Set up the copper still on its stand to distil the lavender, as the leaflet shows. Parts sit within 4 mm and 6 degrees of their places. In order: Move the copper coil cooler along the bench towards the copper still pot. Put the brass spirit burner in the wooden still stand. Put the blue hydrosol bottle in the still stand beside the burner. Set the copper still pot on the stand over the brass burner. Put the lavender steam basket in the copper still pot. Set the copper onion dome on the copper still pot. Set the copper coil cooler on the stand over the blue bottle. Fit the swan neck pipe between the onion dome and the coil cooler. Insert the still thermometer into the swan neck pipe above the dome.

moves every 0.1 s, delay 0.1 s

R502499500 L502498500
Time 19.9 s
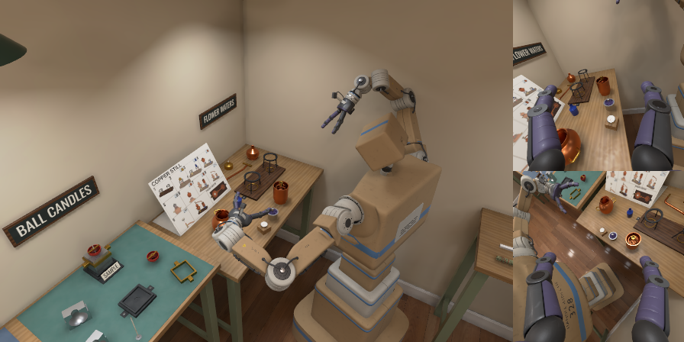C536 R582678579440573467488533594126t500426646i500574647e670658608 L497727510543508590588521456126t500575646i500426647e521725420

B500503502
B502510508
B504519517
L499500498 B505529525
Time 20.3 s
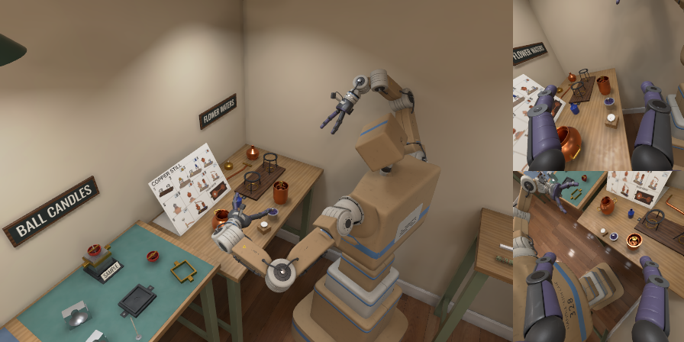C536 R579678577441573466487533594126t500426646i500574647e668658608 L496726507542508591588521458126t500575646i500426647e520725418

B506539533
B507547541
B508553546
B508561552
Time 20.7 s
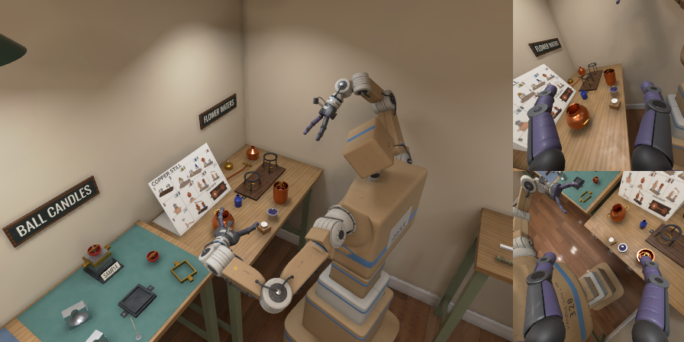C536 R558678562445573460477533592126t500426646i500574647e646658602 L482727483532508594592520467126t500575646i500426647e516725400

B509567557
B509570560
B510570560
B509571561
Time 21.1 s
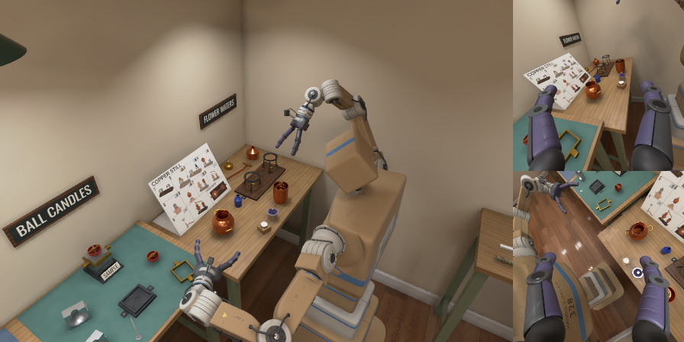C536 R527679532452573452462533587126t500426646i500574647e609658587 L465727442516508598596520482126t500575646i500426647e513725367

B509571561
B509568559
B509564555
B508558550
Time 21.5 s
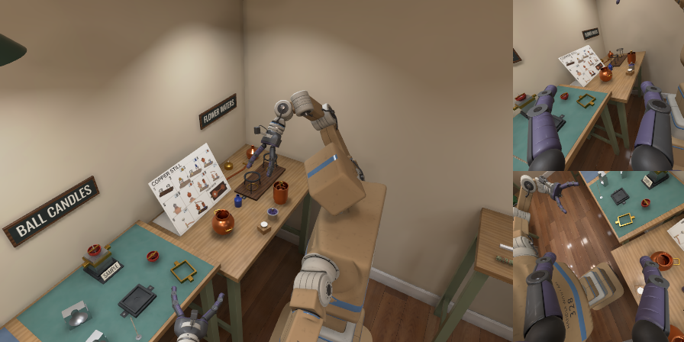C536 R501678497461573444448533579126t500426646i500574647e572658565 L455727398499508600598520499126t500575646i500426647e515726332

B507552544
B507543537
B506534530
B504525522
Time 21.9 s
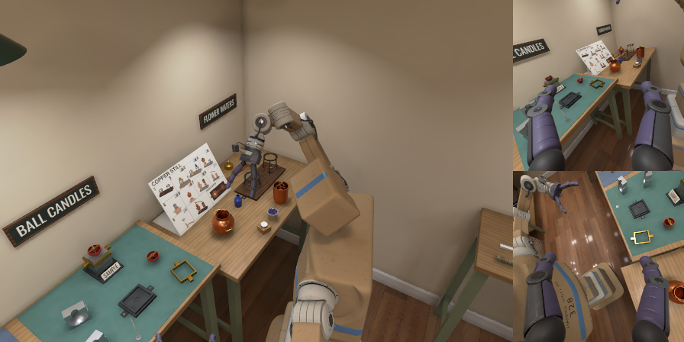C536 R486678469468573440439533572126t500426646i500574647e546658545 L453727365487508599597521511126t500575646i500426647e521726305

B502515512
hold
hold
hold
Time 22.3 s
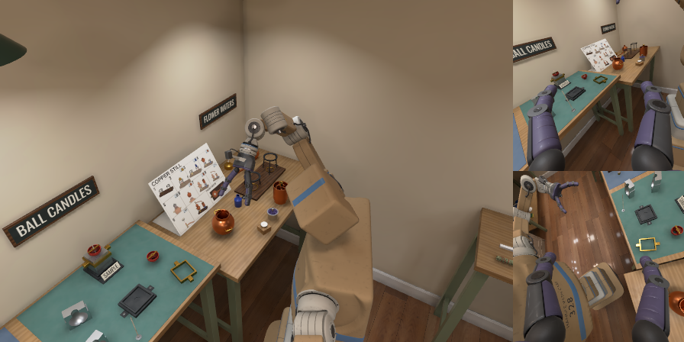C536 R483678462470573439437533570126t500426646i500574647e539658537 L453727357484508598597520514126t500575646i500426647e524726297

hold
hold
hold
hold
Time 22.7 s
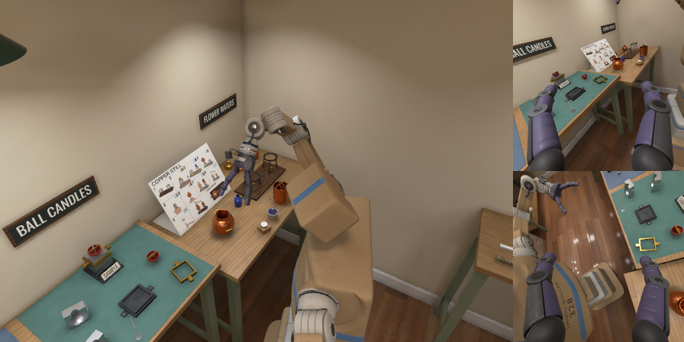C536 R483678462470573439437533570126t500426646i500574647e538658537 L453727357484508598597520514126t500575646i500426647e523725297

hold
hold
R502495500e499496498 L502495500e498497501
R502490500e500491498 L502490500e497493501
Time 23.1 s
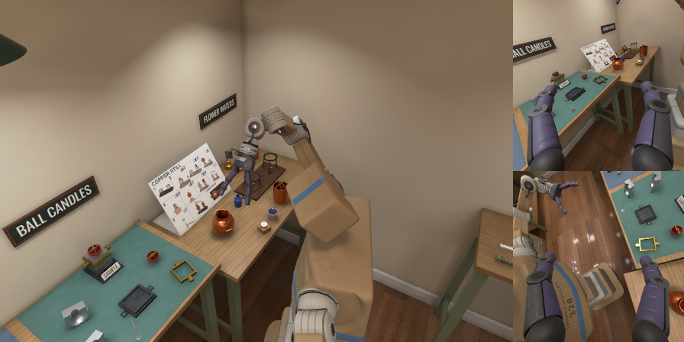C536 R483678462470573439437533570126t500426646i500574647e539658537 L453727357484508598597520514126t500575646i500426647e523725297

R502485501e501485498 L502484501e496487501
R502480501e501481498 L502479501e496482501
R502476501e502477497 L501475501e496479501
R502472501e503474494 L501471501e496478501
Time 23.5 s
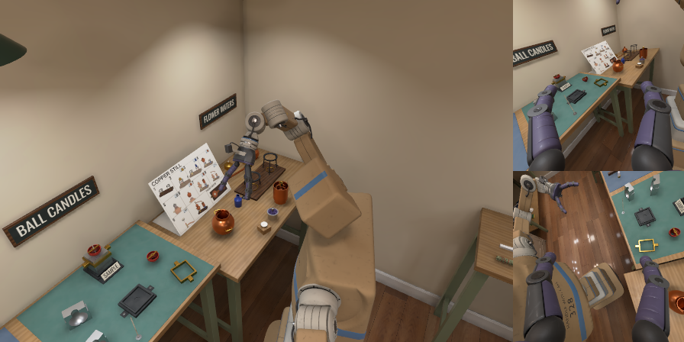C536 R483671462470573439437533570126t500426646i500574647e539652536 L453720357484508598597520514126t500575646i500426647e522721297

R501474501e502476495 L502474501e497478501
R501478501e500478498 L502477501e498479501
R501477501e500477498 L502476501e498478501
R502477501e501477498 L502476501e498477501
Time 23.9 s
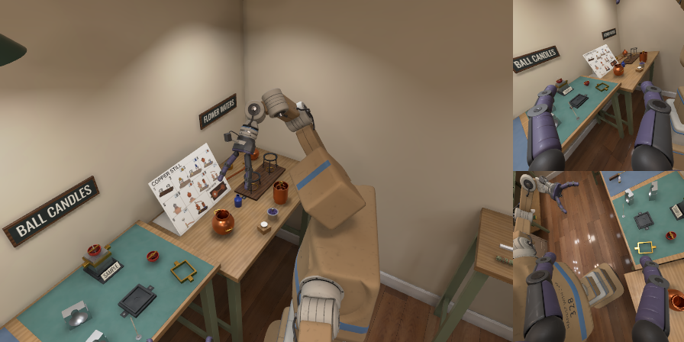C536 R483661462470573439437533570126t500426646i500574647e541642535 L453710357484508598597520514126t500575646i500426647e521713298

R502476501e501477498 L502476501e498477500
R502478501e500479499 L502478501e498477500
R501478501e500479498 L501477501e498477500
R501479501e500479499 L501477501e498478500
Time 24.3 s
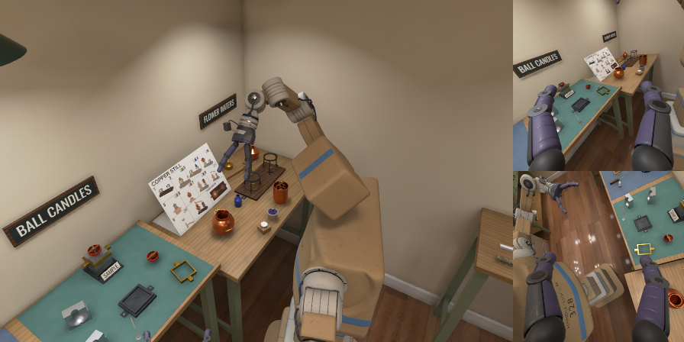C536 R483652462470573439437533570126t500426646i500574647e541633535 L453701357484508598597520514126t500575646i500426647e521704298

R502477501e500478498 L502477501e498478501
R502477501e500478498 L502477501e498478501
R502478501e500478499 L502477501e498478500
R502479501e499479499 L502478501e499478500
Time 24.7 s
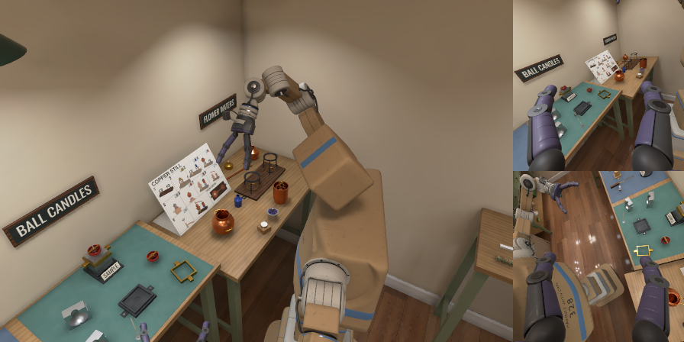C536 R483644462470573439437533570126t500426646i500574647e542623534 L452693357484508598597520514126t500575646i500426647e520695298

R502478501e500478498 L502477501e498478501
R502478501e500478498 L502478501e498479501
R502478501e499479499 L502478501e498479501
R501478501e499479499 L502477501e498478501
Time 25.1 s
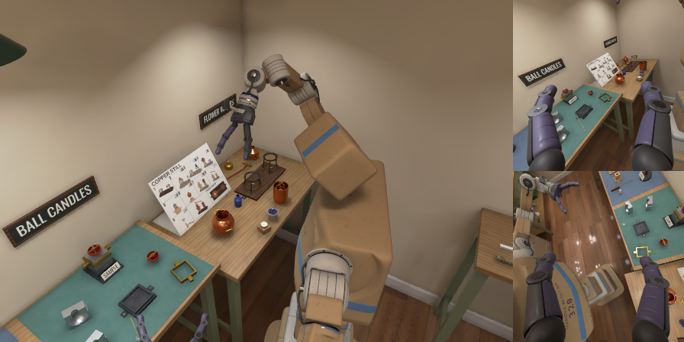C536 R483635462470573439437533570126t500426646i500574647e542614534 L452684357484508598597520514126t500575646i500426647e520687299

R501478501e500478499 L502477501e498478501
R502479501e500479500 L502478501e498479501
R502482501e499481502 L502481501e498480501
R502487501e498485502 L503487501e498484501
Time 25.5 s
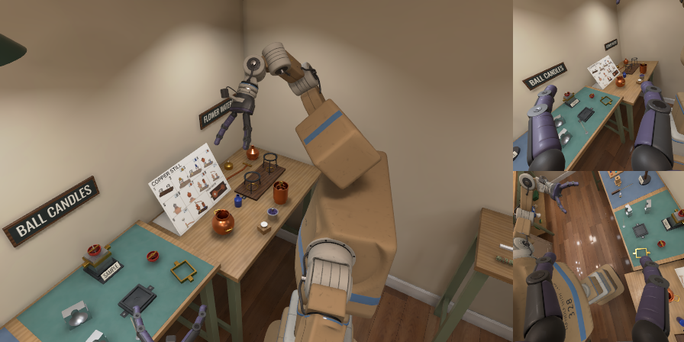C536 R483626462470573439437533570126t500426646i500574647e543605535 L452674357484508598597521514126t500575646i500426647e519678299

R502492502e498491501 L502491501e498491501
Le498497502
hold
hold
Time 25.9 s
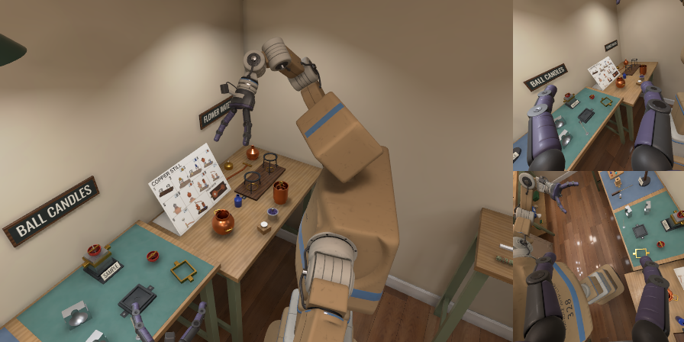C536 R483623462470573439437533570126t500426646i500574647e542601536 L452672357484508598597520514126t500575646i500426647e518674300

hold
hold
R501500499499500499500
R501502497498500498500
R500504494497500497500
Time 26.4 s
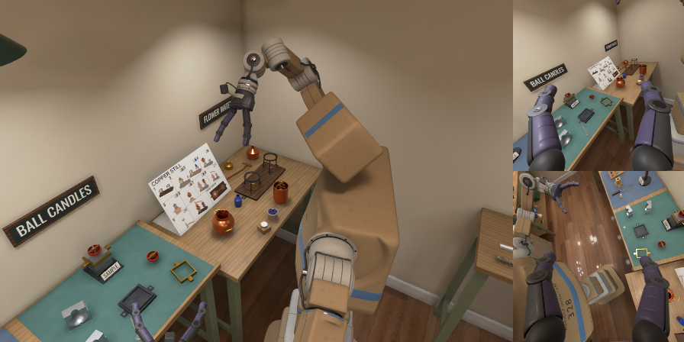C536 R482624462471573438437534570126t500426646i500574647e542601536 L452672357484508598597520514126t500575646i500426647e518674300

R500506491495501495500
R500508487493501493500
R500510484492501491500
R501511482490501489500
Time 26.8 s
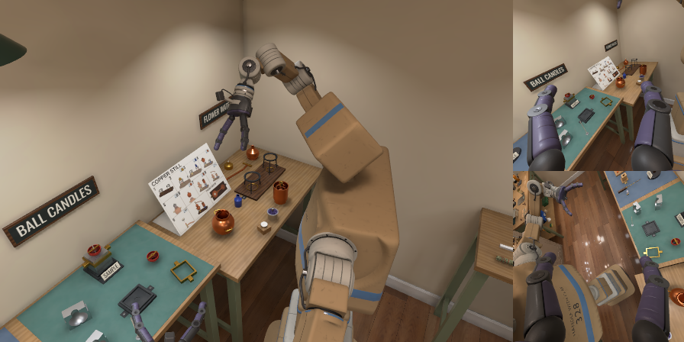C536 R482627457476570433441544568126t500426646i500574647e538605536 L452672357484508598597520514126t500575646i500426647e518674300

R502511479488501487500
R503512477487501484500
R503511476486502482500
R505509475484503480500
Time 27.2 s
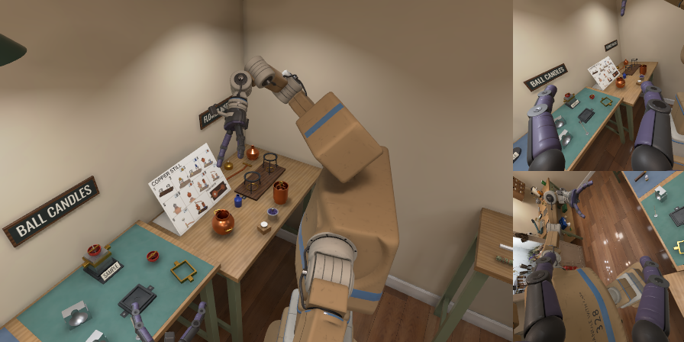C536 R482632447489562423454566560126t500426646i500574647e529613537 L452672357484508598597520514126t500575646i500426647e518674300

R506505476482503478500e478537503
R507502477480502475500e479542503
R507498479478502472500
R506494482477503470500
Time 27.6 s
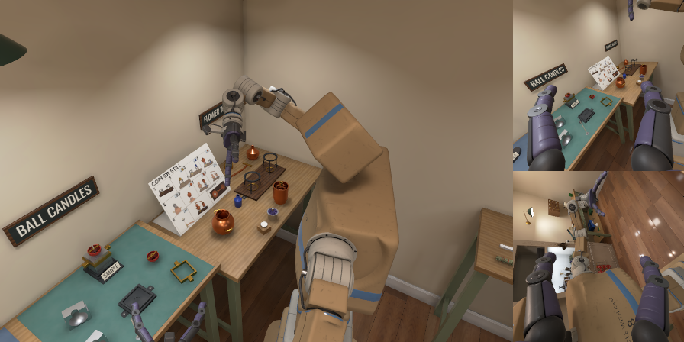C536 R484634437501545411478587544126t500426646i500574647e520628538 L452672357484508598597520514126t500575646i500426647e518674300

R504489488476503467500
R501485495475502465500
R498482503473501462500
R493480513471500460500e500565495
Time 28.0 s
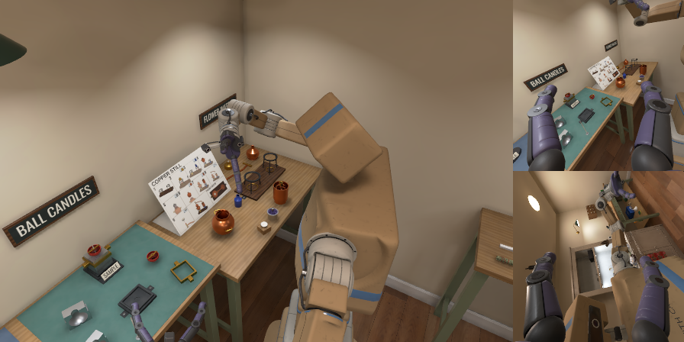C536 R485628431511504401531595508126t500426646i500574647e513651537 L452671357484508598597520514126t500575646i500426647e518674300

R487481523470499459500e507564495
R481484534469498457500
R475489546467497456500
R472496556465496458500
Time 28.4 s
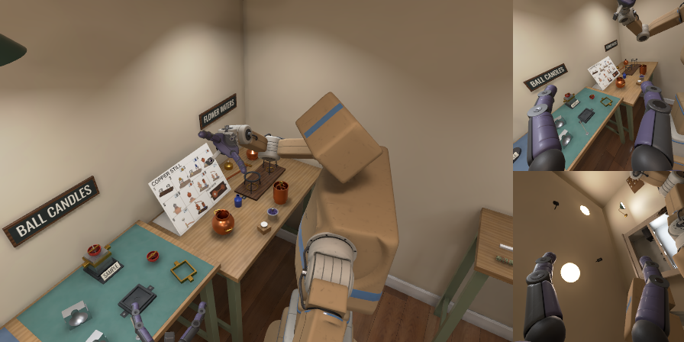C536 R478620442500459409579556475126t500426646i500574647e516678536 L452672357484508598597520514126t500575646i500426647e518674300

R470505566464496459500
R469517576461495460500e539557485
R472529583460495463500
R476541590458496465500
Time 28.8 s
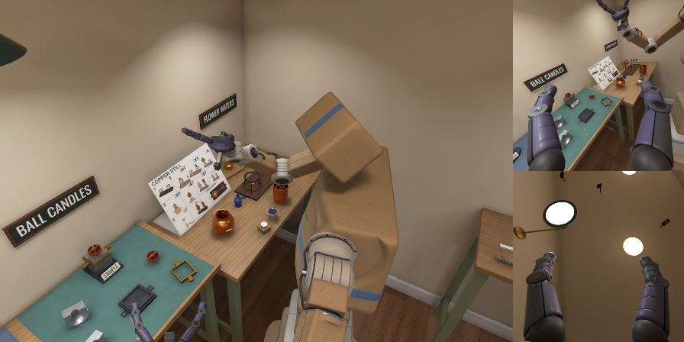C536 R463624471469426440594486469126t500426646i500574647e529703531 L452671357484508598597520514126t500575646i500426647e518674300

R484551591458497469500
R494561592458498472500e554535480
R504570593457500475500e557528481
R514577593456501477500e558522479
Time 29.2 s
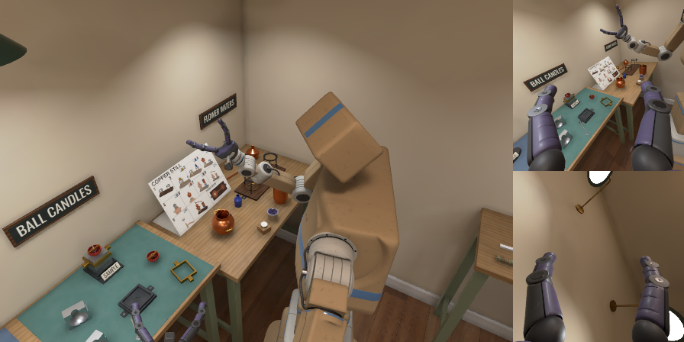C536 R457647511436425483577436498126t500426646i500574647e551721524 L452672357484508598597520514126t500575646i500426647e518674300

R524581589455502479500e556516475
R533588587452503481500
R542587579451504484500
R547583568453505487500
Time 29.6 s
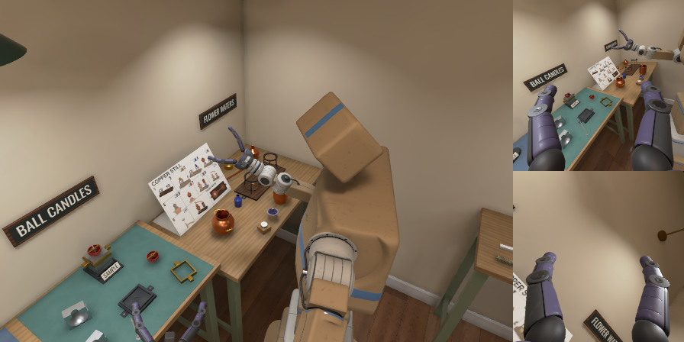C536 R467682548417451527556429542126t500426646i500574647e576728515 L453671357484508598597520514126t500575646i500426647e518674300

R553577559455507490500e538498474
R556570549459510492500e531496474
R559565542462512494500e529494476
R560556534467513496500e525493480
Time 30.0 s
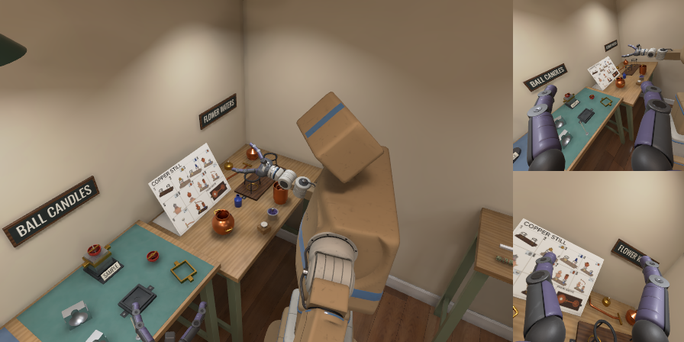C536 R486712570416485553553454571126t500426646i500574647e594727506 L453671357484508598597520514126t500575646i500426647e518674300

R561550528470514497500e523493481
R559542523474515498500e520493483
R554534518478514499500e517492486
R549527514482513499500e514492487
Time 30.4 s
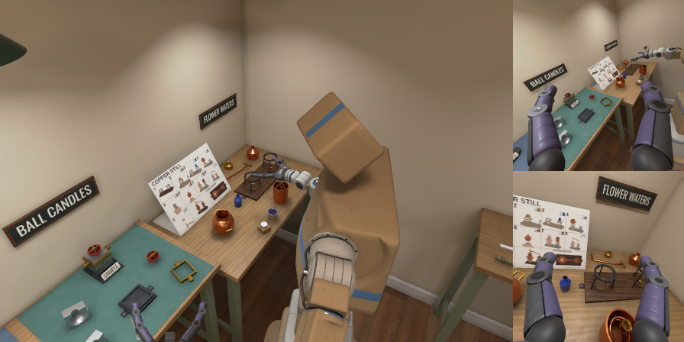C536 R514736584430518569568486572126t500426646i500574647e604724498 L453671357484508598597520514126t500575646i500426647e518674300

R544522511485512499500
R536517508489510500500
R528512506492508500500
R518507504495505500500
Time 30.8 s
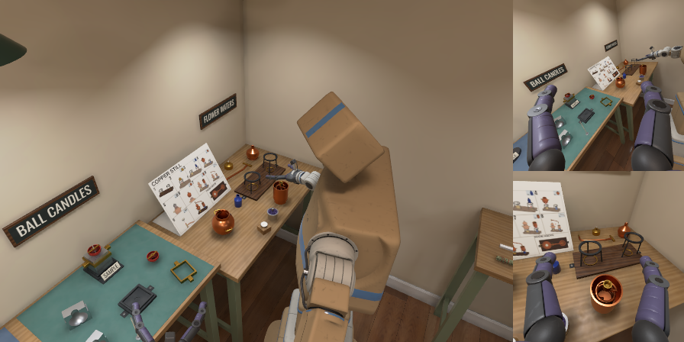C536 R531745588441532574578499563126t500426646i500574647e610721494 L453671357484508598597520514126t500575646i500426647e518674300

R509502502
R503500501499501500500
hold
hold
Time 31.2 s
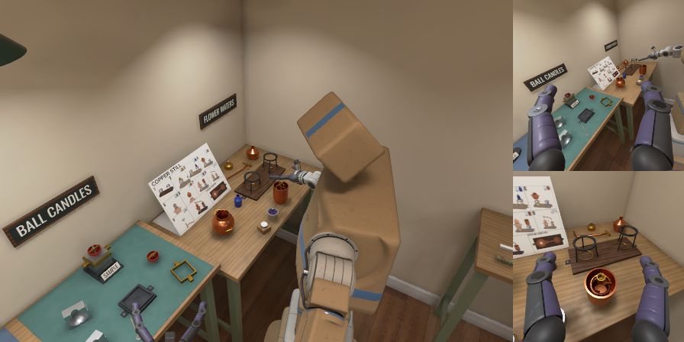C536 R534746588444535575580501560126t500426646i500574647e612720493 L453671357484508598597520514126t500575646i500426647e518674300

hold
hold
hold
R502499501
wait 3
R503504505497498497500t500512500i500488500
R506508508494496494500
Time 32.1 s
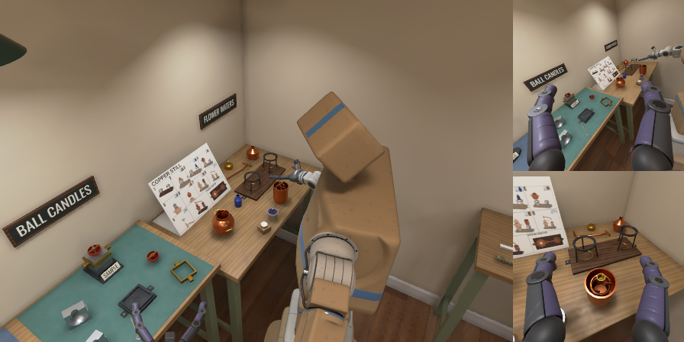C536 R534746588444535575580501560126t500426646i500573647e611720493 L453671357484508598597520514126t500575646i500426647e518674300

R507510507490493491500t500511499i500489499
R508509504488492489500t500507499i500491499
R507508501488492489500t500506500i500496500
R506507499489493490500t500500501i500496501
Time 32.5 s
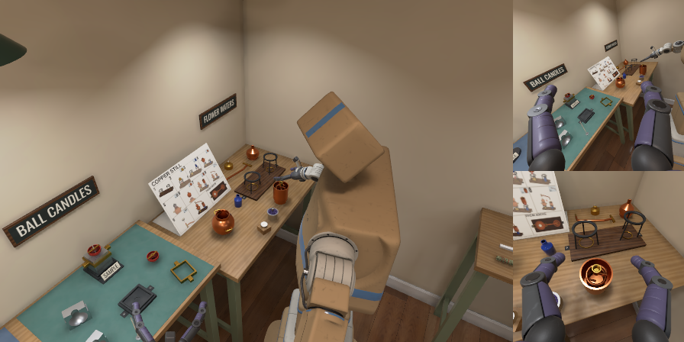C536 R537750591443550565575500566103t500440646i500559647e618716506 L453671357484508598597520514126t500575646i500426647e518674300

R504505498492495492500t500506502i500482501
R503504498494497495500t500501500i500499500
R502501499497498498500t500502500i500497500
R501500500499499499500t500499499i500508499
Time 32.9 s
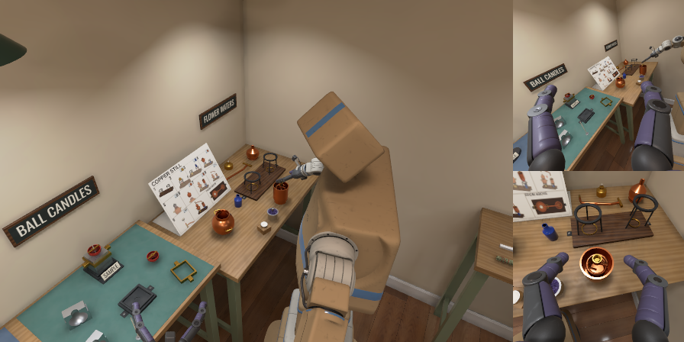C536 R538754589445564554570500572089t500445647i500550648e623711517 L453671357484508598597520514126t500575646i500426647e518674300

hold
hold
R501499501
hold
hold
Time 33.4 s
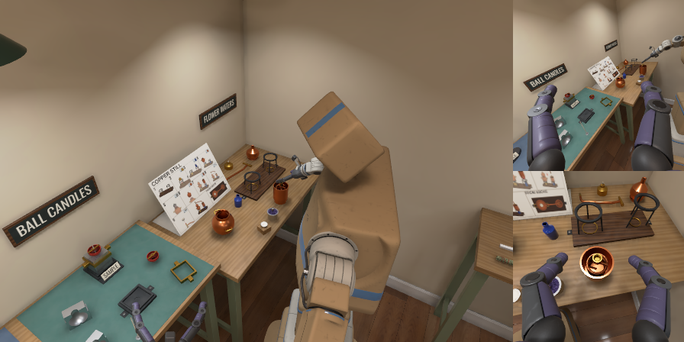C536 R538754589445564553569500572095t500444646i500555647e623710518 L453671357484508598597520514126t500575646i500426647e518674300

hold
R499512502
R497524504
R495532506
R494533506
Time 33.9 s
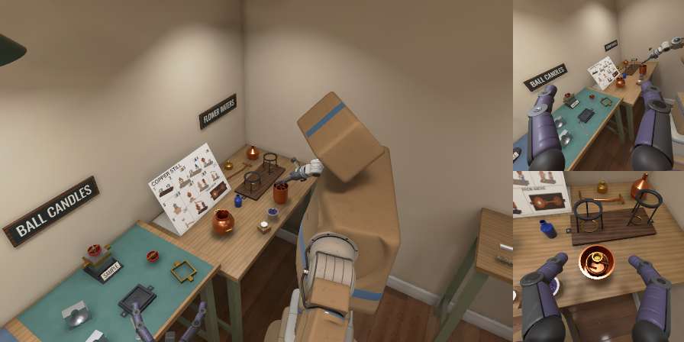C536 R537758590445564553569500572095t500444646i500555647e621712517 L453671357484508598597520514126t500575646i500426647e518674300

R495529505
R497522504
R498517503
R499514503
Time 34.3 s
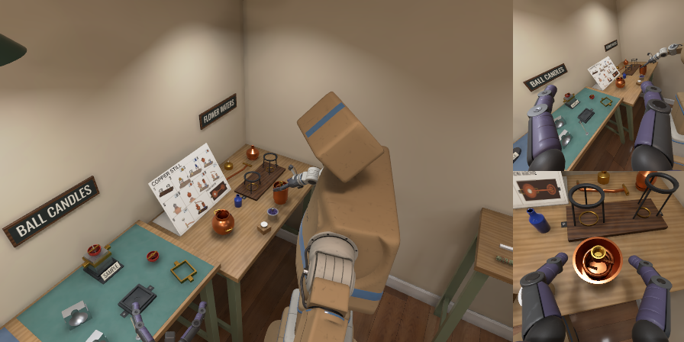C536 R535771592445564553569500572095t500444646i500555647e615717516 L452671357484508598597520514126t500575646i500426647e518674300

R500508502
hold
hold
Rt500507500i500495500
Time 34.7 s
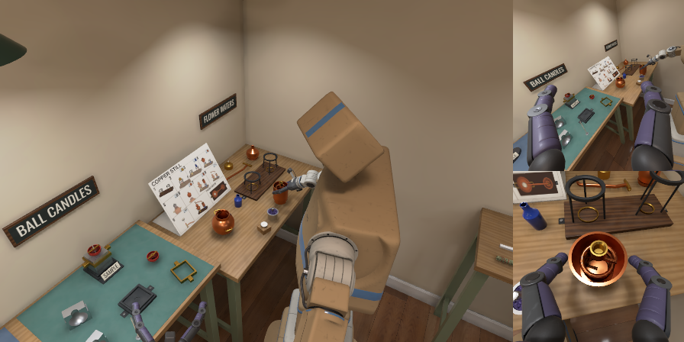C536 R534775593445564553569500572095t500444646i500555647e613718516 L452671357484508598597520514126t500575646i500426647e518674300

hold
Ri500495500
Rt500501500i500495500
Ri500495500
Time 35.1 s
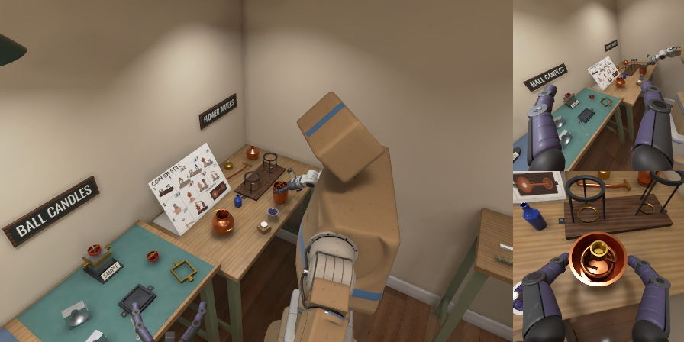C536 R534775593445564553569500572083t500451646i500551647e613718516 L453671357484508598597520514126t500575646i500426647e518674300

Rt500501500i500495500
Rt500503500i500495500
Rt500504500i500495500
Ri500499500
Ri500494500
Rt500511499i500481498
Rt500519498i500470495
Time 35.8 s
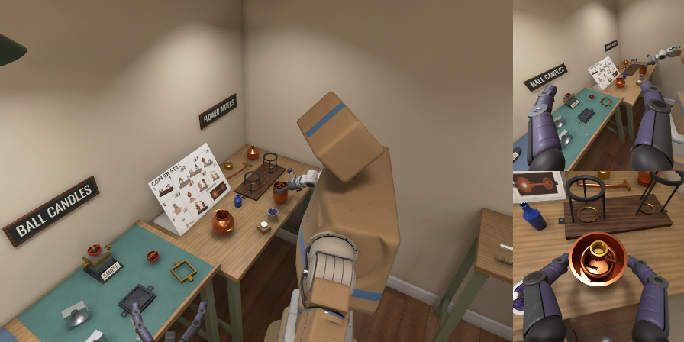C536 R534775593445564553569500572075t500453646i500544647e613718516 L453671357484508598597520514126t500575646i500426647e518674300

Rt500521498i500468494
Rt500522497i500467493
hold
Rt500522497
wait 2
R500496500
R498491499499499501500
R493484497500498501500
R487479494500496500500
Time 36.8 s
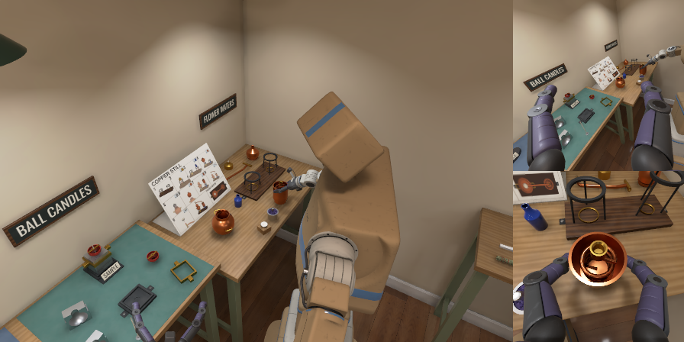C536 R534774592444564552569500573073t500454646i500544646e613718517 L452671357484508598597520514126t500575646i500426647e518674300

R478476488500495500500
R470476483500494500500
R462481476500493500500e488506506
R459487471500494501500e483509502
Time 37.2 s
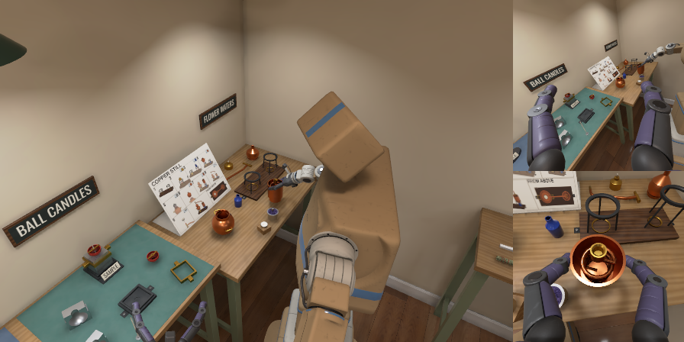C536 R525765588441565549564500577073t500454646i500544646e612718519 L453671357484508598597520514126t500575646i500426647e518674300

R459492467500495501500
R461497463500495501500
R463502461500495501500
R466505460500496501500
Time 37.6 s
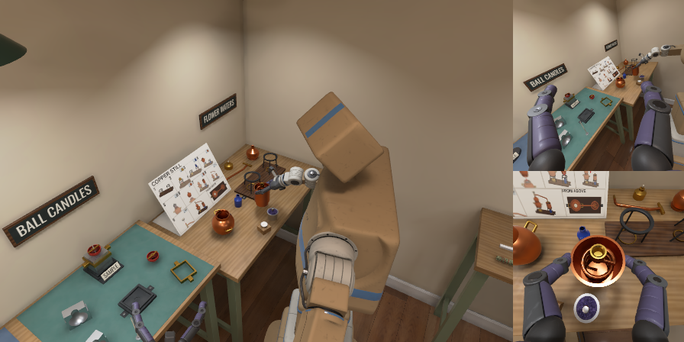C536 R507762574437564544558500582073t500454646i500544646e603723516 L452671357484508598597520514126t500575646i500426647e518674300

R471509463500497500500
R477512468500497500500e483506484
R484514476
R490514483500498500500
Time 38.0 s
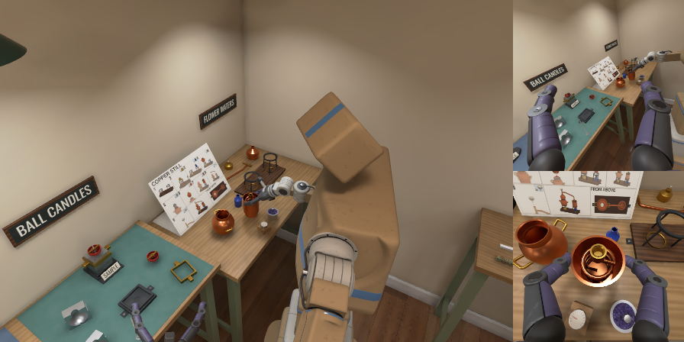C536 R494766559435564541553500585073t500454646i500544646e595727508 L452672357484508598597520514126t500575646i500426647e518674300

R495510492
R498506497
hold
hold
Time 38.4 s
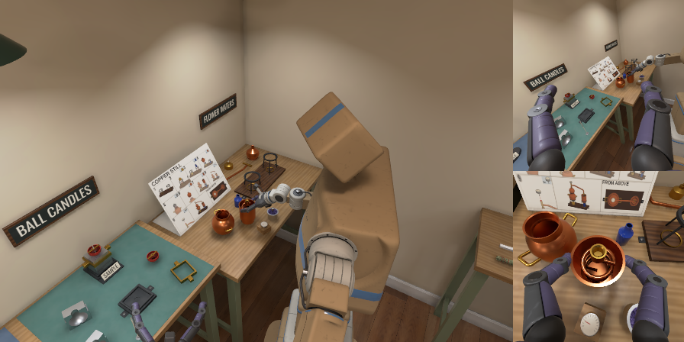C536 R491770554435564540552500585073t500454646i500544646e592728505 L452671357484508598597520514126t500575646i500426647e518674300

hold
hold
hold
hold
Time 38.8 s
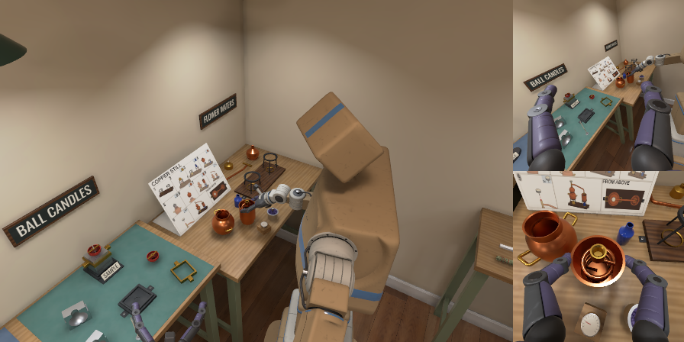C536 R491771554435564540552500585073t500454646i500544646e592728505 L452671357484508598597520514126t500575646i500426647e518674300

hold
R501500500
R500502501500500501500
R500503501
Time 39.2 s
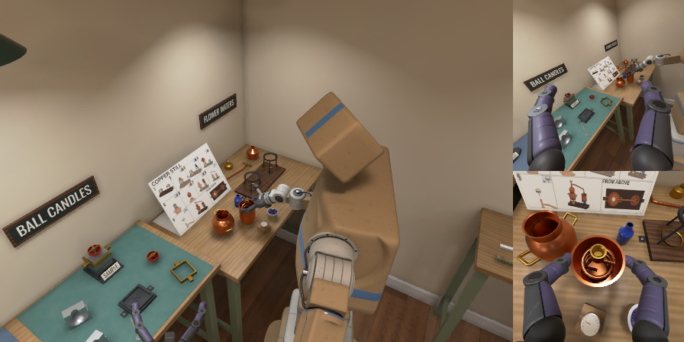C536 R491771554435564540552500585073t500454646i500544646e592728505 L452671357484508598597520514126t500575646i500426647e518674300

R500504501500500501500
R501503501
hold
hold
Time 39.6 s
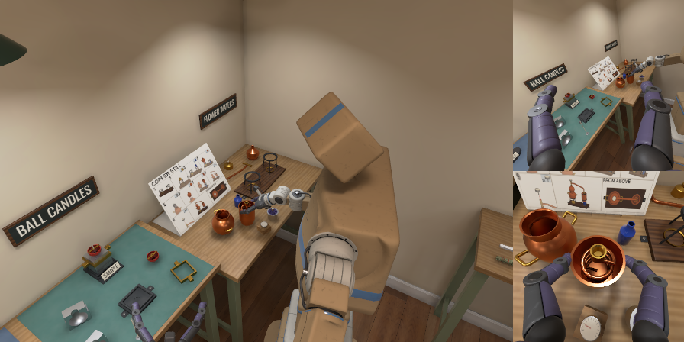C536 R490773554434563540552500585073t500454646i500544646e592728505 L452671357484508598597520514126t500575646i500426647e518674300

R501501501
hold
R501499501
hold
R501499501
hold
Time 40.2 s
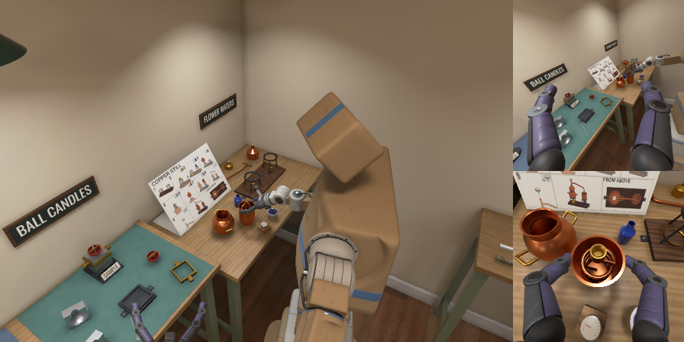C536 R490773554434564540552500585073t500454646i500543646e591728505 L452671357484508598597520514126t500575646i500426647e518674300

Rt500513499i500480497
Rt500502500i500496500
Rt500498500i500502500
Rt500497500i500504500
Rt500493500i500509500
Rt500492500i500510500
Rt500496500i500506500
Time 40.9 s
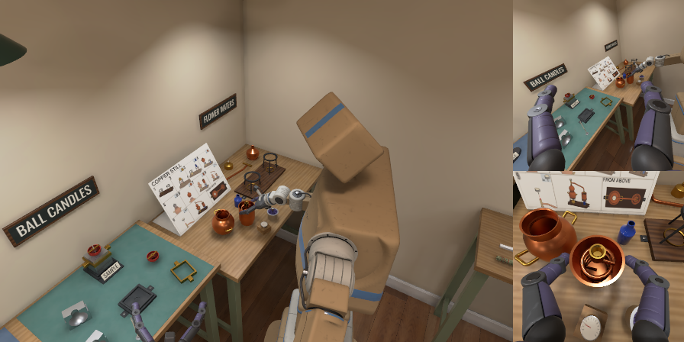C536 R490773554434564540552500585086t500447646i500550647e592728505 L452671357484508598597520514126t500575646i500426647e518674300

hold
Rt500501500
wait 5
R504491500
R508482500t500505500i500495500
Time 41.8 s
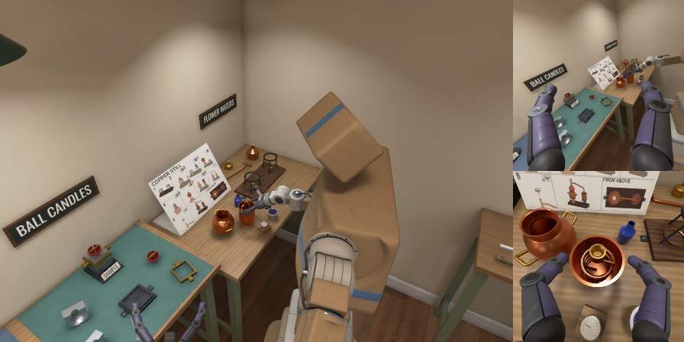C536 R490773554434564540552500585092t500445646i500554647e592728505 L452671357484508598597520514126t500575646i500426647e518674300

R511476503500501500500
R511473508499503500500i500495500
R511474515499504499500t500502500i500495500
R511477519499504499500i500495500
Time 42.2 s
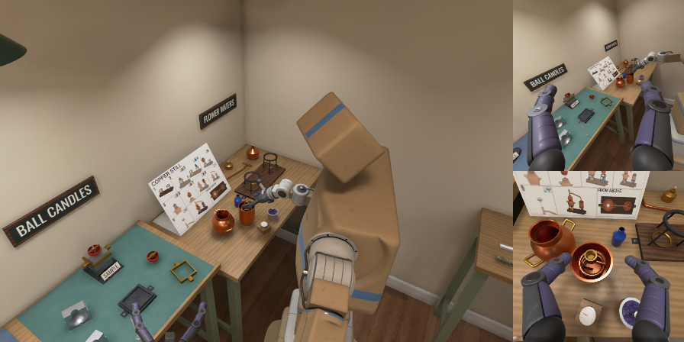C536 R494763555435564541554501584082t500450646i500549647e595727505 L453671357484508598597520514126t500575646i500426647e518674300

R509483518499503499500t500502500
R507490514t500503500
R504495508500501500500t500504500
Rt500501500i500495500
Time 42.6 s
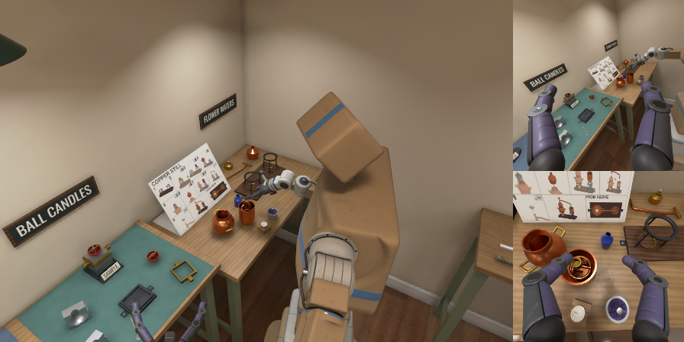C536 R497757562438565543557500582076t500453646i500545647e595727509 L452671357484508598597520514126t500575646i500426647e518674300

Rt500507500i500486499
Rt500502500i500496500
Rt500501500i500505500
Rt500498500 B501494504
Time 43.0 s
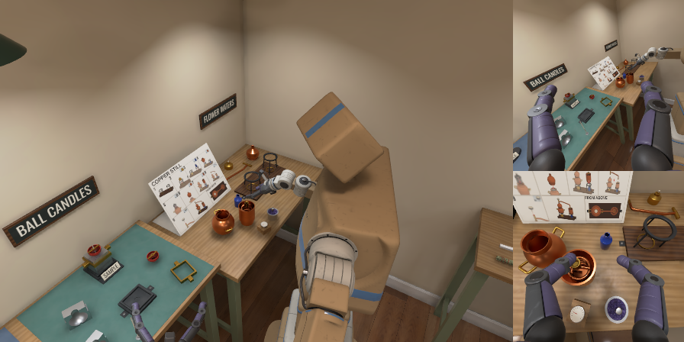C536 R497757562438565543557501582064t500457646i500537646e595727509 L452672357484508598597520514126t500575646i500426647e518674300

B502483511
Rt500499500i500502500 B503470520
B504458527
B505448533
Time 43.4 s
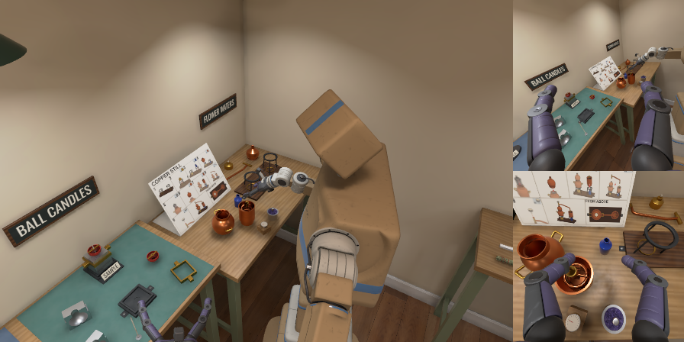C536 R493757567436565541554500584072t500455646i500544646e594727516 L456672361480508598596520518126t500575646i500426647e523675305

B506440538
B507437541
B508433544
B508434543
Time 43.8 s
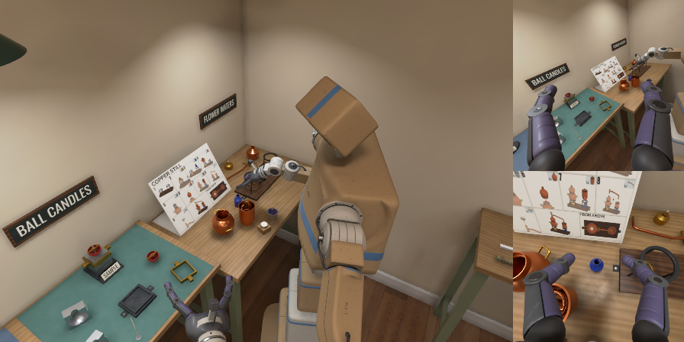C536 R482757584432565533544501590072t500455646i500544646e588727543 L469671375469508595594521529126t500575646i500426647e540674325

B508436542
B507441539
B506449533
B504457527
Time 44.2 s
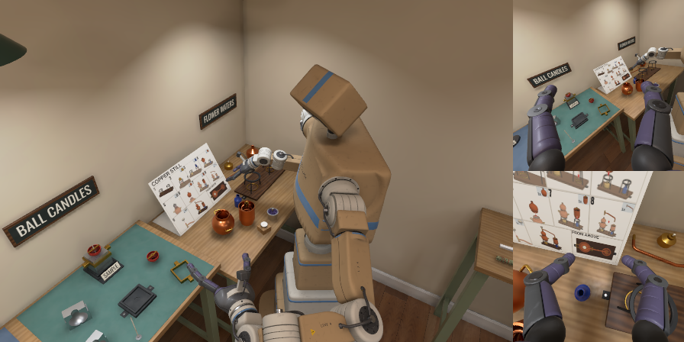C536 R467757599428565525534501594072t500455646i500544646e577727571 L479671390458508590590520539126t500575646i500426647e556674349

B503469520
B502483512
hold
hold
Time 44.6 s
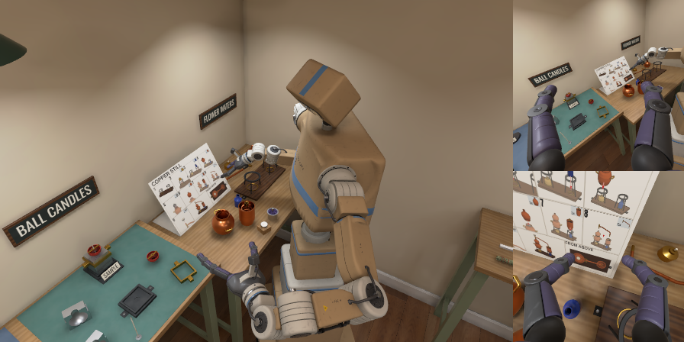C536 R460757606427565521529501596072t500455646i500544646e570727585 L483671397454508588587521544126t500575646i500426647e563674362

hold
hold
hold
hold
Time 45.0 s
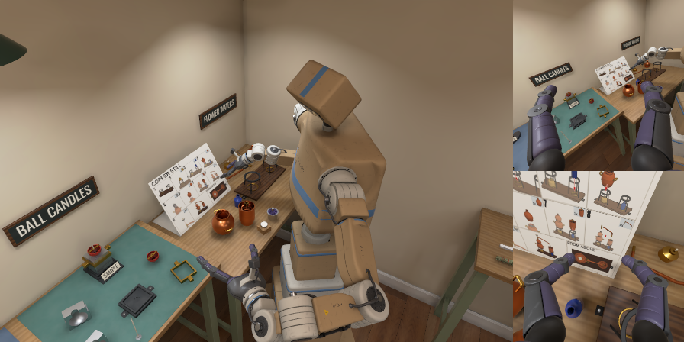C536 R460757604427565522529500596072t500455646i500544646e570727585 L483672395454508588587520544126t500575646i500426647e563674362

hold
hold
R506501513500502499500
R511503526499505499500
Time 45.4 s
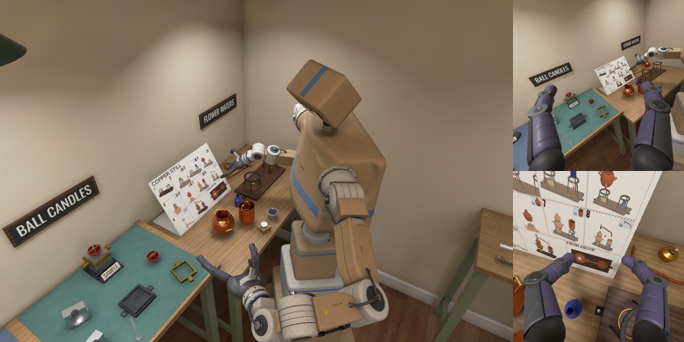C536 R460757605427565522529501596072t500455646i500544646e570727585 L482671396454508588587520544126t500575646i500426647e563674362

R514506540498508498500
R514508547498510497500
R513510553498512496500
R510511552498513496500
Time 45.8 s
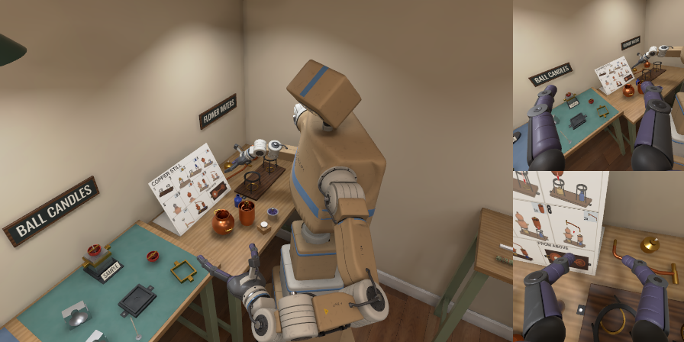C536 R466760622433568529540501591072t500455646i500544646e571726589 L483671396454508588587520544126t500575646i500426647e563674362

R505512552498514495500e482499516
R501513552498515495500e477498518
R496513553498514496500e472497519
R492513553498512497500e468495521
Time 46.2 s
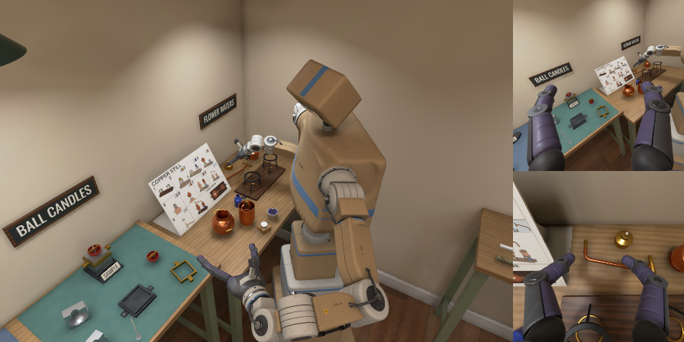C536 R467766644444573539558501582072t500455646i500544646e564725595 L482671396454508588587520544126t500575646i500426647e563674362

R490511549498509497500e467492522
R489508544499507498500
R491506533500505498500
R494503521500503499500
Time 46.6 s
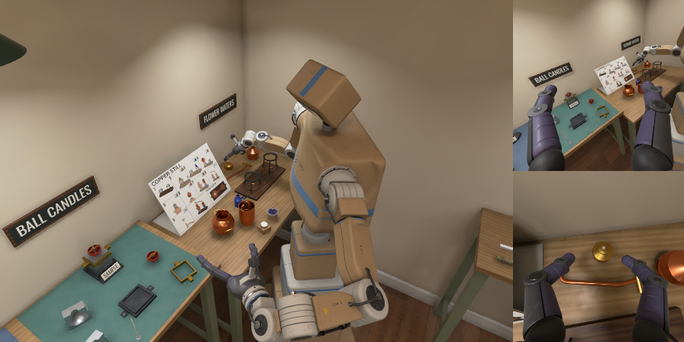C536 R463771664452576543568501574072t500455646i500544646e551722604 L482671396454508588587520544126t500575646i500426647e563674362

R498501510
R500499504
hold
hold
hold
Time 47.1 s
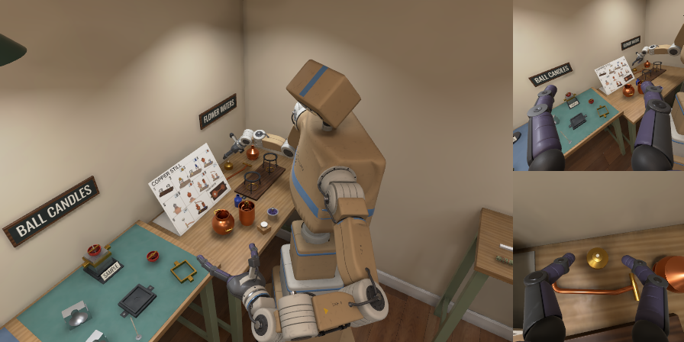C536 R462772668453577544569500572072t500455646i500544646e547720607 L483671396454508588587520544126t500575646i500426647e563674362

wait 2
R499512502
R497525504
R496533505500501500500
R495534505
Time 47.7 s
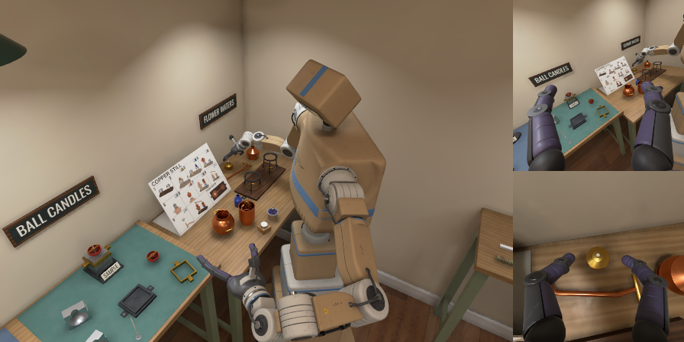C536 R461777668453577544569500573072t500455646i500544646e545720607 L483671396454508588587520544126t500575646i500426647e563674362

R496529504
R498523504
R499517503
R499514502
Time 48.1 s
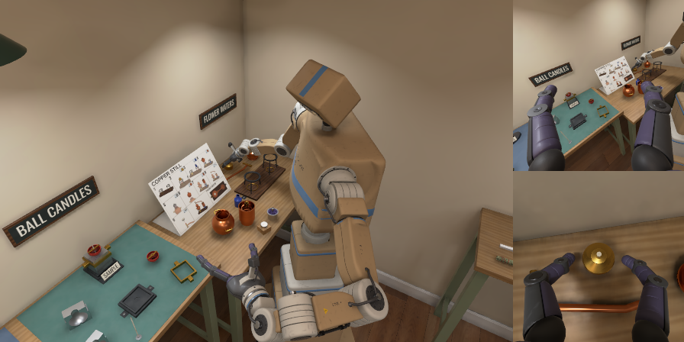C536 R459790670454577545569500572072t500455646i500544646e537718607 L482671396454508588587520544126t500575646i500426647e563674362

R499508501
hold
hold
Rt500505500i500495500
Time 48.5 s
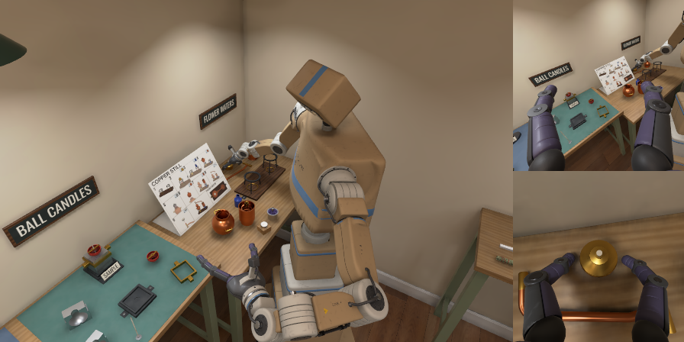C536 R458794670454577545569500572072t500455646i500544646e533716608 L482671396454508588587520544126t500575646i500426647e563674362

hold
Rt500505500i500495500
Rt500505500i500495500
Rt500505500i500495500
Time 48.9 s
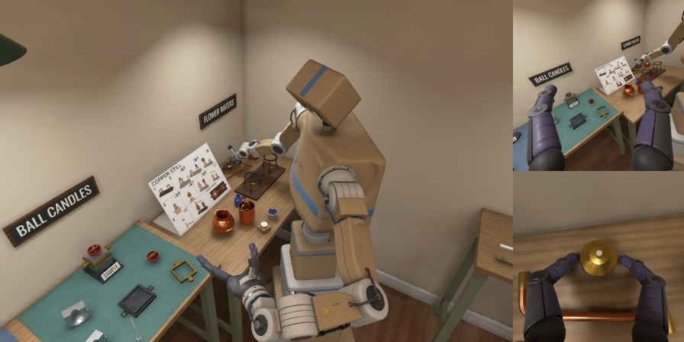C536 R458794670454577545569500572063t500460646i500540646e533716608 L482671396454508588587520544126t500575646i500426647e563674362

Rt500505500i500495500
Rt500505500i500495500
Rt500505500i500495500
Rt500503500
Rt500509498i500486497
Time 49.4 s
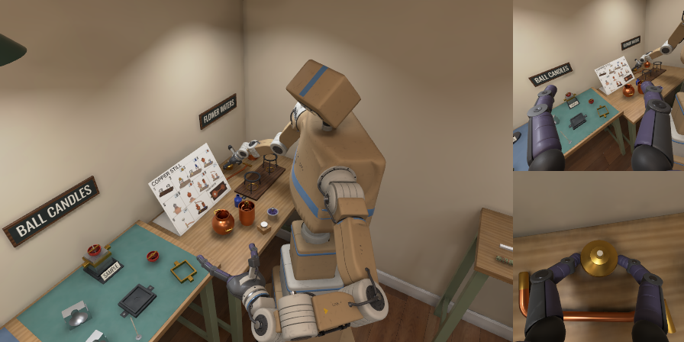C536 R458794670454577545569500572052t500466646i500535647e533716608 L482671396454508588587520544126t500575646i500426647e563674362

Rt500516496i500476494
Rt500518495i500473492
Rt500519495i500472492
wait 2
R501495500
R501490500
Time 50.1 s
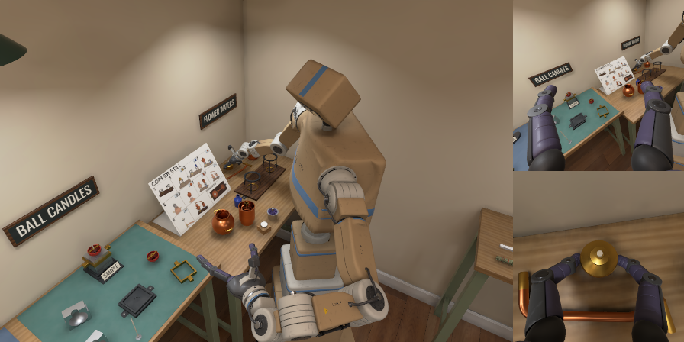C536 R458794670454577545569500572049t500468646i500533646e533716608 L482671396454508588587520544126t500575646i500426647e563674362

R501481499
R501473498500499500500e518504502
R503465495
R505463491500498500500
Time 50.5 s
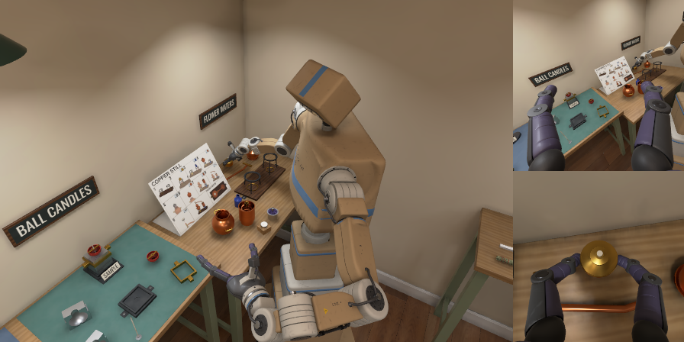C536 R458785670453577544569500572049t500468646i500533646e538718608 L482671396454508588587520544126t500575646i500426647e563674362

R509463484500498500500
R514468477500498500500
R520473469500498500500
R523478464500497500500e532509482
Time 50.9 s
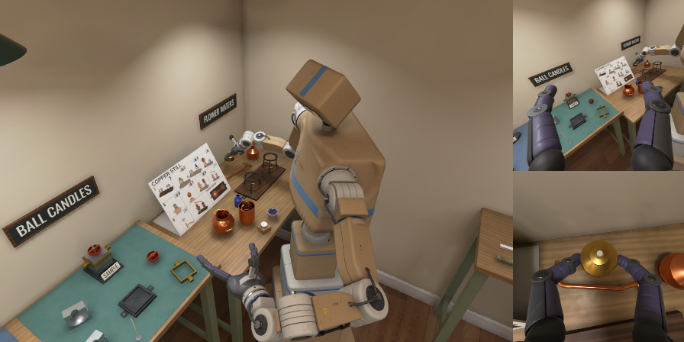C536 R462773663453577543567500574049t500468646i500533646e548721605 L482671396454508588587520544126t500575646i500426647e563674362

R526483459500497500500e535508480
R528488457500497500500e536506478
R529492455499497500500e537503478
R529494455499497500500
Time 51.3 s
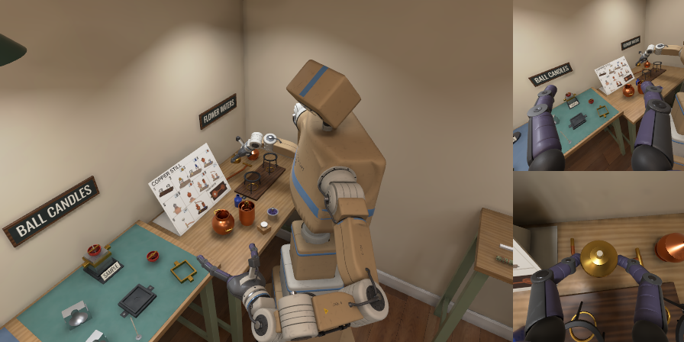C536 R474765644451576542564499577049t500468646i500533646e563725597 L483671396454508588587520544126t500575646i500426647e563674362

R529496456500497500500
R529498455500497500500
R528499456
R529500456499498500500
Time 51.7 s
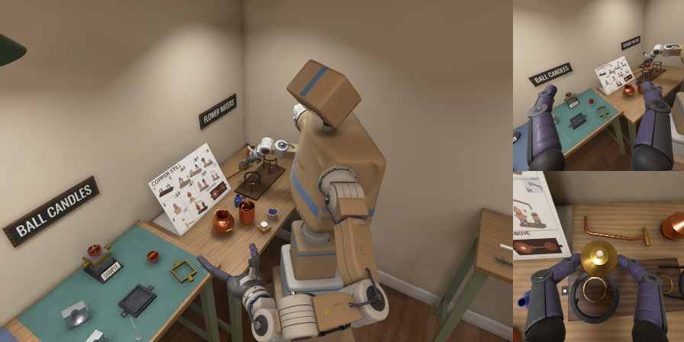C536 R485763626449576540561499580049t500468646i500533646e580722591 L483671396454508588587520544126t500575646i500426647e563674362

R532502456499497500500
R532504458500497500500
R532507462501498500500
R531510465501498500500
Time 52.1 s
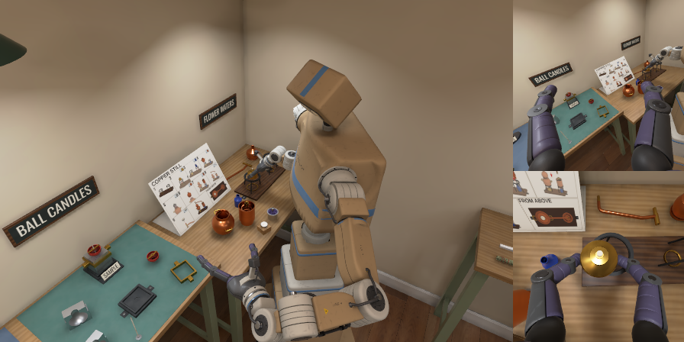C536 R496764609447577537557500582049t500468646i500533646e592719581 L483671396454508588587520544126t500575646i500426647e563674362

R529514473500497500500
R525518482
R520522495499498500500
R514525506500498500500
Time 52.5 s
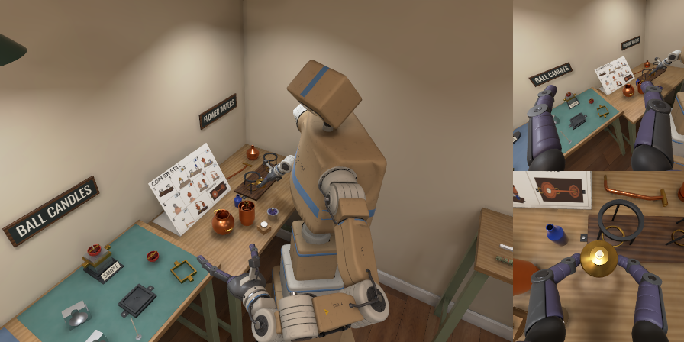C536 R509771596446576536555500584049t500468646i500533646e603712572 L483671396454508588587520544126t500575646i500426647e563674362

R509527517500498500500
R504526523
R501521523499499500500
R500515519
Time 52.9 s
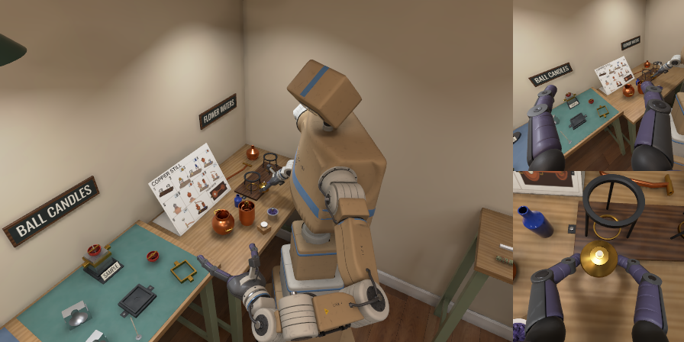C536 R512782603445576535553500585049t500468646i500533646e604709582 L483671396454508588587520544126t500575646i500426647e563674362

R500509513
R500504508
R500501504
hold
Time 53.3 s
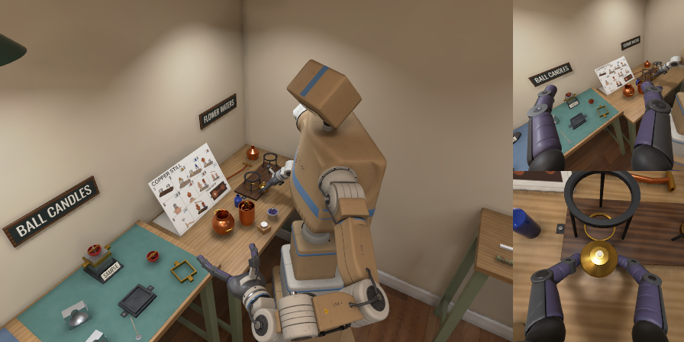C536 R512786608445576534552500585049t500468646i500533646e603709588 L483671396454508588587520544126t500575646i500426647e563674362

hold
hold
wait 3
R494502505e493504506
R487504509e488507510
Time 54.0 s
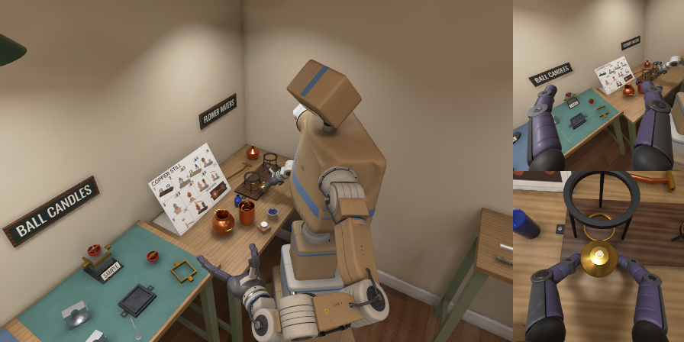C536 R512786608445576534552500585049t500468646i500533646e603709588 L483671396454508588587520544126t500575646i500426647e563674362

R485504510
R487502509
R489501508
R490500507
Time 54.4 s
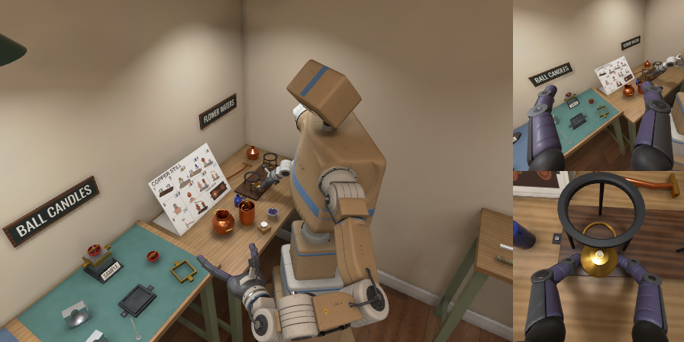C536 R506787611445576534552500585049t500468646i500533646e598712592 L483671396454508588587520544126t500575646i500426647e563674362

R493502506
R495503504
hold
hold
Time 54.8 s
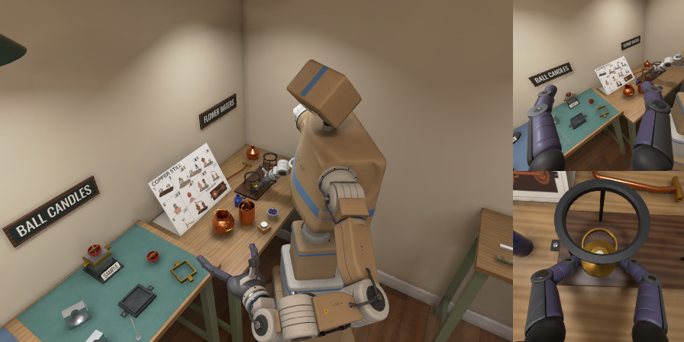C536 R502789613445576534552500585049t500468646i500533646e595714593 L483671396454508588587520544126t500575646i500426647e563674362

hold
Rt500510498i500486497
Rt500501500i500499500
Rt500498500i500502500
Rt500496500i500504500
hold
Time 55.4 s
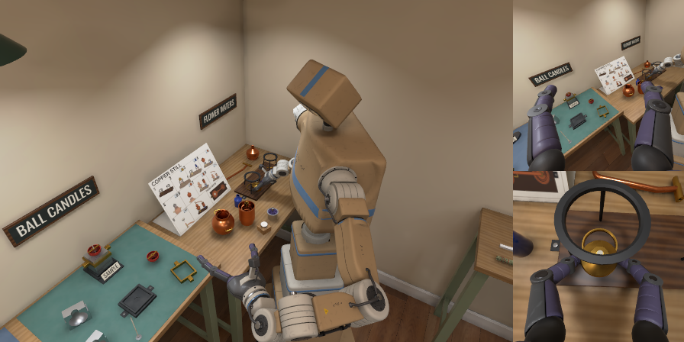C536 R502789613445576534552500585053t500466646i500535647e595714593 L483671396454508588587520544126t500575646i500426647e563674362

hold
R501500501t500498500
hold
R506500499
R515501493
R520502490
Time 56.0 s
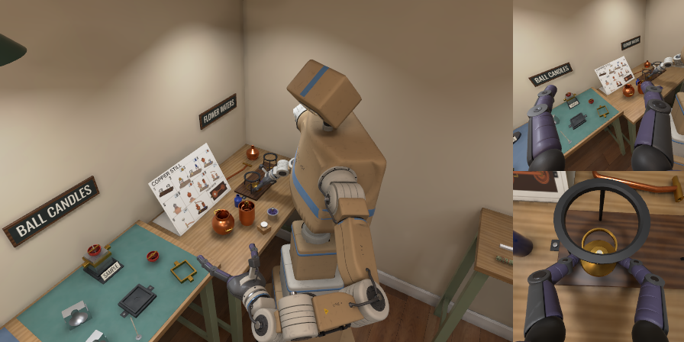C536 R502789613445576534552500585058t500463646i500538646e595714593 L483671396454508588587520544126t500575646i500426647e563674362

R518502491
R513502494
hold
hold
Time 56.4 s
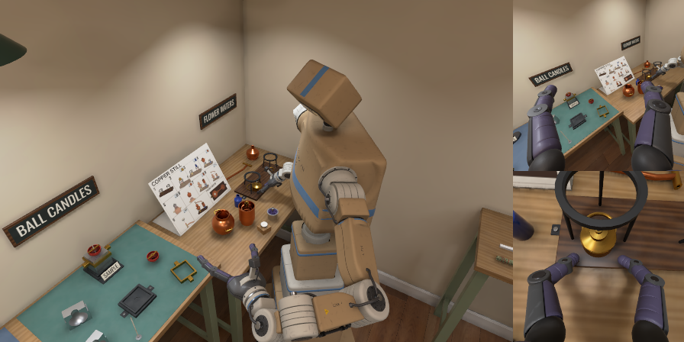C536 R510790609445576534552500585059t500462646i500538646e600711590 L483671396454508588587520544126t500575646i500426647e563674362

hold
Rt500512500i500488500
hold
R501499501t500512500i500488500
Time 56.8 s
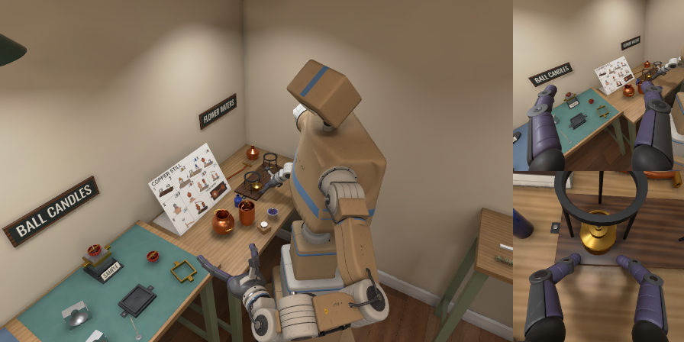C536 R510790609445576534552500585055t500465646i500536647e600711589 L483671396454508588587520544126t500575646i500426647e563674362

Rt500502500i500497500
Rt500508498i500489497
Rt500504500i500495500
hold
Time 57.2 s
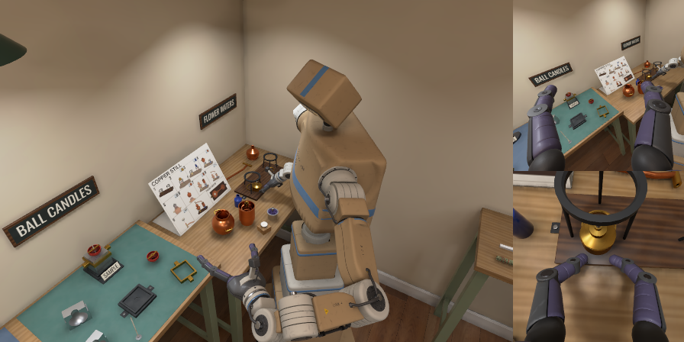C536 R510790609445576534552500585028t500478645i500522645e600711589 L483671396454508588587520544126t500575646i500426647e563674362

Rt500504499i500494499
Rt500500501i500501500
Rt500499501i500501501
Rt500498501
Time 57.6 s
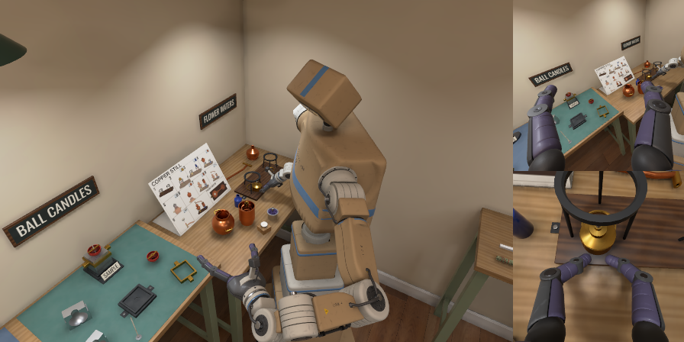C536 R510790609445576534552500585021t500481645i500518645e600711589 L483671396454508588587520544126t500575646i500426647e563674362

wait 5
R498499502
R493499505
R489500508
R488500509
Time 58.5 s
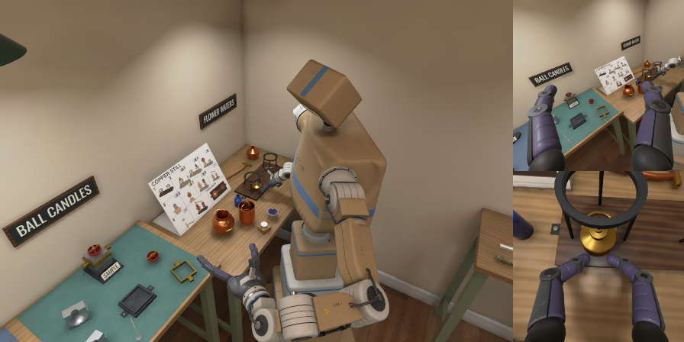C536 R509790610445576534552500585025t500479646i500521647e599712590 L483671396454508588587520544126t500575646i500426647e563674362

R490499508
R492499506
R493500505
R493500505
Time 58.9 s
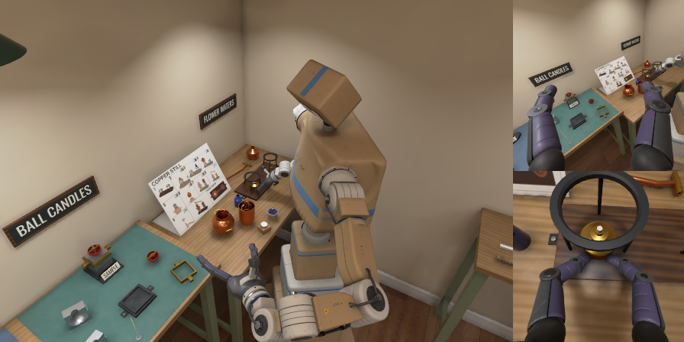C536 R505790612445576534552500585026t500479646i500521647e596713592 L483671396454508588587520544126t500575646i500426647e563674362

R495499505
hold
hold
hold
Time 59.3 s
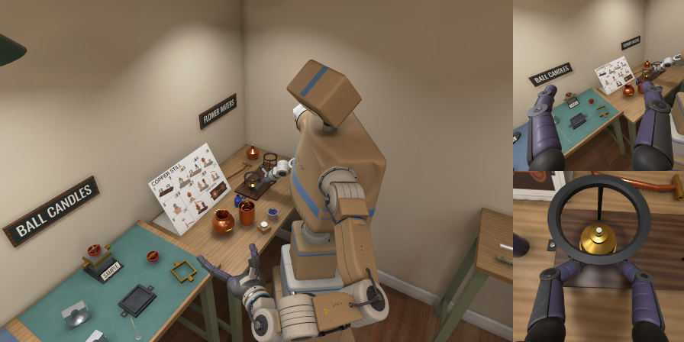C536 R502790614445576534552500585026t500479646i500521647e594714593 L483671396454508588587520544126t500575646i500426647e563674362

hold
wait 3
R509494493500498500500e508494501
R516488485500496500500t500495500i500505500e517488499
R517486478500492502500e520485499
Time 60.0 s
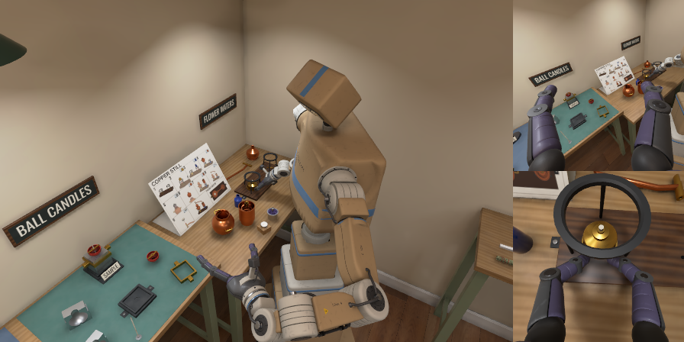C536 R504788612445577533551500586026t500479646i500521647e596713593 L482671396454508588587520544126t500575646i500426647e563674362

R513486473500488503500e519483501
R507486472500484504500e515484507
R501487472500482504500e509486511
R495488473500481504500e503490515
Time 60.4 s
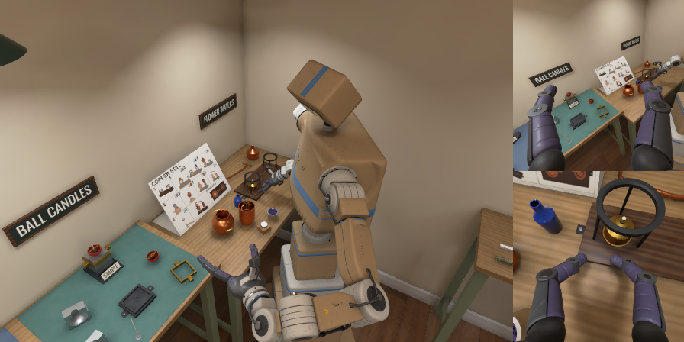C536 R508783600436574522534501594035t500474646i500526647e603707594 L483672396454508588587520544126t500575646i500426647e563674362

R489487475501481504500e498493518
R482485478500481504500
R476482480500481504500
R470479486500482504500
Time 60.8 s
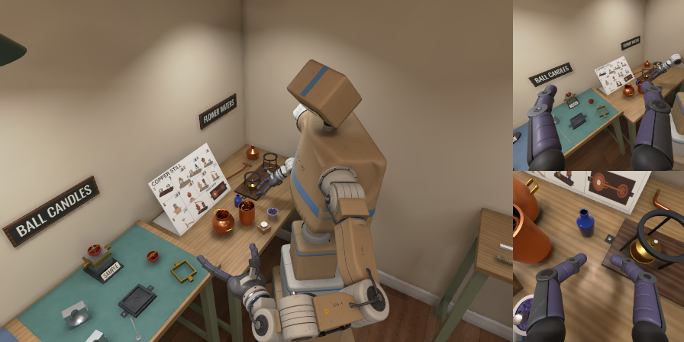C536 R503777589429570504507501600035t500474646i500526647e602704601 L483671396454508588587520544126t500575646i500426647e563674362

R465475491500482504500
R465473498500482504500
R470473504500484503500
R478477506500488502500
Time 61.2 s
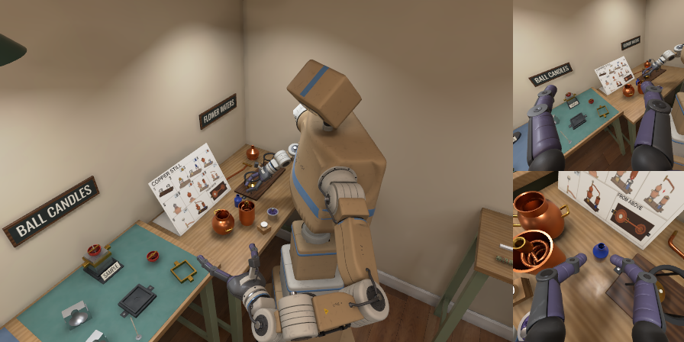C536 R488767586426566486482500598035t500474646i500526647e591703616 L483671396454508588587520544126t500575646i500426647e563674362

R485483505499491502500
R493491504
hold
hold
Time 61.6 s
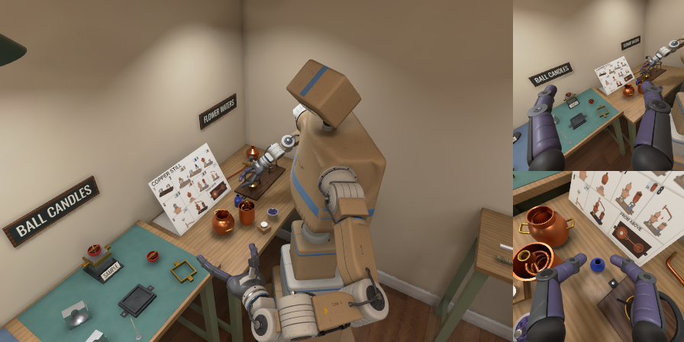C536 R483761587427565478472500596035t500474646i500526647e583697626 L482671396454508588587520544126t500575646i500426647e563674362

hold
hold
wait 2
R498511500
R495523499
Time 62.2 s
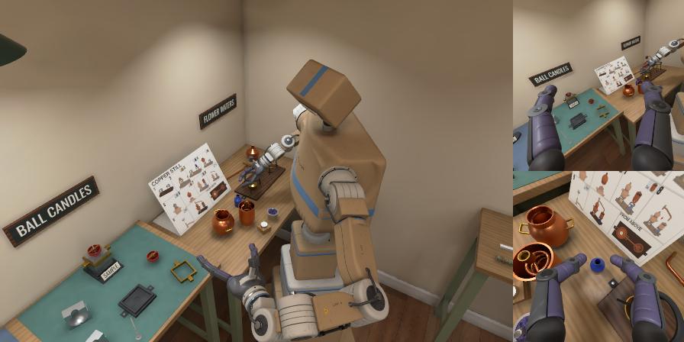C536 R483761587427565478472500596035t500474646i500526647e583697626 L482671396454508588587520544126t500575646i500426647e563674362

R493530498501500501500
R493532498
R494528499
R495522500
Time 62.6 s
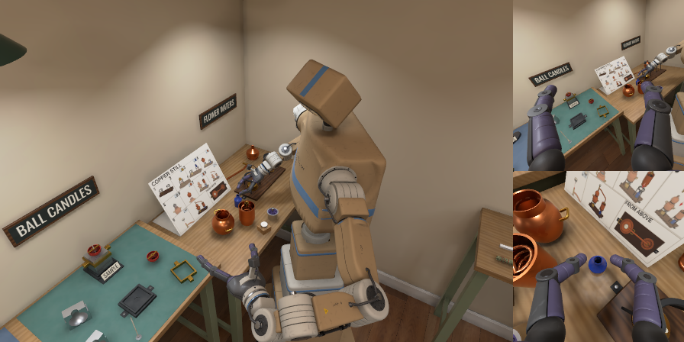C536 R480774586426564479472499596035t500474646i500526647e580706620 L482671396454508588587520544126t500575646i500426647e563674362

R496517500
R498513499
R499507500
hold
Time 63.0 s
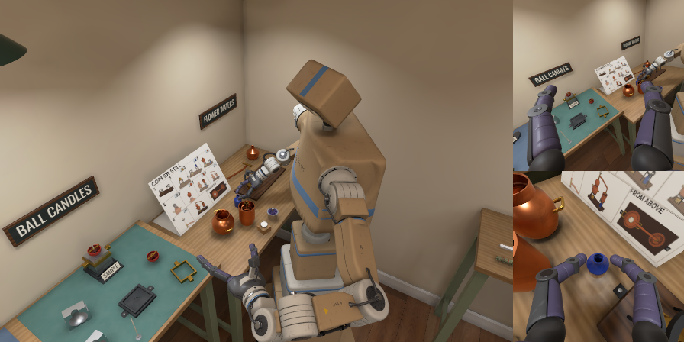C536 R478781585426564479472499596035t500474646i500526647e578710616 L483671396454508588587520544126t500575646i500426647e563674362

hold
R501499501t500506500i500494500
hold
Rt500506500i500494500
Rt500506500i500494500
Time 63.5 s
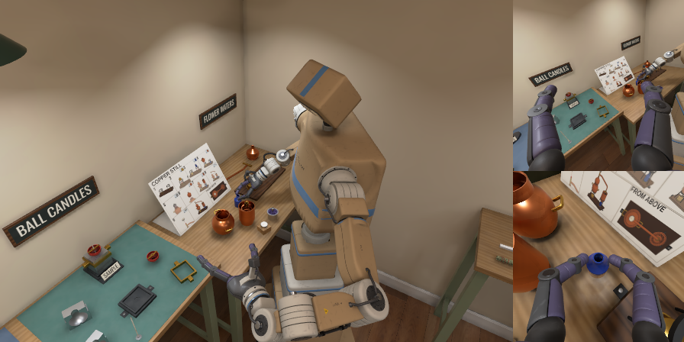C536 R478782585426564479472499596027t500478646i500522647e577711616 L483671396454508588587520544126t500575646i500426647e563674362

Rt500506500i500494500
Rt500506500i500494500
Rt500506500i500494500
Rt500503499i500495498
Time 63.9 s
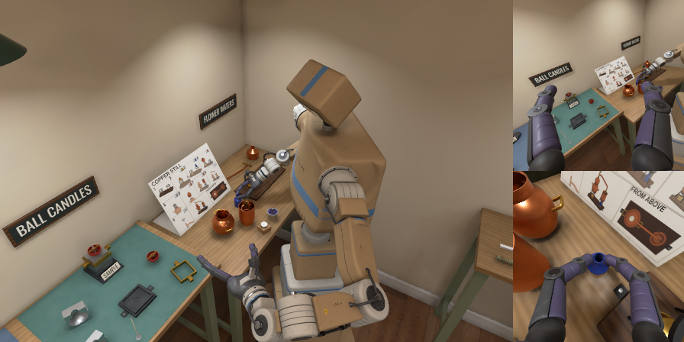C536 R478782585426564479472499596016t500484647i500516647e577711616 L483671396454508588587520544126t500575646i500426647e563674362

Rt500507497i500488495
Rt500511495i500483492
Rt500512494i500483492
Rt500513495i500482493
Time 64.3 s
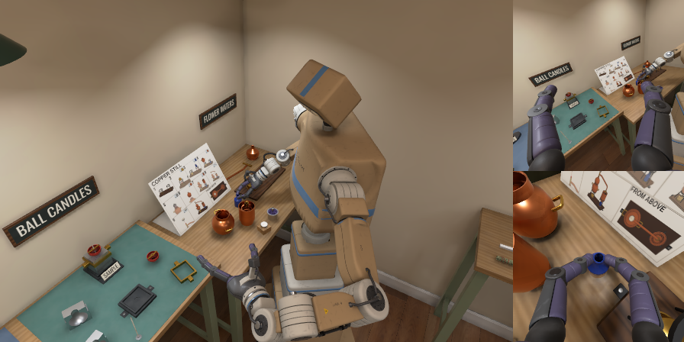C536 R478782585426564479472499596013t500485647i500515647e577711616 L483671396454508588587520544126t500575646i500426647e563674362

hold
Rt500512495
hold
hold
R500496500
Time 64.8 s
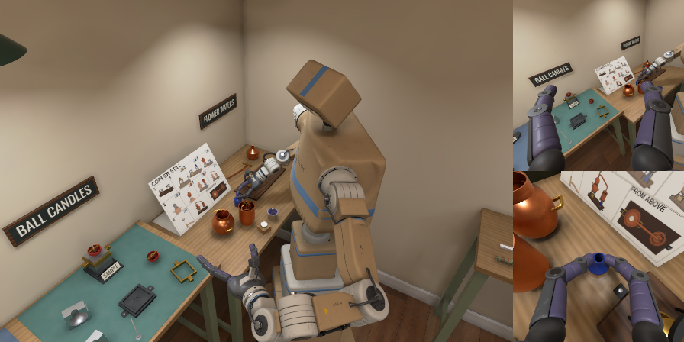C536 R478782585426564479472499596012t500486646i500515647e577711616 L483671396454508588587520544126t500575646i500426647e563674362

R500491499
R498483497500502500500
R495476493500504500500e501498502
R491469486499506500500
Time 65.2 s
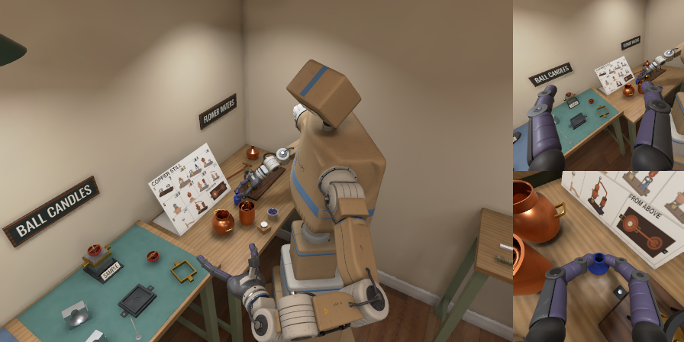C536 R477777584426564480474499596012t500486646i500515647e578710617 L483671396454508588587520544126t500575646i500426647e563674362

R487465479499508500500
R484465476500509500500
R484468475500509501500
R487475479500508501500
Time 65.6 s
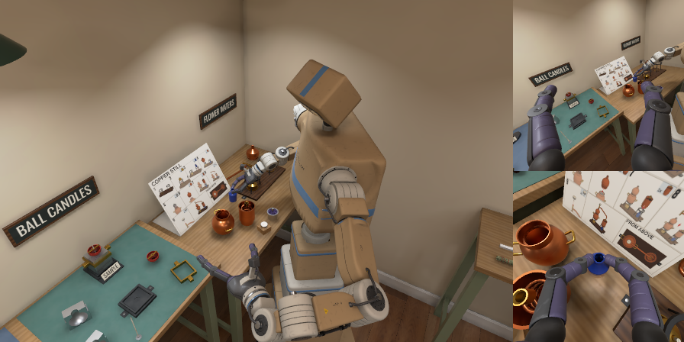C536 R471763576424564489485500599012t500486646i500515647e577714612 L483671396454508588587520544126t500575646i500426647e563674362

R490482485500506500500
R494488491500504500500
R497494495
R499497499
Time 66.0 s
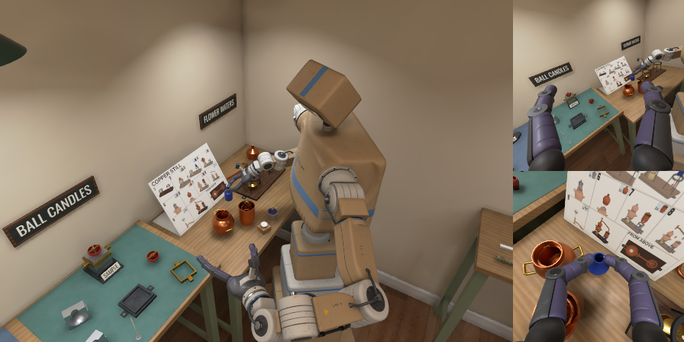C536 R467757570424565494492500600012t500486646i500515647e574721600 L482672396454508588587520544126t500575646i500426647e563674362

hold
hold
hold
B499499500
B493496500
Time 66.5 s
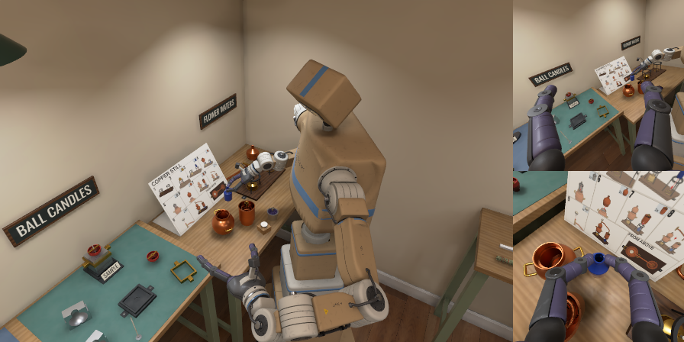C536 R467757569424564494492500600012t500486646i500515647e574722599 L483671396454508588587520544126t500575646i500426647e563674362

B481491500
B468485500
B456479500
B449475499
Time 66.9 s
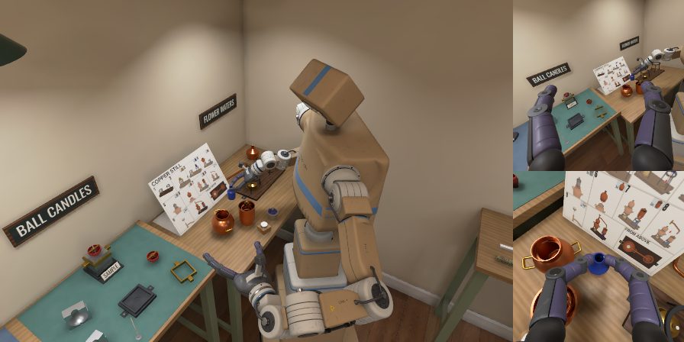C536 R473757573424565495492499600012t500486646i500515647e582721604 L488672399454508588588520544126t500575646i500426647e570675366

B445473499
B447474500
B452476500
B461481500
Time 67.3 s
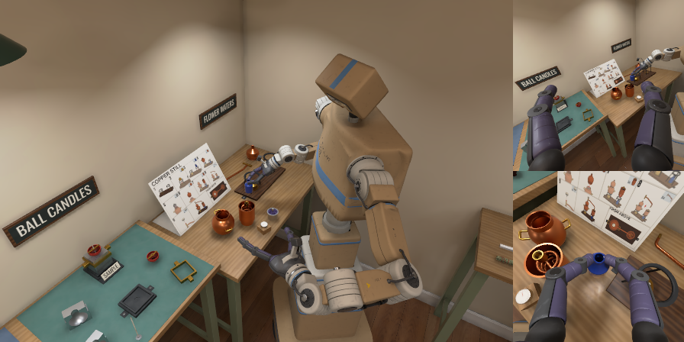C536 R495757586423564495493500600012t500486646i500515647e602721615 L510671413454508588588521544126t500575646i500426647e590674378

B474487500
B487494500
hold
hold
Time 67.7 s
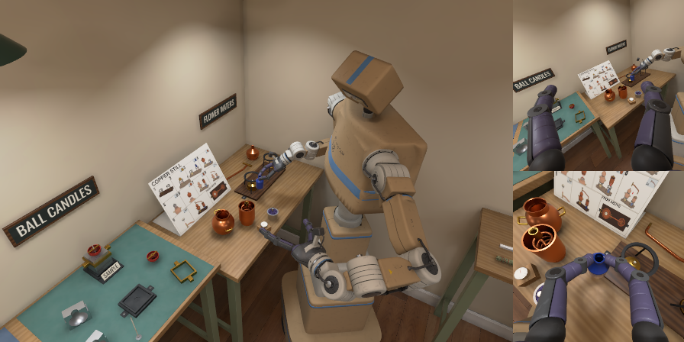C536 R506756593423564494493500600012t500486646i500515647e613722622 L522671419454508588587521544126t500575646i500426647e602674385

hold
hold
hold
R504501504
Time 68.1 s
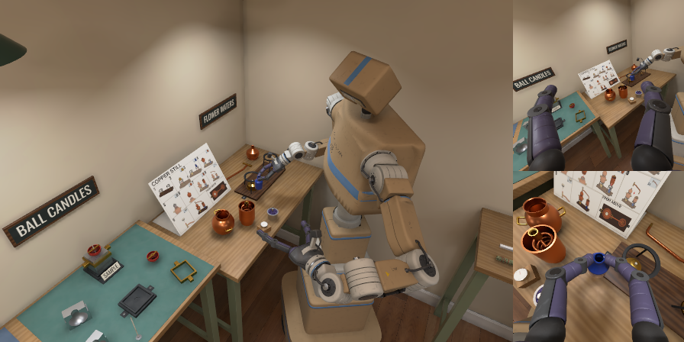C536 R505757592424564495493499600012t500486646i500515647e613722622 L521672418454508588588520544126t500575646i500426647e602674385

R506503505500502500500
R511508510500504500500
R517512515500505500500
R524517522500507500500
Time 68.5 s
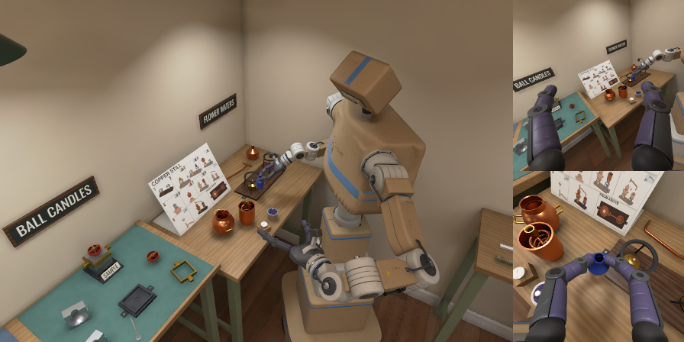C536 R507758594424564496494500600012t500486646i500515647e616721621 L521672419454508588588520544126t500575646i500426647e601674385

R528520528500510500500
R530520532500512501500
R530517534500513501500
R527513536500514500500
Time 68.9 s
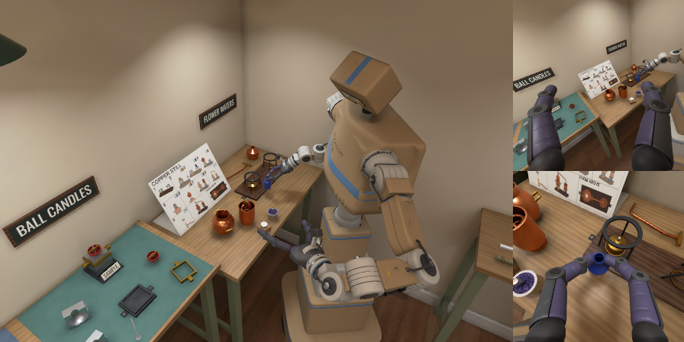C536 R517766603424564505506500600012t500486646i500515647e627717620 L521671419454508588588520544126t500575646i500426647e601674385

R525508539500515500500
R521503541500515500500
R519500544500515500500e509491505
R515500546501514500500
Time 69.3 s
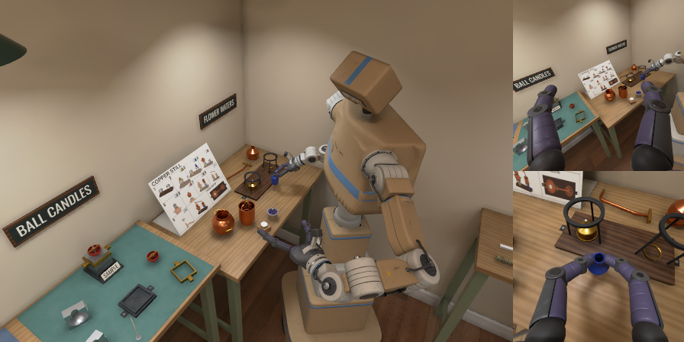C536 R529771621426564521528500596012t500486646i500515647e635712619 L521671419454508588588520544126t500575646i500426647e601674385

R512502546501513500500
R510504545500511500500
R510505541500510500500
R508505533500507500500
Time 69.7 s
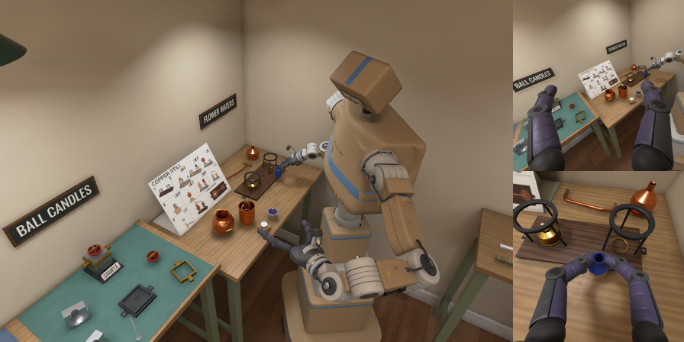C536 R534772640431564535545500589012t500486646i500515647e636709624 L521671419454508588588520544126t500575646i500426647e601674385

R505504524500505500500
R503503515500503500500
R502501509500502500500
R501500504
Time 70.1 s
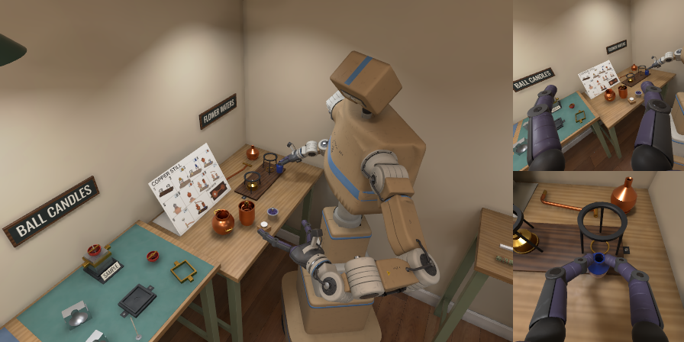C536 R536774651434564540552500585012t500486646i500515647e636708627 L521671419454508588588520544126t500575646i500426647e601674385

hold
hold
hold
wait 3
R494501504
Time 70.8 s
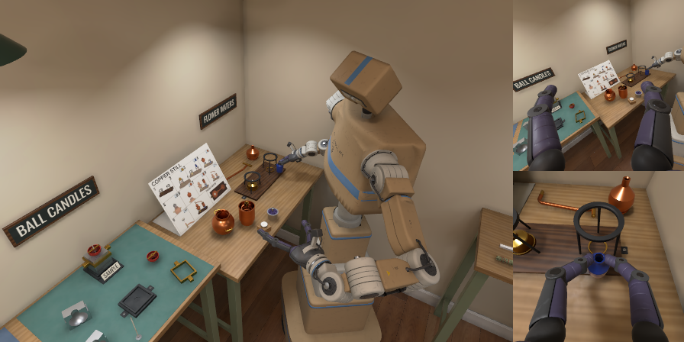C536 R537774652435564541553500585012t500486646i500515647e635708627 L521671419454508588588520544126t500575646i500426647e601674385

R487504508
R485504509500500499500
R487502508
R489501507e489503507
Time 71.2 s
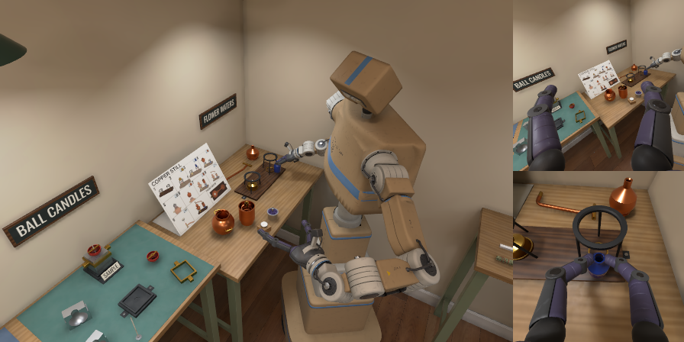C536 R533775653435564541553500585012t500486646i500515647e631710628 L521671419454508588588520544126t500575646i500426647e601674385

R490501507e490502507
R493502506e492502505
R496503504
hold
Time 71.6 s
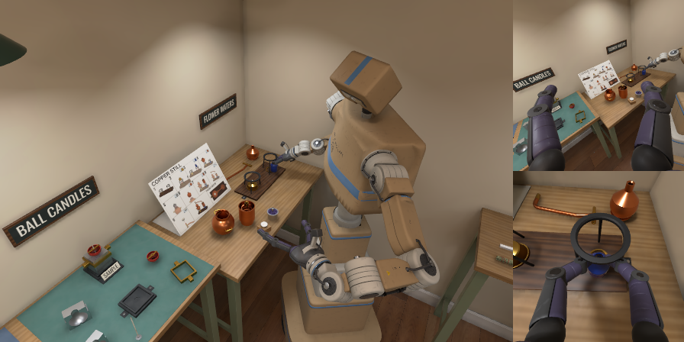C536 R528776656435564541553499585012t500486646i500515647e627711631 L521671419454508588588520544126t500575646i500426647e601674385

R500500501
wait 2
Rt500506498i500491497
Rt500499500i500499500
Rt500498500i500502500
Rt500496500i500504500
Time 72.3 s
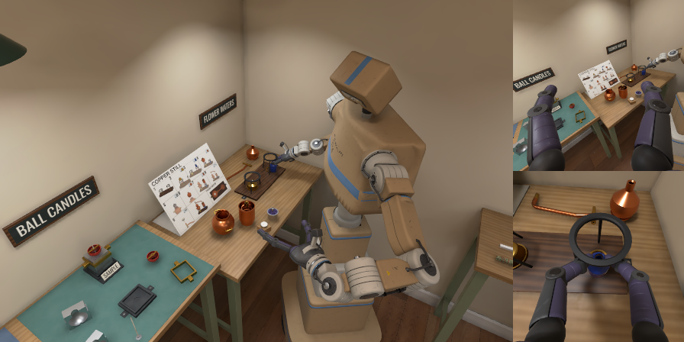C536 R527777657435564541553499585014t500485647i500516647e627711631 L521671419454508588588520544126t500575646i500426647e601674385

Rt500494499i500507499
Ri500505499
Ri500502500
Rt500499500
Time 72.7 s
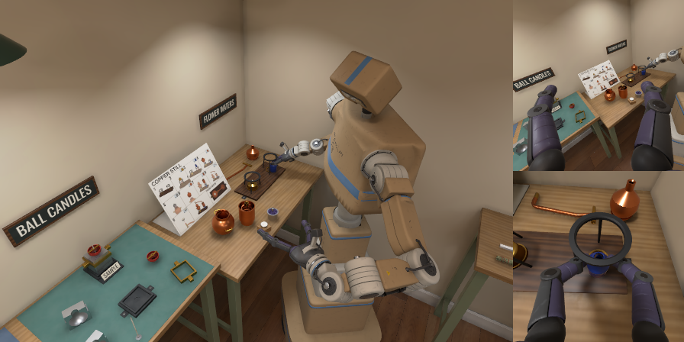C536 R527777657435565541553499585024t500480646i500520647e627711631 L521671419454508588588520544126t500575646i500426647e601674385

R505500499
R512503495
R516508492
R516513491
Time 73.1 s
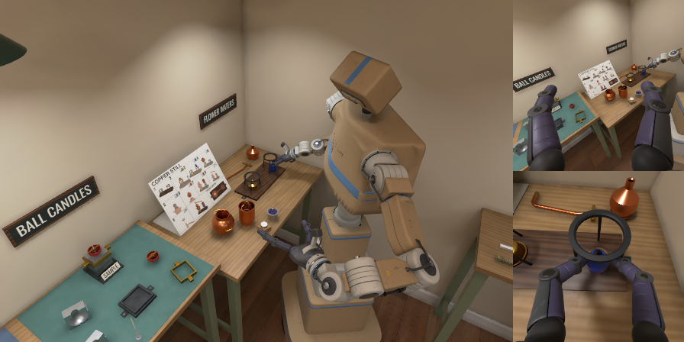C536 R529778656435565541553499585027t500478646i500521647e628711630 L521671419454508588588520544126t500575646i500426647e601674385

R512518494
R507522498
R502521500
R501516501
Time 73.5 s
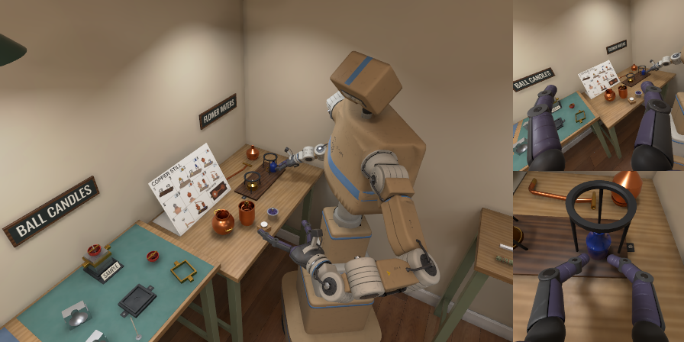C536 R534785653435564541553499585027t500478646i500521647e629713625 L521671419454508588588520544126t500575646i500426647e601674385

R498510503t500501500i500497499
R494504505t500505498i500491497
R491501507t500501500i500497499
R491500507t500504499i500493498
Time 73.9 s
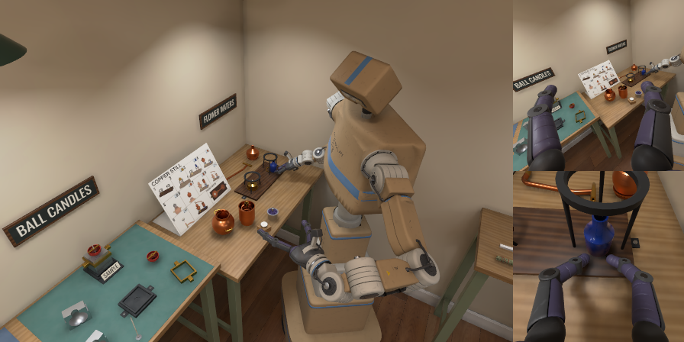C536 R533790654435564541553499585022t500480645i500518646e626715624 L521671419454508588588520544126t500575646i500426647e601674385

R492500507t500499501i500500501
R494499505t500504499i500494499
R495499505t500506498i500492497
R495499505t500500501i500504501e494500505
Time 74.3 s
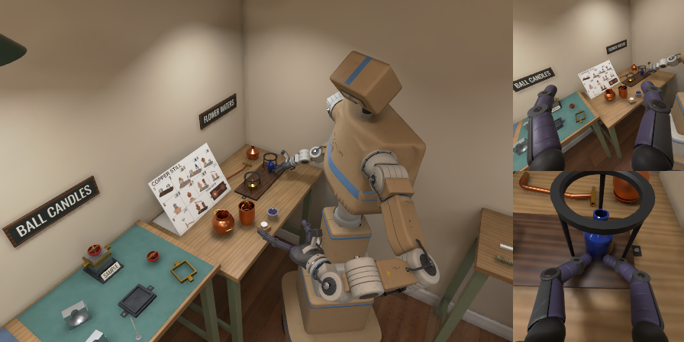C536 R529790656435564541553499585016t500482645i500514645e623716625 L521671419454508588588520544126t500575646i500426647e601674385

R496499504e495500505
Ri500508503
Ri500504501
hold
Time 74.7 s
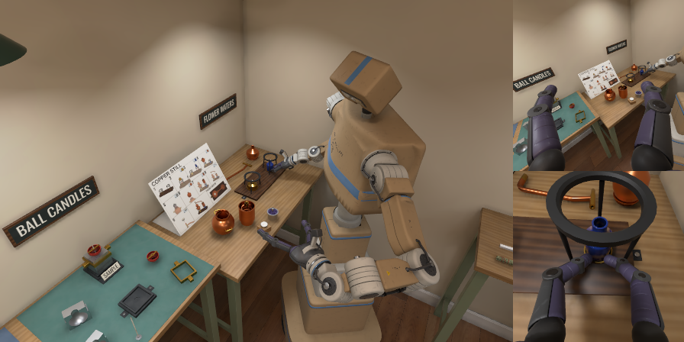C536 R527790657435564541553499585018t500482646i500517646e622716627 L521672419454508588588520544126t500575646i500426647e601674385

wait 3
Ri500499500
hold
R506496496
R513491488t500498500i500501500
R514488478500499500500t500487500i500513500
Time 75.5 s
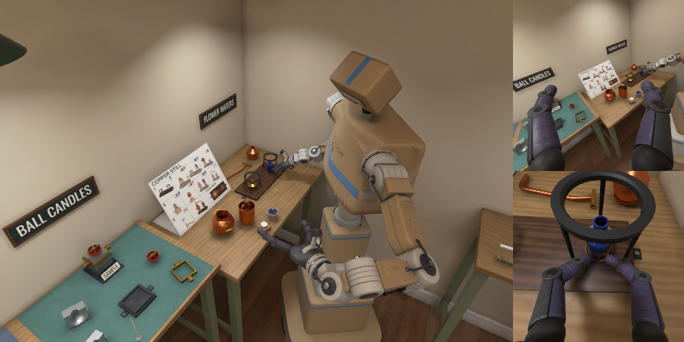C536 R529789656435565541553499585019t500482646i500518646e623716627 L521671419454508588588520544126t500575646i500426647e601674385

R509487468t500475500i500525500
R499487459500497500500t500472500i500529500
R491487454500495500500e502507482
R485485451500491501500e498507485
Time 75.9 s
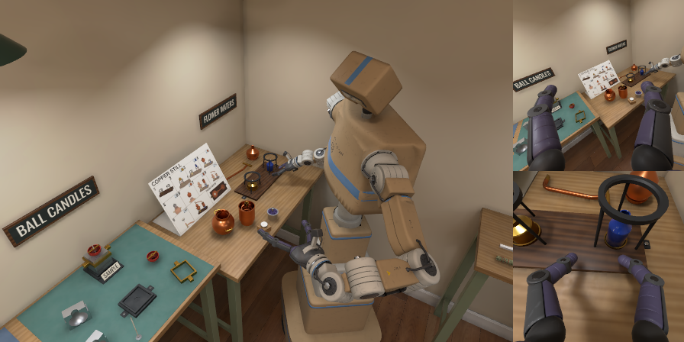C536 R531785644435565539551499586063t500459647i500538647e629715621 L521671419454508588588520544126t500575646i500426647e601674385

R482484454500489501500e496506489
R481481454500486500500e494505494
R480479456500484500500
R479478458499483501500
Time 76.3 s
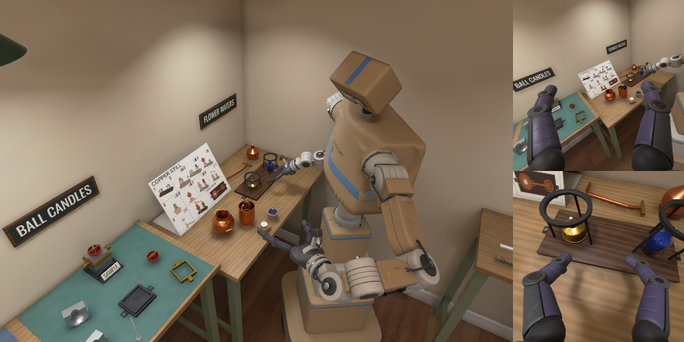C536 R524778623429565529537499593082t500450646i500549647e627718616 L521671419454508588588520544126t500575646i500426647e601674385

R478477459499482500500
R478477462499481500500
R478477465499480500500
R477478466500480501500
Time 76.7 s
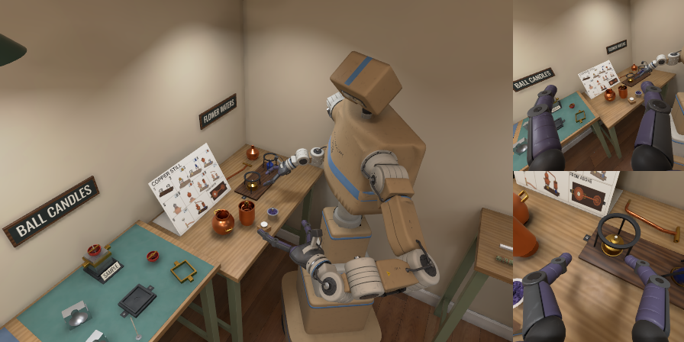C536 R513768603424565507509499600082t500450646i500549647e622720618 L521671419454508588588520544126t500575646i500426647e601674385

R474479463500481501500
R471480461499481500500e458504518
R469482460499481500500e451503516
R468485461499481500500
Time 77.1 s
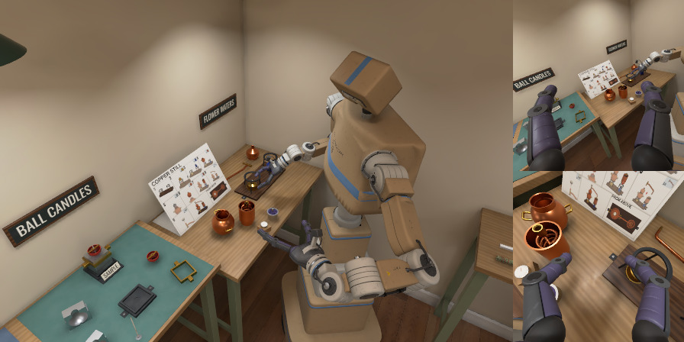C536 R502759587425564487482499598082t500450646i500549647e609722625 L521671419454508588588520544126t500575646i500426647e601674385

R468487461499483499500
R467489461499484499500
R465491460499484500500
R465493460499485500500
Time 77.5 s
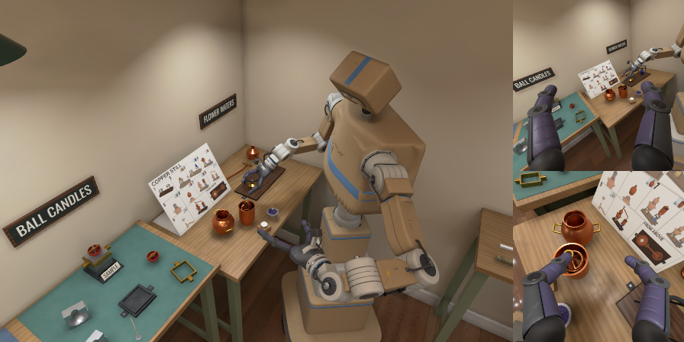C536 R488755569430564469459499591082t500450646i500549647e588723624 L521671419454508588588520544126t500575646i500426647e602674385

R464493460499485499500
R465494462499487499500
R467496465499488500500
R473497471499490500500
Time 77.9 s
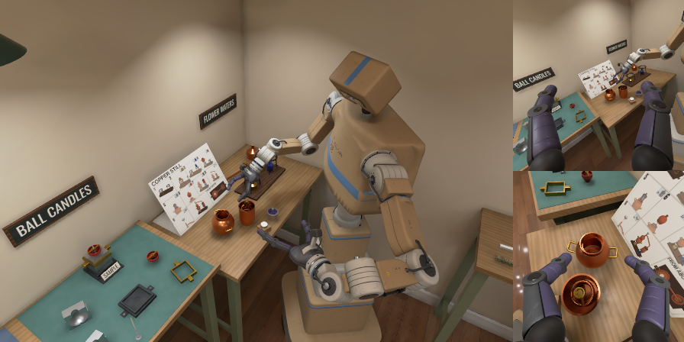C536 R473753552438565456442500581083t500450646i500549647e567721615 L521671419454508588588520544126t500575646i500426647e602674385

R482497481499494500500
R491498490500497500500
hold
hold
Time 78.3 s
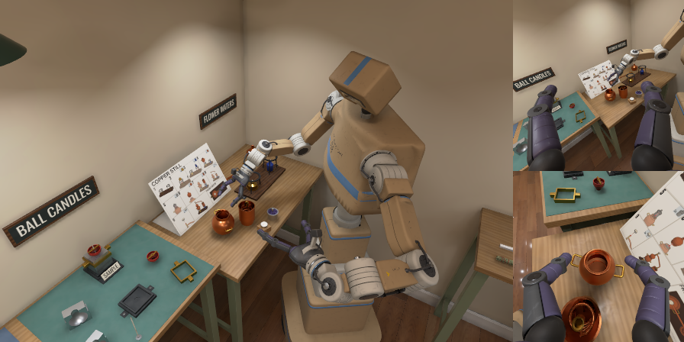C536 R466752545442565451435500576083t500450646i500549647e556717608 L521671419454508588588520544126t500575646i500426647e602674385

hold
hold
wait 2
R498511499
R495523497499500500500
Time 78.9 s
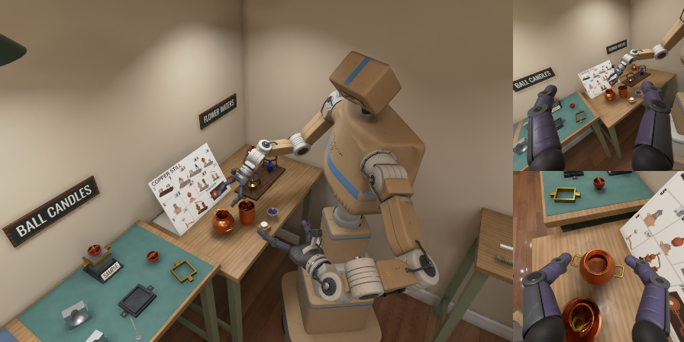C536 R466753545441565451435500576083t500450646i500549647e556717608 L521671419454508588588520544126t500575646i500426647e602674385

R493531496
R494532496
R495527496
R497521497
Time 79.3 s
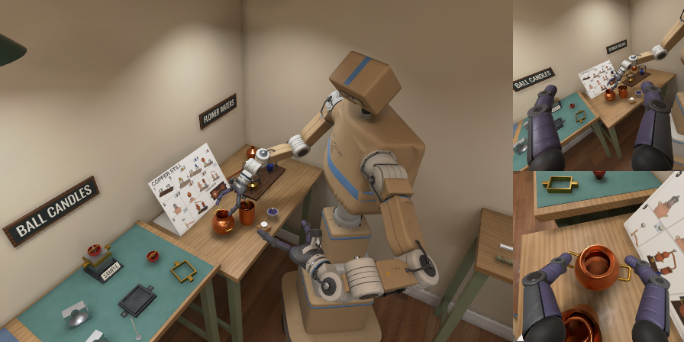C536 R463766542442564450435501576083t500450646i500549647e555717604 L521671419454508588588520544126t500575646i500426647e602674385

R498516498
R498514499
R500507499
R501501500
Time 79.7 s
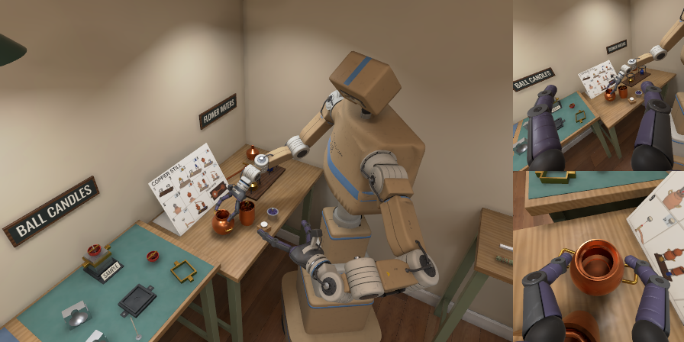C536 R461773541442564450435500576083t500450646i500549647e553716600 L521671419454508588588520544126t500575646i500426647e602674385

hold
Rt500506500i500495500
hold
R501499501i500495500
Ri500495500
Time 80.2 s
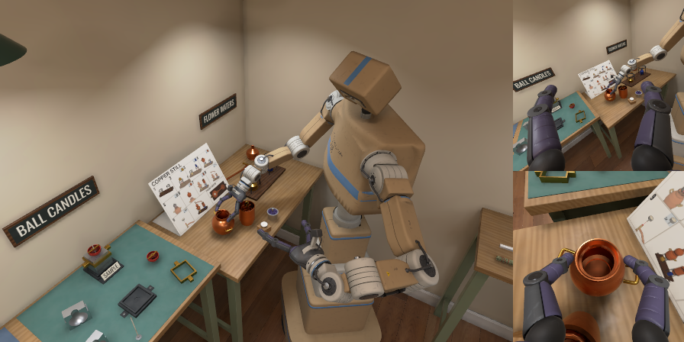C536 R461773541442564450435500576075t500454646i500546647e553716600 L521671419454508588588520544126t500575646i500426647e602674385

Ri500495500
Rt500501500i500495500
Rt500504500i500495500
Rt500505500i500495500
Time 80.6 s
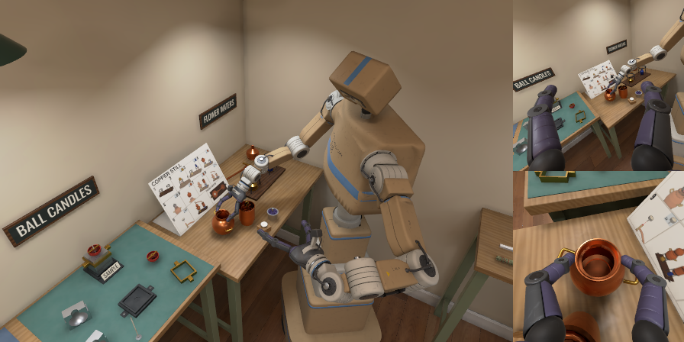C536 R461773541442564450435500576068t500456646i500541647e553716600 L521671419454508588588520544126t500575646i500426647e602674385

Rt500505500i500501500
Ri500493499
Rt500511498i500481497
Rt500519496i500469493
Rt500520496i500469492
Rt500522495i500468491
hold
Ri500468492
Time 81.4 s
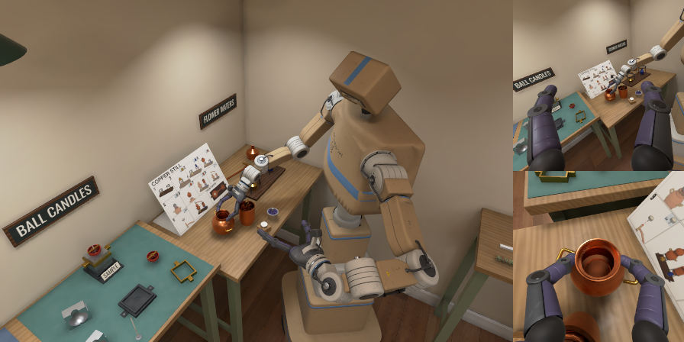C536 R461774541442564450435500576061t500460646i500538646e553716600 L521671419454508588588520544126t500575646i500426647e602674385

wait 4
R501497502
hold
hold
hold
R501494501
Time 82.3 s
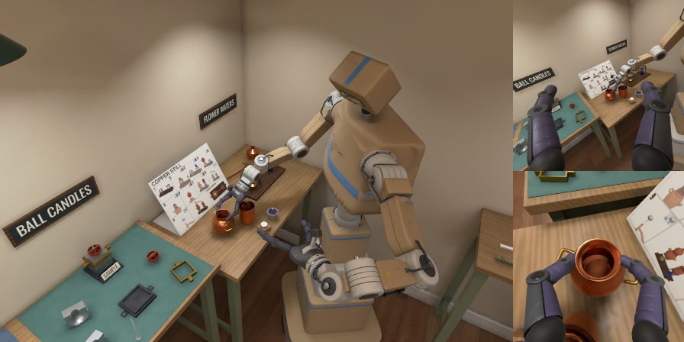C536 R461773541442564450435500576061t500460646i500538646e553716600 L521671419454508588588520544126t500575646i500426647e602674385

R501490502499501501500e499499504
R500484506499504501500
R500479510500506500500
R499476516500510500500
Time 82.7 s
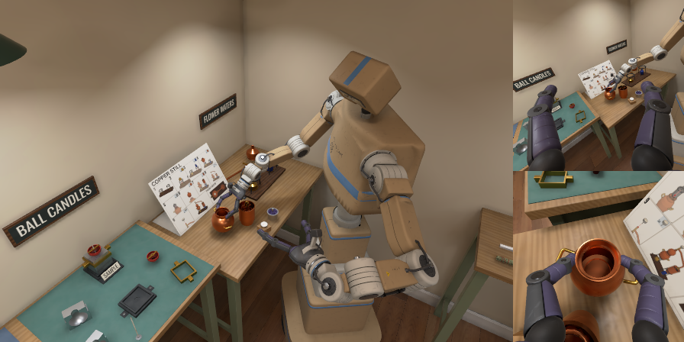C536 R461769543440564452438500579061t500460646i500538646e554717602 L521671419454508588588520544126t500575646i500426647e602674385

R498476520500513500500
R498480523499515500500
R498481526499517500500
R499482529500519500500
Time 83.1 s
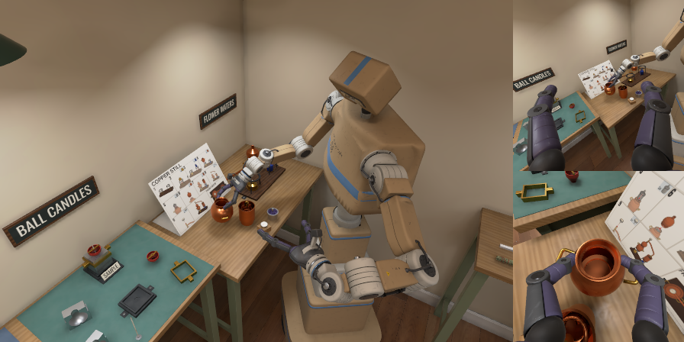C536 R460761551432564464454501589061t500460646i500538646e558719605 L521672419454508588588520544126t500575646i500426647e602674385

R502483529500518500500
R505483530500518501500e508503509
R508482533500518501500e507502512
R513482535500517500500e509501515
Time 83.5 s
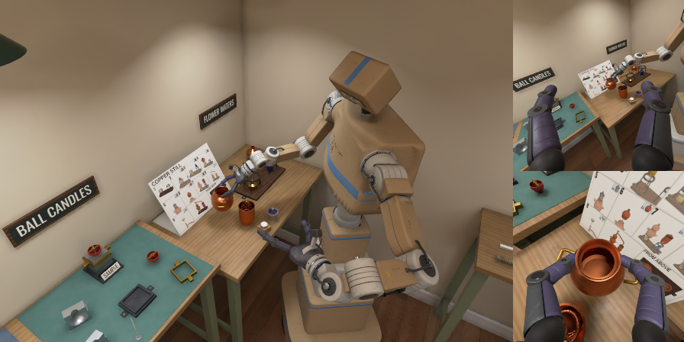C536 R460754564425564483479501598061t500460646i500538646e563721607 L521672419454508588588520544126t500575646i500426647e602674385

R519480537500516500500
R525481538500514500500
R529483538500512500500
R531486539500511500500
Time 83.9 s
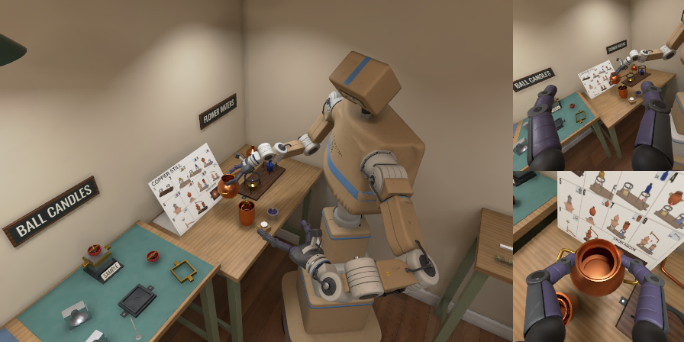C536 R468747579423564499500502600061t500460646i500538646e568722615 L521671419454508588588520544126t500575646i500426647e602674385

R533488541501510500500
R532491542501510500500e512483542
R531494542500510500500
R530497543500511500500
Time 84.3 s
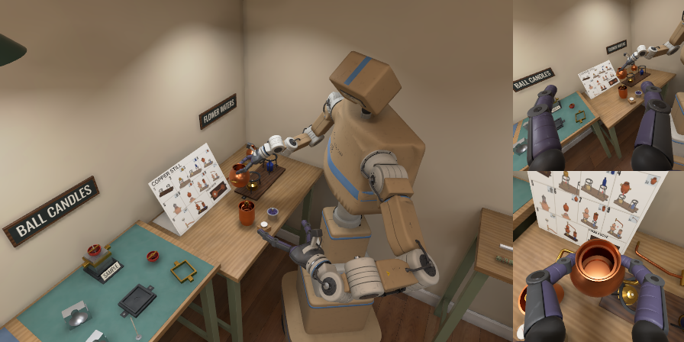C536 R481743596424564510515502599061t500460646i500538646e576718630 L521671419454508588588520544126t500575646i500426647e602674385

R528499541501511500500
R525502538501510500500
R521505534501508500500
R515507525501506500500
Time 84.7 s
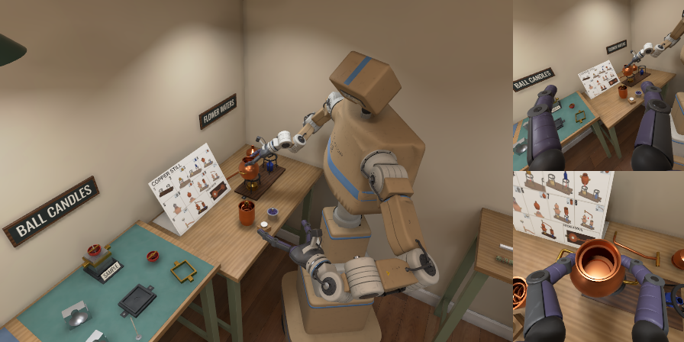C536 R493743612426564521528502596061t500460646i500538646e577707645 L521671419454508588588520544126t500575646i500426647e602674385

R510508517501504500500
R505507510
R502504505
R501501502500501500500
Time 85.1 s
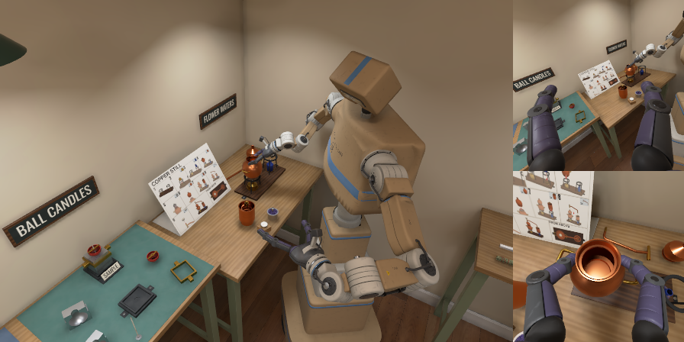C536 R496747618427564525533501594061t500460646i500538646e581705649 L521671419454508588588520544126t500575646i500426647e602674385

hold
hold
hold
hold
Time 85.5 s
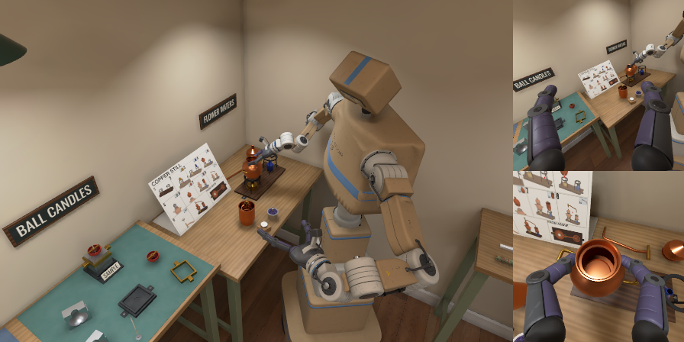C536 R496747618427564525534501594061t500460646i500538646e581705649 L521671419454508588588520544126t500575646i500426647e602674385

hold
hold
hold
hold
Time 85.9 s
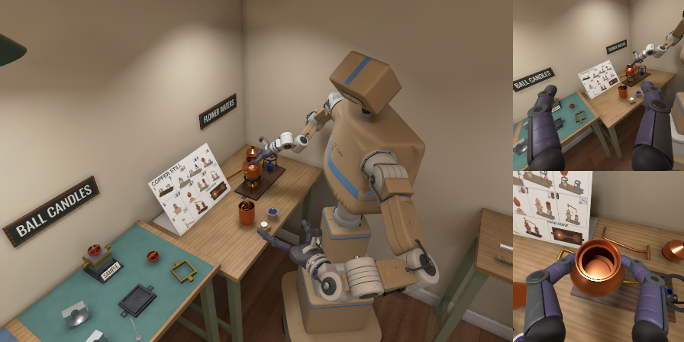C536 R496747618427564525534501594061t500460646i500538646e581705649 L521671419454508588588520544126t500575646i500426647e602674385

R502499500
hold
hold
hold
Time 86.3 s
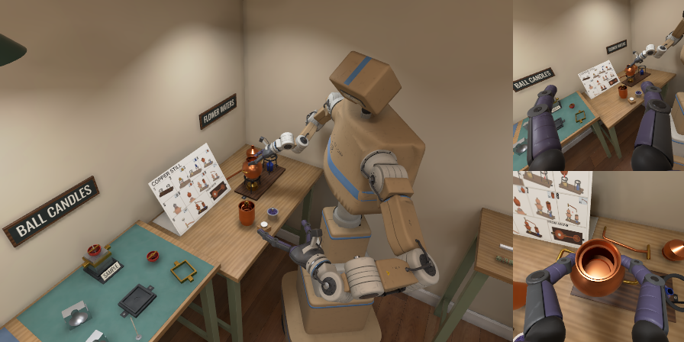C536 R496748618427564525534501594061t500460646i500538646e581705648 L521671419454508588588520544126t500575646i500426647e602674385

R501499500
R501502500
R500504500501500500500
R501504501
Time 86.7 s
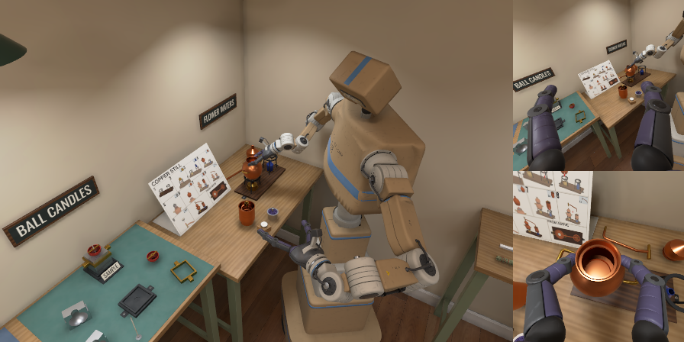C536 R496749618427564525534501594061t500460646i500538646e581705648 L521671419454508588588520544126t500575646i500426647e602674385

R501504500
R502505500
R501504500
R501504501
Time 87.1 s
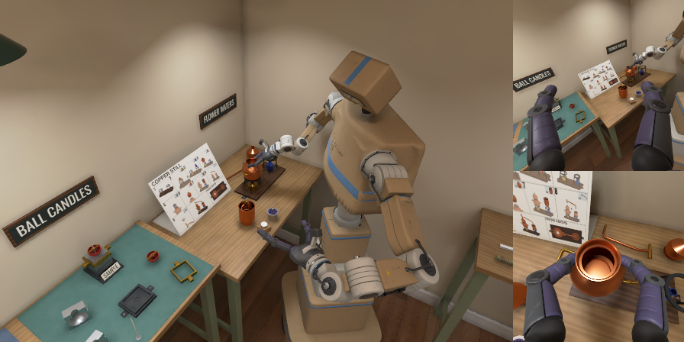C536 R496751618427564526534500594061t500460646i500538646e582706647 L521671419454508588588520544126t500575646i500426647e602674385

R501504501
R502503500
hold
hold
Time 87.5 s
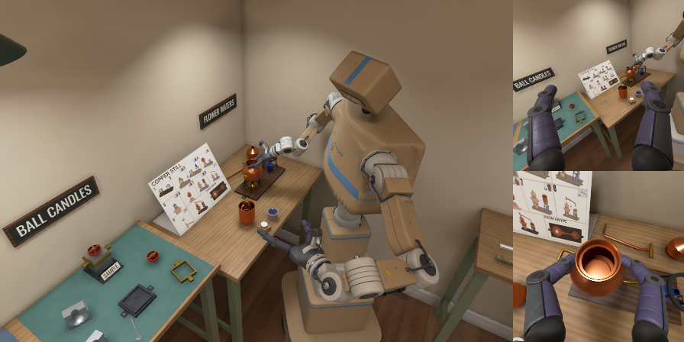C536 R496753618427564526534500594061t500460646i500538646e582707647 L521671419454508588588520544126t500575646i500426647e602674385

R501500501
hold
hold
hold
R501498501
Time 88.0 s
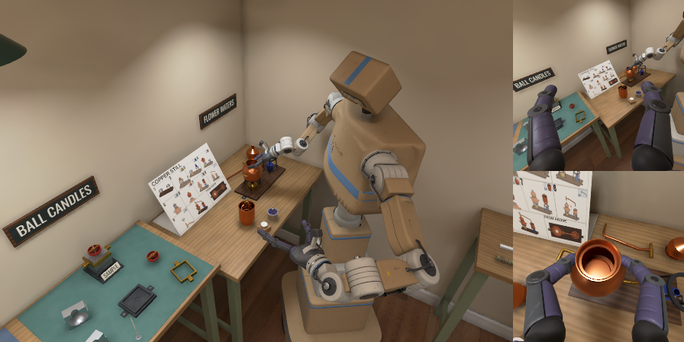C536 R496753618427564526534500594061t500460646i500538646e582707647 L521671419454508588588520544126t500575646i500426647e602674385

hold
R501499501
hold
R502498501
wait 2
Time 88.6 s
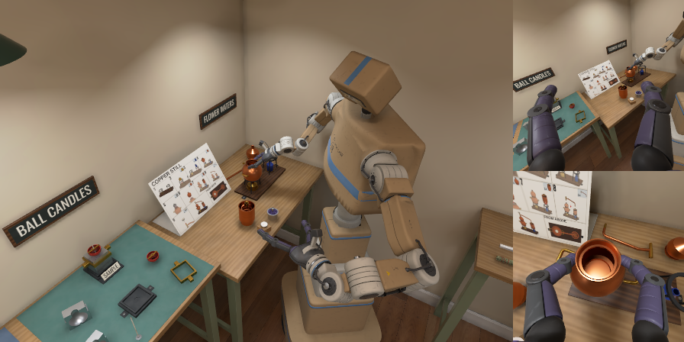C536 R496753618428564526534500594061t500460646i500538646e582707647 L521671419454508588588520544126t500575646i500426647e602674385

hold
R501499500t500516498i500475495
Rt500505499i500491499
Rt500499500i500501500
Rt500497500i500503500
Rt500496500i500505500
Rt500492500i500509500
Rt500494500i500507500
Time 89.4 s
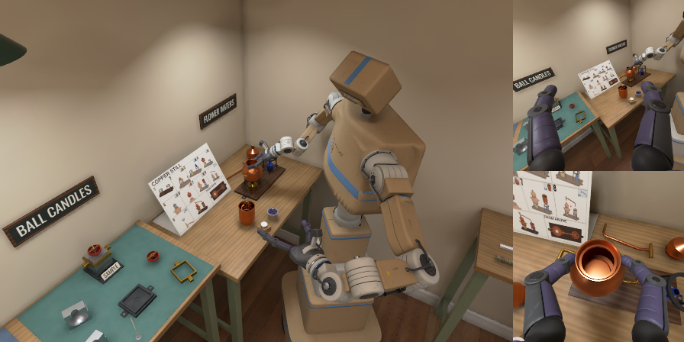C536 R496753618427564526534500594068t500457646i500541647e582707647 L521671419454508588588520544126t500575646i500426647e602674385

Rt500497500
Ri500501500
hold
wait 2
R504488497500499500500
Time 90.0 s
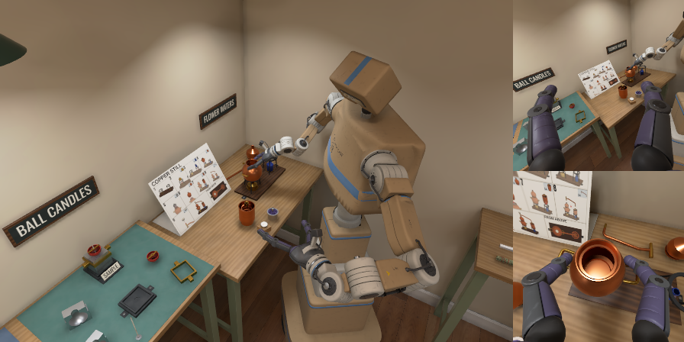C536 R496753618427564526534500594080t500451646i500548647e582707647 L521671419454508588588520544126t500575646i500426647e602674385

R507478492500497500500t500506500i500494500
R506475484500493501500t500512500i500488500
R503479477500489503500i500488500
R498484469500485505500t500511500i500488500e496493506
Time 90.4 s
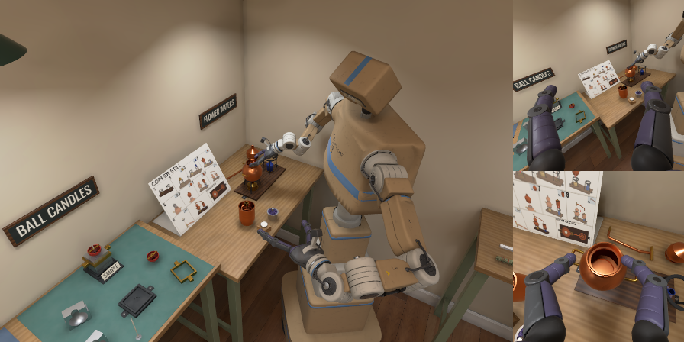C536 R498745613425563520527501596064t500460646i500541647e580707646 L521671419454508588588520544126t500575646i500426647e602674385

R496491464500483505500t500511500i500488500
R498497460499481505500t500511500i500488500
R503500457499481504500t500503499i500495499
R514503454499483504500t500509498i500486497
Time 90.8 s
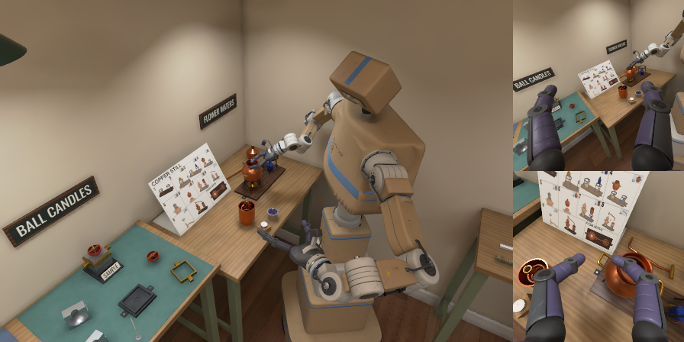C536 R496742600419558505507501600041t500471646i500528647e579705648 L521671419454508588588520544126t500575646i500426647e602674385

R525506456499486503500t500503500i500496499
R534513462499488503500t500509498i500487496
R540520468499487504500t500500501i500499501
R541525474499486504500t500498501i500504502
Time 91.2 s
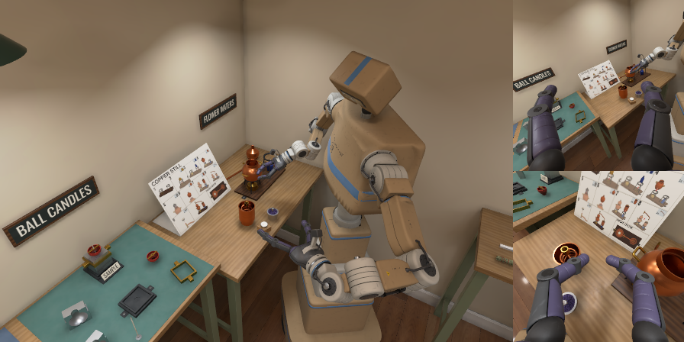C536 R505745581417555486485502599025t500478645i500519645e585712642 L521672419454508588588520544126t500575646i500426647e602674385

R540528477499484504500e515495507
R538529478499484504500e510494507
R534527480500484504500
R526520485500488503500
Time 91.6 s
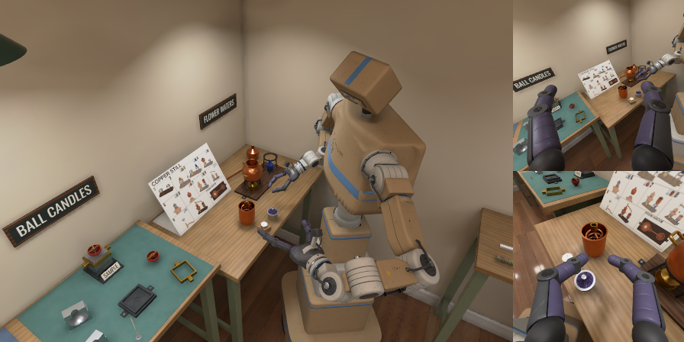C536 R523758569420549466462501592030t500476646i500522646e592711644 L521671419454508588588520544126t500575646i500426647e601674385

R517513491500492502500
R509506496
R503501500499498500500
R501499501
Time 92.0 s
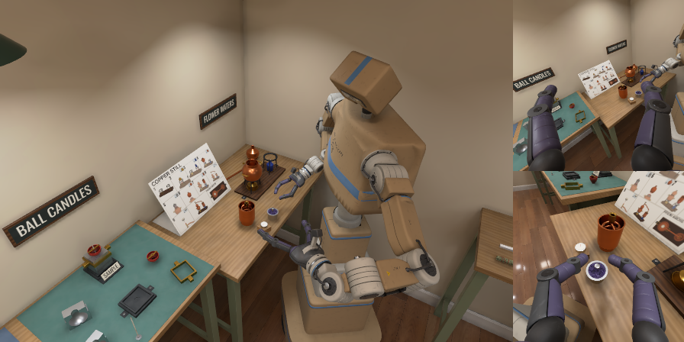C536 R529763565422547459453500588030t500476646i500523647e594711644 L521671419454508588588520544126t500575646i500426647e602674385

hold
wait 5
R500499502
hold
hold
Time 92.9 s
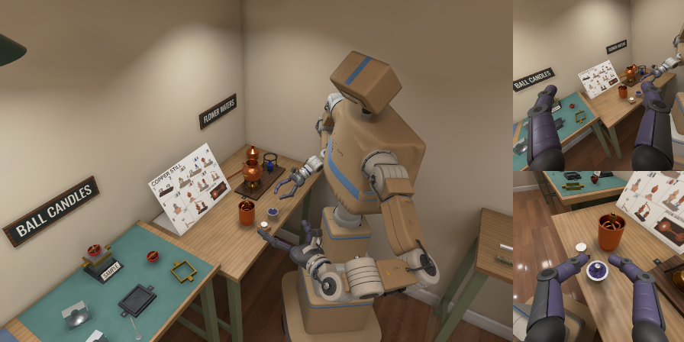C536 R529763565423547458452500588030t500476646i500523647e594710645 L521671419454508588588520544126t500575646i500426647e602674385

hold
R497511499
R494522497
R492528495
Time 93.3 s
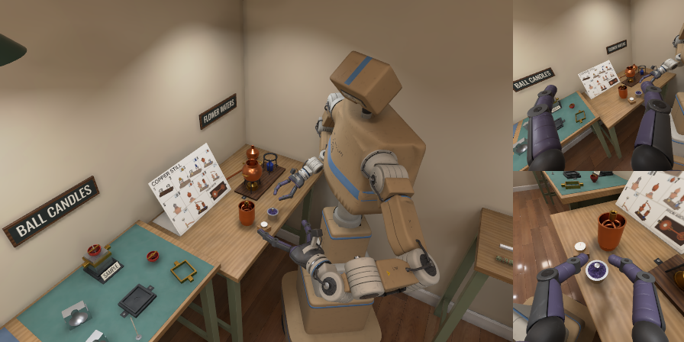C536 R528764565422547458452500588030t500476646i500523647e594711644 L521671419454508588588520544126t500575646i500426647e602674385

R491529496501501500500
R493526497
R495520498500500500500
R496516498
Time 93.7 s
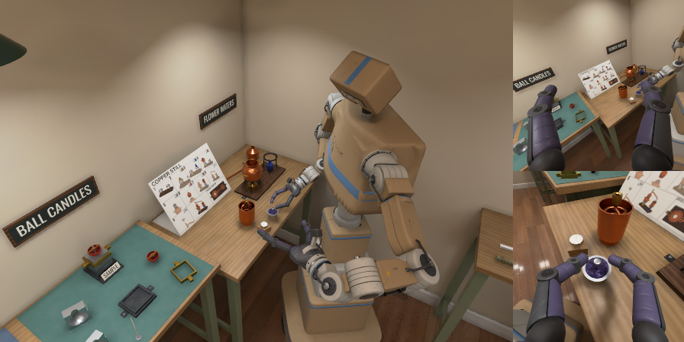C536 R524777562422547459453500588030t500476646i500523647e592716637 L521671419454508588588520544126t500575646i500426647e602674385

R497513499
R499507500
hold
hold
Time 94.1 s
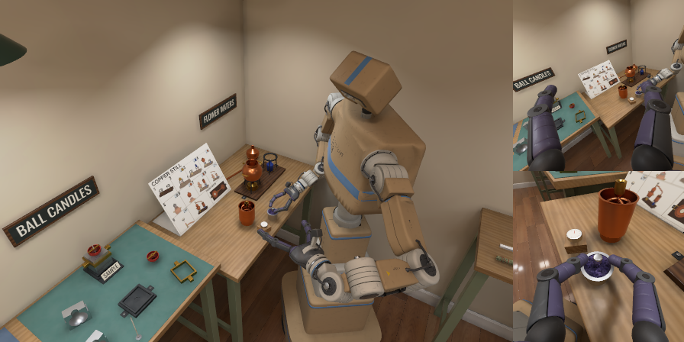C536 R523782562422547458453500588030t500476646i500523647e592718634 L521671419454508588588520544126t500575646i500426647e601674385

Rt500504500i500495500
hold
Rt500504500i500495500
Rt500504500i500495500
Rt500504500i500495500
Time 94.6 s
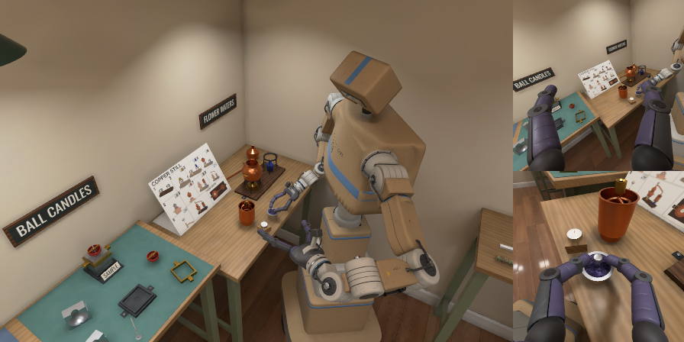C536 R523782562422547458453500588023t500479646i500519647e592718634 L521671419454508588588520544126t500575646i500426647e602674385

Rt500504500i500495500
Rt500504500i500495500
Rt500504500i500495500
Rt500501500i500497499
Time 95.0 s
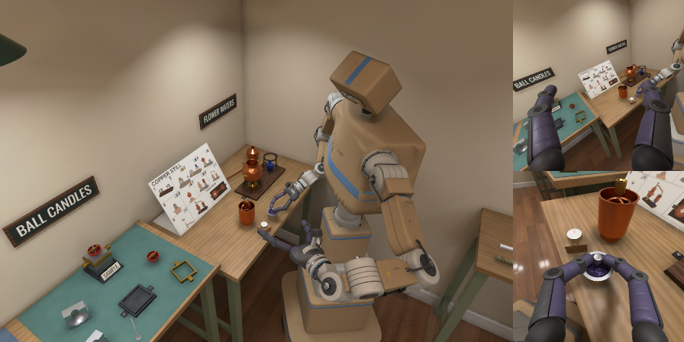C536 R523782562422547458453500588013t500484646i500513647e592718634 L521671419454508588588520544126t500575646i500426647e601674385

Rt500505498i500491496
Rt500509496i500485493
Rt500511495i500485493
Rt500511495i500484493
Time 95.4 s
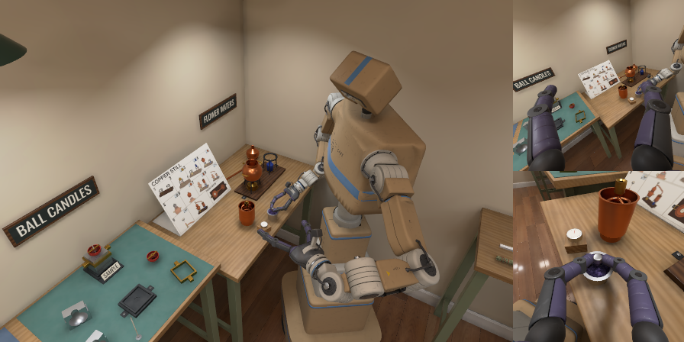C536 R523782562422547458453500588010t500485646i500512646e592718634 L521671419454508588588520544126t500575646i500426647e601674385

Rt500511496
hold
hold
R500495501
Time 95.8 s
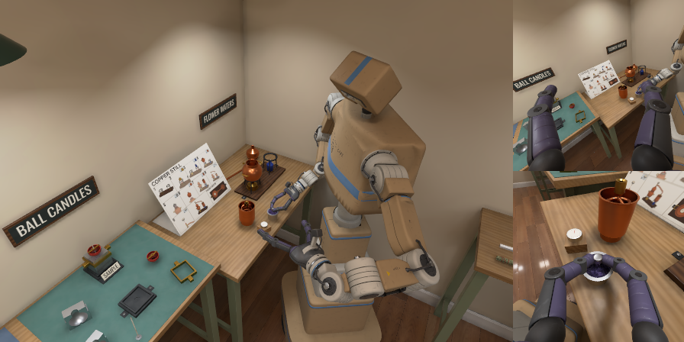C536 R523782562422547458453500588009t500486646i500512646e592718634 L521671419454508588588520544126t500575646i500426647e602674385

R499490501e495497505
R497480502500501500500
R494471502500502500500
R489461503500503500500
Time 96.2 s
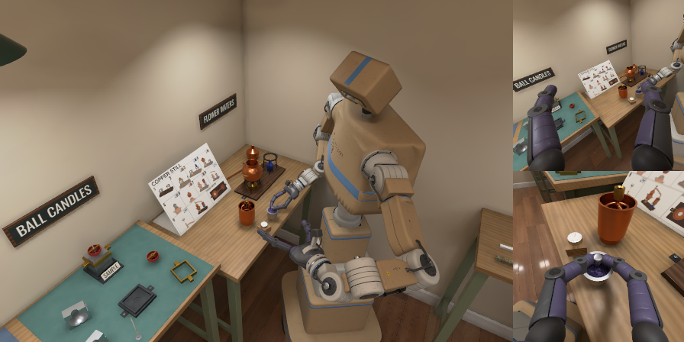C536 R522780562422547458453500588009t500486646i500512646e590717636 L521672419454508588588520544126t500575646i500426647e601674385

R485456504500504500500
R479452504500505501500
R476451504500505501500e485495504
R474451504499505501500
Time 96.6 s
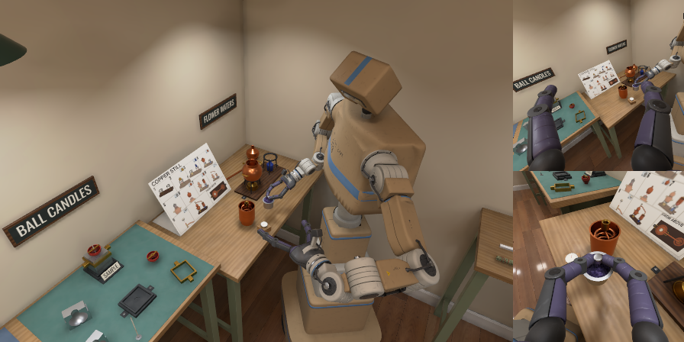C536 R516761563420548463458499591009t500486646i500512646e589714640 L521671419454508588588520544126t500575646i500426647e602674385

R473453504500506500500
R471455503500506500500
R469455502500506501500
R467458501500506501500
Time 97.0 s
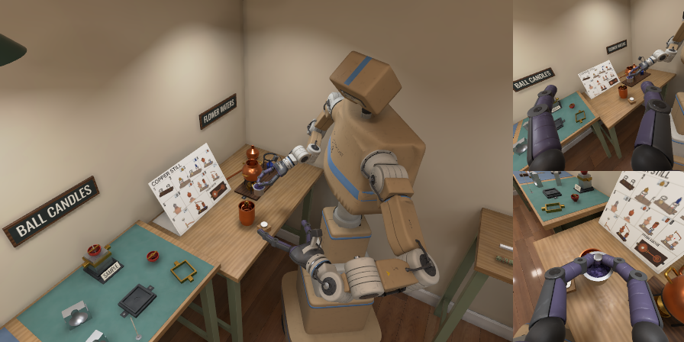C536 R504742564417548470465500594009t500486646i500512646e581713639 L521671419454508588588520544126t500575646i500426647e602674385

R465460500500506500500e465498485
R462462498500506500500e460493488
R460466496500505501500e465491488
R457472495500505501500e475500480
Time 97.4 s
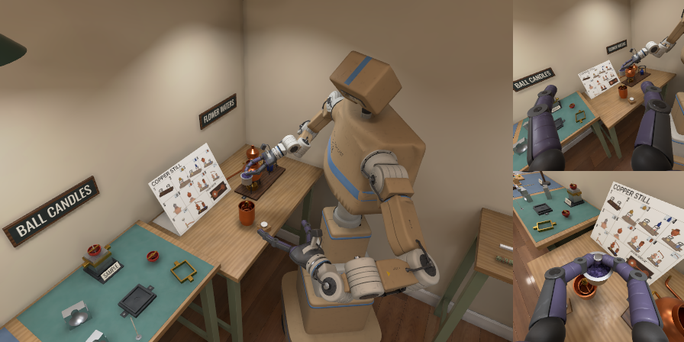C536 R489725564415547477473499596009t500486646i500512646e567713633 L521671419454508588588520544126t500575646i500426647e602674385

R457478495500505501500e484509469
R461487497500504500500e489513465
R465492500499503500500e491509468
R475498509e498507480
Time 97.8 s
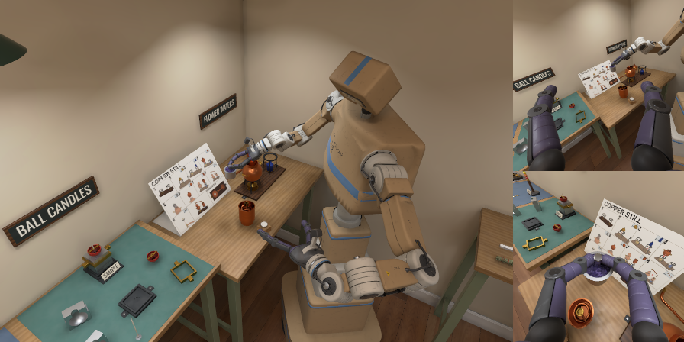C536 R470716562413547483480498598009t500486646i500512646e559714622 L521671419454508588587520544126t500575646i500426647e602674385

R484501518e506507490
R498505528
R508507536500499500500
R518508542
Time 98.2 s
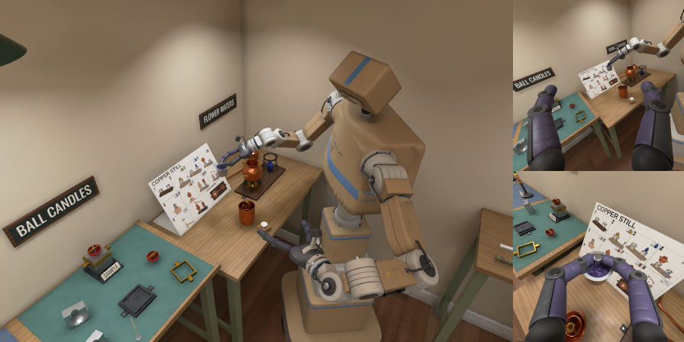C536 R463717568413547484482499598009t500486646i500512646e561718617 L521671419454508588588520544126t500575646i500426647e602674385

R524509545500498500500e532506517
R528509546500497500500e532499529
R529509546500497500500e532493535
R531509545e536488537
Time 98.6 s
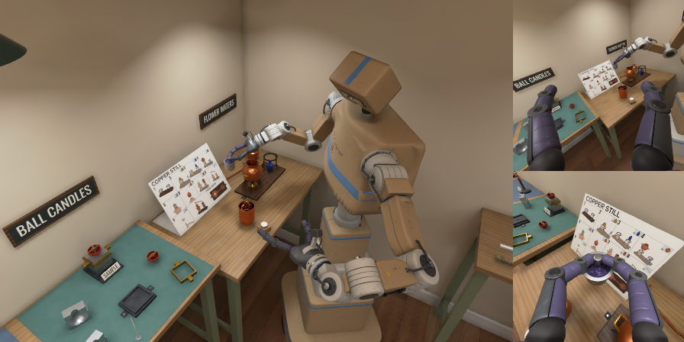C536 R470720584413547482479499598009t500486646i500512646e575721625 L521671419454508588588520544126t500575646i500426647e602674385

R532508544500498500500e540485535
R532508543500497500500e542483530
R531510541500497500500
R528511537500498500500
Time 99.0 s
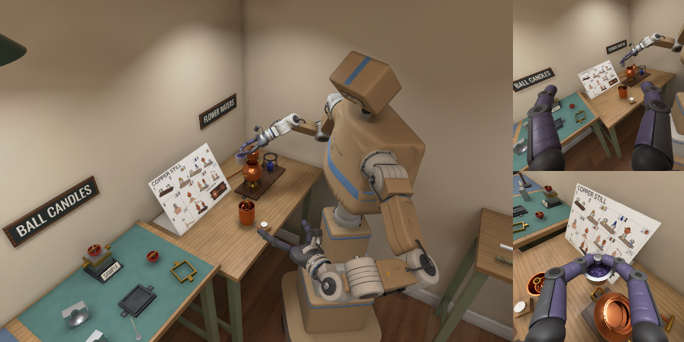C536 R484725604414547479476499597009t500486646i500512646e593715639 L521671419454508588588520544126t500575646i500426647e602674385

R525512532501498500500
R518512523
R512512515
R506510508500500500500
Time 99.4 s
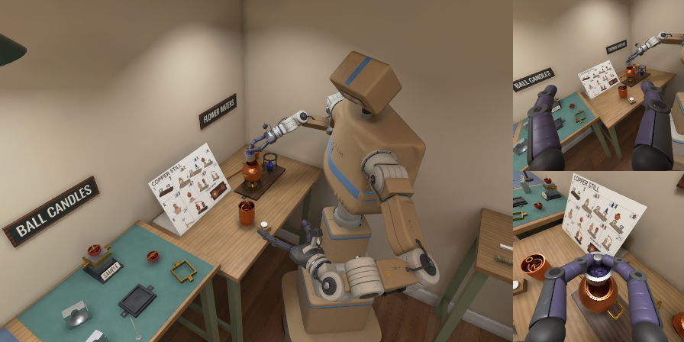C536 R494730617415547476472499596009t500486646i500512646e607710643 L521671419454508588588520544126t500575646i500426647e602674385

R503505504
R502502502
hold
hold
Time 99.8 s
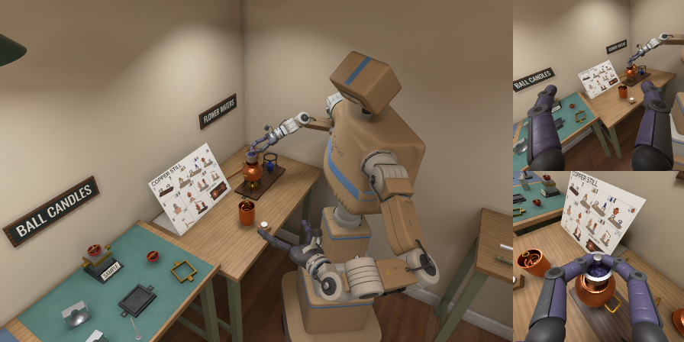C536 R496733619415547476472499596009t500486646i500512646e610711642 L521671419454508588588520544126t500575646i500426647e601674385

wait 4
R501500501
R502502500499500500500
R502504500
R502505500
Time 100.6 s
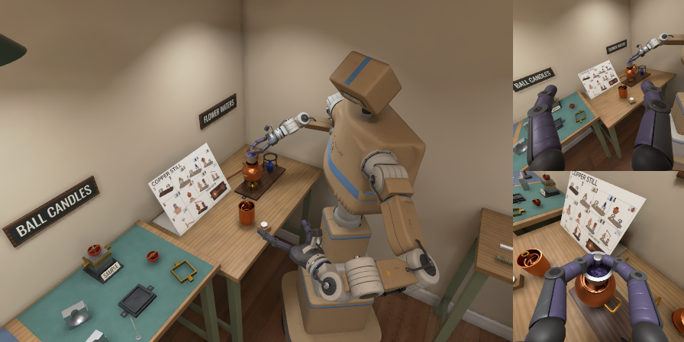C536 R496733619415547476472499596009t500486646i500512646e610711641 L521671419454508588588520544126t500575646i500426647e602674385

R501505500
R501505500
R501505501
R501505501
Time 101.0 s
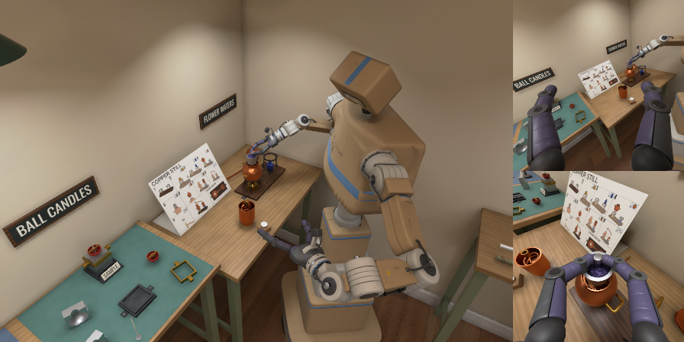C536 R496736619415547476472499596009t500486646i500512646e611712640 L521671419454508588588520544126t500575646i500426647e602674385

R501505501
R501505501
R501505501
R501505501
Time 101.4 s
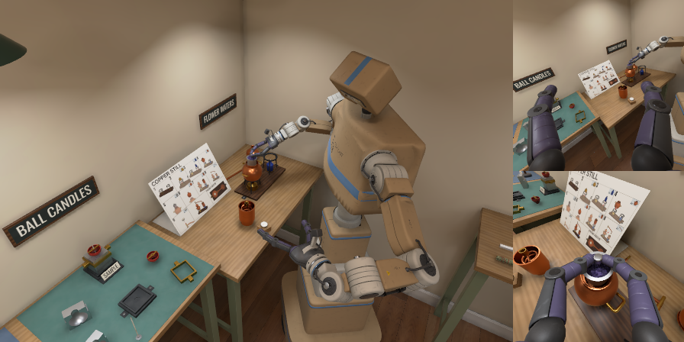C536 R496739619415547476472499596009t500486646i500512646e611713639 L521671419454508588588520544126t500575646i500426647e602674385

R501505501
R501505501
R501505501
R501505500
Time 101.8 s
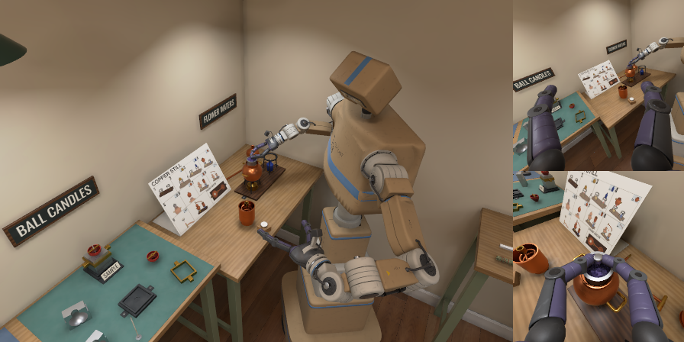C536 R496741619415547476472499596009t500486646i500512646e611714637 L521671419454508588588520544126t500575646i500426647e602674385

R501505500
R501505501
R501505501
R501505501
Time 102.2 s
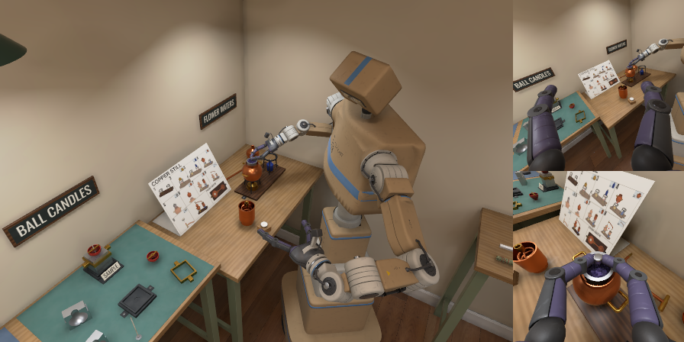C536 R496744619415547476472500596009t500486646i500512646e611715636 L521671419454508588588520544126t500575646i500426647e602674385

R501505501
R501505501
R501505501
R501505501
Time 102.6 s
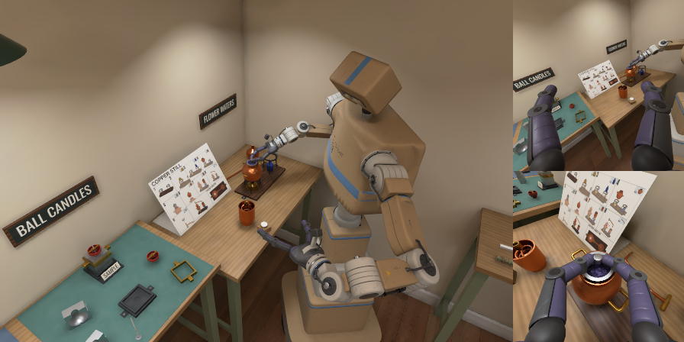C536 R496746619415547476472499596009t500486646i500512646e611715635 L521671419454508588588520544126t500575646i500426647e602674385

R501505501
R501505501t500511495i500485494
R501505501
R501503501
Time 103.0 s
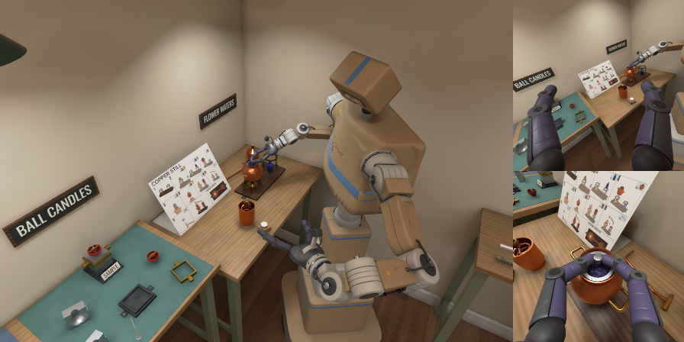C536 R496749619415547476472499596009t500486646i500512646e611716634 L521671419454508588588520544126t500575646i500426647e602674385

hold
R502500501500500499500
hold
R501500501
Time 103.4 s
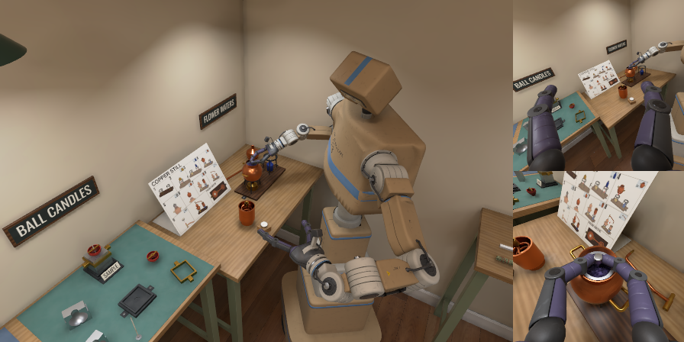C536 R496750619415547476472500596009t500487645i500512647e611716634 L521671419454508588588520544126t500575646i500426647e601674385

Rt500509496i500486494
Rt500504499i500493498
Rt500499500i500501500
Rt500498500i500503500
Rt500496500i500504500
Rt500492500i500509500
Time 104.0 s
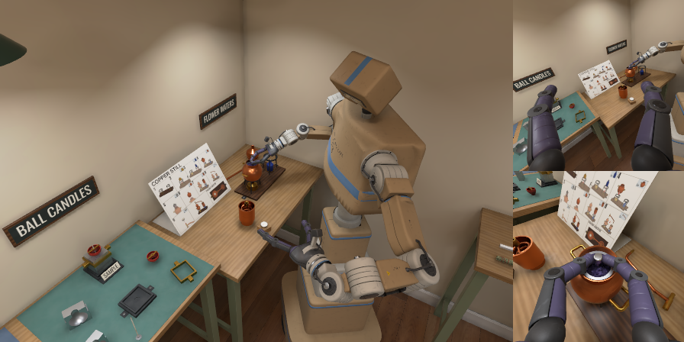C536 R496750619415547476472500596013t500485646i500514647e611716634 L521671419454508588588520544126t500575646i500426647e601674385

Rt500494500
Ri500505500
hold
hold
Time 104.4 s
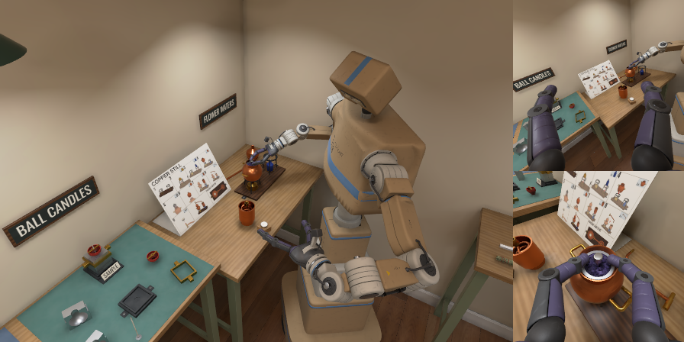C536 R496750619415548476472500596028t500478646i500522647e611716634 L521671419454508588588520544126t500575646i500426647e601674385

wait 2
R504488504500501500500
R506478508500504500500t500495500i500505499
R502478513500509500500
R494484518499513501500i500504500
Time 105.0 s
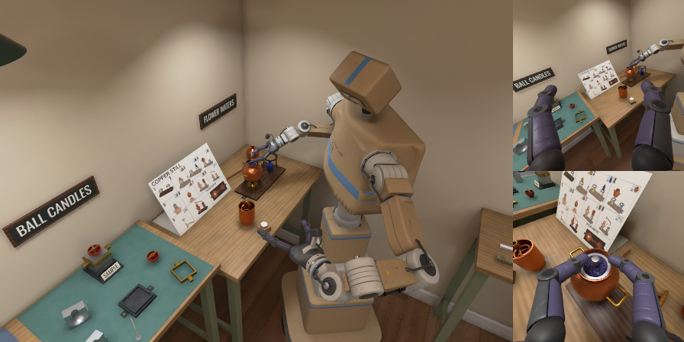C536 R497746620415548478475500597029t500477646i500523647e613715635 L521671419454508588588520544126t500575646i500426647e602674385

R486493521499517501500
R482499524500518500500
R484503530500518500500
R488505537500518500500
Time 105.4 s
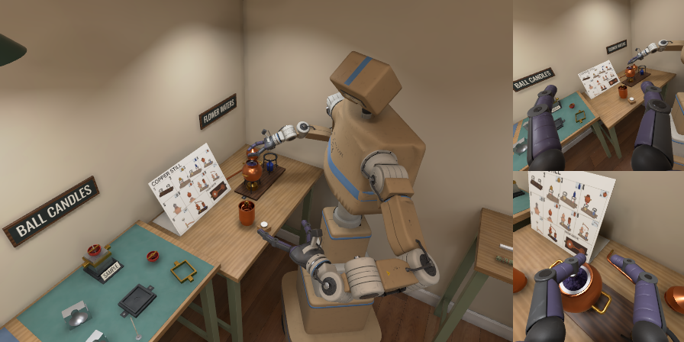C536 R491742630412547499499500600037t500473646i500527647e610719630 L521672419454508588588520544126t500575646i500426647e601674385

R497506545500514500500
R505506551501509500500
R512507554501507501500
R515508553500507501500e506490515
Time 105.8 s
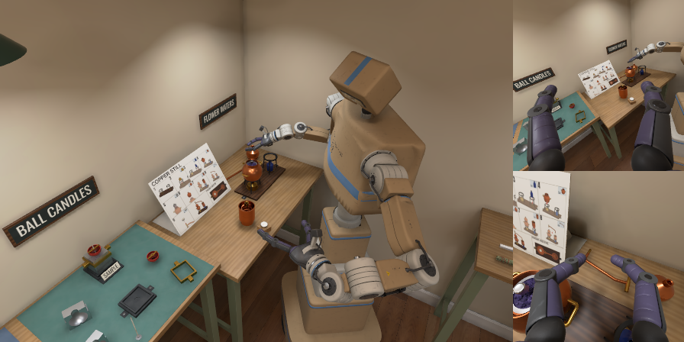C536 R490745650413547515517500599037t500473646i500527647e607720629 L521671419454508588588520544126t500575646i500426647e602674385

R515510551500508500500
R514512552500511500500
R513514551500513500500
R512514550500515500500
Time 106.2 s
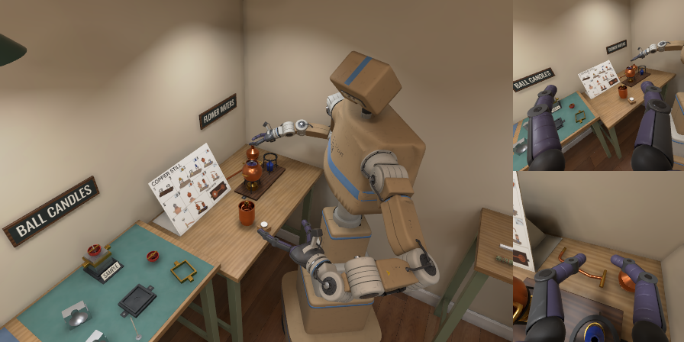C536 R496750671416547526530500595037t500473646i500527647e609717633 L521671419454508588588520544126t500575646i500426647e602674385

R511513547500515500500
R510514542500515500500
R508510532500512500500
R505506520500508500500
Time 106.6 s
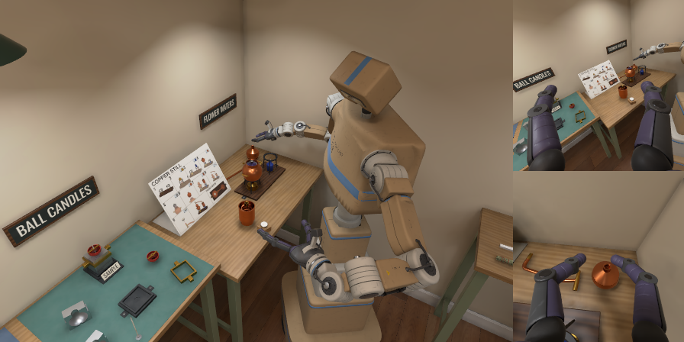C536 R500756690422547542548501588037t500473646i500527647e604718633 L521671419454508588588520544126t500575646i500426647e601674385

R503503510
hold
R501499501
hold
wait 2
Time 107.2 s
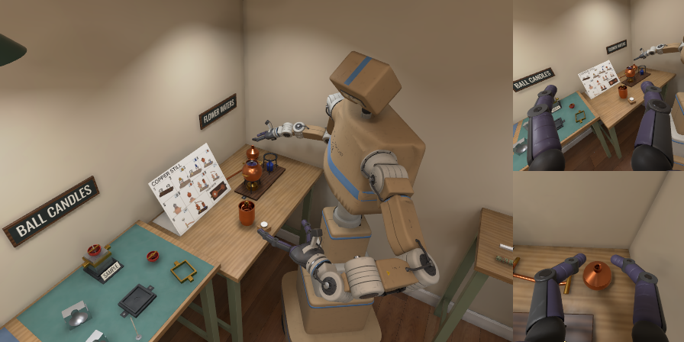C536 R501757694425547546552501585037t500473646i500527647e602719633 L521671419454508588588520544126t500575646i500426647e602674385

hold
hold
R501499500
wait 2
R498510502
R495522504
R494529505
R493530505501500499500
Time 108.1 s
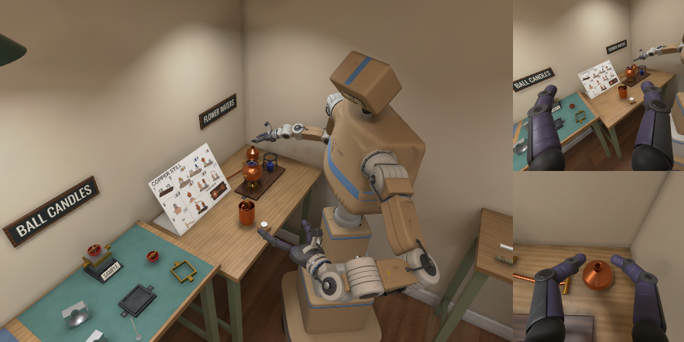C536 R500762695425547546552501585037t500473646i500527647e600719632 L521671419454508588588520544126t500575646i500426647e602674385

R494526504
R496520504
R497516503
R497512503
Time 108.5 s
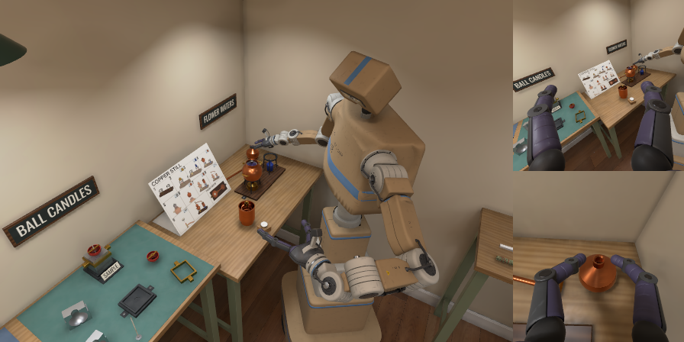C536 R497773696425547546552499585037t500473646i500527647e592720632 L521671419454508588588520544126t500575646i500426647e602674385

R498507502
hold
hold
Rt500504500i500495500
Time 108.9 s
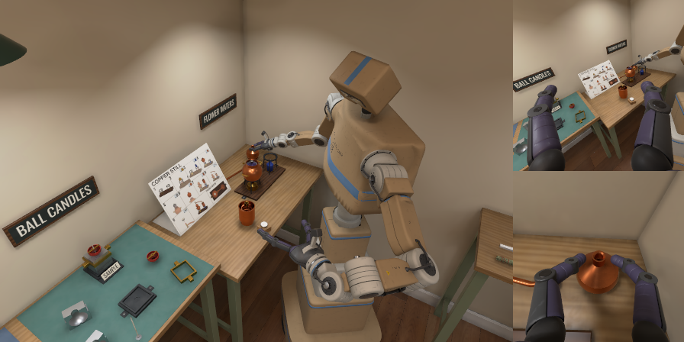C536 R496777697425547546552499585037t500473646i500527647e588719632 L521671419454508588588520544126t500575646i500426647e602674385

hold
Rt500504500i500495500
Rt500504500i500495500
Rt500504500i500495500
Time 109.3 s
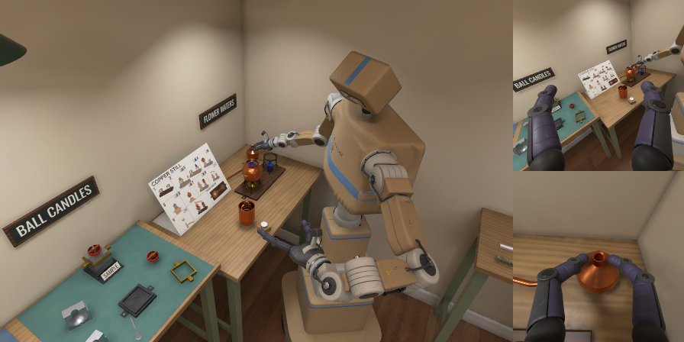C536 R496777697425547546552499585029t500477646i500522647e588719632 L521671419454508588588520544126t500575646i500426647e602674385

Rt500504500i500495500
Rt500504500i500495500
Rt500504500i500495500
Rt500504501i500500499
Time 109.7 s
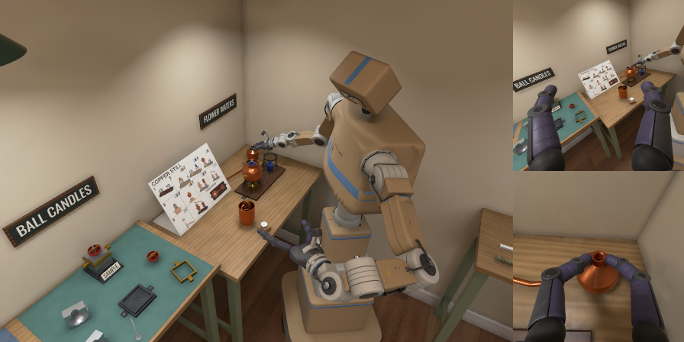C536 R496777697425547547552499585018t500482646i500517647e588719632 L521671419454508588588520544126t500575646i500426647e602674385

R501499500t500502499i500495498
Rt500506497i500488495
Rt500510495i500481493
Rt500511496i500482493
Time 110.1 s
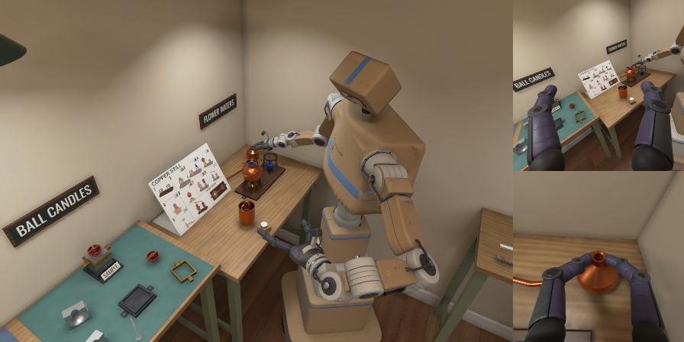C536 R496777697425547546552499585017t500483646i500516646e588719632 L521671419454508588588520544126t500575646i500426647e602674385

Rt500511496
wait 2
R501495500
R500490499
R496481496500499501500e509499502
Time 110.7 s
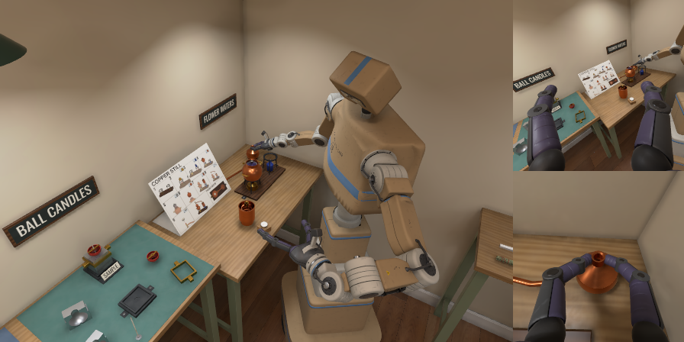C536 R496777697425547546552499585015t500483646i500515646e588719632 L521671419454508588588520544126t500575646i500426647e602674385

R493474491500498500500e511499503
R488466484500497500500e511499501
R484461478500496500500
R481460473500494501500
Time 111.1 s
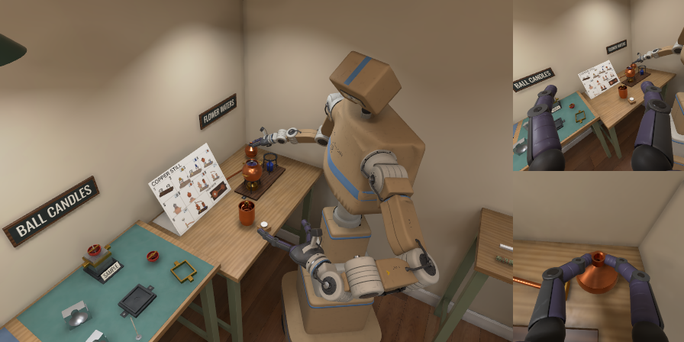C536 R493767693424547545550499586015t500483646i500515646e592719633 L521671419454508588588520544126t500575646i500426647e602674385

R480462469500492501500
R481462467500491501500
R484463466500490500500
R487463463500489500500
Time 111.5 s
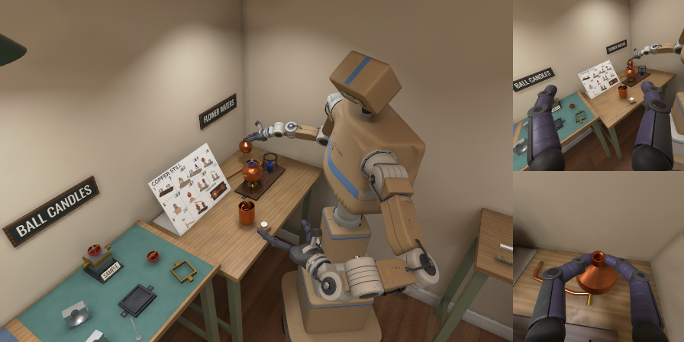C536 R485751680420547537542500591015t500483646i500515646e594719633 L521671419454508588588520544126t500575646i500426647e602674385

R491464461500487500500e501494509
R495465459499486501500e502492512
R499467458499484501500
R505470457499483500500
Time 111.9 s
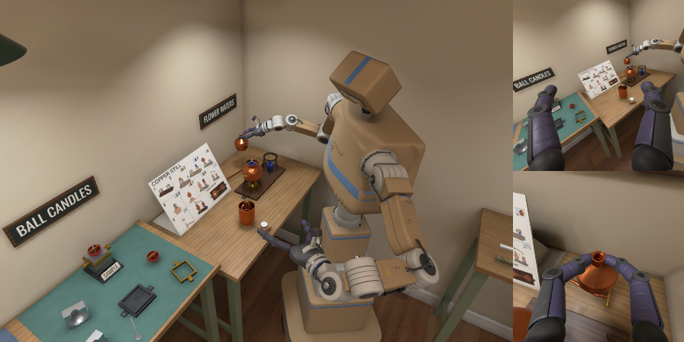C536 R480737664415547523526499597015t500483646i500515646e594717636 L521671419454508588588520544126t500575646i500426647e602674385

R509472457500482500500
R513476456500482500500
R517479456499482500500
R521484455499483500500
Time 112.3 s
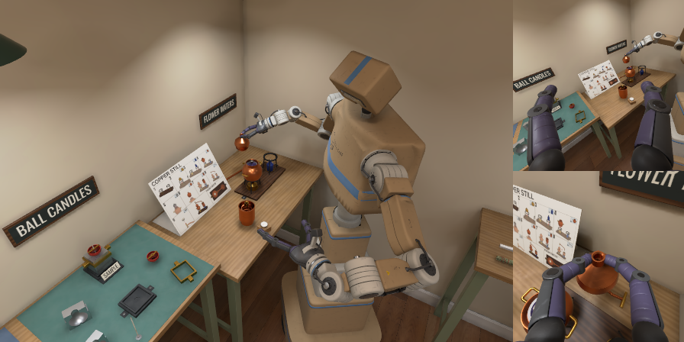C536 R482727648412547505505499600015t500483646i500515646e597714641 L521671419454508588588520544126t500575646i500426647e602674385

R522489457499484500500
R522496461499486500500
R521502466499488500500
R516507476499492500500
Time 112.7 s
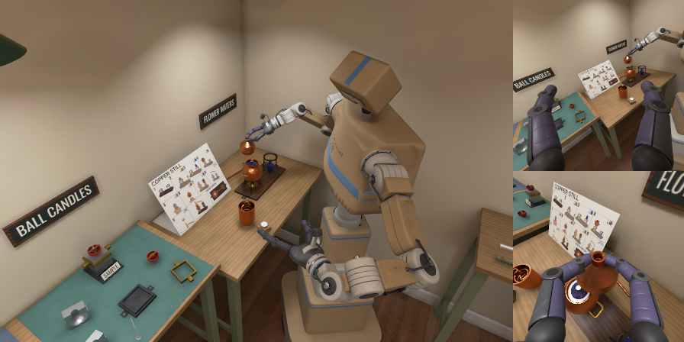C536 R491721627413547483481499598015t500483646i500515646e601711643 L521671419454508588588520544126t500575646i500426647e602674385

R512509485499495500500
R507508493
R504506497
hold
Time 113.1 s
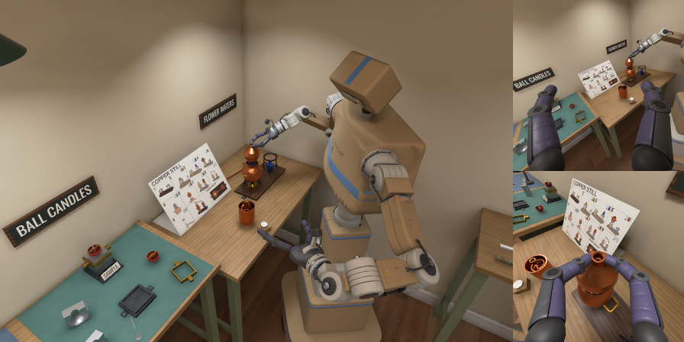C536 R496725619415547476473500596015t500483646i500515646e606713639 L521671419454508588588520544126t500575646i500426647e602674385

hold
hold
hold
hold
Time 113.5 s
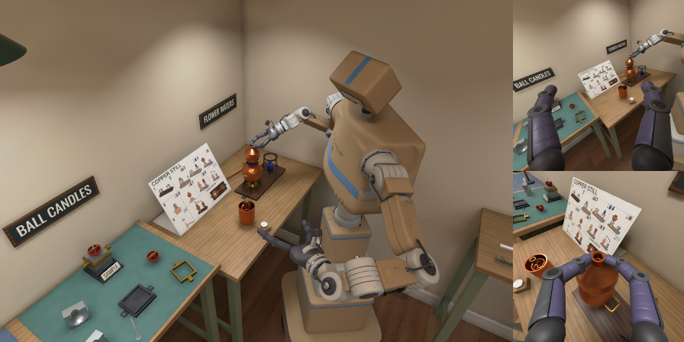C536 R497725619415547476473500596015t500483646i500515646e606714639 L521671419454508588588520544126t500575646i500426647e602674385

hold
hold
R501500501500499501500
R500502501499499503500
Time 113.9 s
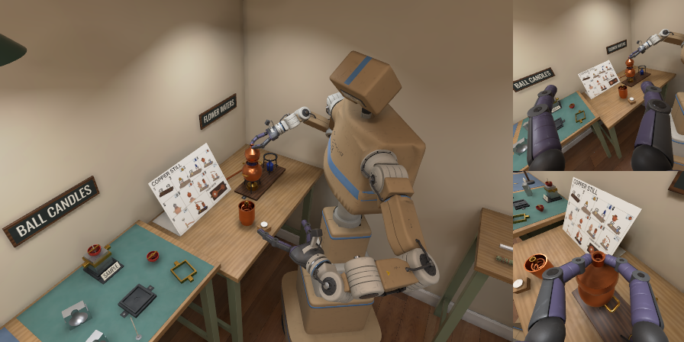C536 R497725619415547476473500596015t500483646i500515646e606714639 L521671419454508588588520544126t500575646i500426647e602674385

R500504501499500503500
R501504500
R502504500t500512495i500484494
R501505501
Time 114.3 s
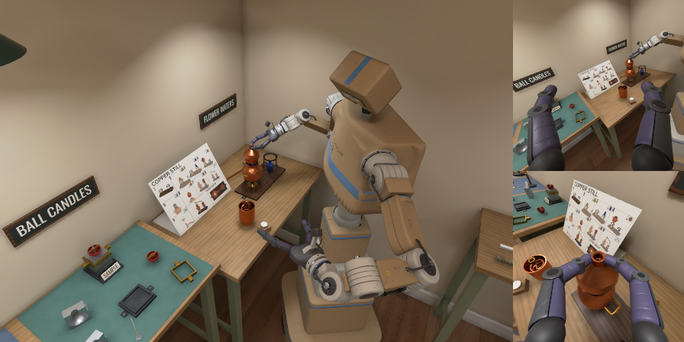C536 R496727619414544475472500596015t500483646i500515646e608715636 L521671419454508588588520544126t500575646i500426647e602674385

R501505501
R501504501
R501504501
R501504501
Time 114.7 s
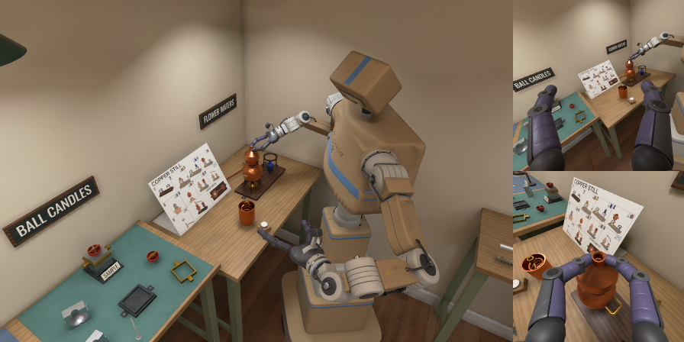C536 R496730618414544475472500596015t500484645i500515646e608716634 L521671419454508588588520544126t500575646i500426647e602674385

R501505501
R502505501
R502505501
R501503501
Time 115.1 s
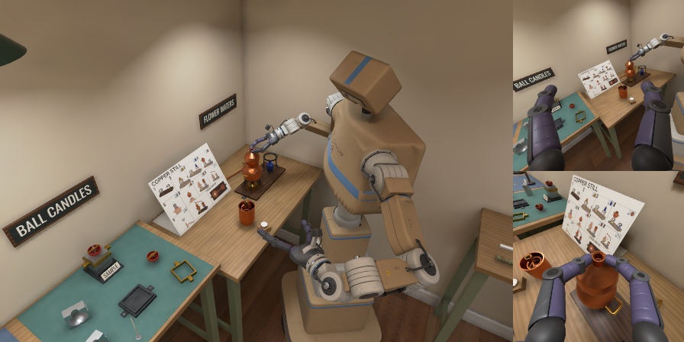C536 R496732619414544475472500596015t500484645i500515646e609717633 L521671419454508588588520544126t500575646i500426647e602674385

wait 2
R501500501t500511496i500484494
Rt500505498i500492497
Rt500499500i500501500
Rt500498500i500502500
R501500501t500496500i500504500
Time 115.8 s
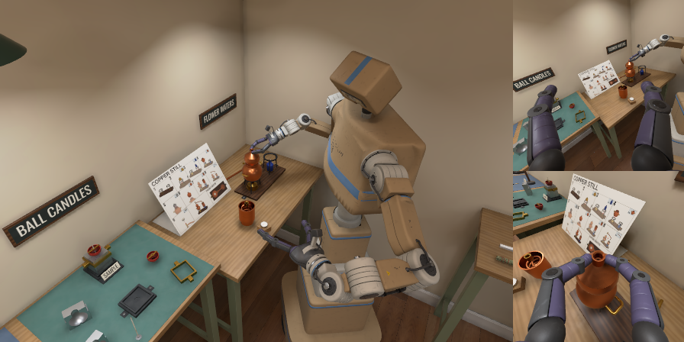C536 R496733619414544475472500596017t500483645i500516647e609717632 L521671419454508588588520544126t500575646i500426647e602674385

Rt500492500i500509500
Ri500508500
Ri500505500
hold
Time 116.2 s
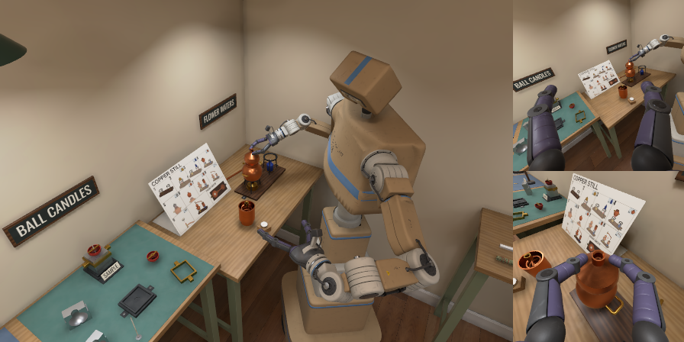C536 R496733619414544475472500596033t500475646i500524647e609717632 L521671419454508588588520544126t500575646i500426647e602674385

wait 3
R504488501
R504476499t500494501i500507500
R495474492500499499500t500482501i500518500
R482481484500498498500t500471500i500529500
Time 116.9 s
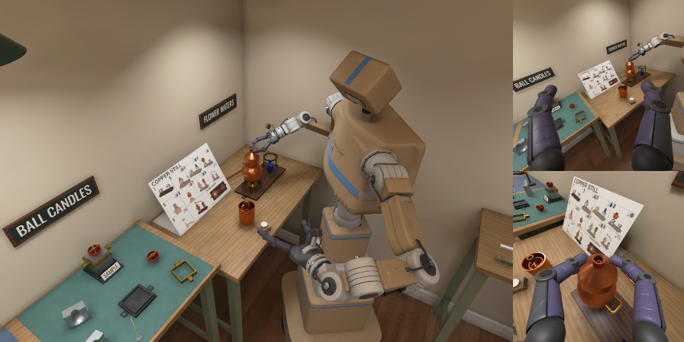C536 R497729618414544475472500596037t500473646i500526647e609716635 L521671419454508588588520544126t500575646i500426647e602674385

R472492473501497497500
R469503464501497497500
R476512458502496496500
R484517454502496496500
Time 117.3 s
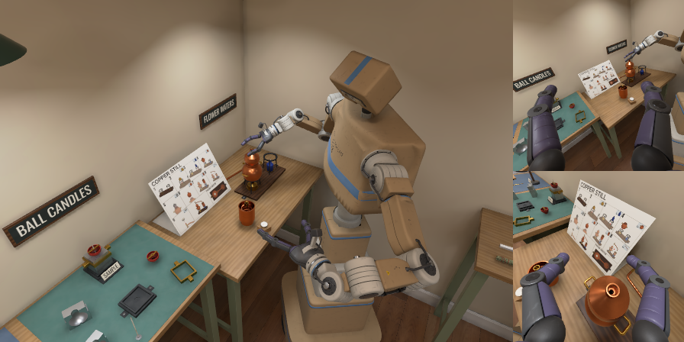C536 R487725608416548473469500595092t500445646i500553647e594716637 L521671419454508588588520544126t500575646i500426647e601674385

R492522452502496496500
R498524453501495495500
R503525454501495495500
R507525455502495495500
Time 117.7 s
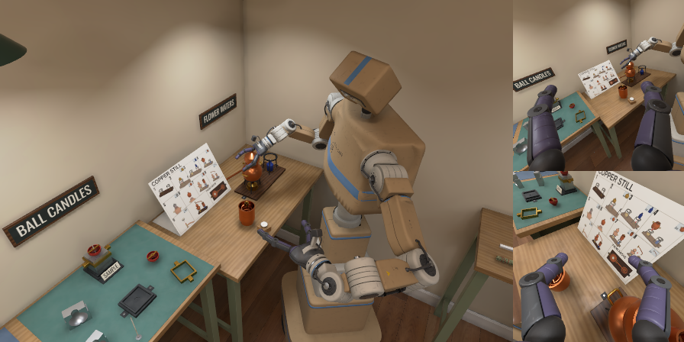C536 R482734588422554469463499593094t500444646i500555647e585722626 L521671419454508588588520544126t500575646i500426647e602674385

R514526456502495495500
R519526458502496495500
R523525462502496496500
R523521468501496497500
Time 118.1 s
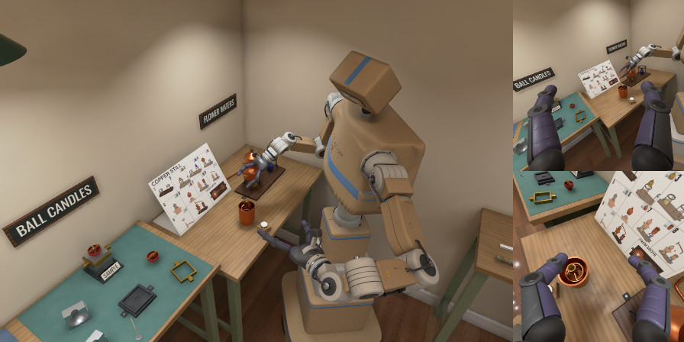C536 R487746569428560466457500590094t500444646i500555647e587727614 L521671419454508588588520544126t500575646i500426647e602674385

R519515478501497497500
R513509487
R507504494500499499500
hold
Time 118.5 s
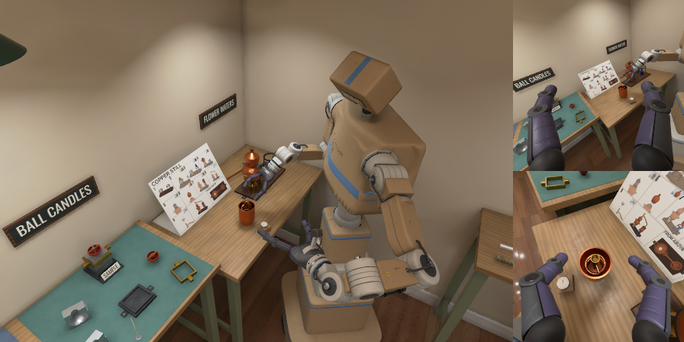C536 R495753558432564464453500588094t500444646i500555647e594728608 L521671419454508588588520544126t500575646i500426647e602674385

hold
hold
hold
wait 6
R498511500
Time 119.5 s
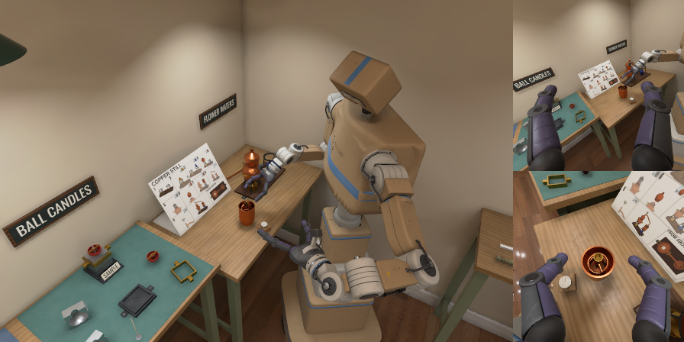C536 R495754557433564464453500588094t500444646i500555647e594728608 L521671419454508588588520544126t500575646i500426647e602674385

R495523499e498501500
R493531498e496501498
R492532498e495501495
R494528497e495500494
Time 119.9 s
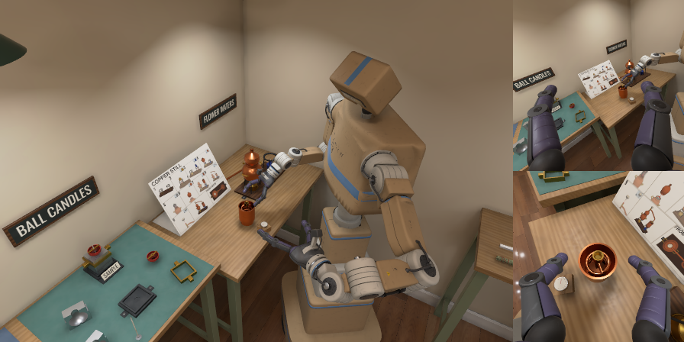C536 R493762557433564464453500588094t500444646i500555647e593728607 L521672419454508588588520544126t500575646i500426647e602674385

R496522498
R497517499
R498513499
R499507500
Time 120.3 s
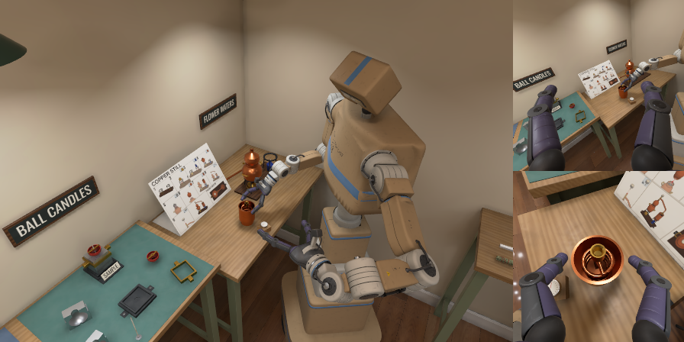C536 R490772555433564463453500588094t500444646i500555647e591728605 L521671419454508588588520544126t500575646i500426647e602674385

hold
R501499501
Rt500509500i500495500
hold
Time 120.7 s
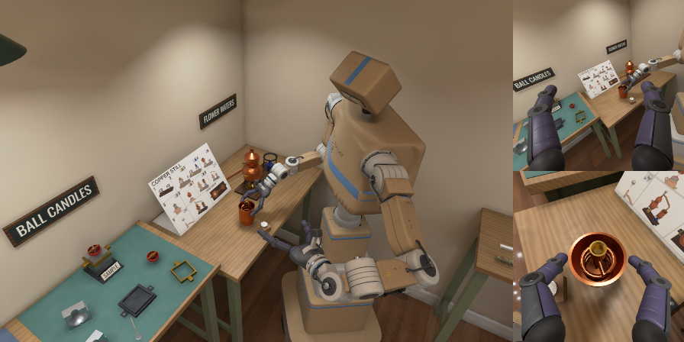C536 R490774555433564464453500588094t500444646i500555647e591729605 L521671419454508588588520544126t500575646i500426647e602674385

Rt500506500
Rt500501500i500495500
Rt500495500i500495500
Ri500495500
Ri500495500
Ri500495500
Rt500505500i500497500
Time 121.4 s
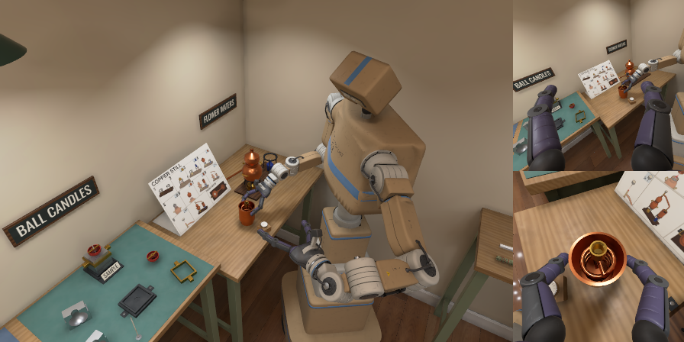C536 R490774555433564464453500588082t500447646i500546647e591729605 L521671419454508588588520544126t500575646i500426647e602674385

Rt500512500i500488499
Rt500519499i500477497
Rt500522498i500469494
Rt500520498
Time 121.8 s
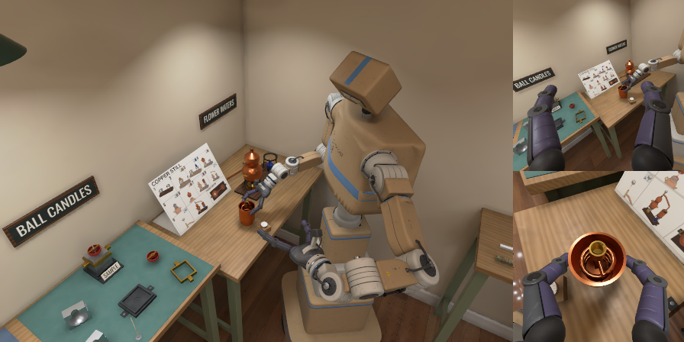C536 R490774555433564464453500588074t500453646i500544646e591729605 L521671419454508588588520544126t500575646i500426647e602674385

Rt500522497i500467493
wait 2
R500495501
R499490502
R494482506
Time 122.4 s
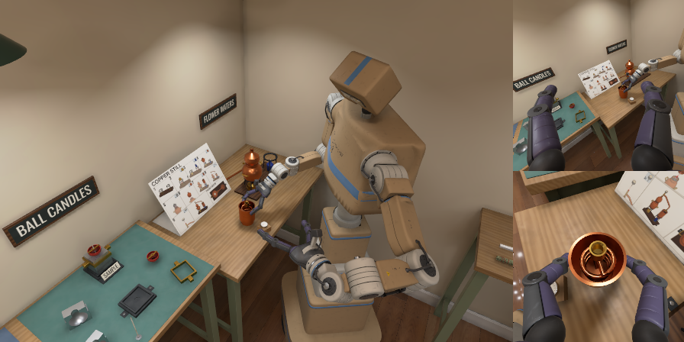C536 R490774555433564463453500588074t500453646i500543646e591729605 L521672419454508588588520544126t500575646i500426647e602674385

R489476510500501500500
R482469515
R476467520500502500500
R471467526500502500500
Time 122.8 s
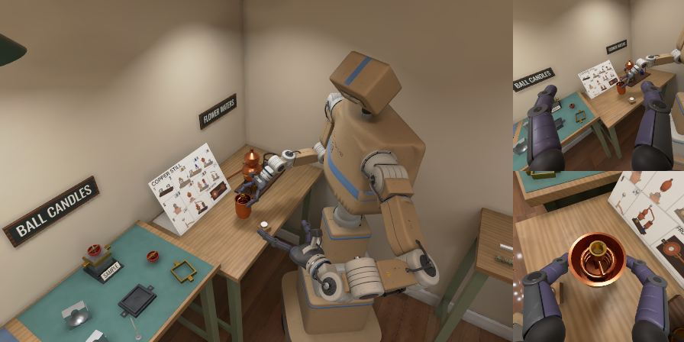C536 R484764559432564464454500589074t500453646i500543646e587728606 L521671419454508588588520544126t500575646i500426647e602674385

R469469529500503501500
R469470534500504501500
R471472537500505500500e469489511
R474472541500506500500e471488513
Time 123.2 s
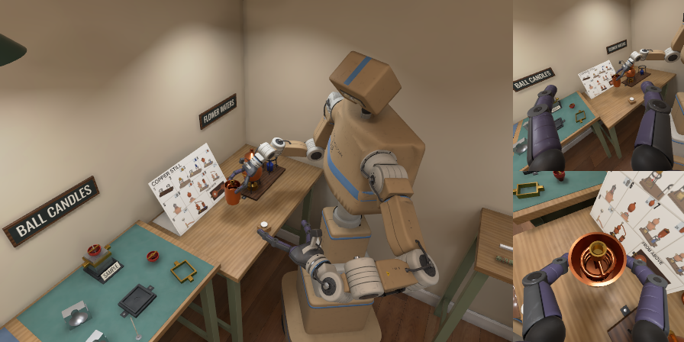C536 R473753570430564467457500590074t500453646i500543646e575726609 L521671419454508588588520544126t500575646i500426647e602674385

R478473543500508500500e476488512
R484475545500510500500e482490512
R489478547500511500500
R495481548500512500500
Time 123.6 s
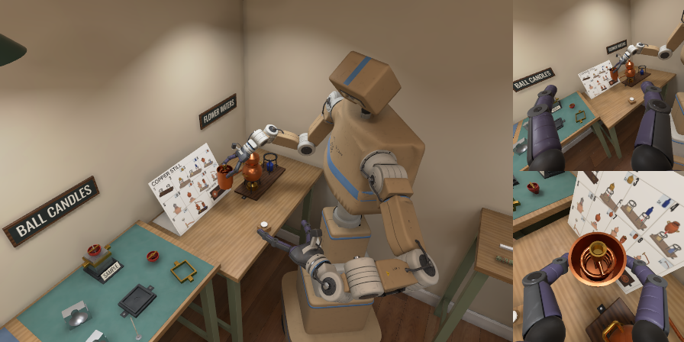C536 R462742590427564477469500595074t500453646i500543646e566721614 L521672419454508588588520544126t500575646i500426647e602674385

R500483550500513500500
R507486550500514500500
R512489551500515500500
R517492550500515500500
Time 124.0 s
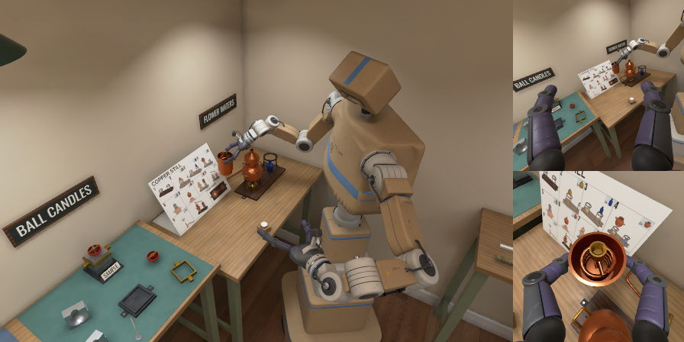C536 R462736611424564491488500599074t500453646i500543646e565719619 L521671419454508588588520544126t500575646i500426647e602674385

R521493548500515500500e516501513
R526495547500516500500
R529496544500516500500
R533498541500515500500
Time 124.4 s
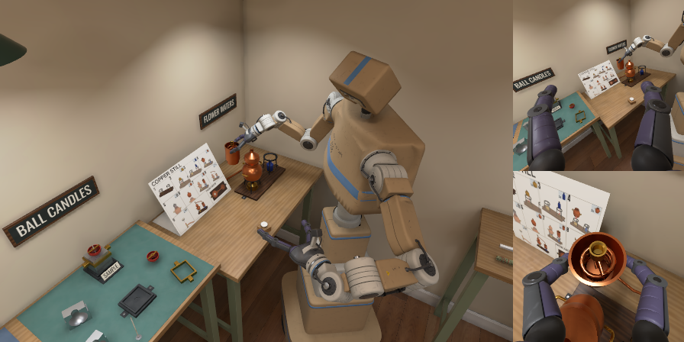C536 R471734631424564508511501599074t500453646i500543646e572720624 L521671419454508588588520544126t500575646i500426647e602674385

R537499538501514500500
R541501534501514500500
R545502531500513500500
R547503526500512500500e534504499
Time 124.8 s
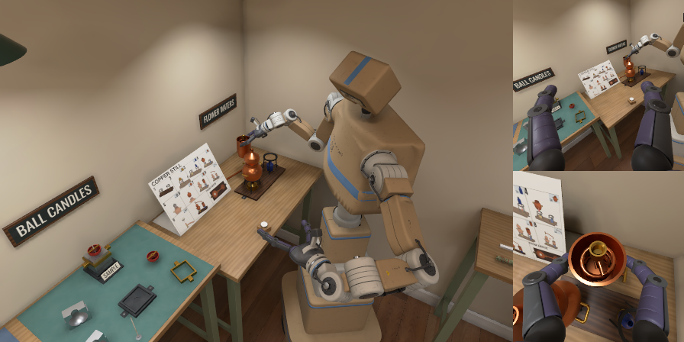C536 R487734647427564523530500595074t500453646i500543646e583722625 L521671419454508588588520544126t500575646i500426647e602674385

R548504524500511500500e537503498
R548505519500510500500e538502493
R548507516500510499500
R545509513500508499500
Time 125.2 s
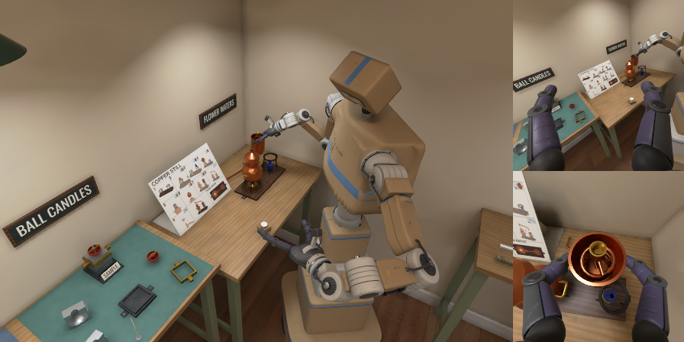C536 R507737656431564534545500590074t500453646i500543646e599724624 L521671419454508588588520544126t500575646i500426647e602674385

R539511510500506500500
R529512506500505500500
R520512504
R510508502500502500500
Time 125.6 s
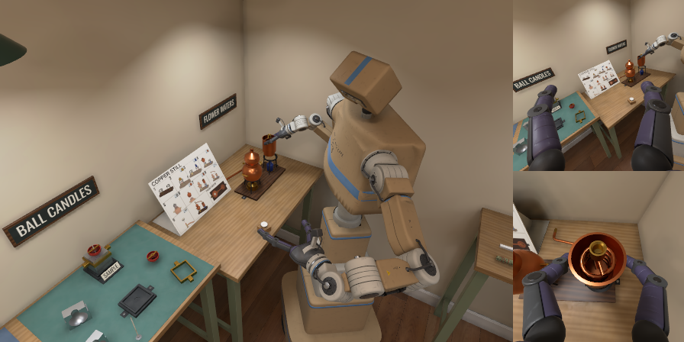C536 R520741660434564539552500586074t500453646i500543646e613724614 L521671419454508588588520544126t500575646i500426647e602674385

R505505502
hold
hold
hold
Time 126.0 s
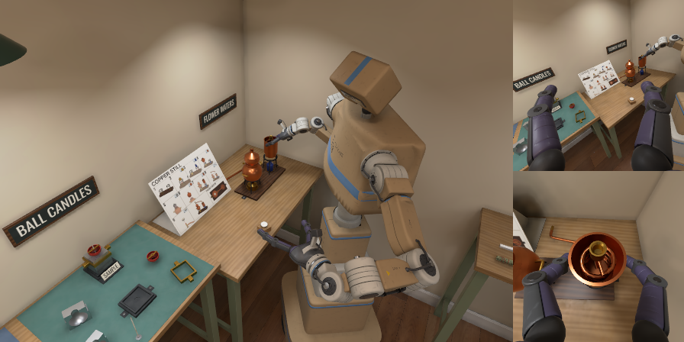C536 R523744660435564540553500585074t500453646i500543646e614725609 L521671419454508588588520544126t500575646i500426647e601674385

hold
hold
hold
hold
R501500501
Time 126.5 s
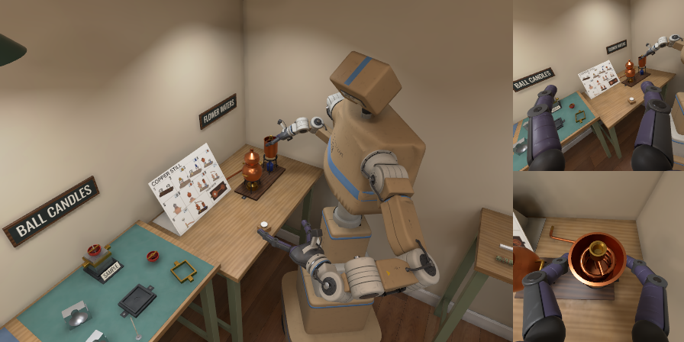C536 R523744660435564540553500585074t500453646i500543646e614725609 L521671419454508588588520544126t500575646i500426647e601674385

R500503501
R500504500501500501500
R500504500
R501504500
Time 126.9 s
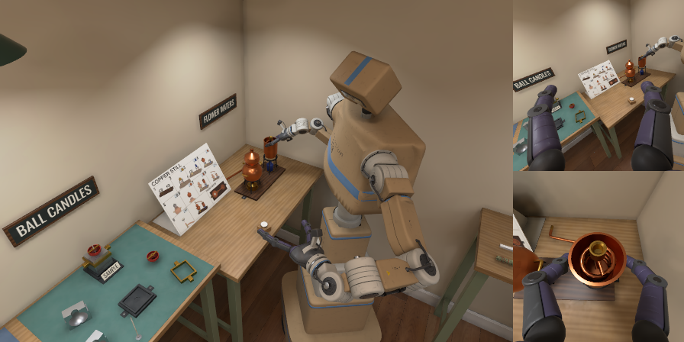C536 R523745660435564541553500585074t500453646i500543646e614726606 L521671419454508588588520544126t500575646i500426647e601674385

R502505501
R502505501
R501505501
R501505501
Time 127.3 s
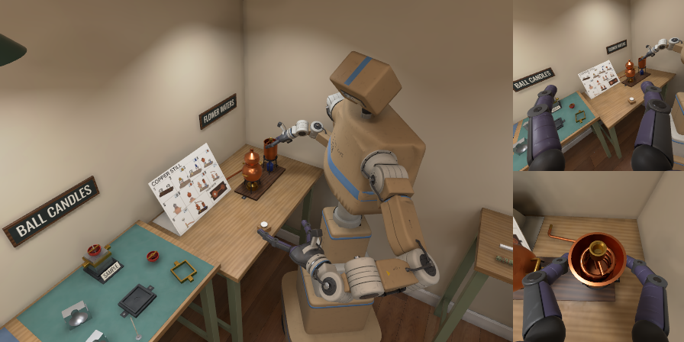C536 R523748660435564541553500585074t500453646i500543646e614726603 L521671419454508588588520544126t500575646i500426647e602674385

R501505501
R501505501
R501504501
R501504500
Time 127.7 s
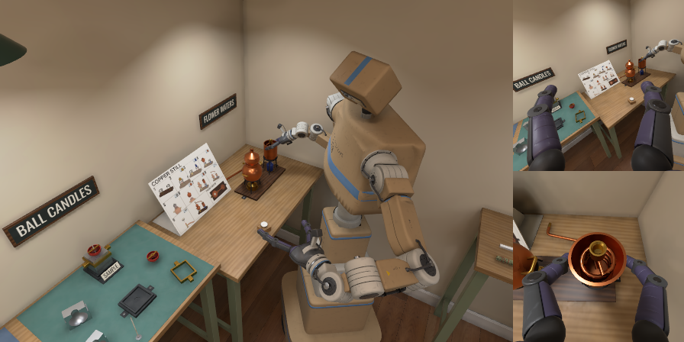C536 R523751660435564541553500585074t500453646i500543646e614727600 L521671419454508588588520544126t500575646i500426647e602674385

R501504501
R501505501
R501503501
hold
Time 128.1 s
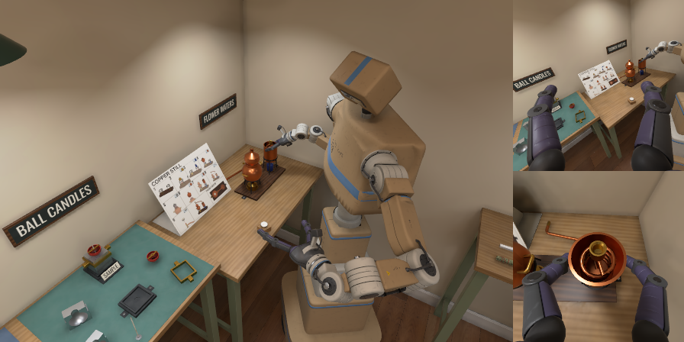C536 R523753660435564541553500585074t500453646i500543646e613727599 L521671419454508588588520544126t500575646i500426647e602674385

hold
R501501501t500518498i500473495
Rt500510502i500481499
Rt500495504i500500504
Rt500482503i500521503
Rt500477499i500528499
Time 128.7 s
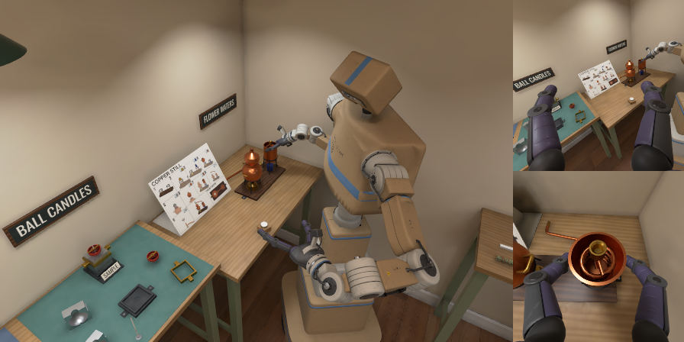C536 R523753660434563541553500585076t500452648i500544648e613727598 L521671419454508588588520544126t500575646i500426647e601674385

Rt500480497i500524497
Ri500514497
Rt500497499
Rt500498499
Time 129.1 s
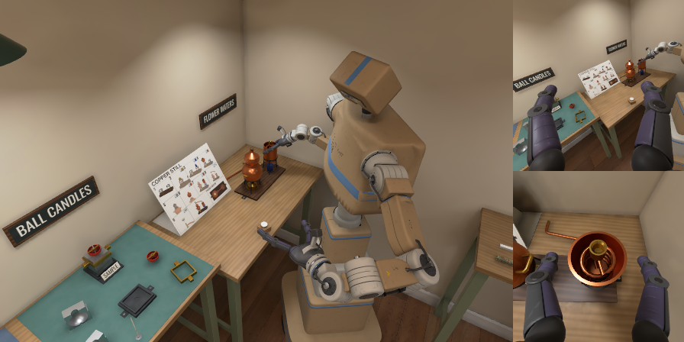C536 R522754660435564541553500585125t500428647i500570648e613727598 L521671419454508588588520544126t500575646i500426647e601674385

hold
R501495501
R502484500
R501474501t500508500i500491500
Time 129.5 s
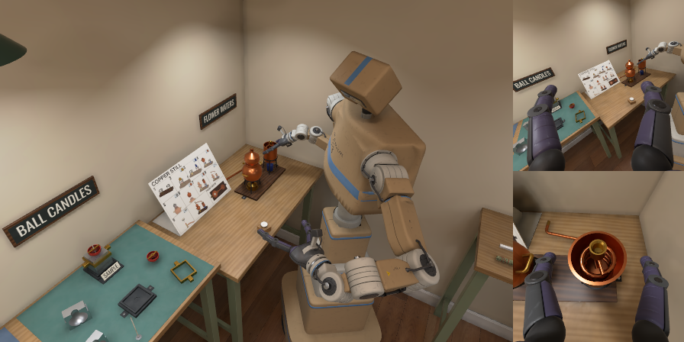C536 R523753660435564541553500585126t500425646i500574647e613727598 L521671419454508588588520544126t500575646i500426647e601674385

R492469507499499500500t500513500i500488500
R484472512t500512500i500489499
R483482514500500500500t500509500i500490499
R487491511t500506500i500489500
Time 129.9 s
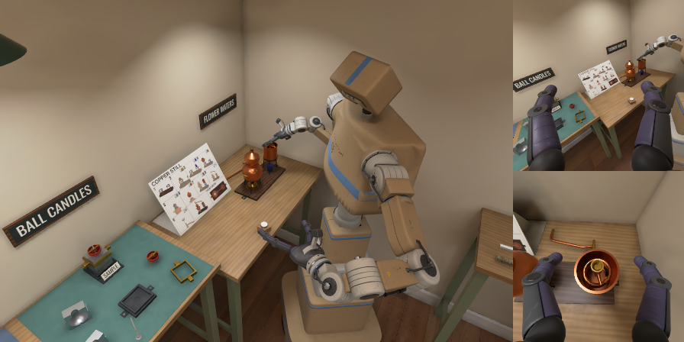C536 R519742662434564540553500585109t500437646i500563647e611725613 L521671419454508588588520544126t500575646i500426647e601674385

R493495505t500505500i500488500
Rt500505500i500488500
R501499501t500506500i500488496
Rt500507500i500488491
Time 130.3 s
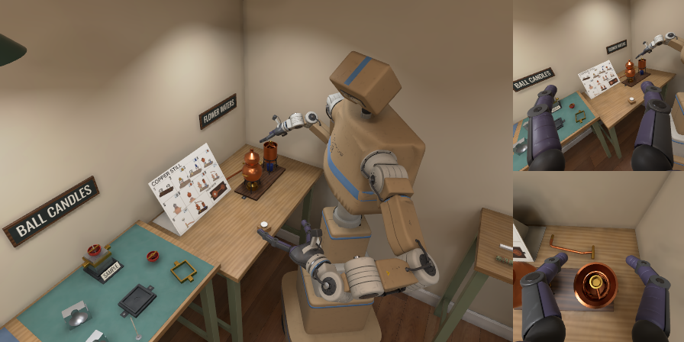C536 R516739665434564541553500585088t500445646i500549647e607725618 L521671419454508588588520544126t500575646i500426647e602674385

Rt500508500i500486485
Rt500508498i500489488
Rt500508494i500490493 B500496506
Rt500508491i500490498 B501487520
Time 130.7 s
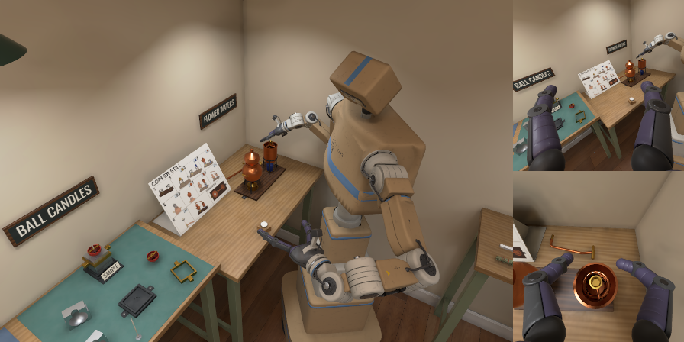C536 R516739665434563541553500585061t500454646i500532633e607725618 L521671419454508588588520544126t500575646i500426647e602674385

Rt500510488i500494499 B502476538
Rt500511489i500494499 B503467553
Rt500509493i500496499 B503460563
Rt500507497i500497500 B504457568
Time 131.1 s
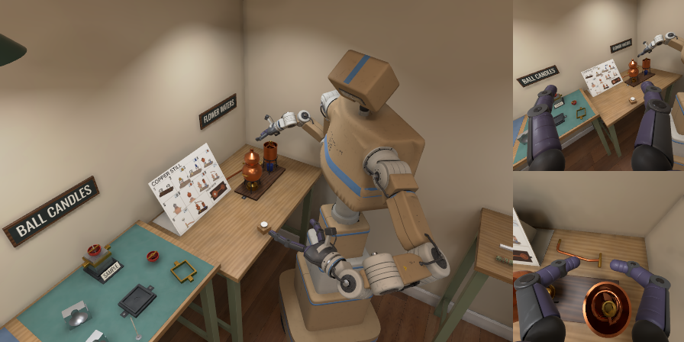C536 R501739664431563534544500590039t500467633i500523631e596725626 L530671420446508583583520552126t500575646i500426647e614675394

Rt500505499i500498500 B504458566
Rt500505500 B504463558
Rt500504499i500498499 B502472545
Rt500501500i500499500 B501482529
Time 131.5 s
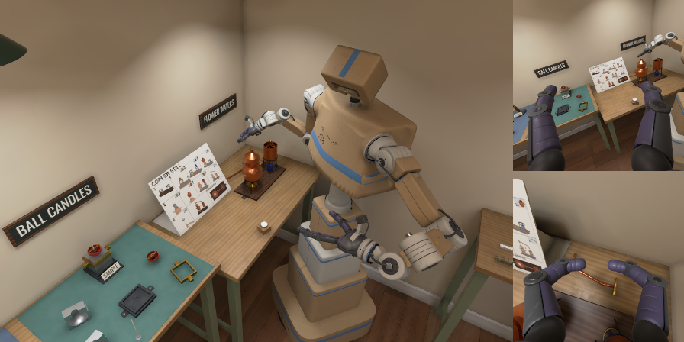C536 R474740660426564521527500596029t500475630i500520630e574725640 L548671426431508572572521567126t500575646i500426647e635674415

R502498498500500500500t500501500i500496499
Ri500501501
Rt500503499i500497499
Rt500502500i500502500
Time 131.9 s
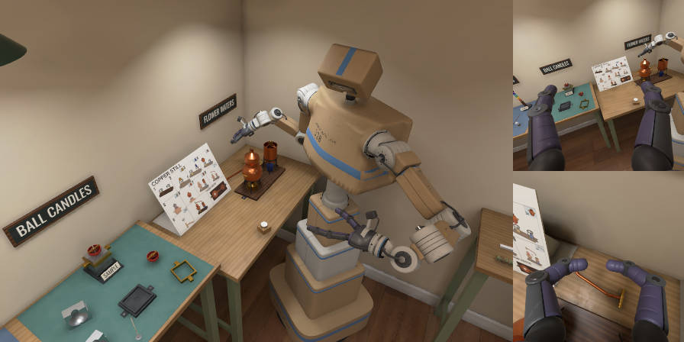C536 R467740657425564517522500598024t500477630i500518630e568725643 L553671427427508568568520570126t500575646i500426647e640674421

hold
Ri500502501
hold
hold
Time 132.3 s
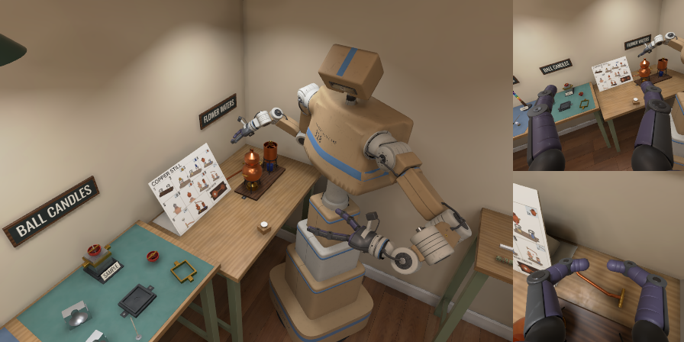C536 R467739657425564517522500598024t500479630i500519630e568725643 L553671427427508568568520570126t500575646i500426647e640674421

R502511501501496498500
R503524502501492496500
R503535502502488493500
R503540502502485492500
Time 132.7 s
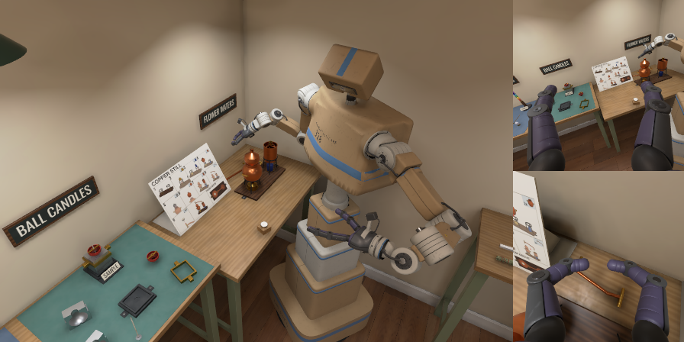C536 R467744657426566514517498599024t500479630i500520631e570725643 L553672427427508568568520570126t500575646i500426647e640674421

R503539500503484491500
R502536499503484491500
R501532497503484491500
R500528496502484491500
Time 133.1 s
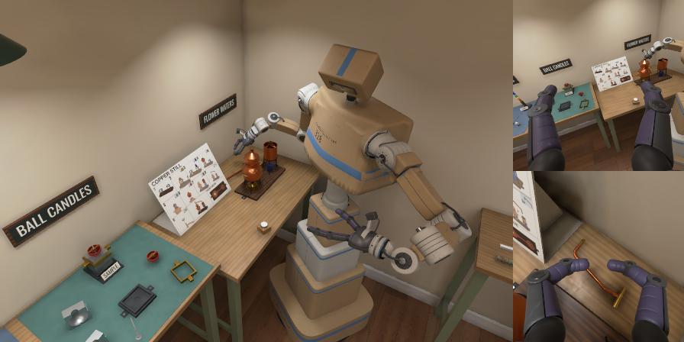C536 R468761656433574501494494600024t500479630i500520631e569723648 L553671427427508568568520570126t500575646i500426647e640674421

R500524495502484490500
R499520496503484490500
R500517497503484491500
R500515497502484491500
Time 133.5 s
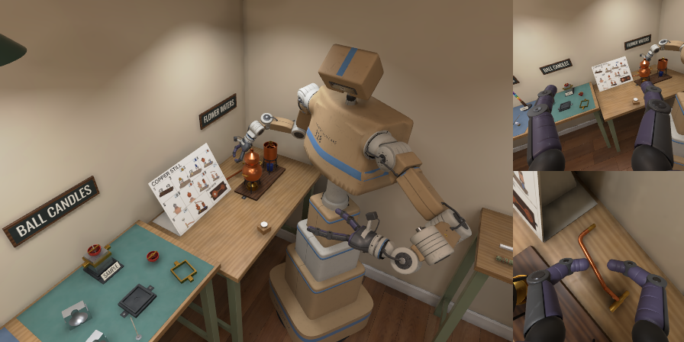C536 R468772654445583490470492595024t500479630i500520631e561719654 L553671427427508568568520570126t500575646i500426647e640674421

R501514497502483490500
R501512498503484490500
R501512498503484491500
R502511498503484491500
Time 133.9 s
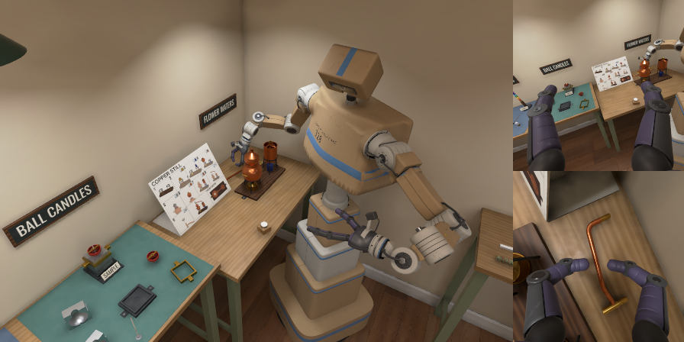C536 R468778653458589482451494587024t500479630i500520631e550715659 L553671427427508568568520570126t500575646i500426647e640674421

R502509499502485491500
R502506500502487492500
R502504500502491495500
R502502500501494497500
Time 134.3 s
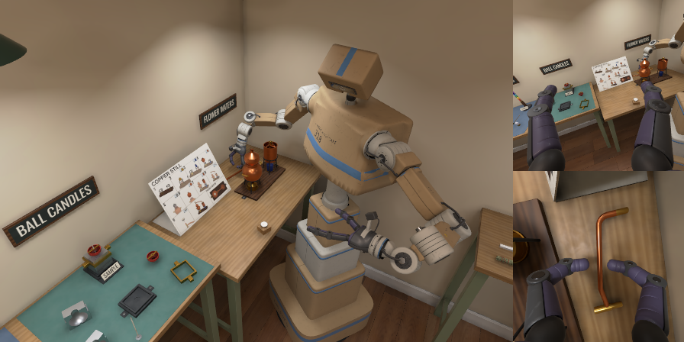C536 R469783652475594478431499572024t500479630i500520631e539709661 L552671427427508568568520570126t500575646i500426647e640674421

hold
hold
hold
R500499501
hold
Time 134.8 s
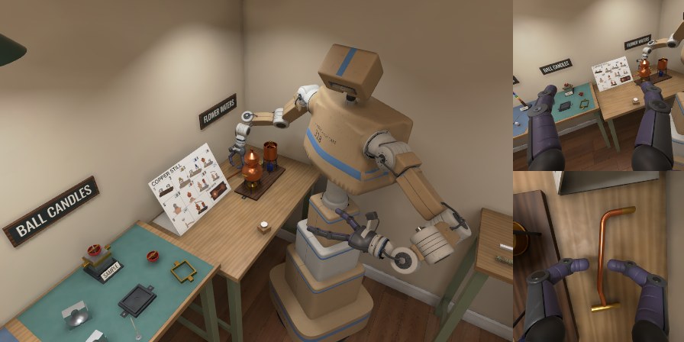C536 R470784652479595478427500568024t500479630i500520631e536708661 L553671427427508568568520570126t500575646i500426647e640674421

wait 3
R501499500
R501500499
hold
R501499500
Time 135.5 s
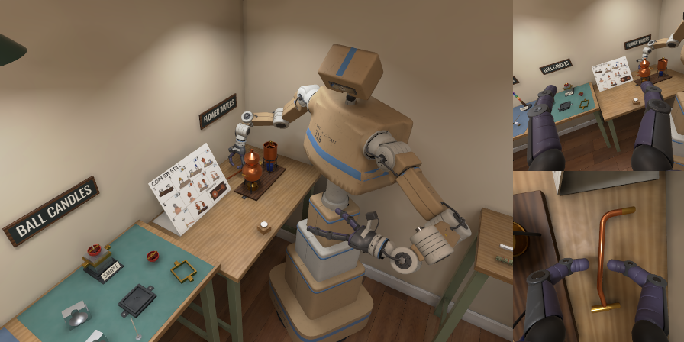C536 R470784651479595478427500568024t500479630i500520631e536708661 L553671427427508568568520570126t500575646i500426647e640674421

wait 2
R504507505
R506516510
R507521512
R506520511501500500500
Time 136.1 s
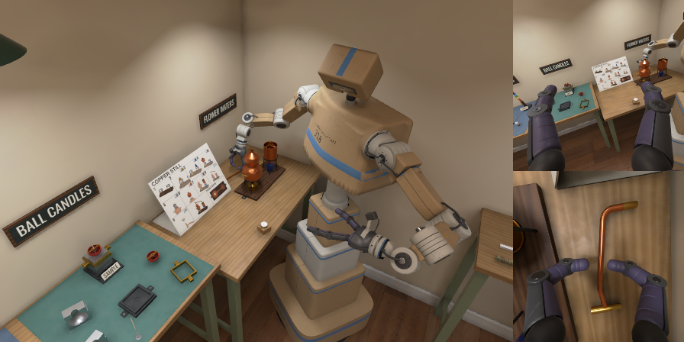C536 R471788653479595478427500568024t500479630i500520631e537708661 L553671427427508568568520570126t500575646i500426647e640674421

R504518508
R503517505
R502514503500501500500
R501511502
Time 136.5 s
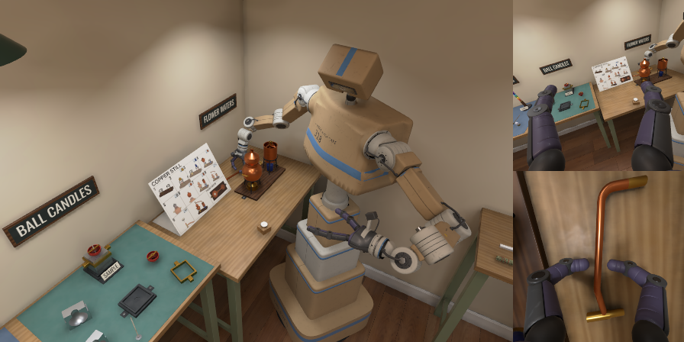C536 R472795656479595478427500568024t500479630i500520631e535709660 L553671427427508568568520570126t500575646i500426647e640674421

R501506501
hold
hold
Rt500505501i500496501
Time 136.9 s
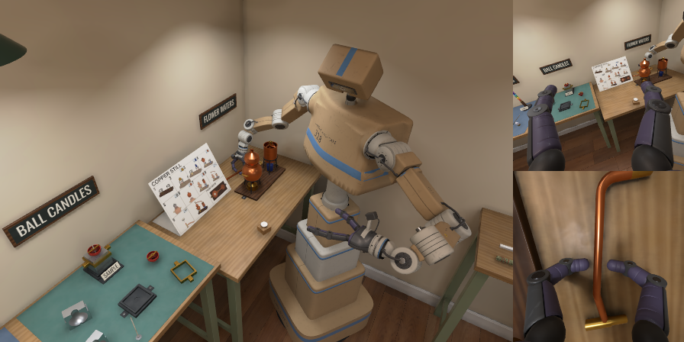C536 R472799657479595478427500569024t500479630i500520630e534709659 L553671427427508568568520570126t500575646i500426647e640674421

hold
Ri500495500
Rt500503500i500495500
Ri500495500
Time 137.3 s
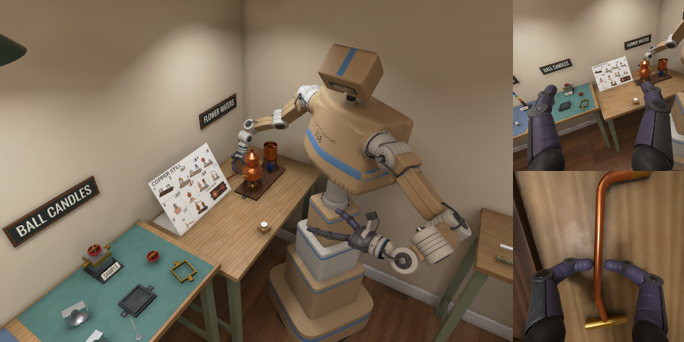C536 R472799657479595479427500569015t500484630i500515630e534709659 L553671427427508568568520570126t500575646i500426647e640674421

Rt500503500i500495500
Rt500503500i500495500
Rt500501499i500497498
Rt500506496i500489493
Rt500511492i500481487
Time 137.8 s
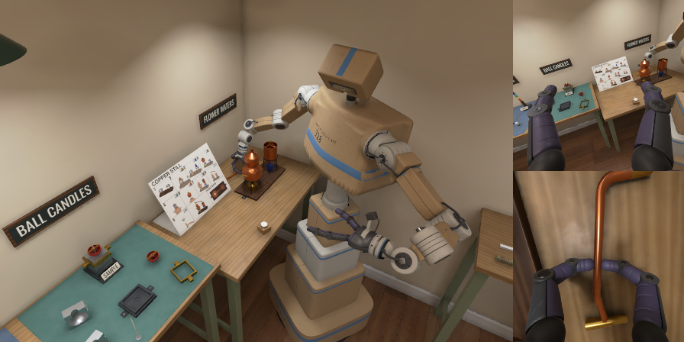C536 R472799657479595479427500569008t500486629i500511630e534709659 L553671427427508568568520570126t500575646i500426647e640674421

Rt500511493
Rt500509496i500487493
Rt500505498i500491496
hold
hold
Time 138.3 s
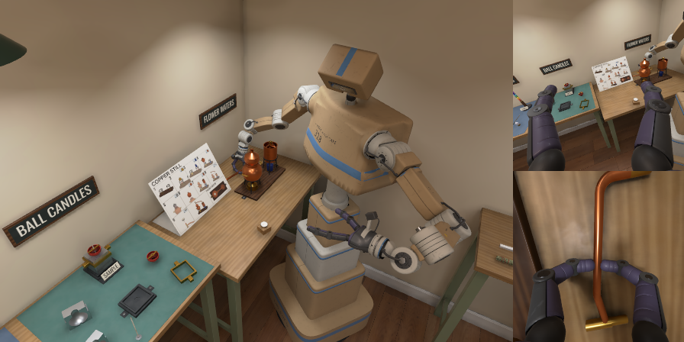C536 R472799657479595479428500569006t500487629i500510630e534709659 L553671427427508568568520570126t500575646i500426647e640674421

R501495500
R500490500499500501500
R499481499498501503500
R498472498497503505500
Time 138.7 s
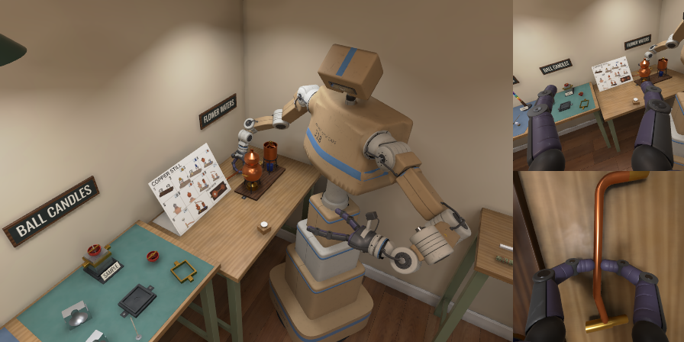C536 R472797657478595478428500569006t500487629i500510630e535709660 L552671427427508568568520570126t500575646i500426647e640674421

R497464497495505507500t500506497i500489494
R495461496492506510500t500508496i500487492
R494459495491507512500t500509495i500485490
R494460494490508513500t500511494i500483489
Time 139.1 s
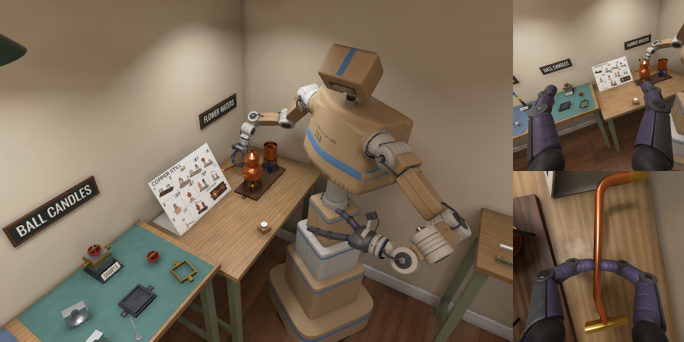C536 R470782655466590473433497574006t500487629i500510630e544710663 L553671427428508568568520570126t500575646i500426647e640674421

R493460494490508514500t500512493i500481487e526504503
R493462494490508514500t500513492i500479485e525504502
R492461493489508515500e523507496
R493462493489508515500t500514492i500478485
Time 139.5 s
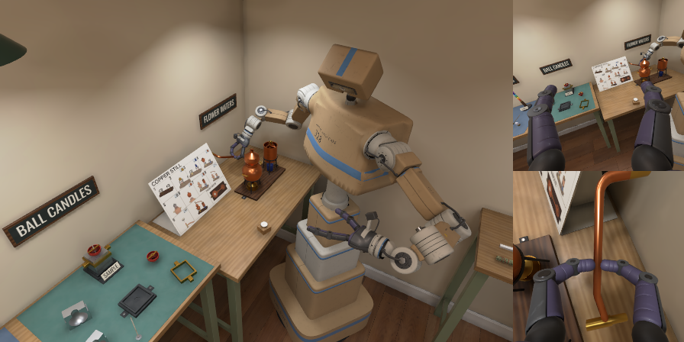C536 R466765652446577466443496582005t500488629i500510630e555712664 L553671427427508568568520570126t500575646i500426647e640674421

R493461494490508515500
R493461494490508514500
R493461494490509514500
R492462493490508515500
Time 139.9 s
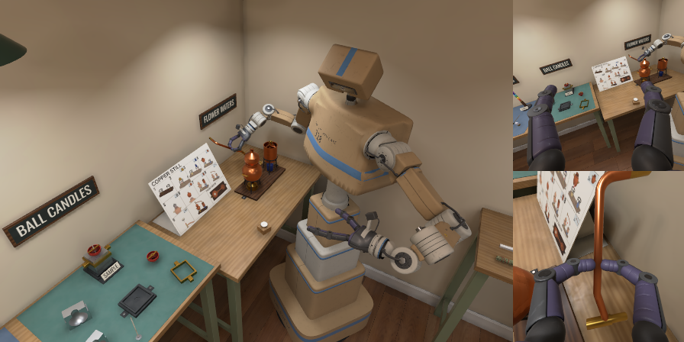C536 R463751650430561464453497588005t500488629i500510630e562716660 L553671427427508568568520570126t500575646i500426647e640674421

R492463493490508515500
R492462494490508515500
R492462494490509514500
R492462493490508514500
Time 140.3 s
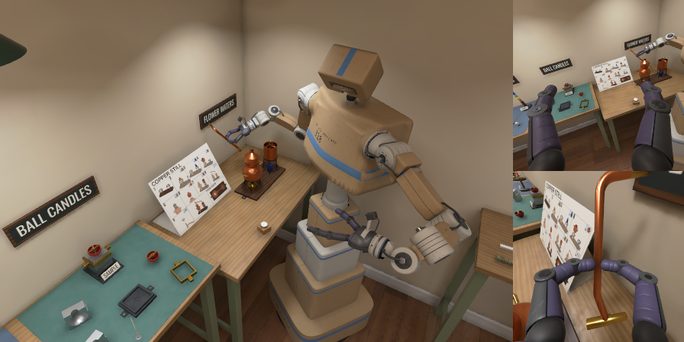C536 R459733646413537467466502594005t500488629i500510630e566721651 L553671427427508568568520570126t500575646i500426647e640674421

R492463493490508515500
R492462493490508515500
R492462494490509515500
R492462494490508514500
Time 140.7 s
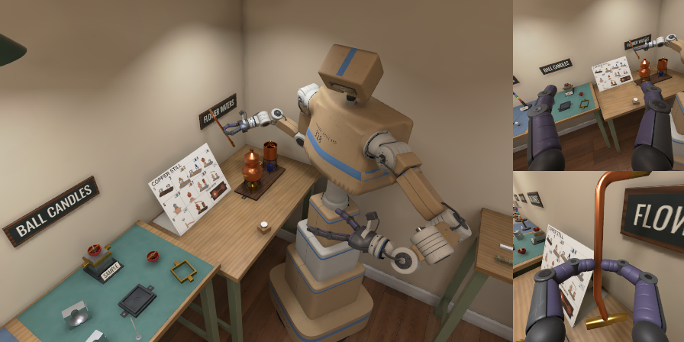C536 R455717643404515475476510597005t500488629i500510630e567726640 L553671427427508568568520570126t500575646i500426647e640674421

R493465494491508513500
R493468494491507513500
R494474495493506511500
R496480497495504508500
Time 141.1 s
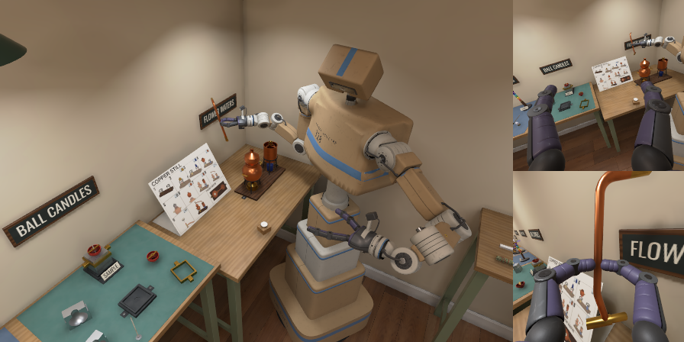C536 R451702640401494485484519597005t500488629i500510630e563729627 L553671427427508568568520570126t500575646i500426647e640674421

R498488499497503504500
R499494500498501502500i500477483
R500497501
R501498502500500501500
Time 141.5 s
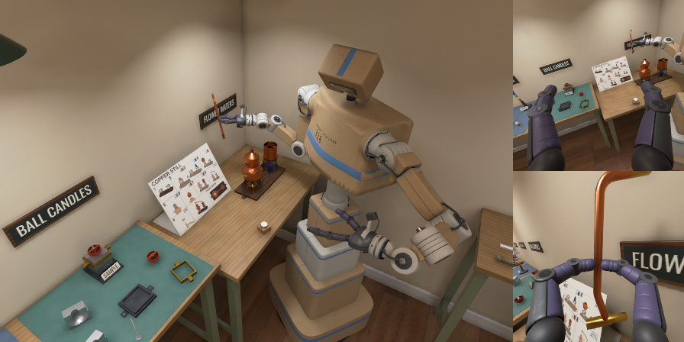C536 R450698640401488488486522597005t500488629i500510630e561729621 L553671427427508568568520570126t500575646i500426647e640674421

R501499502
hold
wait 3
R500499503
hold
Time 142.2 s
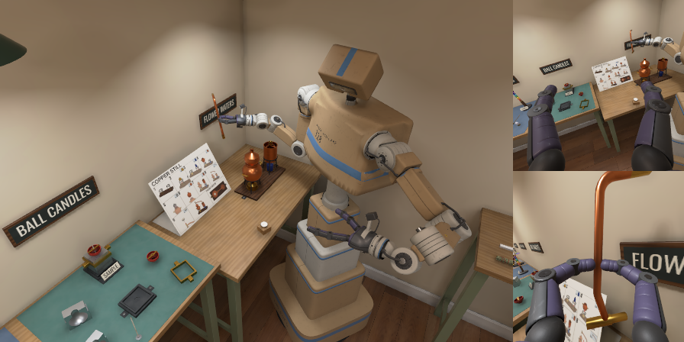C536 R450698640401488489486522597005t500488629i500510630e561729621 L553671427427508568568520570126t500575646i500426647e640674421

hold
R501500501
hold
B500502498
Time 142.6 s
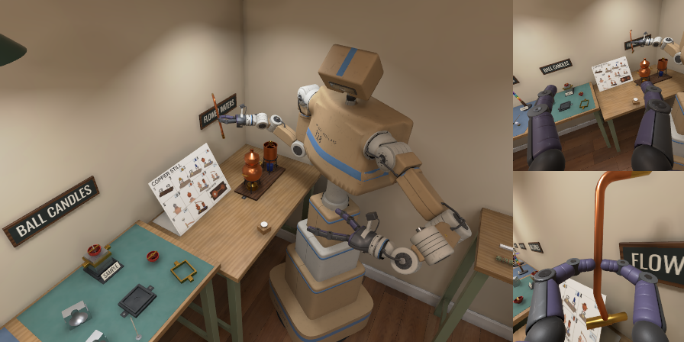C536 R450698640401488489486522597005t500488629i500510630e561729622 L553671427427508568568520570126t500575646i500426647e640674421

B501507491
B502515481
B503524471
B504532461
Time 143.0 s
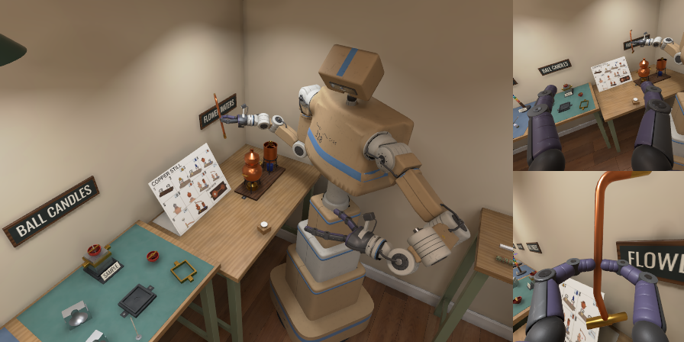C536 R453698642401488491489522597005t500488629i500510630e564729619 L550671426429508570570521568126t500575646i500426647e637674417

B506539451
B508545443
B509551436
B509556430
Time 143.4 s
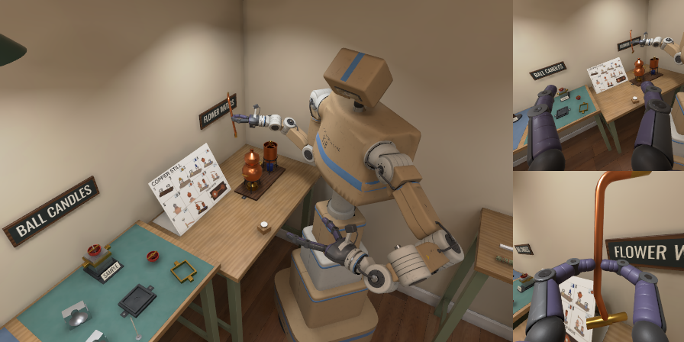C536 R470698644401488505502522598005t500488629i500510630e576729608 L537671417439508579579521558126t500575646i500426647e621674397

B510561424
B511563421
B512565418
B513567416
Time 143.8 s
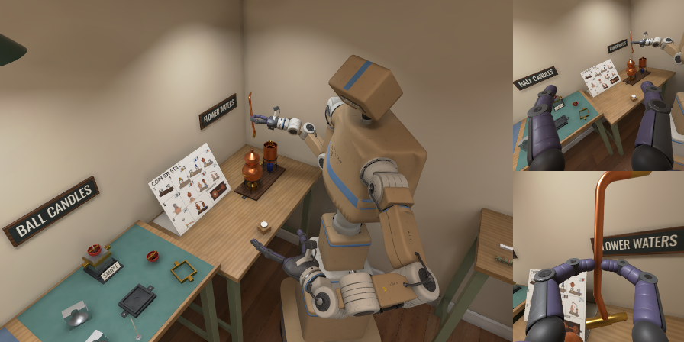C536 R493698645403488523520522596005t500488629i500510630e593729586 L517671409455508589588520543126t500575646i500426647e592674371

R500499501 B513566416
B512566416
B511562422
B511560425
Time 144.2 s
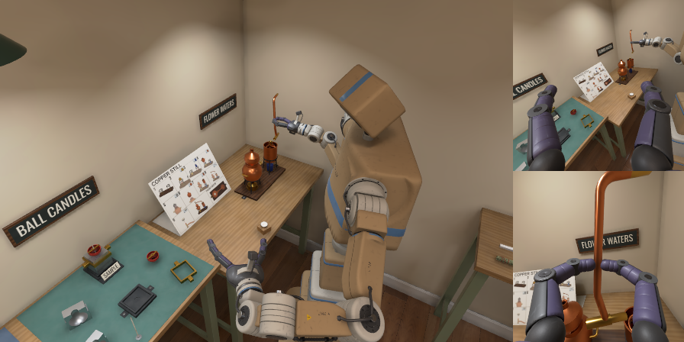C536 R526698638413488548545521587005t500488629i500510630e606729559 L485672405481508598596520517126t500575646i500426647e552674350

B510556430
B509552435
B507545444
B506538452
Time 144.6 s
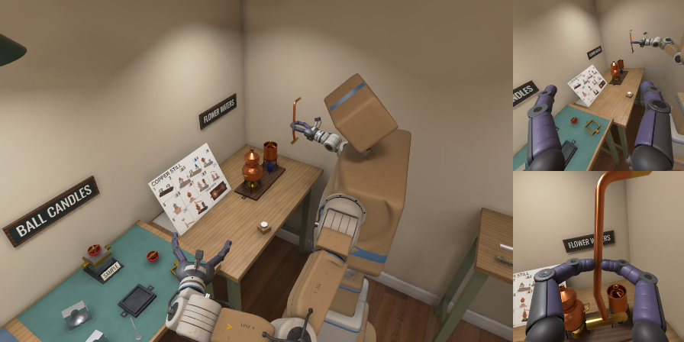C536 R549698627425488565562521576005t500488629i500510630e611729533 L461672407502508600598520497126t500575646i500426647e516674340

B504530462
B503523471
B502515481
B501507491
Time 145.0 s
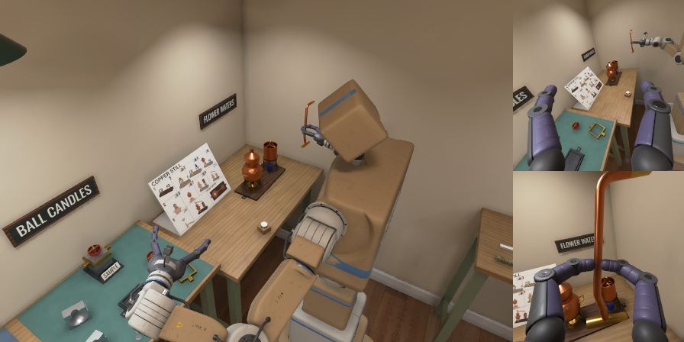C536 R562698619433488573570522568005t500488629i500510630e612729518 L448671411513508599597520485126t500575646i500426647e494675337

hold
hold
hold
hold
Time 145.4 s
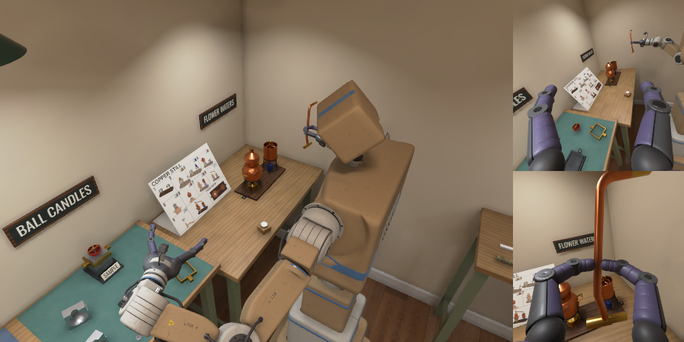C536 R563698618434488574571522567005t500488629i500510630e611729516 L447671412515508599597521484126t500575646i500426647e491675337

hold
hold
hold
hold
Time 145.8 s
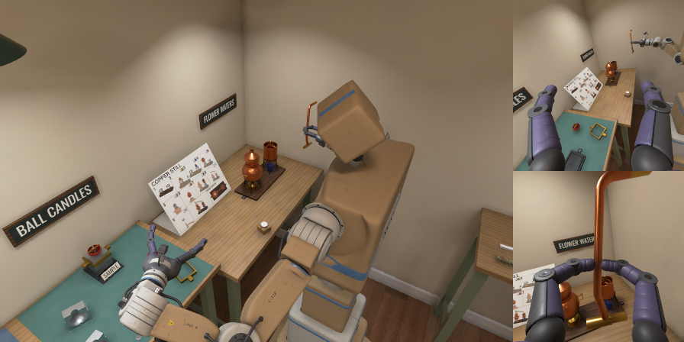C536 R563698618434488574571522567005t500488629i500510630e611729516 L446672412515508599597520484126t500575646i500426647e491674337

R499500502499500501500
R494500505498500502500
R487502510495500505500
R480504515493500507500
R472506519490500509500
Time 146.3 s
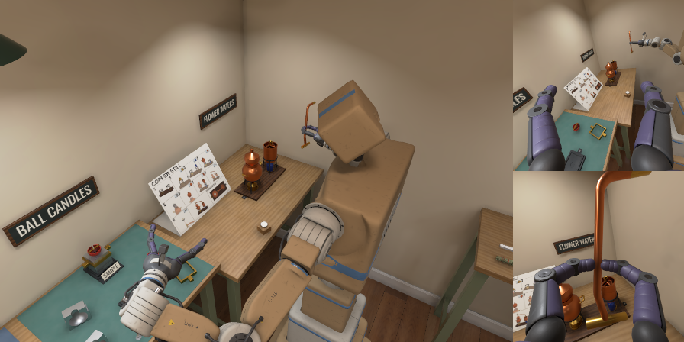C536 R560698620435488575570526566005t500488629i500510630e608729518 L446671412515508599597520484126t500575646i500426647e491674337

R467506522488500511500
R464506523487499512500
R464507523487499512500
R464507522487500513500
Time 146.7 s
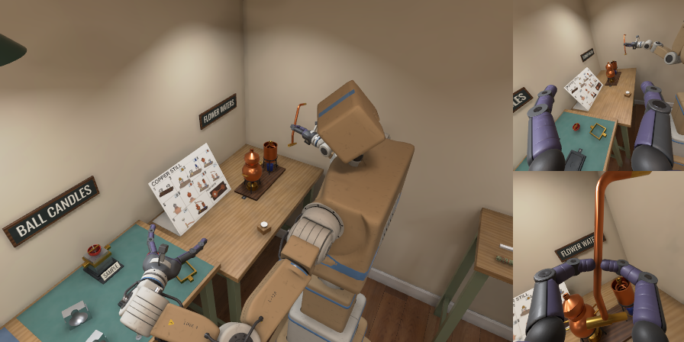C536 R548701627436490576566544562005t500488629i500510630e596727524 L446671412515508599597520484126t500575646i500426647e491674337

R464508520486500513500
R466507518486500512500
R468507516486500513500
R472507513486500513500
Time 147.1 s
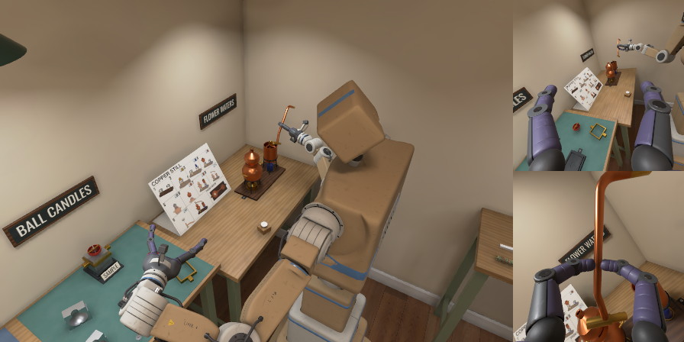C536 R531705637437493577554568550005t500488629i500510630e583722529 L446671412515508599597520484126t500575646i500426647e491674337

R475507510486499513500
R479507507486499513500
R482506505486500513500
R484506503487500513500
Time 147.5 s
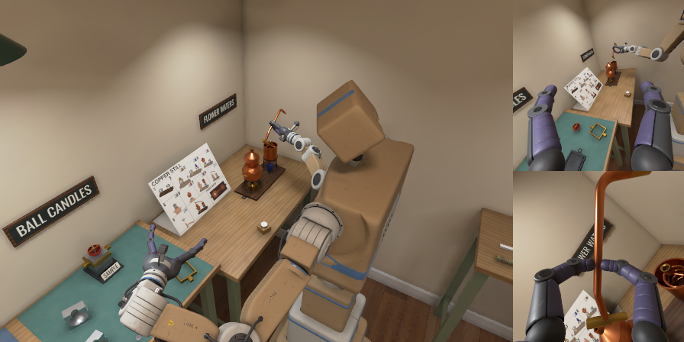C536 R519708641437496578539585536005t500488629i500510630e575717533 L446671412515508599597520484126t500575646i500426647e491674337

R486506501487500512500
R489506501486500512500
R491506500486499513500
R491506498487499513500
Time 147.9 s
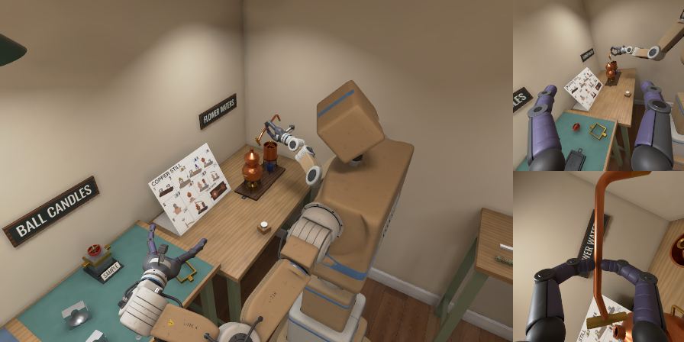C536 R513712642437500578522596518005t500488629i500510630e569714533 L446671412515508599597520484126t500575646i500426647e491674337

R493506498487500513500
R493506498486500513500
R494507497487499512500
R495509497488499511500
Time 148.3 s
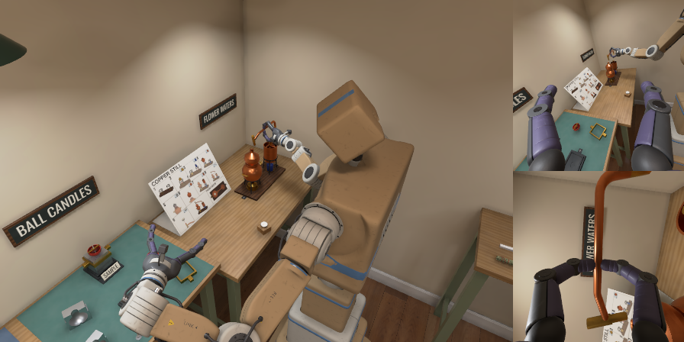C536 R509715641436503577503600499005t500488629i500510630e565711532 L446671412515508599597520484126t500575646i500426647e491674337

R497511498490500510500
R498511498492500507500
R499510499495500505500
R500508499497500503500
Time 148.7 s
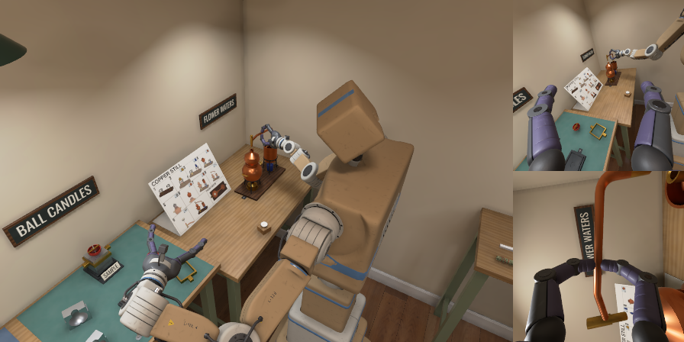C536 R507719640435505576490598486005t500488629i500510630e564710532 L446671412515508599597520484126t500575646i500426647e491674337

R501505500
hold
hold
hold
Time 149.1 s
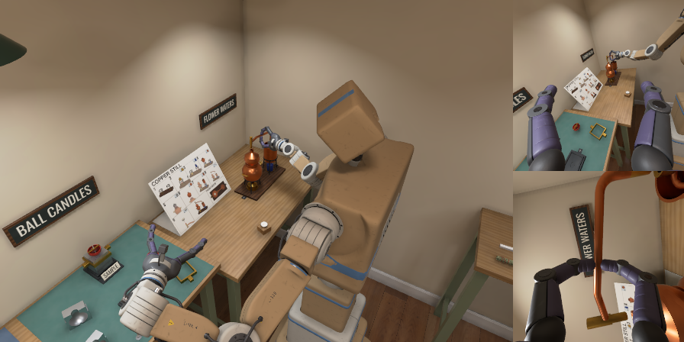C536 R506722640435506576487597482005t500488629i500510630e564710533 L446671412515508599597520484126t500575646i500426647e491674337

hold
hold
R502499500
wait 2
R502500500499498500500
R501501499499496500500
R501503500499497500500
R501504499499498500500
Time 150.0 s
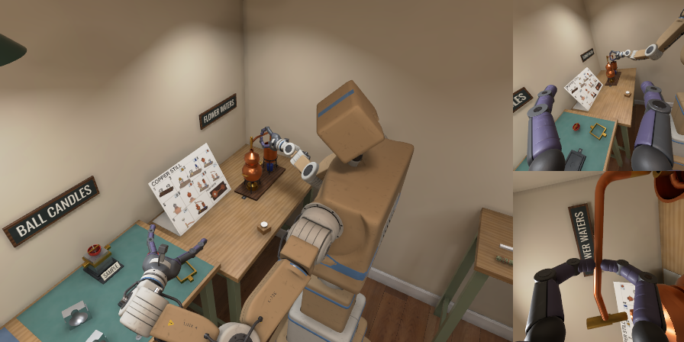C536 R506723640433506574488597481005t500488629i500510630e565710534 L446671412515508599597520484126t500575646i500426647e491674337

R502504500
R502504500
R501505500
R501505500
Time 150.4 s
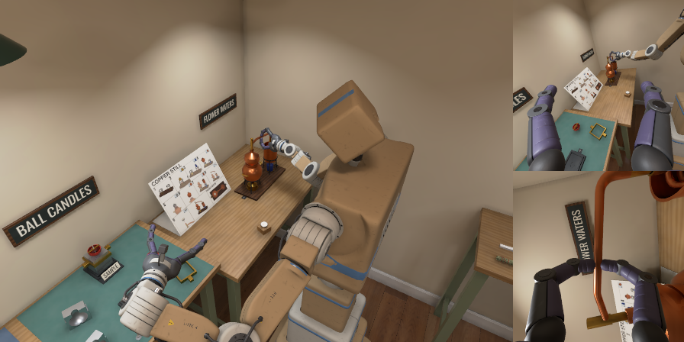C536 R506725640432507573488597480005t500488629i500510630e566711535 L446671412515508599597520484126t500575646i500426647e491674337

R502505500
R502505500
R501504500
hold
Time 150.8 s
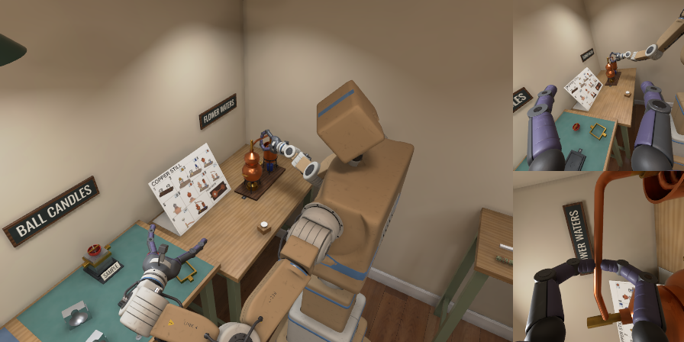C536 R506728640432507573488597480005t500488629i500510630e567711535 L446671412515508599597520484126t500575646i500426647e491674337

hold
Rt500511494i500481486
Rt500504498i500492496
Rt500499500i500501500
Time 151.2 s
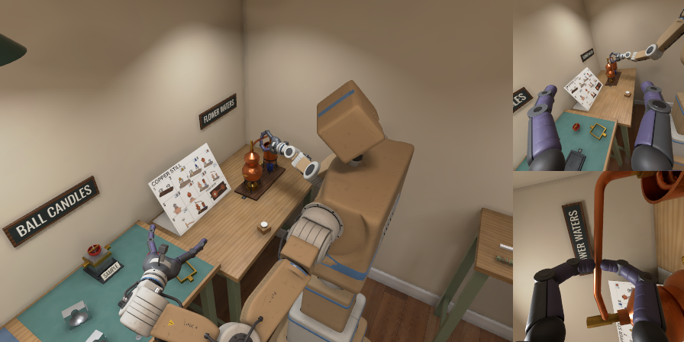C536 R506728640432507573488597480005t500488630i500510630e567711536 L446671412515508599597520484126t500575646i500426647e491674337

Rt500497500i500503500
Rt500496500i500505500
Rt500491500i500511500
Rt500492500i500509500
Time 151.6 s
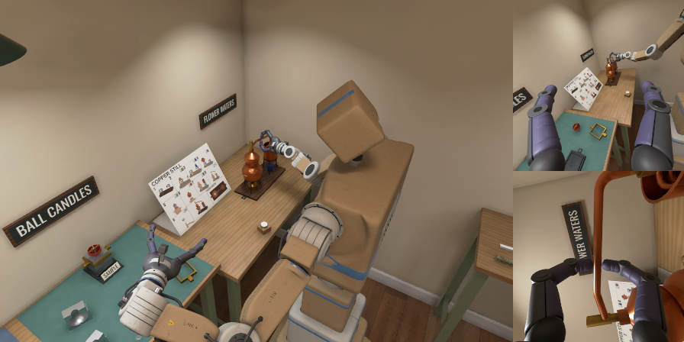C536 R506728640432507573488597480013t500484630i500514631e567711536 L446671412515508599597520484126t500575646i500426647e491674337

R502499500t500496500i500506500
hold
Rt500501500
hold
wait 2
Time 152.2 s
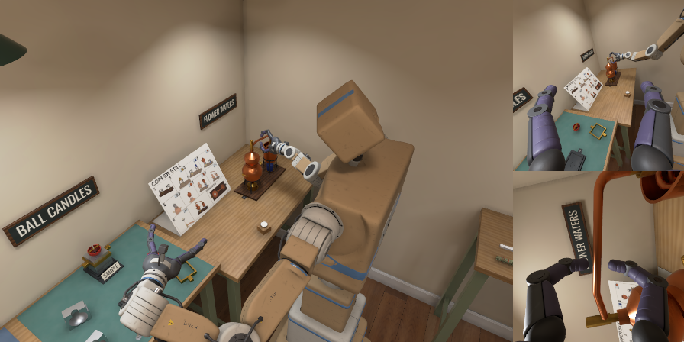C536 R506728640432507573488597480026t500478630i500521631e567711536 L446671412515508599597520484126t500575646i500426647e491674337

hold
R510499491501499499500
R517499481503498498500t500494500i500506500
R519502477506495495500t500488502i500512502
R515505480509493492500t500489502
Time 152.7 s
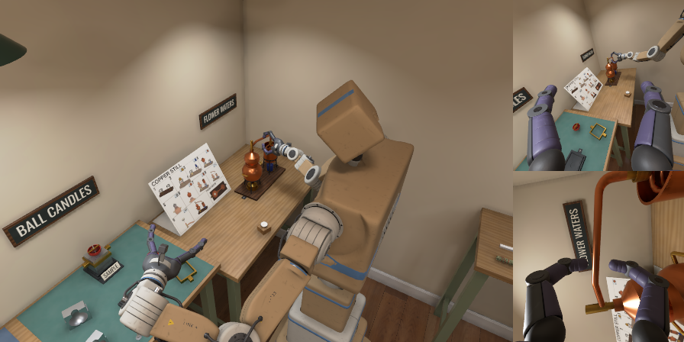C536 R509728636431507572490598481029t500477630i500522631e568713531 L446671412515508599597520484126t500575646i500426647e491674337

R510508485511491490500
R505510489512489490500
R502510491512489490500
R502510491512489489500
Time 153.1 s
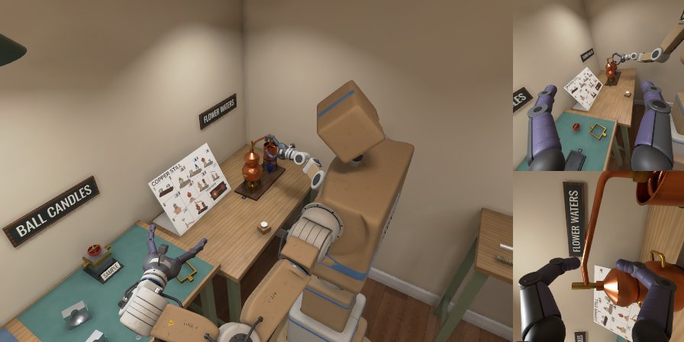C536 R513732628423507563507600498050t500466632i500533633e575718530 L446671412515508599597520484126t500575646i500426647e491674337

R502509490512489489500
R501509490512489489500
R501509490512489489500
R501509490512489489500
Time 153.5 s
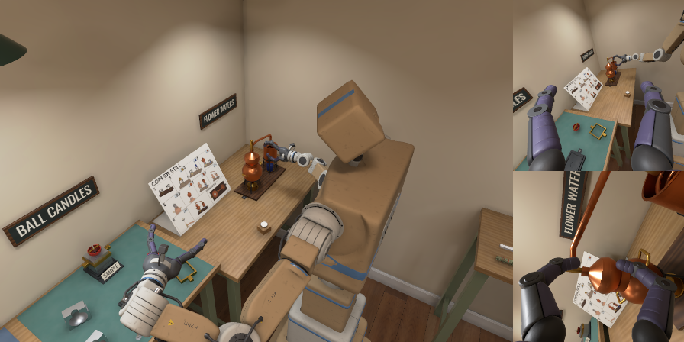C536 R512737624415510552522596517050t500466632i500533633e582721534 L446671412515508599597520484126t500575646i500426647e491674337

R500509489512489489500
R500509489512489489500
R500509489512490489500
R499508488512489489500
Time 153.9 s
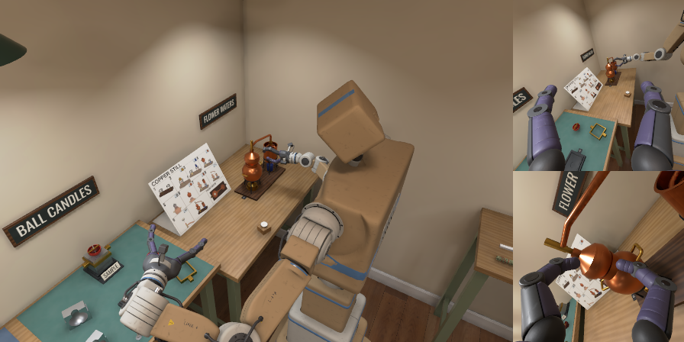C536 R512741619410516541532587538050t500466632i500533633e588721538 L446671412515508599597520484126t500575646i500426647e491674337

R499507488512489489500
R499507488512489489500
R498507487512490489500
R497507486512490488500
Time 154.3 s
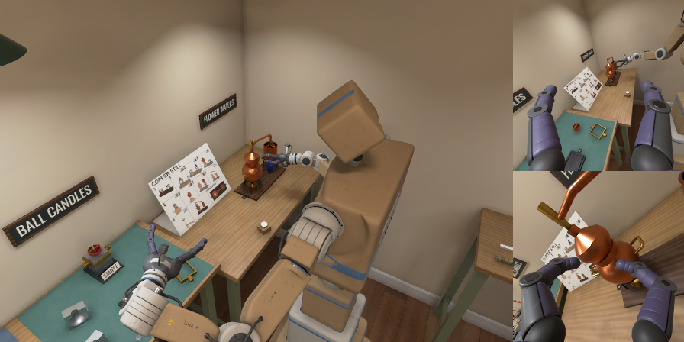C536 R511744614408523532537575555050t500466632i500533633e592721541 L446671412515508599597520484126t500575646i500426647e491674337

R496507485512490489500
R496507484512489489500
R495506483512489489500
R494505482511489489500
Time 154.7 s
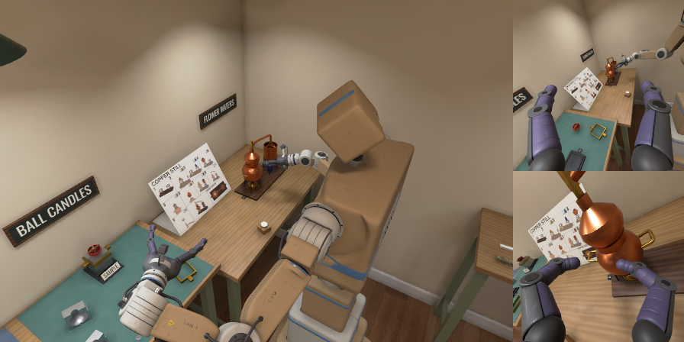C536 R509749607409534522539554575050t500466632i500533633e594721542 L446671412515508599597520484126t500575646i500426647e491674337

R492505480512489489500
R490504478512489489500
R487503474512490489500
R486502471512490489500
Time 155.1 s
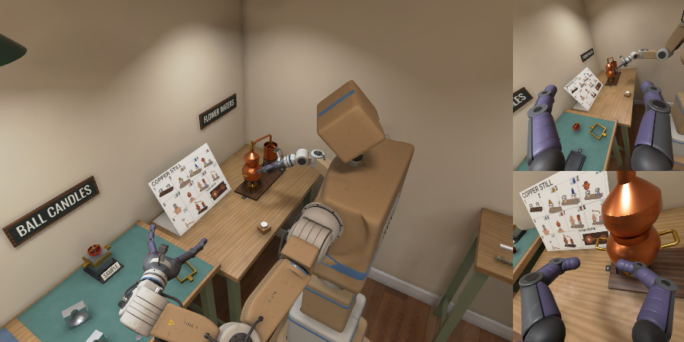C536 R504751598412546515533534588050t500466632i500533633e595722541 L446671412515508599597520484126t500575646i500426647e491674337

R487504465511490489500
R489505459511490490500
R495508453510491491500
R502512449509492492500
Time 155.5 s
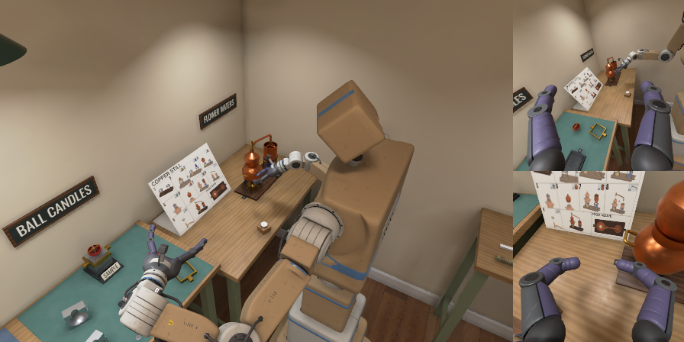C536 R499754582418557512524514596050t500466632i500533633e594724535 L446671412515508599597520484126t500575646i500426647e491674337

R509515448507494493500
R514517448505495495500
R518517451503496497500
R522518452502497498500
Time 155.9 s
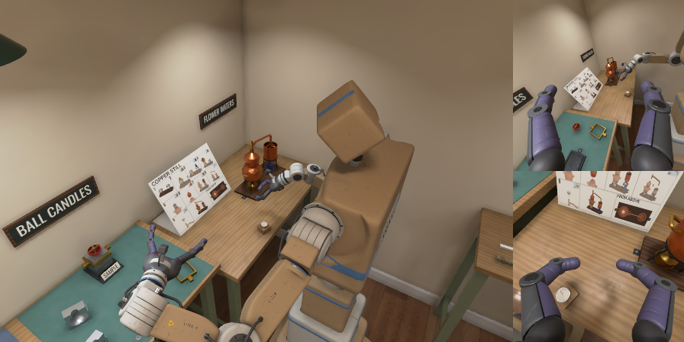C536 R503761560423563511516502599050t500466632i500533633e600728520 L446671412515508599597520484126t500575646i500426647e491674337

R523518455502498499500
R522516460501499499500
R518513470
R512508482
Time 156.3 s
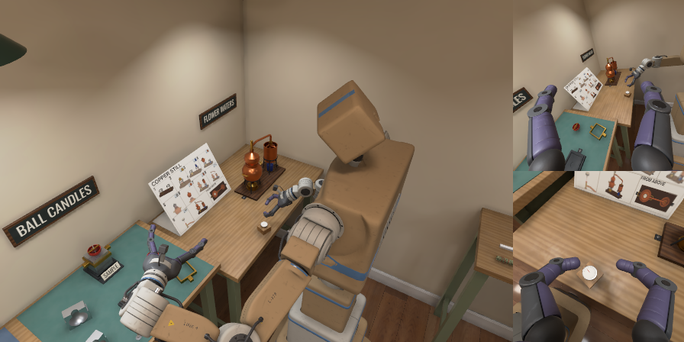C536 R511768544424564511514500599050t500466632i500533633e612729504 L446671412515508599597520484126t500575646i500426647e491674337

R506504491
hold
hold
hold
hold
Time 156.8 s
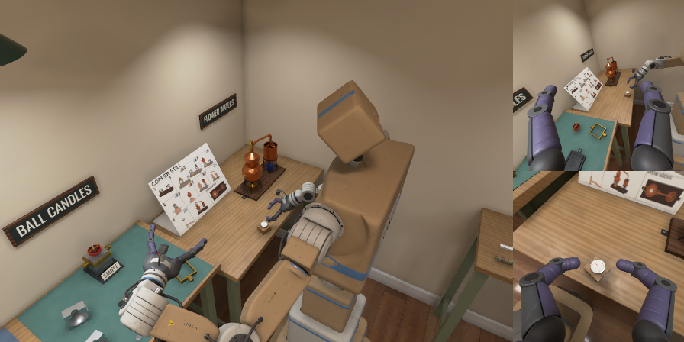C536 R514770538424565510514500599050t500466632i500533633e616728500 L446671412515508599597520484126t500575646i500426647e491674337

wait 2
R499511501
R495523502
R493531502
R493532502
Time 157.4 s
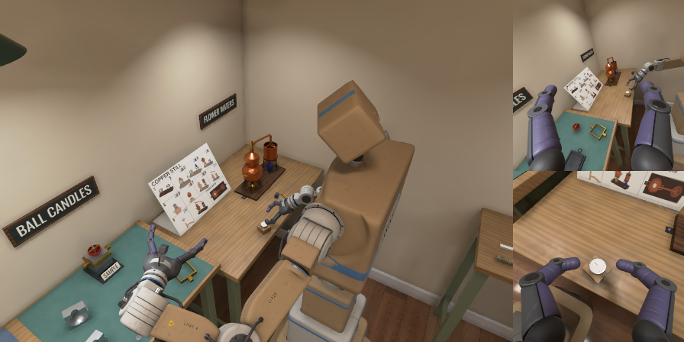C536 R512776539424565510514500599050t500466632i500533633e615728500 L446671412515508599597520484126t500575646i500426647e491674337

R494529502
R496521501
R497517501501500500500
R498513500
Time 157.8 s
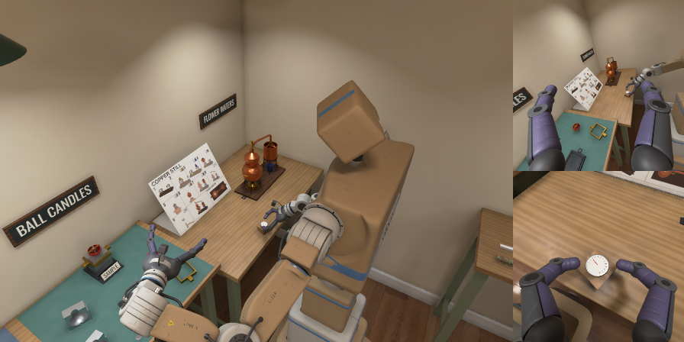C536 R509788540424564510514500599050t500466632i500533633e610729503 L446671412515508599597520484126t500575646i500426647e491674337

R499508500
hold
hold
Rt500505498i500496498
hold
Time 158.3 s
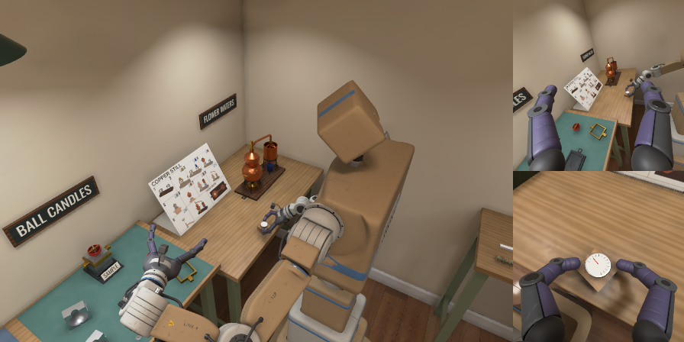C536 R508791539424564511514499599050t500466632i500533633e609729504 L446671412515508599597520484126t500575646i500426647e491674337

Ri500496498
Rt500504500i500494500
Rt500507500i500495500
Ri500495500
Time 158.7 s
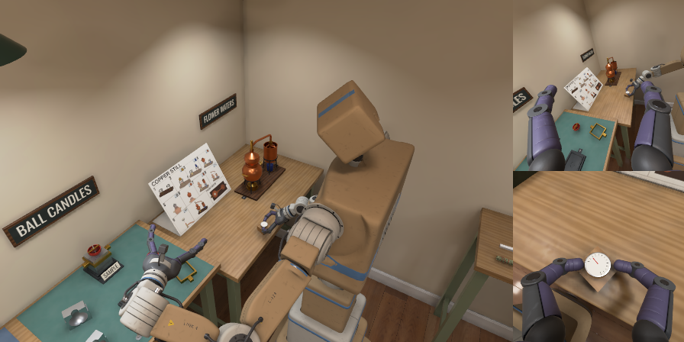C536 R508791540424564511514499599040t500472630i500528631e609729504 L446671412515508599597520484126t500575646i500426647e491674337

Ri500495500
Rt500498499i500496498
Rt500502498i500491496
Rt500507496i500486493
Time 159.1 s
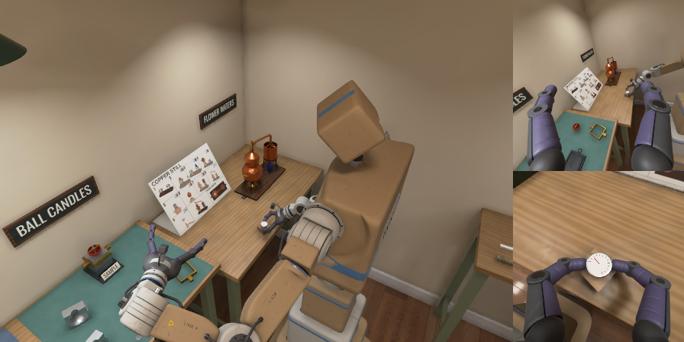C536 R508791539424564511514499599032t500476630i500524631e609729504 L446671412515508599597520484126t500575646i500426647e491674337

Rt500509496i500487494
Rt500511496i500486495
hold
hold
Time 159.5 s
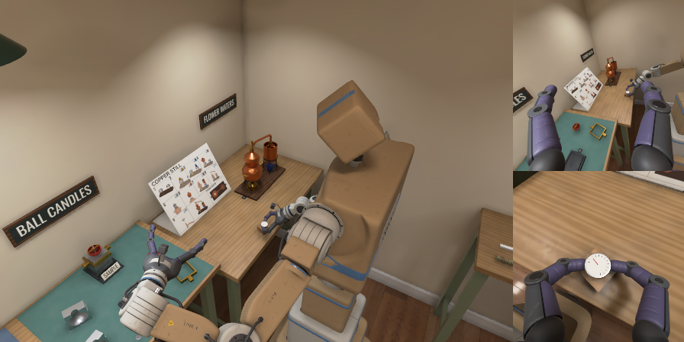C536 R508791539424564511514499599029t500476629i500522629e609729504 L446671412515508599597520484126t500575646i500426647e491674337

Rt500509496i500485494
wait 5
R501496500
R501492501
R500485501
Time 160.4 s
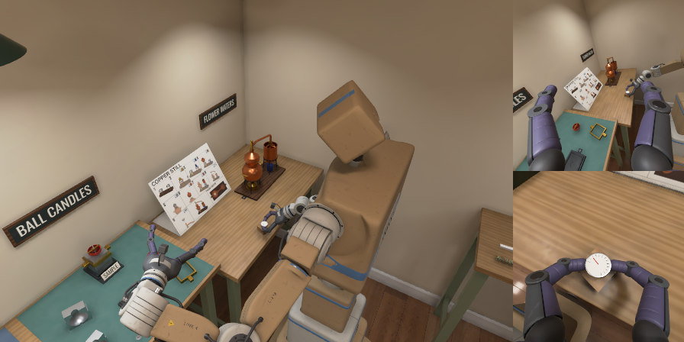C536 R508790540424564511514499599029t500477630i500522630e609729504 L446671412515508599597520484126t500575646i500426647e491674337

R499479501
R495472503500499500500
R489465505500498501500
R481461509500498501500
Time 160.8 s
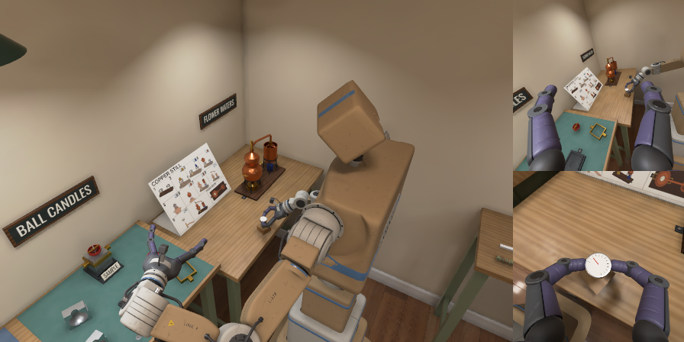C536 R506781540424564510513499599029t500477630i500522630e609729503 L446671412515508599597520484126t500575646i500426647e491674337

R475461511500498500500
R470460513500497500500
R467461513499496500500
R466461514499496500500
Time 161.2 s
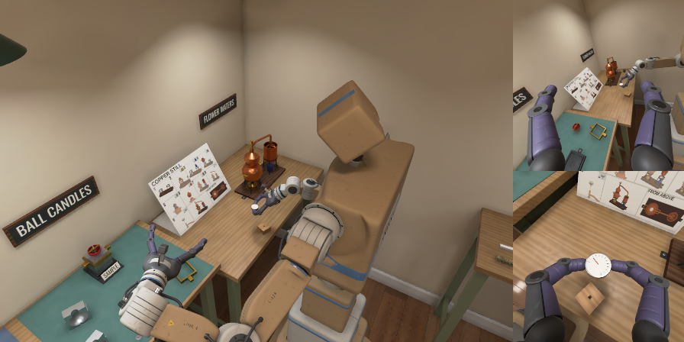C536 R497767544424564508510499600029t500477630i500522630e600729508 L446671412515508599597520484126t500575646i500426647e491674337

R466462515500497500500
R466462515500497500500
R466462515500496500500
R466461514500496501500
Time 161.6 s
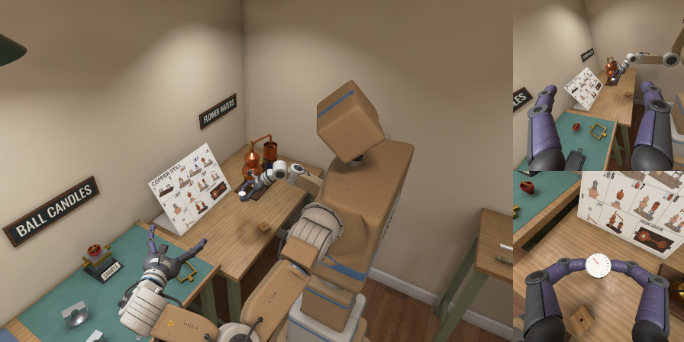C536 R480749551424564503504500600029t500477630i500522630e584725516 L446671412515508599597520484126t500575646i500426647e491674337

R466461514500497501500
R466461514500497500500
R466461515500496500500
R469463514500497500500
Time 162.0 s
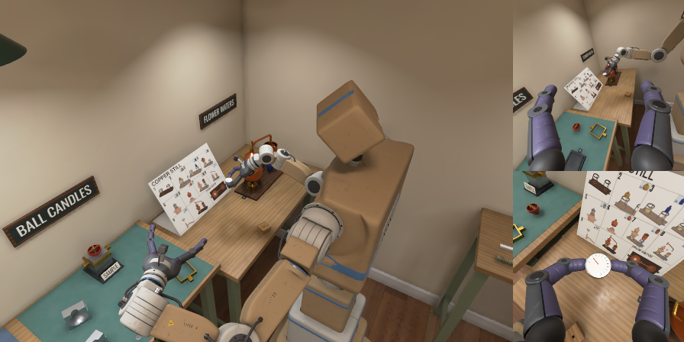C536 R465734556423564499499500600029t500477630i500522630e567715525 L446671412515508599597520484126t500575646i500426647e491675337

R472466513500497500500
R478472510
R485479507500499501500
R491486505500499501500
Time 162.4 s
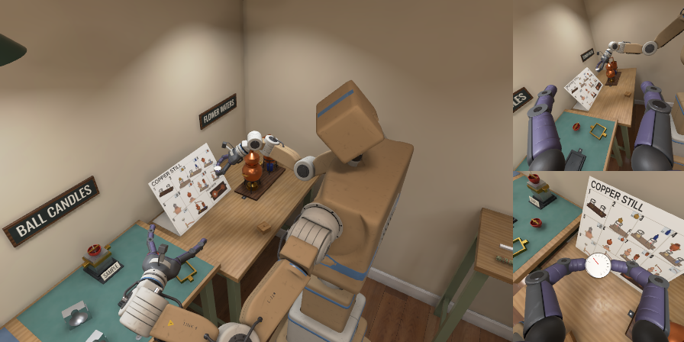C536 R453722561424564496495500600029t500477630i500522630e556701534 L446672412515508599597520484126t500575646i500426647e491675337

R496492503
hold
R501498500
hold
R502498500
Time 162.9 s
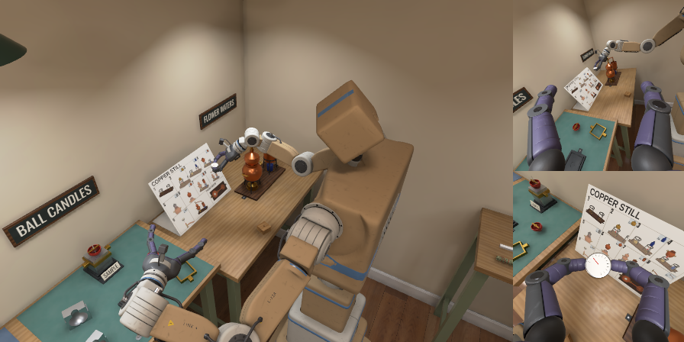C536 R451719562423564496494500600029t500477630i500522630e553697536 L446671412515508599597520484126t500575646i500426647e491675337

hold
hold
R503499500
hold
R503498500
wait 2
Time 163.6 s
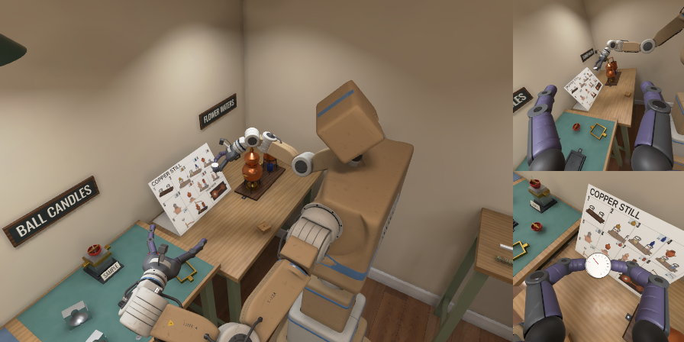C536 R451719562423564496494500600029t500477630i500522630e553697536 L446671412515508599597520484126t500575646i500426647e491675337

hold
B500496500
B500485500
R503499501500500500500 B500470500
B500456500
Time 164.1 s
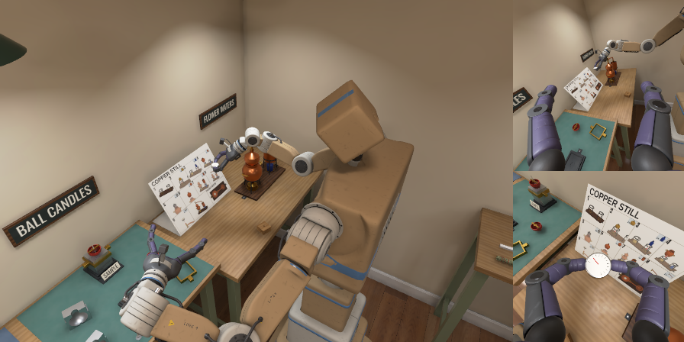C536 R452719563423564496494499600029t500477630i500522630e555697538 L447672413515508599597520484126t500575646i500426647e493675339

B501447500
B501442500
B501444500
B500450500
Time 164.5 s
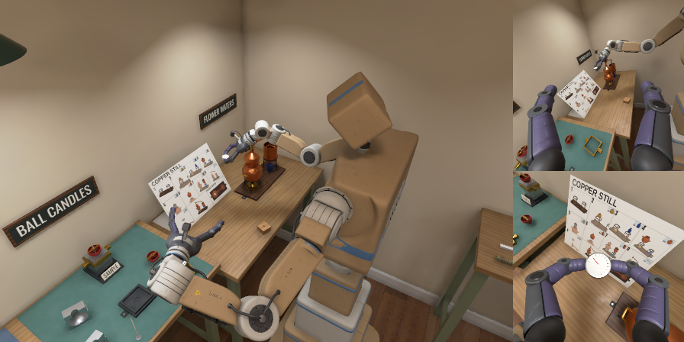C536 R464720582423564496494500600029t500477630i500522630e565697555 L459671432515509599596521484126t500575646i500426647e503675357

B500462500
B500477499
hold
hold
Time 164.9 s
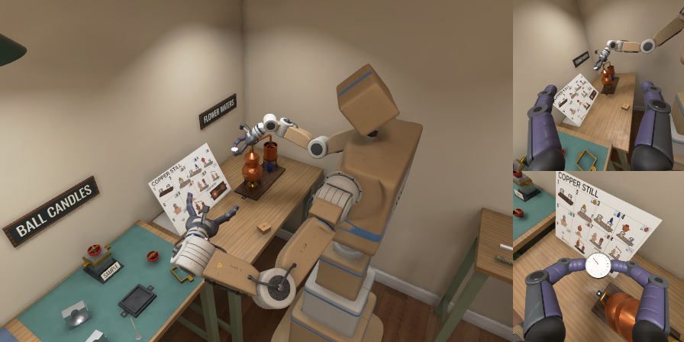C536 R472719595423564495494500600029t500477630i500522630e574697569 L467671446515508599597521484126t500575646i500426647e512674371

hold
hold
hold
hold
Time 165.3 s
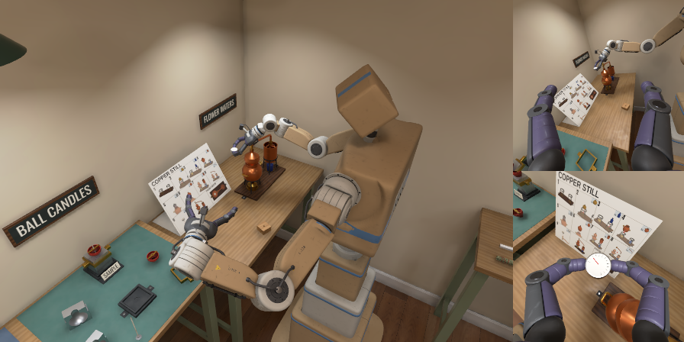C536 R472719595423564496494499600029t500477630i500522630e574697569 L466672445515508599597520484126t500575646i500426647e512674371

hold
hold
R503497502
R505494507500499500500
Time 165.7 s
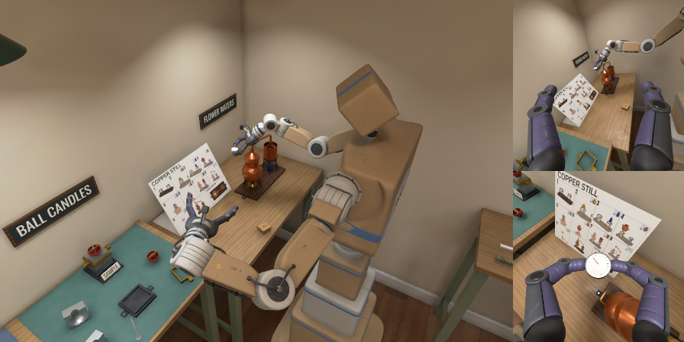C536 R472719596423564496494500600029t500477630i500522630e574697569 L467671446515508599597520484126t500575646i500426647e512675371

R509490514500497500500
R513487519500496500500
R518483525500495500500
R523480529500494500500
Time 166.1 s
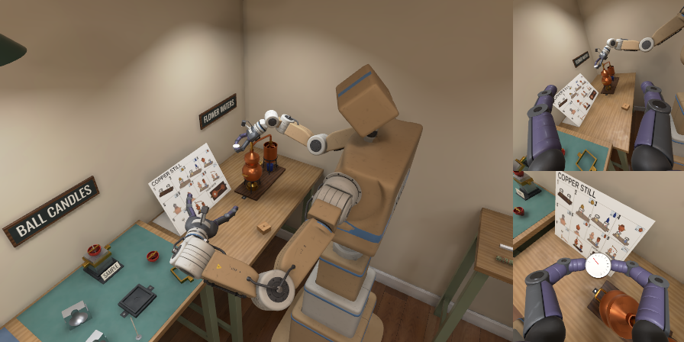C536 R475716601423564494491499600029t500477630i500522630e574695572 L467671446515508599597520484126t500575646i500426647e512675371

R527481529500494500500
R529483527500495500500
R529489523500495499500
R526494517500496499500
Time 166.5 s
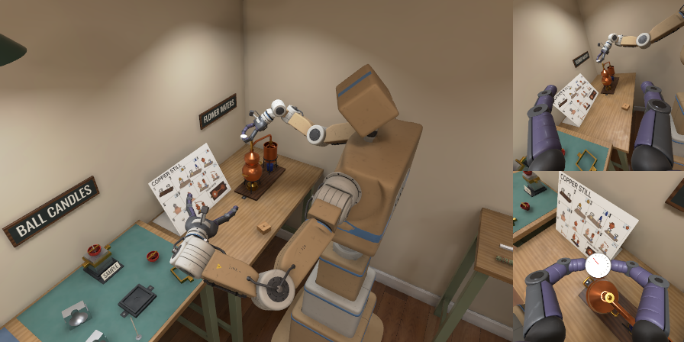C536 R484709612424564488484499599029t500477630i500522630e574688581 L467671446515508599597520484126t500575646i500426647e512675371

R519500510500497500500
R513503505500498500500
R508504502
R505503501
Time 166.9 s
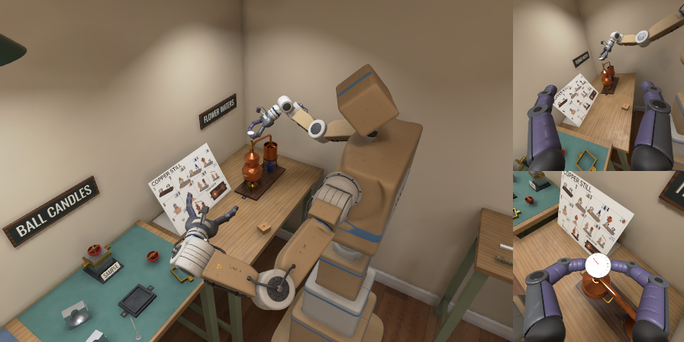C536 R492709617425564485479499598029t500477630i500522630e576686585 L467671446515508599597520484126t500575646i500426647e512674371

hold
hold
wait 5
R502500500
R502502500
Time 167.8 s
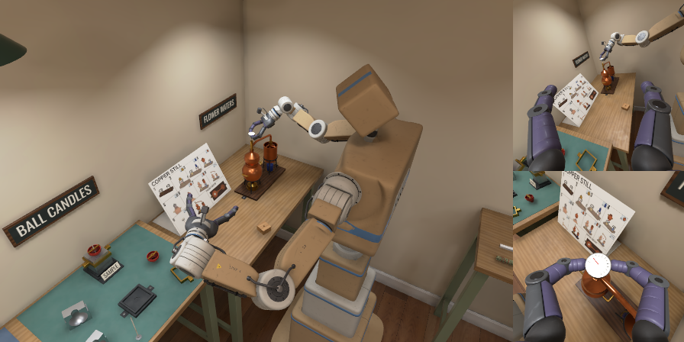C536 R493710618425564484479499598029t500477630i500522630e577686585 L467671446515508599597520484126t500575646i500426647e512674371

R502504501499500500500
R503505501
R503505500
R502504499
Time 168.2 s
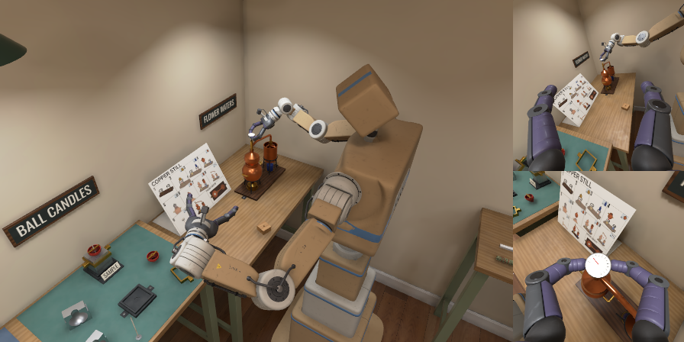C536 R493712618425564484479500598029t500477630i500522630e577687586 L467671446515508599597520484126t500575646i500426647e512674371

R502504499
R502504500
R502504500
R502505500
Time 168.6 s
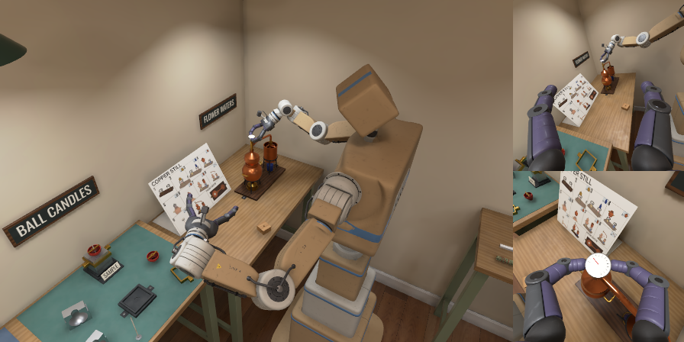C536 R493715618425564484479500598029t500477630i500522630e578688586 L467671446515508599597520484126t500575646i500426647e512674371

R503505500
R503504500
R502503499
hold
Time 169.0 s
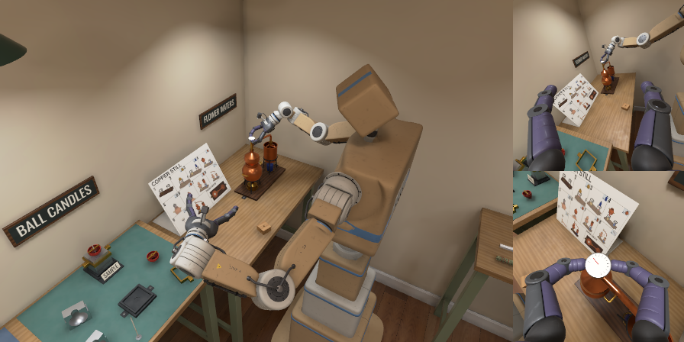C536 R493718618425564484479500598029t500477630i500522630e579690585 L467671446515508599597520484126t500575646i500426647e512674371

hold
Rt500508496i500488496
Rt500503499i500495499
Rt500499500i500501500
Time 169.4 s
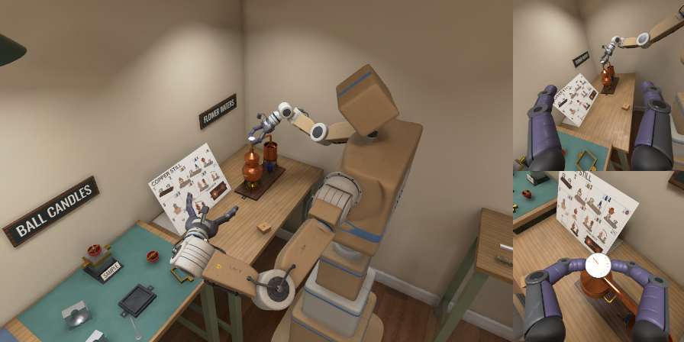C536 R493718618425564484479500598029t500477629i500523630e579690585 L467671446515508599597520484126t500575646i500426647e512674371

Rt500497500i500502500
Rt500495501i500504500
Rt500491502i500509500
Rt500493501i500508500
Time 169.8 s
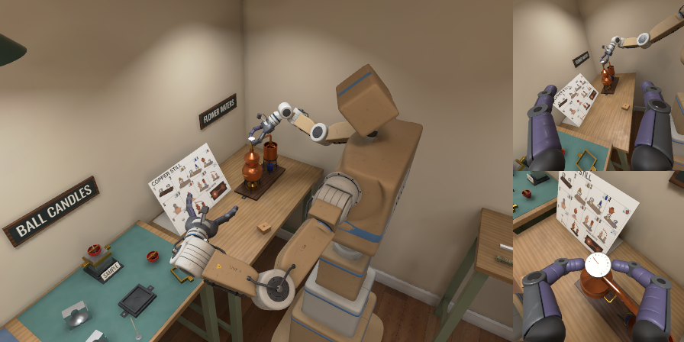C536 R493718618425564484479500598037t500472630i500526631e579690585 L467671446515508599597520484126t500575646i500426647e512674371

Rt500496500i500505500
Rt500500499i500501500
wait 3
R508491502
R515483504500500501500t500499503i500506509
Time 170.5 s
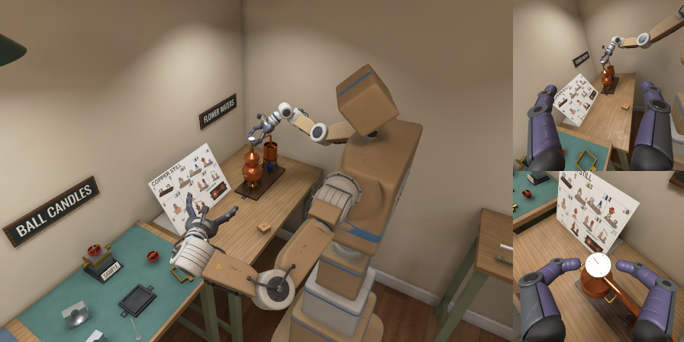C536 R493718618425564484479500598048t500467630i500532631e579690585 L467671446515508599597520484126t500575646i500426647e512674371

R517478509499500503500t500493511i500511514
R515477514498499506500t500485515i500510512e501488510
R513473521498499510500i500510507e502486512
R512470526497500514500t500493505e505487514
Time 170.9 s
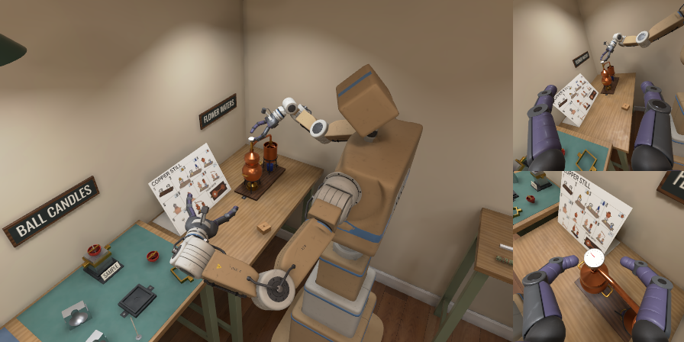C536 R498711621422561483479500598066t500460641i500542643e578687588 L467671446515508599597520484126t500575646i500426647e512674371

R511470528497500514500t500498501i500503502e508486517
R509474525497500513500e511489518
R507480518498500510500t500499500
R506487511499500507500
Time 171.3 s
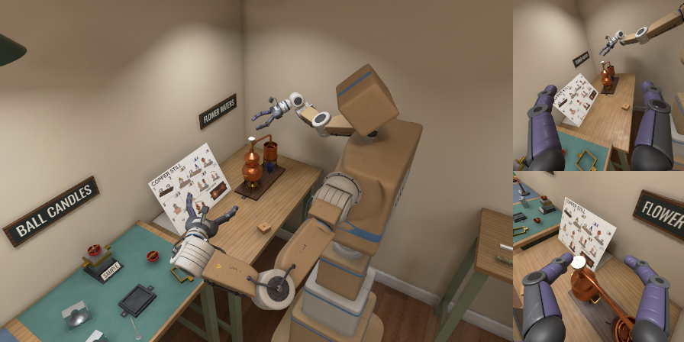C536 R501699632413544480478500598079t500452646i500548646e581681594 L467671446515508599597520484126t500575646i500426647e512674371

R504492505
hold
R502499500
hold
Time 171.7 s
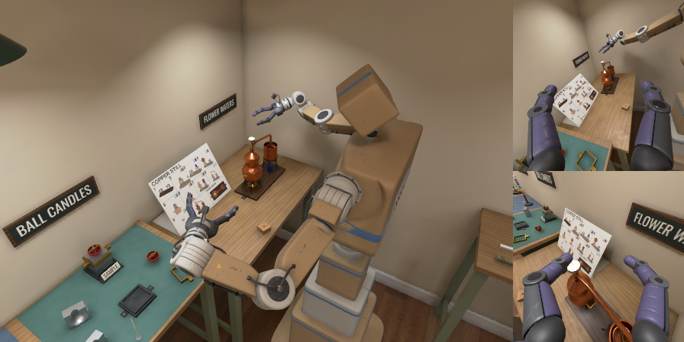C536 R502695635410539480478499598080t500452646i500548647e584680597 L467671446515508599597520484126t500575646i500426647e512674371

hold
hold
hold
hold
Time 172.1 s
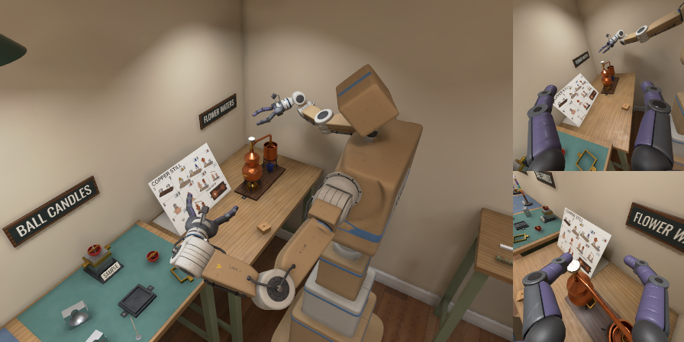C536 R502696635410539480478499598080t500452646i500548647e584680597 L467671446515508599597520484126t500575646i500426647e512674371

hold
hold
hold
hold
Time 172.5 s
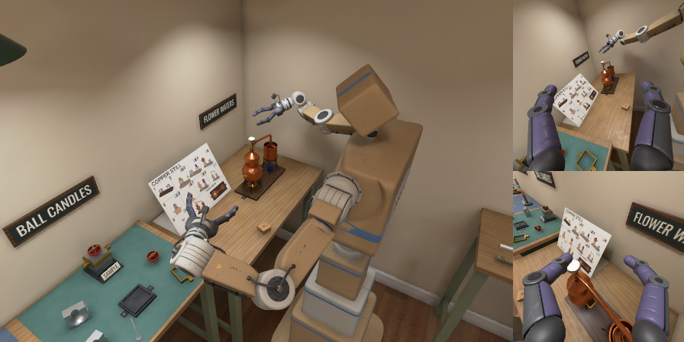C536 R502696635410539480478499598080t500452646i500548647e584680597 L467671446515508599597520484126t500575646i500426647e512674371

done
